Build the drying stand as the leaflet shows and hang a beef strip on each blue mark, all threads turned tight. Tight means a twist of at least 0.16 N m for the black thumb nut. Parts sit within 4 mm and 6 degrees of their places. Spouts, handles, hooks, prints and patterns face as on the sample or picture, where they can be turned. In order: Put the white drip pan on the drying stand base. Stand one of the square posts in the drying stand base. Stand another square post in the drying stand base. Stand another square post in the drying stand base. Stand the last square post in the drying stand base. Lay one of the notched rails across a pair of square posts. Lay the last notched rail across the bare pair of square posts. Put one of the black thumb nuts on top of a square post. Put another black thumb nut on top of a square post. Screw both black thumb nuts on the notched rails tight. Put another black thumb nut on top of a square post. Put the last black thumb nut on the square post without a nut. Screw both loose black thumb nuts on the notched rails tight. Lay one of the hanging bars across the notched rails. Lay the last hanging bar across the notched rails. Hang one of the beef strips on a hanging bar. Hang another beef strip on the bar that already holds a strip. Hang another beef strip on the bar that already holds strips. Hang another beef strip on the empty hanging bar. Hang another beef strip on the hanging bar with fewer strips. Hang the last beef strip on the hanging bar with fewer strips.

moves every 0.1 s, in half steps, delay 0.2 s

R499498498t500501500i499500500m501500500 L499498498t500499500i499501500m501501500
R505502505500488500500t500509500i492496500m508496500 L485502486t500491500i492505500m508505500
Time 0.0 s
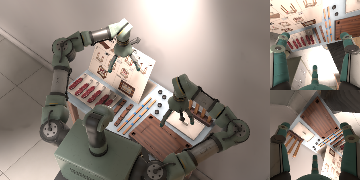C553 R547817447500600500410500543142t500418647i571541647m429541647e596776401 L485807520500600500590500457142t500582647i571459647m429459647e420756492

R515508514500470500500t500512500i490494500m510494500 L464510471t500488500i490506500m510506500
R521512524500444500500t500511500i491494500m509494500 L436520449t500489500i490506500m510506500
R524512527500422500500t500508499i491495499m509495499 L412530431t500492500i490505500m509505500
R522512526500406500500t500506500i491495500m509495500 L396536419t500494500i490505500m510505500
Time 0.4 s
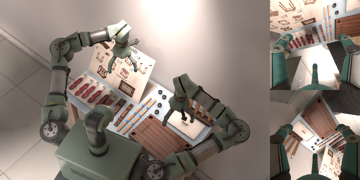C553 R548818449500600500406500535128t500428647i562536647m438536647e596776400 L482808517500600500590500457128t500572647i563464647m437464647e417756492

R524512527502400499500t500505500i491495500m509495500 L389538413t500495500i490505500m510505500
R524514527502398499500t500506500i490494500m510494500 L390538411t500495500i491506500m510505500
R524514527502396499500t500507500i490494500m510494500 L390538409t500493500i490506500m510506500
R527514525500396500500t500508500i490494500m510494500 L392538410t500492500i490506500m510506500
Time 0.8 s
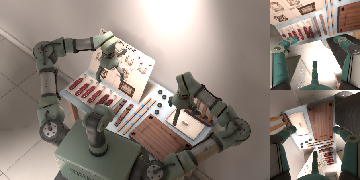C553 R553821454500600500403500476105t500436647i551530647m449529647e596773400 L463815503500600500590500457104t500564647i550471647m450471647e394762491

R525514525500396500500t500508500i490494500m510494500 L392538412t500492500i490506500m510506500
R526512527500408500500t500508500i490494500m510494500 L402534421t500492500i490506500m510506500
R526514527500424500500t500508500i490494500m510494500 L418528433t500492500i490506500m510506500
R521510522502448499500t500508500i489494500m511494500 L445518454t500491500i489506500m510506500
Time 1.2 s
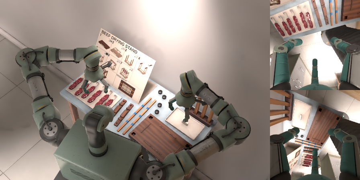C553 R557824458500600500427500431083t500445647i541523647m459523647e596771400 L448821490500600500590500457083t500555647i540477647m460476647e380766486

R514506512t500511500i489494500m511494500 L471508474t500489500i494503500m509506500
Rt500512500i489494500m511494500 Lt500488500i495503500m505503500
R504500499500498500500t500512500i495497500m505497500 Lt500488500i496502500m504502500
Rt500512500i495497500m505497500 L501498496t500498499i497502499m502501499
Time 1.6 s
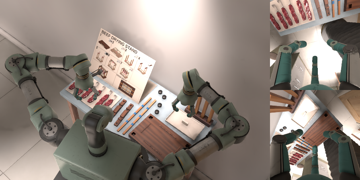C553 R560825462500600500450500413057t500456647i529517647m472517647e595770401 L439824483500600500590500457059t500544647i530483647m471483647e369770481

Rt500512500 Lt500490497i485509495m515508495
Rt500504499i492496498m508495498 Lt500495500i499500500m501500500
Rt500515494i478487489m521487489 Lt500489498i489506496m511506496
Rt500504499i495497498m505497498 Lt500479493i480512489m520512489
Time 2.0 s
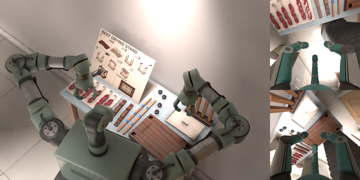C553 R560826462500600500450500413038t500471647i523513647m477513647e595770401 L439824483500600500590500457040t500534645i522487645m478487645e369770481

R499496496t500514495i487492493m513493493 L499496496t500501501i505497502m494497502
R497494495t500496503i512507505m488507505 L499494496i511494504m488494504
hold
hold
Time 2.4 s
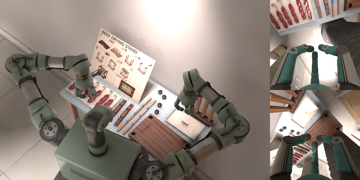C553 R560826462500600500450500413011t500481643i509505641m490506641e595770401 L439824483500600499590500457020t500522644i514492642m486492642e369770481

Lt500501500
Rm498501501
hold
B500501499
R501498496 B503508493
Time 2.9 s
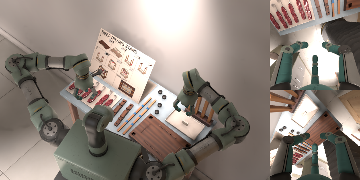C553 R560825462500600500450500413034t500475646i521512646m478512646e595770401 L438824483500600499590500457045t500531647i526485646m473485646e368770481

B508520482
B514533469
B519545458
B522553451
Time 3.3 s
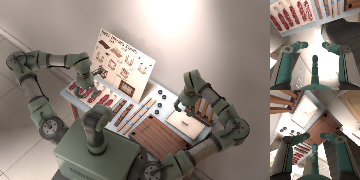C553 R560825461500600501446500416034t500475646i521512646m478512647e591770400 L440823488500600500588500453045t500531647i526485646m473485646e368770491

B524558447
L499498498 B525558446
B524555449
B521548454
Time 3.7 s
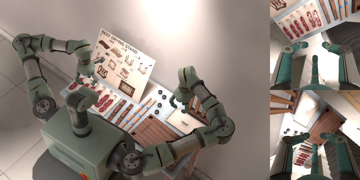C553 R555825467500600500436500423034t500475646i521512646m478512647e581770400 L439824508500600499582499442045t500531647i526485646m473485646e369770514

L506496491502500500500 B517539463
B512528474
B505514487
hold
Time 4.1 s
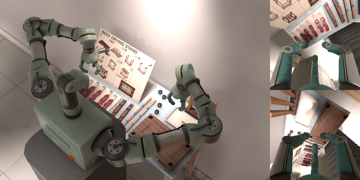C553 R553825470500600500427500432034t500475646i521512646m478512647e570770400 L443824526500600499574500433045t500531647i526485646m473485646e376769542

hold
L500494492
hold
hold
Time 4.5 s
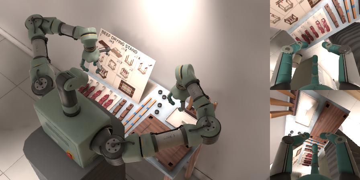C553 R553825469500600500426500433034t500475646i521512646m478512647e568770399 L444823526500600500573500431045t500531647i526485646m473485646e377769547

hold
hold
hold
hold
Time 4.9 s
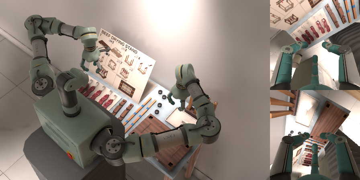C553 R553825470500600500426500433034t500475646i521512646m478512647e568770401 L444824527500600500573500432045t500531647i526485646m473485646e377770547

hold
hold
hold
hold
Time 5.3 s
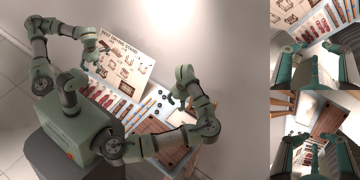C553 R553825469500600500426500433034t500475646i521512646m478512647e568770400 L444824527500600500573500432045t500531647i526485646m473485646e376770547

R499504498e499508504 L499504498e504508501
R499520498e499524504 L499520498e504522501
R499538496e499542504 L499538496e504542501
R499552498e499556504 L499552498e504556501
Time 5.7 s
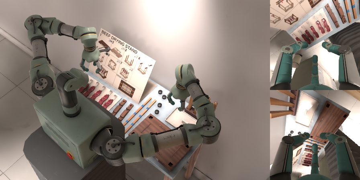C553 R553826470500600500426500433034t500475646i521512646m478512647e568770400 L444824527500600500573500432045t500531647i526485646m473485646e377770547

R499554498e499560504 L499554498e504560501
R499544498e499550504 L499544498e504550501
R499526498 L499526498
R499508498
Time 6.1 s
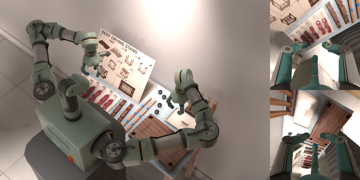C553 R553835469500600500426500433034t500475646i521512646m478512647e568778400 L444833527500600500573500432045t500531647i526485646m473485646e376778547

hold
hold
L500498498
hold
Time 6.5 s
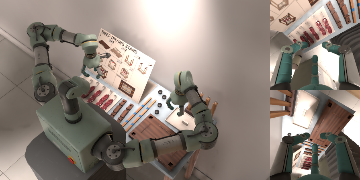C553 R553837469500600500426500433034t500475646i521512646m478512647e568781400 L443835527500600500573500432045t500531647i526485646m473485646e376781547

hold
R509524504
R522550512500498500500
R538586522500494500500 L499498498
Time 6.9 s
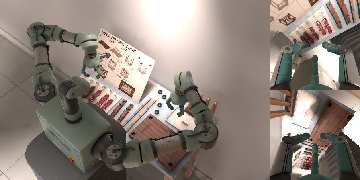C553 R553837470500600500426500433034t500475646i521512646m478512647e568781400 L444835527500600500573500432045t500531647i526485646m473485646e377781547

R549606528500490500500
R554620532500488500500
R556624532500486500500
R554626532502486499500
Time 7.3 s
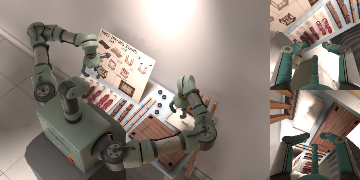C553 R559851473500600500428499430034t500475646i521512646m478512647e568788403 L444835527500600500573500432045t500531647i526485646m473485646e377781547

R549624528502488499500
R537610519
R522588510500496498500
R509554504
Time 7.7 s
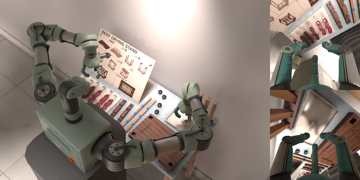C553 R568872479500600500434499425034t500475646i521512646m478512647e567799408 L444835527500600500573500432045t500531647i526485646m473485646e376781547

hold
hold
R499498498
hold
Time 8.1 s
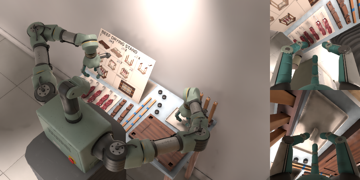C553 R570881480500600500435500424034t500475646i521512646m478512647e565806411 L444835527500600500573500432045t500531647i526485646m473485646e376781547

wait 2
R501508496
R501520494501502502500
R501530494
R499530496
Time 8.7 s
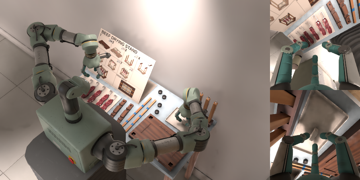C553 R570882480500600500435500424034t500475646i521512646m478512647e565806411 L444835527500600500573500432045t500531647i526485646m473485646e376781547

R499520498
R499510498
hold
Rt500504500i497498500m504498500
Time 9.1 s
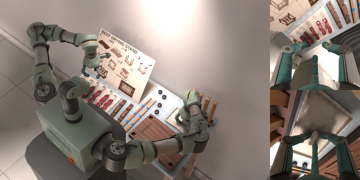C553 R570887480499600500434500425034t500475646i521512646m478512647e565810411 L444836527500600500573500432045t500531647i526485646m473485646e376781547

Rt500512500i491494500m510494500
Ri490494500m510494500
Ri493496500m507496500
Rt500502498i496498498m505497497
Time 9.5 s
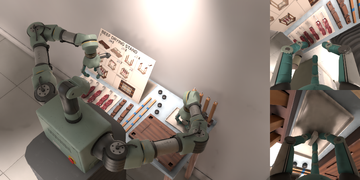C553 R570887480499600500434500425023t500481647i517510647m483510647e565810411 L444835527500600500573500432045t500531647i526485646m473485646e376781547

Rt500505496i493496495m508495494
Rt500508495i490494493m511493493
Ri493495495m508495495
R498496500t500509496m507494496
Ri495495497
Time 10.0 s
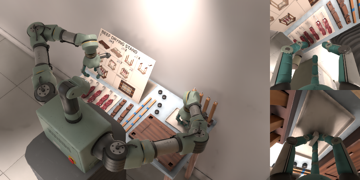C553 R570887480499600500434500425014t500484646i512508645m488508645e565810411 L444836527500600500573500432045t500531647i526485646m473485646e376781547

hold
Ri495494497
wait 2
R499476498
R495454495
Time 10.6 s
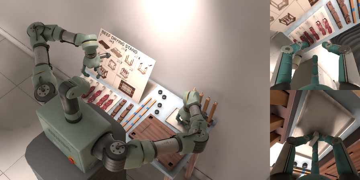C553 R570887480499600500434500425014t500484646i512507645m488508645e565810411 L444836527500600500573500432045t500531647i526485646m473485646e376781547

R481428483i495494497m506493496
R462414468
R442412451
R424416438500502500500
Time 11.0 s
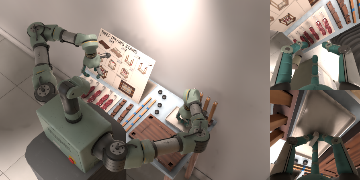C553 R569882479499600500434500425014t500484646i512507645m488508645e566807410 L444836527500600500573500432045t500531647i526485646m473485646e376781547

R411432427
R402448423498504500500
R399472418m505492497
R397494417
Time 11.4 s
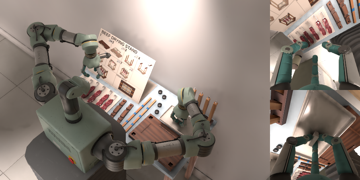C553 R559868471500600501434500425014t500484646i512507645m488507645e569799401 L444835527500600500573500432045t500531647i526485646m473485646e376781547

R400520420500502502500
R410542429i496493497
R435554447500502502500
R461554468
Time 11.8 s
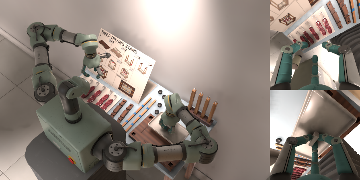C553 R542866457500600500433501426014t500484646i512507645m487507646e570799393 L444835527500600500573500432045t500531647i526485646m473485646e376781547

R481538485t500508497i492496496m509495495
hold
hold
hold
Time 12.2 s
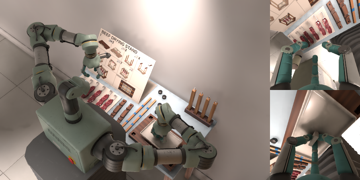C553 R534875451500600500432500427014t500483646i512507645m488507646e569806391 L444835527500600500573500432045t500531647i526485646m473485646e377781547

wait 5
R500496500
hold
hold
R500498500
hold
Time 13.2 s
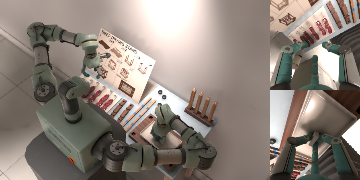C553 R533876451500600500432500427013t500484646i511508645m489508645e569806391 L444835527500600500573500432045t500531647i526485646m473485646e377781547

hold
hold
R499502498505502497500
R499506498510502494500
R499510498
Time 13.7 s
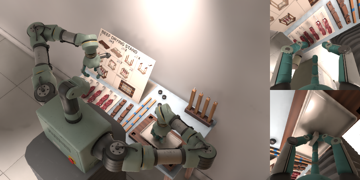C553 R533876451500600500432500427013t500484646i511508645m489508645e569806391 L444836527500600500573500432045t500531647i526485646m473485646e377781547

R499510498
R499512498502502499500
R498510500
hold
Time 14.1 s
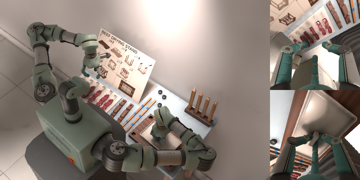C553 R533878451502600504431504427013t500484646i511508645m489508645e569808390 L444835527500600500573500432045t500531647i526485646m473485646e377781547

R498502500
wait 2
Rt500504498i497497498m504497498
Rt500500501i500500501m500500501
Rt500498500i501501500m499501500
Rt500497500i502501500m497501500
Rt500496499i504502499m496502499
R500500498
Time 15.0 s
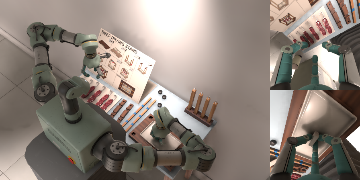C553 R533879451502600505431505428015t500482647i512508645m488508646e569809390 L444835527500600500573500432045t500531647i526485646m473485646e377781547

Ri503501500m497502500
Ri503501501m497501501
Ri503501502m497501501
Ri503501502
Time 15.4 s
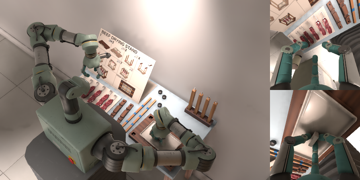C553 R533880451502600504431505428023t500479646i515510644m484510645e569809390 L444836527500600500573500432045t500531647i526485646m473485646e377781547

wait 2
R499476498i501500500
R500452498t500495500i504502500m496502500
R505420505500502500500
R515400516500508500500
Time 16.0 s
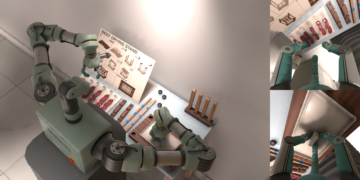C553 R533878451502600504431505428027t500478646i518511646m482511646e569809390 L444836527500600500573500432045t500531647i526485646m473485646e377781547

R529388534502522500500i502501500
R547388553504536499500
R562396568504548499500
R569404579504554499500
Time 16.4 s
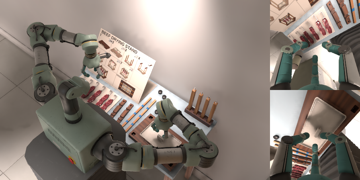C553 R537863455503600505426505433035t500474646i522513646m478513646e570801390 L444835527500600500573500432045t500531647i526485646m473485646e377781547

R576414584504558501500
R579420589506558499500
R583428592506558499500
R584432595506558499500
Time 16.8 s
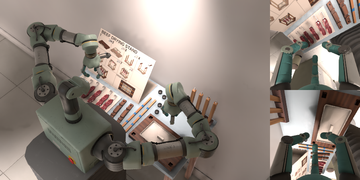C553 R548847468504600506409506459036t500474646i522513646m478513646e569792397 L444836527500600500573500432045t500531647i526485646m473485646e377781547

R586438595506558499500
R588442595508558500500
R589450598508552500500
R588458595506546499500
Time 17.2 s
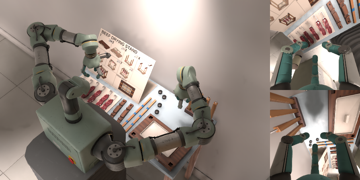C553 R562836484506600507401507491036t500474646i522513646m478513646e567786408 L444836527500600500573500432045t500531647i526485646m473485646e377781547

R575478582504532499500
R559498562
R537524536502508499500
R519540515
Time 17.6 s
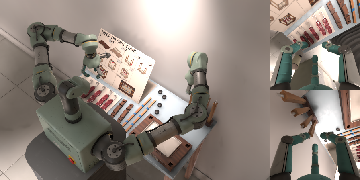C553 R576831500507599508401506516036t500474646i522513646m478513646e561782424 L444836527500600500573500432045t500531647i526485646m473485646e376781547

R506536501
hold
hold
hold
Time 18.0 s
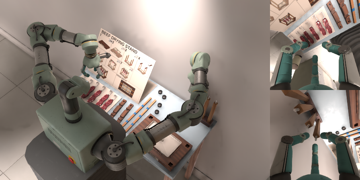C553 R580836503508599509402506518036t500474646i522513646m478513646e558785429 L443836527500600500573500432045t500531647i526485646m473485646e376781547

hold
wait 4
R498498493
hold
hold
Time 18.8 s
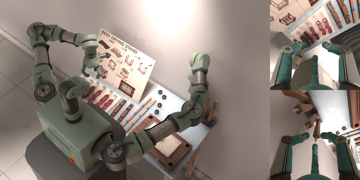C553 R580837503508599509402507518036t500474646i522513646m478513646e558785429 L443836527500600500573500432045t500531647i526485646m473485646e376781547

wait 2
R499506498
R497514497
R497520497
R497522497
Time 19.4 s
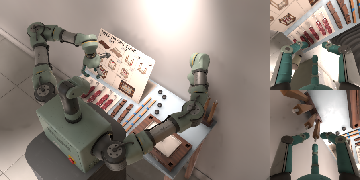C553 R580837503508599509402507518036t500474646i522513646m478513646e559785429 L443836527500600500573500432045t500531647i526485646m473485646e376781547

R499522496
R499520496
R499514496
hold
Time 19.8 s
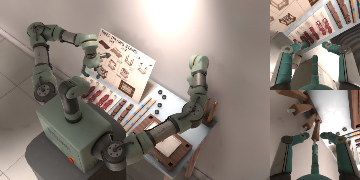C553 R579841503508599509402507518036t500474646i522513646m478513646e559788428 L443836527500600500573500432045t500531647i526485646m473485646e376781547

hold
Rt500503500i497498500m503498500
Rt500504500i496498500
Ri496498500
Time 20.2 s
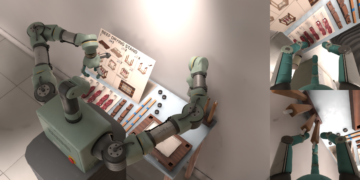C553 R579843503508599509402507518036t500474646i522513646m478513646e559789428 L443836527500600500573500432045t500531647i526485646m473485646e376781547

Rt500504500i496498500m503498500
Rt500504500i496497500m503498500
Ri496497500m503498500
Rt500504500i496497500m503498500
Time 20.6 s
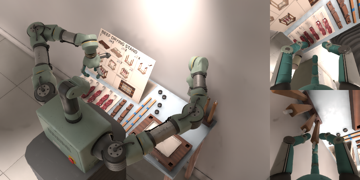C553 R579843503508599509402507518027t500479646i518511647m481511646e559789428 L443836527500600500573500432045t500531647i526485646m473485646e376781547

Rt500504500i496498500m504498500
Ri496498500
Rt500499500i499500500m501500500
Rt500507497i490494494m510494495
Rt500515492i480489487m519488488
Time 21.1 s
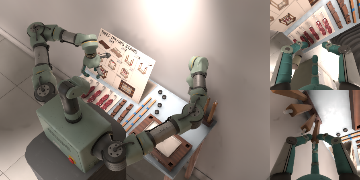C553 R579843503508599509402507518019t500482647i514508647m484509647e559789428 L443836527500600500573500432045t500531647i526485646m473485646e376781547

Rt500521488i474485481m526485482
Rt500520489i476487483m524485483
Rt500517491i480489486m521487486
Rt500513494i485491490m516489490
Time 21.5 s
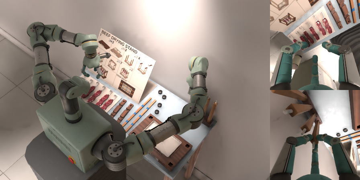C553 R579843503508599509402507518014t500484645i511506645m486509646e559789428 L444836527500600500573500432045t500531647i526485646m473485646e376781547

hold
hold
R499476498
R499456498
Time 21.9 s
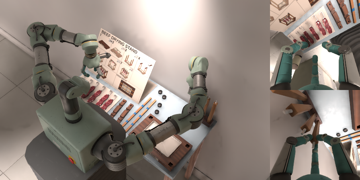C553 R579843503508599509402507518014t500484646i511506645m486508646e559789428 L443836527500600500573500432045t500531647i526485646m473485646e376781547

R499436498
R496432491500498498500
R487436470500494500500
R476448445498488500500t500515493i484491490m518488489
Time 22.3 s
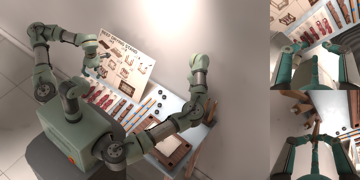C553 R579836503508599509402507518014t500484646i511506645m486508646e559786429 L444836527500600500573500432045t500531647i526485646m473485646e376781547

R464462413494472501500t500517491i481490487m520487486
R457472391489454502500t500519489i479488485m522485484
R450482377487436503500i478487484m523484483
R446488374484424506500t500519489
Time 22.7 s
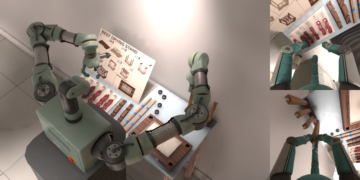C553 R575828494508599508401508508014t500484646i511506645m486508646e561780421 L443836527500600500573500432045t500531647i526485646m473485646e376781547

R444492373484418506500
R446496374484416508500
R446498374486416509500
R446500374487418511500
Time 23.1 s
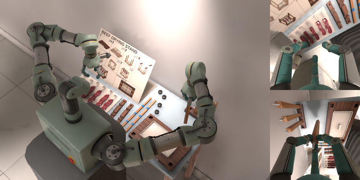C553 R567826474504600502406504466014t500484645i511506645m486508646e566777404 L444835527500600500573500432045t500531647i526485646m473485646e376781547

R446502374488418514500
R446506374488418514500
R446508376490418514500
R445512378492422515500
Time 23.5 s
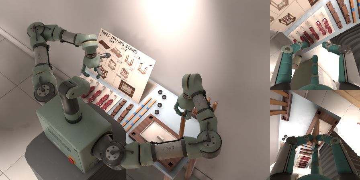C553 R558827453498600496432496427014t500484645i511506645m486508646e568775387 L444835527500600500573500432045t500531647i526485646m473485646e376781547

R448518382493436513500
R452526392495454511500
R464536419496472507500
R477538451
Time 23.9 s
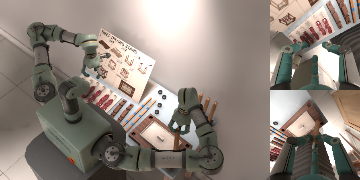C553 R549829433494599490468489406014t500484645i511506645m486508646e567776372 L444835527500600500573500432045t500531647i526485646m473485646e376781547

R489530477
hold
hold
hold
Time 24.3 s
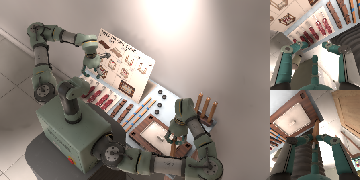C553 R546835424493599488477487404014t500484645i511506645m486508646e566780363 L444835527500600500573500432045t500531647i526485646m473485646e377781547

hold
hold
Ri479488485m523483483
hold
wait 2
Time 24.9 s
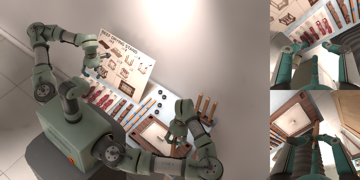C553 R546836424492599488477487404014t500484645i511506645m486508646e566780363 L444835527500600500573500432045t500531647i526485646m473485646e377781547

hold
R498496501
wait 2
R498498500
hold
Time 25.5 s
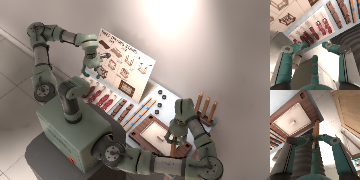C553 R546836425493599488477487404014t500484645i511506645m486508646e566780363 L444835527500600500573500432045t500531647i526485646m473485646e377781547

hold
R496498499i479487486m522482483
R494498501500502500500
R492500500
R494504501
R496506499
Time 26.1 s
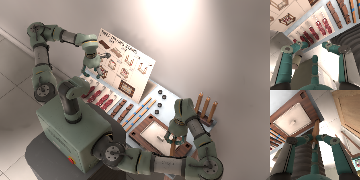C553 R545836425492599488476487404014t500484645i511506645m486508646e567780363 L444835527500600500573500432045t500531647i526485646m473485646e377781547

hold
R498504500
R499502506
R498500510
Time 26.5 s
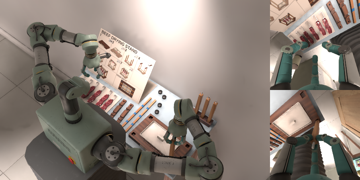C553 R545837425492599488476487404014t500484645i511506645m485507646e567781364 L444835527500600500573500432045t500531647i526485646m473485646e377781547

R499498512
R498500510
R499504506
R498506500t499520489i481488486m523483482
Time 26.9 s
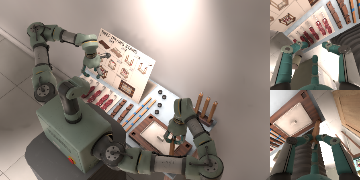C553 R545837427492599488476487404014t500484645i511506645m485507646e567781365 L444835527500600500573500432045t500531647i526485646m473485646e377781547

R499508496
hold
R497506495
hold
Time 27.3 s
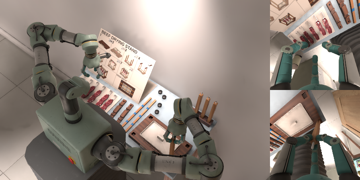C553 R545838427493599488476487404013t500484645i510506645m485507645e567781366 L444835527500600500573500432045t500531647i526485646m473485646e377781547

R499506496500500500500
Rt499520489i482488488
hold
R500504492502500500500
R499502477510500500500t499521489
R502500459518500500500t499521489
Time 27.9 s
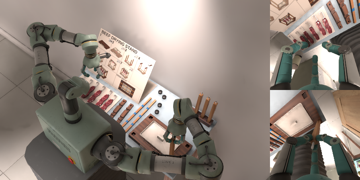C553 R545838427493599489476487404013t500484645i510506645m485507645e567781366 L443836527500600500573500432045t500531647i526485646m473485646e377781547

R502500443526500502500t499520489
R502500435531500501500t499521488
R501510447524500502500
R500518465516500502500
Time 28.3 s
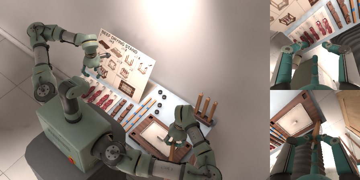C553 R545838422492600499476497403014t500484646i510505645m485507645e565783356 L443836527500600500573500432045t500531647i526485646m473485646e377781547

R499526485t499520488i483488488
R499532496t499520489
R499534498
R497532495
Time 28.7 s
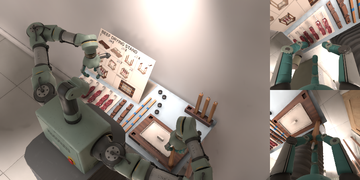C553 R546840417492599509476507403013t500484645i510505645m486507645e560788342 L443835526500600500573500432045t500531647i526485646m473485646e377781547

R497524495
hold
Rt499520489i483489489m523484483
Rt499520488
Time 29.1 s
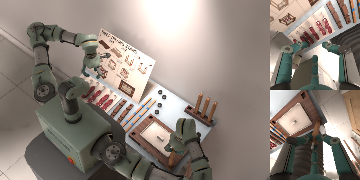C553 R546843417492599509476507403013t500483645i510505645m486507645e559789342 L443836527500600500573500432045t500531647i526485646m473485646e377781547

Rt499520488
Rt499520488i484489489
R499508496t499511495i491494495m512491493
R499504496t500500501i499500500m501500500
R499500496t500499500i501501500m499501500
Rt500498500i502501500m498501500
Rt500497500i503502500m498501500
Rt500497500i503502500m498501500
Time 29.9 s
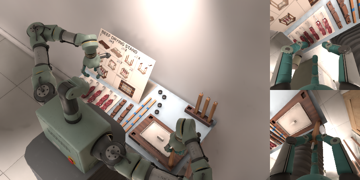C553 R546843417491599509476506403016t500482646i511506645m484508646e559789342 L444836527500600500573500432045t500531647i526485646m473485646e377781547

Rt500497500m498501500
Rt500499500i505503501m498501500
Rt500499500i506503501m498502500
Rt500499501i505503501m498502501
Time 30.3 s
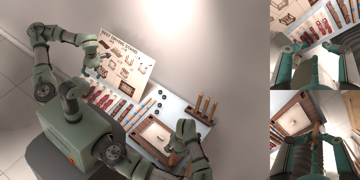C553 R546843416491599508476506403023t500478646i514508645m482509645e559789342 L444835527500600500573500432045t500531647i526485646m473485646e377781547

R498494500i504503501
R498476500t500499501
R498456500t500497500i503502500m498502500
R498436500m498502500
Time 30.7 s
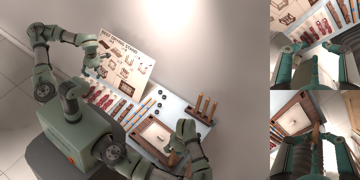C553 R546843416491599508476506403029t500477646i519511646m480511646e559789342 L444835527500600500573500432045t500531647i526485646m473485646e377781547

R500430502i502501500
R505432514500502500500
R515442530498506500500
R530454561498518500500
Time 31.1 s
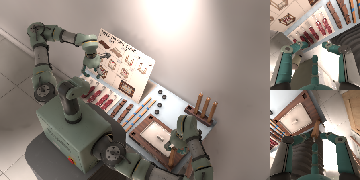C553 R546835417491599508476506403035t500474646i522513646m478513646e560787342 L444835527500600500573500432045t500531647i526485646m473485646e377781547

R546466589498534500500
R557476611497552497500
R561484620497566497500e531470619
R563488622497576497500
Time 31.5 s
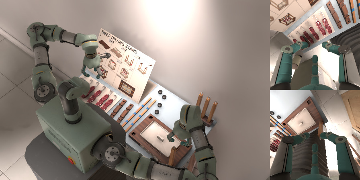C553 R550827425492599508468505405036t500474646i522513646m478513646e563782352 L444835527500600500573500432045t500531647i526485646m473485646e377781547

R561492622499580498500
R561494622501582496500
R561498622501582496500
R563500620501582496500
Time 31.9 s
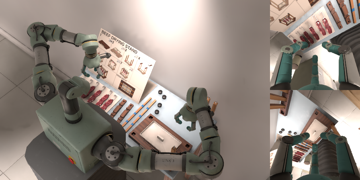C553 R561825445496600508433504425036t500474646i522513646m478513646e568778371 L444836527500600500573500432045t500531647i526485646m473485646e377781547

R563502620503582497500
R563504620503582497500
R563508620505580497500
R563512620505572497500
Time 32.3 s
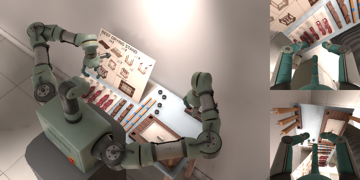C553 R572825466502600508407505464036t500474646i522513646m478513646e568777391 L444835527500600500573500432045t500531647i526485646m473485646e377781547

R562518616505562497500
R552526599505544497500
R541536576503528497500
R524546545
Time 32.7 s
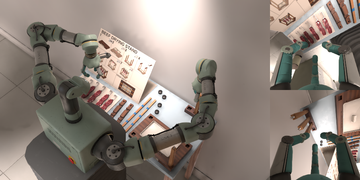C553 R582827486506599508400506506036t500474646i522513646m478513646e565778412 L444836527500600500573500432045t500531647i526485646m473485646e376781547

R512548519
R503536503
hold
hold
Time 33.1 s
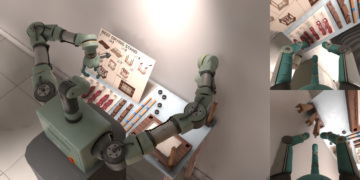C553 R588834497508599508402506518036t500474646i522513646m478513646e560782424 L443836527500600500573500432045t500531647i526485646m473485646e376781547

hold
hold
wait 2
R499498496
hold
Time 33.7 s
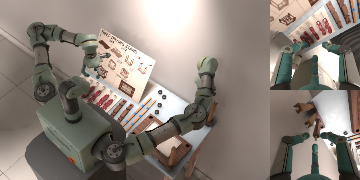C553 R588837497508599508402507518036t500474646i522513646m478513646e561784424 L443836527500600500573500432045t500531647i526485646m473485646e376781547

R499498494
R499498494
hold
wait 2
R497506495
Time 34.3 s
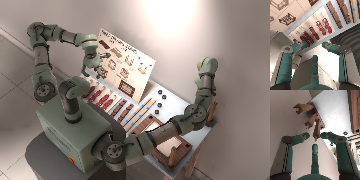C553 R588837496509599508402507518036t500474646i522513646m478513646e561784424 L444836527500600500573500432045t500531647i526485646m473485646e376781547

R498514493502500500500
R498520493
R497522495
R497522497
R499520498
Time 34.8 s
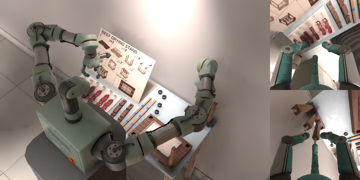C553 R588839496508599509402507518036t500474646i522513646m478513646e561786423 L443836527500600500573500432045t500531647i526485646m473485646e376781547

R499512498
R499506498
hold
Rt500504500i497498500m503498500
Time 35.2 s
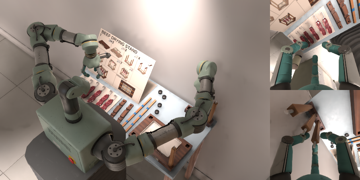C553 R588843496508599509402507518036t500474646i522513646m478513646e562788423 L444836527500600500573500432045t500531647i526485646m473485646e376781547

Ri496498500m504498500
Rt500504500m504498500
Rt500504500i496498500m504498500
Rt500504500i496498500m504498500
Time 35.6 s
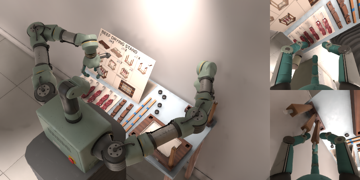C553 R588843496508599509402507518030t500477646i520511646m480512646e562788423 L444836527500600500573500432045t500531647i526485646m473485646e376781547

Rt500504500m504498500
Rt500504500i496498500m504497500
Rt500504500i496498500m504497500
Rt500499500i496498500m499500500
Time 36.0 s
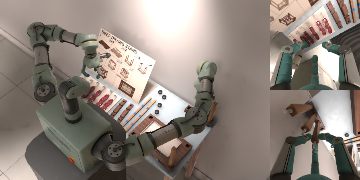C553 R588843496508599509402507518021t500482646i516509646m484510647e562788423 L444836527500600500573500432045t500531647i526485646m473485646e376781547

Rt500504498i496497498m505497497
Rt500512494i487492492m516491491
Rt500517492i483490489m521488488
Rt500515493m519488489
Rm517488489
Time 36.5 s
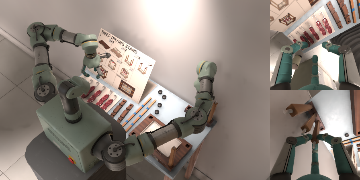C553 R588843496508599509402507518017t500483646i513508646m485509646e562788423 L444836527500600500573500432045t500531647i526485646m473485646e376781547

hold
hold
hold
R499476496
R499454496
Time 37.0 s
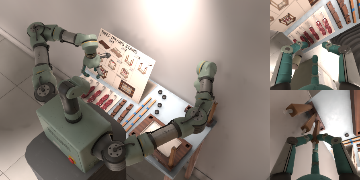C553 R588843496508599509402507518015t500484646i513507646m487509646e562788423 L444836527500600500573500432045t500531647i526485646m473485646e376781547

R497434495
R493430494
R471438485i484492490m516487489
R443448474t500515492i483492490m517486488
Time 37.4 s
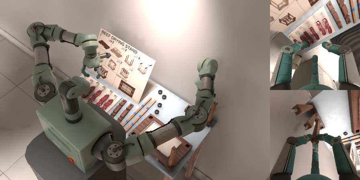C553 R588836496508599509402506518015t500484646i513507645m487509646e562785423 L444836527500600500573500432045t500531647i526485646m473485646e376781547

R411462460499500504500t500514493i486493492m516486490
R389472448500502508500m516486489
R376482443500502510500t500515492i486492491m517485488
R372486442499502512500t500517491i483491489m520484486
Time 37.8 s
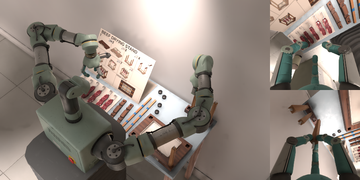C553 R578828492508599509402506518014t500484646i511506645m487509646e563779418 L444836527500600500573500432045t500531647i526485646m473485646e376781547

R370492442499502512500t500519489i481490487m522482483
R370496442499502514500t500520488i480489486m523481482
R370498442499504514500
R370500442499504514500t500520489
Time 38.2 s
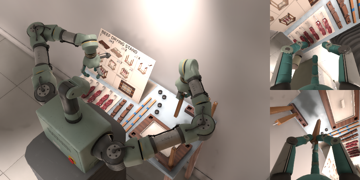C553 R557826483502600509402500519013t500484646i511506644m487509646e566780409 L443835527500600500573500432045t500531647i526485646m473485646e376781547

R370502442499504514500
R370506442499502512500
R370510442499502512500
R372512444499502512500e495544530
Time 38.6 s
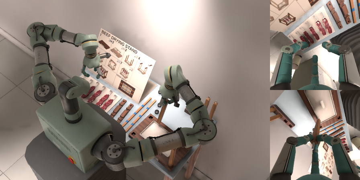C553 R536827473495599509403494521013t500485645i510506644m487509646e567783406 L444836527500600500573500432045t500531647i526485646m473485646e376781547

R377520445i481489487m522480482
R389526450498502508500
R417534461
R448538475
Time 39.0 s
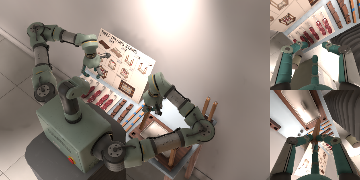C553 R515829464490599509403489522013t500484646i510506644m487509646e567789409 L443836527500600500573500432045t500531647i526485646m473485646e377781547

R476530488499500504500t499515492i488494493m516483488
Rt499514493i489494494m515483489
hold
hold
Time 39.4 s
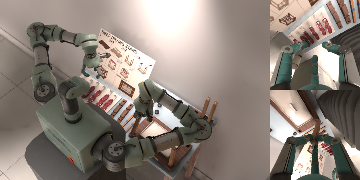C553 R506835461488599508404487523013t500484646i510506644m486508646e565795414 L443836527500600500573500432045t500531647i526485646m473485646e377781547

hold
hold
Rt499516492i490494494m516484488
hold
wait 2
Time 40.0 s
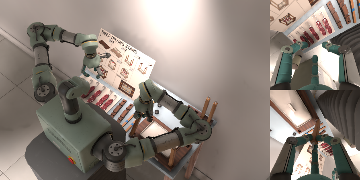C553 R506836461488599508404486523014t500484646i510506645m486508646e565796414 L443836527500600500573500432045t500531647i526485646m473485646e377781547

hold
R500498498
Rt499516492i491494495
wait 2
Rt499516491i491494495m517483487
R502498500
R503498503502500499500
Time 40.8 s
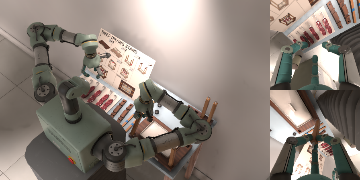C553 R506836461488599508404486523014t500484646i511506645m486508646e565796414 L443836527500600500573500432045t500531647i526485646m473485646e377781547

R505498505
R505498505
R503502503t499517491i492494495
R502506500
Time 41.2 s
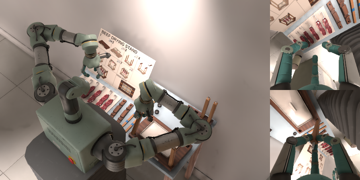C553 R507836462488599508404487523014t500484646i511506645m486508646e566796414 L443836527500600500573500432045t500531647i526485646m473485646e377781547

R500506498
R501506496
R505504497
R509502496t499517492i493495496
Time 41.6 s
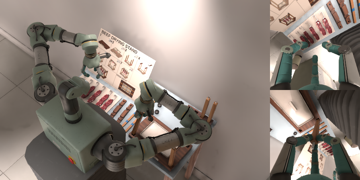C553 R507837462488599509404487523014t500484646i511506645m486508646e566797414 L443836527500600500573500432045t500531647i526485646m473485646e377781547

R513500497t499517491
R513500497
R507502498t499517491
R502504499t499517491i494495496m517483486
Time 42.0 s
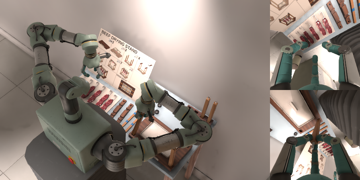C553 R508838462488599509404487523014t500484646i511506645m486508646e566797412 L443836527500600500573500432045t500531647i526485646m473485646e377781547

R499506498t499517491
R497506497t499517491
R497506497t499518490i492494496m518482486
Rt499520489i490493495m521481484
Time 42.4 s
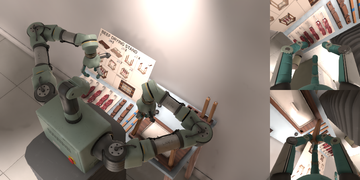C553 R509838462488599509404487523014t500484646i511506645m486508646e566798411 L443836527500600500573500432045t500531647i526485646m473485646e377781547

Rt499522487i488491493m523480481
R501498496t499523487i487491492m524479481
Rt498521488m523480482
Rt498521488
Rt498521488i488491492
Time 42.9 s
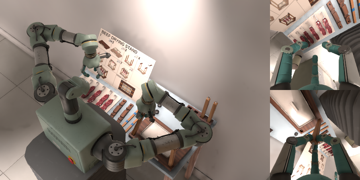C553 R509839463488599509404487523013t500484645i510506645m486508646e566798412 L443836527500600500573500432045t500531647i526485646m473485646e377781547

Rt498521488
Rt498521488
R495498495501500496500t498521488
R477498492503500488500t498518491i493493496m518481486
R457498490503500478500t499516491i495495497m516483487
R440500485503500470500t498519490i493493496m520481485
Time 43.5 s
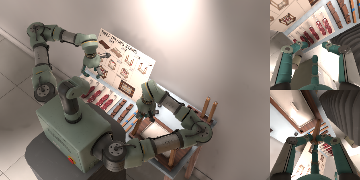C553 R509838463489599509404487523013t500484645i510506644m486508646e566798412 L443836527500600500573500432045t500531647i526485646m473485646e377781547

R436504484504500468500t498522487i490492494m523479481
R448512487504500474500t498523487i488491493m524479480
R465520491502500482500t498521488
R483528494t498521488m522479482
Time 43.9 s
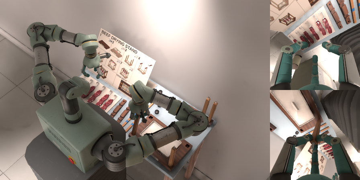C553 R502838461503599511403500523013t500484646i511506645m486508645e561792424 L443835527500600500573500432045t500531647i526485646m473485646e377781547

R495534495t498521488i489492493
R499536496t498521488
R501534496t498521488
R499526496t498521488
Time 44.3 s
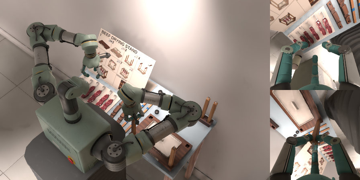C553 R498840461511599513403508523013t500484645i510506644m486508645e557790432 L443836527500600500573500432045t500531647i526485646m473485646e377781547

Rt498521488i490492494
Rt498521488
Rt500520489i480489485m525486483
hold
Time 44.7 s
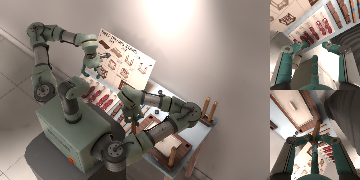C553 R498843461511599513403508523013t500484645i510506644m486507645e557793432 L443836527500600500573500432045t500531647i526485646m473485646e377781547

Rt500518491i482490487m523487485
R501506496t500508497i492495496m511493495
R501500496t500499500i501500500m500499500
R501498496t500498500i502500500m498500500
Rt500497500i503501500m498501500
Rt500497500i503502500m497501500
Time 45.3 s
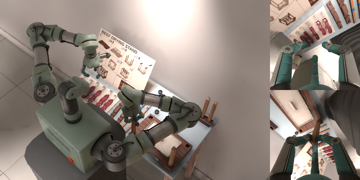C553 R498843461511599512403508523015t500483646i511506644m485509646e557792432 L443836527500600500573500432045t500531647i526485646m473485646e377781547

Rt500497500i503502501m497501500
hold
Ri504502501m498501500
Rt500499500i505503501m498501500
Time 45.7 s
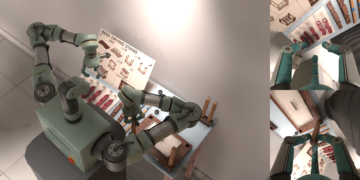C553 R498843461511599512403508523022t500479646i514508644m482510646e557793432 L443836527500600500573500432045t500531647i526485646m473485646e377781547

Rt500498501m498501501
R499492498i504502501
R499472496m499501501
R499450496t500497500i503502501m498502500
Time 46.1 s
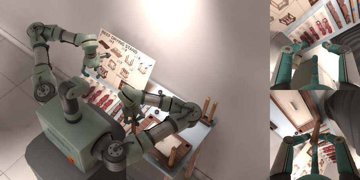C553 R498843461511599512403508523028t500478646i519511646m480511646e557793432 L443836527500600500573500432045t500531647i526485646m473485646e377781547

R501434496i503502501
R505430497
R522436495
R547446493
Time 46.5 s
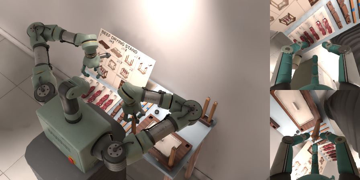C553 R498836460511599512403508523034t500475646i522512647m478513647e557788432 L443836527500600500573500432045t500531647i526485646m473485646e377781547

R584458492
R613468494
R634478500500498500500
R639486505
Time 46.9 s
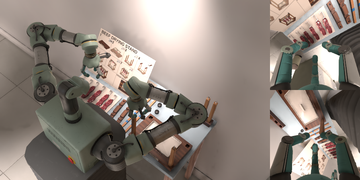C553 R506827460511599512403508523036t500474646i522513647m478513647e560781424 L443836527500600500573500432045t500531647i526485646m473485646e377781547

R641490512498498500500
R640492518498498500500
R640494524
R639496528500496500500
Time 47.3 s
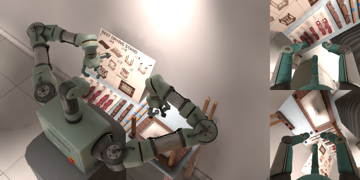C553 R529825461510599511403507522036t500474646i522513647m478513647e567780404 L444835527500600500573500432045t500531647i526485646m473485646e377781547

R638498534
R635500537498496500500
R633500545
R632502551
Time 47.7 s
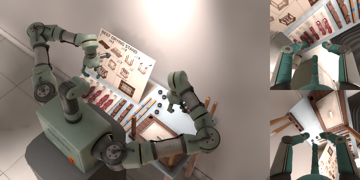C553 R552825467508599511402506520036t500474646i522513647m478513647e568780395 L444835527500600500573500432045t500531647i526485646m473485646e376781547

R628504556500498498500
R625508561
R622512567500498498500
R613518569499498498500
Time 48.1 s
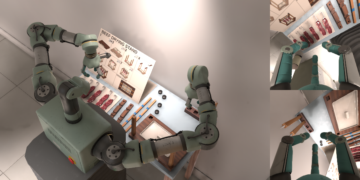C553 R575826475508599510402506519036t500474646i522513647m478513647e568779398 L444836527500600500573500432045t500531647i526485646m473485646e377781547

R594526562
R568536550
R538546532
R515548516
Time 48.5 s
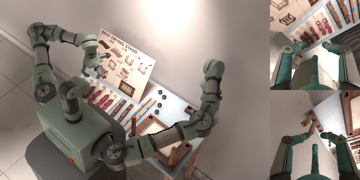C553 R593829486508599509402506518036t500474646i522513647m478513647e565779413 L444836527500600500573500432045t500531647i526485646m473485646e376781547

R501534504
hold
hold
hold
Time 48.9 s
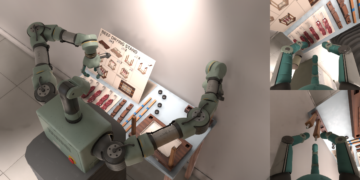C553 R597836489509599509402507518036t500474646i522513647m478513647e563783419 L444836527500600500573500432045t500531647i526485646m473485646e376781547

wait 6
R497496495
hold
hold
hold
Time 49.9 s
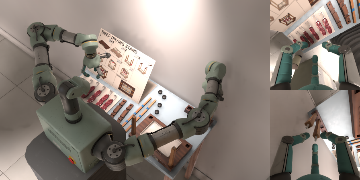C553 R596837489509599509402507518036t500474646i522513647m478513647e563784419 L444836527500600500573500432045t500531647i526485646m473485646e376781547

R497506497
R497514497500498502500
R497522497
R497524497
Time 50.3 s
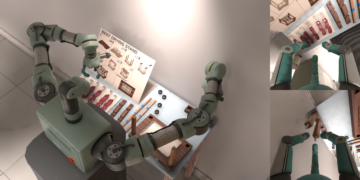C553 R596837489509599509402507518036t500474646i522513647m478513647e563784418 L444836527500600500573500432045t500531647i526485646m473485646e376781547

R496524499
R497522497
R499514498
hold
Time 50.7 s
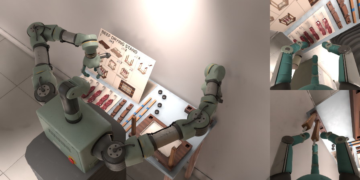C553 R596841489508599509402506517036t500474646i522513647m478513647e563786418 L444836527500600500573500432045t500531647i526485646m473485646e376781547

hold
Rt500504500i496498500m503498500
Ri495497500m504497500
Rt500504500
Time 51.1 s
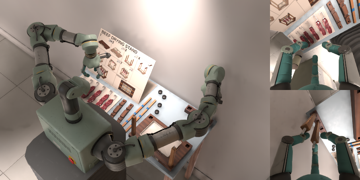C553 R596843489508599509402506517036t500474646i522513647m478513647e564788418 L444836527500600500573500432045t500531647i526485646m473485646e376781547

Rt500504500i495497500m504497500
Rt500504500i495497500m504498500
Rt500504500i495497500m504498500
Rt500504500i495497500m505498500
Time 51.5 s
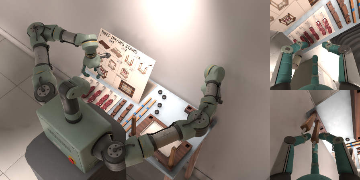C553 R596843489508599509402506517024t500480646i517510647m482510647e564788418 L444836527500600500573500432045t500531647i526485646m473485646e376781547

Rt500501500i499499499m501500500
Rt500506497i491495495m509495495
Rt500513493i482490488m517490489
Rt500519490i476486484m524486484
hold
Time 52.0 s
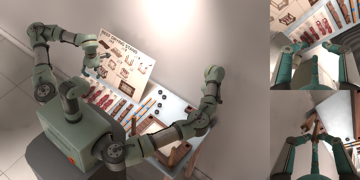C553 R596843489508599509402506517019t500482647i514508647m485509647e564788418 L444836527500600500573500432045t500531647i526485646m473485646e376781547

Ri478487485
Rt500518490
Ri477487484m523486484
Rt500519490
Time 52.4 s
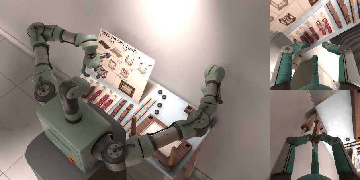C553 R596843489508599509402506517015t500484646i512507646m486508646e564788418 L444836527500600500573500432045t500531647i526485646m473485646e376781547

Rm523485484
R499488498
R499468498
R497448497
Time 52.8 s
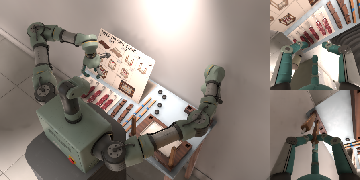C553 R596843489508599509402506517014t500484645i512507646m486508646e564788418 L444836527500600500573500432045t500531647i526485646m473485646e376781547

R497436497
R491436487
R482442473498500500500
R465454448494502499500
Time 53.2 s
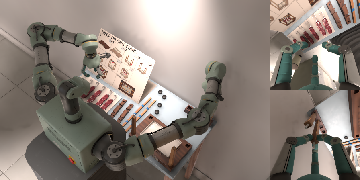C553 R596835489508599509402506517014t500484645i512507646m486508646e563784419 L444836527500600500573500432045t500531647i526485646m473485646e376781547

R449466424490504500500
R434478406485504501500
R427488396482504500500
R423498393480506499500
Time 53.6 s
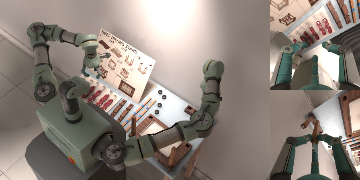C553 R590828481509599505402508518014t500484645i512507646m486508646e565778412 L444836527500600500573500432045t500531647i526485646m473485646e376781547

R423504393480506499500
R426514398481506502500
R431522403483504502500
R445532423t500519489m523484483
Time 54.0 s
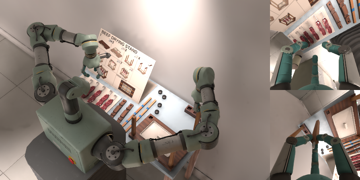C553 R577828461510599493403511520014t500484645i512507646m486508646e568775395 L444835527500600500573500432045t500531647i526485646m473485646e376781547

R463538448494502501500
R480536472
hold
hold
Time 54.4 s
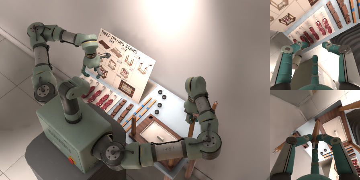C553 R570833451509599489403512521014t500484645i512507646m486508646e569778388 L444835527500600500573500432045t500531647i526485646m473485646e376781547

R498500500
hold
hold
hold
hold
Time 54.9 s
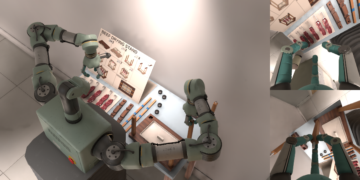C553 R569836451509599488403512521014t500484645i511507646m486508646e569779387 L444836527500600500573500432045t500531647i526485646m473485646e377781547

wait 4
R499498498
R497500495
R497504495
R497508497
R497506503
R498504508
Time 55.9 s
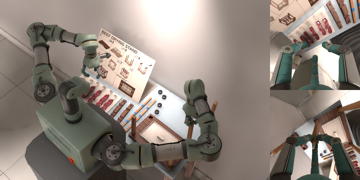C553 R569836451509599488403512521014t500484645i511507646m486508646e569780387 L444835527500600500573500432045t500531647i526485646m473485646e376781547

R500500510i478487485m523483483
R500500510
R499502506
R498506501
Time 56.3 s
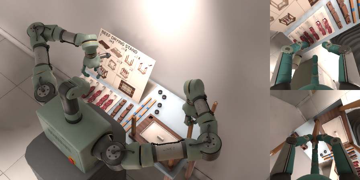C553 R569837452509599488403512521014t500484645i511507646m486508646e569780388 L444835527500600500573500432045t500531647i526485646m473485646e376781547

R499508498
R497508495
hold
hold
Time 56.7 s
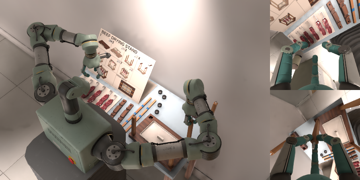C553 R569838453509599488403512521014t500484645i511507645m486508646e569781389 L444835527500600500573500432045t500531647i526485646m473485646e376781547

hold
R501500478508500500500
R504498460518502502500
R504498441528502503500
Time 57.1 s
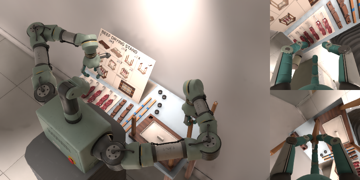C553 R569838453510599488403512521014t500484645i511507645m486508646e569781389 L443836527500600500573500432045t500531647i526485646m473485646e377781547

R503498435532502504500
R503506447524500502500
R502516467516500502500
R499524485
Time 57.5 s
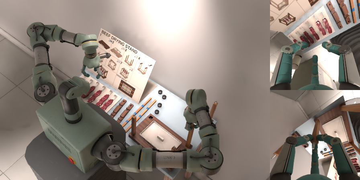C553 R570838445508600503403508523014t500484645i511507645m486508646e569785375 L444835527500600500573500432045t500531647i526485646m473485646e376781547

R499530496
R499532498
R499532496
R499526496
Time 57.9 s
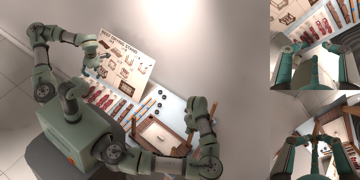C553 R570841443508599508403506524014t500484645i511507645m486507645e568788367 L443836527500600500573500432045t500531647i526485646m473485646e377781547

hold
Rt499519489i480487486
hold
R499510496
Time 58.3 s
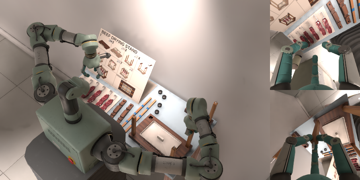C553 R570843443508599508403506524014t500484645i511507645m486507645e568789367 L443835527500600500573500432045t500531647i526485646m473485646e377781547

hold
R499508496t500510495i489493494m512491493
R499502496t500500501i499500500m501500500
R499500496t500499500i501501500m499501500
Rt500498500i502501500m498501500
Rt500497500i503502500m497501500
Rt500497500i503502500m498501500
Rm498501500
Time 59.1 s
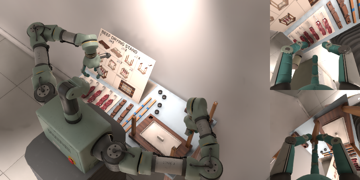C553 R570843442508599508403506524018t500481646i512507645m484508646e568789367 L444836527500600500573500432045t500531647i526485646m473485646e377781547

Rt500500499
Rt500500499i504502500m498501500
Rt500499501i505502501m498502501
Rt500498502i505502501
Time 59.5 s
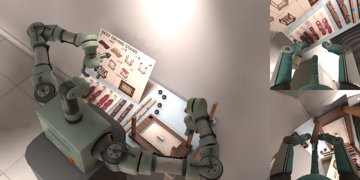C553 R570843442508599508403506524024t500479645i515509645m481509646e568789367 L444835527500600500573500432045t500531647i526485646m473485646e377781547

hold
Rt500499500
Rt500499500i501501500
hold
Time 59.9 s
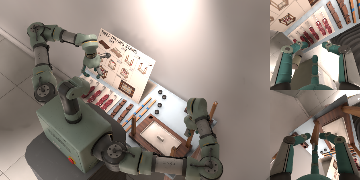C553 R570843442508599508403506524031t500477646i520511646m480511647e568789367 L444835527500600500573500432045t500531647i526485646m473485646e377781547

hold
R498476500
R498456500t500498500i502501500m498502500
R500436502
R500430502t500498500
R506432510
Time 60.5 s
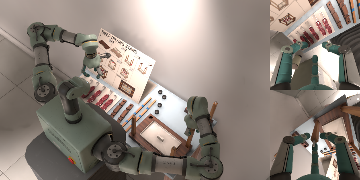C553 R570839442508599508403506524033t500475647i521512646m479512647e568788367 L444835527500600500573500432045t500531647i526485646m473485646e377781547

R518438521
R540450547500498498500
R561462570500496498500
R579478589503496497500
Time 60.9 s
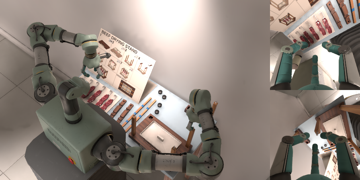C553 R572829445508599508403506524036t500474647i522513646m478513647e568783370 L444835527500600500573500432045t500531647i526485646m473485646e377781547

R585486597503496495500
R587496599505494495500
R587502599503494495500
R587510599505494495500
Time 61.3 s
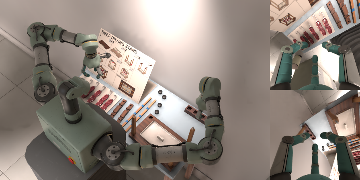C553 R585825459509599509403507521036t500474647i523513646m478513647e569779383 L444836527500600500573500432045t500531647i526485646m473485646e377781547

R586518595504496493500
R571530579
R555540561503498495500
R533550535
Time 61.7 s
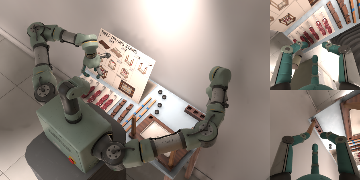C553 R599827476510599511402508518036t500474647i523513646m478513647e567779401 L444835527500600500573500432045t500531647i526485646m473485646e377781547

R515552516
R503538503
R499518498
hold
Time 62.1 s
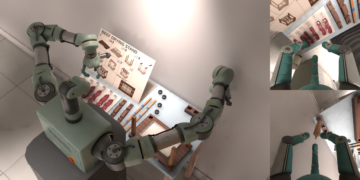C553 R605835482512599512402509518036t500474647i523513646m478513647e565783412 L444836527500600500573500432045t500531647i526485646m473485646e376781547

hold
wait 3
R497506497
R495514495
R495520495
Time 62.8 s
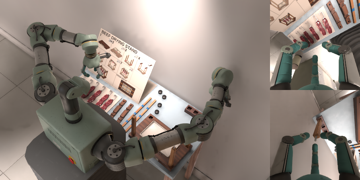C553 R605837482512598512402510518036t500474647i523513646m478513647e566785412 L444835527500600500573500432045t500531647i526485646m473485646e376781547

R497520495
R499522498
R499520498
R499514498
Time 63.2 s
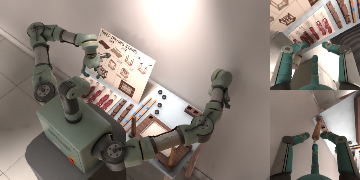C553 R604840482512598512402510518036t500474647i523513646m478513647e566787411 L444835527500600500573500432045t500531647i526485646m473485646e376781547

hold
hold
Rt500504500i497498500m504498500
Rt500505500i496498500m505497500
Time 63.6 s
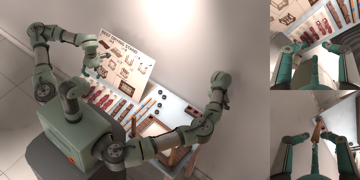C553 R605843482512598512402510518036t500474647i523513646m478513647e566788411 L444836527500600500573500432045t500531647i526485646m473485646e376781547

Rt500505500
Rt500505500i496498500m505497500
Rt500505500i496498500m505497500
Rt500505500i496498500m505497500
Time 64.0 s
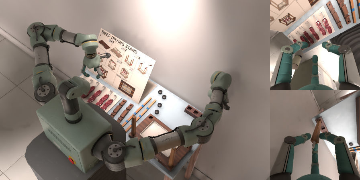C553 R605843482512598512402510518027t500479647i519511646m482511647e566789411 L444835527500600500573500432045t500531647i526485646m473485646e376781547

Rt500505500i496498500m505497500
Rt500500499i496498500m500499499
Rt500502499i499499500m503498499
Rt500510496i490494495m513492493
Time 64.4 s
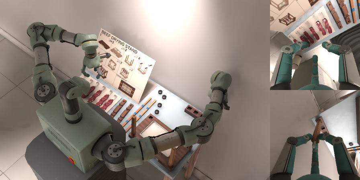C553 R605843482512598512402510518019t500483647i515509647m485509648e566788411 L444835527500600500573500432045t500531647i526485646m473485646e376781547

Rt500517492i482489488m522488487
hold
Rm519487487
Ri483491490
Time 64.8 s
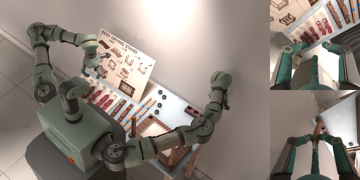C553 R605843482512598512402510518016t500484647i514508646m487509647e566789411 L444836527500600500573500432045t500531647i526485646m473485646e376781547

hold
Rm518486488
hold
hold
R497476497
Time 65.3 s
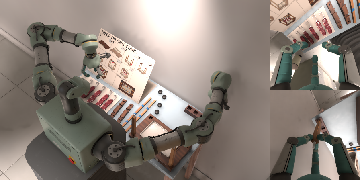C553 R605843482512598512402510518015t500484646i514508646m487509647e566789411 L444835527500600500573500432045t500531647i526485646m473485646e376781547

R497456497
R497436497
R492432498
R471436499500500502500
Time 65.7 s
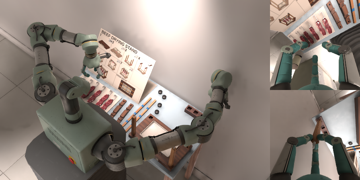C553 R605839482512598513402510518015t500484646i514508646m487509647e566787411 L444836527500600500573500432045t500531647i526485646m473485646e376781547

R444446503t500516491i482491489m519484486
R410458505499502506500t500519490i479490487m521483484
R386470505498502510500t500521489i477488485m524481482
R371478506499504512500t500521488i476487484m525481481
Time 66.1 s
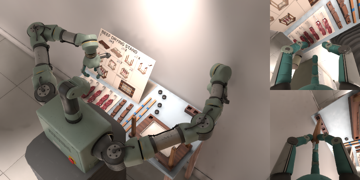C553 R599829482511599512402509518015t500484646i513508646m487509647e566781410 L444835527500600500573500432045t500531647i526485646m473485646e376781547

R365488506499504514500
R364494508499504514500i477488485
R364498508498502516500
R362500508498502516500t500519490i480490488m522482484
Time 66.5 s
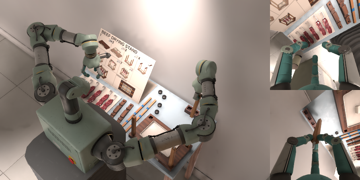C553 R579826484506599511402503520015t500484646i513508645m487509647e566779408 L444835527500600500573500432045t500531647i526485646m473485646e376781547

R363502506498502516500t500515492i485492491m518484487
R365506506498504516500
R367510507499504514500t500517491i483491490m519484486
R371520506499502512500t500516492i485492491m518485488
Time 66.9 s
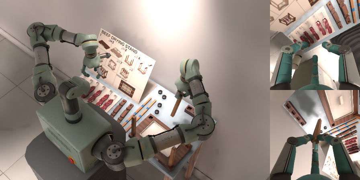C553 R556827486498599510402495521015t500484646i513508645m487509647e566781410 L444836527500600500573500432045t500531647i526485646m473485646e376781547

R384526505500502510500e489544545
R415536502
R448538502
R478530499
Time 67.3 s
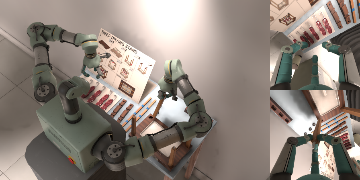C553 R535830487491599510403489523015t500484646i513508645m486509647e564785415 L443836527500600500573500432045t500531647i526485646m473485646e376781547

hold
hold
Rm518484487
hold
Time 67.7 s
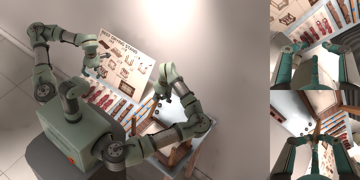C553 R530835487490599510403488523015t500484646i513508645m486509647e564791418 L444836527500600500573500432045t500531647i526485646m473485646e376781547

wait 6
R501498496
hold
hold
R500498498
R504498501
R507500504
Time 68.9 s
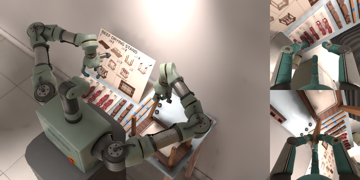C553 R531835487490599510404488523015t500484646i513508645m486508647e564791418 L443836527500600500573500432045t500531647i526485646m473485646e376781547

R509500506
R507502506
R503504503i486492492m518483487
R500506498
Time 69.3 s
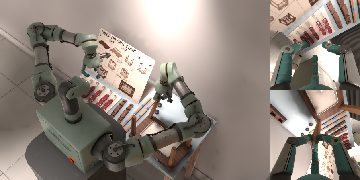C553 R532836488490599510404488524015t500484646i513508645m486508647e564791418 L443836527500600500573500432045t500531647i526485646m473485646e376781547

R500506498
R503504497
R507502498
R511500497
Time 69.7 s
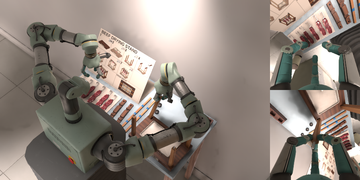C553 R532837489490599510404488523015t500484646i513508646m486508647e564792418 L443836527500600500573500432045t500531647i526485646m473485646e376781547

R513500497
R511502497
R505504497
R499506498
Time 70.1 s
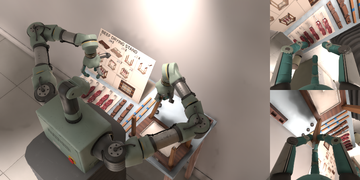C553 R534838489490599510404488524015t500484646i513508646m486508647e564792418 L443836527500600500573500432045t500531647i526485646m473485646e376781547

R497506497
R497506497
R497506497t499518491i486491492m519483486
Rt499520489i483490489m522481483
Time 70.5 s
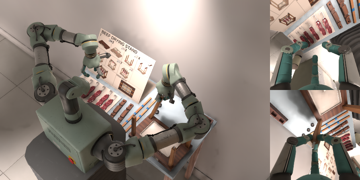C553 R534838489490599510404488524015t500484647i512508645m486508647e564792418 L443836527500600500573500432045t500531647i526485646m473485646e376781547

Rt499522488i481488488m524480481
Rt499523487i480488487m525480480
Rt499523487
R495502497t499523487
R479502493500500490500
R459498490503500480500
R441498488503500470500
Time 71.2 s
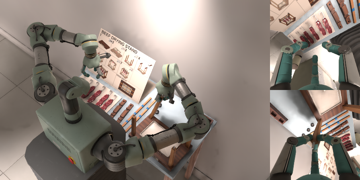C553 R534839489490599510404488524015t500484646i512507645m486508647e564793418 L443836527500600500573500432045t500531647i526485646m473485646e377781547

R437498489504500468500
R447504489505500472500
R463514491502500482500t499523487i482488488
R481522493500500490500
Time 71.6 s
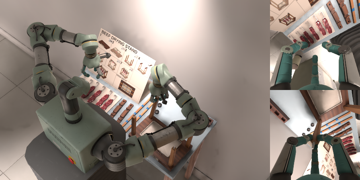C553 R527838488504599512403501523015t500484646i512507645m486508647e562790422 L443836527500600500573500432045t500531647i526485646m473485646e376781547

R493530494
R499534496
R499532496
R499526496
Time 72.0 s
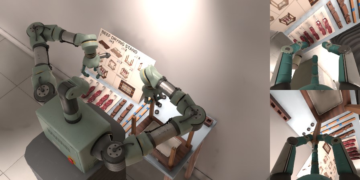C553 R523840487513598513403509523015t500484646i512507645m486508647e560788425 L443835527500600500573500432045t500531647i526485646m473485646e377781547

hold
hold
hold
hold
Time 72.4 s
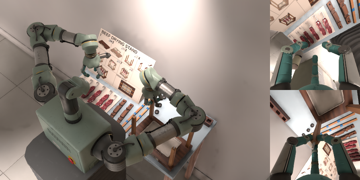C553 R523843487513598514403509523014t500484646i512507645m486508647e560790426 L443836527500600500573500432045t500531647i526485646m473485646e377781547

R499506496t499517491i487491492m520485486
R499502496t500506498i495497498m507494497
R499500496t500499500i501500500m499500500
Rt500498500i502501500m498501500
Rt500497500i503502500m498501500
Rt500496500i503502500m497502500
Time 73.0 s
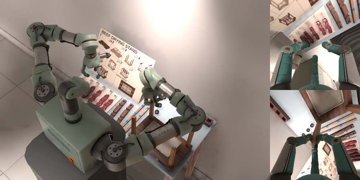C553 R523843487513598513403509523017t500483647i513508645m485508647e560790426 L443836527500600500573500432045t500531647i526485646m473485646e377781547

Rt500494500i506503501m494503500
Rt500496500m495503499
Ri504502501m497502500
Rm499501500
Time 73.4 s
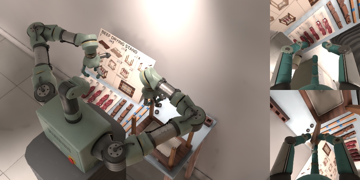C553 R523843487512598513403509523025t500478647i516510646m482510647e560790426 L443836527500600500573500432045t500531647i526485646m473485646e377781547

R501486496 L487498503
R501466496m501500500 L464498514
R500446498t500493500i507504500m495503500 L434498527
R499432498 L404498538
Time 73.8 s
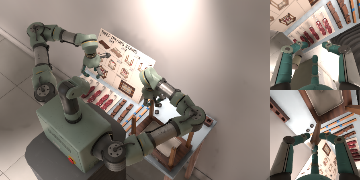C553 R523843487512598513403509523032t500476647i520511646m479512647e560790426 L443836527500600500573500432045t500531647i526485646m473485646e376781547

R495434505 L395498542
R489444512500496500500 L404498538
R476472529498482500500 L432498527
R459500550493458496500
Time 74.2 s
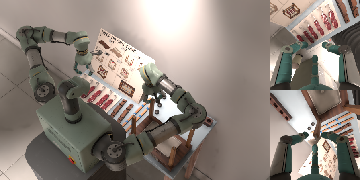C553 R523834487512598513403509523044t500470647i526515646m475515647e560784426 L430836533500600500573500432045t500531647i526485646m473485646e361784541

R447526559489436495500
R443536556487418493500
R444540544487408495500
R444540534487404495500 L499496496
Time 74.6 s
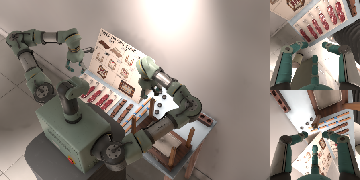C553 R517832494512599512401511505045t500469647i527515646m474515647e555781433 L422836536500600500573500432045t500531647i526485646m473485646e352786537

R444542526487404495500
R445544524489402495500
R446546520489402495500
R445548515488402497500
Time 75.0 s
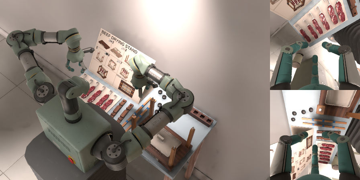C553 R508839501509599509413512453045t500469647i527515646m474515647e549781442 L421836537500600500573500432045t500531647i526485646m473485646e352786537

R446550511490402498500
R445550507490402500500
R446552503492402500500
R446552501492402500500
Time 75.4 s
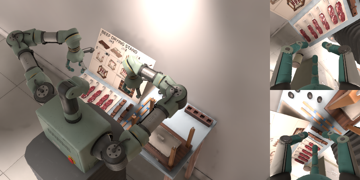C553 R498847504507600507452509413045t500469647i527515646m474515647e543783449 L421836537500600500573500432045t500531647i526485646m473485646e352786537

R447552497492402500500
R448554494492402500500
R450556492494402501500
R453558489493404502500e474534522
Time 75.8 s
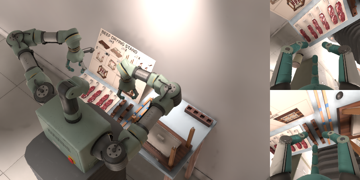C553 R489856505504600504506504400045t500469647i527515646m474515647e537786455 L421836537500600500573500432045t500531647i526485646m473485646e352786537

R456566487495404503500
R456580485495408503500
R463586485497424503500
R472584487498450501500
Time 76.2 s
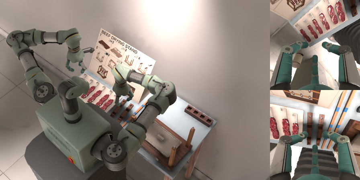C553 R481866504501600501558500418045t500469647i527515646m474515647e532790459 L421836537500600500573500432045t500531647i526485646m473485646e352787537

R486564490500474502500
hold
R499512496
hold
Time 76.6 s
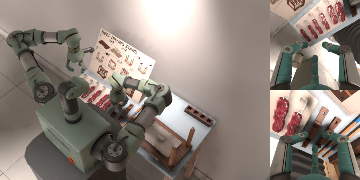C553 R476880502500600500582500443045t500469647i527515646m474515647e529798461 L421836537500600500573500432045t500531647i526485646m473485646e352787537

hold
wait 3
R500506498
R500516498500500498500
R499524498
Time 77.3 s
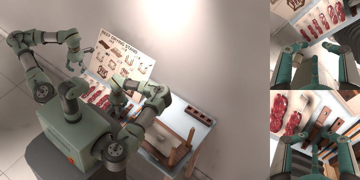C553 R476882502500600500583500444045t500469647i527515646m474515647e529800461 L421836537500600500573500432045t500531647i526485646m473485646e352787537

R499524498
R500524498
R500522498
hold
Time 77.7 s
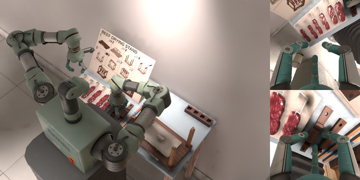C553 R476886502500600500583500444045t500469647i527515646m474515647e528802462 L421836537500600500573500432045t500531647i526485646m473485646e352787537

hold
R500500498
Rt500505500i497498500m504497500
Rt500511500i490494500m509494500
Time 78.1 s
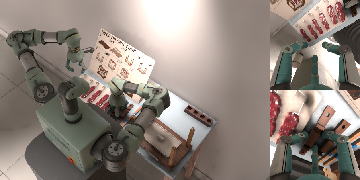C553 R476889502500600500583500444045t500469647i527515646m474515647e527804462 L421836537500600500573500432045t500531647i526485646m473485646e352787537

Rt500504499i496498499m505497498
Rt500508497i490494497m511494496
Rt500511495i487492494m514492493
hold
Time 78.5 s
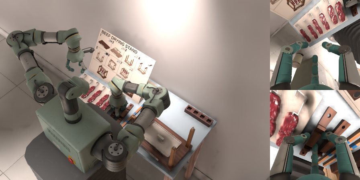C553 R476889502500600500583500444032t500476647i521512647m479512647e527804462 L421836537500600500573500432045t500531647i526485646m473485646e352787537

Ri491494496
Rt500511496i494494497m507492496
hold
hold
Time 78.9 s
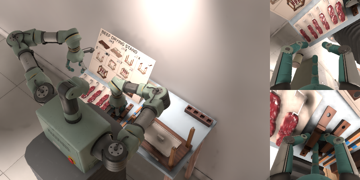C553 R476889502500600500583500444024t500477646i515510644m485511644e527804462 L421836537500600500573500432045t500531647i526485646m473485646e352787537

R501476496
R501452494i495493497m506491496
R511422488
R520402478
R533388467500502500500
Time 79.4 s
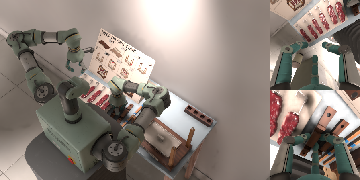C553 R476886502501600500583500444024t500477646i515510645m485511644e528802462 L421836537500600500573500432045t500531647i526485646m473485646e352787537

R543380459m505490496
R549378452500504500500
R554380449500504500500t500510496i492494496m509494496
R556382446498506500500
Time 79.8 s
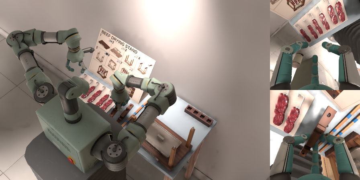C553 R480869498501600500583500444024t500477646i515510644m485510644e534790457 L421836537500600500573500432045t500531647i526485646m473485646e352787537

R559386444498506500500
R562388439498506500500
R567392438500506500500
R569396435500506500500
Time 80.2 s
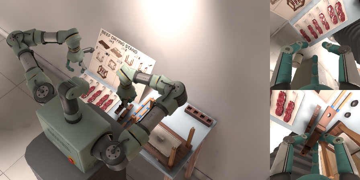C553 R490850490501600500581500441023t500477646i514510644m486510644e543775447 L422836537500600500573500432045t500531647i526485646m473485646e352787537

R572402431500506500500e546448404
R575406430500506500500
R580412427500506500500t500511496i494494496m506493496
R584418424500506500500
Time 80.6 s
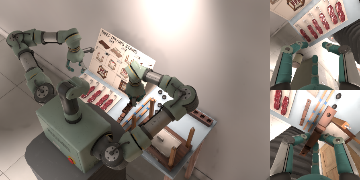C553 R501833480501600500579500438022t500477646i514510644m487510644e551764431 L421836537500600500573500432045t500531647i526485646m473485646e352787537

R586426418498506500500
R591436415498506500500
R594446412498506500500
R598458411500506500500
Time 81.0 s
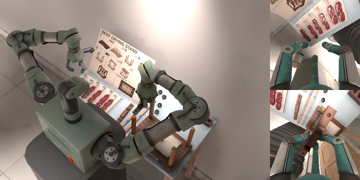C553 R515819468500600501577500436022t500477646i514510644m487510644e558757412 L421836536500600500573500432045t500531647i526485646m473485646e352786537

R598472409500506500500
R601490407500506500500m505492496
R601506407498506500500
R598524409498506500500
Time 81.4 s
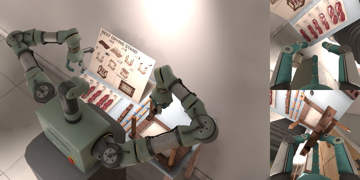C553 R531812454500600501574500433022t500477646i514510644m487510644e562756390 L421836536500600500573500432045t500531647i526485646m473485646e352786537

R594542412m507494496
R585560420500504500500
R577574428
R556574448
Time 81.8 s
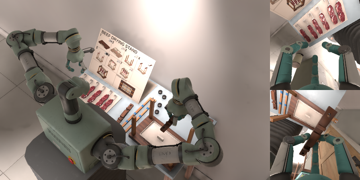C553 R547815439500600500572500431022t500477646i514510644m486510644e563762370 L422836536500600500573500432045t500531647i526485646m473485646e352786537

R535566467
R514542485
hold
hold
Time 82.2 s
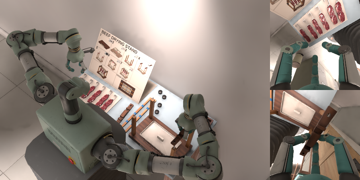C553 R558827429499600500571501430022t500477646i514510644m487510644e563771359 L422836536500600500573500432045t500531647i526485646m473485646e352786537

hold
R499498498
hold
hold
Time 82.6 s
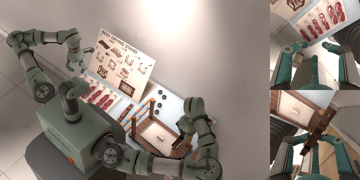C553 R559830429500600500571500430022t500477646i514510644m487510644e564773358 L422836536500600500573500432045t500531647i526485646m473485646e352786537

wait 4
R498498500
hold
hold
R498496500
hold
hold
R499500498503502503500
R499504496508502508500
R499506494512504511500
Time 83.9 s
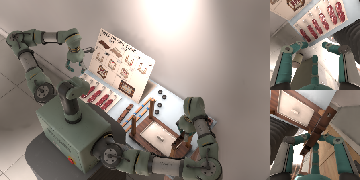C553 R559830429500600500571500430022t500477646i514510644m487510644e564773359 L422836536500600500573500432045t500531647i526485646m473485646e352786537

R499508494
R499508496
R499508498
R498506500
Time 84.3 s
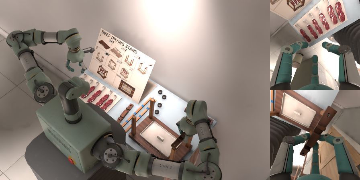C553 R559831429495600505570507429022t500477646i514510644m487510644e563775355 L422836536500600500573500432045t500531647i526485646m473485646e352786537

R498506500
R499508498500498500500
R499510498
R499512496
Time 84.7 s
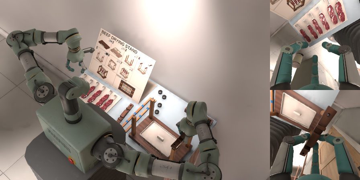C553 R559833429495600505570508429022t500477646i514510644m487510644e563776355 L422836536500600500573500432045t500531647i526485646m473485646e352786537

R499512496500498500500
R499512496500496500500
R499512498
R499512498
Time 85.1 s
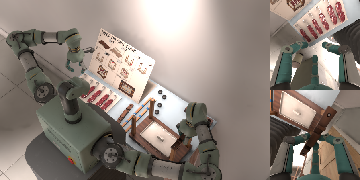C553 R559835428495600505571508430022t500477646i514510644m487510644e564777355 L422836536500600500573500432045t500531647i526485646m473485646e352786537

R499512498
R499510496
hold
R499502498
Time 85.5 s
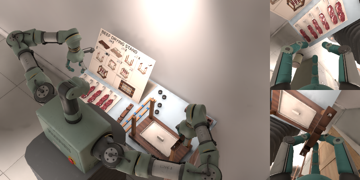C553 R559837428494600505572508431022t500477646i514510644m487510644e564778355 L422836536500600500573500432045t500531647i526485646m473485646e352786537

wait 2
R500500498t500505498i497497498m503496498
Rt500499500i500500501m501500500
Rt500498500i501501500m499501500
R499498498t500498500i503501500m497501500
Rt500497500i504502500m496502500
Rt500495500i507503501m492503501
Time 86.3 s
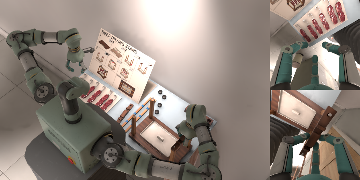C553 R559837428494600505572508431024t500475647i514511644m486511644e564779355 L422836536500600500573500432045t500531647i526485646m473485646e352786537

Rt500496500i508503502m492503502
Rt500498500i507502502m493502502
Rm495501502
Ri503501501
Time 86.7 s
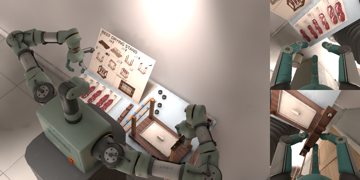C553 R559838428494600505572508431037t500470647i521514645m479514645e564779355 L422836536500600500573500432045t500531647i526485646m473485646e352786537

R499488498e499490504 L508504494t500502500i502499500m498499500
R499470498m499500500e497482503 L525516481
R507454498e496476501 L549532467500498500500
R520446493500500498500 L571546452500496500500
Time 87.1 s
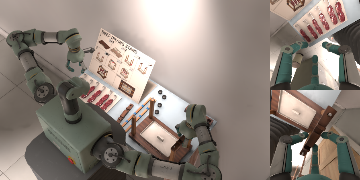C553 R559837428494600505572508431042t500470647i525515646m476514647e564778355 L422836536500600500573500432047t500532647i527484646m472484646e352786537

R545450484499500498500 L586556443500494500500
R574456475495500495500 L594560436500494500500
R596464468493500494500 L595560432500492498500
R607468464492500492500 L597560433500492498500
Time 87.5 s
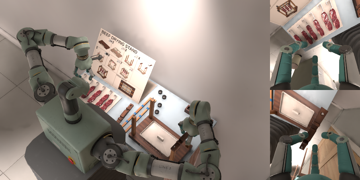C553 R563829427495600505572507431042t500470647i525515646m475514647e563775354 L434844529499600500575501433049t500533647i528484646m471484646e363786543

R601474465494500492500 L595560432499490498500e637532527
R583478471496500493500 L597560433499490498500e639534519
R559484479497500495500 L596560435499490498500e642538508
L594560434500490498500e640546499
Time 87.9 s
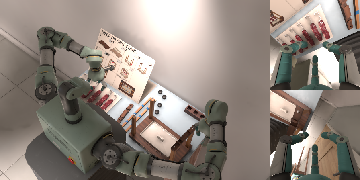C553 R580824422499600501572502430042t500470647i525515646m475514647e562773353 L450854518499600500578501437049t500533647i528484646m471484646e385791549

L592562434500490500500e636556490
L594562436500492498500
L591566438500492498500
R496496499 L586572441500494498500
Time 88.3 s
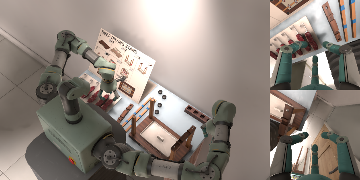C553 R586823420500600500572500431042t500470647i525515646m475514647e562772353 L466865507499600500581501442049t500533647i528484646m471484646e409797550

L570572451
L547568466
L523552481500498498500
L508530492
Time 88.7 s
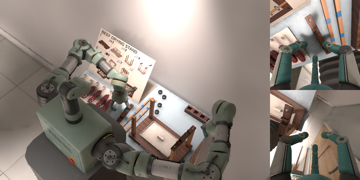C553 R587823420500600500572500430042t500470647i525515646m475514647e562772353 L481877498499600500583501444049t500533647i528484646m471484646e428807545

hold
hold
hold
hold
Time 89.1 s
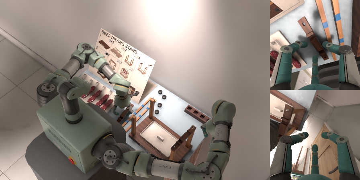C553 R586823420501600500572500430042t500470647i525515646m475514647e562771353 L483882497500600501583500445049t500533647i528484646m471484646e431812543

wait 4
R496496501 L496496501
L495496503
hold
L498498501
hold
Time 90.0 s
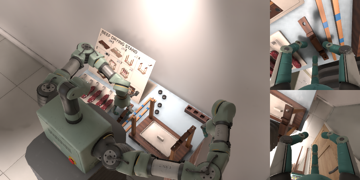C553 R586823420500600500572500430042t500470647i525515646m475514647e562771353 L483882497500600501583500445049t500533647i528484646m471484646e431812543

hold
L498506500498500500500
L496516499
L496522499
L496524499
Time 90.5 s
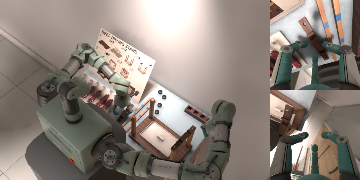C553 R586823420500600500572500430042t500470647i525515646m475514647e562771354 L483882497500600500583500445049t500533647i528484646m471484646e431812543

L498524500
L498522500
L498516500500502500500
hold
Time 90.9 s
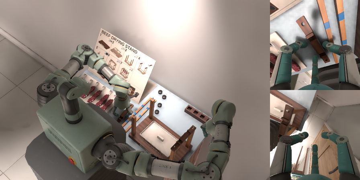C553 R586823420500600500572500430042t500470647i525515646m475514647e562771354 L482886497500600500583500445049t500533647i528484646m471484646e430815543

hold
L498498501500500500500t500496500i497502500m504502500
Lt500488500i490506500m510506500
Lt500488500i490506500m510506500
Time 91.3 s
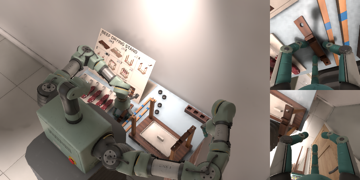C553 R586823420500600500572500430042t500470647i525515646m475514647e562771354 L482889497500600500583500444049t500533647i528484646m471484646e430817542

Lt500497500i498501500m502501500
Lt500496498i494503497m506503497
Lt500492496i490506495m510506495
Lt500489496i486508494m514508494
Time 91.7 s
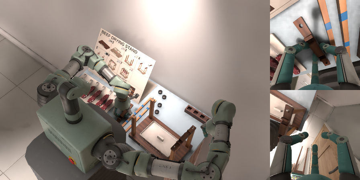C553 R586823420500600500572500430042t500470647i525515646m475514647e562771354 L482889497500600500583500444032t500524647i521488647m479488647e430816542

Lt500490496i489507495
Lt500489496
Li493507496
Lm506507497
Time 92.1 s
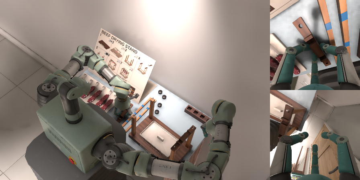C553 R586823420500600500572500430042t500470647i525515646m475514647e562771354 L482889497500600500583500444024t500523646i515489644m485490644e430816542

hold
Li492507496m507507496
L498486500
L498464500
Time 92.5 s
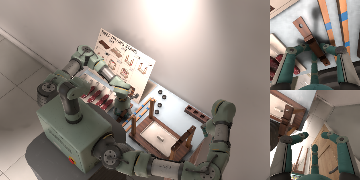C553 R586823420500600500572500430042t500470647i525515646m475514647e562771354 L482889497500600500583500444023t500523646i515489644m485489645e430816542

L503432497
L509402490500502500500
L519380480500504500500
L529368472500508500500
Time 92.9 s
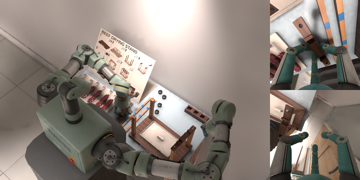C553 R586823420500600500572500430042t500470647i525515646m475514647e562771354 L483884497500600500583500444023t500523646i514489644m485489644e431814543

L537364468500512500500
L541364465500514500500
L544366461500514500500
L547368458500512500500
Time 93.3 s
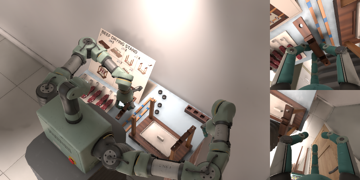C553 R586823420500600500572500430042t500470647i525515646m475514647e562771353 L487864493500600500581500441023t500523646i514489644m485489644e437800542

L555372454500512500500e562418455
L560376449500512500500
L563392445500512500500
L565412444500510500500
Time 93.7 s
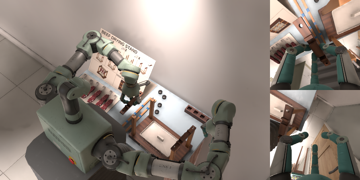C553 R586823420500600500572500430042t500470647i525515646m475514647e562771354 L496842487500600500576500435023t500523646i514489644m485489644e447785537

L555450452
L537492466
L518516484
L505520495
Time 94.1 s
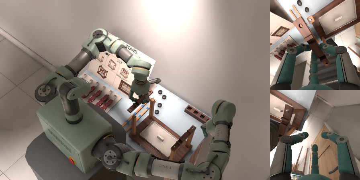C553 R586823420500600500572500430042t500470647i525515646m475514647e562771354 L507827478499600500572500431023t500523646i514489644m486489644e457774527

hold
hold
hold
hold
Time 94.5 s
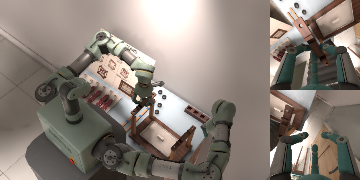C553 R586823420500600500572500430042t500470647i525515646m475514647e562771354 L509830476500600500572500431023t500523646i514489644m486489644e460775525

Li494508496
hold
R496496501
Li493506496
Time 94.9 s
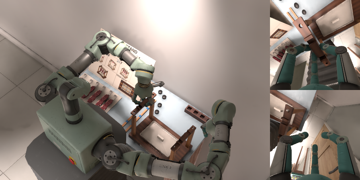C553 R586823420500600500572500430042t500470647i525515646m475514647e562771354 L510830476500600500572500431023t500523646i514489644m486489644e460775525

hold
hold
L496496499499500498500
L494498499494498492500
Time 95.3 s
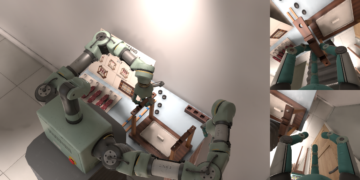C553 R586823420500600500572500430042t500470647i525515646m475514647e562771354 L509830476500600500572500431023t500523646i514489644m486489644e460775525

L494502499490498489500
L494506499490498489500
L496508499
L496506499
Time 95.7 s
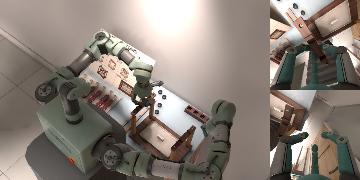C553 R586823420500600500572500430042t500470647i525515646m475514647e562771354 L509830475503600496573495431023t500523646i514489644m486489644e459777527

L496506499
L496506499
L496508499
L496510499
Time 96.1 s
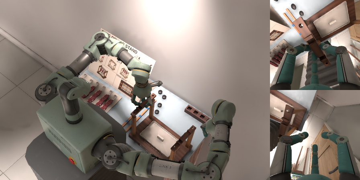C553 R586823420500600500572500430042t500470647i525515646m475514647e562771354 L509832475505600495573492432023t500523646i514489644m486489644e457780529

L496510499
L496510499
L496512499
L496512499
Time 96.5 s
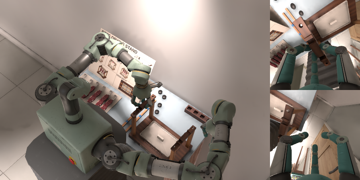C553 R586823420500600500572500430042t500470647i525515646m475514647e562771354 L509834475506600495573492432023t500523646i514489644m486489644e458781529

L496512499
L496512499
L496512499
hold
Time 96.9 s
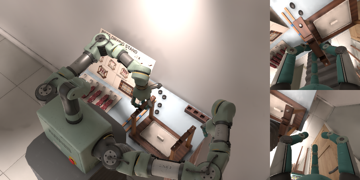C553 R586823420500600500572500430042t500470647i525515646m475514647e562771354 L509836475505600495573492432023t500523646i514489644m486489644e458782529

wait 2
Lt500495498i497504498m504503498
Lt500499500i500500501m500500501
Lt500502500i501499500m499499500
Lt500503500i502499500m497499500
Lt500504500i504499500m496499500
L496500499t500505500i507497501m493497501
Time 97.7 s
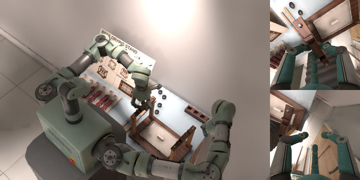C553 R586823420500600500572500430042t500470647i525515646m475514647e562771354 L509837475506600495573492432025t500524647i514488645m486489645e458783529

Lt500503500i508497501m492497501
Li507498502m493498502
hold
Li503500501
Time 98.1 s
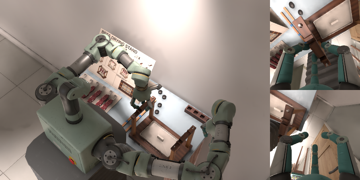C553 R586823420500600500572500430042t500470647i525515646m475514647e562771354 L509838475505600495573492432036t500529646i520486645m480486645e458784529

hold
Lm499500500
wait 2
R486500525500498500500t500503499i498498499m503498499 L496476501
R474502555t500506498i493496498m508496497 L493456502
R461506591500492500500t500502499i498498499m503498499 L480444516
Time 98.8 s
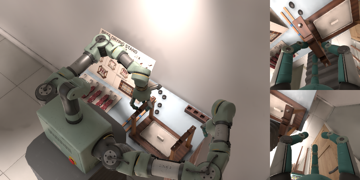C553 R586823420500600500572500430042t500470647i525515646m475514647e562771354 L509838475505600495573492432042t500529646i525485647m475486646e458784529

R451512616500488500500t500505499i494496498m507496498 L458452531
R446518629500480500500t500498502i503502502m496502502 L429468555e433486546
R443522632500474500500 L404484571501500502500e409498560
R445528633500470500500t500497501 L389496584e392506564
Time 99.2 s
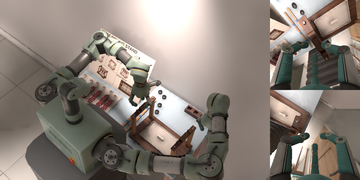C553 R582824432500600500574500433033t500474645i521512645m480511645e564769363 L507831477506600495573492432042t500529646i525486647m475486646e455779531

R446534631500468500500 L384506587503500505500
R446540627500468500500 L384510587503500505500
R447544625502466500500i501500500 L386514588
R449550624502466500500 L386514588503500503500
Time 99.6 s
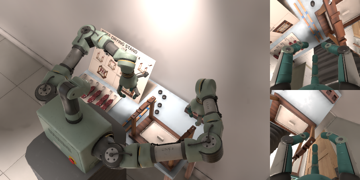C553 R573829454500600499584499445038t500473647i524514647m477513647e566768384 L490829490505600496573494432042t500529646i525486647m475486646e438779541

R449556624502466500500 L384514587503500503500
R450562622502468500500 L384514587505500505500
R451566618502468499500 L384514587
R454570614502466499500 L387514586503500505500
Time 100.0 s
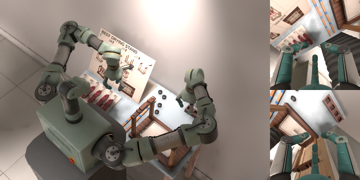C553 R565837475500600499593500463039t500472646i524514647m476514647e565771405 L472832505503600497573496432042t500529646i525486647m475486646e415780548

R455574610500466498500 L389512582503500503500
R455580608500466500500 L404508571
R456584607500468500500 L425504556
R458588603502468500500 L453502534
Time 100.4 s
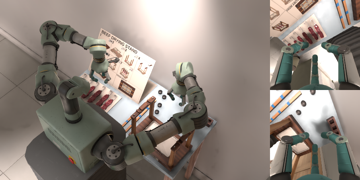C553 R557849495500600499598500481039t500472646i524514647m476514647e560779425 L453835519501600499573498431042t500529646i525485647m475486646e389781549

R461592600502470499500
R465598592502476499500
R467600587502482499500
R473590568
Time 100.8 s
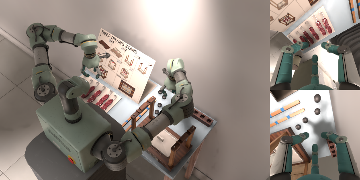C553 R550864513500600499600500499039t500472646i524514647m476514647e549789443 L443836527501600499573499431042t500529646i525485647m475486646e375783547

R480574547502494499500
R488546522
hold
hold
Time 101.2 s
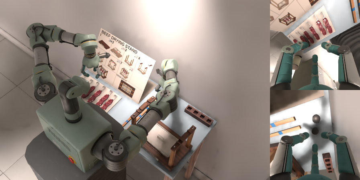C553 R545879526500600499600500507039t500472646i524514647m476514647e533803458 L443836527501600500573499431042t500529646i525485647m475486646e375783547

R499498494500500500500
hold
hold
hold
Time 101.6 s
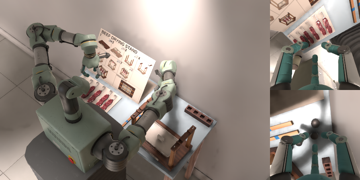C553 R545883527501600500600499508039t500472646i524514647m476514647e531806459 L443836527501600500573499431042t500529646i525485647m475486646e376783547

hold
hold
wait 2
R499496494 L501496496
R500496490 L503496495
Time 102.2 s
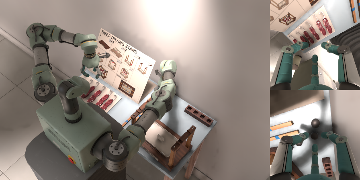C553 R545883527500600500600500508039t500472646i524514647m476514647e530806460 L443836527501600500573499431042t500529646i525485647m475486646e375783547

R501496488
hold
hold
hold
hold
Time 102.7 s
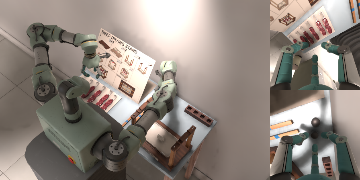C553 R545883526501600500600499508039t500472646i524514647m476514647e532805459 L443836527501600500573499431042t500529646i525485647m475486646e376782547

R497504495
R497512495
R497520495501498502500
R498522493
R498520493
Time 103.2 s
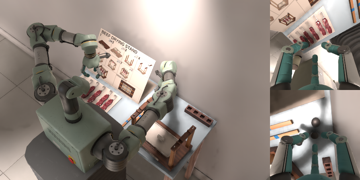C553 R545883526500600500600500508039t500472646i524514647m476514647e531806459 L443836527501600500573499431042t500529646i525485647m475486646e376782547

R498520493
hold
hold
hold
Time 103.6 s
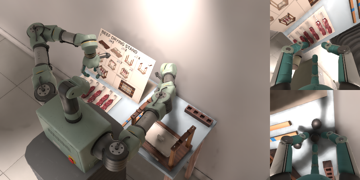C553 R545887526499600500600501509039t500472646i524514647m476514647e530809459 L443836527501600500573499431042t500529646i525485647m475486646e376782547

Rt500504500i496498500m504498500
Rt500508500i493496500m507496500
Rt500504499i494497498m505497498
Rt500502500i497498500m503499500
Rt500504500i495497500m504498500
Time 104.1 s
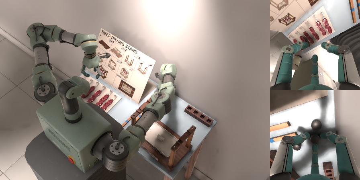C553 R545888526499600500600501509033t500476646i522512647m479512647e529810459 L443836527501600500573499431042t500529646i525485647m475486646e376782547

Rt500503501i497498501m503498501
Rt500504500i496498500
Rt500502499i496497498m504498498
Rt500507496i490494494m509495494
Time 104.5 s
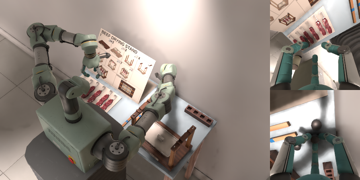C553 R545888526499600500600501509023t500480647i517510647m483510647e529810459 L443836527501600500573499431042t500529646i525485647m475486646e376782547

Rt500511494i485491491m515492491
Rm513493493
Ri487492493
hold
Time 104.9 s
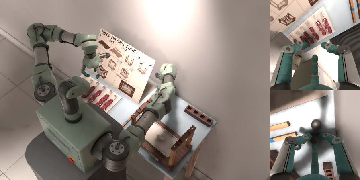C553 R545888526499600500600501509020t500481646i515509646m485509645e529810459 L443836527501600500573499431042t500529646i525485647m475486646e376782547

hold
R498474493
R501452488
R508428467500498498500
R514420442500496500500
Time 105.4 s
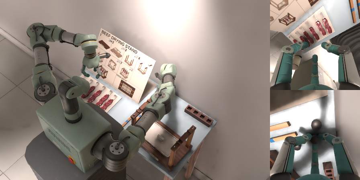C553 R545888526499600500600501509020t500481646i515509646m485509645e530809459 L443836527501600500573499431042t500529646i525485647m475486646e376782547

R523414415500492500500
R529412398500488502500
R531410388500484500500
R533412382500484500500
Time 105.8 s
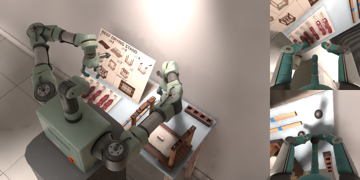C553 R547876519500600500599500511020t500481646i515509646m485509645e542798450 L443836527501600500573499431042t500529646i525485647m475486646e376782547

R533412382500482500500
R535414381500482502500
R535416381498482501500
R535418381498486501500
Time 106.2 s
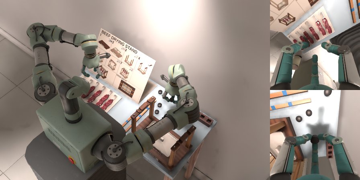C553 R553862501501600501598499519020t500481646i515509646m485509645e557785432 L443836527501600500573499431042t500529646i525485647m475486646e376783547

R535420381498490501500
R535420381
R536422379
R536422379500498500500
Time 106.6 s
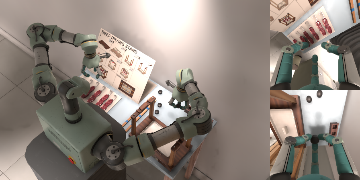C553 R559848482500600501596500528020t500481646i515509646m485509645e564775412 L443836527501600500573499431042t500529646i525485647m475486646e376783547

R536426377
R536428377i488491492
R535436381
R533448389
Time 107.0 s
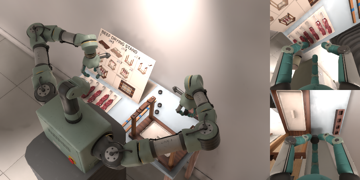C553 R565836462500600501596500530020t500481646i515509646m485509645e566768391 L443836527501600500573499431042t500529646i525485647m475486646e376783547

R523474415
R513502446
R506514475
hold
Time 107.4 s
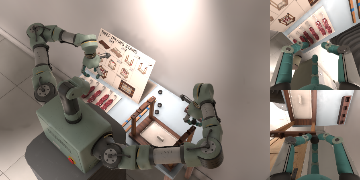C553 R571827444500600501596500530020t500481646i516508645m485509645e565766373 L443836527501600500573499431042t500529646i525485647m475486646e376783547

hold
hold
hold
R497498497
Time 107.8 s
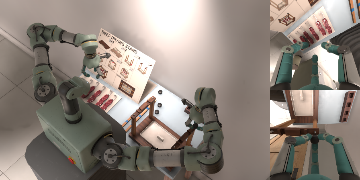C553 R572829441500600501595500530020t500481646i516508645m485509645e565767370 L443836527500600500573499431042t500529646i525485647m475486646e376783547

hold
hold
hold
hold
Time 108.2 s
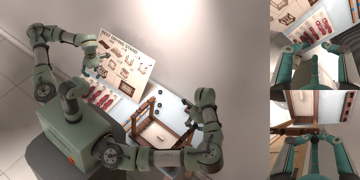C553 R572829441500600500596500530020t500481646i516508645m485509645e565767370 L443836527501600500573499431042t500529646i525485647m475486646e376783547

L499498498
R498498501
R497498503
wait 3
Rt500511495i488492494m511493494
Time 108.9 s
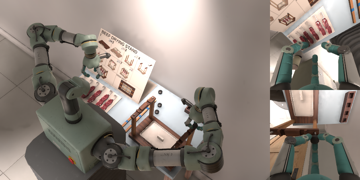C553 R571829442500600500596500530020t500481646i516508645m485509645e565767371 L443836527501600500573499431042t500529646i525485647m475486646e376783547

R498498500
R495500503500500502500
R494502507499502504500
R492504508499502506500
R494504509
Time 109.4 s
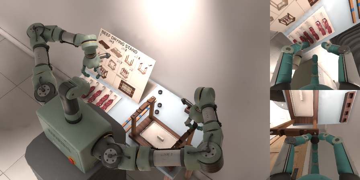C553 R571829442500600500596500530020t500481646i516509646m485509645e565767371 L443836526501600500573499431042t500529646i525485647m475486646e376783547

R495506505
R496506501
R497506497
R499506498
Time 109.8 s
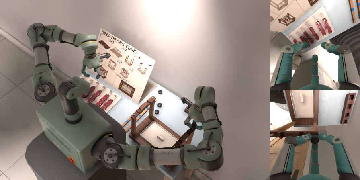C553 R571830443497600500596503529020t500481646i516509646m485509645e565768373 L443836527501600500573499431042t500529646i525485647m475486646e376783547

R499508498
R499508498
R499510498
R498508500
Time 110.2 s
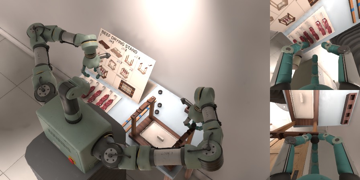C553 R570832443497600500596503529020t500481646i516508646m485509645e566768373 L443836526501600500573499431042t500529646i525485647m475486646e376783547

hold
R499498498
hold
hold
hold
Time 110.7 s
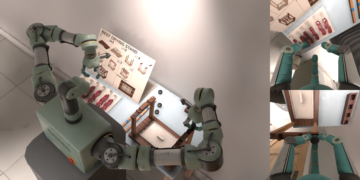C553 R570833443497600500596503529020t500481646i516508646m485509645e566769373 L443836527501600500573499431042t500529646i525485647m475486646e376783547

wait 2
R498498500 L522508493t500499500i498501500m502501500
L552518490t500495499i493504498m507504498
L588526484t500498499i497502499m503502499
L612530480t500500501i501500500m499500500
L627526475500498500500t500502501i503498501m497498501
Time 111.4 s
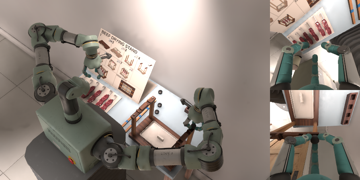C553 R570833443497600500596503529020t500481646i516508646m485509645e566769373 L446837526501600500573499431039t500528646i523486646m476486646e380783548

L634522475
L636518473
L636514473500498498500
L636512473
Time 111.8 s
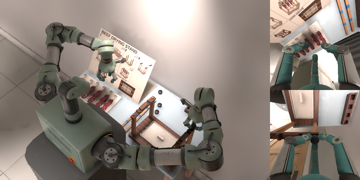C553 R570833443497600500596503529020t500481646i516508646m485509645e566769373 L466842523500600500573500432039t500528647i524486646m476486646e401784550

L636510475500498498500
L636512475500498498500
L636516475500498498500
L633522477500498498500
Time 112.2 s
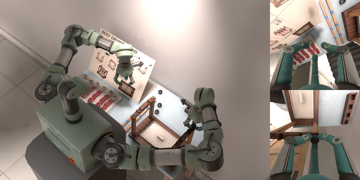C553 R570833443497600500596503529020t500481646i516508646m485509645e566769373 L489844519500600499574500433039t500528647i524486646m476486646e424785547

L631530476500498498500
L625544477
L618558479500498498500
L603578482
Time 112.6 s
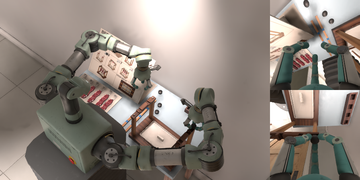C553 R571833443497600500596503529020t500481646i516508646m485509645e566769373 L512848515500600499575500434039t500528647i524486646m476486646e445787538

L588596484502498499500
L564612489502498499500
L545620492
L523610497
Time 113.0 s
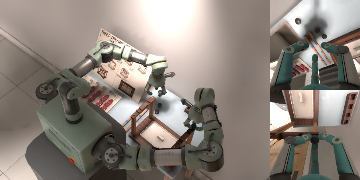C553 R571833443497600500596503529020t500481646i516508646m485509645e566769373 L531860512500600499576500434039t500528647i524486646m476486646e462795526

L511588498
L500554498
hold
Rm510493495 L496506499
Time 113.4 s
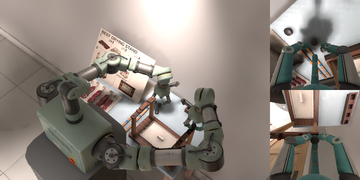C553 R571833443497600500596503529020t500481646i516508646m485509645e566769373 L537879511500600500576500435039t500528647i524486646m476486646e468806519

hold
hold
hold
hold
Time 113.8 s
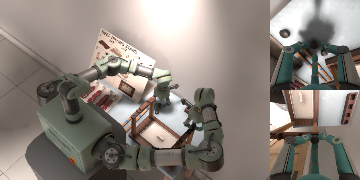C553 R571833443497600500596503529020t500481646i516508646m485509645e566769373 L537882511500600500576500435039t500528647i524486646m476486646e468809518

hold
hold
L493496502
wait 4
L495506503e501516494
L495514505498498500500
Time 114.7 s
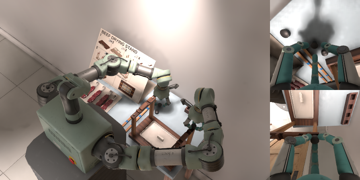C553 R571833443497600500596503529020t500481646i516508646m485509645e566769373 L537882511500600500576500435039t500528647i524486646m476486646e468809519

L493522504
L495522503
L496522501
L496522499
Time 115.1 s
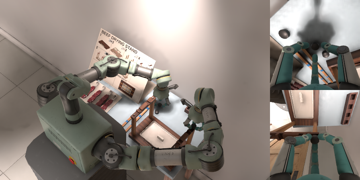C553 R571833443497600500596503529020t500481646i516508646m485509645e566769373 L537885512500600499577499436039t500528647i524486646m476486646e467811519

hold
hold
hold
Lt500495500i497502500m503502500
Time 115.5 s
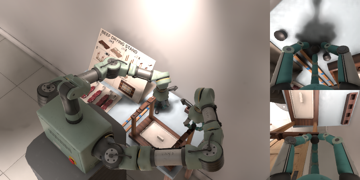C553 R571833443497600500596503529020t500481646i516508646m485509645e566769373 L537888512500600499577499436039t500528647i524486646m476486646e467814518

Lt500489500i491505500m509505500
Lt500496499i496503499m504502499
Lt500497500i498501500m502501500
Lt500499500i498501500m502501500
Lt500494498i494503498m506504498
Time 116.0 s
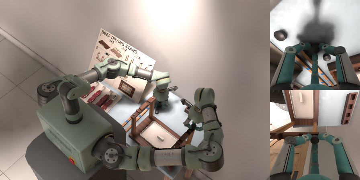C553 R571833443497600500596503529020t500481646i516508646m485509645e566769373 L537888512500600499577499436026t500520647i518489646m481489646e467814518

Lt500497500i498501500m502501500
Lt500498499i498501499m502501499
Rt500512494 Lt500494498i493504497m507504497
Lt500490495i487508493m513507493
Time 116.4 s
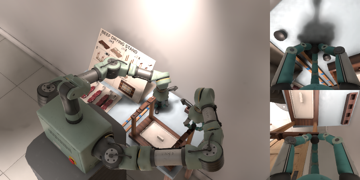C553 R571833443497600500596503529020t500481646i516508646m485509645e566769373 L537888512500600499577499436023t500519646i517490646m483490646e467814518

Lt500489495i486508493m514508493
hold
Lm512507494
hold
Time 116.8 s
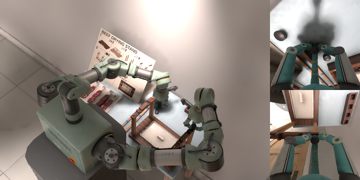C553 R570833443497600500596503529020t500482645i516509646m485509645e566769373 L537888512500600499577499436020t500517646i516491646m484491645e467814518

hold
L496474499
L496448499500498500500
L487412501500490500500
L477390503500478500500
L458376502500454500500
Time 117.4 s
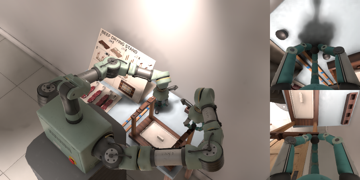C553 R571833443497600500596503529020t500482645i516509646m485509645e566769373 L536885512500600499577499436020t500517646i516491646m484491645e467812519

L440372502500432500500
L420376497500412500500e441444558
L407384492500400500500
L399392482498392501500
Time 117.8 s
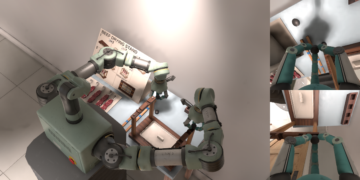C553 R571833443497600500596503529020t500482645i516509646m485509645e566769373 L532867512501600500588499453020t500517646i516491646m484491645e462800526

L396400473498388501500
L394406460498388501500
L396412446500388502500
L403418427500388502500e476490513
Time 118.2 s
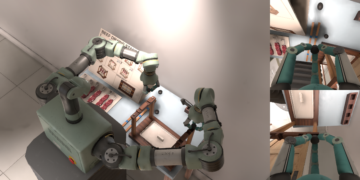C553 R570833443497600500596503529020t500482645i516509646m485509645e566769373 L516849510501600500599499510020t500517646i516491646m484491645e450793536

L415424409500388502500e502500499
Rm511494495 L432434391498390501500
L454442378498390501500
L475454364498394501500e581496446
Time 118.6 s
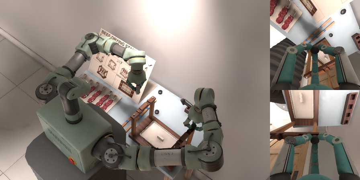C553 R570833443497600500596503529020t500482645i516509646m485509645e566769373 L500835500501600500574499568020t500517646i516491646m484491645e444791539

L495464361498402501500e593484430
L511476363500422500500e596480420
L522490376500442500500e588482418
L520510408498466500500
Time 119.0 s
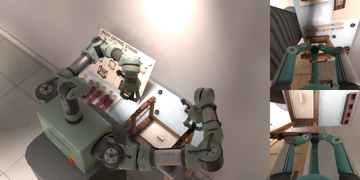C553 R570833443497600500596503529020t500482645i516509646m485509646e566769373 L495827479500600500522500597020t500517646i516491646m484491645e456790532

L514524444
L506522475498494500500
hold
hold
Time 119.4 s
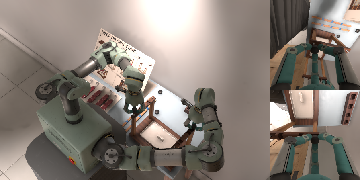C553 R571833443497600500596503529020t500482645i516509646m485509646e566769373 L499827461500600500497500600020t500517646i516491646m484491645e468789520

hold
L496498499
hold
hold
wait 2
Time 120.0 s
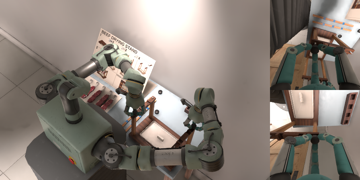C553 R571833443497600500596503529020t500482645i516509646m485509646e566769373 L499829460500600500496500600020t500517646i516491646m484491645e468790519

L496500501
L495502503
L493504504
L493504504502502500500
L491506504
L493506502
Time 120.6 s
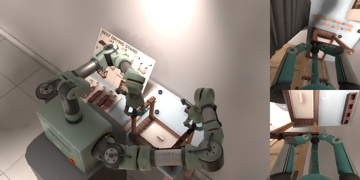C553 R571833443497600500596503529020t500482645i516509646m485509646e566769373 L499829461500600500496500600020t500517646i516491646m484491645e468791520

L496508501500500500500
hold
L496506499
L496506499
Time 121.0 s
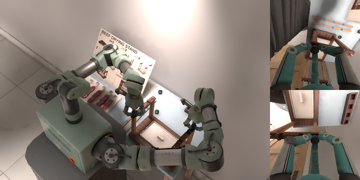C553 R571833443497600500596503529020t500482645i516509646m485509646e566769373 L498831461500600501497499600020t500517646i516491646m484491645e468791520

L496510499
L498510500
L498508501
hold
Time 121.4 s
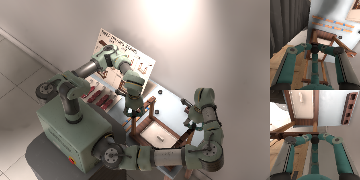C553 R571833443497600500596503529020t500482645i516509646m485509646e566769373 L498833461500600500497500600020t500517646i516491646m484491645e468793520

L496498499
hold
hold
L498498500
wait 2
R496496499500528500500 L498498501500530500500
R496498499500562500500 L498498500500562500500
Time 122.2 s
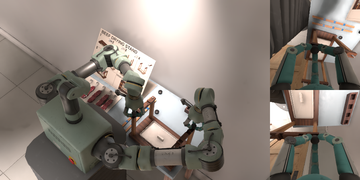C553 R571833443497600500596503529020t500482645i516509646m485509646e566769373 L498833461500600500497500600020t500517646i516491645m484491645e468793520

R496498499500602500500 L498498500500600500500
R496498499500628500500 L496500499500626500500
R497498497500644500500 L496500499500642500500
R497498497500650498500 L496500499500650500500e490464506
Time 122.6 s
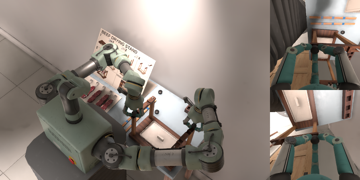C553 R570833443497600501600503502020t500482645i516509646m485509646e566770373 L498833461500600500524500597020t500517646i516491645m484491645e467790521

R494498499500652498500 L496498499500652500500
R494498499500652498500 L496498499500652500500
R494498501502652500500 L496500499500652500500
R496498501502652500500 L496498499500652500500
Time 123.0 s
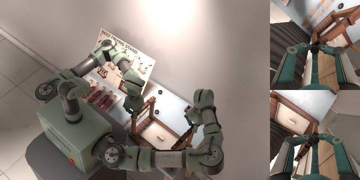C553 R570833443499600502569502428020t500482645i516509646m485509646e567772371 L498833461500600500588500548020t500517646i516491645m484491645e466783522

R496498501502654500500 L496500499500654500500e492468500
R496498501500654498500 L496500499500654500500
R496498501500654498500e503508511 L496498499500654500500
R496498501500652498500i487493494m511492495 L496498499500652500500
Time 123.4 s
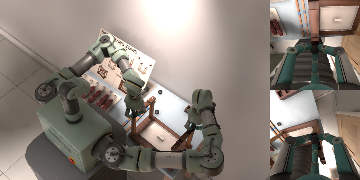C553 R570833443501600502489503401020t500482645i516509646m485509646e567775371 L498833461500600500593500464020t500517646i516491645m484491645e464776522

R496498501500652500500 L496498501500652500500
R496498501500652500500 L496500501500652500500
R496498501500654500500 L496500501500652500500e495480497
R498498501500654498500 L496500501500652500500
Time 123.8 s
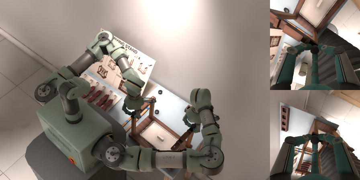C553 R570833443503600500417503444020t500482645i515509646m485509646e568777372 L498833461500600500533499405020t500517646i516491645m484491645e463771521

R498498501500654498500 L496498501500652500500
R500498502500652498500 L496498501500654500500
R498498500500652498500 L496500501500654500500
R498498500500652498500 L496500501500650500500
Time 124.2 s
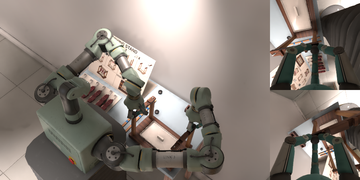C553 R570833443503600498404503528020t500482645i515509646m484509646e568780374 L498833461500600499449499414020t500517646i516491645m484491645e462767521

R498498500500652498500t500511495i488491494m512493494 L496500501500634500500
R498498500500650500500e503520505 L498498501500610500500
R498498500500634500500 L498498500500572500500
R498498500500610500500
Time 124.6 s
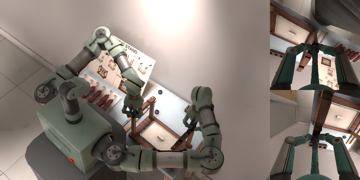C553 R570833443501600496459503591020t500482645i515509646m484509646e569784375 L498833461500600499402500481020t500517646i516491645m484491645e461762520

R498498500500572500500
hold
hold
hold
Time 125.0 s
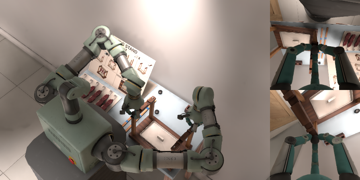C553 R570833443498600497525503597020t500482645i516509646m485509646e569786376 L498833461499600499401499513020t500517646i516491645m484491645e461761519

hold
hold
Li487508493m513505494
L496500499
hold
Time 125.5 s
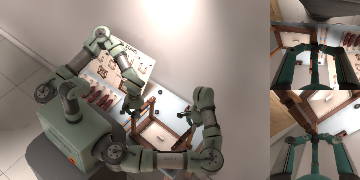C553 R570833443498600497530503595020t500482645i516509646m485509646e569786376 L498833461499600499401500513020t500517646i516491645m484491645e461761519

hold
Rt500508496i491494495m509495495 L498500500t500493497i490506495m509505496
Rt500503499i497498499m503498499 Lt500498499i496502499m503502499
Rt500499500i501500500m499500500 Lt500501500i501500500m499500500
Rt500498500i501501500m498501500 Lt500501500i501499500m499499500
R496498499500496498500t500500499i500500499m500500499 L496500501500496500500
R496494499502472499500t500499500i501500500m499501500 L498498501500472500500t500501500i501499500m499499500
R494490499505440497500t500496500i504502500m497502500 L498494500500442498500t500504500i503498500m497498500e501510504
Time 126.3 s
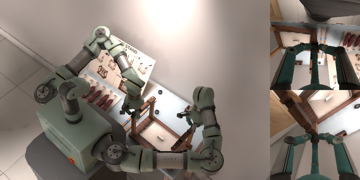C553 R570833443498600497530503595024t500479646i517510646m483510646e569786376 L498833461500600499401500513023t500519646i518490646m483490646e461761519

R494488499504402499500m496503500 L498492500500404498500t500505500i504498500m496498500
R494488499502374499500i504502500m496502500 L496492499500376498500t500503500i502499500m497498500
R496492499502358499500i503502500 L496494499500360500500t500502500i501499500
R496494499500350500500t500499501m498501501 L496496499500354500500t500502501i501499501m499500501e507526506
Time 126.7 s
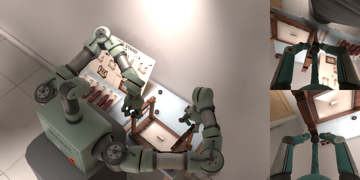C553 R570832443500600499494501600030t500476646i520511646m481512646e569785374 L498833461500600500403500478030t500523646i520488646m480488645e461762519

R496496499500348500500 L498498500500352500500m498500501
R498496500500348500500t500499501 L498498500500352500500
R496498501500348500500 L498498500500352500500t500501500i501499500
R496498499500348500500 L496498499500352500500
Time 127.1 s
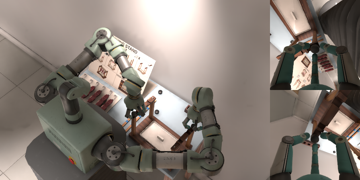C553 R570832443500600499421500562035t500475646i522513646m478513647e569782373 L498832461500600500450500413034t500525647i522487646m479487646e461765520

R496496499500348500500 L496498499500352500500i501500500
R496496499498348500500 L496498499500352498500e506534508
R498496501500348500500 L496498499500352498500
R496498501500348500500 L496498499500350498500
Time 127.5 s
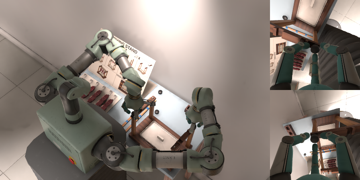C553 R570832443500600500402500480035t500474647i522513646m478513647e568779373 L498832461500600500532500405035t500526647i522487646m478487646e462769521

R498496501500348500500 L496498501500350500500
R496496499498348500500 L496498499500350500500
R498496500500348500500 L496498499500352500500e507540504
R496498499500350500500e495478503 L496498499500352500500
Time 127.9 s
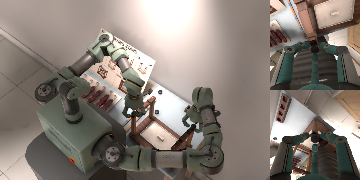C553 R570832443500600500452500413035t500474647i522513646m478513647e568776373 L498832461500600500592500461035t500526647i523487646m478487646e464775522

R496498499500350500500 L498498500500352500500
R496496499500348500500 L498496500500352500500
R496496499500348500500 L496498499500352498500
R498496500500348500500 L496498499500352498500e509548498
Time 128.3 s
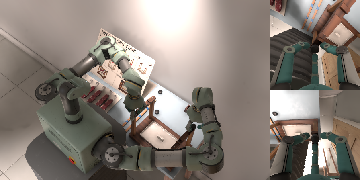C553 R570832443500600500535500406035t500474647i522513646m478513647e567772373 L498832461500600500590500543035t500525646i523487646m478487646e465781522

R498498500500348500500 L496498499500352498500
R498498500498348500500 L498498500498352500500
R498496501498348500500 L498498501498352500500
R496496501498352500500t500502500i498499500m502499500 L498498500498354500500t500498500i498501500m502501500
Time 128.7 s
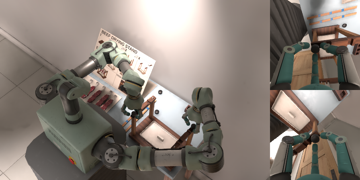C553 R570832443500600500594500466035t500474647i522513646m478513647e566770373 L498832461500600500527500596035t500525646i523487646m478487646e467788521

R496496501500368500500t500504499i496498499m505497498 L496498499500370500500t500497499i496502499m504502499e505526495
R496498499500390500500t500503500i498499500m503498500 L496498499500394500500t500497500i497501500m502501500
R496500499500428500500t500505500i497498500m504498500 L496500499500432500500t500496500i496502500m504502500
R496504499500468500500i497498501m503498501 L496504499500470500500
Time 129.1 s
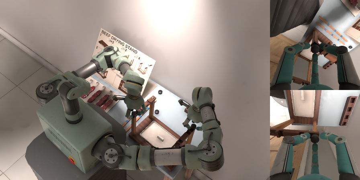C553 R570832443501600500590500545030t500477646i520512646m481511646e565768373 L498832461500600500450500587031t500524646i520488646m480488646e468795520

R496502499500518500500t500505500m504498500 L496504499500516500500t500496500i496502500m503502500
R496500499500560500500i496498500m499500500 L496502501500558500500t500500501i499500500m501500500
R498500500500600500500t500502499i497499499m503498499 L498500501500600500500t500497499i495503498m505503498
R498500500500628500500t500506497i492496496m508494496 L498500501500630500500t500493497i491506495m510505495
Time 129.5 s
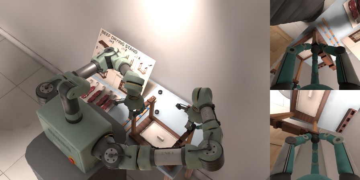C553 R570832443501600500582500558024t500481647i518510647m483510647e566767373 L498833461500600500438500578024t500520646i517490646m482490646e468796520

R498500500500646500500t500510495i487493493m514491493 L498500500500646500500t500491496i489507494m512507494
R498500500500654500500t500511495i486492492m515491492 L498498500500652500500t500490496i488507494m512507494
R496498499500656498500 L496498499500654500500t500490496i488507494m512507494e490458506
R496498499500656498500i487493493e502512500 L496498499500656500500
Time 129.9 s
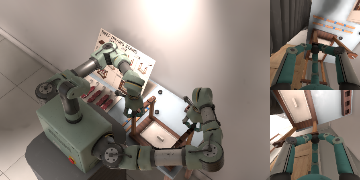C553 R570833443500600499600500490021t500482646i516509646m484509646e566769373 L498833461500600500505500600021t500519646i515491645m484491645e467790521

R496498499500656498500 L496498499500656500500m513506494
R496498499502656499500 L496498499500656500500i489508494
R498498500502656499500 L498498501500656500500
R498498500500656498500 L496498501500656500500
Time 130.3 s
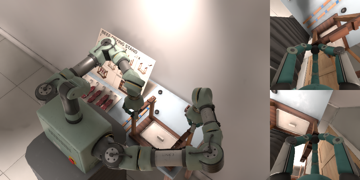C553 R570833443500600499555499417020t500482646i516509646m484509646e567771373 L498833461500600500580501560020t500518646i515490645m484492645e465783522

R498498500500656500500 L498498501500656500500e492468500
R496498501500656500500 L496498499500654500500
R496498501500656500500 L496498499500654500500
R496498501500654498500 L496498499500656500500
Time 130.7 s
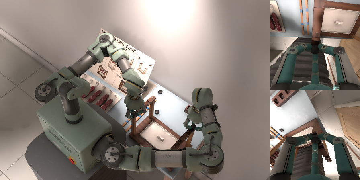C553 R570833443500600499470500404020t500482646i516509646m484509646e567774373 L498833461500600500597500475020t500518646i515491645m484492645e464775522

R496498499500654498500 L496498499500656500500
R496498499500656498500 L498498501500656500500
R496498499502656500500 L498498501500656500500
R498498500502656500500 L498498501500656500500e495480497
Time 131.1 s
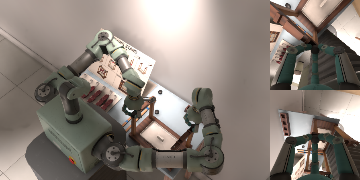C553 R570833443501600499408500462020t500482646i516509646m484509646e568778373 L498833461500600500542500409020t500518646i515491645m484492645e463770521

R498498500500656500500e503514505 L496498499500656500500
R498498500500656500500 L496498499500656500500
R496498501500656500500 L496498499500656500500
R496498501500656498500 L498498501500656500500
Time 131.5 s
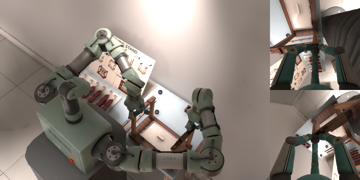C553 R570833443500600500412500548020t500482646i516509646m484509646e568781373 L498833461500600500456500410020t500518646i515491645m484492645e462765520

R496498499500656498500 L498498500500656500500m513505494
R498496500500652500500 L498498500500652500500
R498498501500636500500t500511495i488493494 L496498499500636500500
R498498501500612500500 L496498499500612500500
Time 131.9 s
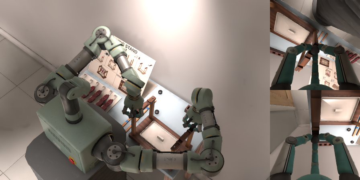C553 R570833443501600500482501598020t500482646i516509646m484509646e569784374 L498833461500600500403500477020t500518646i515491645m484491645e461762519

R496498501500572500500 L496498501500572500500
hold
Rt500507497i493495497m509494496 Lt500495497i493505496m508503496
hold
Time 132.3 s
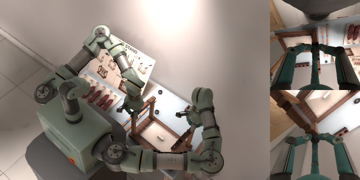C553 R570833443500600499540501592020t500482646i516509646m484509646e569787374 L498833461500600500407500536020t500518646i515491645m484491645e460759518

hold
R498498500500500498500i492495496 L498498500
hold
hold
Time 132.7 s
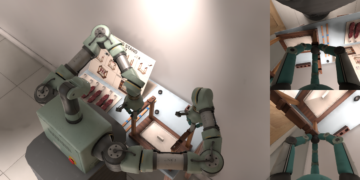C553 R570833443500600499542501591021t500482646i517509646m484509646e569787374 L498833461500600500407500538021t500519645i516491645m484491645e460759518

hold
Rt500504498i496498498m505497498 Lt500497499i496502499m504502499
Rt500501500i499500500m501500500 Lt500499500i499500500m501500500
Rt500498500i501501500m499501500 Lt500502500i501499500m499499500
Rt500498500i502501500m498501500
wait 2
R496494499500484500500t500499500i501501500m499501500 L496496499500486500500
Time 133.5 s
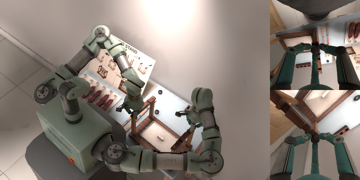C553 R570833443501600499543500591025t500480646i519510646m483510646e569787374 L498833461500600500407500538025t500521646i517490646m483490645e460759518

R496490501500456500500 L496492499500458500500
R496488501500418500500t500496500i503502500m496502500 L496490499500420500500t500502500i503499500m497498500e501510504
R496490501500384500500t500496500m496502500 L496490499500384500500e502516507
R496492499500362502500t500496500 L496492501500360500500i502499500e504522507
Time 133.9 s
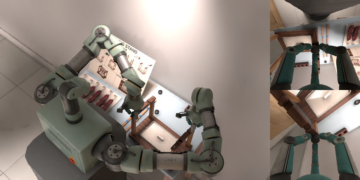C553 R570833443501600500530500595027t500479646i520511646m482511646e569787374 L498833461500600500403500526025t500521646i517490646m483490645e460759518

R496494499500350500500 L496494501500350500500t500502500i502499500m498499500
R496496499498346500500 L498498501500346500500t500502501i502498501m498499501
R496496499498344500500 L496498499500346498500t500502501m498499501
R496496501498344500500 L496498499500344498500i502499501
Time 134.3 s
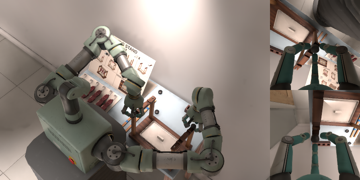C553 R570832443500600500455500590035t500474646i522512646m478513646e569783374 L498832461500600500413500451031t500524646i520489646m480488645e461762519

R496496501500344500500 L496498499500344498500t500501500
R496496501500344500500 L496498499500344500500
R498498500500344500500 L498498500498346500500
R498498500498344500500 L496498499498346500500e506532508
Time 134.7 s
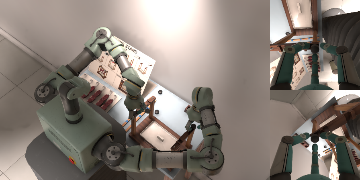C553 R570832443500600500402500522035t500474646i522513646m478513646e568780373 L498832461500600500482500402034t500525646i522488646m478487646e461764520

R498496500500344500500 L498498500500346500500
R496496499500344500500 L496498499500344500500
R496496499500344500500 L496498499500344500500m499500500
R496498499498344500500 L496498499500344498500e507538506
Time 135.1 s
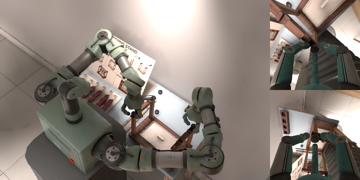C553 R570832443500600500422500438035t500474646i522513646m478513646e568777373 L498832461500600500564500424035t500526646i522488646m478487646e462769521

R496496501498344500500e495474505 L496498499500346500500
R496496501498344500500 L498498500500346500500
R498496500500344500500 L498498501500344500500
R498496500500344500500 L498498500500344500500
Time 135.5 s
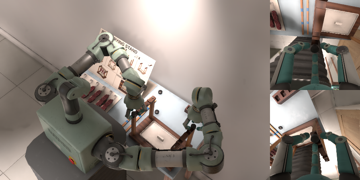C553 R570832443500600499499499400035t500474646i522513646m478513646e567774373 L498832461500600500600500501035t500526646i522488646m478487646e463774522

R498498500500344502500 L496498499500344500500
R496498499500344500500 L496498499500346500500i500499500e511546497
R496498499500344500500 L496498501500344500500
R496496501500500500500 L496498501500500500500i496501499
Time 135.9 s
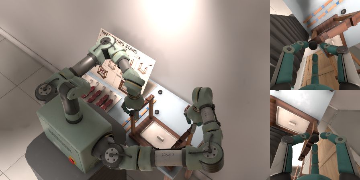C553 R570832443500600500577500436035t500474646i522513646m478513646e566770373 L498832461500600500562500578038t500526646i525486647m478487646e465780522

Li498501499
hold
hold
Li501500500
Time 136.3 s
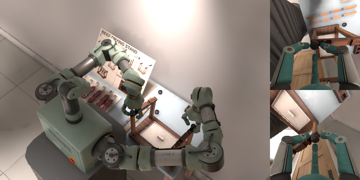C553 R570832443500600500589500453035t500474646i522513646m478513646e566770373 L498832461501600499546500589035t500526646i522487646m478487646e466784522

hold
R498498500500498500500t500501500i499499500m502499500 L498498501500498500500t500498500i499501500m502501500
R496498501500482500500t500502499i497499499m503498499 L496498501500482500500i497502499m503501499
R496498501500458498500t500505499i494497498m506496498 L494498501500458500500t500501500i500501500m500499500
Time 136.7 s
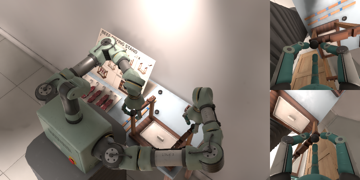C553 R570832443500600500583500445035t500474646i522513646m478513646e566770373 L499832460501600499554500584036t500526646i523487646m478487646e465782522

R496498499500428498500t500503499i496498498m504498498 L494498499500428500500i501500500
R498496500500404498500t500500501i500500501m500501500 L494498499500404500500m498499501
R498496500500388500500t500496501i504502501m496503501 L496498499500388500500
R496496499500382500500i505503502m495503502 L496498501500382500500
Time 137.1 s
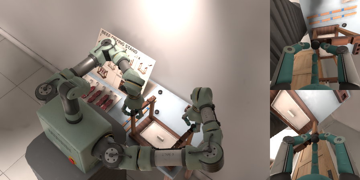C553 R570832443501600500595499468026t500478645i518510645m482510645e566770373 L498832461501600500530500595035t500526646i522488646m478487646e466783522

R496498499500380500500 L496498501500380500500t500499500
R496496501500380500500t500502501i500500501m500500501 L496498501500382500500t500501500i499501500m502502500
R496496499498392500500t500503499i496498499m503498499 L494498499498392500500t500498499i497501499m504502498
R496496499498408500500t500501500i499499500m501499500 L496498499498408500500t500494498i492504497m508505496e508536494
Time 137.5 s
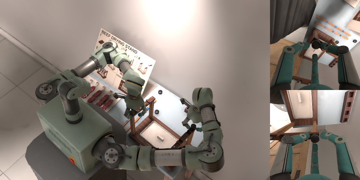C553 R570832443500600500594500533035t500474646i522513646m478513647e566769372 L498832461500600500465500594036t500526646i523487646m477487647e467788521

R496500499500438500500t500505500i496497500m504497500 L496500499500438500500t500490497i488506495m512507495
R498504501500468500500t500504501 L496504499500470500500t500490497i488507495m512507495
R498506500500512500500i496498500m504498500 L496504499500512500500
R498504500500552500500t500501500i499500500m501500500 L496504499500552500500t500494498i496505498m503501499
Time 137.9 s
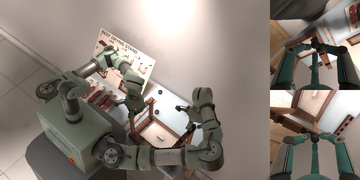C553 R570832443500600500567500574028t500478647i519511647m481511647e565767373 L498832461500600500425500566021t500522645i516490644m486492643e468793520

R496500499500594500500t500504498i495497498m505497498 L498502500500592500500t500493498i496507498m501501500
R496500499500624500500t500507496i491495495m509494495e503508505 L498504500500624500500t500492497i496509497m502501499
R498500501500644500500t500509496i489494494m511493494 L498502501500646500500t500492497i495510497
R498498500500652500500t500509496i488494494m511493494 L498504501500656500500t500491497i494512496m504502499
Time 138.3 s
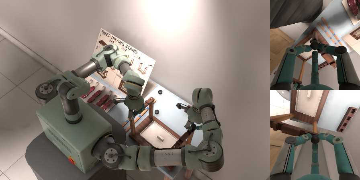C553 R570833443500600500587500550023t500481646i517509646m483510646e566768373 L498832461500600500448500585015t500520645i513488643m492495641e468792520

R498498500500654500500t500509496i487493494m512493494 L498502501500658500500
R496496499500656498500t500510496m513492494 L496502501500658500500e491464504
R496496499500656498500 L498504501500658498500
R496496499500656500500i487493493 L496504501500658498500
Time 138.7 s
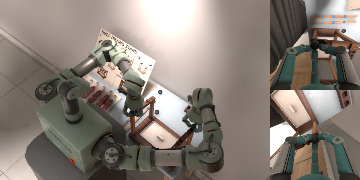C553 R570833443500600500595500468020t500482646i516509645m484509645e566770373 L498832461500600500530500595012t500519645i512488644m495497640e466784522

R498498501502656500500 L498504501500658498500i495514496
R498498501502656500500 L496504501500658500500
R498496501500656500500 L498504501500658500500
R498496500500656500500 L498504501500658500500
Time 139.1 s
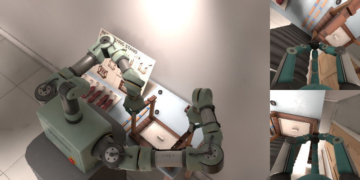C553 R570833443500600500535500406020t500482646i516509645m485509646e567773373 L498832461500600500593500537012t500520645i512488644m495497640e465778522

R498496500500656500500e503512505 L498504501500658500500e492472498
R496498499500656500500 L498504501500658500500t500490496i497515496
R496498499500656500500 L498504500500658500500
R496498499500656500500 L498504500500658500500
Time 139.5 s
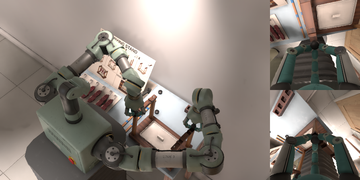C553 R570833443500600500449500414020t500482646i516509645m484509646e568776373 L498832461500600500587500452012t500520645i512488644m495497640e463771521

R496496499500656500500 L498504500500658500500
R498496501500654500500 L496504499500660500500e497484495
R498496501500654500500 L496504499500660500500
R498498500500656500500 L496504499500660502500
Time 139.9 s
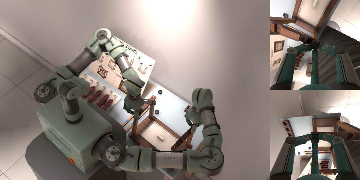C553 R570833443500600500401500485020t500482646i516508645m484509646e568779373 L498832461501600500518500402012t500520645i513489644m496497640e462766520

R498496500500656500500 L496504499500658502500
R496496499500656500500 L496504499501658502500
R496496499500656500500 L496504499502658500500
R496496499500654500500e502516507 L496504499502658500500
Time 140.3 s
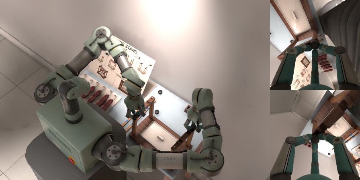C553 R570833443500600500426500567020t500482646i516509645m484509646e569782373 L498832461500600500435500424012t500519645i513489644m496497640e461763519

R498496500500640500500 L496504501500642502500
R498496501500618500500 L494504501500622502500
R498496501500580498500 L494504501500582502500
R496496501500544498500 L494504501500546500500t499490495i497516495
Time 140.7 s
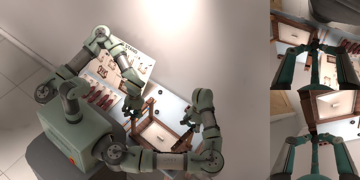C553 R570833443500600500501500600020t500482646i516509645m484509646e569785373 L499832461500600500400500499012t500519645i513489644m496497640e461759518

Rt500509496i489495495m511493494
Rt500506497i492496496m508494495
Lt499491496
hold
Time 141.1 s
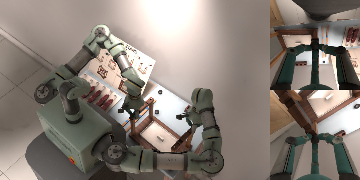C553 R570833443501600500528500596020t500482646i516509646m484509646e569787374 L498832461500600499403501525012t500519645i514489644m496497640e460758518

hold
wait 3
L496498499500500500500
hold
hold
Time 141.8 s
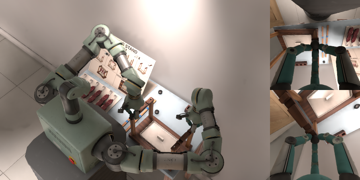C553 R570833443501600500527500596021t500482646i516509645m484508646e569787374 L498832461501600499403501526012t500519645i514490644m496497640e460758518

hold
hold
L496498499500500500500
hold
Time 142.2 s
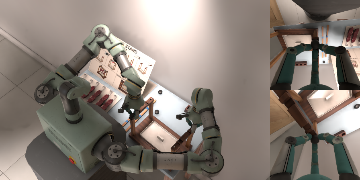C553 R570833443501600500527500596021t500481646i516509645m484508646e569787374 L499832461500600499403501525012t500519645i515490645m496497640e460758518

hold
hold
Rt500504499i495497498m505497498 Lt500494498i495507497
Rt500501500i499500500m501499500 Lt500499500i499501500
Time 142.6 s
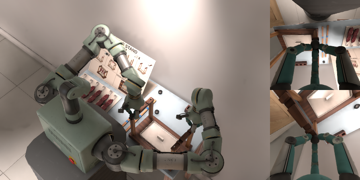C553 R570833443501600500527500596021t500481646i516509645m484508646e569787374 L499832461500600499403501525013t500520645i515490645m496497640e460758518

Rt500499500i501501500m499501500 Lt500501500i501499500m499499500
Rt500498500i502501500m498501500 Lt500502499i503499500m497499500
Rt500496499i503502499m497502499 Lt500504500i504499500m496498501
Rt500493500i506503500m494503500 Lt500506500i506498500m491495502
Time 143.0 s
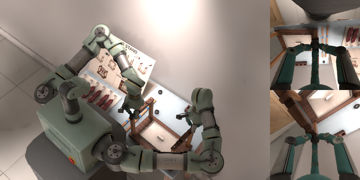C553 R570833443501600500527500596024t500480646i517510646m482509646e569787374 L498832461500600499403501525014t500521646i516489645m496497640e460758518

Rm495503500 Lt500508501i508498501m487492504
Ri504503501m496503501 Lt500506501m487492505
Rt500497501i502502501 Lt500501501i503499501m489494504
Rt500497501 Lm493496503
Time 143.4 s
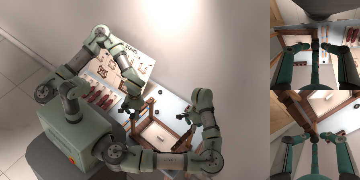C553 R570833443501600500527500596035t500474646i522512646m478512646e569787374 L498832461500600499403500525031t500528646i522487645m486492643e460758518

Rt500497501m499501500 Lm494497503
Lm494497502
Lm494497502
Rt500497500 Lm494496502
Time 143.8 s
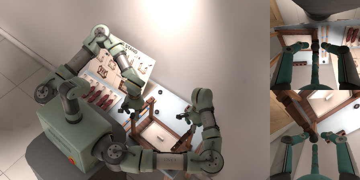C553 R570833443501600500527500596039t500473647i524514647m476514647e569787374 L498832461500600499403501525037t500528646i524486646m479488645e460758518

R496492499i501500500 L496496501m495497502
R496480499 L496488499502502500500m495497502
R496466499 L494476499
R496458501t500501500 L496466499m499499500
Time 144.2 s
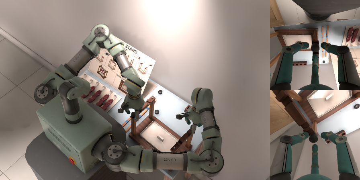C553 R570832443501600500527500596041t500470646i524514647m476514646e569786374 L498832461500600500403500525041t500528646i524486646m474485647e460757518

R496460499t500502500 L496464499m502501499
R496472501 L496474501m503502499
hold
hold
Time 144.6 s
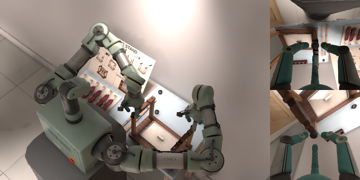C553 R570827443501600500528500596040t500471646i524514647m476514646e569783374 L498827461500600500403500526041t500528646i524486646m473485647e459755517

L498496500
Lm501500500
hold
R496496499 L496498499
hold
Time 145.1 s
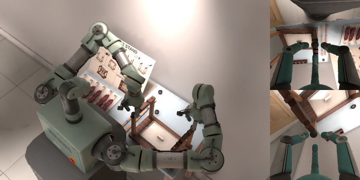C553 R570826443501600500527500596040t500472646i524514647m476514646e569783375 L498826461500600500403500526040t500528646i524486646m475486647e458754517

hold
R496498499500472500500t500501499i498499499m502499499 L496500499500472500500t500499500i499501500m502501499
R497500497500440502500t500505498i493496497m507496497 L496500499498440500500t500495498i494504498m507504497
R497500497500400502500t500502499i496498499m503498499 L496502499498400500500t500498499i498502499m503502499
R495502497500374500500t500506499i492496498m507496498 L496502499498372500500t500501501i501500501m499500501
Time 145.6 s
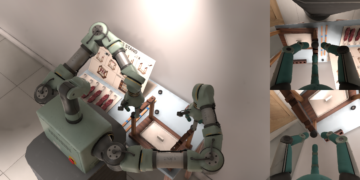C553 R570826443501600500521500598038t500472646i524513646m477513646e569783375 L498826461500600500402500519038t500527646i523486646m476486646e459754517

R496500499502358500500t500509498i489494496m510494496 L496502499500356500500
R495502497500352500500t500498502i504503502m496502502 L496502499500350500500t500502501
R495502497500350500500 L496502499500348500500
R495502497500350498500 L496502499500348500500
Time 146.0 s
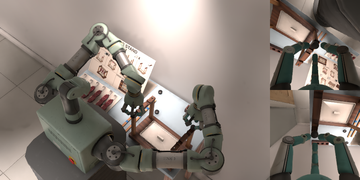C553 R570827443500600500453500588019t500480644i514508643m485508643e568780373 L498827460500600500413500451037t500527647i523487647m477487646e459756518

R495502497500350498500 L494502499500346500500
R497502497500348498500t500499500 L494502499500346498500e506524508
R497502497500348500500i501500500 L496504499500346498500
R497502497500348500500 L496504499500348498500
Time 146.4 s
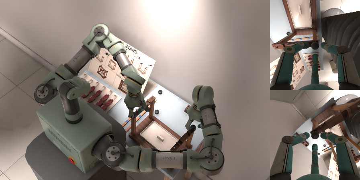C553 R569828442500600500403500522037t500474647i523514647m477513647e568778372 L498828460500600500481500402038t500527647i523487647m477487647e460758518

R496500499500350500500 L496502499498348500500
R496502499500350498500 L496502499498348500500
R496502499500350498500 L496502499500348500500
R496502499500350500500 L496504499500346500500
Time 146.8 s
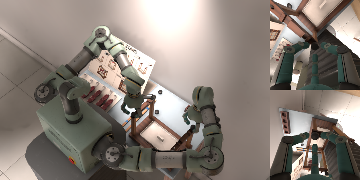C553 R569829442500600500420500440038t500473647i523513647m477513647e567776372 L498829460500600500563500422038t500527647i523487647m477487647e461761519

R496500499500348500500e495478503 L496502499500346500500
R496502499500348500500 L498502500500346500500
R496502499500348498500 L498502500500348500500
R496502501500350498500 L498502500500348500500e508538508
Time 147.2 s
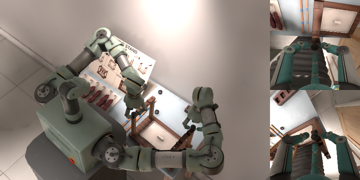C553 R569829442500600500493500400038t500473647i523513647m477513647e567773371 L498829460500600500600500498038t500527647i523487647m477487647e462765520

R498502501500350500500 L496504499500348500500
R496502499500350500500 L496504499500348500500
R498502500500348500500 L496504499500348500500
R496502499500348500500t500501500i499500500m501500500 L498502500500348500500i499500500m501500500
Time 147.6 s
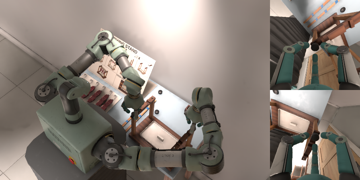C553 R569830442500600500571500429038t500473647i523513647m477513647e566770371 L498830460500600500566500575038t500527647i523487647m477487647e463771521

R496502499500350500500t500504498i495497498m505497498 L496502499500346500500t500496499i494503498m505503498
R496502501500352500500t500502500i498499500m502499500 L496502499500350500500t500497500i498501500m502501500
R498500500500368500500t500504499i494497498m505497498 L496502499500366500500t500495499i494503498m506503498
R498500500500392500500t500508497i491495496m509495496 L496502499500390500500t500501500i501499500m499499500
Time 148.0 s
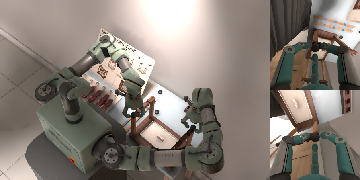C553 R569831442500600500598500518032t500476646i521512646m480512646e566768371 L498831460500600500475500597032t500525646i520489646m480488646e465778522

R496498499500430500500t500499501i501500501m499501501 L498500501500428498500t500501501i501499501m499499501
Rt500497501 Lt500501501
Ri506503503m494504503
Ri503502501m497502501
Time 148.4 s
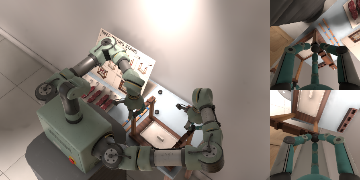C553 R569832442500600500579500561025t500479645i517510645m483510645e565768371 L498832460500600500433500574032t500525647i520488646m480488646e466782521

Ri501501500
R498498500
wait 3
R498502501500476498500 L496502499500488500500
R498506501500458498500t500504500i496498500m504498500 L496506499500478502500t500495500i496503500m504503500
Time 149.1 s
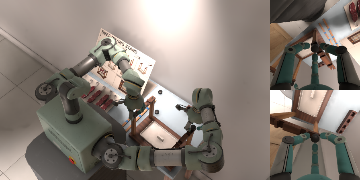C553 R569832442500600500578500563034t500475646i521512647m478513647e565768371 L498832460500600500431500572033t500524647i521488647m479488647e466782522

R498506501500458498500i495497500m505497500 L496506499500478502500t500494500i495503500m505503500
Rt500504500 L496504499500486500500t500494500i495503500m505503500
R496500499t500505500i496497500m505497500 Lt500498499i497502499m503502499
R496498499t500503499i496498498m504498498 Lt500494497i492504496m508504496
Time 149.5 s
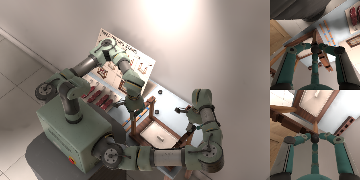C553 R569833442500600500565500576027t500479646i518511647m481511647e565768372 L498833460499600500424500565025t500520647i518490647m482490647e466784522

Rt500506497i491495495m509495495 Lt500491495i488507493m512507493
Rt500510495i486492492m514492492 Lt500489495i487507493m513508493
Rt500511495i486491492m514491492
Rm513492493
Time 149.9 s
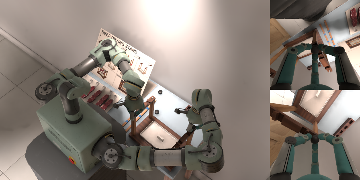C553 R569833442500600500563500578021t500481646i516509646m484509646e565768372 L498833460500600500423500564021t500518646i516491646m484491646e466784522

Ri487492493 Li488507494
R498494501 L498496501
hold
R499494504 L497496503
R499496504 Lt500493497i490506495m510506495
R499496506500504500500 L497496503500504500500i491505495m509506495
R499496504500528500500 L498496501500528500500
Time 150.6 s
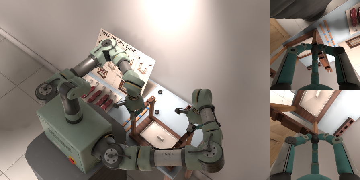C553 R570833442500600500563500577020t500481646i515509646m484509646e565768372 L498833460500600500423500564020t500518646i516491646m484491646e466784522

R498496501500558500500 L498496501500560500500
R498496500502596500500 L496498499500598500500e496480501
R496496499502624500500e502506500 L496498499500626500500
R496496499502642500500 L496498499500644500500i491506496m511506495
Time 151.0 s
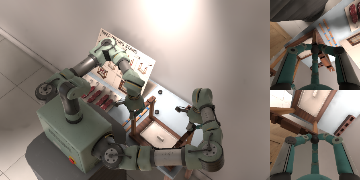C553 R570833443500600500573500569020t500481646i516508646m484509646e566768373 L498833461500600500432500573021t500518646i515491646m484491646e465783522

R496496499500648500500 L496498499500652500500t500491496i490507495m512506494
R498498500500650500500 L496498501500654500500t500490496i488508494m514507493
R498498500500650500500 L496498501500654500500t500489495
R498496500500652500500 L496498501500652500500m514508493
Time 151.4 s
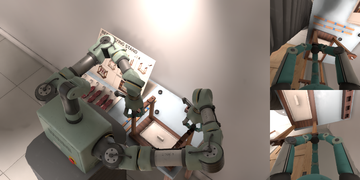C553 R570833443500600501600500502020t500482646i516508646m485509646e566769372 L498833461500600500501500600020t500518646i515491646m484491646e464778522

R496496499500652500500i486494493 L498498500500652500500
R496496499500652500500 L498498500500652500500
R496496501502650500500 L498496500500654500500
R496496501500650500500 L496498499500654500500e495480497
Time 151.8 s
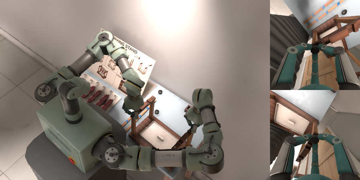C553 R570833443500600500566500425020t500482646i516509646m485509646e567772372 L498833461500600500577500564020t500518646i515491646m484491646e463771521

R496496501500650500500 L496498499500654500500
R496496499500650500500 L496498499500652500500
R498496500500652500500e503512503 L496496501500652500500
R496496499500652500500 L496498501500652500500
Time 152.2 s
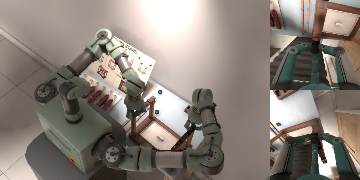C553 R570833443500600500487500401020t500482646i515509646m484509646e567775372 L498833461500600500598500482020t500518646i516491646m484491646e462767520

R498496500500652500500 L496498501500654500500
R496496499500650500500 L496498499500654500500
R496496499500650500500 L496498499500654502500
R496496501500650500500 L496498499500654502500
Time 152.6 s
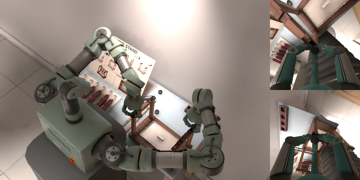C553 R570833443500600500416500445020t500482646i515509646m484509646e568777372 L498833461500600500549500413020t500518646i516491646m484491646e461763519

R496496501502650500500 L498498500500654500500
R496496499502652500500 L498498500500654500500
R498496500502652500500 L496498501500652500500
R498496500500652500500 L496498501500652500500
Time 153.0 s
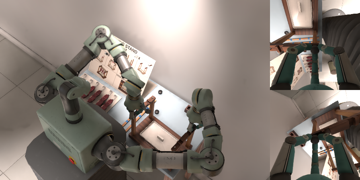C553 R570833443500600500404500527020t500482646i515509646m484509646e568781373 L498833461500600500465500406020t500518646i516491646m484491646e461759518

R498496500500648500500 L496498499500650500500
R496496501500630500500e502514507 L496498499500634500500
R496496501502608500500 L496498499500610500500
R496496499500570500500 L498498500500572500500
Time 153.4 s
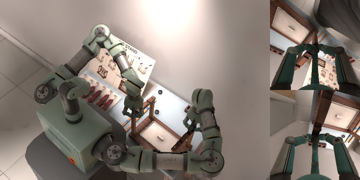C553 R570834443501600500458500591020t500482646i515509646m484509646e569785373 L498833461500600500406500466020t500518646i516491646m484491646e460757517

hold
R496496499500512500500
Ri487492493
Lt500491496i489507494m511508494
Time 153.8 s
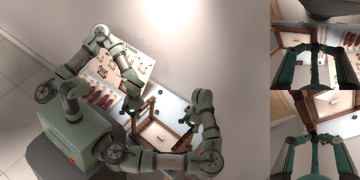C553 R570834443501600500505500600020t500482646i515509646m484509646e569786373 L498833461500600500401500516020t500518646i516491646m484491646e460756517

L496496499500500500500t500493497i492506496m508506496
hold
hold
Rt500505498i493496497m507496497 L496498501t500496499i496503498m505503498
Rt500501500i499500500m501500500 Lt500499500i499500500m501500500
Rt500498500i501501500m499501500 Lt500501500i501499500m499499500
Ri501501500m499501500 Lt500502500i501499500m498499500
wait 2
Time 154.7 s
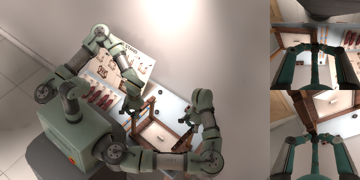C553 R570833443501600500506500600024t500480646i517510646m483511646e569786373 L498833461500600500401500517024t500520646i517490646m482490646e460756517

L498496500500484500500t500501500i502500500m498499500
L496492499500458500500
R498496501500486500500t500499500i501500500m499500500 L496488499500422500500t500504500i504498500m495498500e501508504
R498490501500460500500 L496488499500390500500t500504500m495498500
R496488501500424500500t500497500i503502500m497501500 L498490500500368500500t500504500i503498500m497498500
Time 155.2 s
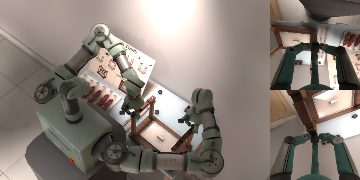C553 R570833443501600500506500600025t500479646i517510646m483511646e569786373 L498833461500600500400500509026t500521646i519490646m482489646e460756517

R496486499500392500500t500497500 L498494501500358500500i502498500
R496490499500372500500i503502500m497502500 L498496500500354498500
R496492499500362500500t500498500i503501500 L496498499500354498500
R498496500500358498500i502501500m498501500 L496498499500352500500
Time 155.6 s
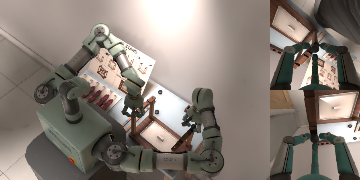C553 R570832443500600500463500593030t500476646i520512646m480511646e569783373 L498832461499600500423499436035t500526646i522488646m478487646e460758518

R498496500499356498500t500499501 L496498499500352500500
R498496500499356498500t500499501 L496498501500352500500
R496496501499356498500 L496498501500354498500
R496496501500356500500 L496498499500354498500
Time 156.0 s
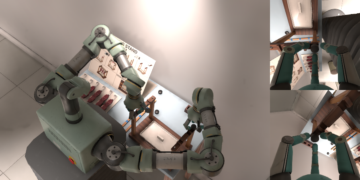C553 R570832443500600501412500547034t500475646i522513646m478513646e568781372 L498832461500600500485500401036t500526646i523487646m478487646e460759518

R496498501500356500500 L496498499500352500500
R496496499500356500500 L498498500500352500500
R496498499500356500500e495478503 L498498500500352500500e506528508
R496496499500356498500 L498498500500352500500
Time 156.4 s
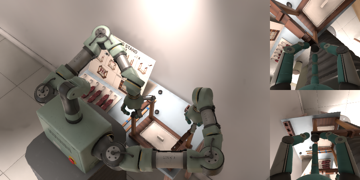C553 R570832443500600500405500468035t500474647i522513646m478513646e568778372 L498832461500600500564500423036t500526646i523487646m478487646e461761519

R496496499500356498500 L496498499500352500500
R496496499500356498500 L496496499500352498500
R496498499498356500500 L496498499500352500500
R498498500498356500500 L496498499500352500500
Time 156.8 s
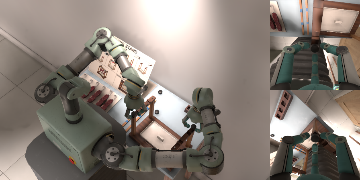C553 R570832443500600501459501409035t500474647i522513646m478513646e567774372 L498832461500600500600500496036t500526646i523487646m478487646e462766520

R498496501500356500500 L496498499500354500500
R498496501500356500500 L498498501500354500500
R496496499500356498500 L496498499500354500500
R496496499500364498500t500503499i498499499m502499499 L498498500500362500500t500499500i498501500m501501500
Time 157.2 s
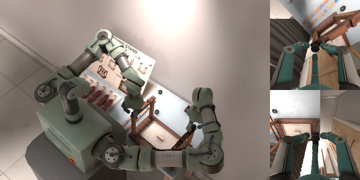C553 R570832443500600500539500408035t500474647i522513646m478513646e567772372 L498832461500600499569501572036t500526646i523487646m478487646e462770521

R496496499500382500500t500507497i493496497m507496497 L496498499500380500500t500495498i493504498m506504498
R498500500500414500500t500505500i496498500m504498500 L496500499500412500500t500495500i496502500m503502500e508530500
R498506500500450500500t500503501 L496506499500448500500i497502501m503502501
R498508500500494500500t500501502i499499502m501500502 L498508500500492500500t500498501i498501501m502501501
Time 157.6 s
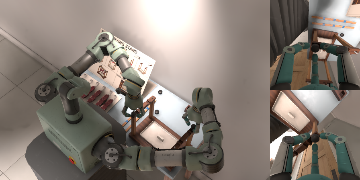C553 R570832443500600500592500462030t500477646i520512646m480512646e566770372 L498832461500600499498501600033t500524646i521488646m479488646e463774522

R496506499500534500500t500503501i498498501m498502501 L498506501500536500500t500496501i497502501m503502501
R496502499500574500500t500501500i499499500m501499500 L498502501500576500500t500499500i499501500m501500500
R496500499500608500500t500504497i495497497m505496497 L496500499500608500500t500496498i495503497m505503497
R496500499500630500500t500504497i494497497m507496497e503510505 L496500499500630500500t500492496i489507494m511506494
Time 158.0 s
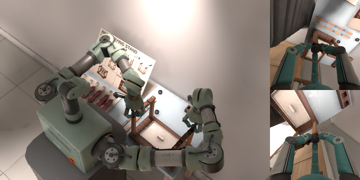C553 R570833443500600500597500475024t500480647i518510647m482511647e566771372 L498833461500600499483500598024t500520647i517490647m482490647e464777522

R498500500500640500500t500505498i493497497 L496500499500640500500t500489495i486508492m514508492
R498498501500642500500t500506498i493497497m507496497 L496498499500644500500
R496498501500642500500t500507498i491496496m509495496 L496498501500646500500m512507494
R496498499500644500500t500507497i490495495m510494495 L496498501500646500500
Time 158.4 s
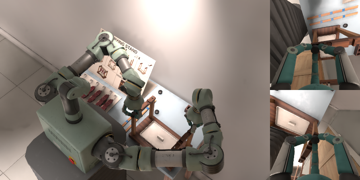C553 R570833443500600500561500421022t500482646i517509646m483510646e567772372 L498833461499600500547501588021t500519646i516491646m484491645e463772521

R496498499500644500500t500508496i488493494m512494494 L496498499500646500500
R496498499500644500500t500509496i487493493m513493494 L498498500500644500500
R496496501500644500500 L498498500500644500500
R496496499502644500500 L498498500498644500500
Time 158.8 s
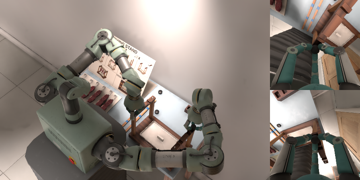C553 R570834443500600500485500401021t500483646i516509646m484510645e567775372 L498833461499600500597501525020t500518646i515491646m484491645e462767520

R498496500502644500500t500509496 L496498499498646500500
R498496500500644500500e503512505 L496498501500646500500
R498496501500642500500 L496498501500646500500
R496496501500634500500 L496498501500646500500
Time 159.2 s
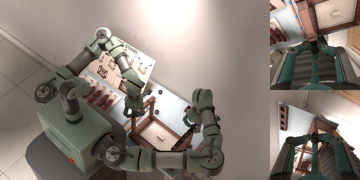C553 R570834443500600501417500444020t500483646i516509645m484510646e568778372 L498833461500600500584500446020t500518646i515491646m484491645e461763520

R496496501500616500500 L496498499500646500500
R496498499500602500500t500507497i489495495m510494495 L498498500500636500500
R496496499500594500500t500505498i491496496m508495496 L496498499500618500500
R498498500500592500500 L496498499500602500500
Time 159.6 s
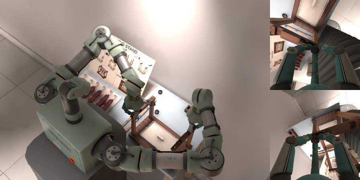C553 R570834443500600500401500517020t500483646i516509645m484510646e568780372 L498833461500600500516500401020t500518646i515491645m484491645e461760519

R498498500500592500500i490497496m507494496 L496498501500594500500
R498498500500592500500i489498496 L498498501500592500500
R496498499500592500500t500507497i487499495m507491495 L498498500500592500500
R496496501500576500500t500508496i485499494m509490494 L498498500500592500500
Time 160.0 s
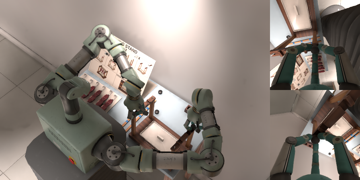C553 R570834443500600500424500565021t500482646i518507646m485511646e569782373 L498834461500600500454500411020t500518646i515491645m484491645e460758518

R496498501500548500500t500509496i483499493m510489494 L496498499500592500500
Rm509489494 L496498499500576500500
L496498499500548500500
Rm508488494
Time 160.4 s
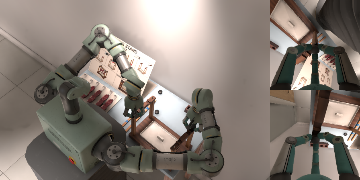C553 R570834443500600500459500591021t500482646i518506645m486511645e569784373 L498834461500600500416500446020t500518646i515491645m484491645e460757517

hold
Rt501509496i482500493m507487494
hold
Lt500493497i491505496m509505496
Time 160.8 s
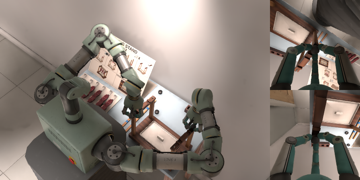C553 R570834443500600500461500592020t500482646i518506645m486511645e569784373 L498834461500600500406500465020t500518646i515491645m484491645e460756517

Lt500497499i497502499m503502499
Rt501509496i482501493 L498496501500496500500t500501500i501500500m499500500
L498492501500476500500t500502500i502499500m498499500
L498488501500448500500t500500499i500500499m500500499
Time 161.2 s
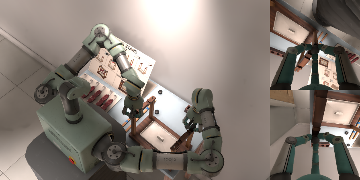C553 R570834443500600500461500592020t500482646i517507645m486511645e569784373 L498834461500600500406500465021t500518646i515491646m483491646e460756517

L496488499500414500500t500501500i500499500m499500500
Rt501509496m507486494 L496488499500390498500t500504500i503498500m497498500e501510506
L496492499500376498500i503498500
L496496501500374498500t500501500i501499500m500499500
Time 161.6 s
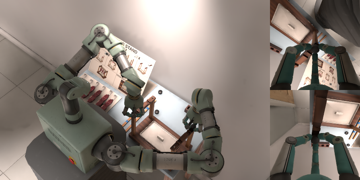C553 R570834443500600500461500592020t500482646i517508645m485511645e569784373 L498832461500600500417500444025t500520646i517490646m482490646e460756517

L496498501500386500500i501500500m501500500
L496500501500406500500t500497501i498501501m502501501
L498504500500438500500t500496501i498502501m502502501
L498508500i497502501m503502501
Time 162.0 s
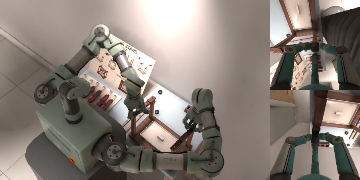C553 R570834443500600500461500592020t500482646i517508645m485510645e569784373 L498832461500600500472500404029t500523646i519489646m480488646e460758518

Lt500496500i496502500m504502500
Rt501509496i482501493 Lt500496498i495503498m505502498
Rt501509496 Lt500492496i491505495m509505495
R498496500t501509496 L496502501500506500500t500489494i486508492m514508492
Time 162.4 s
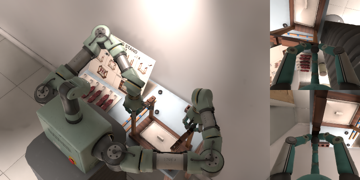C553 R570834443500600500461500592020t500482646i517508645m485510645e569784373 L498833461500600500499500400024t500519647i517490647m482490647e460759518

Rt501509496 L496500501500528500500t500489495i486508492m514509492
Rt501509496i483501493 L496500501500552500500t500493497i490506495m509506496
Rt501509496 L496500499500572500500t500492497i489507495m511506495
Rt501509496 L496500499500580500500t500491496i488508494m512506494
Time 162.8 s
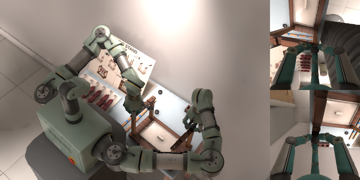C553 R570834443500600500461500592020t500482646i516508645m484510645e569784373 L498833461500600500496500400021t500518646i516491646m484491646e460759518

Rt501509496 L496500499500584500500t500489495i487509493m514507493
Rt501509496 L498500500500586500500
Rt501509496 L498500500500586500500
Rt501509496 L498500500500586500500
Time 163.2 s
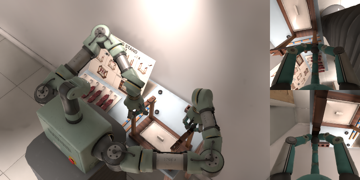C553 R570834443500600500461500592020t500482646i516508645m484510645e569784373 L498833461500600500455500411021t500518646i515490646m483491646e460758518

Rt501509496 L496500499500584500500
Rt501509496 L496500499500580500500i489511493m516505493
Rt502509496 L496500499500558500500
Rt502509496
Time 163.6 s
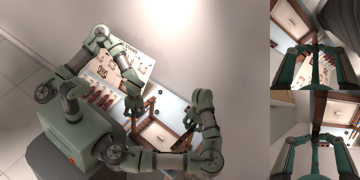C553 R570834443500600500461500592020t500482646i516509645m484510645e569784373 L498833461500600500419500442021t500518646i514489646m482493646e460757517

Rt502509496 Li491512493m518503492
Rt502509496
Rt502509496 L498500500500502500500
Rt502509496 Li492513494m518502493
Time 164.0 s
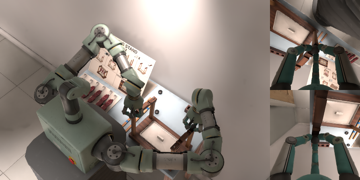C553 R570834443500600500461500592020t500482646i516509645m484510645e569784373 L498833461500600500407500464020t500518646i513489645m482493646e460756517

Rt502509496
Rt502509496
Rt501505498i492499497m505494497 Lt500495498i496506497m509501497
Rt500499500i499500500m501500500 Lt500500499i499500500m500501500
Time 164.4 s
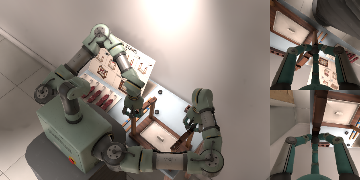C553 R570834443500600500461500592020t500482646i516509645m484510645e569784373 L498833461500600500407500464020t500518646i514490645m482493646e460756517

Rt500498500i501501500m499501500 Lt500502500i501499500m498500500
R496496501500502500500m498500500 Lm498499500
Lt500501500
hold
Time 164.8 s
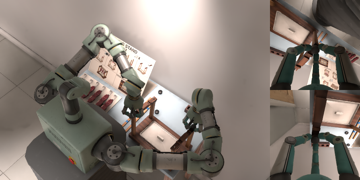C553 R570834443500600500461500592024t500480646i518508646m484512646e569784373 L498833461500600500407500464024t500520646i514488646m480493646e460756517

R496494499500488500500t500499500i501502500m499500500 Li501500500
R496490499500462500500
R496486499500430500500t500496500i503503500m497501500
R498486500500398500500i502501500
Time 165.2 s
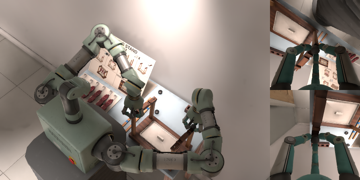C553 R570833443500600500459500591026t500479646i519510646m482511646e569784373 L498833461500600500407500464025t500521646i515488646m480492646e460756517

R498490500500380498500t500497500i502501500m497501500
R496494499500370498500t500498501i502501501m498501501
R496496501500366498500m498501501e496474499
R496496499500364500500i501501501
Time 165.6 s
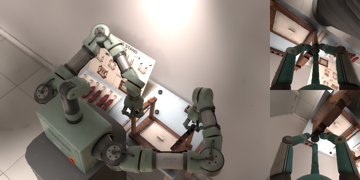C553 R570832443500600500417500555032t500476646i521511646m479512646e569782373 L498833461500600500407500464026t500521646i516488646m480492646e460756517

R498496501500364500500t500499500i501501500 L496496501500486500500t500501500i501500500m499499500
R498496500500364500500 L496490501500462500500
R496498501500364498500 L496488501500428500500t500504500i504498500m498497500
R496496499500364498500 L498486500500398498500i505499500m498497500
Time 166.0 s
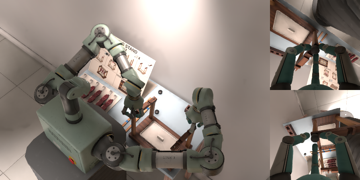C553 R570832443500600501402500481035t500474647i522512647m478513647e568778372 L498833461500600500408500461026t500521646i516488646m479492646e460756517

R496498499499374498500t500503499i497498499m503498499 L498490500500388498500t500501500i503500500m501498500
R496496499499390498500t500510496i488493495m512493495 L498494500500394498500i501501501
R496502499500420500500t500504499i496498499m504498499 L496500499498420500500i500501501
R496508501500454500500t500510497i489494495m512493495 L496510499t500500501
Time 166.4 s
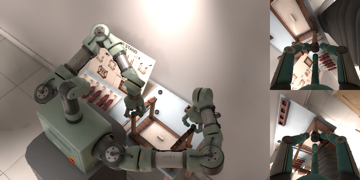C553 R570832443500600500441500419033t500475646i521512646m479512646e567775372 L498832461500600500441500419032t500524646i520488646m478489646e460756517

R498512501t500500502i505503502m496503502 L496512499500480500500t500496500i496503500m504501500
Rt500497502i503501502m498502502
Rt500504498i494495498m507496497 Lt500495500i496503500
Rt500513493i482489490m518489490 L498500500t500496500i497502500m503502500
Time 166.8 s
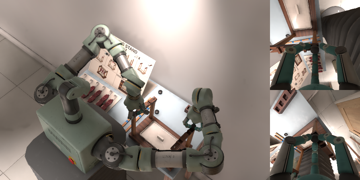C553 R570832443500600501465501406022t500481645i517510644m484509645e567775372 L498833461500600500465500406028t500522646i519489647m481489646e460758518

Rt500519490i475486485m525486484 Lt500499499i496502498m503502499
Rm523487485 Lt500491495i487507492m513507493
R496496499i477488486 Lt500484491i478513485m522512486
Rm522487486 Lt500481490i475514484m525514484
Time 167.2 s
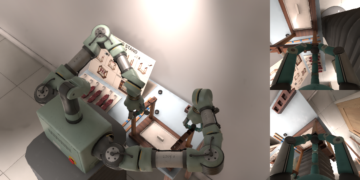C553 R570834443500600500465500406020t500482645i516508644m485509645e567775372 L498834461500600500466500406023t500519646i516491647m482490646e460758518

Li476513485
hold
Li477513485
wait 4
L496494501
hold
hold
L496494499500510500500
L496494499500520500500
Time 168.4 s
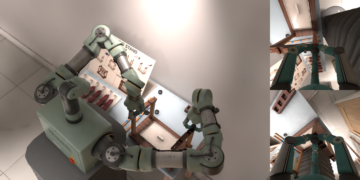C553 R570834443500600500465500406019t500482645i516508644m485509645e567775372 L498834461500600500465500406019t500517645i515492645m484491645e460758518

L496494499500528500500
Ri477489486m521486486 L496496499500530500500
L496496499500532500500
L496496499500532500500
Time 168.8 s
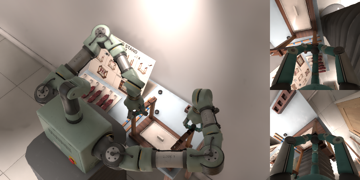C553 R570834443500600500465500406019t500482645i516508644m485509645e567775372 L498834461500600500456500410019t500517645i514491645m483492645e460758518

L496496501500532500500i480516486m526510485
L496496501500530500500
L496496501500530500500i482517486m528508484
L496496501500530500500
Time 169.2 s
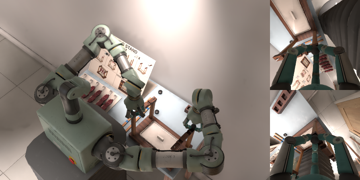C553 R570834443500600500465500406019t500482645i516508644m485508645e567775372 L498834461500600500440500420019t500517645i512490645m481494645e460758518

L496496499500526500500i482518486m529507484
L496496499500520500500
L496496499500514500500
L496496501500512500500i483519486m529506484
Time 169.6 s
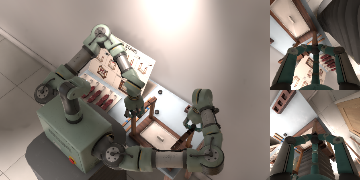C553 R570834443500600500465500406019t500482645i516508644m485508645e567775372 L498834461499600500429500430019t500517645i512490645m481494645e460757517

L496496501500512498500
L496496501500512498500t499482490i484520486m530505483
L496496499500512500500
L496496499500512500500
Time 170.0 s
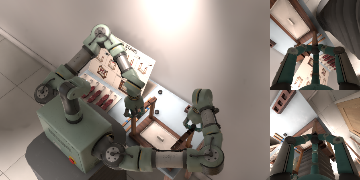C553 R570834443500600500465500406019t500482645i516508644m485508645e567775372 L498834461500600500424500435019t500517645i512490645m482494645e460757517

L496496499500512500500
L496498499500498500500
Lt499482490i484521486m530505483
hold
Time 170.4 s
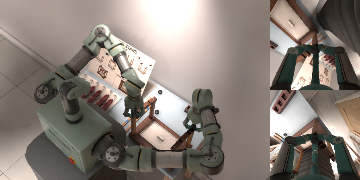C553 R570834443500600500465500406019t500482645i516508644m485508645e567775372 L498834461500600500421500439019t500517645i513490645m482493645e460757517

hold
hold
R496498499500510500500 Lt499487494i487514491m522505489
R496498499500518500500 L496496501t500496499i496505498m507501498
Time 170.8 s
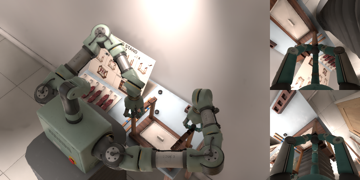C553 R570834443500600500465500406019t500482645i516508644m485508645e567775372 L498834461500600500423500436019t500517645i514491645m483492645e460757517

R496498499500526500500 L496490501t500501500i501500500m499500500
R498498500500528500500 L496484501t500502500i502499500m498499500
R498498500500528500500m520484486 L498484501t500502499m499498499
R498498500500528500500 Li501500499
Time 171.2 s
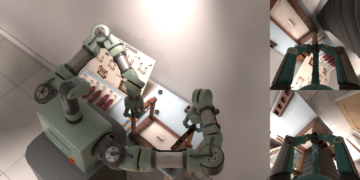C553 R570834443500600500454500411020t500481645i516508644m486509645e568776372 L498833461499600500423500436024t500520646i515489646m480492646e460757517

R496498499500528500500 Lm500499500
R498500500500530500500
R498498501500530500500 L496498499t500501501i503499501m500499501
R498498501500530500500i475492486m519483486
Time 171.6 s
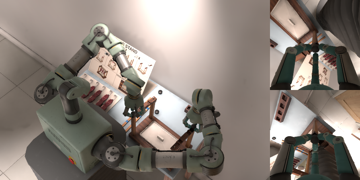C553 R570834443500600500443500418019t500481645i517507644m486509644e568776372 L498832461500600500423500437025t500520645i516489645m480491645e460756517

R498498501500528500500 Lt500501501i503499501m500499500
R498498500500528500500i473494486m517482487 Lt500502500i503499500m500499500
R498498500500528500500 Lt500502500i502500500m499499500
R496498499500528500500m516481486
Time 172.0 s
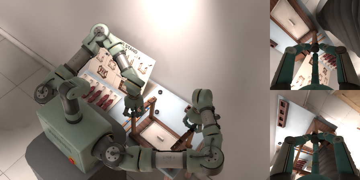C553 R570834443500600500430500429019t500482645i518506644m488510644e568777372 L498832461500600500423500437028t500522646i518488646m480490646e460756517

R496498499500524500500 Lt500501501m499499501
R496498499500518500500i472495485m515480487
R498498500500514500500
R498498500500512500500 Li501500501
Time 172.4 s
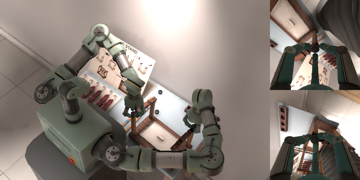C553 R570834443500600500421500439019t500482645i518506645m488510644e568778372 L498832461499600500423500437031t500524646i520488646m479489646e460756517

R498498500500512500500i471496485m515479487
R498498500500512500500
R496498499500498500500
Rt501517491i471497485m515478486
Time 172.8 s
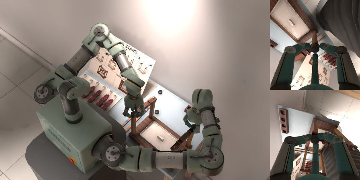C553 R570834443500600500417500444019t500482645i518506645m487510644e568778372 L498832461499600500423500437032t500524647i521488647m479488647e460756517

hold
hold
hold
Rt501512495i481495491m512487492
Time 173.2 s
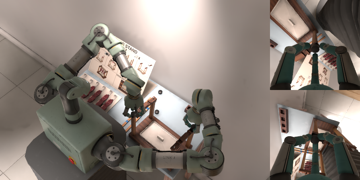C553 R570834443500600501418500442019t500482645i517507645m487509644e568778372 L498832461499600500423500437032t500524647i521488647m479488647e460756517

Rt500503499i495499499m503496499
R498494500t500499500i501501500m499500500
R498488500t500498500m498500500
R498484500
hold
Rt500501499
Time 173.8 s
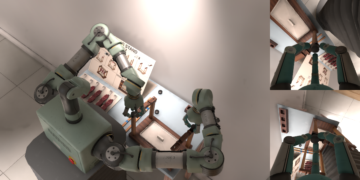C553 R570833443500600500418500443024t500479645i520507645m485512645e568778372 L498832461499600500423500437032t500524647i521488647m479488647e460756517

R496492501
Rm501498499
Rm501499499
Rt500499500i501501500m500500499
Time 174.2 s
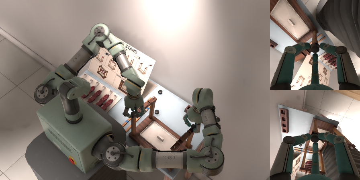C553 R570832443500600500418500443024t500479645i519508645m484511645e568777372 L498832461499600500423500437032t500524647i521488647m479488647e460756517

R496482501t500494501i504504501m494503501 L496484499
R496464501i505505501m492504501 L496464501
R491452520t500495501 L482452516500498500500
R480456549500502500500t500497501i503503501m495502501 L463456540500494500500
R469472585500506500500 L440472570500484500500
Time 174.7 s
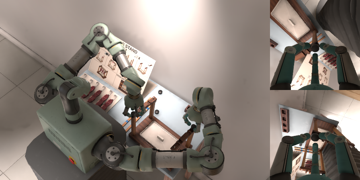C553 R570830443500600501418500443032t500475645i521511646m481512645e568776372 L498830461499600500423500437032t500524647i521488647m479488647e459755517

R460490612502510500500 L422490594500474500500
R457510627504514499500 L410506606500462500500
R454522631506518499500i500501500 L405514611500456500500
R455534627506520499500 L404518608500452500500
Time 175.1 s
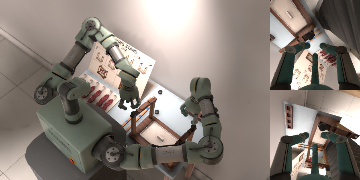C553 R566825454500600501416500445039t500472646i524513646m476514646e568772384 L490825470500600500427500431032t500524647i521488647m479488647e448752525

R455542625506522501500 L406520607500452500500
R456548623506522501500 L406522607500450500500
R456554621506522501500 L406522607502450500500
R459560620508522502500 L406522609502450500500
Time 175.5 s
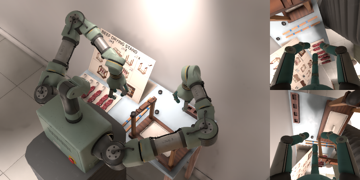C553 R559830476500600503411501454039t500472646i524514646m476514646e566776403 L475828489500600500448500415032t500524647i521488647m479488647e427755538

R459566618508522502500 L406522609502452500500
R460570614508524502500 L406522609500456500500
R461574610508524502500 L408520607500460500500
R464580606508522502500 L417516595500470500500
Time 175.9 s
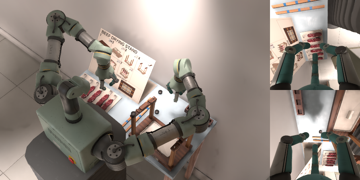C553 R553840496499600507406501466039t500472646i524514646m476514646e562783422 L460832507500600500474500404032t500524647i521488647m479488647e402761545

R465586603508522502500 L434510577502480500500
R466592597506522501500 L455506549
R469596593506522501500 L478502523
R471600586506518501500
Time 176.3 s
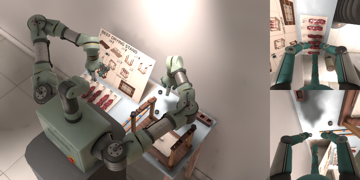C553 R546853515499599510402501479039t500472646i524514646m476514646e553793438 L445835524501600499493499400032t500524647i521488647m479488647e378768544

R474604580506514501500
R479598561
R484586541
R491558520502502499500
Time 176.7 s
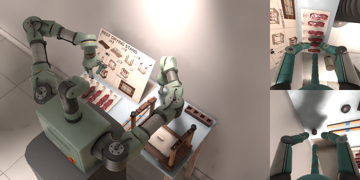C553 R541870530499599513401500490039t500472646i524514646m476514646e540804452 L443836527500600500494500400032t500524647i521488647m479488647e375770544

hold
R499508498 L501496496
hold
hold
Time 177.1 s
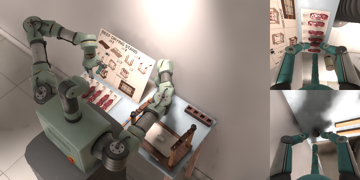C553 R539882537499599513400500492039t500472646i524514646m476514646e529811459 L442836527500600500494500400032t500524647i521488647m479488647e375770544

hold
R499496496
hold
hold
hold
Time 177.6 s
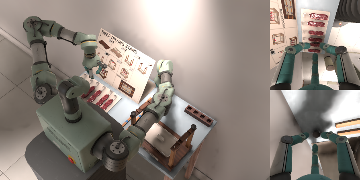C553 R539883537499599514400500492039t500472646i524514646m476514646e529812459 L443836527500600500494500400032t500524647i521488647m479488647e375770544

hold
R499496494
R500496490 L503498495
hold
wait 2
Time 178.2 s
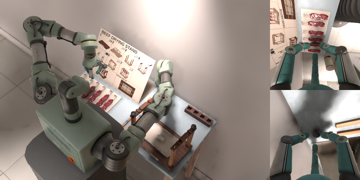C553 R539882536499599514400500492039t500472646i524514646m476514646e529812459 L443836527500600500494500400032t500524647i521488647m479488647e375770544

hold
R498504491
R497512489
R497520489
R498522491
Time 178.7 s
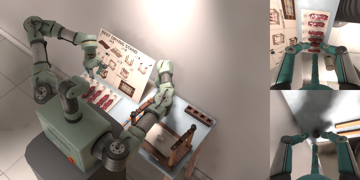C553 R539883536499599514400500492039t500472646i524514646m476514646e530812458 L443836527500600500494500400032t500524647i521488647m479488647e375769544

R499522494
R499520496
R497514495
hold
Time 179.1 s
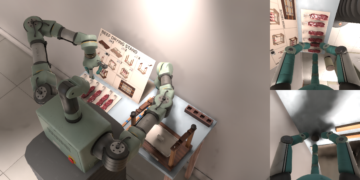C553 R539887535499599514400500492039t500472646i524514646m476514646e530814458 L443836527500600500494500400032t500524647i521488647m479488647e375769544

hold
Rt500504500i497498500m503498500
Rt500511500i491495500m509495500
Rt500503499i496498499m504498499
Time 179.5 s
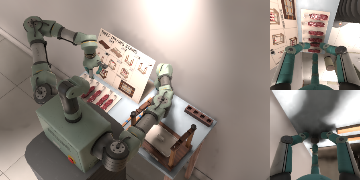C553 R539889535499599514400500492039t500472646i524514646m476514646e529815458 L443836527500600500494500400032t500524647i521488647m479488647e375769544

Rt500507497i490494496m510494496
R499496496t500511495i485491493m515491493
Rt500512496
hold
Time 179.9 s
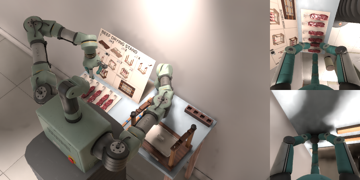C553 R539889535499599514400500492023t500480645i516509645m483510645e529815458 L443836527500600500494500400032t500524647i521488647m479488647e375769544

Ri488494494
hold
hold
R499474494
R503450488500498500500
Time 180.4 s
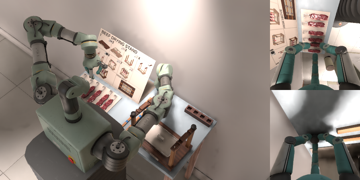C553 R539889535499599514400500492020t500481646i515509645m485510645e529815458 L443836527500600500494500400032t500524647i521488647m479488647e375769544

R513424464500492498500
R522412435499480498500
R531406407497460495500
R532406393496438493500
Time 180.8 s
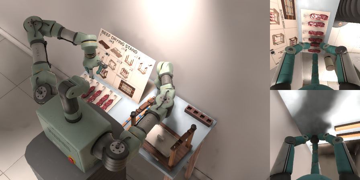C553 R540883534499599514400501491020t500481646i515509645m485510645e533812456 L443836527500600500494500400032t500524647i521488647m479488647e375769544

R532410386492414490500
R529416388491398487500
R525420387490388489500
R524424386490384489500
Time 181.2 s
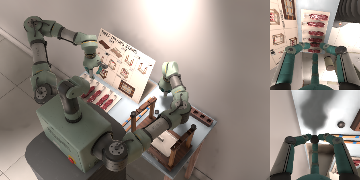C553 R545868519500599512408504462020t500481646i515509645m485510645e551801441 L443836527500600500494500400032t500524647i521488647m479488647e375769544

R520426383490382491500
R518428383490382491500
R517430381487382493500
R513434380487382495500
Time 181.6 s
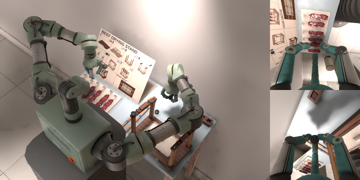C553 R549855500501600507450506414020t500481646i515509645m485510645e560788426 L443836527500600500494500400032t500524647i521488647m479488647e375770544

R511436379486382497500
R507438378488382499500
R505440378487382501500m511491493
R502444375487384503500
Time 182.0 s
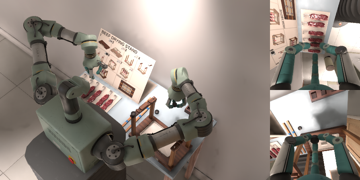C553 R552844481502600501515501401020t500481646i515509645m485510645e565776411 L443836527500600500494500400032t500524647i521488647m479488647e375770544

R498448374487384503500
R496450373486384505500
R492452372486382507500
R488456372486384509500
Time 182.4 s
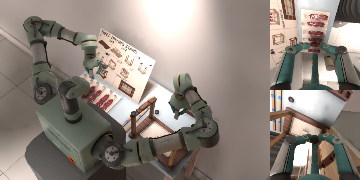C553 R553835460502600496573495432020t500481646i515509645m484509645e566767394 L443836527500600500494500400032t500524647i521488647m479488647e375770544

R483462366487392509500m512493494
R478468363487404509500
R473478364490424508500
R471490374493446504500
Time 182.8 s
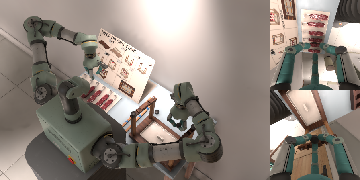C553 R551828439503599490600496491020t500481646i515509645m484509645e564762376 L443836527500600500494500400032t500524647i521488647m479488647e375770544

R478508406495470503500
R483522442498486501500
R492522473
hold
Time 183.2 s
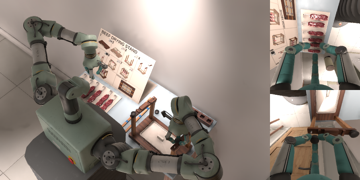C553 R547826418504599488596499527020t500481646i515509645m485509645e561764357 L443836527500600500494500400032t500524647i521488647m479488647e375770544

hold
hold
hold
hold
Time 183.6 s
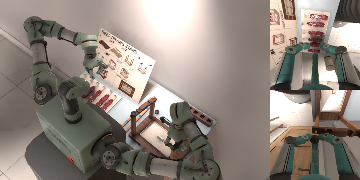C553 R547829415504599487596500529020t500481646i515509645m485509645e560767354 L443836527500600500494500400032t500524647i521488647m479488647e375770544

hold
hold
hold
R498498500
L499498498
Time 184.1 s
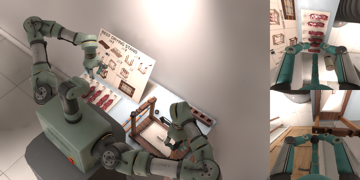C553 R547829415504599487596500529020t500481646i515509645m485509645e560767354 L443836527500600500494500400032t500524647i521488647m479488647e375770544

R498500501
R497500503
hold
hold
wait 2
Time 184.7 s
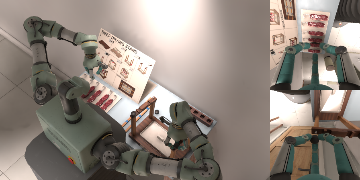C553 R546829415504599487596500529020t500481646i515509645m485509645e561767355 L443836527500600500494500400032t500524647i521488647m479488647e376770544

R496498499502500500500
R495500503504500501500
R492502506506500501500
R492504508508500502500
R492506506
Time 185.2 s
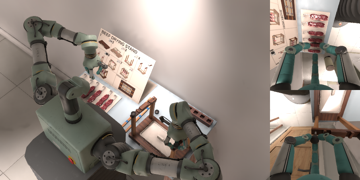C553 R546829416504599488596500529020t500481646i515509645m485509645e561767355 L443836527500600500494500400032t500524647i521488647m479488647e376770544

R495508503
R498508500
R498506500
R499506498
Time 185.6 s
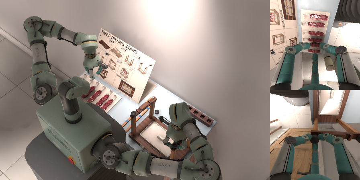C553 R545831417503600491596500529020t500481646i515509645m485509645e561768354 L443836527500600500494500400032t500524647i521488647m479488647e376770544

R499506498t500511495i489493494m511493494
R499508498500500498500
R498508500
R498506500
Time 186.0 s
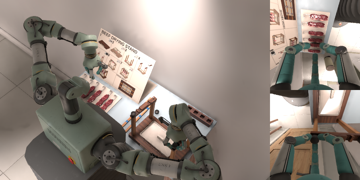C553 R545832417503600491596500529020t500481646i515508645m485509645e561769354 L443836527500600500494500400032t500524647i521488647m479488647e376770544

R498498500
hold
hold
hold
hold
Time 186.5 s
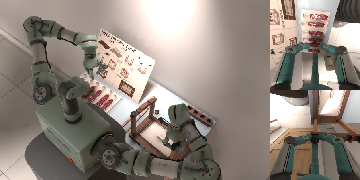C553 R545833417504600491596499529020t500481645i515508645m485509645e561769354 L443836527500600500494500400032t500524647i521488647m479488647e376770544

R499498498
hold
L514504495t500504500i503498500m497498500
L537512491
L571520488
L602524488
L624524491
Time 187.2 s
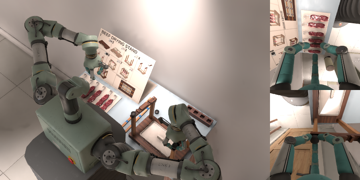C553 R545833417504600491596499529020t500481645i515508645m485509645e561769354 L445837526500600500494500400036t500526647i523487647m477487647e378769545

Ri489495495 L634520491
L635518494
L636516492
L634518489500498498500
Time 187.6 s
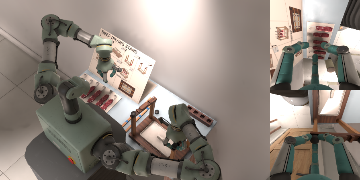C553 R545833417504600491596499529020t500481645i515508645m485509645e561769354 L464841525499600500494500400039t500528647i524486647m476487647e399769547

L633520485500496498500
L632526481500486498500
L629530476498476500500
L625538469498464500500
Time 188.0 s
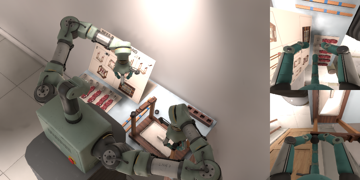C553 R546833417504600491596499529020t500481645i515509645m484509645e561769354 L487844524499600500495500400039t500528647i524486647m476487647e421771545

L618546463498458500500
L610554455500454500500
L601562448500452500500
L592572442498452500500
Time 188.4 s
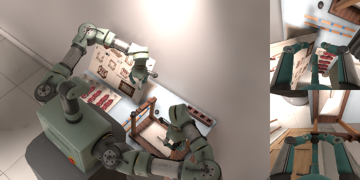C553 R546833417504600491596499529020t500481645i515509645m484509645e561769354 L508850519499600499512499401039t500528647i524486647m476487647e442776538

L581580437498452500500
L567590436498456500500
L552598437500460500500
L534598446500470500500
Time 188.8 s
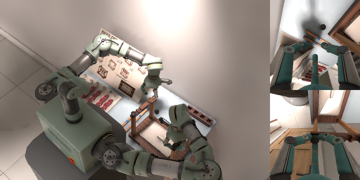C553 R546833417504600491596499529020t500481645i515509645m484509645e561769354 L525862510498600497539498408039t500528647i524486647m476487647e459787529

L516586461500480500500
L504560476
L498532489
hold
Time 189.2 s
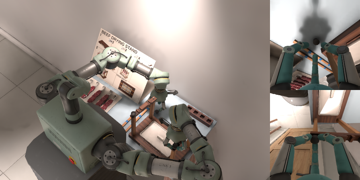C553 R546833417503600491596499529020t500481645i515509645m484509645e561769354 L532878501498600496556498417039t500528647i524486647m476487647e468799520

hold
L496498499
hold
hold
hold
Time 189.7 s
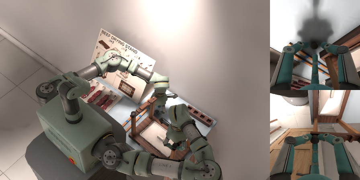C553 R546833417504600491596499529020t500481645i515509645m484509645e561769354 L532883499498600496557498418039t500528647i524486647m476487647e468802519

hold
hold
L496496501
L493496502
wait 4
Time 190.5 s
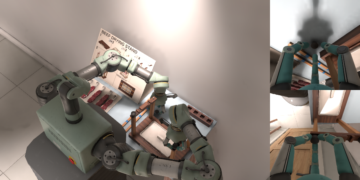C553 R546833417503600491596499529020t500481645i515509645m484509645e561769354 L532883500498600496557498418039t500528647i524486647m476487647e468802520

L498504501
L497512503498500500500
L498520501
L498522501
L498522500
L498520500
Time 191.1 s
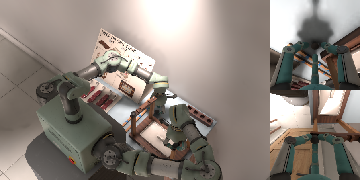C553 R546833417504600491596499529020t500481645i515509645m484509645e561769354 L532884500498600496557498418039t500528647i524486647m476487647e468803520

L496512499
hold
hold
Lt500495500i495502500m505502500
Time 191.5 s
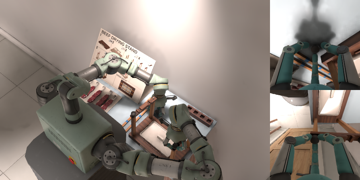C553 R546833417503600491596499529020t500481645i515509645m484509645e561769354 L532888500498600496557497418039t500528647i524486647m476487647e468806519

Lt500489500i495503500
Lt500494500i495503500m505503500
L498498500t500494500i495503500m505503500
Rm512494494 Li495503500m505503500
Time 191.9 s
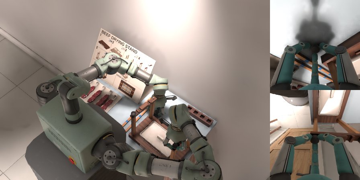C553 R546833417504600491596499529020t500481645i515509645m484509645e561769354 L532888500498600496557497418030t500521647i520488647m479488647e468806519

Lt500495499i495503498m505503498
Lt500491496i490506494m510506494
Lt500488494i486508492m514508492
Lt500490495i488507493m512506494
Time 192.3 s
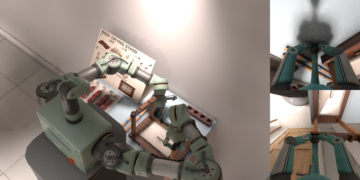C553 R546833417503600491596499529020t500481645i515509645m485510645e561769354 L532888500498600496557497418022t500518647i517490647m483490647e468806519

Lt500489495i487508493m513507494
Li486508493m513508493
Lt500489495
hold
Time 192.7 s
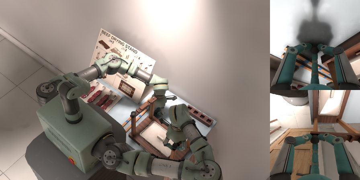C553 R546833417504600491596499529020t500481645i515509645m485510645e561769354 L532888500498600496557497418020t500517646i516491646m484490646e468806519

hold
L496476501
L497452503
L502422511500492500500
L506402518500480500500
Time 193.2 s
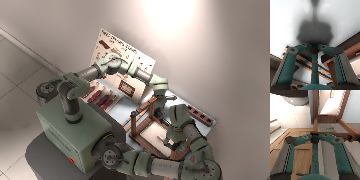C553 R546833417504600491596499529020t500481645i515509645m485510645e561769354 L532888500498600496557497418020t500516646i516491646m484491646e468806519

L508384525502458500500
L510374527502438500500
Rm511492494 L508368527502420500500
L508368525502410500500
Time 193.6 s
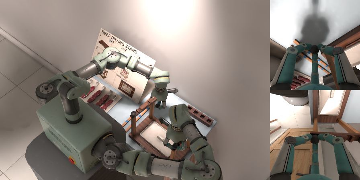C553 R546833417504600491596499529020t500481645i515509645m485510645e561769354 L533874503499600496565498424020t500516646i516491646m484491646e467796521

L505366520502404500500
L503366515500404500500
L499364506500402498500
L495366497500402498500
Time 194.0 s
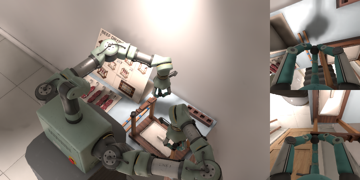C553 R546833417504600491596499529020t500481645i515509645m485509645e561769354 L535853507500600497593499463020t500516646i516491646m484491646e466784521

L485374478500404498500
L475388457500408500500
L463418433498410500500
L453450412498416500500e486482505
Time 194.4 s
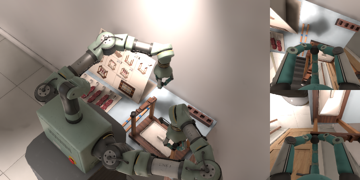C553 R546833417503600491596499529020t500481645i515509645m484509645e561769354 L535831507502600498598498518020t500516646i516491646m484491646e464771520

L447492403499428498500
L448522407499444498500
L461544431498464500500
L475550457
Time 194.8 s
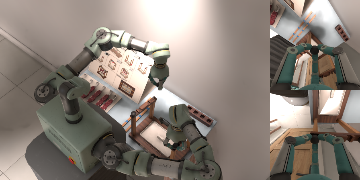C553 R546833417503600491596499529020t500481645i515509645m484509645e561769354 L529820494504600499579498561020t500516646i516491646m484491646e461765521

L488536481
L494520492
hold
hold
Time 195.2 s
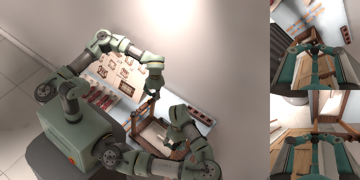C553 R546833417503600491596499529020t500481645i515509645m484509645e561769354 L524828485504600499568498573020t500516646i516491646m484491646e462771523

hold
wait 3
Lm514506493
hold
hold
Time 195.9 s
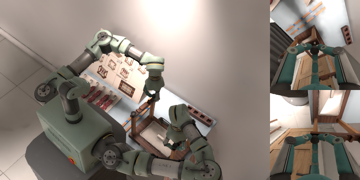C553 R546833417504600491596499529020t500481645i515509645m484509645e561769354 L524829485504600498569498573020t500516646i516491646m484491646e462771523

L497498503
L497500505502498500500
L496504509
L496506509501498502500
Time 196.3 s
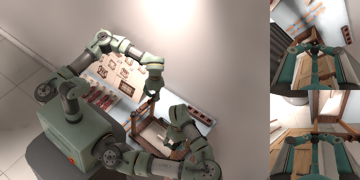C553 R546833417503600491596499529020t500481645i515509645m484509645e561769354 L524829485504600498569498573020t500516646i516491646m484490646e462771523

L496508509
L497508505
L496508501
L496506501
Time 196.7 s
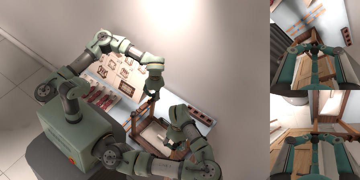C553 R546833417504600491596499529020t500481645i515509645m484509645e561769354 L524830487503600499568499574020t500516646i516491646m484490646e462772523

L496506499
L496506499m513508493
L496508499
Rm512494494 L498510500
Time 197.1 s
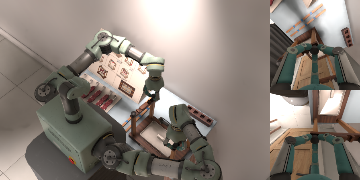C553 R546833417504600491596499529020t500481645i515509645m484509645e561769354 L524832487503600499568499574020t500516646i516491646m484490646e462773523

L498508500
hold
hold
R498498500500528500500 L496502499500528500500
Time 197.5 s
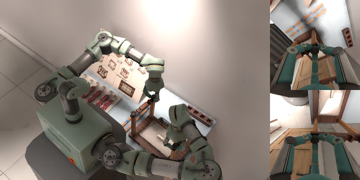C553 R546833417504600491596499529020t500481645i515509645m485510645e561769354 L524833487503600499568499574020t500516646i516491646m484491646e462774523

R498500500500562500500 L496502501500558500500
R498500500500602500500 L498502500500596500500
R498500500500628500500 L498500500500622500500
R500500500500644500500 L496502499500638502500
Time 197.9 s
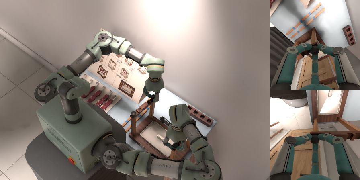C553 R546833417502600491599499517020t500482645i515509645m485510645e562770354 L524833487503600499576499565020t500516646i516491646m484491646e462773523

R499500498500652500500i488495494m511492494e500524484 L496500499501646502500
R499500498500654500500 L496502499502648500500
R497500497500654500500 L496500499500648500500
R497500497500654500500 L494502499500648500500
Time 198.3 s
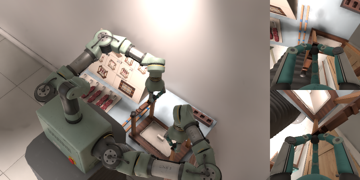C553 R546833417496600492583499444020t500482645i515509645m485510645e562773353 L524833487501600498600499499020t500516646i516490646m484491646e462770522

R497500497500654500500 L494502501500648502500
R497500497500656500500e492522475 L494502501500648502500
R497500497500656500500 L494500501500646502500
R496500499500654500500 L494500501500646500500
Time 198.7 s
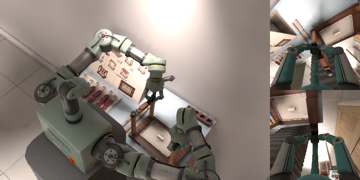C553 R545833417491600498510499401020t500482645i515509645m485510645e561778348 L524834486499600498566499425020t500516646i516490646m484491646e462767521

R496500499500654500500 L494500501500648500500
R494500501500654500500 L494502501502648500500t500488494m514506493
R494500501500652500500e497502489 L494502501501648502500
R494500501500634500500 L494502501501648502500
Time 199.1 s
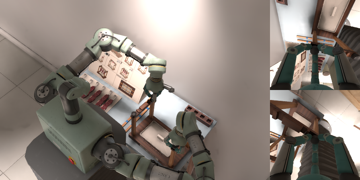C553 R546833417493600506430499429020t500482645i515509645m485510645e560781344 L523833487498600500490499401020t500516646i516490646m484491646e462765519

R496500499500610500500 L494500501500644502500
R496500501500572500500 L493500502500628500500
L493500502500606500500
L496500501500570500500
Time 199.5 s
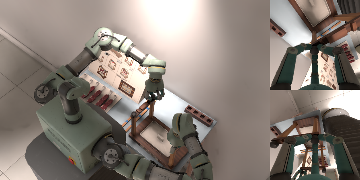C553 R545833417499600509400499500020t500482645i515509645m485510645e559781343 L523834487498600502420500441020t500516646i516490646m484490646e462762518

hold
hold
hold
hold
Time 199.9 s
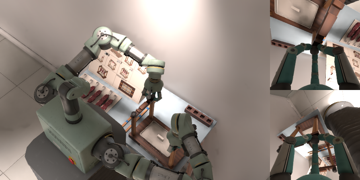C553 R545833417501600509401499517020t500482645i515509645m485510645e559781344 L522834487499600502401500484020t500516646i516490646m484490646e461761518

Rt500508497i491496497m509494496 L496502501t500492496i490506495m511505495
Rt500503499i497498499m503498499 Lt500497499i496502499m504502499
Rt500499500i501500500m499500500 Lt500501500i501500500m499500500
Rt500498500i501501500m499501500 Lt500502500i502499500m498499500
R498500500t500499500 Lt500502500m498499500
hold
L498498500500496500500t500502500i502499500m498499500
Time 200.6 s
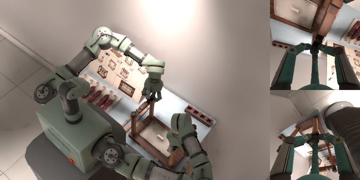C553 R545833417501600509401499517023t500480646i517510645m483510646e559781344 L522834487499600503401500485023t500517646i517489646m482490646e461761518

L498490500499472498500m499499500
L498484500497440497500t500505500i503498500m498499500e499508506
R496498499m500499499 L498482500497400495500t500505500i503499500m498499500e498510508
L498486501497372497500t500505500m498499500
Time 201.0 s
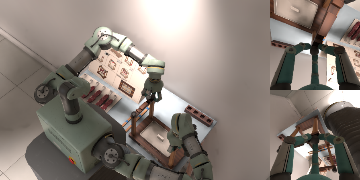C553 R545833417500600509401499516024t500480646i517510645m483511646e559781343 L522834487499600502402500482027t500520646i519488646m480489646e461761518

L498490501499354498500m498499500
R496498499500496500500t500501499i499499499 L498494501499348498500t500502501i498500500
R498494500494472499500m501499500 L499494498499346498500
R499498498500500500500 L497498497500520500500t500502501i496501499
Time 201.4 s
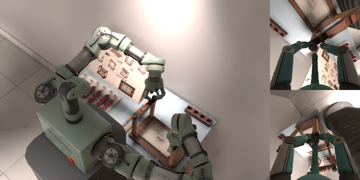C553 R545833417500600509401499516024t500480646i517510645m483510645e559781343 L522832487500600501432500427037t500526646i525486647m479487646e461763520

Li498501499
Lt500504501
R496496501 Li501500500
Lt500505501
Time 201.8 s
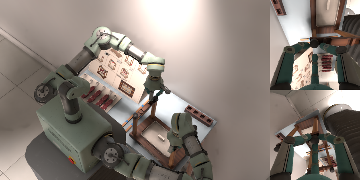C553 R546833416500600508401499515024t500480645i517510645m483510645e559782343 L523832488500600501454500411034t500523646i522487646m478487646e461762520

Rm501500500
Rt500497500i502502500m499501500 Lt500508501i502499500m498499500
Rt500493501i506504501m495503501 Lt500508502
Rt500492501i508504502m493503501 Lt500508502
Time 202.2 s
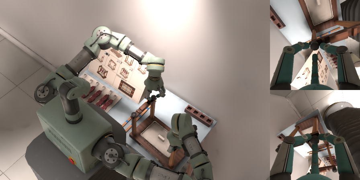C553 R545833417500600508401499516024t500480645i517510645m483510645e559781343 L522832488500600501442500418035t500524646i522487646m478487646e460762520

Rt500495501i506503502 Lt500508502
Rt500498501 L496500499
Lt500507502
hold
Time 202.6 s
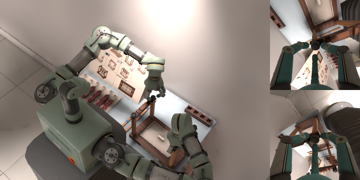C553 R545833417500600508401499516038t500473646i523514646m477513646e559782343 L522832488499600501442500418039t500527646i524486646m476486646e460762520

Lt500506502
Lt500506502
R496486499 L497490497t500505502
R496472499 L495476497t500505502
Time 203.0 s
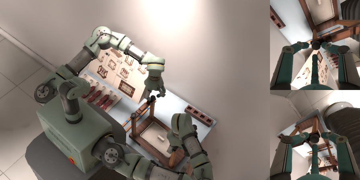C553 R545833417500600508401499516039t500472647i524514647m476514646e559782343 L522832488499600501442500418040t500529646i524486646m476486646e460762520

R496460499 L496462499t500504502
R496458501 L496456499t500501501
R496468499 L496466501t500496499
R498480501 Lt500495498
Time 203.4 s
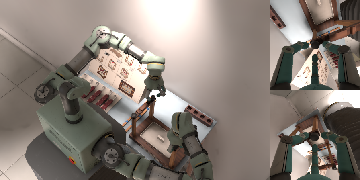C553 R545830417500600509401499516039t500472647i524514647m476514646e559780343 L522829488499600501442500419043t500533648i524486646m476486646e460760519

hold
Lt500498499
hold
hold
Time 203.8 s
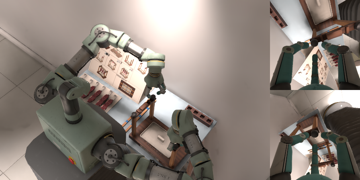C553 R545826417500600509401499516039t500472647i524514647m476514646e559779344 L522825488499600501442500418040t500529647i524486646m476486646e459758519

hold
hold
hold
R496496501
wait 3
R496498499499472498500t500501500i500499500m501500500 L498498500500472500500t500498500i499501500m502501500
R496500499497440495500 L499500498500442500500t500494498i494504498m507504498
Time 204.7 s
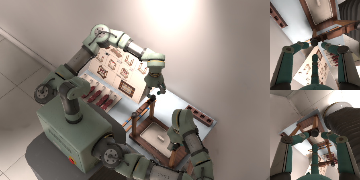C553 R545826417500600508401499516039t500472647i524514647m476514646e559779344 L522825488499600501442500418040t500529647i524486646m476486646e459758519

R499502498496402493500 L499500498500402498500t500497499i497502499m503502499
R499502498496376491500e501492506 L499502498500378498500t500501500i501500500m499500500
R499502498494360490500 L499502498500362498500t500502501i503498501
R499502498494352490500 L499504496500356498500t500502501
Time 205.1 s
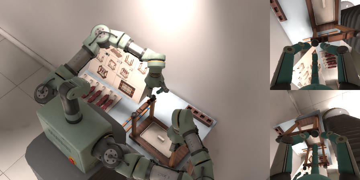C553 R545827417500600507401501489038t500473647i524513647m477514646e560779345 L522825488499600501465500406031t500525646i520488645m480488645e460759519

R499502498494350492500 L499504496500354498500i501499501e507522504
R499502498493350494500e502488509 L499504496500354498500
R498502500495350495500 L499504496500354498500
R498502500495350497500 L499504498500354498500
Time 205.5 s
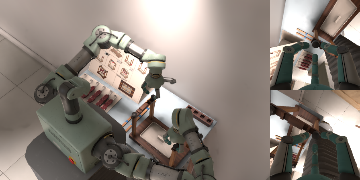C553 R546827416500600504440504420038t500473647i524513647m477514646e560777346 L523826487499600501543501410037t500527647i523487646m477487646e460760519

R498502500495350497500e501484506 L499504498500352498500
R498502500496350499500 L499504498500352498500
R498504500498350500500 L498502500500352498500
R496504499498350500500 L496502499500354498500
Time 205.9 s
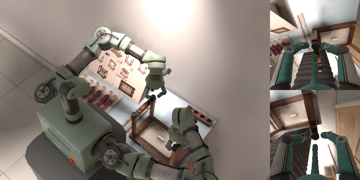C553 R546828416500600501521501402038t500473647i524513647m477514646e560775347 L523827487499600500596501471038t500527647i523486647m477487646e461764520

R496504499500350498500 L496502499500354498500
R496502499500350498500 L496504499499354498500
R496502501500350500500e498490501 L496504499500354498500e507530506
R496502501498350500500t500502500i497499500m502499500 L498504500500354500500
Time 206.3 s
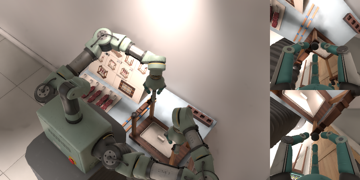C553 R546829416500600500587500451038t500473647i524513647m477514646e560774347 L523828486500600500586500552038t500527647i523486647m477487646e462766521

R498502501498350500500t500503499i495498499m504498499 L496504499500354500500
R498502500500354500500t500502500i498499500m502499500 L498504500500352500500
R498502500500370500500t500504499i495498499m504497499 L496504499500352498500
R496502499500392500500t500499500i501500500m499500500 L496504499500352498500t500497500i498501500m502501501
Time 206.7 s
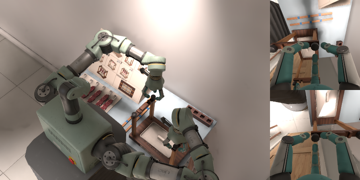C553 R546830416500600500594500534035t500475646i522512646m478513646e559773347 L523829486500600500519500598038t500527647i523486647m477487646e462771522

R496500499500430498500t500500501m499500501 L496502499500354498500t500496499i495503498m504502499
Ri502501501 L496504501499358498500t500498500i498501500m502501500
R496496501500488500500 L498502501498372500500t500496499i495503498m505503498
L498502501498394500500t500500501i501500501m499499501
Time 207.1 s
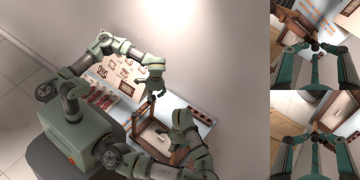C553 R546831416500600500554500584032t500476646i520512646m480512646e559773347 L523830486500600500440500580034t500525646i522487646m478488647e463775523

L498500500500432500500
R498498500 Li502499501
L496498499500488500500t500501500
hold
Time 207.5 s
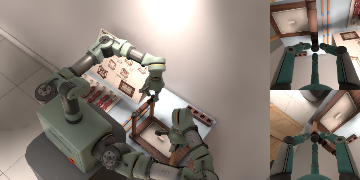C553 R546831416500600500549500587033t500476647i522512647m479512647e559772347 L523831487500600500404500528031t500524647i520489646m480488646e463779523

hold
hold
R498502500500496498500 L496504499500494498500
R498506500500492498500t500505500i496498500m504498500 L494508499500488498500t500495500i496502500m504502500
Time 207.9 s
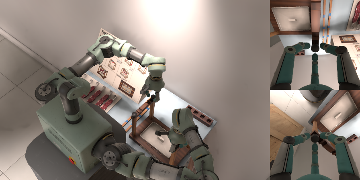C553 R546831416500600500549500587033t500476647i522512647m479512647e559773347 L523831486500600500403500523033t500524647i521488646m479488647e464779523

Rt500506500i495497500m505497500 L494508499m505503500
R498502500t500506500i495497500m505497500 Lt500495500i496502500
Rt500502499i498499499m502499499 L496500499500498500500
Rt500505498i493496497m507496497 L496498499t500496498i495503498m505503497
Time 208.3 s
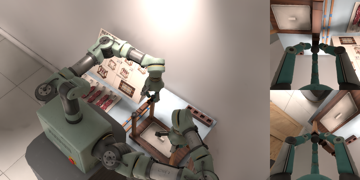C553 R546832416501600500546499589025t500480647i518510647m482510647e559773347 L523832486500600500402500518026t500520647i518490647m482489647e463781524

R496498499t500510496i488493494m512493494 Lt500493497i491505496m509505495
Rt500513494i484491492m515491492 Lt500494497i493504496m508505496
Ri485492492 Lt500493497i492505496m508505496
R498498500500504500500e499492504 L494496499500504500500t500492497i491505496m510506496
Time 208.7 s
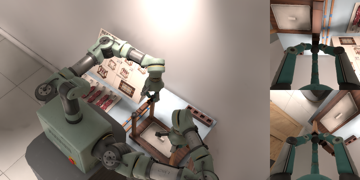C553 R546832416501600500546500589021t500483647i517509646m483509646e559773347 L523832486500600500402500517022t500519646i516491646m484490646e463781524

R498498500500530500500 L494496499500530500500i491505496
R498498501500562500500m515492492 L494498499502560500500
R496498501500600500500 L496498499502600500500t500493497
R498498501500628500500 L498498500502628500500
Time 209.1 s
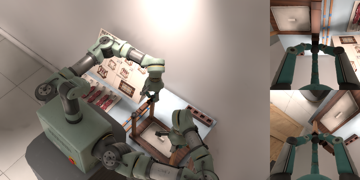C553 R546832416500600500553500585020t500483646i516510646m483509646e559772347 L523832486500600500403500525021t500518646i516491646m484491646e463780524

R498498500500646500500 L498498500500646500500e499480496
R498498500500652500500 L498498500500652500500t500492496i490507495m511506494
R496498499502654500500e500504500 L496498501500654502500t500490496i488508494m513507493
R496498499502656499500 L496498501501654502500t500489495i487508493m514508492
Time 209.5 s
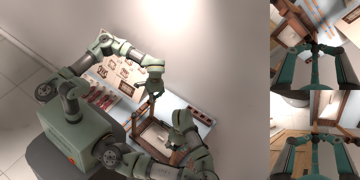C553 R546832416500600500596500529020t500483646i516509646m484509646e560774347 L523833486500600500443500582021t500518646i516490646m484491646e463777523

R496498499502656499500 L496498501502654500500i487508493
R498498500500656500500 L496498499500654500500
R498498500500656500500 L496498499500654500500m513507493
R496498499500656500500 L496498499500654502500
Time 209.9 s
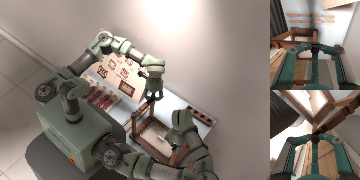C553 R546833416501600500583499445020t500483646i516509646m484509646e560775347 L523833486500600501527499596020t500518646i516491646m484491646e462773522

R496498499502654500500 L496498499500654500500
R496498499502654500500e501508502 L496496499500654500500
R496498499502656500500 L496498499500656500500
R496498501500656500500 L496498501502656500500
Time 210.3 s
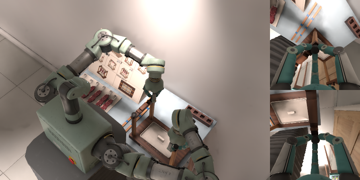C553 R546833416500600500510500401020t500483646i516509646m484509646e560777347 L523833486500600500591500541020t500518646i516491646m484491646e462769522

R496498501500656500500 L498498501502656500500
R498498501500654500500e503504505 L498498501502654500500
R498498500500656500500 L498498500500654502500
R498498500500656500500 L496498499500654502500
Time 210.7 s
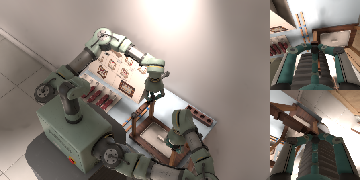C553 R546833416500600500430500429020t500483646i516509646m484509646e561778347 L523833486500600500590500455020t500518646i516491646m484491646e461766521

R496498499500656500500 L496496499500654502500
R496498499500656500500 L496496499500654500500
R496498499500656500500 L496498499500654500500
R496498499500654500500t500510495m515493492e501502502 L496498501500656500500
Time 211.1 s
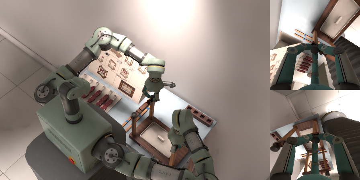C553 R546833416500600500400500509020t500483646i516509646m484509646e561779348 L523833486500600500523500403020t500518646i516491646m484491646e461764520

R496498501500654500500 L496498501502656500500
R498498501500652498500 L496498499502652500500
R498498501500636498500 L496498499502634500500
R498498500500612500500 L498498500500610500500
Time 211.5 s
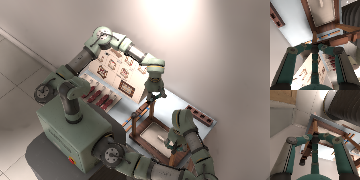C553 R546833416500600500444500583020t500483646i517509646m484509646e561781348 L523833486500600500440500420020t500518646i516491646m484491646e461762519

R496498499502572500500 L498498500500572500500
R498498500502538500500 L498496500500538500500
Lt500493497i492506496m509504496
hold
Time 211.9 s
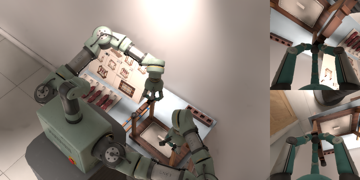C553 R546833416500600500500500600020t500483646i517509646m484509646e562782348 L523833486501600500405501468020t500518646i516491646m484491646e461761519

hold
Lm509505496
Rt500505498i492496497m507496497 Lt500496498i495503498m504503498
Rt500501500i499500500m501500500 L496498499t500501500i499500500m500501500
Rt500498500i501501500m499501500 Lt500502500i501499500m499499500
Rt500497500i502501500m498501500 Lt500502500i502499500m498498500
hold
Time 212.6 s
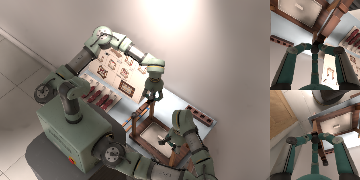C553 R546833416500600500503500600021t500482646i517509647m483510646e562782348 L523833486500600500404501471022t500519646i516491646m483490646e461761518

Ri501501500 Lt500501500
Rm499501500
hold
R496492501500484500500t500499500i501500500m498501500 L496494501500484500500t500502500i501500500
R496486501498456500500m498502500 L496486499500458500500e502506500
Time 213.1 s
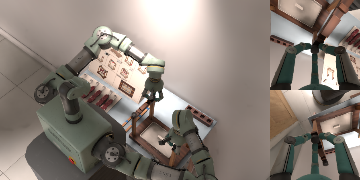C553 R546833416500600500503500600026t500480646i519511647m482511646e562782348 L523833486500600500404501471026t500520646i518490646m481489646e461761518

R496482501498420500500t500496500i503502500m496502500 L496482499498420500500t500506500i503498500m497499500
R496486501498386500500t500496500 L496486499498388500500t500504500i503498500
R496490499500364500500t500496500e496484499 L496490501498366500500i503498500m497499500
R496494499500352500500 L496494501500354498500m498499500
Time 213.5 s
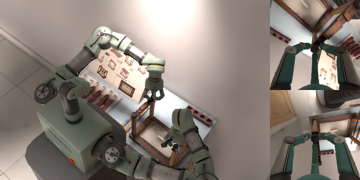C553 R546831416500600500476500597031t500477646i521511647m479512646e562781348 L523831486500600500416500446031t500524646i520489646m480488646e461761519

R496496499500348500500 L496496499500350498500
R496496499500346500500 L496498499500350500500
R496498499498346500500 L498498500500350500500
R498498501498346500500 L498498501500350498500
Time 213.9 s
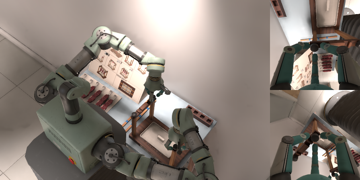C553 R546831416500600500412500548035t500474646i522513647m478513646e561779348 L523831486500600500482500402035t500526646i522488646m478487646e461762519

R498498501500346498500m500500501 L498498500500350498500
R498496501500346500500e498488500 L496498499500348498500
R496496499500346500500 L496498499499348498500
R496496499500346500500 L496498499500348498500
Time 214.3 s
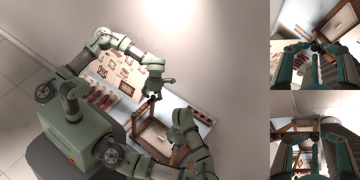C553 R546831416500600500407500463036t500474646i522513647m477513646e561778348 L523831486500600500562500422035t500526646i522488646m478487646e461763520

R496498499500346500500 L496498499498350500500
R496498499500346500500 L496496499498350500500
R496498499500346500500e498488501 L498496501500350500500
R496496499500346500500 L496498501500350498500e505522505
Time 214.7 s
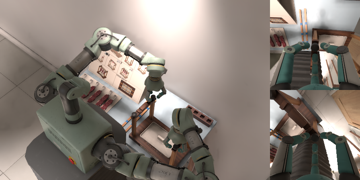C553 R546831416500600500469500405036t500474646i522513647m478513647e561777348 L523831486500600500600500496035t500526646i522488646m478487646e461765520

R498496501500346498500 L496498499500348500500
R496498499500346500500 L496498499500348498500
R498498500500346500500 L498496500500348500500
R496496499498346500500e498486500 L496498499500350500500
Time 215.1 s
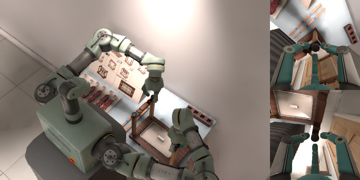C553 R546831416500600500553500415035t500474646i522513647m478513647e560775347 L523831486500600500568500573035t500526646i522488646m478487646e461768521

R498496500500346500500 L496498499500350498500
R496496501500346498500 L496498499500350498500
R496498501500346500500 L496498499500350498500
R496500501498346500500 L496500499499350498500
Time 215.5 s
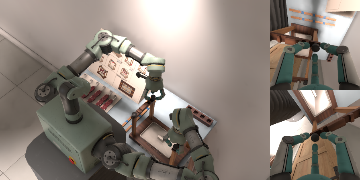C553 R546831416500600500599500487035t500474646i522513647m478513647e560774347 L523831486500600500489500599035t500526646i522488646m478487646e462771522

R498500500498356500500t500501500i497499499m503498499 L498500500499360498500i498501499m502501499
R498502500500376500500t500505498i493496497m508495497e500492502 L498502500498378500500t500496499i493504498m507504498e506534501
R498504500500408500500t500504500i496498500m505497500 L498504501500410500500t500496500i496502500m504502500
R496506499500446500500t500504501i497498501 L496508499500448500500t500497501
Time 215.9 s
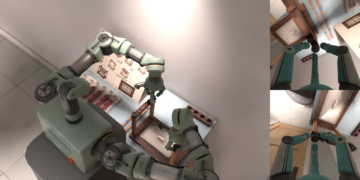C553 R546831416500600500575500566034t500475646i521512646m479512647e559773347 L523831486500600500419500559034t500526646i521488646m479487646e462774523

R496506499500492500500t500502501i499499501m502499501 L496508499500492500500t500497501i498501501m502501501
R496504499500538498500t500504500i497498500 L496504499500538500500t500496501i497501501m503502501
R496502501500582500500t500502499i498499499m503499499 L496502501500580500500t500497500i499500500m499500500
R496502499500616500500t500506497i492496496m508495496 L496500501500616500500t500497498i497502498m503502498
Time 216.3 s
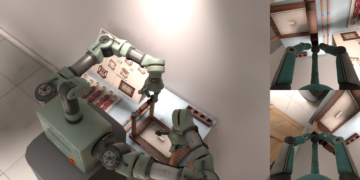C553 R546832416500600500554500584024t500479647i518510646m483510647e559772347 L523832486500600500406500535025t500521647i517490646m482489646e463778523

R498500500500640500500t500509495i487493493m513492492 L496500501500640500500t500495497i493505496m508505496
R498500500500652500500t500511495i486493493m514491492e503506503 L498500500500650500500t500492496i490507494m512507494
R498500500500656500500t500510496 L498500500500654500500t500491496i489507494m513507494
R496500499502656500500 L496498499502656500500t500490496i488507494m513507493
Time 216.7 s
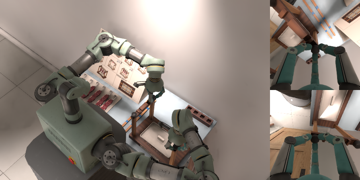C553 R546833416500600500594500535021t500481645i517509645m485509645e560774347 L523833486500600500446500584022t500519646i516491645m483490646e462775523

R496500499500656500500i486494493 L496498499502656500500
R496498499500656498500 L496498499502656500500
R496498499500656500500e503508505 L498498500500656502500
R498498501500656498500 L498498500500656502500
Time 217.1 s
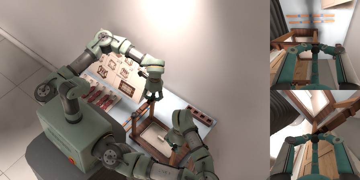C553 R546833416500600500580500440020t500481646i516509645m485509645e560776347 L523833486500600500541499591020t500519646i515492645m484491645e462770522

R498500500502656500500 L496496499500656500500
R498500500500656500500 L496498499500656500500
R496498499502656500500e500504500 L496498501500656500500
R496498499500656500500 L498498501500656500500
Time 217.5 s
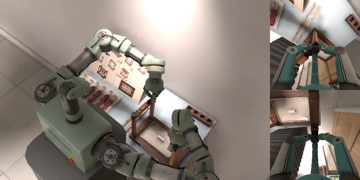C553 R546833416500600500515500401020t500481646i516509645m485509645e561777348 L523833486500600500593500536020t500519646i515492645m484491645e462768521

R496498501500656500500 L496498501500656500500
R496500501500656500500 L496496499500656500500
R498500501500656500500 L496498499502656500500
R498500500500656500500 L498498500502656500500
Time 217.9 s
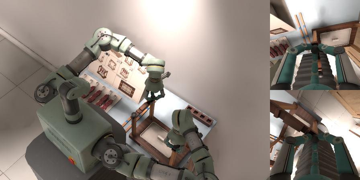C553 R546833416500600500433500426020t500481646i516509645m485509645e561778347 L523833486500600500587500451020t500519646i515492645m484491645e461765520

R498498500500656500500 L496498499500656500500
R496498499500656498500e503506505 L496498499500654500500
R496498499500656498500 L496498501500654500500
R496500499500654500500 L498496501502656500500
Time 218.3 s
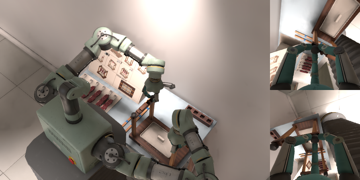C553 R546833416500600500400500505020t500481646i516509645m485509645e561780348 L523833486500600500517500401020t500519646i515492645m484491645e461763519

R496500499502654500500 L496496501502656500500
R498498500502656500500e501506504 L498498500502656500500
R498498500500646500500 L496498499500646502500
R498498500500626500500 L496498499500626502500
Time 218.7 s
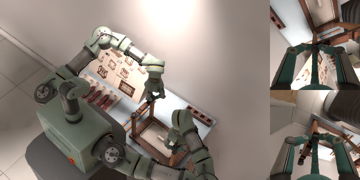C553 R546833416500600500440500580020t500481646i516509645m485509645e562781348 L523833486500600500434501425020t500519646i515492645m484491645e461761519

R496500499500592500500 L496498499500592500500i488505494m512507494
R496500499500554500500 L498498500500554500500
Lt500493496i490504495m510506495
R496498499 Lt500495497i493503496m508505496
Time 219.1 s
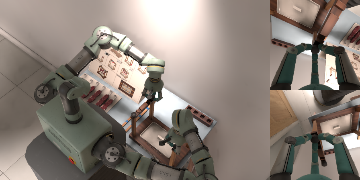C553 R546833416500600500504500600020t500481646i516509645m485509645e562782348 L523833486500600500402500482020t500518646i515491645m484491645e461761518

hold
Li493504497
Rt500508497i490496496m510494496 Lt500495499i494503498m506503498
Rt500503499i496499499m503498499 Lt500498499i498501499m502501499
R496498499500494500500t500499500i501500500m499500500 L496496499500496500500t500501500i500499500m499500500
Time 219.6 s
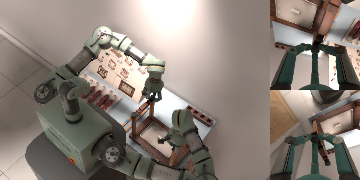C553 R546833416500600500510500599020t500481646i516509645m485509645e562782348 L523833486500600500401500488021t500519645i515491645m484491645e461760518

R498490501500470500500t500498500i502501500m499501500 L496490499500470500500t500502500i501499500m499500500
R498484501500438500500t500500499i500499500m501500500 L496482499500438500500t500500499i500500499m501500500
R498482501500400500500t500499500i501500500m500500499 L496480499500400498500t500501500i501500500m499500500e500504502
R496486499500372498500t500497500i502501500m498501500 L496484499500372498500t500502500i502499500m498499500e501506502
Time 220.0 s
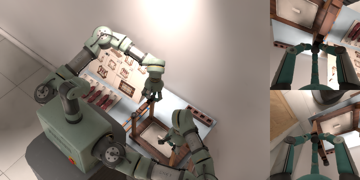C553 R546832416500600500502500600025t500479646i518510646m483510646e562782348 L523833486500600500402500481025t500521646i517490646m482490646e461760518

R496492499500354498500m497501499 L496492501500354498500
R496494501500348498500t500497500i503502500m496502500e498488501 L496496501500346500500t500502500i503498500m498499500
R496496501498344500500t500498501i503502501m496502501 L498498500499344498500t500502500i503498500m497498500
R496498501498344500500t500498501m497502501 L498498500499344498500t500502501i503498501
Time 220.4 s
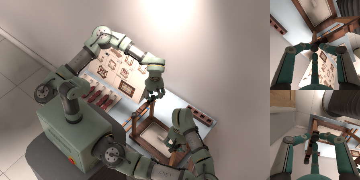C553 R546831416500600500436500577028t500477646i519510646m481510646e561781348 L523831486500600500438500421028t500523646i518489645m481489646e461760519

R498498500498344500500e498486500 L496498499500344498500t500502501i503499501m498499501
R498498500500344500500t500499500i501501500 L496498501500344500500t500502501i502499501
R496496499500344500500 L496498499500344500500
R496496499500344500500 L496498499500344498500
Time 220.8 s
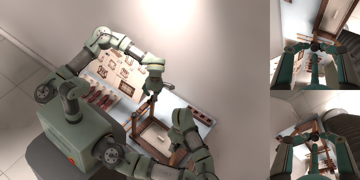C553 R546831416500600500400500499034t500475647i522512646m478512646e561779348 L523831486500600500522500403034t500525646i521488646m478487646e461762519

R496496499500344500500 L496498499500344498500
R498496500500344500500 L496498499500344498500
R496498501500344500500e498488501 L496498501499344498500
R496498501500346498500 L496498501499344498500
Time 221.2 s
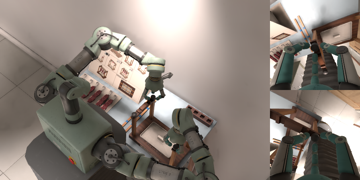C553 R546831416500600500438500422035t500474647i522513646m478512646e561778348 L523831486500600500590500456035t500526647i522487646m478487647e461763520

R496498501500346498500 L496496499499344498500
R496496499500344498500 L496496499500344500500
R498496500498344500500 L498496500500346500500e508522502
R498496500498344500500 L498498500500346500500
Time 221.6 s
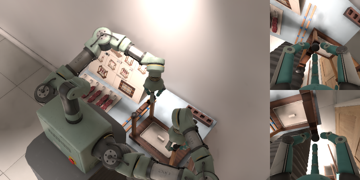C553 R546831416500600500520500402035t500474647i522513646m478512646e560776347 L523831486501600500591500542035t500526647i522487646m478487647e461765521

R498498500498344500500e500490502 L498498500500344500500
R496498499500344500500 L496498501500344500500
R496498499500344500500 L496498499500344498500
R496496499500344500500e497490503 L496498499500344498500
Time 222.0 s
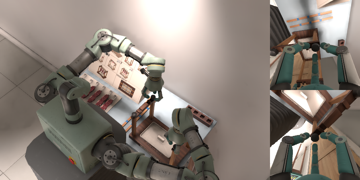C553 R546831416500600500589500454035t500474647i522513646m478512646e560775347 L523831486500600500525500597035t500526647i522487646m478487647e462768521

R498498501500344500500 L496498499499344498500
R498500501500348500500t500502500i498499500m502499500 L496500499499348498500t500499500m501501500
R498502501498364500500t500504499i496498499m504498499 L496502499499364498500t500496499i496503499m505503498
R496504499498388500500t500503500i498499500m502499500e500492502 L496504499500388500500t500496500i498501500m503502500
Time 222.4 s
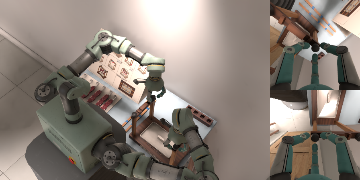C553 R546831416500600500592500540035t500474647i522513646m478512646e560774347 L523831486500600500441500581035t500526647i522487646m478487647e462771522

R496506499500428500500t500505500i496498500m504498500 L498508500500428500500t500495500i496502500m504502500
R496508499500468500500 L498510500500468500500t500496501i497502501m503502501
R496506499500516500500t500505500i497498500m503498500 L496508499500516500500t500495500i497502500m504502500
R496504499500558498500i496498500m503498500 L496504499500558500500t500499500i496502500m499500500
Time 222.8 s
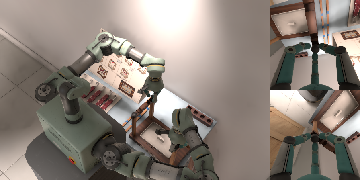C553 R546832416500600500553500585027t500479646i519511646m481511646e559773347 L523832486500600500406500534027t500521647i519489646m482490647e463775523

R496500499500600500500t500503499i497498499m503498499 L496502501500600500500t500496498i496502498m505503497
R498500500500630500500t500505497i492496496m508495496 L496502501500630500500t500492496i491505495m511507494
R498500500500648500500t500509495i488494493m512492493e503506503 L498502501500648500500t500488494i487508492m517510491
R498500500500654500500t500510495i486493492m514491492 L498502500501656502500t500489495i488507493m516509492
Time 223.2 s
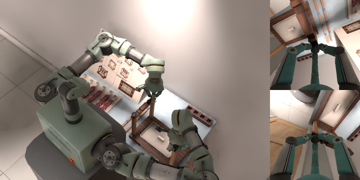C553 R546833416500600500578500563023t500481647i517510646m483510646e560774347 L523833486500600500422500562022t500519646i516490646m483490646e462775523

R498500501500656498500 L496500499501656502500m515509493
R496500501502656499500i488494494m513492493 L496500499502656500500
R496500499502656500500 L496500499500656500500m514509493
R496498499502656500500e502510500 L496500501500656500500
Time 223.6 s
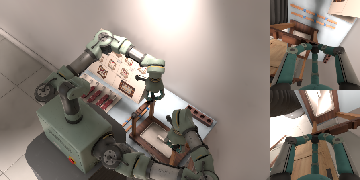C553 R546833416500600500598500481020t500482646i516509645m484509646e560775347 L523833486500600500497500600020t500518646i516491645m484490646e462771522

R498498500500656500500 L496500501500658502500
R498498500500656500500 L496500501500658502500
R498498500500656500500 L498500500500658500500
R498498500500656500500e502504500 L498500500500656500500
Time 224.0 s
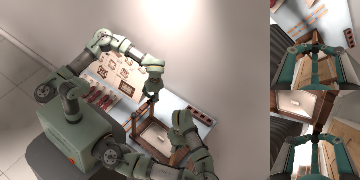C553 R546833416500600500547500412020t500482646i516509645m484509646e560777347 L523833486500600500576500565020t500518646i515491645m484490646e462767521

R496498499500656500500 L496500499502656500500
R496498501500656500500 L496500499502656500500
R496498501500656498500 L496500501502656500500
R496500499500656498500 L496500501500656500500
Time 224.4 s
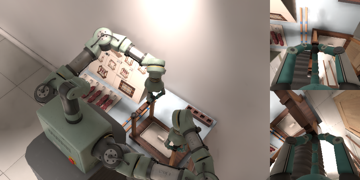C553 R546833416500600500461500408020t500482646i516509645m484509646e561778347 L523833486500600500599500483020t500518646i516491645m484490646e461765520

R498498500500656500500 L496500501500656502500
R498498500502656500500e501508504 L496500501500658502500
R498498501500656500500 L498500500500658500500i488505494m514510492
R496498499500656500500 L498500500500658500500
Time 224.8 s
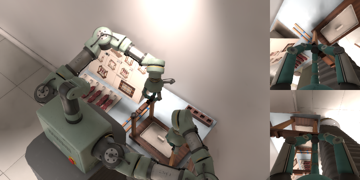C553 R546833416500600500404500472020t500482646i516509645m484509646e561780348 L523833486500600500549500413020t500518646i516491645m484490646e461763519

R496500501500654500500 L496500499500656500500
R496498501500654500500e503508503 L496502501500656500500
R498498500500656500500 L496502499500656500500
R498498500500654500500 L496500499500654500500
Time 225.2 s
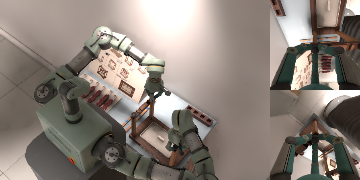C553 R546833416500600500417500556020t500482646i516509645m484509645e562781348 L523833486500600500463500407020t500518646i515491645m483491646e461761519

R498498500500636500500 L496500499502638500500
R498498501500612498500m512491493 L498500500502614500500
R496498499500572500500 L498500500500574500500
hold
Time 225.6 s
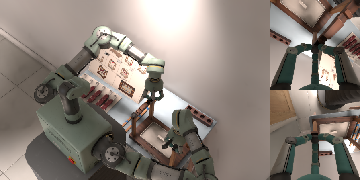C553 R546833416500600500486500599020t500482646i516509645m484509646e562782348 L523833486500600500406500465020t500518646i515491645m483491646e461760518

Rt500506498i492498497m508494496
hold
R498498501i492497497
Re500494500
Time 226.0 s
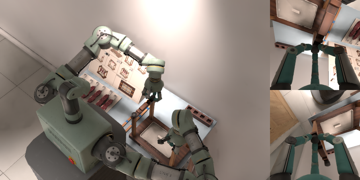C553 R546833416500600500510500600021t500482646i516509645m483509646e562783348 L523833486500600500401500488020t500518646i515491645m483491646e461760518

R498500501500500498500
hold
Rt500507497i492496496m510494495
Rt500509496i490495495m511493494
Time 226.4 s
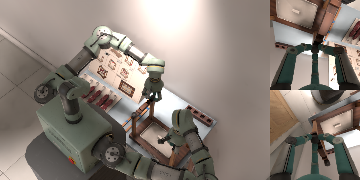C553 R546833416500600500510500600021t500482646i516510645m483509646e562783348 L523833486500600500401500488020t500518646i515491645m483491646e461760518

Rt500504498i495497498m506496497 Lt500495498i494503498m508504497
Rt500499500i500500501m500500501 Lt500499500i499500500m501500500
R496498499t500498500i501501500m499501500 Lt500502500i501499500m499499500
Rt500498500i502501500m498501500 Lt500502500i502499500m498500500
hold
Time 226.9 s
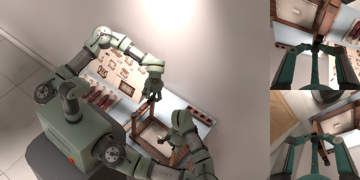C553 R546833416501600500510500600023t500481646i516510646m483509646e562782348 L523833486500600500401500488022t500519646i516490646m483490646e461760518

hold
R498492500500484500500t500499500i501501500m499501500 L496494501500484500500t500501500m499500500
R498484500500456500500 L496484501500458500500
R496480501500420500500t500497500i502502500m497502500 L496480501500420500500t500503500i502499500m498498500
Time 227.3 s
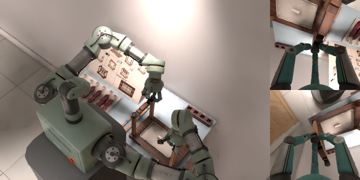C553 R546833416501600500509500600026t500479646i518510646m481510646e562782348 L523833486500600500401500488025t500520646i517489646m481490646e461760518

R496482501500386500500t500496500i503502500 L496482499500388500500t500503500i503499500m498498500
R496488501500364500500m498502501 L496490499500364500500t500504500i503498500m498498500e504508501
R498494500498352500500i503501501m498501501 L496494499500354498500i503498500m498499500e503512503
R498496500498348500500m499501501 L498498500500350498500
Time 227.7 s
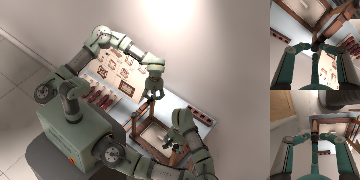C553 R546831416500600500464500593032t500476646i520512646m479511646e562781348 L523831486500600500416500445030t500523646i519489646m479488646e461759518

R496498499498346500500e498486500 L496498501500348498500i502499501
R496496501500346500500 L496498499500348500500
R496496501500346500500t500499501 L496496499500348498500
R496496499500346500500 L496498499500348498500m500499500
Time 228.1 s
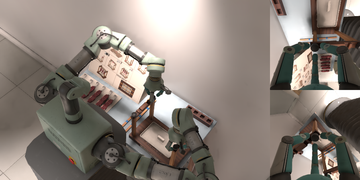C553 R546831416500600500406500533035t500475646i522513647m478512647e561780348 L523831486500600500486500401035t500525646i522487646m478488646e461761519

R498498500500346500500 L496498499500348498500
R498498500500346500500 L496498499499348498500
R498498500500346500500e496486499 L498498500499348498500
R496496499500346498500 L498496501499348498500
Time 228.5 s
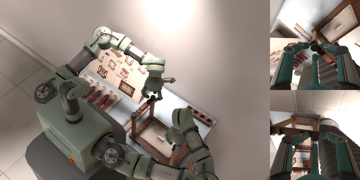C553 R546831416500600500414500449035t500474647i522513647m478513647e561778348 L523831486500600500566500425035t500525646i522487647m478487646e461761519

R496496499500346498500 L498496501500350500500
R496496501500346498500 L496496501500348500500
R496498501498346500500 L496498499500348500500
R498498500498346500500 L496498499500348498500
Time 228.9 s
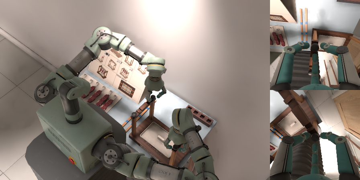C553 R546831416500600500484500401036t500474647i522513647m478513647e560777347 L523831486500600500600500502035t500525646i522487647m478487646e461763520

R498498500498346500500 L496498499500348498500
R498496500500346500500e497488497 L496498499500348498500
R496496499500346500500 L496498499498348500500e507526506
R496496499500346500500 L496498499499350498500
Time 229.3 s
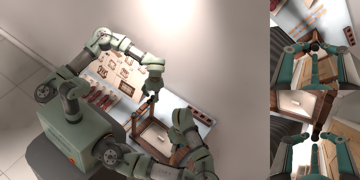C553 R546831416500600500566499425036t500474647i522513647m478513647e560776348 L523831486500600500563500577035t500525646i522487647m478487646e461765520

R496498499498346500500 L496498499498348500500
R496498501498346500500 L498498500500348500500
R498500501500346500500 L498500500500348500500
R498500501500356500500t500503499i497499499m503499499 L498502500500360500500i498502499m501501500
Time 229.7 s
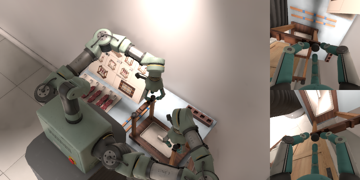C553 R546831416500600500600500502036t500474647i522513647m478513647e560774347 L523831486500600500483500598035t500525646i522487647m478487646e461768522

R498502500500376500500t500507498i492496497m508496497e498492501 L496502499500378498500t500496499i493505497m506504498
R496504499500408500500t500506500i496498500m504498500 L496506501500410498500t500496500i496503500m503502500
R496510499500446500500i497498501m503498501 L496510501500448498500m503502501
R496510501500492500500t500503501i499499502m501499502 L496510501500492500500t500497501i498501501m502501501
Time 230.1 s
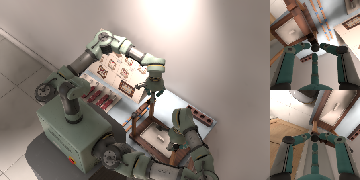C553 R546831416500600500569500573027t500478646i518511645m482511645e560773347 L523831486500600500419500558029t500524646i519489645m480489646e462771522

R496508499500536500500t500501500m501499500 L496506499500534500500t500497501i497502501m503502501
R496502499500576500500t500504498i495497497m505497497 L496502499500574500500t500496500m504502500
R496502499500608500500t500508496i490494494m510494494 L498500500500606500500t500498499i497502498m504502498
R498502500500630500500t500512495i486492492m514492493 L498500500500628500500t500494497i491505495m510505495
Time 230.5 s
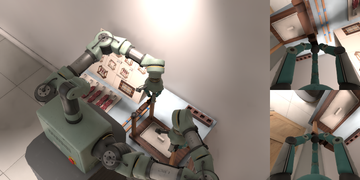C553 R546833416500600500566500575023t500481647i517510647m483510647e559773347 L523833486500600500416500555024t500520647i517490647m482490647e462773523

R498502500500642500500t500511495e503506503 L498502500500638502500t500490495i486508492m515508492
R498500500500646500500 L496500499500642502500t500490495
R496500499500646500500 L496500499502642500500
R496500499500646500500 L496498499500642500500
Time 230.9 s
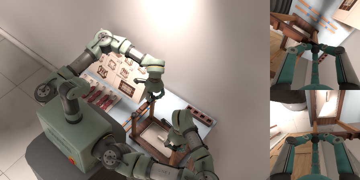C553 R546833416500600500599500514020t500482646i516509646m485509645e560775347 L523833486500600500472500596021t500519646i515491646m484491646e462770522

R496500499500646500500 L496498499500642500500
R498500500500648500500 L496498501500642500500
R498500500500648498500e503508503 L498498501500642500500
R498500500500648498500 L498498501502642500500
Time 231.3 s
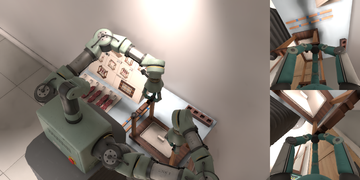C553 R546833416500600500578500437020t500482646i516509646m485509645e560776347 L523833486500600500550500586020t500519646i515491646m484491646e462767521

R496500499500646498500 L498498500502642500500
R496500499502646500500e501508504 L496498499500642500500
R496500499502646500500 L496498499500642500500
R496500499502646500500 L496498499500644500500
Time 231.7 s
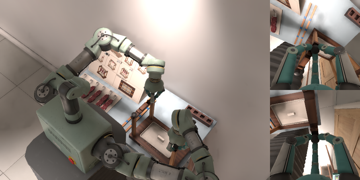C553 R546833416501600500506500400020t500482646i516509646m485509645e561778348 L523833486500600500597500523020t500519646i515491646m484491646e462765520

R496500499500646500500 L496498499500644500500
R496500499500648500500e503506505 L496498499500644500500i488508493m514505493
R498500500500648500500 L496498499500642500500
R498500500500638500500 L496498499502632500500
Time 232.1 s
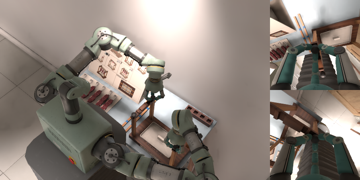C553 R546833416500600500431500428020t500482646i516509646m485509645e561779347 L523833486500600500584500445020t500519646i515491646m484492646e461763520

R498500500500618500500 L496498499502614500500
R496500499500604500500 L498498500500600500500
R496500499500596500500 L498498500500594500500
R496500499500594500500i486494493m512492494 L496498499500592500500
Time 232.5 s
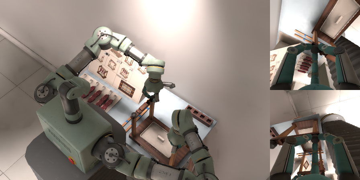C553 R546833416500600500400500501020t500482646i516509646m485509645e561780348 L523833486500600500519500402020t500519646i516492646m485491646e461762519

R496500499500592500500e501504502 L496498499500592500500
R496500499500592500500 L496498499500592500500
R496500499500594500500 L496498499500592502500
R496500499500578500500 L496498499500576500500
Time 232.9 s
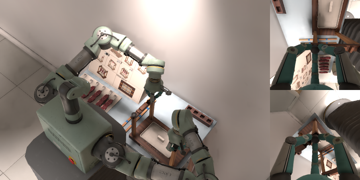C553 R546833416500600500411500545020t500482646i516510645m484509646e562781348 L523834486500600500474500404020t500519645i516492646m485491646e461761519

R496500499500550500500 L496498499500548500500
hold
R496500499500508500500
hold
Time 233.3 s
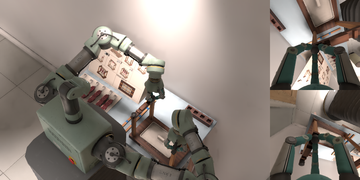C553 R546833416500600500435500576020t500482646i516509645m485510646e562782348 L523833486500600500439500421020t500518645i516491646m484491646e461761518

hold
R498500500500518500500 L496498499500516500500
R498500500500536500500 L496498499500532500500
R496500499500550500500 L496498499500554500500
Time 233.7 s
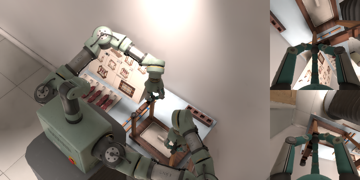C553 R546833416500600500437500577020t500482646i516509645m485510646e562782348 L523833486500600500438500422020t500518645i516491646m484491646e461761518

R496500499500552500500 L496498499502564500500
R496500499500538500500i485495493m511490493 L496498499502566500500
R496500499500522500500 L496498499500556500500
Re500494502 L496498499500536500500
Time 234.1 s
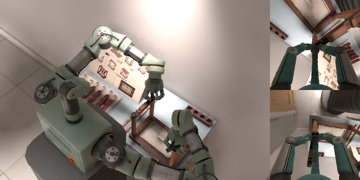C553 R546833416500600500458500591020t500482646i517508645m485511646e562782348 L523833486500600500418500443020t500518645i516491646m484491646e461760518

L496498499500518500500
Ri484497493m510489494
hold
hold
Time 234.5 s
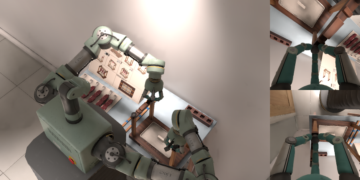C553 R546833416500600500464500593020t500482646i517508645m485511645e562782348 L523833486500600500408500461020t500518645i516491646m484491646e461760518

Lt500494497i490506495m510506495
Lt500498499i497502498m504502498
Lt500501500i501500500m499500500
Lt500502500i501499500m499499500
L496498499500496500500t500501500
Ri484497493m510488493 L496490499500474500500t500502500i501500500m500499500
L496482499500444500500t500505501i503499500m497498500
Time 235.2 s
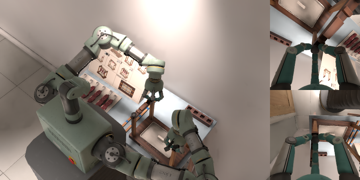C553 R546833416500600500463500593020t500482646i516509645m485510645e562782348 L523833486500600500408500461023t500519645i517490646m482490646e461760518

L498480500500408498500i503499500
L498484501500380498500t500504500
L498490501499364498500t500502500i502498500m498499500
L496494501499358498500i502498500m498499500
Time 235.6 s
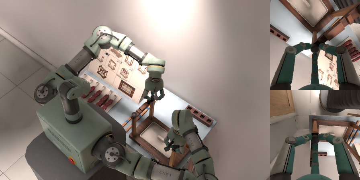C553 R546833416500600500463500593020t500482646i516509645m485510645e562782348 L523832486500600500420500439029t500523646i519490646m481488646e461759518

L496498499499356498500t500501501i502498501
L496498499500356500500e505516503
L498500500500356500500
L498500500500358500500t500498500i498501500m501501500
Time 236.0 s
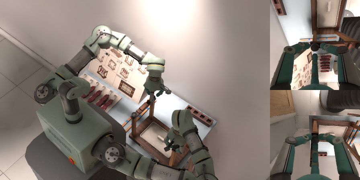C553 R546833416500600500463500593020t500482646i516509645m485510645e562782348 L523831486500600500486500401034t500525646i521488646m478487646e461759518

L498502500500374498500t500497499i495503498m504503499
L496504499500396498500t500497500i497502500m502501500
Ri484498493m510488493 L496508501500434500500t500496500i496502500m503502500
L496512501500466500500i497502501m503502501
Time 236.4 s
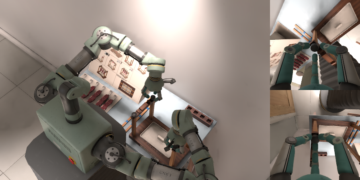C553 R546833416500600500463500593020t500482646i516509645m485510645e562782348 L523831486500600500562500421032t500524646i521488646m479488646e461761519

Lt500496500i496502500
Lt500496500i497502500m503502500
Lt500498499i497502498m502501498
L496502499500504500500t500494497i491505495m508505496
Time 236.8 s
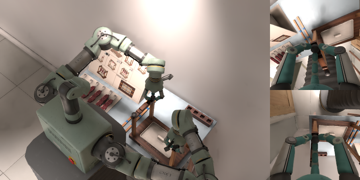C553 R546833416500600500463500593020t500482646i516510645m484509645e562782348 L523833486500600500582500442024t500520646i517490647m483490646e461763519

L496502499500526500500t500490495i486508492m513508493
L496500499500552500500t500491496i488507494m511506495
L496500499500572500500t500491496i487508494m512507494
L496500499500580500500t500490496
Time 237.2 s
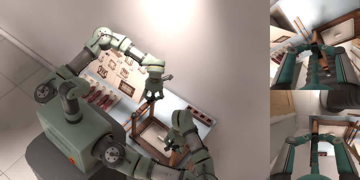C553 R546833416500600500463500593020t500482646i516510645m484509645e562782348 L523833486500600500578500437021t500519646i515491645m484491645e461763519

L496500499500584500500i487509493
L496500499500584500500
L496500499500584502500
L496500499500584502500
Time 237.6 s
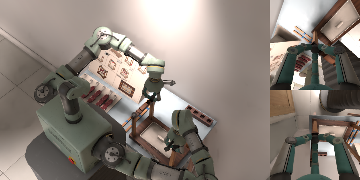C553 R546833416500600500463500593020t500482646i516510645m484509645e562782348 L523833486500600500544500410020t500519646i515491646m484491645e461762519

L497502497500584502500
L497502497500584500500
L496500499500584500500
L496500499500584500500
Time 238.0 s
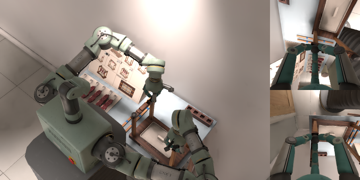C553 R546833416500600500463500593020t500482646i516510645m484509645e562782348 L523833486500600500498500400020t500519646i515490646m484491645e461761519

L496500499500584500500
L496502499500580502500
L496502499500558502500t500490495i489510493
Lm513505493
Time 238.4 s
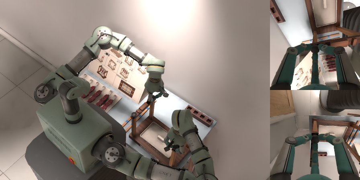C553 R546833416500600500463500593020t500482646i516510645m484509645e562782348 L523833486501600500453500412020t500518646i515490646m484491645e461761519

L495500497500512500500
hold
hold
L496500499i489512494
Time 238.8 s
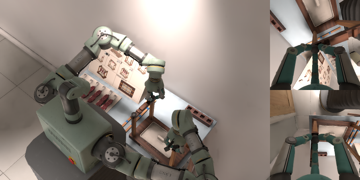C553 R546833416500600500463500593020t500482646i516510645m484509645e562782348 L523833486500600500438500422020t500518645i515490645m484491645e461761518

R496498499500500500500 L496498499500500500500
hold
L496498499
hold
R496498499500500500500 L496498499500500500500
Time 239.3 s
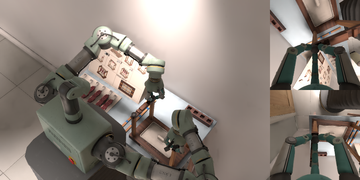C553 R546833416500600500463500593020t500482646i515510645m484509645e562782348 L523833486500600500438500422020t500518645i515490646m484491645e461761518

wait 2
Rm512489493
Rt500507497i489497495m508492495 Lt500493497i492508495m510503496
Rt500502499i497499499m503498499 Lt500498499i498503499m503501499
Rt500499500i501500500m499500500 Lt500501500i501500500m499500500
Rt500498500i501501500m498500500 Lt500502500i501499500m499499500
R498496501500496500500t500499500m500499500 L496496499500494500500t500501500i500501500
R498488501500470500500t500499500i501501500m499500500 L496490499500470500500t500501500i501500500m499500500
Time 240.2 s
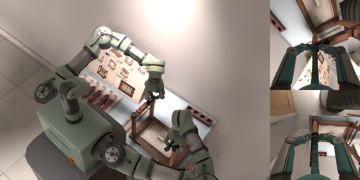C553 R546833416500600500463500593023t500481646i517510646m483511646e562782348 L523833486500600500438500422023t500519645i516489646m482490646e461760518

R498482501500438498500t500497500i503503500m497502500 L496484499500438500500t500504500i503499500m497498500
R498482500500400498500t500496500m496502500 L496482499500402498500t500504500i504499500
R496486499499374498500 L496486499500374498500t500502500m498499500
R496492499498358500500t500497500i502501500 L496492501500356498500t500502501i503499500m499499500
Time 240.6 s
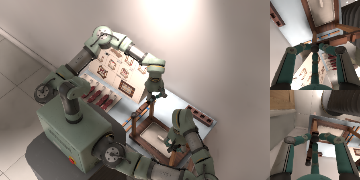C553 R546832416500600500445500584027t500478646i519512646m481511646e562781348 L523832486500600500455500411027t500522645i518488646m481489646e461760518

R496498501498356500500t500499501i502500501e500488502 L496498501500354498500t500502501i500501500m499499501
R498500501500370500500t500506499i494495498m507496498 L498502501500368500500t500496499i492505497m506503498
R498504501500394500500t500501501i500499501m501499501 L496506499498394500500t500501500i500501500m499500500
R498510500500432500500t500507497i491494496m509494496 L496512499498434500500t500492497i491506496m510506496
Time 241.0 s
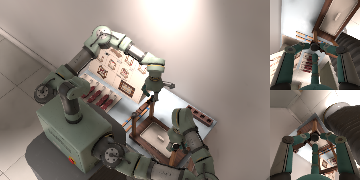C553 R546831416500600500402500521033t500475646i521513646m479513646e561780348 L523831486500600501531500405032t500524646i520488646m479488646e461760518

R496516499t500502500i499500501m500500501 L496516499500468498500t500499501i500500501m501500501
Rt500504501i498499501m502499501 Li503498502m501501502
Rt500501500i499499500m501500500 L496508499500498500500t500503501i501498501m498499501
Rt500508496i489493494m513493494 Lt500494497i489505495m509505495
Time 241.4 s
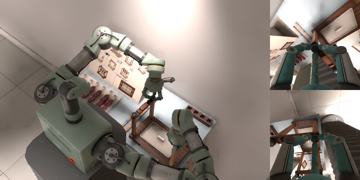C553 R546833416500600500402500482022t500481645i516510645m483509645e561779348 L523832486500600500565500424022t500520645i516492645m484491645e461761519

Rt500516491i480488487m522488486 Lt500486493i480511489m518510489
Rt500517491i478487486m523487485 L498498500500500500500t500491496i487507493m511506494
Rm522488486 Lt500490496i486508493m513507494
Lt500489495i485509492m514507493
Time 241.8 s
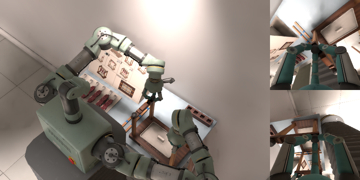C553 R546833416500600500402500482019t500482645i515509644m485508644e561780348 L523834486500600500565500424020t500520645i515491645m485492644e461762519

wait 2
L496498499500510500500
L496498499500518500500
L496498499500526500500
L498500500500530500500
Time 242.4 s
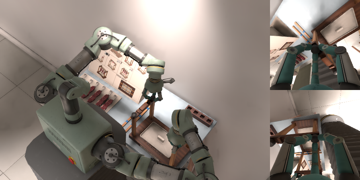C553 R546833416500600500402500482019t500482645i515509644m485508644e561780348 L523834486500600500563500422020t500520645i515491645m485492644e461762519

L498500500500530500500
L498500500500530500500
L496500499500530500500t500487494i484513490m517506491
L496498499500530500500t500485493i483515488m520507489
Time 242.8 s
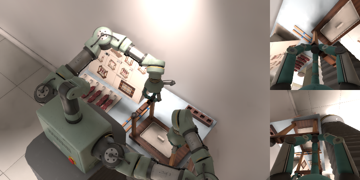C553 R546833416500600500402500482019t500482645i515509644m485508644e561780348 L523834486500600500550500413020t500520645i514490645m484493644e461762519

L496498499500530500500t500483492i481517486m522508487
L496498499500530500500
L496498499500530500500
L496498499500530500500i482517486
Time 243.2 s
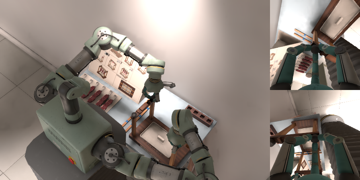C553 R546833416500600500402500482019t500482645i515509644m485508644e561780348 L523834486500600500534500406019t500519645i514490645m485493644e461762519

L496498499500530500500
L496498499500530500500
L496498499500530500500
L496500499500530500500t500483491i483519486m522507487
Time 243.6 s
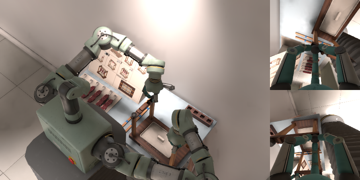C553 R546833416500600500402500482019t500482645i515509644m485508644e561780348 L523834486500600500518500402019t500519645i514490644m485493644e461762519

L496500499500530500500
L496498499500528500500
L496498499500524500500
Ri479488487m522490486 L496498499500518500500
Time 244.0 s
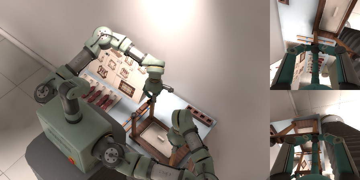C553 R546833416500600500402500482019t500482645i515509644m485508644e561780348 L523834486500600500501500400019t500519645i514489644m485493644e461761519

L496498499500514500500i484521486
L496498499500512500500
L496498499500510500500
L496500499500510500500m523506487
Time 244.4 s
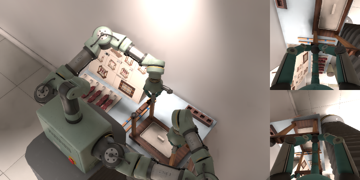C553 R546833416500600500402500482019t500482645i515509644m485509644e561780348 L523834486500600500491500400019t500519645i514489644m485493644e461761519

L496500499500510500500
L497500497500512500500i485522486m523505488
L497498497500512500500
L497498497500512500500
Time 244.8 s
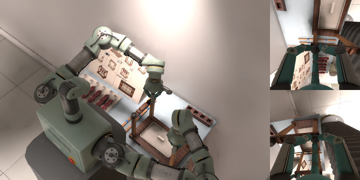C553 R546833416500600500402500482019t500482645i515509644m485509644e561780348 L523834486500600500486500401019t500519645i514489644m485493644e461761519

L496498499500510500500
L496500499500510500500
L496500499500510500500t499483491i485523485m523505487
L496500499500512500500
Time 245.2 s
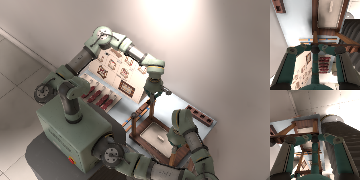C553 R546833416500600500402500482019t500482645i515509644m485509644e561780348 L523834486500600500480500402019t500519645i514490644m485493644e461761519

L496498499500512500500
L496498499500512500500
L496498499500510500500
L496498499500512500500
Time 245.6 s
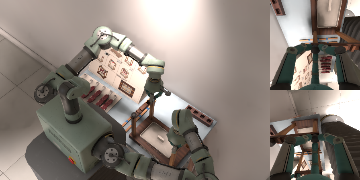C553 R546833416500600500402500482019t500482645i515509644m485509644e561780348 L523834486500600500475500403019t500519645i515491644m485493644e461761519

L496498499500518500500m524504487
R498498500500500500500 L496498499500498500500
hold
hold
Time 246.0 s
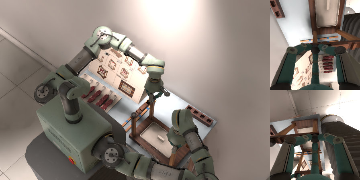C553 R546833416500600500402500482019t500482645i515509644m485509644e561780348 L523834486500600500468500405019t500519645i515491644m485493644e461761519

R496498499
hold
R496498501500504500500 Lt500490495i489513492m514504493
R496498501500514500500 Lt500498499i498502499m503501499
R496498499500522500500 L496494499t500501500i501500500m499499500
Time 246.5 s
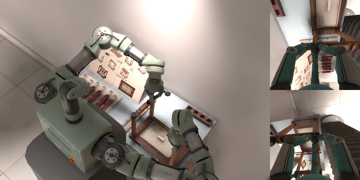C553 R546833416500600500402500481019t500482645i515509644m485509644e561780348 L523834486500600500473500404019t500519645i516492645m486492644e461761519

R496500499500528500500t500515492i481488488m521490487 L496488499m500499500
R496500499500530500500t500510495i486492493m515493492 L496484499
R496500499500530500500t500511495i484492492m515491491
R496500499500530500500t500513493i481492490m517489489
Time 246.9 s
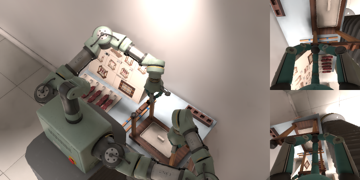C553 R546833416500600500400500491019t500482645i516508644m486509644e561780348 L523834486500600500473500404023t500520645i516490645m483492645e461761519

R498500500500530500500t500516492i478491487m519487487 Lm503500499
R498500500500532500500i476491487m519486487 L498494501
R498500500500532500500i475492487 Lm504500498
R496500499500532500500i475493486m518485487
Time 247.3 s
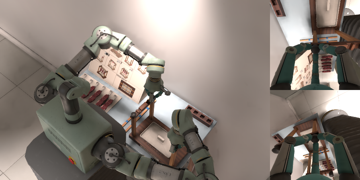C553 R546833416500600500400500508019t500482645i517506644m487511644e561780348 L522832486500600500473500404024t500521645i517491645m482492645e461760518

R496500499500532500500 Lm505500498
R496500499500530500500i474494486m517484487 Lt500498499i499501499
R496500499500522500500
R496500499500516500500 Lm506499499
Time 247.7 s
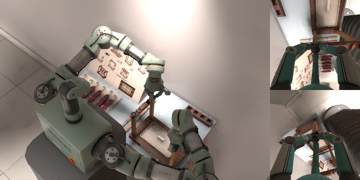C553 R546833416500600500403500525019t500482645i517506644m488511644e562781348 L523832486500600500473500404024t500521645i517491645m483492645e461760518

R496500499500514500500i473495486m516483487 Li499502500
R496500499500512500500 Lt500498499m506500498
R496500499500512500500
R496500499500512500500i473496486m516482488 Lm506500498
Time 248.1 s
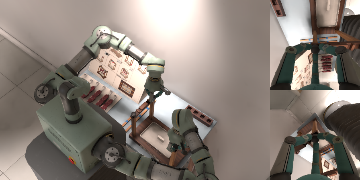C553 R546833416500600500406500535019t500482645i517506644m488511644e562781348 L523832486500600500473500404023t500521645i517491645m483492645e461760518

R496500499500512500500 Li498502499m506500498
R498500500500512500500t501516491m515481487
R498500500500512500500
R498500500500512500500 Lm507500497
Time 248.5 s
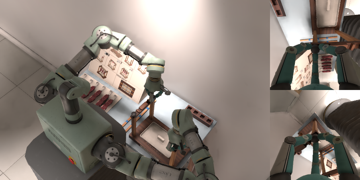C553 R546833416500600500409500541019t500482645i517507644m487510644e562781348 L523832486500600500473500404023t500521645i517491645m484492645e461760518

R496500499500512498500 Li498502498
R496500499500512498500
R496500499500512500500t501516492i473496486m515480487
R496500499500512500500 Lt500497499
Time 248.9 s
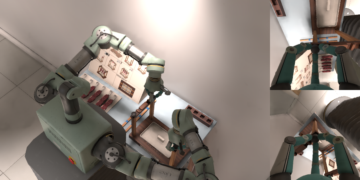C553 R546833416500600500411500546019t500482644i517507644m487510644e562781348 L523832486500600500473500404023t500521645i517491645m484492645e461760518

R498500500500512500500 Li497502499
R496498499500498500500 Lm507500497
hold
Rt501516492i472497485
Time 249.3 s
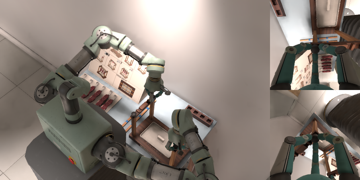C553 R546833416500600500414500551019t500482644i516508644m487510644e562781348 L523832486500600500473500404023t500520645i517491645m484492645e461760518

hold
R498498500
Rt501510495i483497492m510488492 Lm507501497
Rt500502499i497499499m502498499 Li496502499
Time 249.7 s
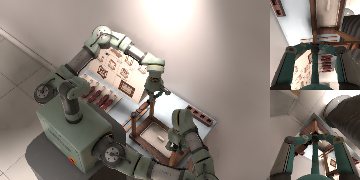C553 R546833416500600500412500548019t500482645i516508644m486509644e562781348 L523832486500600500473500404022t500520645i517491645m484491644e461760518

R496496499t500499500i501500500m499500500 Lt500498498
R496488499t500499500i501501500m499500500 Li496502498
R496484501
R496484501 L496498499
Lt500497499
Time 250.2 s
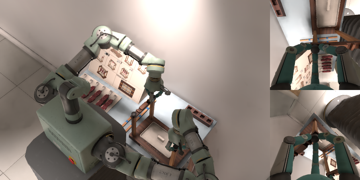C553 R546832416500600500413500549023t500480645i518508645m485511645e562781348 L523832486500600500473500404022t500521644i517491645m484492644e461760518

Rt500499501i501501501m497501501
Rt500497501i502502501m496501501
Ri503503502m495502502 Lt500497499
Rt500497501 L498496500500498500500t500502502i500500501m502499500
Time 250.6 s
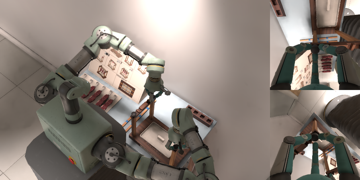C553 R546831416500600500413500549024t500480645i518509645m484510645e562781348 L523832486500600500473500404022t500520644i517491645m484491644e461760518

L496492499500476500500t500500501i496502499m504501499
L496488499500446500500t500497500i493503498m506503498
L497488497500406500500t500498499i497501499m503501499
Rm499500500 L498492500500376498500i499500500m501501500
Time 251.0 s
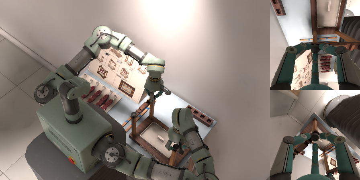C553 R546831416500600500413500549031t500477646i520511647m480512646e562781348 L523832486500600500479500402023t500521645i517491645m484491645e461760518

L498496500500372498500
L498502500500384498500m500502499
L496508499500420500500
L496514499t500502501i499498500m499501500
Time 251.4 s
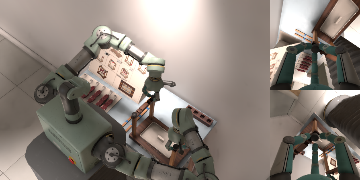C553 R546831416500600500413500549031t500476646i520512647m479512646e562781348 L523831486500600500542500409023t500521645i518493646m484490645e461760518

L496512499t500496499i492503497m507505497
Lt500492497i486506493m512508494
L494506499t500486494i481509490m517511490
Lt500485493i479510488m518511489
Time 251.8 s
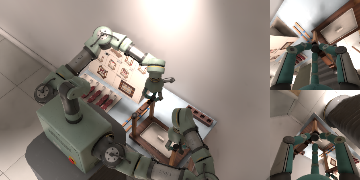C553 R546831416500600500413500549031t500476646i520512647m479512646e562781349 L523833486500600500565500424022t500521645i517492645m485491645e461761518

Lt500483492i477511486m520512487
Lt500483491i476512485m521513486
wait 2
L496504499500510500500
L496504499500520500500
L496504499500528500500
L494504499500530502500
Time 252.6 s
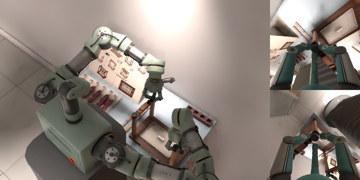C553 R546831416500600500413500549031t500476646i520512647m479512646e562781348 L523833486500600501564500423019t500519644i516493645m487491644e461761519

L494506499500532502500
L494506499500532502500
L495506497500532500500i479514486
L495506497498532500500
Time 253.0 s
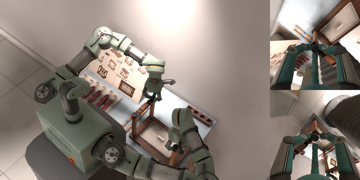C553 R546831416500600500413500549031t500476646i520512647m479512646e562781348 L523833486500600501552500415019t500519644i514491644m486493644e461761518

L495506497500534500500t500484492i481516486m524510486
L495506497500532502500
L495506497500528502500i482518487m525508486
L495506497500520502500
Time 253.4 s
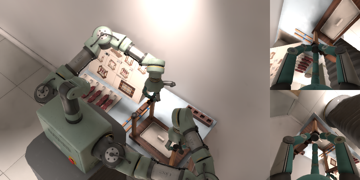C553 R546831416500600500413500549031t500476646i520512647m479512646e562781349 L523833486501600500537500407019t500519644i512490644m484494644e461761519

L493506496500516500500i484520487m526506486
L493506496500514500500
L493506496500514500500i485521486m527504486
L496498499500500500500
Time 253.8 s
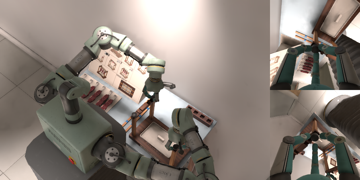C553 R546831416500600500413500549031t500476646i520512647m479512646e562781348 L523833486500600500526500403019t500519644i512489644m484495644e461761518

Li486523486m528503486
hold
hold
Lt499483492m529503485
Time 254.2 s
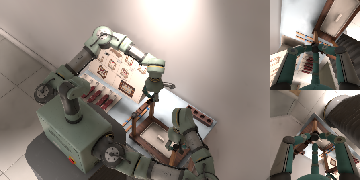C553 R546831416500600500413500549031t500476646i520512647m479512646e562781348 L523833487500600501525500403019t500519645i512490644m484495644e461760518

Lt499484492i485520486m528505485
Lt500492497i492508495m514502494
Lt500500499i500500501m500501500
L496494499t500502500i501500500m499499500
L496486499t500501500
L496484499
hold
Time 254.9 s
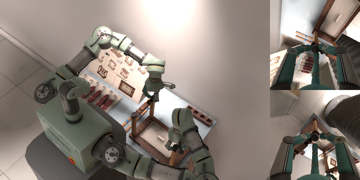C553 R546831416500600500413500549031t500476646i520512647m479512646e562781348 L523833486500600501525500403022t500521645i513488645m482495645e461760518

hold
Lt500499500i502499500m499499500
Lt500501501i504499501m498497501
Lt500502501i505498501m497496501
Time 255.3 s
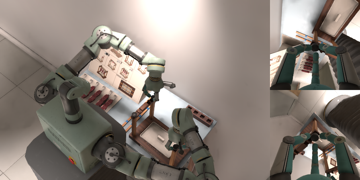C553 R546831416500600500413500549031t500476646i520512647m479512646e562781348 L523831486500600501524500403022t500521645i514490645m483493645e461759518

Li505499501m498496501
Lt500502501i503499501m498497501
R496492499 L496492499i502500501
R496476499 L496476499m499499501
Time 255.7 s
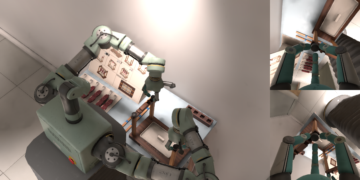C553 R546831416500600500413500549031t500476646i520512647m479512646e562781349 L523831486500600501524500403028t500522646i518488646m480490645e461759518

R502460500 L496460507
R520452503 L492458531500498500500
R544456505 L487468561500494500500
R576468508 L480490592500488500500
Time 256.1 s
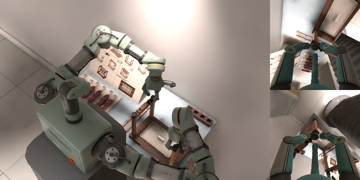C553 R546828416500600500413500549031t500476646i520512647m479512646e562780349 L523828486501600501524500403032t500524647i520488646m479488646e460758518

R600482510 L469510610500480500500
R617492510 L456532613500474500500
R623498509 L445550598500470500500
R621500509 L435570562500468500500
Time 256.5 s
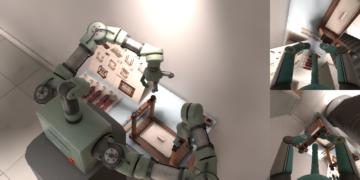C553 R557823417500600500413500549031t500476646i520512647m479512646e561778349 L521825499501600501530500404032t500524647i520488646m479488647e454757522

R615502508 L430584524500468500500
R595500507 L432596483500468500500
R571498503 L441602457500468500500
R541496502 L452604437500466500500
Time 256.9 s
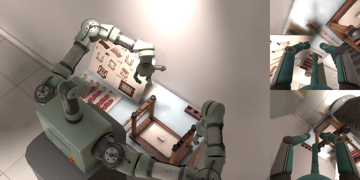C553 R577823419499600500413499549031t500476646i520512647m479512646e562778351 L511836512500600500546500411032t500524647i520488646m479488647e445763532

L462606429498466500500
L473608425498466500500
L482612430498466500500
L495616437500472498500
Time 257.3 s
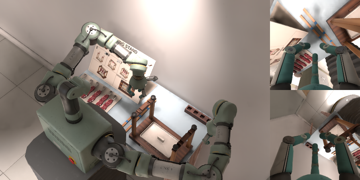C553 R587823419500600500413500549031t500476646i520512647m479512646e563777354 L503853503500600501562500421032t500524647i520488646m479488647e445772536

L504612450500478498500
L509598465500486500500
L509574480
L506544491
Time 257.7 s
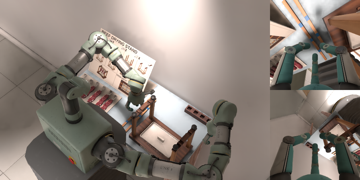C553 R587823419500600500413500549031t500476646i520512647m479512646e563777354 L502873493500600500574500433032t500524647i520488646m479488647e452786534

L501518496
hold
L496498499500500498500
hold
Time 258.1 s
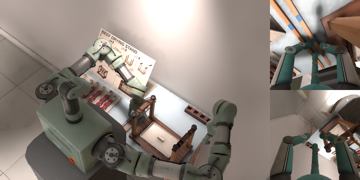C553 R587823420500600500413500549031t500476646i520512647m479512646e563777354 L503883490500600500576500436032t500524647i520488646m479488647e455794532

hold
hold
L498506501
L497514503498498500500
L497522503
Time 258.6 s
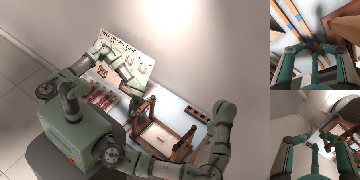C553 R587823419500600500413500549031t500476646i520512647m479512646e563777354 L503883490500600500576500436032t500524647i520488646m479488647e455794532

L498522501
L498522500500500500500
L498522500
L498514500
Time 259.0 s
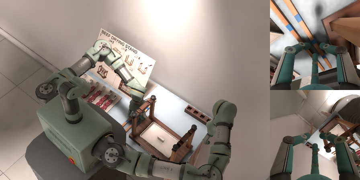C553 R587823419500600500413500549031t500476646i520512647m479512646e563777354 L503886490500600499577499436032t500524647i520488646m479488647e455797532

hold
hold
Lt500496500i497502500m504502500
Lt500491500i493504500m508504500
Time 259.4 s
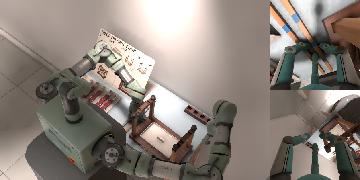C553 R587823419500600500413500549031t500476646i520512647m479512646e563777354 L504889490500600500577500436032t500524647i520488646m479488647e455799532

Lt500496498i495503498m505503498
Lt500498500i498501500m502501500
Li496502500m504503500
Lt500502501i498501501m503502501
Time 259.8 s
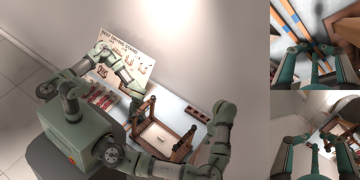C553 R587823419500600500413500549031t500476646i520512647m479512646e563777354 L504889490500600500577500436020t500518646i516491646m484491647e455799532

Li496502500m504502500
Lt500497499i498501498m502501498
Lt500492497i494504496m507504496
Lt500488496i490506494m510506494
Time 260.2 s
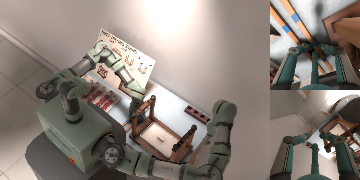C553 R587823419500600500413500549031t500476646i520512647m479512646e563777354 L504889490500600500577500436018t500520647i513492647m487492647e455799532

Lt500490496
hold
Li494506496
Li494506496
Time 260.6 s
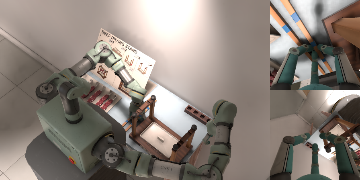C553 R587823419500600500413500549031t500476646i520512647m479512646e563777354 L504889490500600500577500436011t500517646i509493644m491493645e455799532

hold
hold
L496478499
L496454501
L491428504500502500500
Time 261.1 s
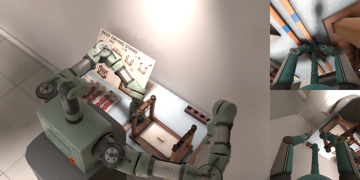C553 R587823419500600500413500549031t500476646i520512647m479512646e563777354 L504889490500600500577500436010t500516646i509493644m491493645e455799532

L486410509500504500500
L481392512500514500500
L479376518500526500500
L484368523500540500500
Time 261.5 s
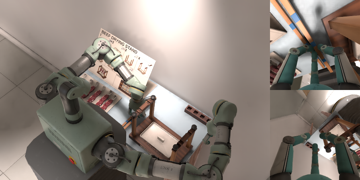C553 R587823419500600500413500549031t500476646i520512647m479512646e563777354 L503880491500600500576500435010t500516646i509493644m491493645e454792533

L491366527500552500500
L502370527500560500500
L514372528500564500500
L528376527500564500500
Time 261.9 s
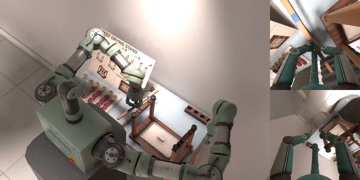C553 R587823420500600500413500549031t500476646i520512647m479512646e563777354 L500859494501600500563499422010t500516646i509493644m491493645e448776535

L541380526500566500500
L556388522499566498500
L570396515500566498500
L586410500500566498500
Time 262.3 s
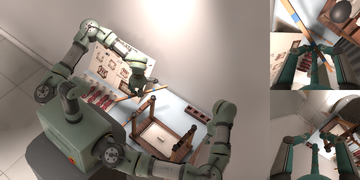C553 R587823419500600500413500549031t500476646i520512647m479512646e563777354 L505839499501600499531499405010t500516646i509493644m491493645e444762533

L594422484500566498500
L598442460500566498500
L595458439500566498500
L582478415500566498500
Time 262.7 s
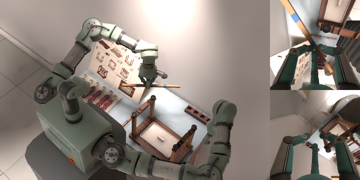C553 R587823420500600500413500549031t500476646i520512647m479512646e563777354 L518823500501600499494499400010t500516646i509493644m491493645e451755524

L566492397500564498500
L547506384501562496500
L530514376501556496500
R496496501 L514524376501544496500
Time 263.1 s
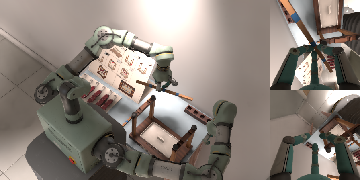C553 R587823419500600500413500549031t500476646i520512647m479512646e563777354 L533818488501600498458499409010t500516646i509493644m491493645e465754510

L503532386500532498500
L496538415
L494540447498508500500
L494528476
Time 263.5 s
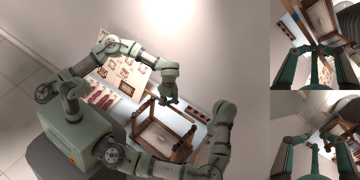C553 R587823419500600500413500549031t500476646i520512647m479512646e563777354 L538822468502600498434500425010t500516646i509493644m491493644e473756500

hold
L494502499
hold
hold
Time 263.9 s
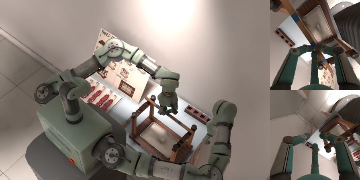C553 R587823420500600500413500549031t500476646i520512647m479512646e563777354 L537828461502600498432500427010t500516646i509493644m491493644e475759498

hold
hold
hold
hold
L496500501500500502500
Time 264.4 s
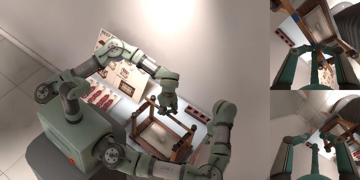C553 R587823419500600500413500549031t500476646i520512647m479512646e563777354 L537828461502600497432500427010t500516646i509493644m491493644e475759498

L498504501497500505500
L498506501494500509500
L498508501491500510500
L498510501492500508500
L496510501
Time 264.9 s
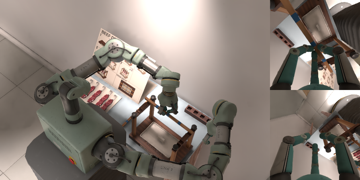C553 R587823420500600500413500549031t500476646i520512647m479512646e563777354 L537828461500600496432497427010t500516646i509493644m491493644e476760497

L496508501
L496506499
L496506499
L496506499
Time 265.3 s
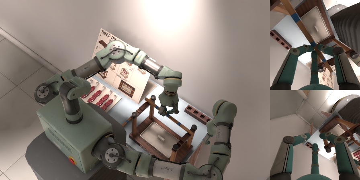C553 R587823420500600500413500549031t500476646i520512647m479512646e563777354 L537830461496600492432491427010t500516646i509493644m491493644e477763498

L496508499
L496508499
L496508499
L496508501
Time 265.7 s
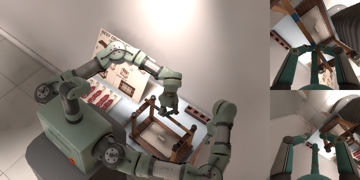C553 R587823420500600500413500549031t500476646i520512647m479512646e563777354 L537832461496600492432492427010t500516646i509493644m491493644e477764498

L496506501
hold
hold
hold
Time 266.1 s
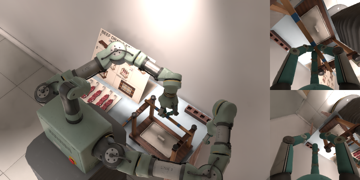C553 R587823420500600500413500549031t500476646i520512647m479512646e563777354 L537834461496600492432491427010t500516646i509493644m491493644e477765498

hold
L496498499t500494498i496504498m504504498
Lt500499499i499501499m501501499
Lt500501500i501499500m499499500
Lt500502500i502499500m498499500
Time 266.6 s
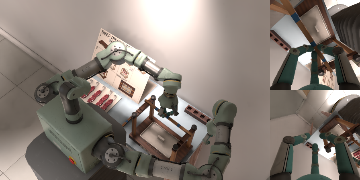C553 R587823420500600500413500549031t500476646i520512647m479512646e563777354 L537834461496600492432492427010t500517646i509493644m491493645e477765498

Lt500503500i503498500m497498500
Lt500504500i504498500m496498500
hold
Lt500501500i505498501m495498501
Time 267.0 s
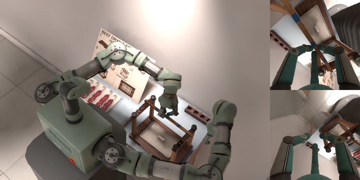C553 R587823420500600500413500549031t500476646i520512647m479512646e563777354 L537834461496600492432492427015t500519647i511492644m490492645e477765498

Li505499502m495499502
Lt500501500i505499502m495499502
Lt500501500m496499501
hold
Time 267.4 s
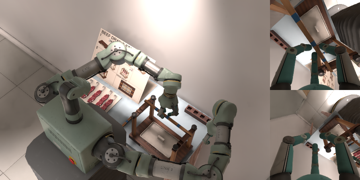C553 R587823420500600500413500549031t500476646i520512647m479512646e563777354 L537834461496600492432492427023t500522647i516490645m485489645e477765498

hold
hold
L496478501t500503500i504498500m496498500
L492456500
L468438505500496500500m497499500
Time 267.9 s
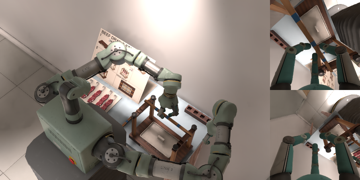C553 R587823420500600500413500549031t500476646i520512647m479512646e563777354 L537834461496600492432492427028t500523647i519489646m481488646e477765498

L440434510500488500500
L409440525502474500500
L389448541504458501500
L381464558505444503500
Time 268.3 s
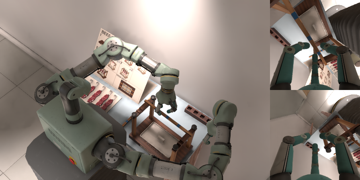C553 R587823419500600500413500549031t500476646i520512647m479512646e563777354 L532825462496600492435492425035t500526647i522487646m478487646e474759500

L384482573505432503500
L395508584505428503500
L410532591505424503500
L428560592505424503500
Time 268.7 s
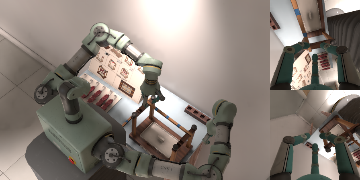C553 R587823420500600500413500549031t500476646i520512647m479512646e563777354 L514820472497600494462494408035t500526647i522487646m478487646e460752514

L444582587506424501500
L459602574506424501500
L470614563504424499500
L479624551504424499500
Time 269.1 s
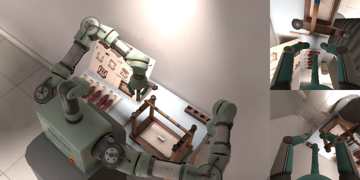C553 R587823420500600500413500549031t500476646i520512647m479512646e563777354 L502830487498600496504496400035t500526647i522487646m478487646e448755527

L486630540504424499500
L490632531504426499500
L492634523504430499500
L494632515504440499500
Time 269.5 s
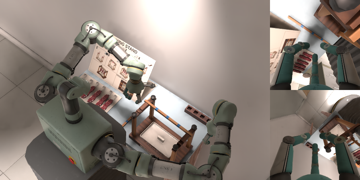C553 R587823420500600500413500549031t500476646i520512647m479512646e563777354 L499851495499600498546499411035t500526647i522487646m478487646e445767534

L495628511502454499500
L497612505502470499500
L497590503500484498500
L498556501
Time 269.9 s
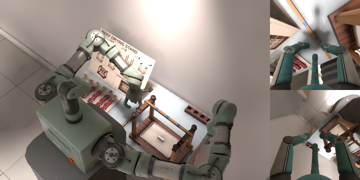C553 R587823420500600500413500549031t500476646i520512647m479512646e563777354 L499873498499600500572500431035t500526647i522487646m478487646e447783537

L498526501500498498500
hold
L496498499
hold
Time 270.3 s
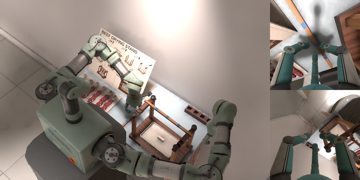C553 R587823420500600500413500549031t500476646i520512647m479512646e563777354 L499883499500600500576500435035t500526647i522487646m478487646e449792537

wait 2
L498504500
L498514500500498500500
L496520499
L496524499
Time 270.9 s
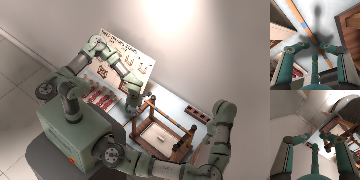C553 R587823420500600500413500549031t500476646i520512647m479512646e563777354 L499883499500600500576500434035t500526647i522487646m478487646e449792537

L496522499
L498520500
L498512500
L498506500
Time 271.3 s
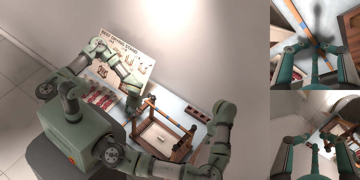C553 R587823420500600500413500549031t500476646i520512647m479512646e563777354 L499887498500600500576500435035t500526647i522487646m478487646e449795536

hold
Lt500496500i497502500m503502500
Lt500488500i490506500m510506500
Lt500497499i496502499m504502499
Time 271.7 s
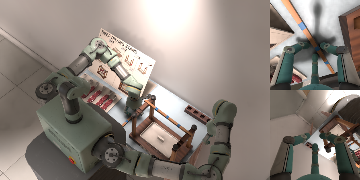C553 R587823420500600500413500549031t500476646i520512647m479512646e563777354 L499889499500600500576500435035t500526647i522487646m478487646e449797536

Lt500498500i498501500m502501500
Lt500496500i496502500m504502500
Lt500495499i496503499m504502499
Lt500498500i498501500m502501500
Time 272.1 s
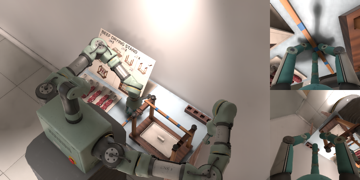C553 R587823420500600500413500549031t500476646i520512647m479512646e563777354 L499889499500600500576500435023t500520646i517490646m483490646e449797536

Lt500499499i498501499m502501499
Lt500495498i495503498m505504498
Lt500491496i491506495m509506495
hold
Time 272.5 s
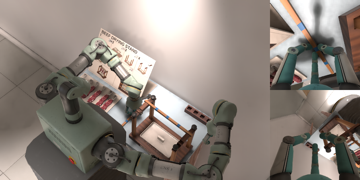C553 R587823420500600500413500549031t500476646i520512647m479512646e563777354 L499889499500600500576500435019t500517647i515491646m485491646e449797536

Li493505496m507505496
Li495505497m505505497
Lt500493497i494505497m506505497
hold
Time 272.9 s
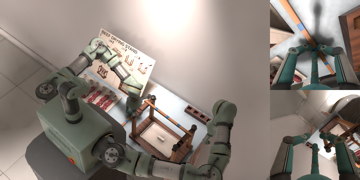C553 R587823420500600500413500549031t500476646i520512647m479512646e563777354 L499889499500600500576500435013t500516646i512492645m488492645e449797536

hold
L498476500
L498454500
L498422500500502500500
L497400497500506500500
L495380495500514500500
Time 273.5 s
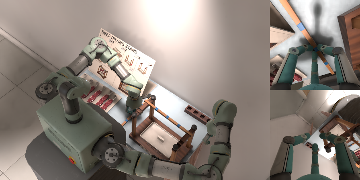C553 R587823420500600500413500549031t500476646i520512647m479512646e563777354 L499886498500600500576500435013t500516646i511492645m489492645e449795536

L496368491500524500500
L495362486500536500500
L496360483500544500500
L495362478500552500500
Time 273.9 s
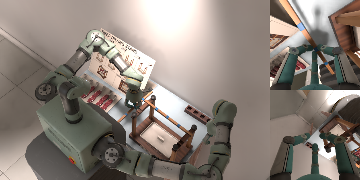C553 R587823420500600500413500549031t500476646i520512647m479512646e563777354 L499869498500600500572500430013t500516646i511492645m489492645e447782537

L496362474500554500500
L497364468500558502500
L499364463500558502500
L501368455500558502500
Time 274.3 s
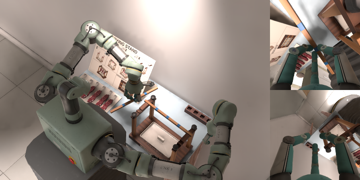C553 R587823420500600500413500549031t500476646i520512647m479512646e563777354 L499846495501600500550500413013t500516646i511492645m489492645e444765534

L502370449500558500500
L506374442500558500500
L512378433500558500500
L521390423500558500500
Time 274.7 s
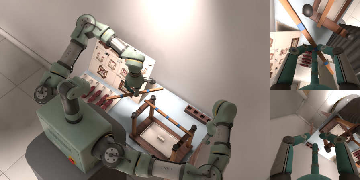C553 R587823420500600500413500549031t500476646i520512647m479512646e563777354 L499824488500600500519500402013t500516646i511492645m489492645e443751528

L530404411500558500500
L543430399500558500500
L555460392500558500500
L567498395500558500500
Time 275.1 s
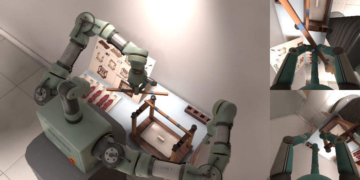C553 R587823420500600500413500549031t500476646i520512647m479512646e563777354 L503805476500600500486500401013t500516646i511492645m489492645e446740517

L575532405500558500500
L577564420500554500500
L574584432498548500500
L569598445498538500500
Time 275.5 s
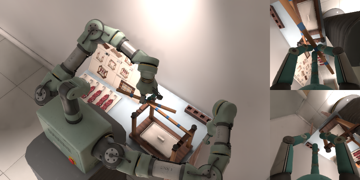C553 R587823419500600500413500549031t500476646i520512647m479512646e563777354 L513802459500600500454500411013t500516646i511492645m489492645e459739503

L562602457499528498500
L546594472500516498500
L529578484500508498500
L510548492
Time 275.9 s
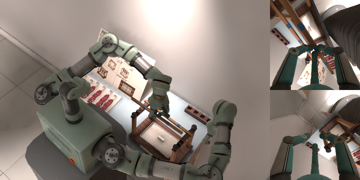C553 R587823420500600500413500549031t500476646i520512647m479512646e563777354 L526818448499600500434499425013t500516646i511492645m489492645e472750494

hold
L496504499
hold
hold
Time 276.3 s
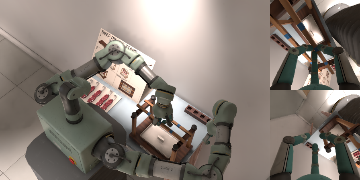C553 R587823420500600500413500549031t500476646i520512647m479512646e563777354 L530828446500600500431500427013t500516646i511492645m489492645e477757492

L498498500
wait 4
L496500501498500501500
L496502501493500504500
L497506503490500506500
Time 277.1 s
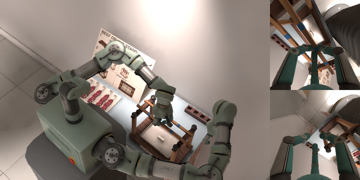C553 R587823420500600500413500549031t500476646i520512647m479512646e563777354 L530828446500600500432500427013t500516646i511492645m489492645e477757492

L497506503490500508500
L498508501
L496508501
L496508499
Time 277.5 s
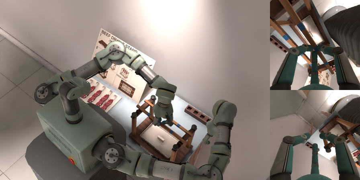C553 R587823420500600500413500549031t500476646i520512647m479512646e563777354 L530829447497600496432495427013t500516646i511492645m489492645e477759493

L496506499
L496506499
L496506499
L496508499
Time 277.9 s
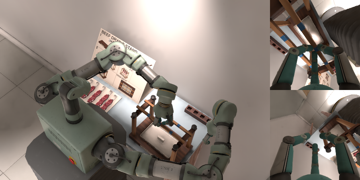C553 R587823420500600500413500549031t500476646i520512647m479512646e563777354 L530831447496600494432493427013t500516646i511492645m489492645e478761493

L496508501
L496508501
L496508501
hold
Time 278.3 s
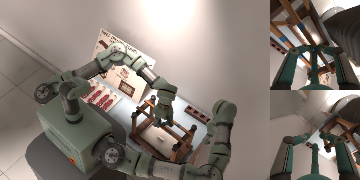C553 R587823420500600500413500549031t500476646i520512647m479512646e563777354 L530833446495600494432493427013t500516646i511492645m489492645e478762494

hold
hold
hold
Lt500496499i497502499m503502499
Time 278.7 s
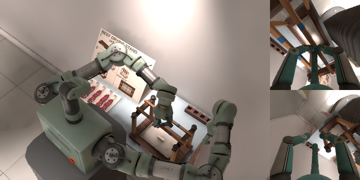C553 R587823420500600500413500549031t500476646i520512647m479512646e563777354 L530834447496600494432493427013t500516646i511492645m489492645e479762494

Lt500499500i499500500m501500500
Lt500501500i501499500m499499500
L498498500t500503500i503499500m497499500
Lt500504500i504499500m496499500
Li504499500m496499500
Li504498500m496498500
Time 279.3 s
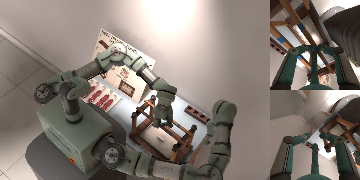C553 R587823420500600500413500549031t500476646i520512647m479512646e563777354 L530834447496600494432493427016t500518647i512491645m488491645e479762494

Lt500502500i504499501m496499501
Li503499501
Li503499501m497499501
hold
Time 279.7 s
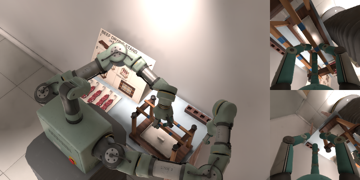C553 R587823420500600500413500549031t500476646i520512647m479512646e563777354 L530834447496600494432493427024t500521647i516490645m484490645e479763494

hold
L496474501
L496452501
L496434499
L494434499
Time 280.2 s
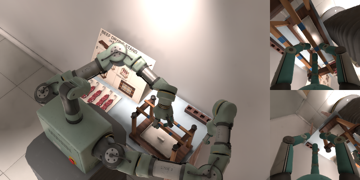C553 R587823420500600500413500549031t500476646i520512647m479512646e563777354 L530833447495600494432493427028t500522647i519489646m481489646e479762494

L494452499
hold
hold
hold
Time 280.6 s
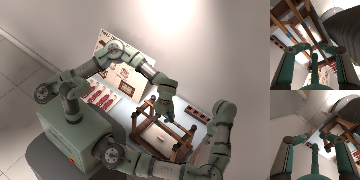C553 R587823419500600500413500549031t500476646i520512647m479512646e563777354 L530823447496600494432493427029t500522647i519489646m481489646e476756492

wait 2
L496498499t500503501i503499501m497499501
Lt500517505i515492505m485492505
Lt500535505i534481505m467481505
Lt500552500i545474500m455474500
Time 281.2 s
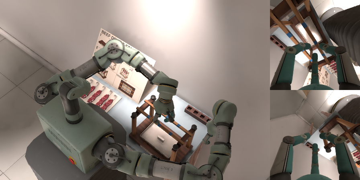C553 R587823420500600500413500549031t500476646i520512647m479512646e563777354 L530823447496600494432493427029t500523647i519488646m481489646e476756492

Lt500541496i539477496m461477496
Lt500528494
Lt500512496
hold
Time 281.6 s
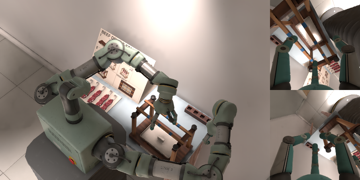C553 R587823420500600500413500549031t500476646i520512647m479512646e563777354 L530823447496600494432493427125t500571650i561465650m440465650e476756492

hold
Lt500499500
Lt500497500i499501499m501501499
L484498515500502500500t500486500i492505499m508505499
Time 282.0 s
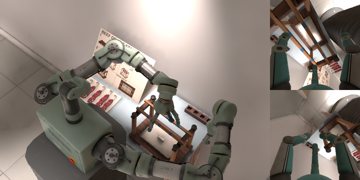C553 R587823420500600500413500549031t500476646i520512647m479512646e563777354 L530823447496600494432493427142t500583646i571459647m429459647e476756492

L467500535i490506499m510506499
L442502560500506498500t500489500i490506500m510506500
L421506580503512497500t500493500i490506500m510506500
L406508590507520496500t500495500i489506500m511506500
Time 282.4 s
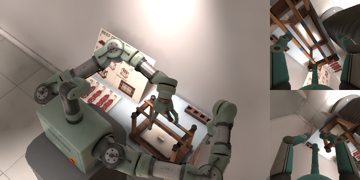C553 R587823419500600500413500549031t500476646i520512647m479512646e563777354 L529823448495600494431493428130t500572647i564463647m436463647e475755494

L397512592510528494500t500495500i490506500m510506500
L395516592512534493500t500495500i490506500m510506500
L398522590514538493500t500493500i490506500m510506500
L421518569512530495500t500492500i490506500m510506500
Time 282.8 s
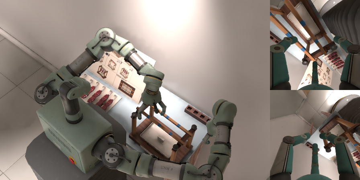C553 R587823420500600500413500549031t500476646i520512647m479512646e563777354 L515825462498600498425497434106t500564647i552470647m448470647e464753510

L451510540t500491500i490506497m510506497
Lt500491500i490506493m510506493
Lt500491500i490506490m510506490
L498498500t500492500i489506489m511506489
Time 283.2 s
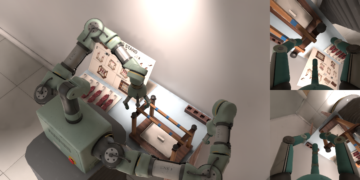C553 R587823420500600500413500549031t500476646i520512647m479512646e563777354 L501828475502600504414504449083t500555647i540477646m460477646e453751521

Lt500488493i490506492m510506492
Lt500488490i491505496m509505496
Lt500488487i498501498m502501498
Lt500489491i496502499m504502499
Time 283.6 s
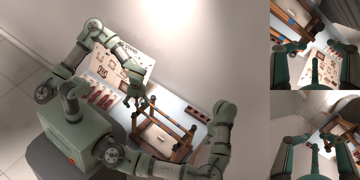C553 R587823419500600500413500549031t500476646i520512647m479512646e563777354 L501828475501600504414504449055t500544646i527484634m473485634e452751521

Lt500491495
Lt500493499
Lt500498501i499500500m501500500
L476508521504510499500t500505502i497502498m503502498
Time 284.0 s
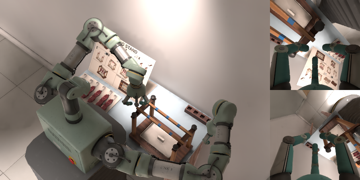C553 R587823420500600500413500549031t500476646i520512647m479512646e563777354 L501828475501600504414504449037t500529633i522487632m478487632e452751521

L448522553509522498500t500503499i500500501m500500501
L427536581514532495500t500497498i500501500m500501500
L417546597515538496500t500492497i498501499m502501499
L421556598517540496500t500499500i501500500m499500500
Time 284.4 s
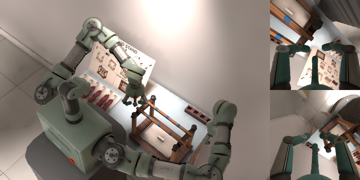C553 R587823419500600500413500549031t500476646i520512647m479512646e563777354 L499830478502600506412505453034t500530634i520488632m480489632e450751523

L426562599519540498500t500498501
L435570597519538498500t500500501i501499501
L441574597518538500500
L450582595518538500500
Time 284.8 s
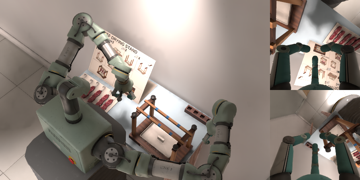C553 R587823420500600500413500549031t500476646i520512647m479512646e563777354 L486838495507599515404511474032t500525632i520489632m480489632e437753532

L455586594520538501500
L463594592520536501500
L469600587520534503500
L477606579516528502500
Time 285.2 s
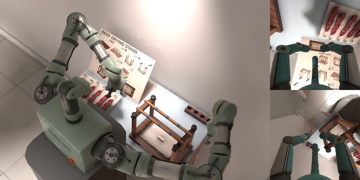C553 R587823420500600500413500549031t500476646i520512647m479512646e563777354 L478852511511597523401512497032t500524633i521488632m479488632e427759539

L483612568512522501500
L490604549508514500500
L492590531
L494560515
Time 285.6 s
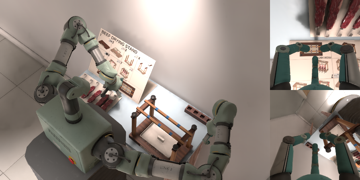C553 R587823420500600500413500549031t500476646i520512647m479512646e563777354 L474869525515594530402510516032t500524633i521488632m479488632e424770544

L497532505502502500500
hold
hold
hold
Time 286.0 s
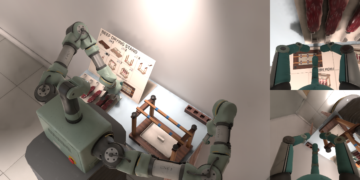C553 R587823420500600500413500549031t500476646i520512647m479512646e563777354 L473882529515594531402510519032t500524633i521488632m479488632e426779546

hold
hold
L497508497500498498500
L497518497
L495526497
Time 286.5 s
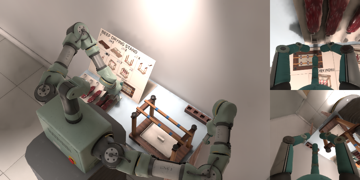C553 R587823420500600500413500549031t500476646i520512647m479512646e563777354 L473882529515594532402509520032t500524633i521488632m479488632e426779546

L497526497498500500500
L502520492497510497500
L510512486495520495500
L515504481494528492500
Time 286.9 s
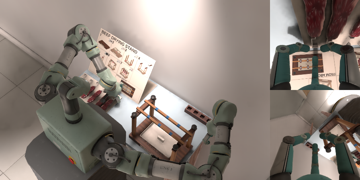C553 R587823420500600500413500549031t500476646i520512647m479512646e563777354 L473886529516594532402510519032t500524633i521488632m479488632e427783546

L518502478494532492500
L518500478493532494500
L515502479493530494500
L509502488
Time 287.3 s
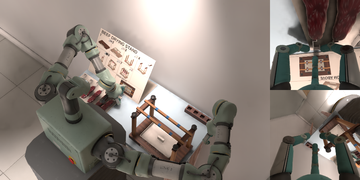C553 R587823420500600500413500549031t500476646i520512647m479512646e563777354 L476888525523594525407514533032t500524633i521488632m479488632e426784546

L501504496497508497500
L498504501499500498500
L495502503
L496500501500496500500
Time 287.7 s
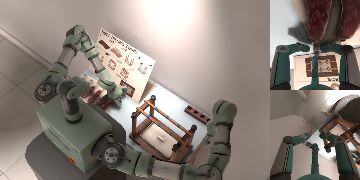C553 R587823420500600500413500549031t500476646i520512647m479512646e563777354 L478888523528594520411517542032t500524633i521488632m479488632e425785547

L496500499500498500500
hold
L498498500t500495500i497502500m503501500
Lt500492500i493504500m507504500
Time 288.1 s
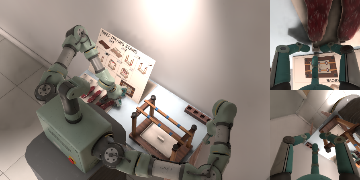C553 R587823420500600500413500549031t500476646i520512647m479512646e563777354 L478889523528594520411517541032t500524633i521488632m479488632e424785547

Lt500498499i497502499m503501499
Lt500499500i498501500m502501500
Lt500502500m504502500
Lt500501500m503502501
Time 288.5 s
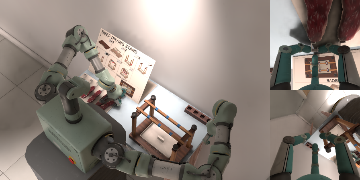C553 R587823420500600500413500549031t500476646i520512647m479512646e563777354 L478889524528594520411517541023t500519632i517490632m483491632e424785547

Lm504502500
Lt500499499i498501499m501500499
Lt500496499i496503498m503501498
Lt500497500i497502500m502501500
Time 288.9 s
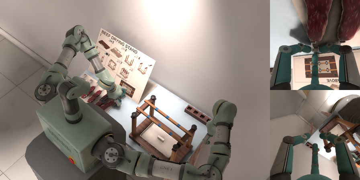C553 R587823420500600500413500549031t500476646i520512647m479512646e563777354 L478889524528594520411517541021t500521632i517490633m486492632e424785547

Lt500499500i500501500m500500501
Lt500498499i497502498m502501499
Lt500497498i495504496m504502497
hold
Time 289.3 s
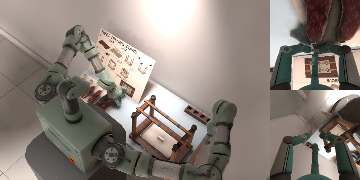C553 R587823420500600500413500549031t500476646i520512647m479512646e563777354 L478889524528594520411517541018t500519633i516490633m488493632e424785547

Lt500496498i494504496m503502498
hold
Li495505497
Lt500496498
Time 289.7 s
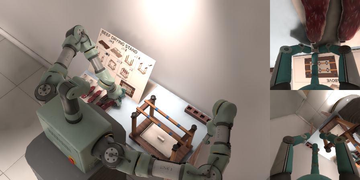C553 R587823420500600500413500549031t500476646i520512647m479512646e563777354 L478889524528594520411517541015t500519632i515490632m492495629e424785547

hold
L497484497
L493458494
L490426491
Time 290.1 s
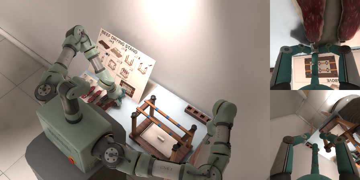C553 R587823420500600500413500549031t500476646i520512647m479512646e563777354 L478889524528594520411517541014t500518632i514490632m492495629e424785547

L488402489
L486388488
L485382486
L485380486500498500500
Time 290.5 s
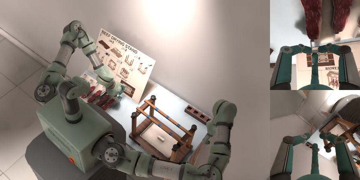C553 R587823420500600500413500549031t500476646i520512647m479512646e563777354 L477877522528594520411518541014t500519632i514490632m492495629e422777546

L485376484i497506497
L488374481495486497500
L492376475485468492500
L494390472476450488500
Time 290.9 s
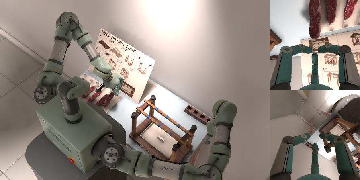C553 R587823420500600500413500549031t500476646i520512647m479512646e563777354 L475858520528594521410518540014t500518632i514490632m492495629e416761543

L498410473470440487500
L500428475468436486500
L503440478468434488500
L505448481470432489500
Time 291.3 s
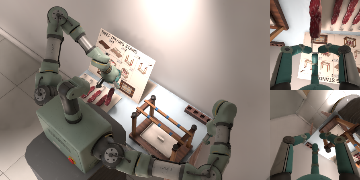C553 R587823419500600500413500549031t500476646i520512647m479512646e563777354 L475840515529594517405527512014t500518632i514490632m492495629e407750539

L505452479470432489500
L505456479467432490500
L505456479467434490500
L505458479467434492500
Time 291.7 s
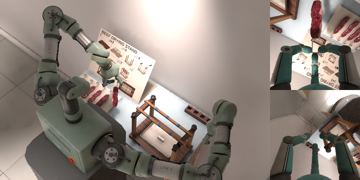C553 R587823420500600500413500549031t500476646i520512647m479512646e563777354 L476832512530595511410532470014t500518632i514491633m492495629e403749539

L505458479467434492500
L508458477466432494500
L508458477466432494500e499494496
L508458475468432496500
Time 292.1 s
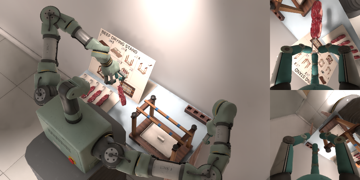C553 R587823420500600500413500549031t500476646i520512647m479512646e563777354 L477825508531595505430526433014t500518632i514491633m492495629e401750539

L508458475468432496500i497506496m500500501
L508460475466434498500
L510462476466434498500
L510462476465434500500
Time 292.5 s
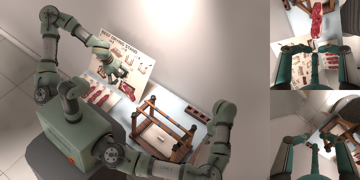C553 R587823420500600500413500549031t500476646i520512647m479512646e563777354 L479818504532595500462513408014t500518632i514491633m492495629e400748539

L510462476465434500500
L512460474465432502500
L512460474465432502500
L513462472466434504500e513486491
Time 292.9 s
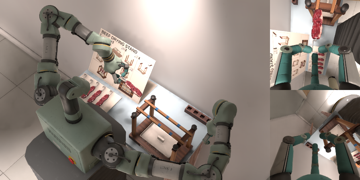C553 R587823420500600500413500549031t500476646i520512647m479512646e563777354 L481812500534594494499494400014t500518632i515491633m492495630e401748538

L512462474466434504500
L512464474466434506500
L512462474464434506500
L515464473463434508500
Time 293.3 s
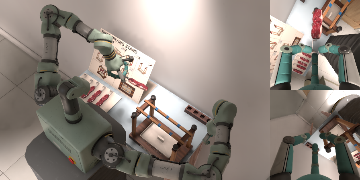C553 R587823420500600500413500549031t500476646i520512647m479512646e563777354 L484806495535593488537475410014t500518632i515491632m492495630e402746537

L515464473463434508500
L517464473465434508500
L515464473465436510500e515484489
L517464473464436512500e515482487
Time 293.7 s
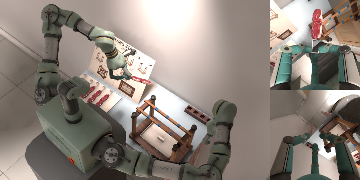C553 R587823420500600500413500549031t500476646i520512647m479512646e563777354 L487800491536592483568462437014t500518632i515491632m492495630e404744536

L517466471462436511500
L517468471462436513500
L517468471464436514500
L517468471463436516500
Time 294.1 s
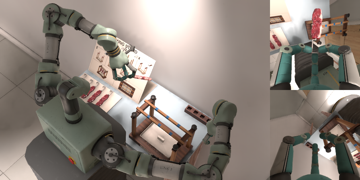C553 R587823420500600500413500549031t500476646i520512647m479512646e563777354 L490795486537590477587458475014t500518632i515491632m492495630e407741534

L519468472463436516500
L519468472463436518500m501500499
L519468472463438518500
L519470472462438520500e519482482
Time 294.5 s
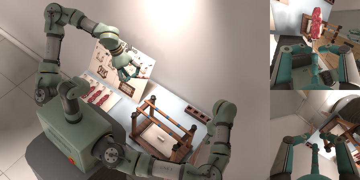C553 R587823420500600500413500549031t500476646i520512647m479512646e563777354 L494790481538588472592465517014t500518632i515491632m492495630e409739532

L521470472462438520500e519480482
L521470472462438522500e521480480
L524470471462440522500e521482480
L524470469461440524500
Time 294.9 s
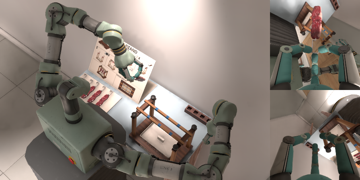C553 R587823420500600500413500549031t500476646i520512647m479512646e563777354 L498785477539586467582483554014t500518632i515491632m492495629e412736529

L529470466461440524500
L534466461461440524500
L542462453461442525500
L556456439464448522500
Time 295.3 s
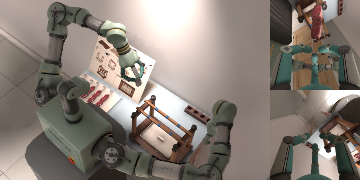C553 R587823420500600500413500549031t500476646i520512647m479512646e563777354 L503780471540584462559508580014t500518632i515491632m492495629e415732525

L573452427473460518500
L590456417483474510500
L602464412
L606484411496494501500
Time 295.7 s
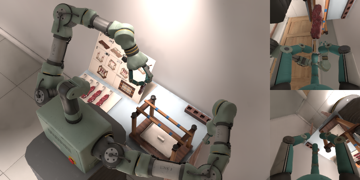C553 R587823420500600500413500549031t500476646i520512647m479512646e563777354 L513774461541581458533530590014t500518632i515491632m492495629e424728518

L609504415
L588516433
L555514460
hold
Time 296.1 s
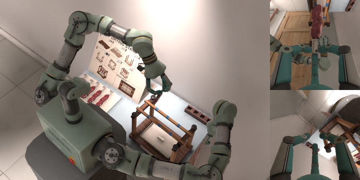C553 R587823419500600500413500549031t500476646i520512647m479512646e563777354 L532772447541581457528533590014t500518632i515491632m492495629e442726504

hold
hold
hold
L527530482
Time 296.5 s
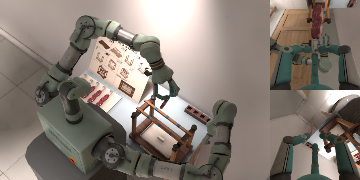C553 R587823420500600500413500549031t500476646i520512647m479512646e563777354 L537773443541580457528533590014t500518632i515491632m492495629e449728500

L556564466
L568600459
L562618466
L543628477
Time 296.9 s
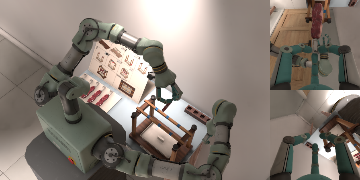C553 R587823420500600500413500549031t500476646i520512647m479512646e563777354 L542779440541580457529533590014t500518632i515491632m492495629e453730498

L525634490
L511636497
L502634500
L496626501
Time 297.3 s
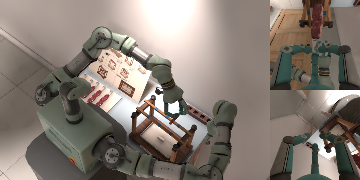C553 R587823419500600500413500549031t500476646i520512647m479512646e563777354 L550801437541581457528533590014t500518632i515491632m492495629e464739496

L493612502i495505496m500501500
L491596502
L493576504
L493548504
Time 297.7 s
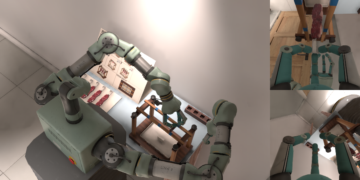C553 R587823420500600500413500549031t500476646i520512647m479512646e563777354 L551822437541580457529533590014t500518632i515491632m492495629e469748497

L493522502
hold
hold
hold
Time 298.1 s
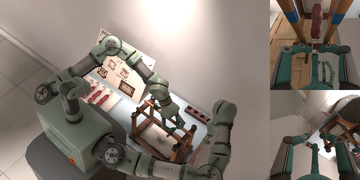C553 R587823420500600500413500549031t500476646i520512647m479512646e563777354 L550830438541580457528533590014t500518632i515491632m492495629e472752497

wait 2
L501498504500504500500
L505500512500506500500
L508504518500510500500
L509504521500510500500
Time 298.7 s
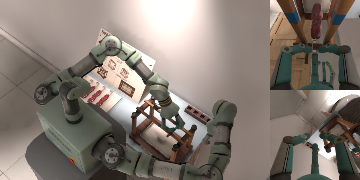C553 R587823420500600500413500549031t500476646i520512647m479512646e563777354 L550830437541580457529533590014t500518632i515491632m492495629e472752497

L509506523
L509508521
L510508519
L509508514
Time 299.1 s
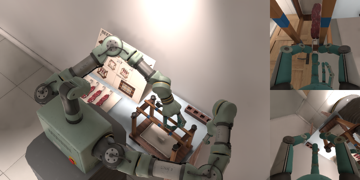C553 R587823420500600500413500549031t500476646i520512647m479512646e563777354 L552832441538581455533533588014t500518632i515491632m492495629e473758501

L505506512
L502504507
L500506502
L496508499
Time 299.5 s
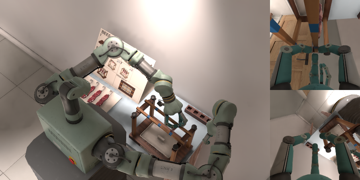C553 R587823420500600500413500549031t500476646i520512647m479512646e563777354 L554833443538581455534533588014t500518632i515491632m492495629e473761502

L495512497
L493512496t500497499i497504498
L493508496t500499499i499501499
Lt500501500i501500500m499500500
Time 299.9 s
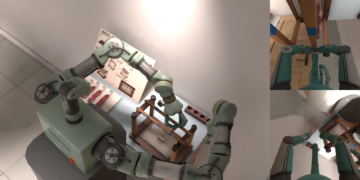C553 R587823419500600500413500549031t500476646i520512647m479512646e563777354 L554835444538581455534533588014t500518632i515491632m492495629e474762503

Lt500502500i502499500m498499500
Lt500504500i503498500m496498501
Lt500504500i504498500m495497501
Lt500504500i504498500m491495502
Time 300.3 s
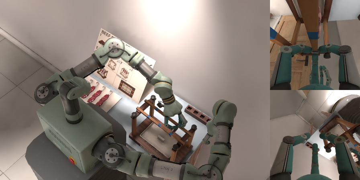C553 R587823420500600500413500549031t500476646i520512647m479512646e563777354 L554836443538581455534533588016t500520632i515490633m492495629e474762502

Lt500501500i503499500m492495502
Lm493496502
hold
hold
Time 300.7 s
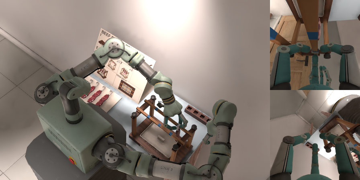C553 R587823420500600500413500549031t500476646i520512647m479512646e563777354 L554836443538581455534533588027t500524632i520488632m484491631e474762502

Lm499499501
hold
hold
hold
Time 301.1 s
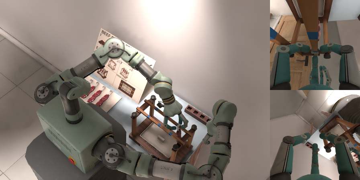C553 R587823420500600500413500549031t500476646i520512647m479512646e563777354 L554836443538581455534533588030t500523632i520488632m480489632e474762502

hold
hold
hold
hold
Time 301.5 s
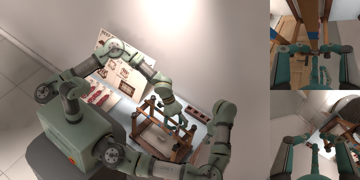C553 R587823420500600500413500549031t500476646i520512647m479512646e563777354 L554836443538581455534533588031t500523632i520488632m480488633e474762502

hold
hold
hold
hold
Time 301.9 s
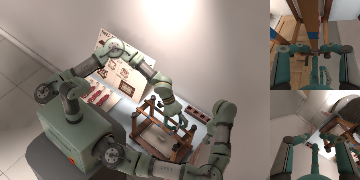C553 R587823420500600500413500549031t500476646i520512647m479512646e563777354 L554836443538581455534533588031t500523632i520488632m480488633e474762502

hold
L496476501t500501500m499500500
L490456506
L471442526500498500500
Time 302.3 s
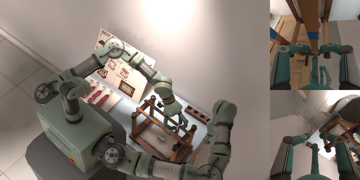C553 R587823420500600500413500549031t500476646i520512647m479512646e563777354 L554836443538581455534533588031t500523632i520488632m480488633e474762502

L447446547501496502500
L422452574501492504500
L405462588500488508500
L396472598499482514500
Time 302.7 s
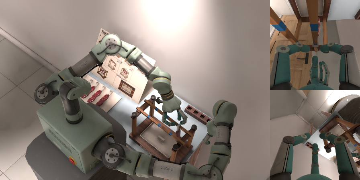C553 R587823419500600500413500549031t500476646i520512647m479512646e563777354 L551829447539581455533533589032t500524632i520488632m479488633e470756505

L393482600500476518500
L393488600501470521500
L393494600501466523500
L393500600501462523500
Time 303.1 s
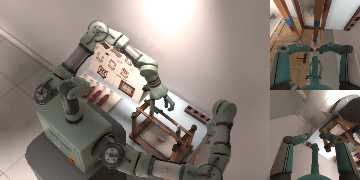C553 R587823420500600500413500549031t500476646i520512647m479512646e563777354 L535824462537583459522535591032t500524632i520488632m479488633e455748516

L393506602501460523500
L393510602503458523500
L393516600503458523500
L394520598503458521500e421480520
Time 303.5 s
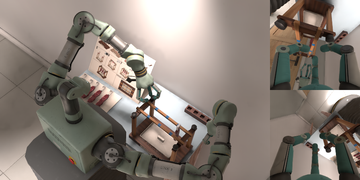C553 R587823419500600500413500549031t500476646i520512647m479512646e563777354 L518824479535588466498536593032t500524632i520488632m479488633e439740522

L394524598504456519500e418500534
L396528598504456519500e413518545
L396532598506456518500e409534552
L398536599506456518500e409548554
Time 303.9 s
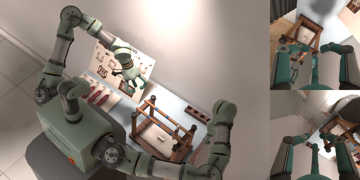C553 R587823420500600500413500549031t500476646i520512647m479512646e563777354 L500828496531592476472533590032t500524632i520488632m479488633e424736526

L398540597506456516500e404558555
L399544595507454514500e403566553
L399546595507454512500e402576548
L401550593507454512500e401584544
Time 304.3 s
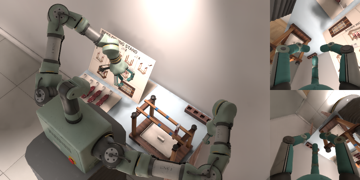C553 R587823420500600500413500549031t500476646i520512647m479512646e563777354 L484834512526595485447527580032t500524632i520488632m479488633e408742534

L403552594508454510500e398592537
L404556592508454510500e402598530
L404560590508454508500e407602520
L404564590508454508500e408604513
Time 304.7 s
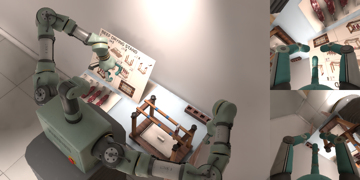C553 R587823420500600500413500549031t500476646i520512647m479512646e563777354 L467842528522597495426520564032t500524632i520488632m479488633e390756542

L406566588511454507500e410604505
L409570587511456505500e420602497
L409574585509458504500e424598490
L411578585510462502500e434584484
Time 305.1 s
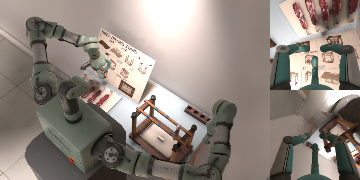C553 R587823420500600500413500549031t500476646i520512647m479512646e563777354 L452853544518598504411514543032t500524632i520488632m479488633e374773544

Re501492506 L412580584508468502500
L417584581508476502500
L422586574506482501500e464542487
Re501496504 L437584557e480544491
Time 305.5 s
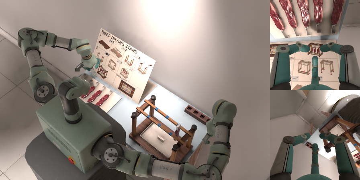C553 R587823420500600500413500549031t500476646i520512647m479512646e563777354 L437866558514598513403511523032t500524632i520488632m479488633e362788542

L456572539
L476546521
L490522508
hold
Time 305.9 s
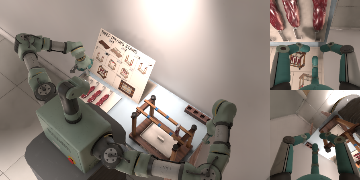C553 R587823420500600500413500549031t500476646i520512647m479512646e563776354 L426880569512598516402510515032t500524632i520488632m479488633e357794540

hold
hold
hold
hold
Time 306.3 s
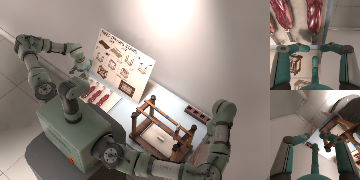C553 R587823420500600500413500549031t500476646i520512647m479512646e563776354 L424883570512598516402510515032t500524632i520488632m479488633e357795540

hold
hold
L503496497
hold
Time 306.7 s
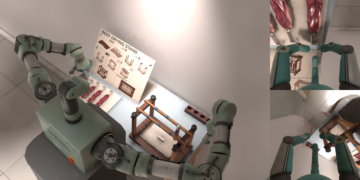C553 R587823420500600500413500549031t500476646i520512647m479512646e563776354 L424883570512598516402510515032t500524632i520488632m479488633e357795540

hold
hold
hold
L497506497500498498500
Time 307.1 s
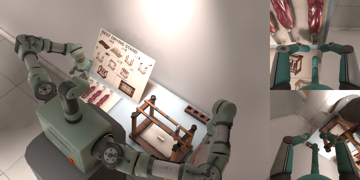C553 R587823420500600500413500549031t500476646i520512647m479512646e563776354 L425883570512598517402510515032t500524632i520488632m479488633e357795540

L497514495
L497522495
L497522497
L499522498
L498520500500498500500
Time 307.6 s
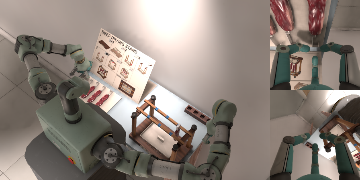C553 R587823420500600500413500549031t500476646i520512647m479512646e563776354 L425886570513598517402511514032t500524632i520488632m479488633e357796540

L493514502500492500500
L490506506500488500500
hold
L496500499500498500500
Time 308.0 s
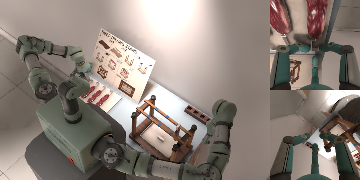C553 R587823420500600500413500549031t500476646i520512647m479512646e563776354 L424889570512598517401510512032t500524632i520488632m479488633e358797541

hold
L501500496500504500500t500496500i497502500m504502500
Lt500492500i494504500m507504500
Lt500498499i497502498m503501498
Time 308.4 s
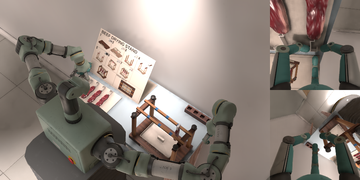C553 R587823420500600500413500549031t500476646i520512647m479512646e563776354 L424890570512598517401510510032t500524632i520488632m479488633e358798540

Lt500499500i498502500m502501500
L500496498t500502500i501500500m504502500
Lt500502501m503502501
Lm504502500
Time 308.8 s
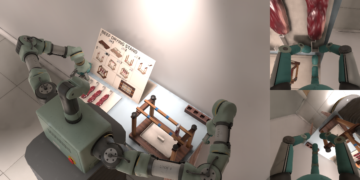C553 R587823420500600500413500549031t500476646i520512647m479512646e563776354 L424890570512598517401510511023t500520632i517490632m484491632e358798541

Lt500498500i497501499m501501499
Lt500495498i494503497m503502497
Lt500494500i496502500m501501500
Lt500499500i501500500
Lt500498499i498503499m502501500
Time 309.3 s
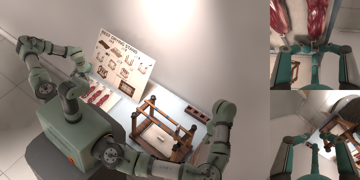C553 R587823420500600500413500549031t500476646i520512647m479512646e563776354 L424890570512598517401510511019t500520632i516491632m487493632e358798541

Lt500497497i495505496m504502497
hold
Lt500496498i494505497m504502498
hold
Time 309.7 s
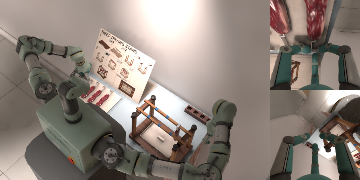C553 R587823420500600500413500549031t500476646i520512647m479512646e563776354 L424890570512598517401510511017t500519633i515490632m490494631e358798541

Li495505497
hold
hold
L492474490
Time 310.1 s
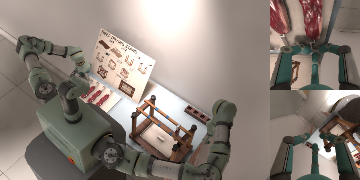C553 R587823420500600500413500549031t500476646i520512647m479512646e563776354 L424890570512598517401510511013t500519633i514490633m493496629e358798541

L484446480
L476416472
L472400464t500495498i496506497
L468392461
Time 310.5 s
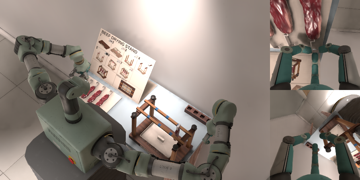C553 R587823420500600500413500549031t500476646i520512647m479512646e563776354 L423885569512598517401510511012t500518632i513490632m493496629e356797539

L468390461
L468392461
L473396460
L490400458
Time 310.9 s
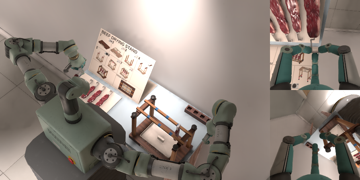C553 R587823420500600500413500549031t500476646i520512647m479512646e563776354 L418868563513598517401511511012t500518633i514490633m493496629e346794533

L511402453498502500500i496507496
L536402445498508500500
L557398436496512499500e544462531
L569398428496520501500e558448541
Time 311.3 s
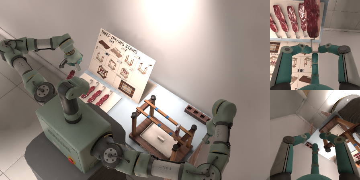C553 R587823420500600500413500549031t500476646i520512647m479512646e563776354 L417851556513598517401511512012t500518633i514490633m493496629e341793529

L576400426494524501500e570438544
L578404424492532498500
L581408423492536498500
L583410421491542496500
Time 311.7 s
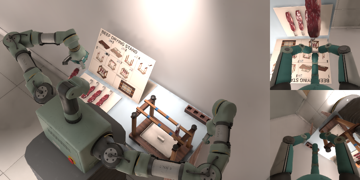C553 R587823420500600500413500549031t500476646i520512647m479512646e563776354 L428835544515598513403512522012t500518633i514490633m493496629e348786534

L583414419491544496500
L585416420491544494500
L588420418492544492500e596436519
L590422417492544492500
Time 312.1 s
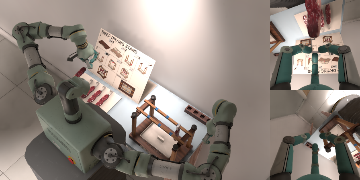C553 R587823420500600500413500549031t500476646i520512647m479512646e563776354 L442820531519598505411515543012t500518633i514490633m493496629e361776540

L593426415492544490500
L593430415493544488500
L595434414493544488500
L595438414495544486500
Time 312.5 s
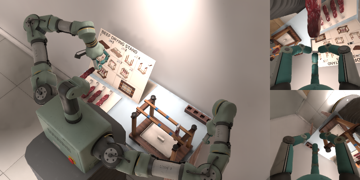C553 R587823420500600500413500549031t500476646i520512647m479512646e563776354 L458808518523597495425521563012t500518633i514490633m493496629e377765543

L597442413495544486500
L598446411496544485500e612466488
L600452411496544485500e613470482
L600456409496542483500
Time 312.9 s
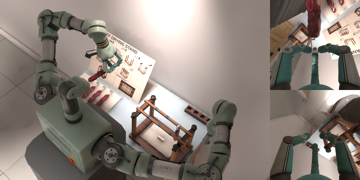C553 R587823420500600500413500549031t500476646i520512647m479512646e563776354 L475798503528595486445527579012t500518633i514490633m493496629e395758543

L600462409496542483500
L603468408496542481500
L603476408499542479500i496508495
L605484406499540479500
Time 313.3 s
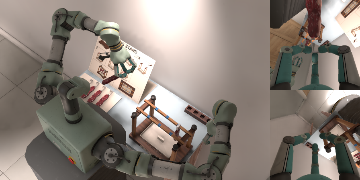C553 R587823420500600500413500549031t500476646i520512647m479512646e563776354 L492791488532592477469533589012t500518633i514490633m493496629e414753540

L603492406499540477500
L603504406499540477500
L603516408499538477500
L600532411499536477500
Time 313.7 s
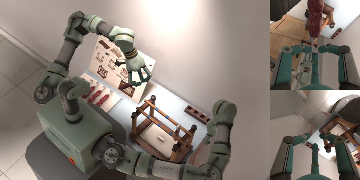C553 R587823420500600500413500549031t500476646i520512647m479512646e563776354 L510789472535588469495535593012t500518633i514491633m493496629e433753534

L597548415499532479500
L589570423500526482500
L576588432500520484500
L555608450501514488500
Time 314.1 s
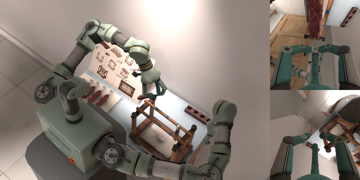C553 R587823420500600500413500549031t500476646i520512647m479512646e563776354 L528794458539583461518535592012t500518633i514491633m493496629e451758526

L535620467500508492500
L514620485499504494500
L501610496
L493594502
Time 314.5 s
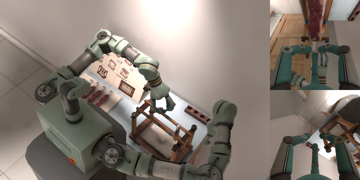C553 R587823419500600500413500549031t500476646i520512647m479512646e563776354 L538812449540581458528533590012t500518633i514491633m493496629e462770522

L491576502500500500500
L492550500
hold
hold
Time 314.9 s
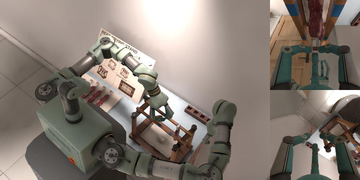C553 R587823420500600500413500549031t500476646i520512647m479512646e563776354 L538828449541580457528533590012t500518633i514491633m493496629e463781524

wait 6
L496496501
hold
hold
L499498506500502500500
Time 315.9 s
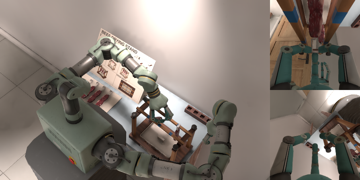C553 R587823420500600500413500549031t500476646i520512647m479512646e563776354 L537830449541581457528533590012t500518633i514491633m493496629e463783524

L503500511500504500500
L506502518500506500500
L507504522500506500500
L506506524
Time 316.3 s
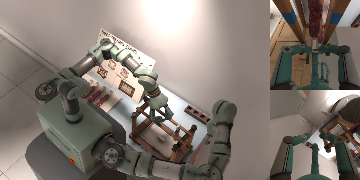C553 R587823420500600500413500549031t500476646i520512647m479512646e563776354 L538831451540581457530533590012t500518633i514491633m493496629e463784524

L509508523
L509510521
L510508517
L507506512
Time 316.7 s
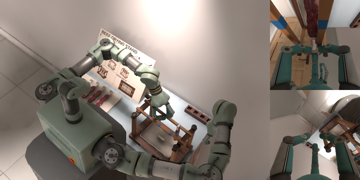C553 R587823420500600500413500549031t500476646i520512647m479512646e563776354 L540832454539581456532533589012t500518633i514490632m493496629e462785525

L504504507
L501506504
L498510501
L496514499
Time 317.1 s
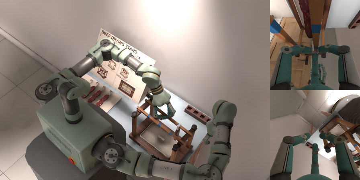C553 R587823419500600500413500549031t500476646i520512647m479512646e563776354 L541833456539581456532533589012t500517632i513489632m493496629e462787526

L492516498t500498500i496505497m501500500
L494516499t500500501i499503499m501500500
L494514499t500502501i501501500m500500499
Lt500504502i503501500m499500500
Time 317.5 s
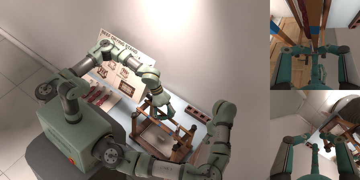C553 R587823419500600500413500549031t500476646i520512647m479512646e563776354 L541834456540580456532533589012t500516630i512488632m493495630e462787526

Lt500506503i504501500m497499500
Lt500508503i504500499m496498500
Lt500512505i505500500m490495502
Li505501500m490495502
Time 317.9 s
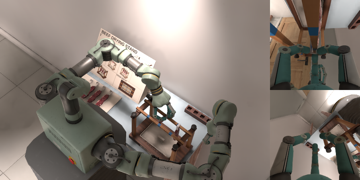C553 R587823420500600500413500549031t500476646i520512647m479512646e563776354 L541835456540580456532533589015t500515628i517486633m491495630e462788526

Lt500502501i502501500m492495502
hold
Li500501500m498498501
Lt500499500i500501500
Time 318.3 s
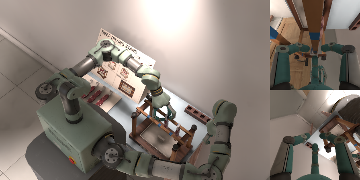C553 R587823420500600500413500549031t500476646i520512647m479512646e563776354 L541836456539581456532533589031t500525633i521487632m481489632e462788526

Lt500499500m499500501
hold
hold
hold
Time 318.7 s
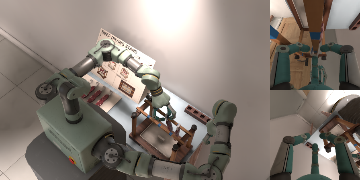C553 R587823420500600500413500549031t500476646i520512647m479512646e563776354 L541836456539581456532533589031t500524633i521488632m480488632e462788526

hold
L498498501
L501498504
L502498507
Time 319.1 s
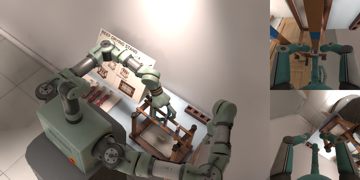C553 R587823420500600500413500549031t500476646i520512647m479512646e563776354 L541836456539581456532533589031t500523632i521488632m480488633e462788526

L502498507
L503496505
L501496504
hold
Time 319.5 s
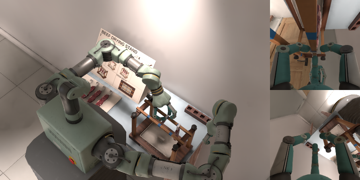C553 R587823420500600500413500549031t500476646i520512647m479512646e563776354 L541836457539581456532533589031t500523632i521488632m480488633e462789526

hold
L495498497
L491498494
L490498491
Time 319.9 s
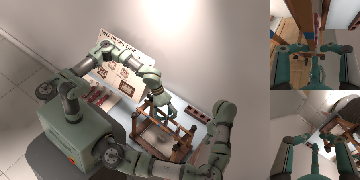C553 R587823420500600500413500549031t500476646i520512647m479512646e563776354 L542836457539581456532533589031t500523632i521488632m480488633e462789526

L490498491
hold
hold
L494496499
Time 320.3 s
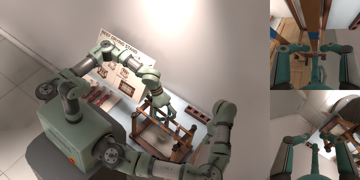C553 R587823420500600500413500549031t500476646i520512647m479512646e563776354 L541836456539581456532533589031t500523632i521488632m480488633e462789526

hold
hold
hold
hold
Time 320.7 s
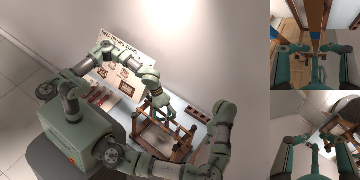C553 R587823420500600500413500549031t500476646i520512647m479512646e563776354 L541836456539581456532533589031t500524633i521488632m480488633e462788526

hold
hold
hold
hold
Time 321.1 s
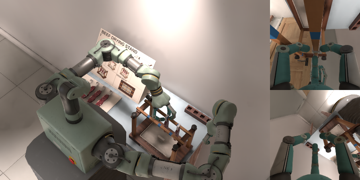C553 R587823420500600500413500549031t500476646i520512647m479512646e563776354 L541836456539581456532533589031t500524633i521488632m480488633e462788526

hold
hold
hold
hold
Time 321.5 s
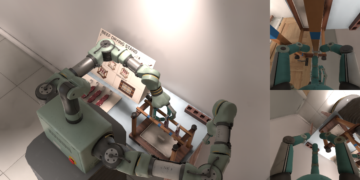C553 R587823420500600500413500549031t500476646i520512647m479512646e563776354 L541836456539581456532533589031t500524633i521488632m480488633e462788526

hold
hold
hold
hold
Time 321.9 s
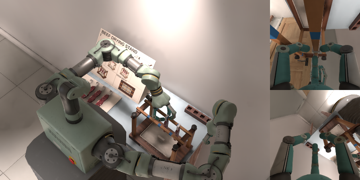C553 R587823420500600500413500549031t500476646i520512647m479512646e563776354 L541836456539581456532533589031t500524633i521488632m480488633e462788526

hold
hold
hold
hold
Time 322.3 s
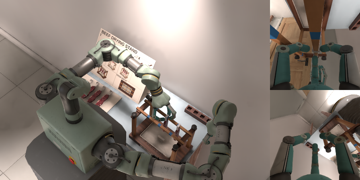C553 R587823420500600500413500549031t500476646i520512647m479512646e563776354 L541836456539581456532533589031t500524633i521488632m480488633e462788526

hold
L500498502
Lt500496500i496502500m504502500
L500498502t500495500
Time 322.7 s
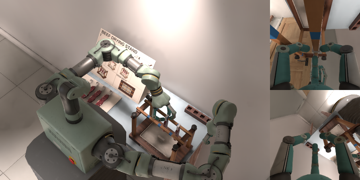C553 R587823420500600500413500549031t500476646i520512647m479512646e563776354 L541836456539581456532533589031t500524633i521488632m480488633e462788526

Li496502500m504503500
Lt500496500i496502500m504502500
Lt500501500i499500500m501500500
Lt500500499i497502498m503501498
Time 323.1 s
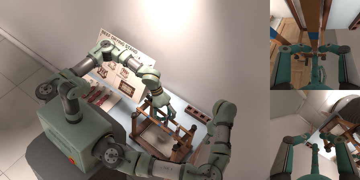C553 R587823420500600500413500549031t500476646i520512647m479512646e563776354 L541836456539581456532533589023t500519633i517490633m484491633e462789526

Lt500499498
L498496500t500497499i496503498m503502498
L498494500t500497499i497502499
L499492496
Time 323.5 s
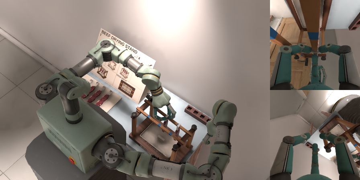C553 R587823420500600500413500549031t500476646i520512647m479512646e563776354 L541836456539581456532533589020t500519632i515491632m486492631e462789526

L502494492i497503499m502501500
Lt500497499i497504498
L499500496t500498499i498503498m501501500
Lt500499500i499501500m499500500
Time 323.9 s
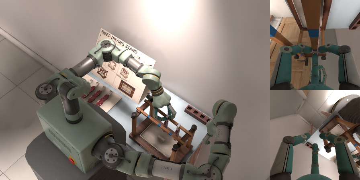C553 R587823420500600500413500549031t500476646i520512647m479512646e563776354 L542836455539581456532533589017t500518632i515490633m488493631e463788525

Lt500501500i501499500m498499500
Lt500503500i502499500m497498500
Lt500504499i503498499m496497500
Lt500504499i504498499m496497500
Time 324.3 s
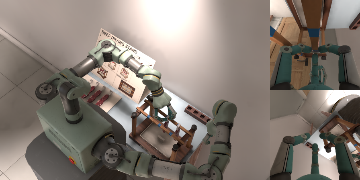C553 R587823420500600500413500549031t500476646i520512647m479512646e563776354 L542836455539581456532533589019t500519633i515490633m488493631e463789525

Lt500502500m495497501
Lm496498501
Li502500500m496498501
hold
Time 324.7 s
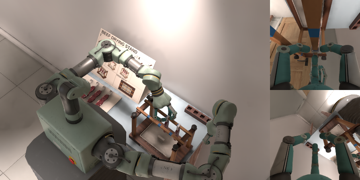C553 R587823420500600500413500549031t500476646i520512647m479512646e563776354 L542836455539581456532533589028t500523632i519488632m483490631e463789525

Lm498499501
Lt500501500
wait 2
L496476501
L493456504502502499500
L473438524507508496500
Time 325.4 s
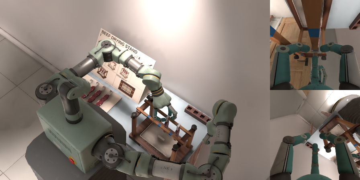C553 R587823420500600500413500549031t500476646i520512647m479512646e563776354 L542836455539581456532533589031t500524632i521488632m480488632e463788525

L453436548513520491500
L431446572525538481500
L420460583537558474500
L420476582548572471500
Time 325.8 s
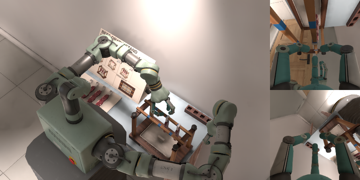C553 R587823419500600500413500549031t500476646i520512647m479512646e563776354 L538827460539581457538528588031t500524632i521488632m480488632e460783527

L429486573553580470500
L437496563553584470500
L443502558552586472500
L443506558552586472500
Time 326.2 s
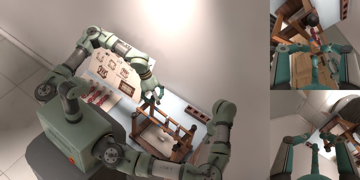C553 R587823420500600500413500549031t500476646i520512647m479512646e563776354 L525823473538585464572497569031t500524632i521488632m480488632e448776535

L443510558554586474500e448470518
L443512558553588476500
L443516558552588480500
L445520557550588481500
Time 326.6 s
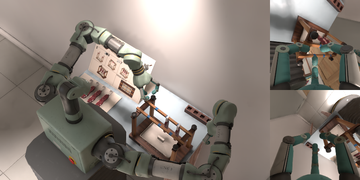C553 R587823420500600500413500549031t500476646i520512647m479512646e563776354 L516825483536589472593470522031t500524632i521488632m480488632e438771539

L446522555549590485500
L447526555548590487500
L446528555550592489500
L448530553550592489500
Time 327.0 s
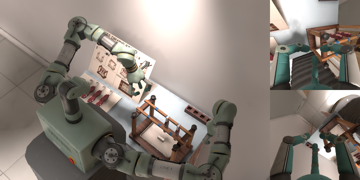C553 R587823420500600500413500549031t500476646i520512647m479512646e563776354 L508829493534592481586462466031t500524632i521488632m480488632e430767542

L448532551549592491500
L448534551547592495500
L450536552546592497500
L451538550545594501500e468488503
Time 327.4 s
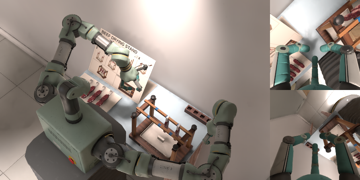C553 R587823420500600500413500549031t500476646i520512647m479512646e563776354 L499834502531594490553474419031t500524632i521488632m480488632e422766543

L451540550545594501500e471488501
L451542548546594505500
L454544546544594507500
L454546546543594508500
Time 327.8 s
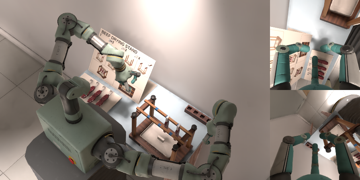C553 R587823420500600500413500549031t500476646i520512647m479512646e563776354 L492841510529596499503498400031t500524632i521488632m480488632e416764544

L454548546543594510500
L454550544542594512500
L457550543542594514500e490514506
L457552541541594516500e489534512
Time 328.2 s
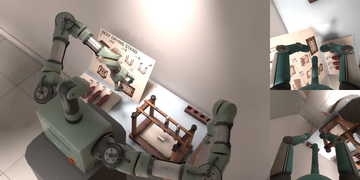C553 R587823420500600500413500549031t500476646i520512647m479512646e563776354 L484849518526596508451521415031t500524632i521488632m480488632e413763544

L457556541540594520500e483548519
L456562545540592522500e486550517
L453572548539590524500e488550516
L448586553536584523500e488550514
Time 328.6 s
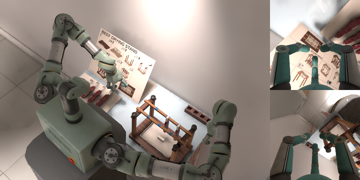C553 R587823419500600500413500549031t500476646i520512647m479512646e563776354 L477858526524596517413529459031t500524632i521488632m480488632e410766546

L446596555532572522500
L454594544521550515500
L468582531512528509500
L482552516505512503500
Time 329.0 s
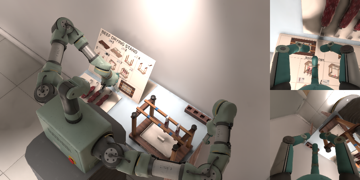C553 R587823420500600500413500549031t500476646i520512647m479512646e563776354 L469875536521594526402519511031t500524632i521488632m480488632e408776549

hold
hold
hold
hold
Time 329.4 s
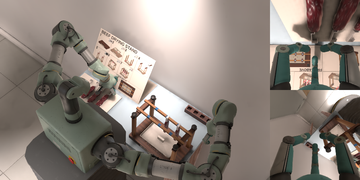C553 R587823420500600500413500549031t500476646i520512647m479512646e563776354 L466882538521594527403517517031t500524632i521488632m480488632e407781549

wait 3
L499510498
L499522496
L499532496
L501530496498502500500
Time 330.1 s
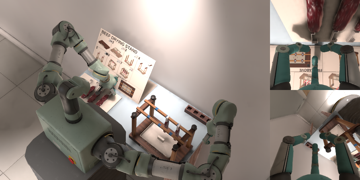C553 R587823420500600500413500549031t500476646i520512647m479512646e563776354 L467882538521594527403517517031t500524632i521488632m480488632e408781549

L503524495498508500500
L508516492500514500500
L511510488500518498500
L511506488500518498500
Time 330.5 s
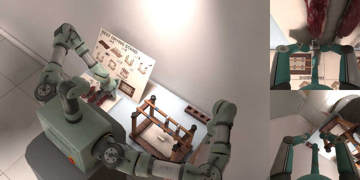C553 R587823420500600500413500549031t500476646i520512647m479512646e563776354 L467887537522594526403517519031t500524632i521488632m480488632e409785550

L506504491
L500502498500504500500
L496500501500498500500
L495500503500496500500
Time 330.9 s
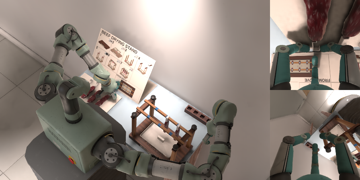C553 R587823420500600500413500549031t500476646i520512647m479512646e563776354 L469889535524594524405518527031t500524632i521488632m480488632e411786550

hold
hold
hold
Lt500491500i493504500m507504500
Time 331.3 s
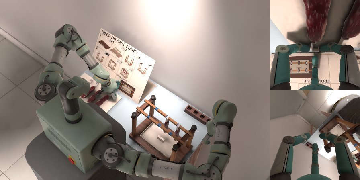C553 R587823420500600500413500549031t500476646i520512647m479512646e563776354 L469889536524594524405517526031t500524632i521488632m480488632e411787550

Lt500499500i499501500m501501500
Lt500497499i496503498m504503498
Lt500497500i496503500m504503500
Lt500497500i496502500m504502500
Lt500502501i501499501
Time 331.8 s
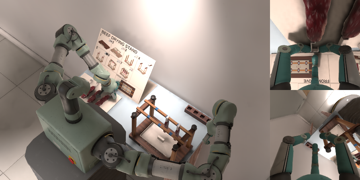C553 R587823420500600500413500549031t500476646i520512647m479512646e563776354 L469889536524594524405517526024t500520632i517490632m483490632e411787550

Lt500500499i499501499m500500499
Lt500497498i497503497m502501498
Lt500495497i494504496m504502497
hold
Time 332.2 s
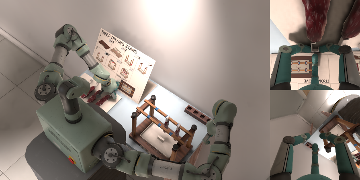C553 R587823420500600500413500549031t500476646i520512647m479512646e563776354 L469889536524594524405517526020t500520633i516490632m486492632e411787550

Lt500496498i495504497
hold
hold
L495470497
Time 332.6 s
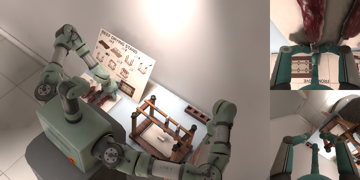C553 R587823420500600500413500549031t500476646i520512647m479512646e563776354 L469889536524594524405517526016t500518632i514490632m490494629e411787550

L492440492
L488408489
L487392487
L487384487
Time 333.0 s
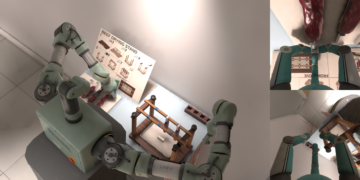C553 R587823420500600500413500549031t500476646i520512647m479512646e563776354 L468884535524594525405518526015t500518632i514490632m490494629e410784550

L487380485
L486376482
L489372477498496500500
L494368464493484496500i497506498m501501500
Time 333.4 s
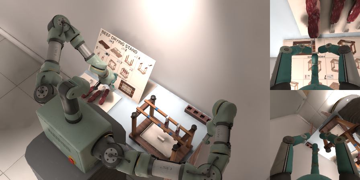C553 R587823420500600500413500549031t500476646i520512647m479512646e563776354 L467865533524594525405518526015t500518632i514490632m490494629e404770547

L504370450487470493500
L510382441481452487500
L515396440477442486500
L518412445473434485500
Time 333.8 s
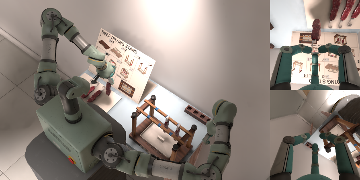C553 R587823420500600500413500549031t500476646i520512647m479512646e563776354 L466844527524594523403521515014t500518632i514490632m491495629e398755542

L518424451471432485500
L517434457471432485500
L516440459471432485500
L516444461470432487500
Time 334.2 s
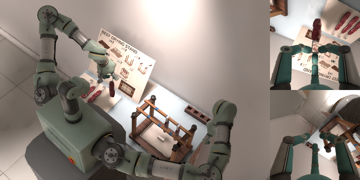C553 R587823420500600500413500549031t500476646i520512647m479512646e563776354 L470830518525595518407529476014t500518632i515491632m491495629e397749539

L518444461470430487500e509484490
L520444462470430489500e511482488
L520444460470430489500e513482489
L520446460469432490500e517484490
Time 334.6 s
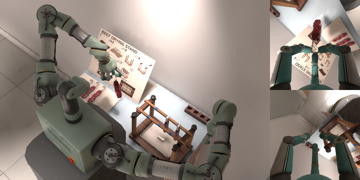C553 R587823420500600500413500549031t500476646i520512647m479512646e563776354 L473820511526596512427528437014t500518632i515491632m491495629e398746537

L520446460469432492500e519484490
L522448460469432492500e519484488
L524446461469430492500
L524448461468430494500
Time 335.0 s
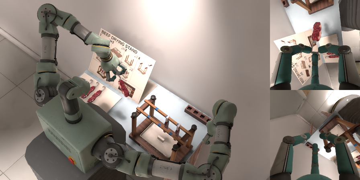C553 R587823420500600500413500549031t500476646i520512647m479512646e563776354 L477812504527596506459517410014t500518632i514491632m491495629e400743535

L524448461468430496500i496506496
L524448461468432496500
L526448461467432498500
L528450462467432498500
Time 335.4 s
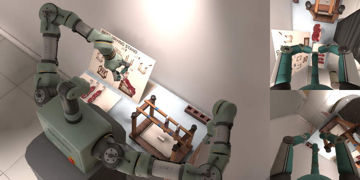C553 R587823420500600500413500549031t500476646i520512647m479512646e563776354 L482803498529596500498501400014t500518632i514491632m491495629e403740533

L528450460467430500500e528476480
L530450460467430502500
L530450460467430502500
L532452461467432502500
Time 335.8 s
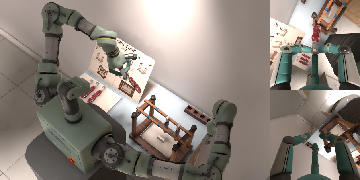C553 R587823420500600500413500549031t500476646i520512647m479512646e563776354 L487795491530595494537483409014t500518632i514491632m491495629e408737530

L532454461468432505500
L532454461468432505500
L534456461468432507500
L536456461466432506500e532478471
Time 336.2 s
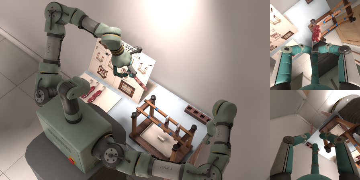C553 R587823420500600500413500549031t500476646i520512647m479512646e563776354 L493787484531594488569469434014t500518632i514491632m491495629e412733526

L538458462465432508500
L539460460465434510500
L540462460465434510500
L542466461466434512500
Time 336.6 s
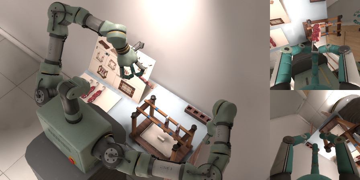C553 R587823420500600500413500549031t500476646i520512647m479512646e563776354 L499781478532593483589464472014t500518632i514491632m491495629e417729521

L545468459466434512500
L549474460466434514500
L551480461466434514500
L550492463466436514500
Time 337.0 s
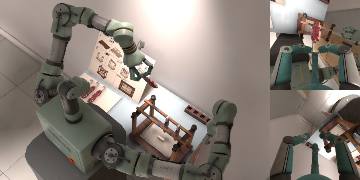C553 R587823420500600500413500549031t500476646i520512647m479512646e563776354 L507775471533591477594469514014t500518632i514491632m491495629e423726516

L548502464466438514500
L544514470468442515500e543504475
L541524475467444517500e542506479
L536540480467442519500e540512487
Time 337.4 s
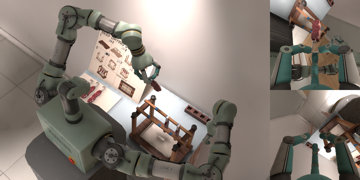C553 R587823419500600500413500549031t500476646i520512647m479512646e563776354 L516774464535589471584484552014t500518632i514491632m491495629e431725511

L533554483467440519500
L528572488466438521500
L521588491466440523500
L514610495466444521500
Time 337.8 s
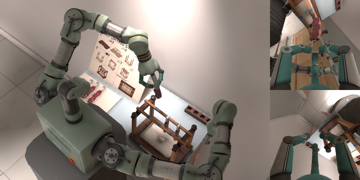C553 R587823419500600500413500549031t500476646i520512647m479512646e563776354 L523781461535587466562505578014t500518632i514491632m491495629e436726509

L506624499471452520500
L497634503478466513500
L492634506488480507500
L488628505
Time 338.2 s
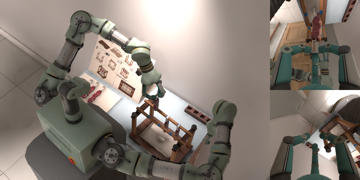C553 R587823420500600500413500549031t500476646i520512647m479512646e563776354 L526800460536585461534526590014t500518632i514491632m491495629e442731511

L488620505
L488604505
L490586506
L491554504500500500500
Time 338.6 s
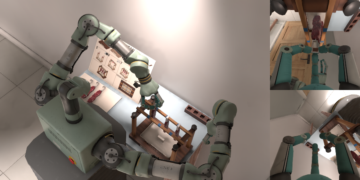C553 R587823420500600500413500549031t500476646i520512647m479512646e563776354 L525821461536584461528530591014t500518632i514491632m491495629e447738514

hold
hold
L496498499
hold
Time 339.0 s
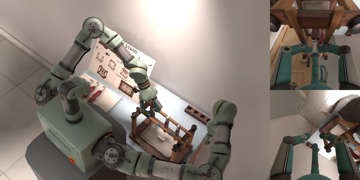C553 R587823420500600500413500549031t500476646i520512647m479512646e563776354 L524831462536584460528531591014t500518632i514491632m491495629e451742515

hold
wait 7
L501500504500502500500
L506502510500504500500
L508504516500508500500
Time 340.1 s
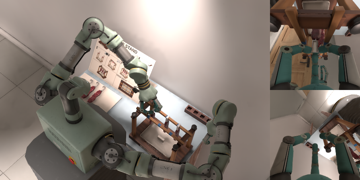C553 R587823420500600500413500549031t500476646i520512647m479512646e563776354 L524831462536584461528531591014t500518632i514491632m491495629e451742514

L512504519500508500500
L512506519
L512508517
L511508515
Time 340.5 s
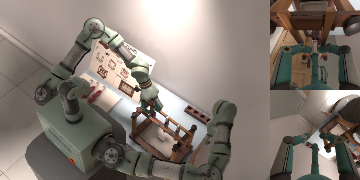C553 R587823420500600500413500549031t500476646i520512647m479512646e563776354 L526832464535584459531531590014t500518632i514491632m491495629e452746517

L511508515
L508506510
L504504507
L500506502
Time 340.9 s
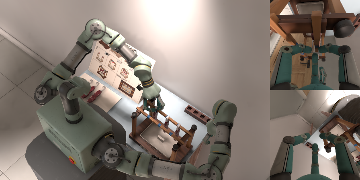C553 R587823420500600500413500549031t500476646i520512647m479512646e563776354 L528833467534584459532531590014t500518632i514491632m491495629e453749519

L496510499
L495512497
L493512496t500497499i497505497
L493508496t500499500i499502499
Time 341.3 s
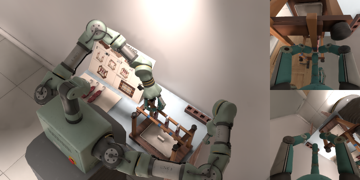C553 R587823419500600500413500549031t500476646i520512647m479512646e563776354 L529835467534584459532531590014t500518632i514491632m491495629e453751519

Lt500501500i501500500m499500500
Lt500502500i502499500m498499501
Lt500503500i503498500m497498501
Lt500504500i504498500m496497501
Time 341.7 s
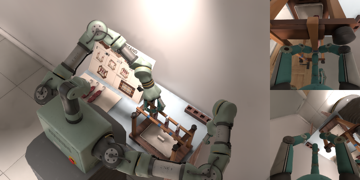C553 R587823420500600500413500549031t500476646i520512647m479512646e563776354 L529836467534584459532531590015t500519633i515490632m491495629e454751519

Lt500504500i504498500m491493502
Lt500502500m489493503
Lm493495503
Li501500500m497498502
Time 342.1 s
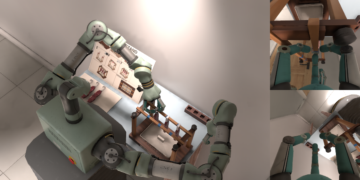C553 R587823420500600500413500549031t500476646i520512647m479512646e563776354 L529837467534585459532531590024t500523633i519488632m487493630e454751519

Lm500500501
hold
hold
hold
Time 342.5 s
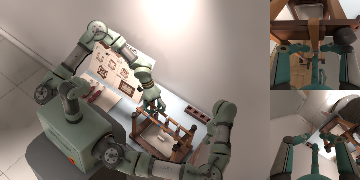C553 R587823420500600500413500549031t500476646i520512647m479512646e563776354 L529837467534585459532531590031t500524633i520488632m480488633e454751519

hold
L496480499
L496464499
L496464499
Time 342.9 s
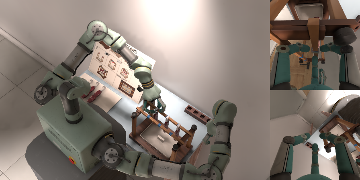C553 R587823420500600500413500549031t500476646i520512647m479512646e563776354 L529837467534585459532531590031t500524633i520488632m480488633e454751519

L496478499
hold
hold
hold
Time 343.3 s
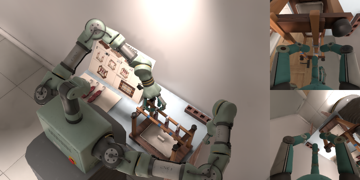C553 R587823420500600500413500549031t500476646i520512647m479512646e563776354 L528832467534585459532530590031t500524633i520488632m480488633e452749519

hold
L496498499500502500500e503518511
Le500538527
Le498562541
Le498580549
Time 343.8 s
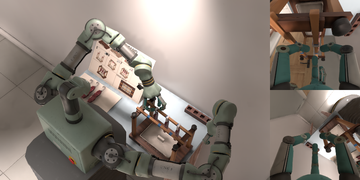C553 R587823420500600500413500549031t500476646i520512647m479512646e563776354 L529832467534585459532531590031t500524633i520488632m480488633e452749519

Le498590549
Le499594545
L498498500e503600538
Le504610534
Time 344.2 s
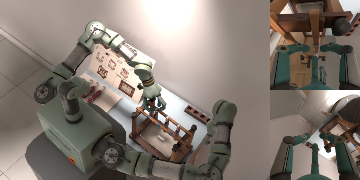C553 R587823420500600500413500549031t500476646i520512647m479512646e563776354 L528832467534585459533531589031t500524633i520488632m480488633e451763528

Le508612525
L498496500e511610515
Le510610509
Le515610499
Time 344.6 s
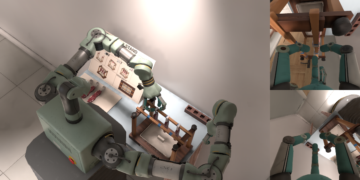C553 R587823420500600500413500549031t500476646i520512647m479512646e563776354 L529832467534585459533531589031t500524633i520488632m480488633e452776532

Le517612490
Le519610482
Le518600478
Le520596470
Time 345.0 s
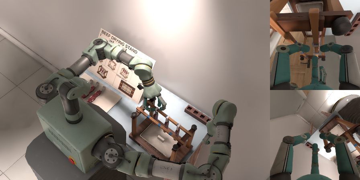C553 R587823420500600500413500549031t500476646i520512647m479512646e563776354 L529832467534585459533531589031t500524633i520488632m480488633e454794533

Le521592464
Le523590456
Le520572460
hold
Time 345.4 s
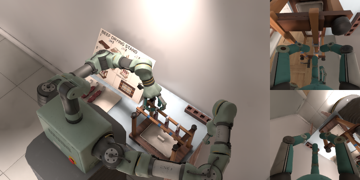C553 R587823420500600500413500549031t500476646i520512647m479512646e563776354 L529832467534585459533531589031t500524633i520488632m480488633e457810529

hold
hold
hold
L481484518500498500500m499500500
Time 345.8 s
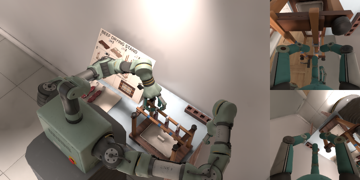C553 R587823420500600500413500549031t500476646i520512647m479512646e563776354 L529832467534585459533531589031t500524633i520488632m480488633e459819524

L462470536501494502500
L437462563502486507500
L421464580503478511500
L408480591504464517500
L405496596505454524500e423484555
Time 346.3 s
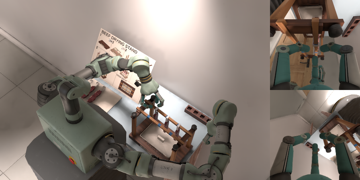C553 R587823419500600500413500549031t500476646i520512647m479512646e563776354 L524829472534585460530530591031t500524633i520488632m479488633e456817528

L405514596506444526500
L405528594508438527500
L407540593510436525500
L408548591511434523500
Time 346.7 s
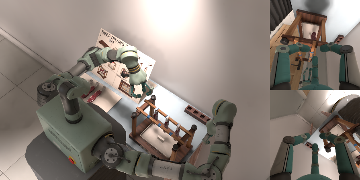C553 R587823420500600500413500549031t500476646i520512647m479512646e563776354 L509828487532590470504530595032t500524633i520488632m479488633e443814537

L410556589512434519500e401502534
L413560586513432515500e400502529
L414566584513432513500e397498526
L416570583512432509500e399502519
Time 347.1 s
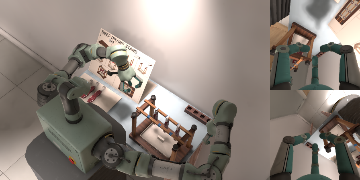C553 R587823420500600500413500549031t500476646i520512647m479512646e563776354 L494836503528595487465523591032t500524633i520488632m479488633e427814544

L419574581513432507500e398504514
L419576581514432503500e400512506
L421578580516432502500
L421582578517434498500
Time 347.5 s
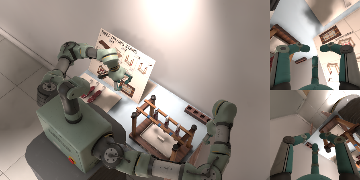C553 R587823420500600500413500549031t500476646i520512647m479512646e563776354 L481847517523597504431514571032t500524633i520488632m479488633e410814548

L424584576517436496500
L424588574516442494500e413518487
L427592573514452495500e414500489
L433592566510464494500e422486491
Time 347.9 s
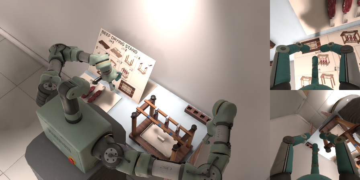C553 R587823420500600500413500549031t500476646i520512647m479512646e563776354 L468861531519596521409509541032t500524633i520488632m479488633e394819547

L446584551507478496500e442488492
L463570532e465496493
L482544516e484496498
L492522506e496500499
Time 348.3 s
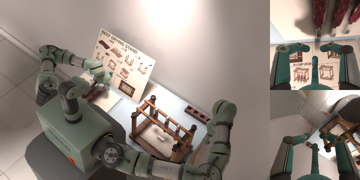C553 R587823420500600500413500549031t500476646i520512647m479512646e563776354 L457876543515594531402509519032t500524633i520488632m479488633e381818545

hold
hold
hold
hold
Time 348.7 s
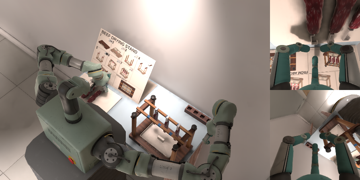C553 R587823420500600500413500549031t500476646i520512647m479512646e563776354 L454882545515593532402510518032t500524633i520488632m479488633e378818545

hold
hold
hold
L500498498
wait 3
L500508500
L502518500
L502528500e510506500
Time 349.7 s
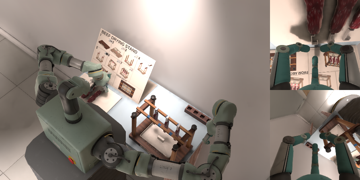C553 R587823420500600500413500549031t500476646i520512647m479512646e563776354 L455882545515593532402510518032t500524633i520488632m479488633e379818545

L502530500498502500500e510500502
L505522495495510497500
L509514490494516492500
L512506486490522489500
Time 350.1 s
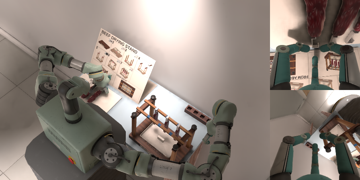C553 R587823420500600500413500549031t500476646i520512647m479512646e563776354 L455886545515594532402510518032t500524633i520488632m479488633e380819545

L512502486490522489500
L506502491
L501500496497504495500
L498500500
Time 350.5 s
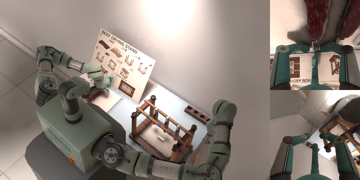C553 R587823420500600500413500549031t500476646i520512647m479512646e563776354 L457889543522594526405515528032t500524633i520488632m479488633e377819544

L496500501500496500500
hold
L496498499500498500500
L498498500
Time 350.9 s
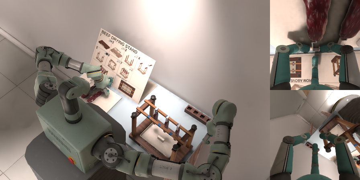C553 R587823420500600500413500549031t500476646i520512647m479512646e563776354 L458889543525594524406517529032t500524633i520488632m479488633e376819544

Lt500496500i497502500m504502500
Lt500492500i493504500m507504500
Lt500498499i497502499m503502499
Lt500499500i498501500m502501500
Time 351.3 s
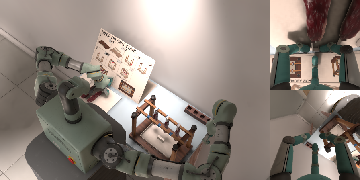C553 R587823420500600500413500549031t500476646i520512647m479512646e563776354 L458889543524594524406517528028t500522633i519489632m480489633e376820544

Lt500502500m504502500
hold
Lt500501500
Lt500498499i497502499m501501499
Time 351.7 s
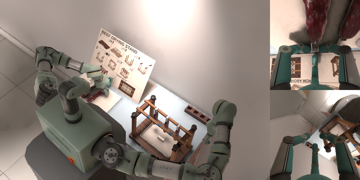C553 R587823420500600500413500549031t500476646i520512647m479512646e563776354 L458889543524594524406517528022t500520633i517490633m485491633e376820544

Lt500495498i494504497m503502497
Lm504502497
Lt500495498i495504497
hold
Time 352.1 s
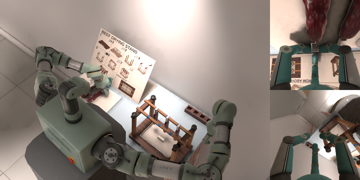C553 R587823420500600500413500549031t500476646i520512647m479512646e563776354 L458889543524594524406517528017t500519632i515490632m489494631e376820544

hold
L495472495
L494444492
L490412489
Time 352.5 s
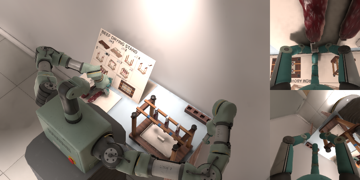C553 R587823420500600500413500549031t500476646i520512647m479512646e563776354 L458889543524594524406517528015t500518632i514490632m491495630e376820544

L488396489
L489388487e495442511
L487386487
L487382487
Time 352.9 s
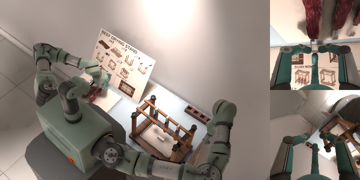C553 R587823420500600500413500549031t500476646i520512647m479512646e563776354 L456876542524594524406517528015t500518632i514490632m491495630e374814545

L488378483
L490372473498504501500t500496498i496506497
L493370461498506501500
L499372446498512501500
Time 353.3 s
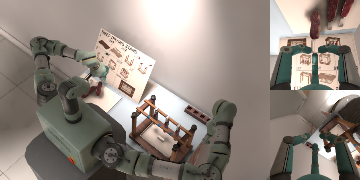C553 R587823420500600500413500549031t500476646i520512647m479512646e563776354 L455856539525594524406517528014t500518632i514490632m491495630e373805546

Re501498504 L504378433498518501500e542434512
L514388419495526503500e556434514
L518396410493534502500
L525406399491538502500
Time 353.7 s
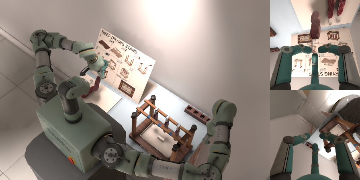C553 R587823420500600500413500549031t500476646i520512647m479512646e563776354 L455836530526594521408517535014t500518632i514490632m491495630e377795548

L528414394491542502500
L535424389492544500500
L538432386492544500500
L545442383492544498500
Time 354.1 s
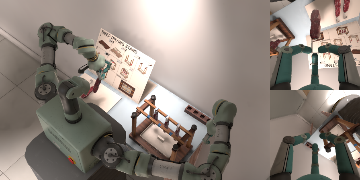C553 R587823420500600500413500549031t500476646i520512647m479512646e563775354 L460820514528595511417518553014t500518632i514490632m491495630e389784550

L548450380493544496500
L552460379493544494500
L556466378494544492500
L560474379494544492500i496507496
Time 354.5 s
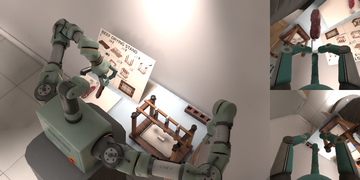C553 R587823420500600500413500549031t500476646i520512647m479512646e563776354 L468811494531595500434521572014t500518632i514490632m491495630e409777549

L563482377494544490500
L566492380494544490500
L570498383493542488500
L573506386493542488500
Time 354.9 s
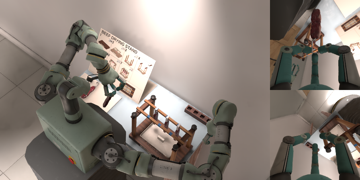C553 R587823420500600500413500549031t500476646i520512647m479512646e563776354 L478807474533594489455526585014t500518632i514490632m491495630e432774543

L576512389494542484500
L580520392496542485500
L583526395496542483500
L584532399496540483500
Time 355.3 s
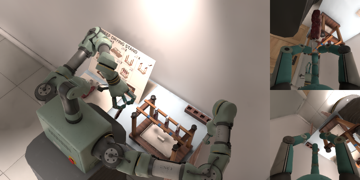C553 R587823420500600500413500549031t500476646i520512647m479512646e563775354 L491808455536591478478531592014t500518632i514490632m491495630e451775533

L587538404496540481500
L592544411497538479500
L594550418497536479500
L600556428496532481500
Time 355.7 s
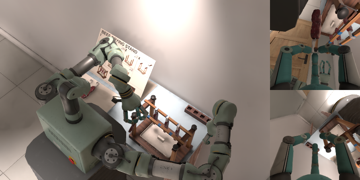C553 R587823419500600500413500549031t500476646i520512647m479512646e563775354 L506814437538587467503534594014t500518632i514490632m491495630e465782522

L601558438498526483500
L607560456499518487500
L607556477498512489500
L592542504499508494500
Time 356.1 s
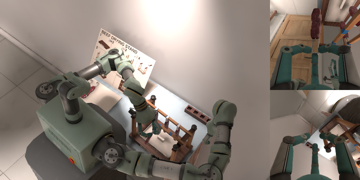C553 R587823420500600500413500549031t500476646i520512647m479512646e563775354 L523823425539582459524534591014t500518632i514490632m491495630e474791513

L569524523
L539508526
hold
L502498507
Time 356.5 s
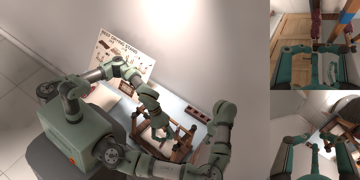C553 R587823419500600500413500549031t500476646i520512647m479512646e563775354 L538830425540581457529533590014t500518632i514490632m491495630e477798507

hold
hold
hold
hold
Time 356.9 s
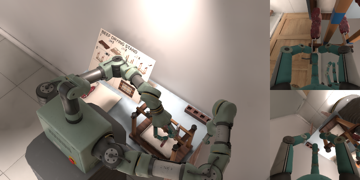C553 R587823420500600500413500549031t500476646i520512647m479512646e563775354 L540831426540581457529533590014t500518632i514490632m491495630e477799508

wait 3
L494496499
hold
hold
L496496501
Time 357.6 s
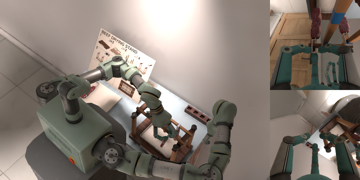C553 R587823420500600500413500549031t500476646i520512647m479512646e563775354 L540831426540581457529533590014t500518632i514490632m491495630e477799508

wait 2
L499498504500502500500
L503500511500506500500
L506502516500510500500
L509504521500510500500
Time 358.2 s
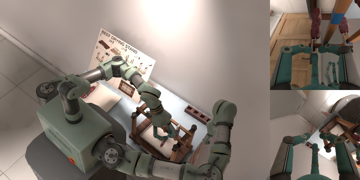C553 R587823420500600500413500549031t500476646i520512647m479512646e563775354 L540830427540581457530533590014t500518632i514490632m491495630e477799508

L509508521
L509510521500504500500
L508510518
L508508516
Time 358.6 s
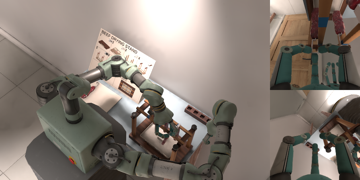C553 R587823420500600500413500549031t500476646i520512647m479512646e563775354 L542832430538581455534533588014t500518632i514490632m491495630e476799509

L507506512
L504504507
L499506504
L496508501
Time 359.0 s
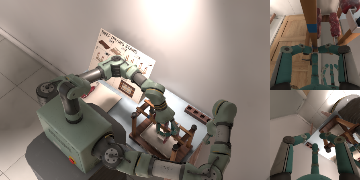C553 R587823420500600500413500549031t500476646i520512647m479512646e563775354 L543834432537581454534534588014t500518632i514490632m491495630e475801510

L494510499
L493510496t500497499i497505497
L493508496t500499500i499502499
Lt500501500i501500500m499500500
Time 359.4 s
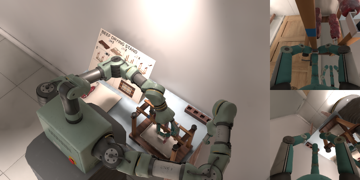C553 R587823419500600500413500549031t500476646i520512647m479512646e563775354 L543835433537581455534533588014t500518632i514490632m491495630e475802510

Lt500502500i502499500m498499500
L496498499t500504499i503498500m496498500
Lt500504499i504498499m496497500
Lt500504500i504498500m492495502
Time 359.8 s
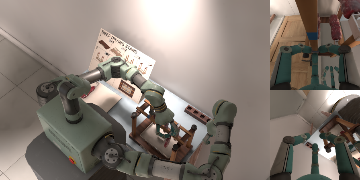C553 R587823420500600500413500549031t500476646i520512647m479512646e563775354 L543836432538581455534533588017t500520633i516489633m490494630e475803510

Lt500504500i503499500m493496502
Lt500503501m494497502
Lt500503501
Li501501500m498499501
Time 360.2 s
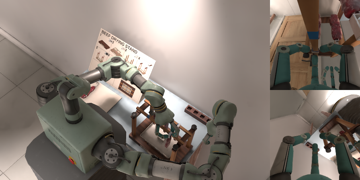C553 R587823419500600500413500549031t500476646i520512647m479512646e563775354 L543836432538581455534533588028t500523632i520488632m483490631e475803510

hold
hold
L495498503
L493498504t500496500i496502500m503502500
Lt500494500m504502500
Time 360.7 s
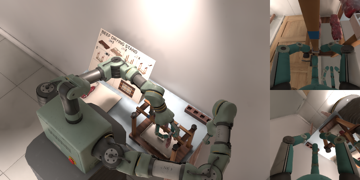C553 R587823419500600500413500549031t500476646i520512647m479512646e563775354 L543836432538581455534533588031t500525633i521489632m480489632e475803510

Li496502500
Lt500496500i496502500m504502500
L496496499t500497500
Lt500501499i499501499m501501499
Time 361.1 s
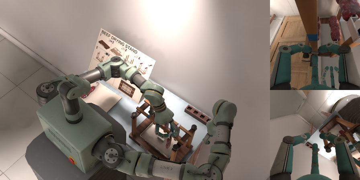C553 R587823420500600500413500549031t500476646i520512647m479512646e563775354 L543837433538581455534533588022t500519633i517490633m484490632e475803511

Lt500500499i498501498m501501499
L496494499
Lt500497499i497502498m502501499
L499494498i498502499
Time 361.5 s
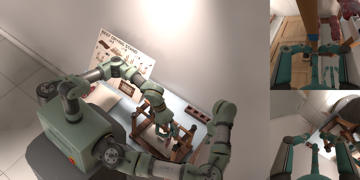C553 R587823420500600500413500549031t500476646i520512647m479512646e563775354 L542836433537581455534533588020t500519632i515491632m486492631e475803511

L501494496
L501498496i498501500
Li499501500
Lt500499500i499500500
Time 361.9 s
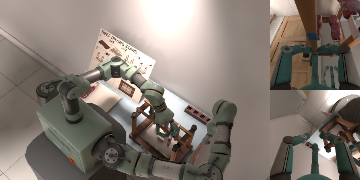C553 R587823420500600500413500549031t500476646i520512647m479512646e563775354 L543836432537581455534533588016t500518632i514492631m487493631e475803511

L496500501t500501500i501499500m499499500
Lt500503500i503499500m498499500
Lt500504500i504498500m496498500
Lt500504500i505498500m495497501
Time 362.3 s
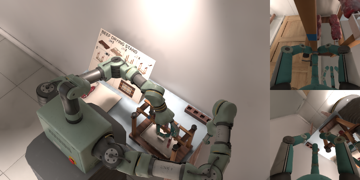C553 R587823420500600500413500549031t500476646i520512647m479512646e563775354 L543836432537581455534533588017t500518632i514492632m487492631e475803510

Lt500503500i504498500m495497501
hold
Lt500502501i502499501
hold
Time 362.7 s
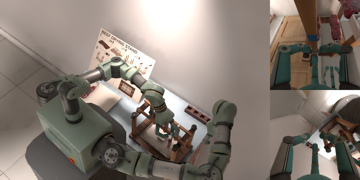C553 R587823419500600500413500549031t500476646i520512647m479512646e563775354 L543836432537581455534533588026t500522632i518490632m482490631e475803510

Lt500502501
hold
hold
Lt500501500
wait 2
L501498496500502500500t500501500
L504498493t500496500i497502500m503502501
Lt500495500i496502500
L503498497i496502500m503502501
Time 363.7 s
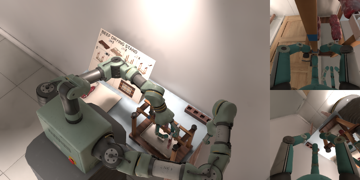C553 R587823420500600500413500549031t500476646i520512647m479512646e563775354 L543836432537581455535533588029t500523632i520489632m481489632e475803510

Lt500496500i496502500m504502500
Lt500500499i498501499m502501499
Lt500500499i498501498m502501498
L496496499
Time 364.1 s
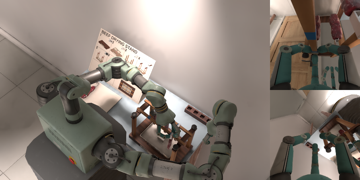C553 R587823420500600500413500549031t500476646i520512647m479512646e563775354 L544837431537581455535533588020t500518633i516491633m485491633e476803509

L496494499t500498499i498502499m502501499
L496492499500502500500
L491492502500514500500i498501500
L488494505500526500500
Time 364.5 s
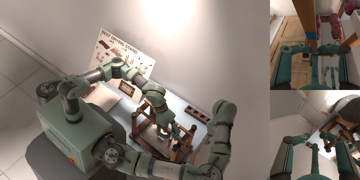C553 R587823420500600500413500549031t500476646i520512647m479512646e563775354 L544836431537581454535533588018t500519632i515491632m486492631e476803509

L488498505500524500500i498501499
L493500504
Lt500499500i500501500
Lt500501500i501499500m499500500
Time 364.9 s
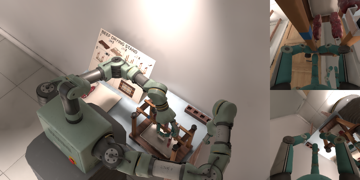C553 R587823420500600500413500549031t500476646i520512647m479512646e563775354 L543836432532581450545533583017t500518632i514492632m487493631e476802510

L496500499t500503500i503499500m498499500
Lt500504500i504498500m496498500
Lt500505500i505497500m496497500
Li503498500
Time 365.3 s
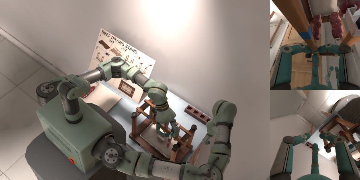C553 R587823419500600500413500549031t500476646i520512647m479512646e563775354 L543836432531581450546533583019t500519632i515491632m486492631e476802510

Lt500504500
Lt500504500
hold
hold
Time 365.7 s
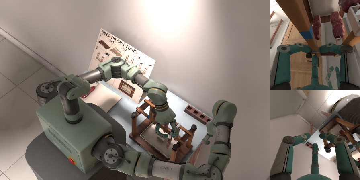C553 R587823419500600500413500549031t500476646i520512647m479512646e563775354 L543836431531581451546533583027t500522631i519489632m483490631e476802510

Lt500503501
hold
hold
hold
Lt500503501
hold
Lt500503502
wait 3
Lt500496501i497502501m502501502
Lt500494501i496502501m502502502
Lt500494500m503502501
Lt500498499i499501499m500501500
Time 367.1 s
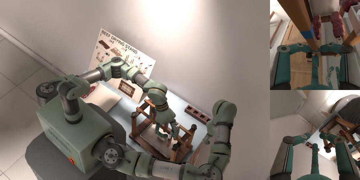C553 R587823419500600500413500549031t500476646i520512647m479512646e563775354 L543836431531581451546533583027t500523633i519489632m483490631e476802510

Lt500498498i497502498m503502498
Li496502498m503502498
Lt500498499i496502498m504502498
L498496500
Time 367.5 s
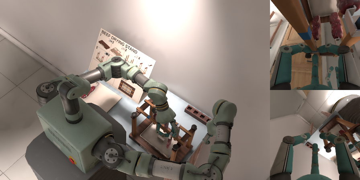C553 R587823420500600500413500549031t500476646i520512647m479512646e563775354 L543836432531581451545533583019t500518632i516491632m485492632e476802510

L498494500498504500500
L496494499498516500500t500497499i498502499
L494494499498526500500t500498499i499502500m500500501
L494498499498524500500
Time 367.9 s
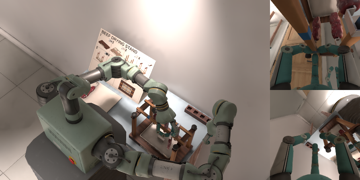C553 R587823420500600500413500549031t500476646i520512647m479512646e563775354 L543836432531581451546533583015t500517632i514492632m488493630e476802510

L496500499500516500500t500499499i499501499
Li500500499m500500499
Lt500501500m499500499
Lt500502500i502499500m498499499
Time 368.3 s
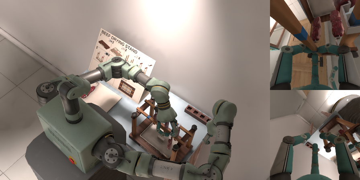C553 R587823420500600500413500549031t500476646i520512647m479512646e563775354 L542836432525581447556533576015t500517633i513492632m488493631e476802509

Lt500504500i503498500m496498500
Lt500505500i504497500m496497500
Lt500506500i505497500m494496501
Lt500506501i504498501m495497502
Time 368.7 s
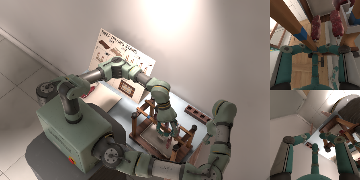C553 R587823419500600500413500549031t500476646i520512647m479512646e563775354 L542836432524581447556533576018t500519632i515491632m487493630e476802509

Lt500506500
hold
Lt500505501m499499501
hold
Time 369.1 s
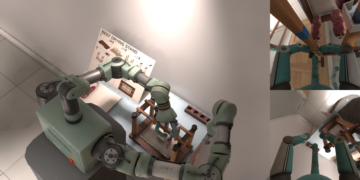C553 R587823419500600500413500549031t500476646i520512647m479512646e563775354 L542836431524581447556533576029t500523632i519488632m481489632e476802509

Lm499499500
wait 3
L497482503t500504501i501500500m499500500
L493462504
L476448521498498501500t500504501
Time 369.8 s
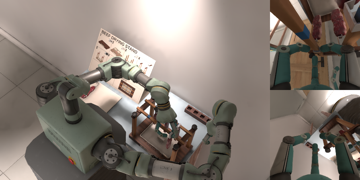C553 R587823419500600500413500549031t500476646i520512647m479512646e563775354 L542836431524581447556533576031t500524632i520488633m480488632e476801509

L455444541500496502500t500499501
L434450568501490506500t500497500
L421458590502486511500t500496499
L412470600502476517500
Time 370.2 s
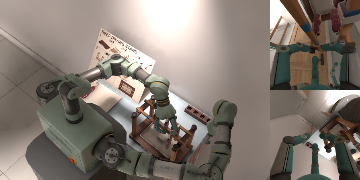C553 R587823420500600500413500549031t500476646i520512647m479512646e563775354 L540830434524581447555534576035t500528633i521488633m479488632e475798512

L410480606505470522500
L410488606506462524500
L410496606508456527500
L410502606508452527500
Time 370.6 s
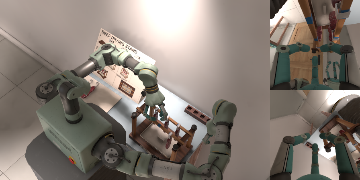C553 R587823420500600500413500549031t500476646i520512647m479512646e563775354 L526824450524584451543536583032t500524632i521488633m479488632e463793525

L410508606508448527500
L410514606508448527500
L413520604508446525500
L413524604509446523500
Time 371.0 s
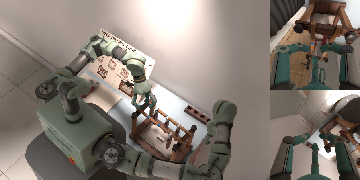C553 R587823419500600500413500549031t500476646i520512647m479512646e563775354 L512825467523589461514537592032t500524632i521488633m479488632e448790537

L413530602509446521500
L415534603509446521500
L416538601510446519500
L416542601510444517500
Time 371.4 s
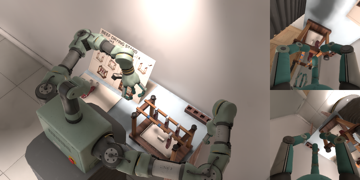C553 R587823420500600500413500549031t500476646i520512647m479512646e563775354 L498829485522593472481532593032t500524632i521488633m479488632e432789545

L416546599511444515500
L419552598511444513500
L419554596512444511500
L419558596512444509500
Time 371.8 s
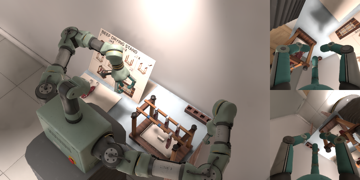C553 R587823420500600500413500549031t500476646i520512647m479512646e563776354 L484836502519597483450524583032t500524632i521488633m479488632e415791549

L422562594513444507500
L422566592513442505500
L424568591512442503500e409524492
L425572589512444501500
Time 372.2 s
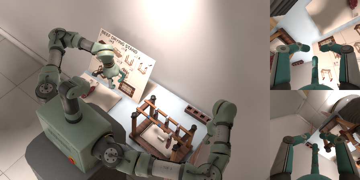C553 R587823420500600500413500549031t500476646i520512647m479512646e563776354 L471846519517598496424516564032t500524632i521488633m479488632e398794551

L427576587512448501500
L428580585512452501500
L430584584511460498500
L433588580509468498500
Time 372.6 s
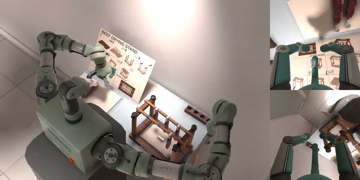C553 R587823420500600500413500549031t500476646i520512647m479512646e563776354 L459858534515599507408511537032t500524632i521488633m479488632e383799549

L439590574507478498500
L451584556504486499500
L466570537
L483544519
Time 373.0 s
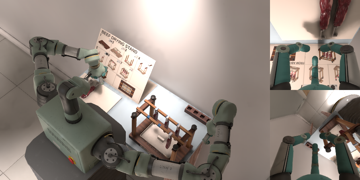C553 R587823420500600500413500549031t500476646i520512647m479512646e563776354 L448873548513598515402510518032t500524632i521488633m479488632e371805545

hold
L498504501
hold
hold
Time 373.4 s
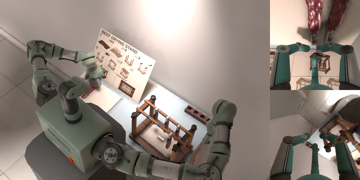C553 R587823420500600500413500549031t500476646i520512647m479512646e563776354 L444882553513598516402510515032t500524632i521488633m479488632e368809544

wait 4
L502498499
hold
hold
hold
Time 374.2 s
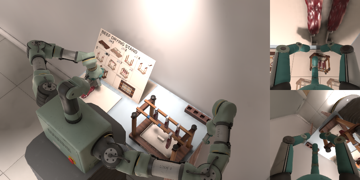C553 R587823420500600500413500549031t500476646i520512647m479512646e563776354 L444882553513598516402510515032t500524632i521488633m479488632e368809544

L499498498
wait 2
L500508498
L502518499500502500500
L504528499
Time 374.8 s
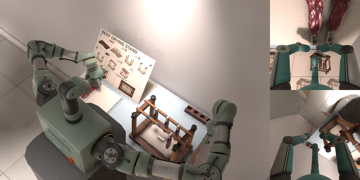C553 R587823420500600500413500549031t500476646i520512647m479512646e563776354 L444882553513598516402510515032t500524632i521488633m479488632e368809544

L502530499500504500500
L506522493500510500500
L509512488500518500500
L515506481500524498500e515496506
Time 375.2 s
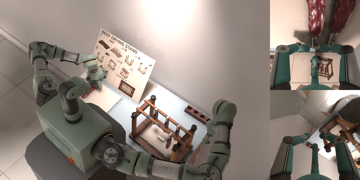C553 R587823420500600500413500549031t500476646i520512647m479512646e563776354 L445887553513598516402510516032t500524632i521488633m479488632e369811544

L517502480500528498500e515496506
L517502480500528500500
L516502483500526500500
hold
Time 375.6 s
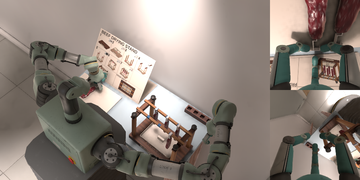C553 R587823420500600500413500549031t500476646i520512647m479512646e563776354 L448888550515598514405511529032t500524632i521488633m479488632e371811544

L501502496500506500500
L496502499500498500500
L496502501500496500500
Lt500492500i493504500m507504500
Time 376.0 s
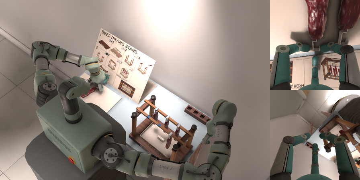C553 R587823420500600500413500549031t500476646i520512647m479512646e563776354 L450889549516598513408510538032t500524632i521488633m479488632e372811545

Lt500499500i498501499m501501499
Lt500498499i496502498m504502498
Lt500497500i495502500m504502500
Lt500497501i496502501m503502501
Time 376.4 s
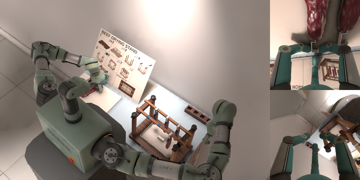C553 R587823420500600500413500549031t500476646i520512647m479512646e563776354 L449890549516598513407510536025t500521632i517490632m482490632e372812545

Lt500497501m503502501
Lt500502500i502500500m504502501
Lt500498498i497503497m502501498
Lt500496497i494504496m504502497
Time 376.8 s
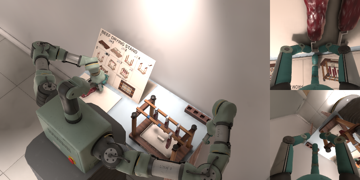C553 R587823420500600500413500549031t500476646i520512647m479512646e563776354 L449890549516598513407510536020t500519633i515491634m485492632e372812545

hold
Lt500495498
Li495505497m502501499
hold
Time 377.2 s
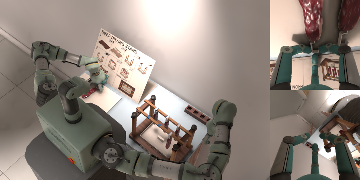C553 R587823420500600500413500549031t500476646i520512647m479512646e563776354 L449890549516598513407510536016t500519632i513490632m489494630e372812545

hold
L492472490
L484446482
L476418472
L471404466
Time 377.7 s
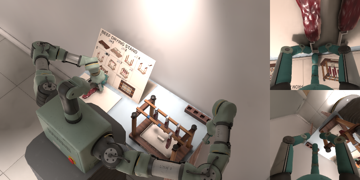C553 R587823420500600500413500549031t500476646i520512647m479512646e563776354 L449889549516598513407510536015t500519633i513490633m490495629e372811545

L470396464i497507497
L470392462
L470392462
L471388460
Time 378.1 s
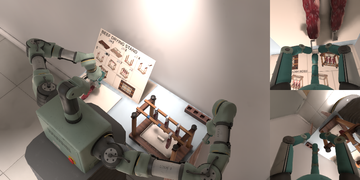C553 R587823420500600500413500549031t500476646i520512647m479512646e563776354 L445875544516598513407510536014t500518632i513490633m490495629e367805544

L472384454498502500500
L475378449498504500500e490450498
Re501498504 L486376439496510499500e505448503
L500378432496518499500e522446510
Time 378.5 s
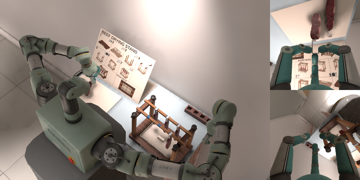C553 R587823420500600500413500549031t500476646i520512647m479512646e563776354 L441857537516598513407511536014t500518633i514491633m491495629e362798542

L515386421494526499500
L525392413492534498500
L535400408491538496500
L544408404491542496500
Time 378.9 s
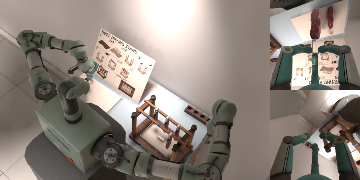C553 R587823420500600500413500549031t500476646i520512647m479512646e563776354 L440837527518598510411512544014t500518632i514491633m491495629e363789543

L551416399491544494500
L559426395492544492500
L565436392492544490500e620456515
L570446391490544489500
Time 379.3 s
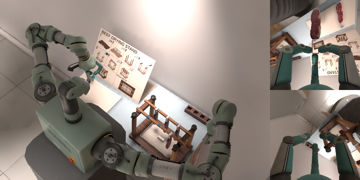C553 R587823420500600500413500549031t500476646i520512647m479512646e563775354 L447821511522598501423517562014t500518632i514491633m491495629e377781547

L574456390493546488500
L576466389493544486500
L579476387494544484500
L581484388494544484500
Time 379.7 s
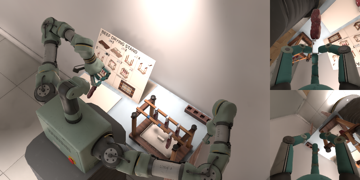C553 R587823420500600500413500549031t500476646i520512647m479512646e563775354 L459812493526596491443523578014t500518632i514491633m491495629e398774548

L582492390494544484500
L584500393494544482500
L588510394495542480500
L587520396495542478500
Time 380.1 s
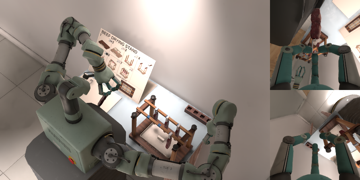C553 R587823420500600500413500549031t500476646i520512647m479512646e563775354 L473809474531593481466530589014t500518632i514491633m491495629e423771545

L590528400497540479500i496507495
L590534402497540477500
L592540409497538477500
L593548414497538477500e583552448
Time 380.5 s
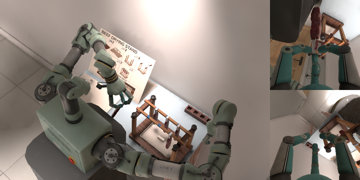C553 R587823420500600500413500549031t500476646i520512647m479512646e563775354 L488811457535589470492534594014t500518632i514491633m491495629e443775537

L596556420499532477500e574554450
L599560431499528479500e566558450
L601562448500520484500e557558452
L602558469498514489500
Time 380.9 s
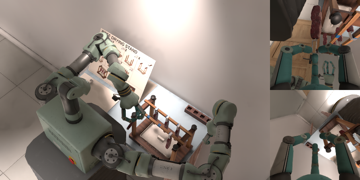C553 R587823420500600500413500549031t500476646i520512647m479512646e563775354 L505819442538584461517535592015t500518632i514491633m491495629e458783529

L587544498499508494500
L567526520
L539510526
hold
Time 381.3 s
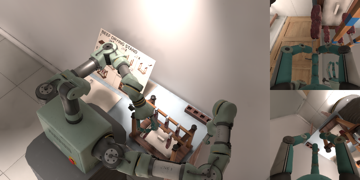C553 R587823419500600500413500549031t500476646i520512647m479512646e563775354 L522829435539581457529534590015t500518632i514491633m491495629e467791522

hold
hold
hold
hold
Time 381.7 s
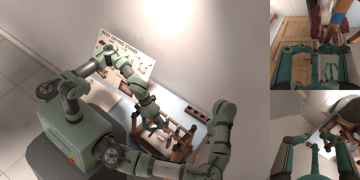C553 R587823420500600500413500549031t500476646i520512647m479512646e563775354 L527831438540581457529534590015t500518632i514491633m491495629e466793522

hold
hold
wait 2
L494496499
hold
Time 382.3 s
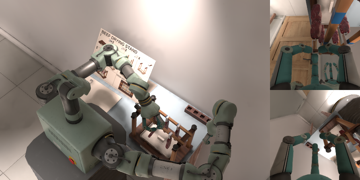C553 R587823420500600500413500549031t500476646i520512647m479512646e563775354 L527831438540581457529533590015t500518632i514491633m491495629e466793522

hold
L496498501
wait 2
L499498506500502498500
L503500511500506498500
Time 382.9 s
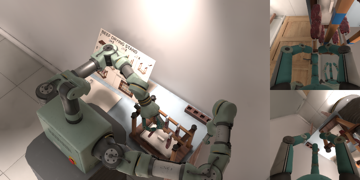C553 R587823420500600500413500549031t500476646i520512647m479512646e563775354 L527831438540581457529533590015t500518632i514491633m491495629e466793522

L506502518500508500500
L507506522500510500500
L506508524
L506510524
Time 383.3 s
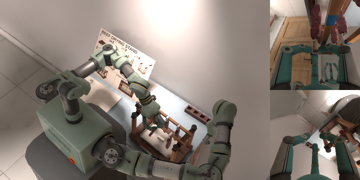C553 R587823420500600500413500549031t500476646i520512647m479512646e563775354 L528831440539581456532533589015t500518632i514491633m491495629e466794523

L507508520
L508508516
L507506512
L504504507
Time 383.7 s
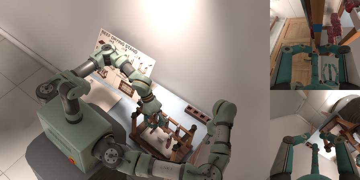C553 R587823420500600500413500549031t500476646i520512647m479512646e563775354 L529833444538581455534533588015t500518632i514491633m491495629e464795525

L500506502
L496508499
L495512497
L493512496t500497499i496505497
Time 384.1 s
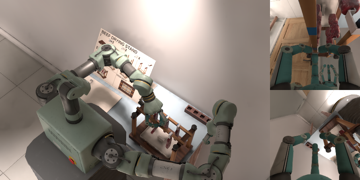C553 R587823420500600500413500549031t500476646i520512647m479512646e563775354 L530834445538581455534533588015t500518632i514491633m491495629e463796525

Lt500499500i499502499
Lt500501500i501500500m499500500
Lt500502500i502499500m498499500
L496498499t500504499i503498499m496498500
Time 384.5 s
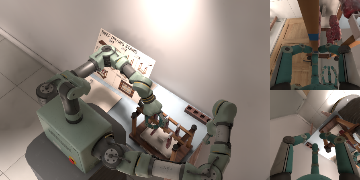C553 R587823420500600500413500549031t500476646i520512647m479512646e563775354 L530836444538581455534533588015t500519633i514491633m491495629e463798525

Lt500504499i504498499m496497500
Lt500504500i504498500m493496502
Lt500501500m493496502
Lm494497502
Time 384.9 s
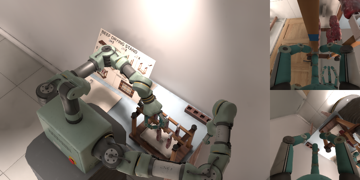C553 R587823420500600500413500549031t500476646i520512647m479512646e563775354 L530837444538581455534533588023t500523632i518489632m487493629e463798525

Li501500500m496498502
hold
Lm499499501
hold
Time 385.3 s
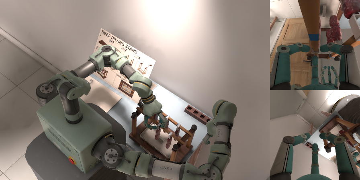C553 R587823420500600500413500549031t500476646i520512647m479512646e563775354 L530836444538581455534533588030t500523632i520488633m481489632e463798525

hold
hold
hold
hold
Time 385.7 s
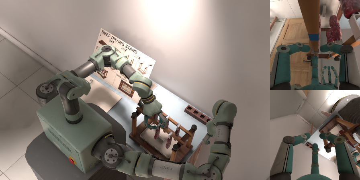C553 R587823420500600500413500549031t500476646i520512647m479512646e563775354 L530836444538581455534533588030t500523632i520488633m480488632e463798525

hold
hold
hold
hold
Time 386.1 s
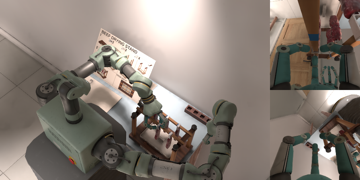C553 R587823420500600500413500549031t500476646i520512647m479512646e563775354 L530836444538581455534533588030t500523632i520488633m480488632e463798525

hold
hold
L494478499t500501501i501500500
L491458504
L474442522t500501500m499500500
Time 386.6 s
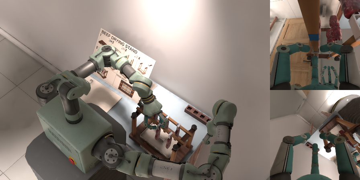C553 R587823420500600500413500549031t500476646i520512647m479512646e563775354 L530836444538581455534533588030t500523632i520488633m480488632e463798525

L455442549
L433450574
L418462593
L409474603
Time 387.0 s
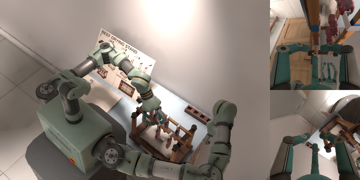C553 R587823419500600500413500549031t500476646i520512647m479512646e563775354 L527829447538581455534533588032t500524633i521488633m480488632e461793527

L406484609500500502500
L406494609501494506500
L406502607502484511500e376492552
L406510607504466519500
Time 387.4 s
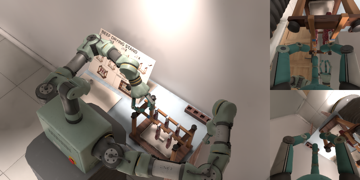C553 R587823420500600500413500549031t500476646i520512647m479512646e563775354 L513824463538581455534533588032t500524633i521488633m479488632e443792540

L407514605504450528500
L408520605504434534500
L409526603506424534500
L411532602508418533500
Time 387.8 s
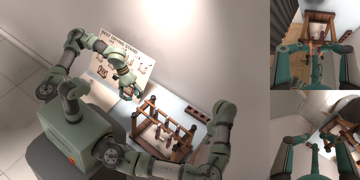C553 R587823420500600500413500549031t500476646i520512647m479512646e563776354 L498826482538584462517534592032t500524633i521488633m479488632e423790548

L411538602509416529500
L412542600510414525500
L412548600509414521500
L415552597511412515500
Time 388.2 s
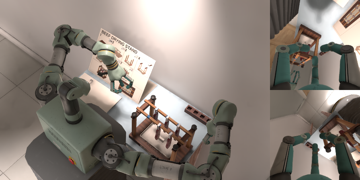C553 R587823420500600500413500549031t500476646i520512647m479512646e563776354 L482832501533593484463529588032t500524633i521488633m479488632e403788550

L417556595512412509500e423514496
L418562593516412504500
L418564593516414500500
L418570591515424497500
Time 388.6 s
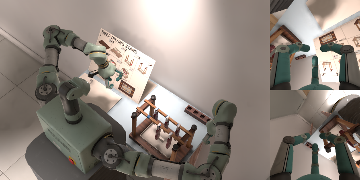C553 R587823420500600500413500549031t500476646i520512647m479512646e563776354 L469840516528596502426520565032t500524633i521488633m479488632e392789550

L421572590513436497500
L423576588509456496500
L425580589507474498500
L425586587
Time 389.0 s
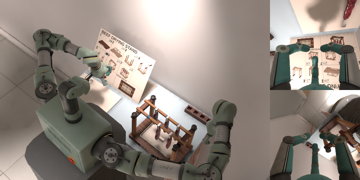C553 R587823420500600500413500549031t500476646i520512647m479512646e563775354 L456852532523595522405517527032t500524633i521488633m479488632e378795548

L428588585
L431594580e433516469
L437596573
L451588556
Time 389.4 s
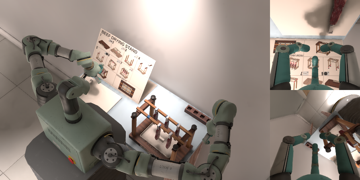C553 R587823420500600500413500549031t500476646i520512647m479512646e563775354 L444866547521594527403517517032t500524633i521488633m479488632e363801542

L466572537
L481546518
hold
hold
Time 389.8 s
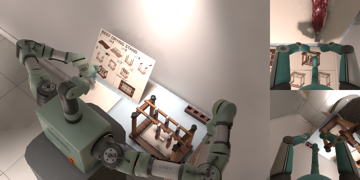C553 R587823420500600500413500549031t500476646i520512647m479512646e563776354 L435881558521594527403517517032t500524633i521488633m479488632e356803539

hold
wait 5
L502498499
hold
L502498499
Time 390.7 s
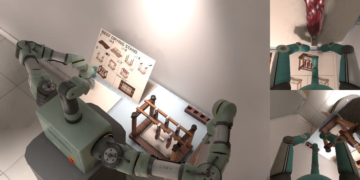C553 R587823420500600500413500549031t500476646i520512647m479512646e563776354 L434884559521594527403517517032t500524633i521488633m479488632e356804539

hold
hold
L500508498
L502518499498500500500
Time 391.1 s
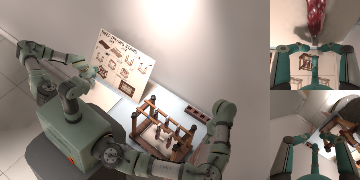C553 R587823420500600500413500549031t500476646i520512647m479512646e563776354 L435884559521594527403517517032t500524633i521488633m479488632e356804539

L502526500
L500526500
L498518500
hold
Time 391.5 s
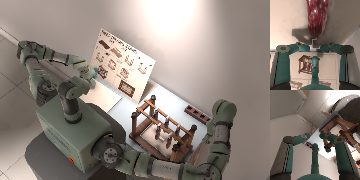C553 R587823420500600500413500549031t500476646i520512647m479512646e563776354 L435887559521594526403517517032t500524633i521488633m479488632e357805539

L499502498
Lt500495500i496502500m503502500
Lt500492500i493504500m507504500
Lt500498499i496502498m503501499
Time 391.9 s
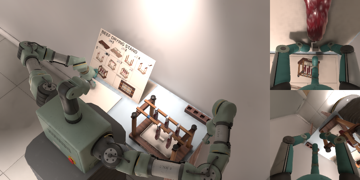C553 R587823420500600500413500549031t500476646i520512647m479512646e563776354 L435889559521594526403517517032t500524633i521488633m479488632e358806539

Lt500499500i497501500m502501500
Lt500502500i500500499m504502500
hold
Lt500501500
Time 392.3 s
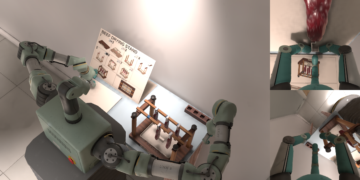C553 R587823420500600500413500549031t500476646i520512647m479512646e563776354 L435889559521594526403517517023t500520632i516490632m483491632e358807539

Lt500498499i498501499m501500499
Lt500496498i495503497m503501497
Lt500496500i498501500m501501500
Lt500499500i500501500
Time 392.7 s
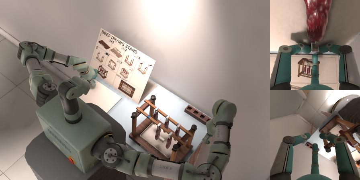C553 R587823420500600500413500549031t500476646i520512647m479512646e563776354 L435889559521594526403517517020t500520632i516491632m487493632e358807539

Lt500498499i498502498m502501499
Lt500497498i495504497m504502498
Lm504502497
Lt500496498
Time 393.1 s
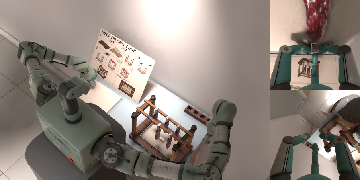C553 R587823420500600500413500549031t500476646i520512647m479512646e563776354 L435889559521594526403517517017t500519632i515490632m489494631e358806539

Lm502501499
hold
Li496505497
hold
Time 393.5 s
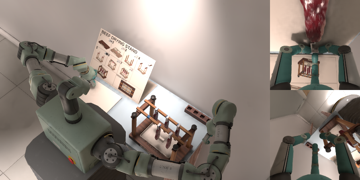C553 R587823420500600500413500549031t500476646i520512647m479512646e563776354 L435889559521594526403517517013t500518632i514490632m492495629e358806539

L497484497
L492458490
L485430484
L481406477
L478394474
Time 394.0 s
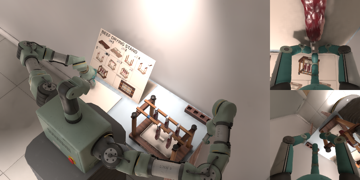C553 R587823420500600500413500549031t500476646i520512647m479512646e563776354 L435886558521594526403517517013t500518632i514490632m493496629e357806539

L478388474
L478386474
L479388474
L489388469500502500500
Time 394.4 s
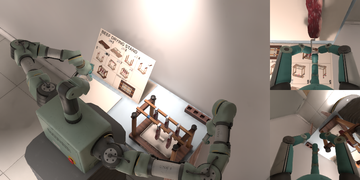C553 R587823420500600500413500549031t500476646i520512647m479512646e563776354 L431869554522594526403518517013t500518632i514490632m493496629e350800536

L508390461500504500500
Re501498504 L533392450500508502500e537472525
L556398439497514503500e568468543
L571406429495522503500e587462550
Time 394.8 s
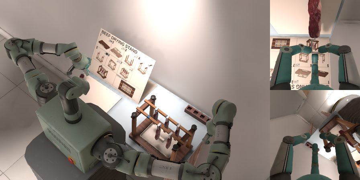C553 R587823420500600500413500549031t500476646i520512647m479512646e563776354 L431851549522594526403518518013t500518632i514490632m493496629e347795534

L579414420493528502500
L581420413493536502500
L580424408491542502500
L577428405491546502500
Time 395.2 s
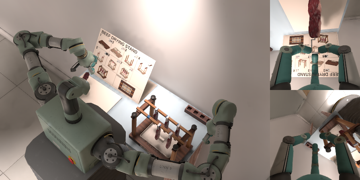C553 R587823420500600500413500549031t500476646i520512647m479512646e563775354 L442836537524595521406517529013t500518632i514490632m493496629e359790541

L576432401492548500500
L574436399492548500500
L571438394490548498500e612454513
L570440391491548496500t500497499i496506497e612456507
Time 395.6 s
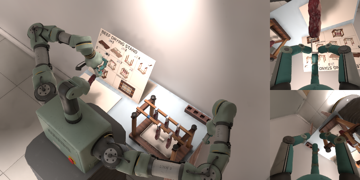C553 R587823420500600500413500549031t500476646i520512647m479512646e563775354 L456824521527596510416518552013t500518632i514490632m493496629e377783547

Re503508505 L566442388491548494500e613462501
L563446386494548492500
L559450383494548490500
L558454380494548490500
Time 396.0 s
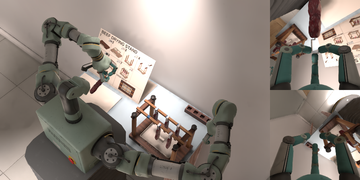C553 R587823420500600500413500549031t500476646i520512647m479512646e563775354 L468815503530595498434522572013t500518632i514490632m493496629e396775549

L556456378493546488500
L555460377493546486500
L553464375493546486500
L551470375496546485500
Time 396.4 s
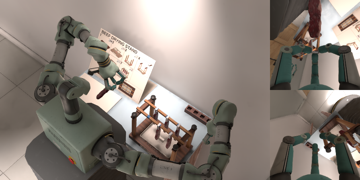C553 R587823420500600500413500549031t500476646i520512647m479512646e563776354 L478807483533593487457528586013t500518632i514491632m493496629e416770546

L552476373496546483500
L552486373496546481500
L555496374495546480500
L560514381496544481500
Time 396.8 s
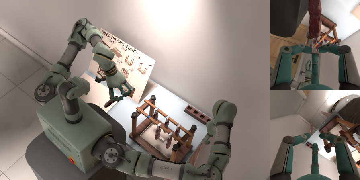C553 R587823420500600500413500549031t500476646i520512647m479512646e563776354 L488802462536590475483532593013t500518632i514491632m493496629e436768539

L565534392497540479500
L573558419497536479500
L577580453496532481500
L578596492497526485500
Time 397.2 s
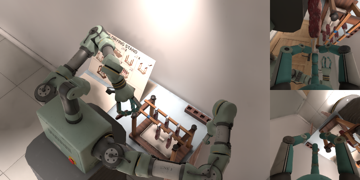C553 R587823419500600500413500549031t500476646i520512647m479512646e563776354 L499805442539585465510534593013t500518632i514491632m493496629e454770529

L574602524499518487500
L566596543500512492500
L553580546e482568522
L534556537i497507496e484544515
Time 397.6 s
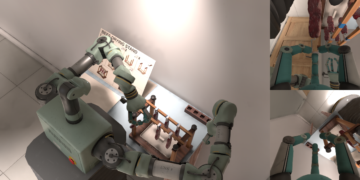C553 R587823420500600500413500549031t500476646i520512647m479512646e563776354 L512821440540581458527534590013t500518632i514491632m493496629e460784527

L518530521500500498500e489520510
Le495508505
hold
hold
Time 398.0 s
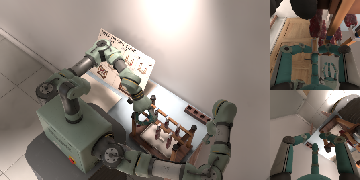C553 R587823420500600500413500549031t500476646i520512647m479512646e563776354 L518830446540581457529534590013t500518632i515491632m493496629e458793530

L496496501
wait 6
L494496501
hold
hold
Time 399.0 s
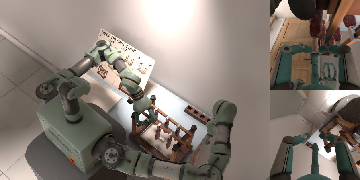C553 R587823420500600500413500549031t500476646i520512647m479512646e563776354 L518830446541581457529533590013t500518632i515491632m493496629e458793530

hold
hold
Lt500497499i496505497m499500501
Li497504497
Lt500498499m499499501
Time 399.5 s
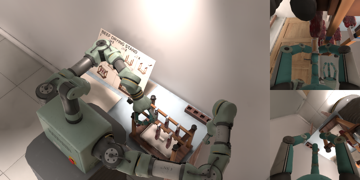C553 R587823420500600500413500549031t500476646i520512647m479512646e563776354 L518830446541581457529533590013t500518632i515491632m493496629e458793530

Li497504498m499499501
Lm499499501
Lt500498499i497503498
hold
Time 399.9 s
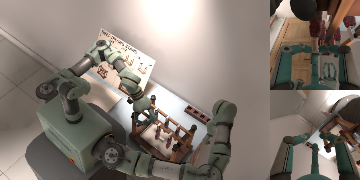C553 R587823420500600500413500549031t500476646i520512647m479512646e563776354 L518830446541581457529533590014t500519633i515491632m492495630e458793530

hold
Li498503498
Lm499500500
hold
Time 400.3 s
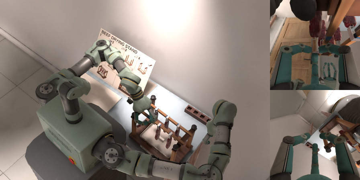C553 R587823420500600500413500549031t500476646i520512647m479512646e563776354 L518830446541581457529533590015t500519633i515491632m491495630e458793530

hold
L498498508500502500500
L498500518500506500500
L494502532500508500500
L490504541500508500500
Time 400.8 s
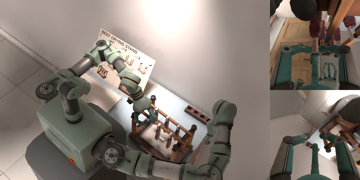C553 R587823420500600500413500549031t500476646i520512647m479512646e563776354 L518830446540581457529533590015t500519633i515491632m491495630e457793530

L490506543
L491508537
L497508528
L503508521
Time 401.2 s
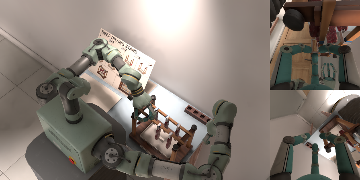C553 R587823420500600500413500549031t500476646i520512647m479512646e563776354 L517831452539581455533533588015t500519633i515491632m491495631e453795534

L505506514
L504506507
L501506504
L498510500
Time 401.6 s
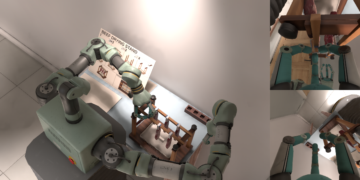C553 R587823419500600500413500549031t500476646i520512647m479512646e563776354 L518833456538581455533534588015t500519633i514490632m491495631e450796535

L495512497
L493512494
Lt500499500i499501500
Lt500501500i501500500
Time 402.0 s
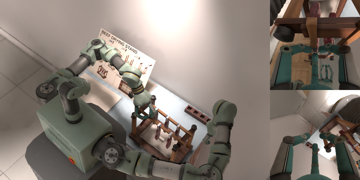C553 R587823420500600500413500549031t500476646i520512647m479512646e563776354 L518835456539581455533534588015t500519633i515491632m491495631e450797535

L494500499t500502500i502499500m498499500
Lt500504500i503498500m496498500
Lt500505499i504498499m495497500
Lt500504500i503498500m492495501
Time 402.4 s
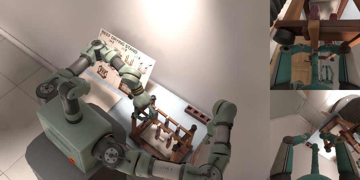C553 R587823420500600500413500549031t500476646i520512647m479512646e563776354 L518836456539581455533533588017t500520633i517490633m490495630e450798535

Lt500501500m493495502
Lm494496502
hold
hold
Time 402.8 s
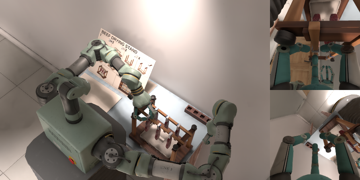C553 R587823420500600500413500549031t500476646i520512647m479512646e563776354 L518836456538581455533533588028t500524633i520488632m483490631e450798535

hold
hold
hold
hold
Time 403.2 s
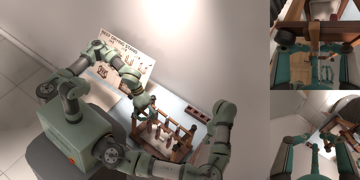C553 R587823420500600500413500549031t500476646i520512647m479512646e563776354 L518836456538581455533533588030t500524633i520488632m480488632e450798535

R472498512500496500500t500499500i501501500m499500500 L496478499
R445498524500486500500 L491458502
R412498538500464500500t500499500 L475446517502500500500
R394496546500440500500 L454446536504500501500
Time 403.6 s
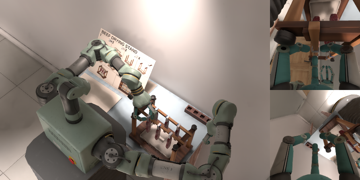C553 R586823420500600500413500548032t500476646i520512647m479512646e563776354 L518836456538581455533533588031t500524633i520488632m480488632e450798535

R391494550500420500500 L430456559507500506500
R396494547500408500500 L413466578510500509500
R403494544500404500500 L403476587515500514500
R408494541500402500500 L400482591520500517500
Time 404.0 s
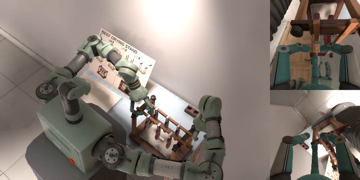C553 R572823427500600500403500522033t500475646i521512647m478512647e564775358 L512828461538582457532532589031t500524633i520488632m480488632e445792539

R408494539500400502500e506474551 L400488591522500520500
R408494539500400502500 L400492591522500520500
R408494539500400502500 L400496591522500520500
R408494541500402500500 L400498591524502520500
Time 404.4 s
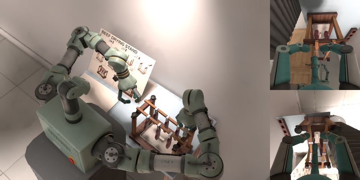C553 R556823434501600500406500467033t500475646i521512647m478512647e565772365 L496825476531589465530526592031t500524633i520488632m480488632e430784545

R408494541502402500500 L400502591524500520500
R408494541502402500500 L400506591524500520500
R408494539500400502500 L400510591522500520500
R408496539500400500500 L402512591524500520500e405476500
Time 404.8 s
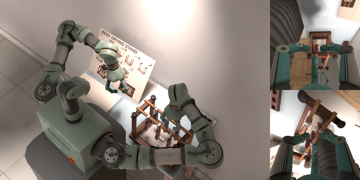C553 R541822441501600500439500421033t500475646i521512647m478512647e566767375 L480825491520595477528517595031t500524633i520488632m480488632e414778548

R408496539500400500500 L402518589522500520500e406480496
R410498540500402500500 L402524589522500520500
R408498539500402502500 L403530585519500517500
R406500541500404502500 L408534583517500514500
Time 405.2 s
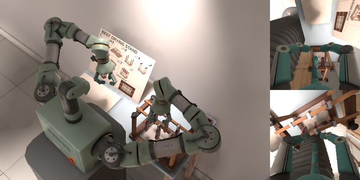C553 R526822448501600500491500400033t500475646i521512647m478512647e565764389 L463827507510599489526508596031t500524633i520488632m480488632e397774548

R396506545500412502500 L423534570
R394514546502424500500e459488620 L439530555507500506500
R410526538502450500500 L463520532
R438532526502472500500
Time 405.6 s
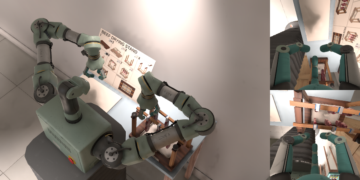C553 R511822455500600500545500411033t500475646i521512647m478512647e561760406 L448833521501600499526501597031t500524633i520488632m480488632e381776547

R469526511
hold
L501496494
hold
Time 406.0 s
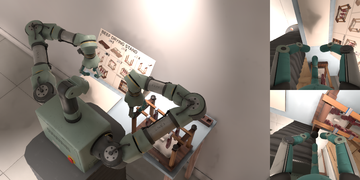C553 R498827461501600500564499423033t500475646i521512647m478512647e556760421 L443836526500600499526500597031t500524633i520488632m480488632e376778546

hold
hold
hold
hold
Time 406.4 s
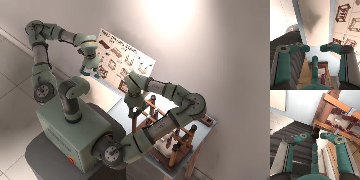C553 R498827461500600500564500424033t500475646i521512647m478512647e556761422 L443836526500600500526500597031t500524633i520488632m480488632e376778546

hold
hold
R501498496
R503498495 L503498497
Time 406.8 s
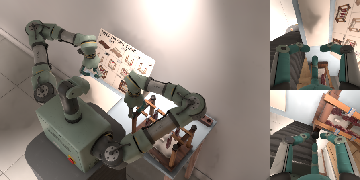C553 R498827461500600500564500423033t500475646i521512647m478512647e556761422 L443836526500600500526500597031t500524633i520488632m480488632e376778546

hold
L503498495
R501498494
L501496496
hold
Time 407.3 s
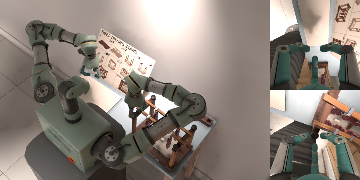C553 R499827460500600500564500423033t500475646i521512647m478512647e556761421 L443836526500600500526500597031t500524633i520488632m480488632e376778546

hold
R499510498t500501499i498499499m502499499
R499520496t500507498i491495497m509495497
R499526496t500503499i495497498m505498498
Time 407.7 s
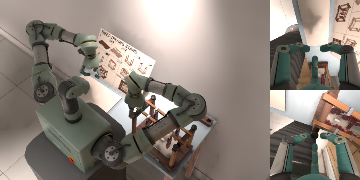C553 R499827460500600500564500423033t500475646i521512647m478512646e556761421 L443836525500600500526500597031t500524633i520488632m480488632e376778546

R499524496t500509497i488493495m512494495
R499522496t500497502i504502502m496503502
R499520496t500496502
Ri502502503m497502503
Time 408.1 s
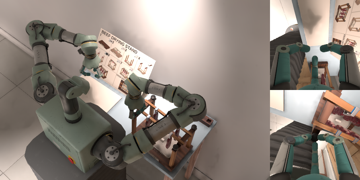C553 R499831460500600500564500423016t500482644i513508643m487508643e557763422 L443836526500600500526500597031t500524633i520488632m480488632e376778546

R501516496t500499500i505503503m496502502
R501514496498498501500t500506498i499500502m505496498
hold
Ri501501503
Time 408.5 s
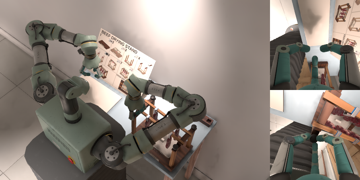C553 R499832460501600501564500423022t500477646i511507641m482511646e557764422 L443836525500600500526500597031t500524633i520488632m480488632e376777546

hold
R497510495500500502500
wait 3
R499504496i503501503m504498498
R499498496t500500499i506503505m501500500
R499494496t500497501i510505506m497502501
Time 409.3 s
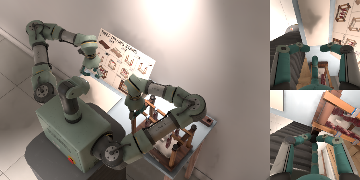C553 R499832460501600500565500424019t500479646i510506641m483510646e557764422 L443836525500600500526500597031t500524633i520488632m480488632e376778546

R499492496t500495501i511506505m495503501
R499494496i511506505
R499494496
Ri502501501
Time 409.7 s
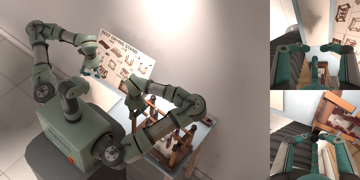C553 R499832460500600500565500424030t500476647i519511646m480512646e557764422 L443836526500600500526500597031t500524633i520488632m480488632e376778546

hold
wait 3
R499502498500510500500
R498504500500520500500t500501499i498499499m501499499
R498508500t500505498i493496497m506496498
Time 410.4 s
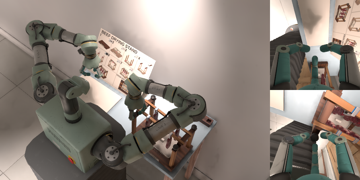C553 R499831460500600500565500424035t500474647i523513647m478513647e557764422 L443836526500600500526500597031t500524633i520488632m480488632e376777546

R499510498500512500500t500501500i498499499m500499500
R501510496t500506498i492496497m507496497
R501508496t500499501i502501501m498501501
hold
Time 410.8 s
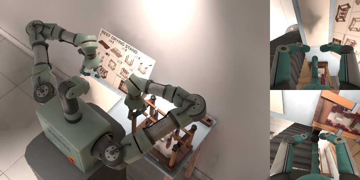C553 R498832460500600500558500418028t500477646i518511645m481511646e557765423 L443836526500600500526500597031t500524633i520488632m480488632e376777546

Ri504502502
hold
Rt500504500i497498500m503499500
Rt500505500i496497500m504498500
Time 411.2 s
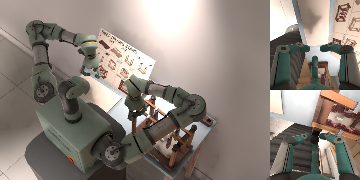C553 R499834460500600500557500418031t500477646i520512646m480511646e557766423 L443836525500600500526500597031t500524633i520488632m480488632e376777546

Rt500505500i495497500
Rt500504500m504498500
Rt500505498i493497497m506496497
Rt500513493i484491490m516491491
Rt500519489i476486483m523486484
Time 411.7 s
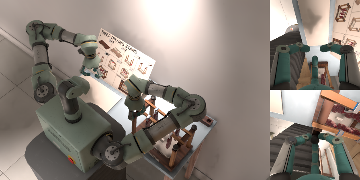C553 R498834460500600500557500418022t500481647i517509647m483510647e557766423 L443836526500600500526500597031t500524633i520488632m480488632e376777546

Ri477487485
Rt500518490i477487485m523487485
Rt500518490i477487484
hold
Ri477486484m523486485
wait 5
R499494498
hold
hold
R499496496500508500500
R499496496500518500500
R499496496500526500500
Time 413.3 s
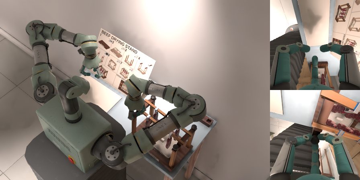C553 R498834460500600500557500418019t500483645i515508645m485509645e557766423 L443836526500600500526500597031t500524633i520488632m480488632e376777546

R499496496500528500500
R499498496500528500500
R499498496500528500500i475489484m520485486
R499498496500528500500
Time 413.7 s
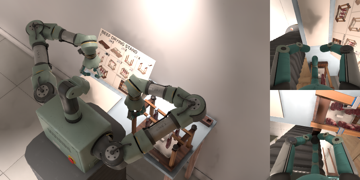C553 R498834460500600500547500412019t500483646i516507645m486510645e557766423 L443836526500600500526500597031t500524633i520488632m480488632e376777546

R499498496500530500500i473491484m519483486
R501498496500530500500
R501498496500528500500i472492484m517481486
R500496498500522500500
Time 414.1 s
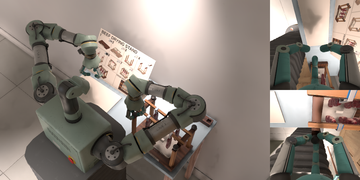C553 R498834460500600500533500406019t500483645i518506646m488511645e557767423 L443836526500600500526500597031t500524633i520488632m480488632e376777546

R500496498500518500500
R499496498500514500500i471493484m517480486
R499498496500512500500
R499498496500510500500i471494484m516479486
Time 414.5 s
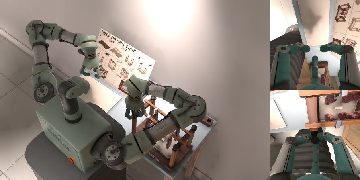C553 R498834460500600500520500402019t500483646i518506645m487512645e558768423 L443836526500600500526500597031t500524633i520488632m480488632e376777546

R501496496500510500500
R500496498500510500500t501519490i471496484m516477485
R499496498500510500500
R499496498500512498500
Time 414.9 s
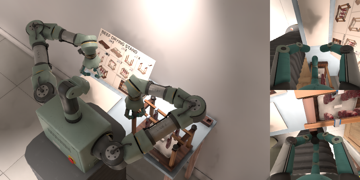C553 R498834460500600500514500401019t500483646i517505645m487512645e558768423 L443836526500600500526500597031t500524633i520488632m480488632e376777546

R499496496500512498500t501519490i471496484m516476485
R499496496500512500500
R499496496500510500500
R499498498500498500500t501519490i470497484m515475484
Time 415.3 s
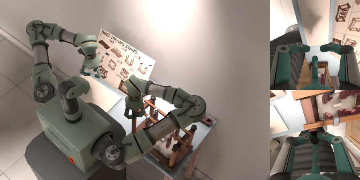C553 R498834460500600500509500400019t500483646i517506645m487512645e557768424 L443836526500600500526500597031t500524633i520488632m480488632e376777546

hold
hold
hold
hold
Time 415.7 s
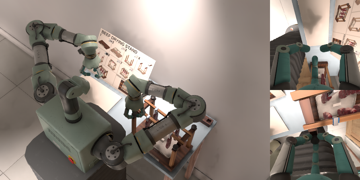C553 R498834460500600500508500400019t500483646i516506645m485511645e557769424 L443836526500600500526500597031t500524633i520488632m480488632e376777546

Rt501511495i483497492m510485492
Rt500501500i498500500m501499500
Rt500499500i501501500m499501500
R501498496t500498500i501501500m498501500
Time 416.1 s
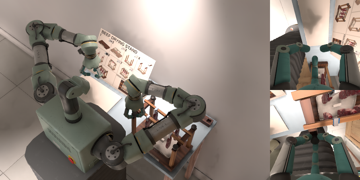C553 R498834460500600500509500400020t500482646i516507646m485511646e557768424 L443836526500600500526500597031t500524633i520488632m480488632e376777546

hold
hold
R501494496t500498499i500502499m497500500
R499488496
R499484498t500499500
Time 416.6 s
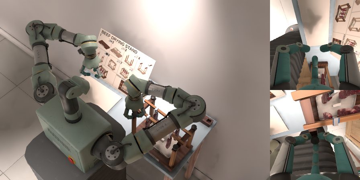C553 R498834460500600500509500400025t500480646i518507646m483513646e558768424 L443836526500600500526500597031t500524633i520488632m480488632e376778546

R499486498m500499500
Ri501501500
Rt500499500i502502501m499499500
Rt500498500
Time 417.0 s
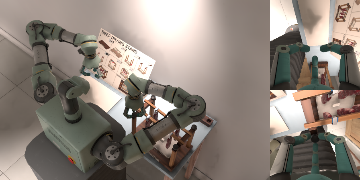C553 R498832460500600500508500400027t500478646i519509645m481512646e557767423 L443836525500600500526500597031t500524633i520488632m480488632e376778546

Rt500498501i501502501m498500501
hold
hold
hold
R501500496
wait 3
R499478498
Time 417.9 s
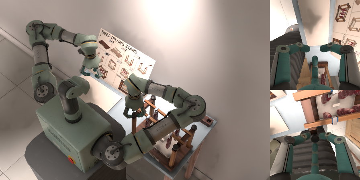C553 R498832460500600500508500400031t500476647i520511646m479512647e557767423 L443836526500600500526500597031t500524633i520488632m480488632e376777546

R505458495
R529448484
R557452471
R589464454
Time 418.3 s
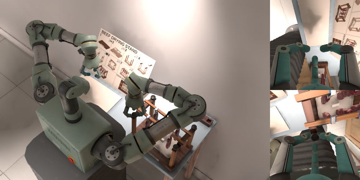C553 R499829460500600500509500400031t500476647i520511646m479512647e557766423 L443836526500600500526500597031t500524633i520488632m480488632e376778546

R612476445
R626486438
R629494437
R629496437
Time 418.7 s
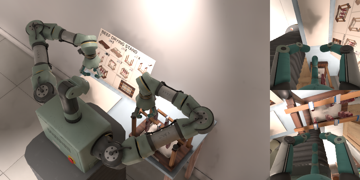C553 R513823454500600500508500400031t500476647i520511646m479512647e562763407 L443836525500600500526500597031t500524633i520488632m480488632e376777546

R628498439
R629500437
R629502437
R629502437
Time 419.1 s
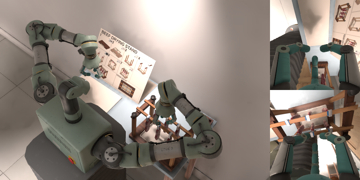C553 R535823444500600500508500400031t500476647i520511646m479512647e566766383 L443836525500600500526500597031t500524633i520488632m480488632e376778546

R628502439
R630500439
R628500439
R628498439
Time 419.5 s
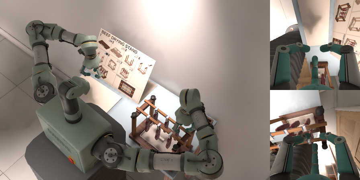C553 R557823434499600500508500400031t500476647i520511646m479512647e565770365 L443836525500600500526500597031t500524633i520488632m480488632e376778546

R624498440
R607496448
R584496459
R552496473
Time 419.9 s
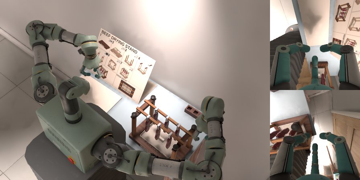C553 R578824424499600500508500400031t500476647i520511646m479512647e563773356 L444836525500600500526500597031t500524633i520488632m480488632e376778546

R524496487500500498500
hold
hold
hold
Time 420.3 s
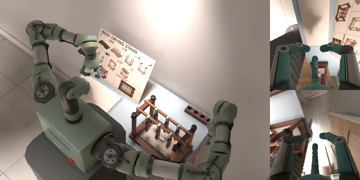C553 R587824419500600500508500400031t500476647i520511646m479512647e562774354 L444836525500600500526500597031t500524633i520488632m480488632e376778546

hold
hold
R496496501
R495496503
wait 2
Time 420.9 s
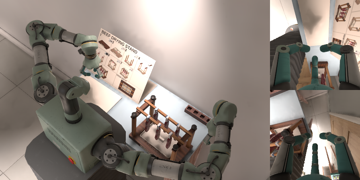C553 R587823420500600500508500400031t500476647i520511646m479512647e562774354 L444836525500600500526500597031t500524633i520488632m480488632e376778546

hold
hold
hold
hold
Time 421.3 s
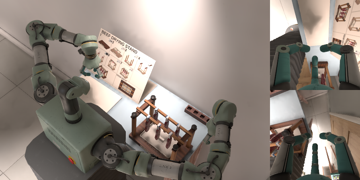C553 R587823420500600500508500400031t500476647i520511646m479512647e562773354 L444836525500600500526500597031t500524633i520488632m480488632e376778546

hold
hold
hold
hold
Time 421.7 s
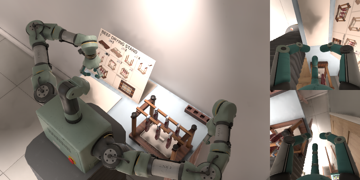C553 R587823420500600500508500400031t500476647i520511646m479512647e562773354 L444836525500600500526500597031t500524633i520488632m480488632e376778546

done
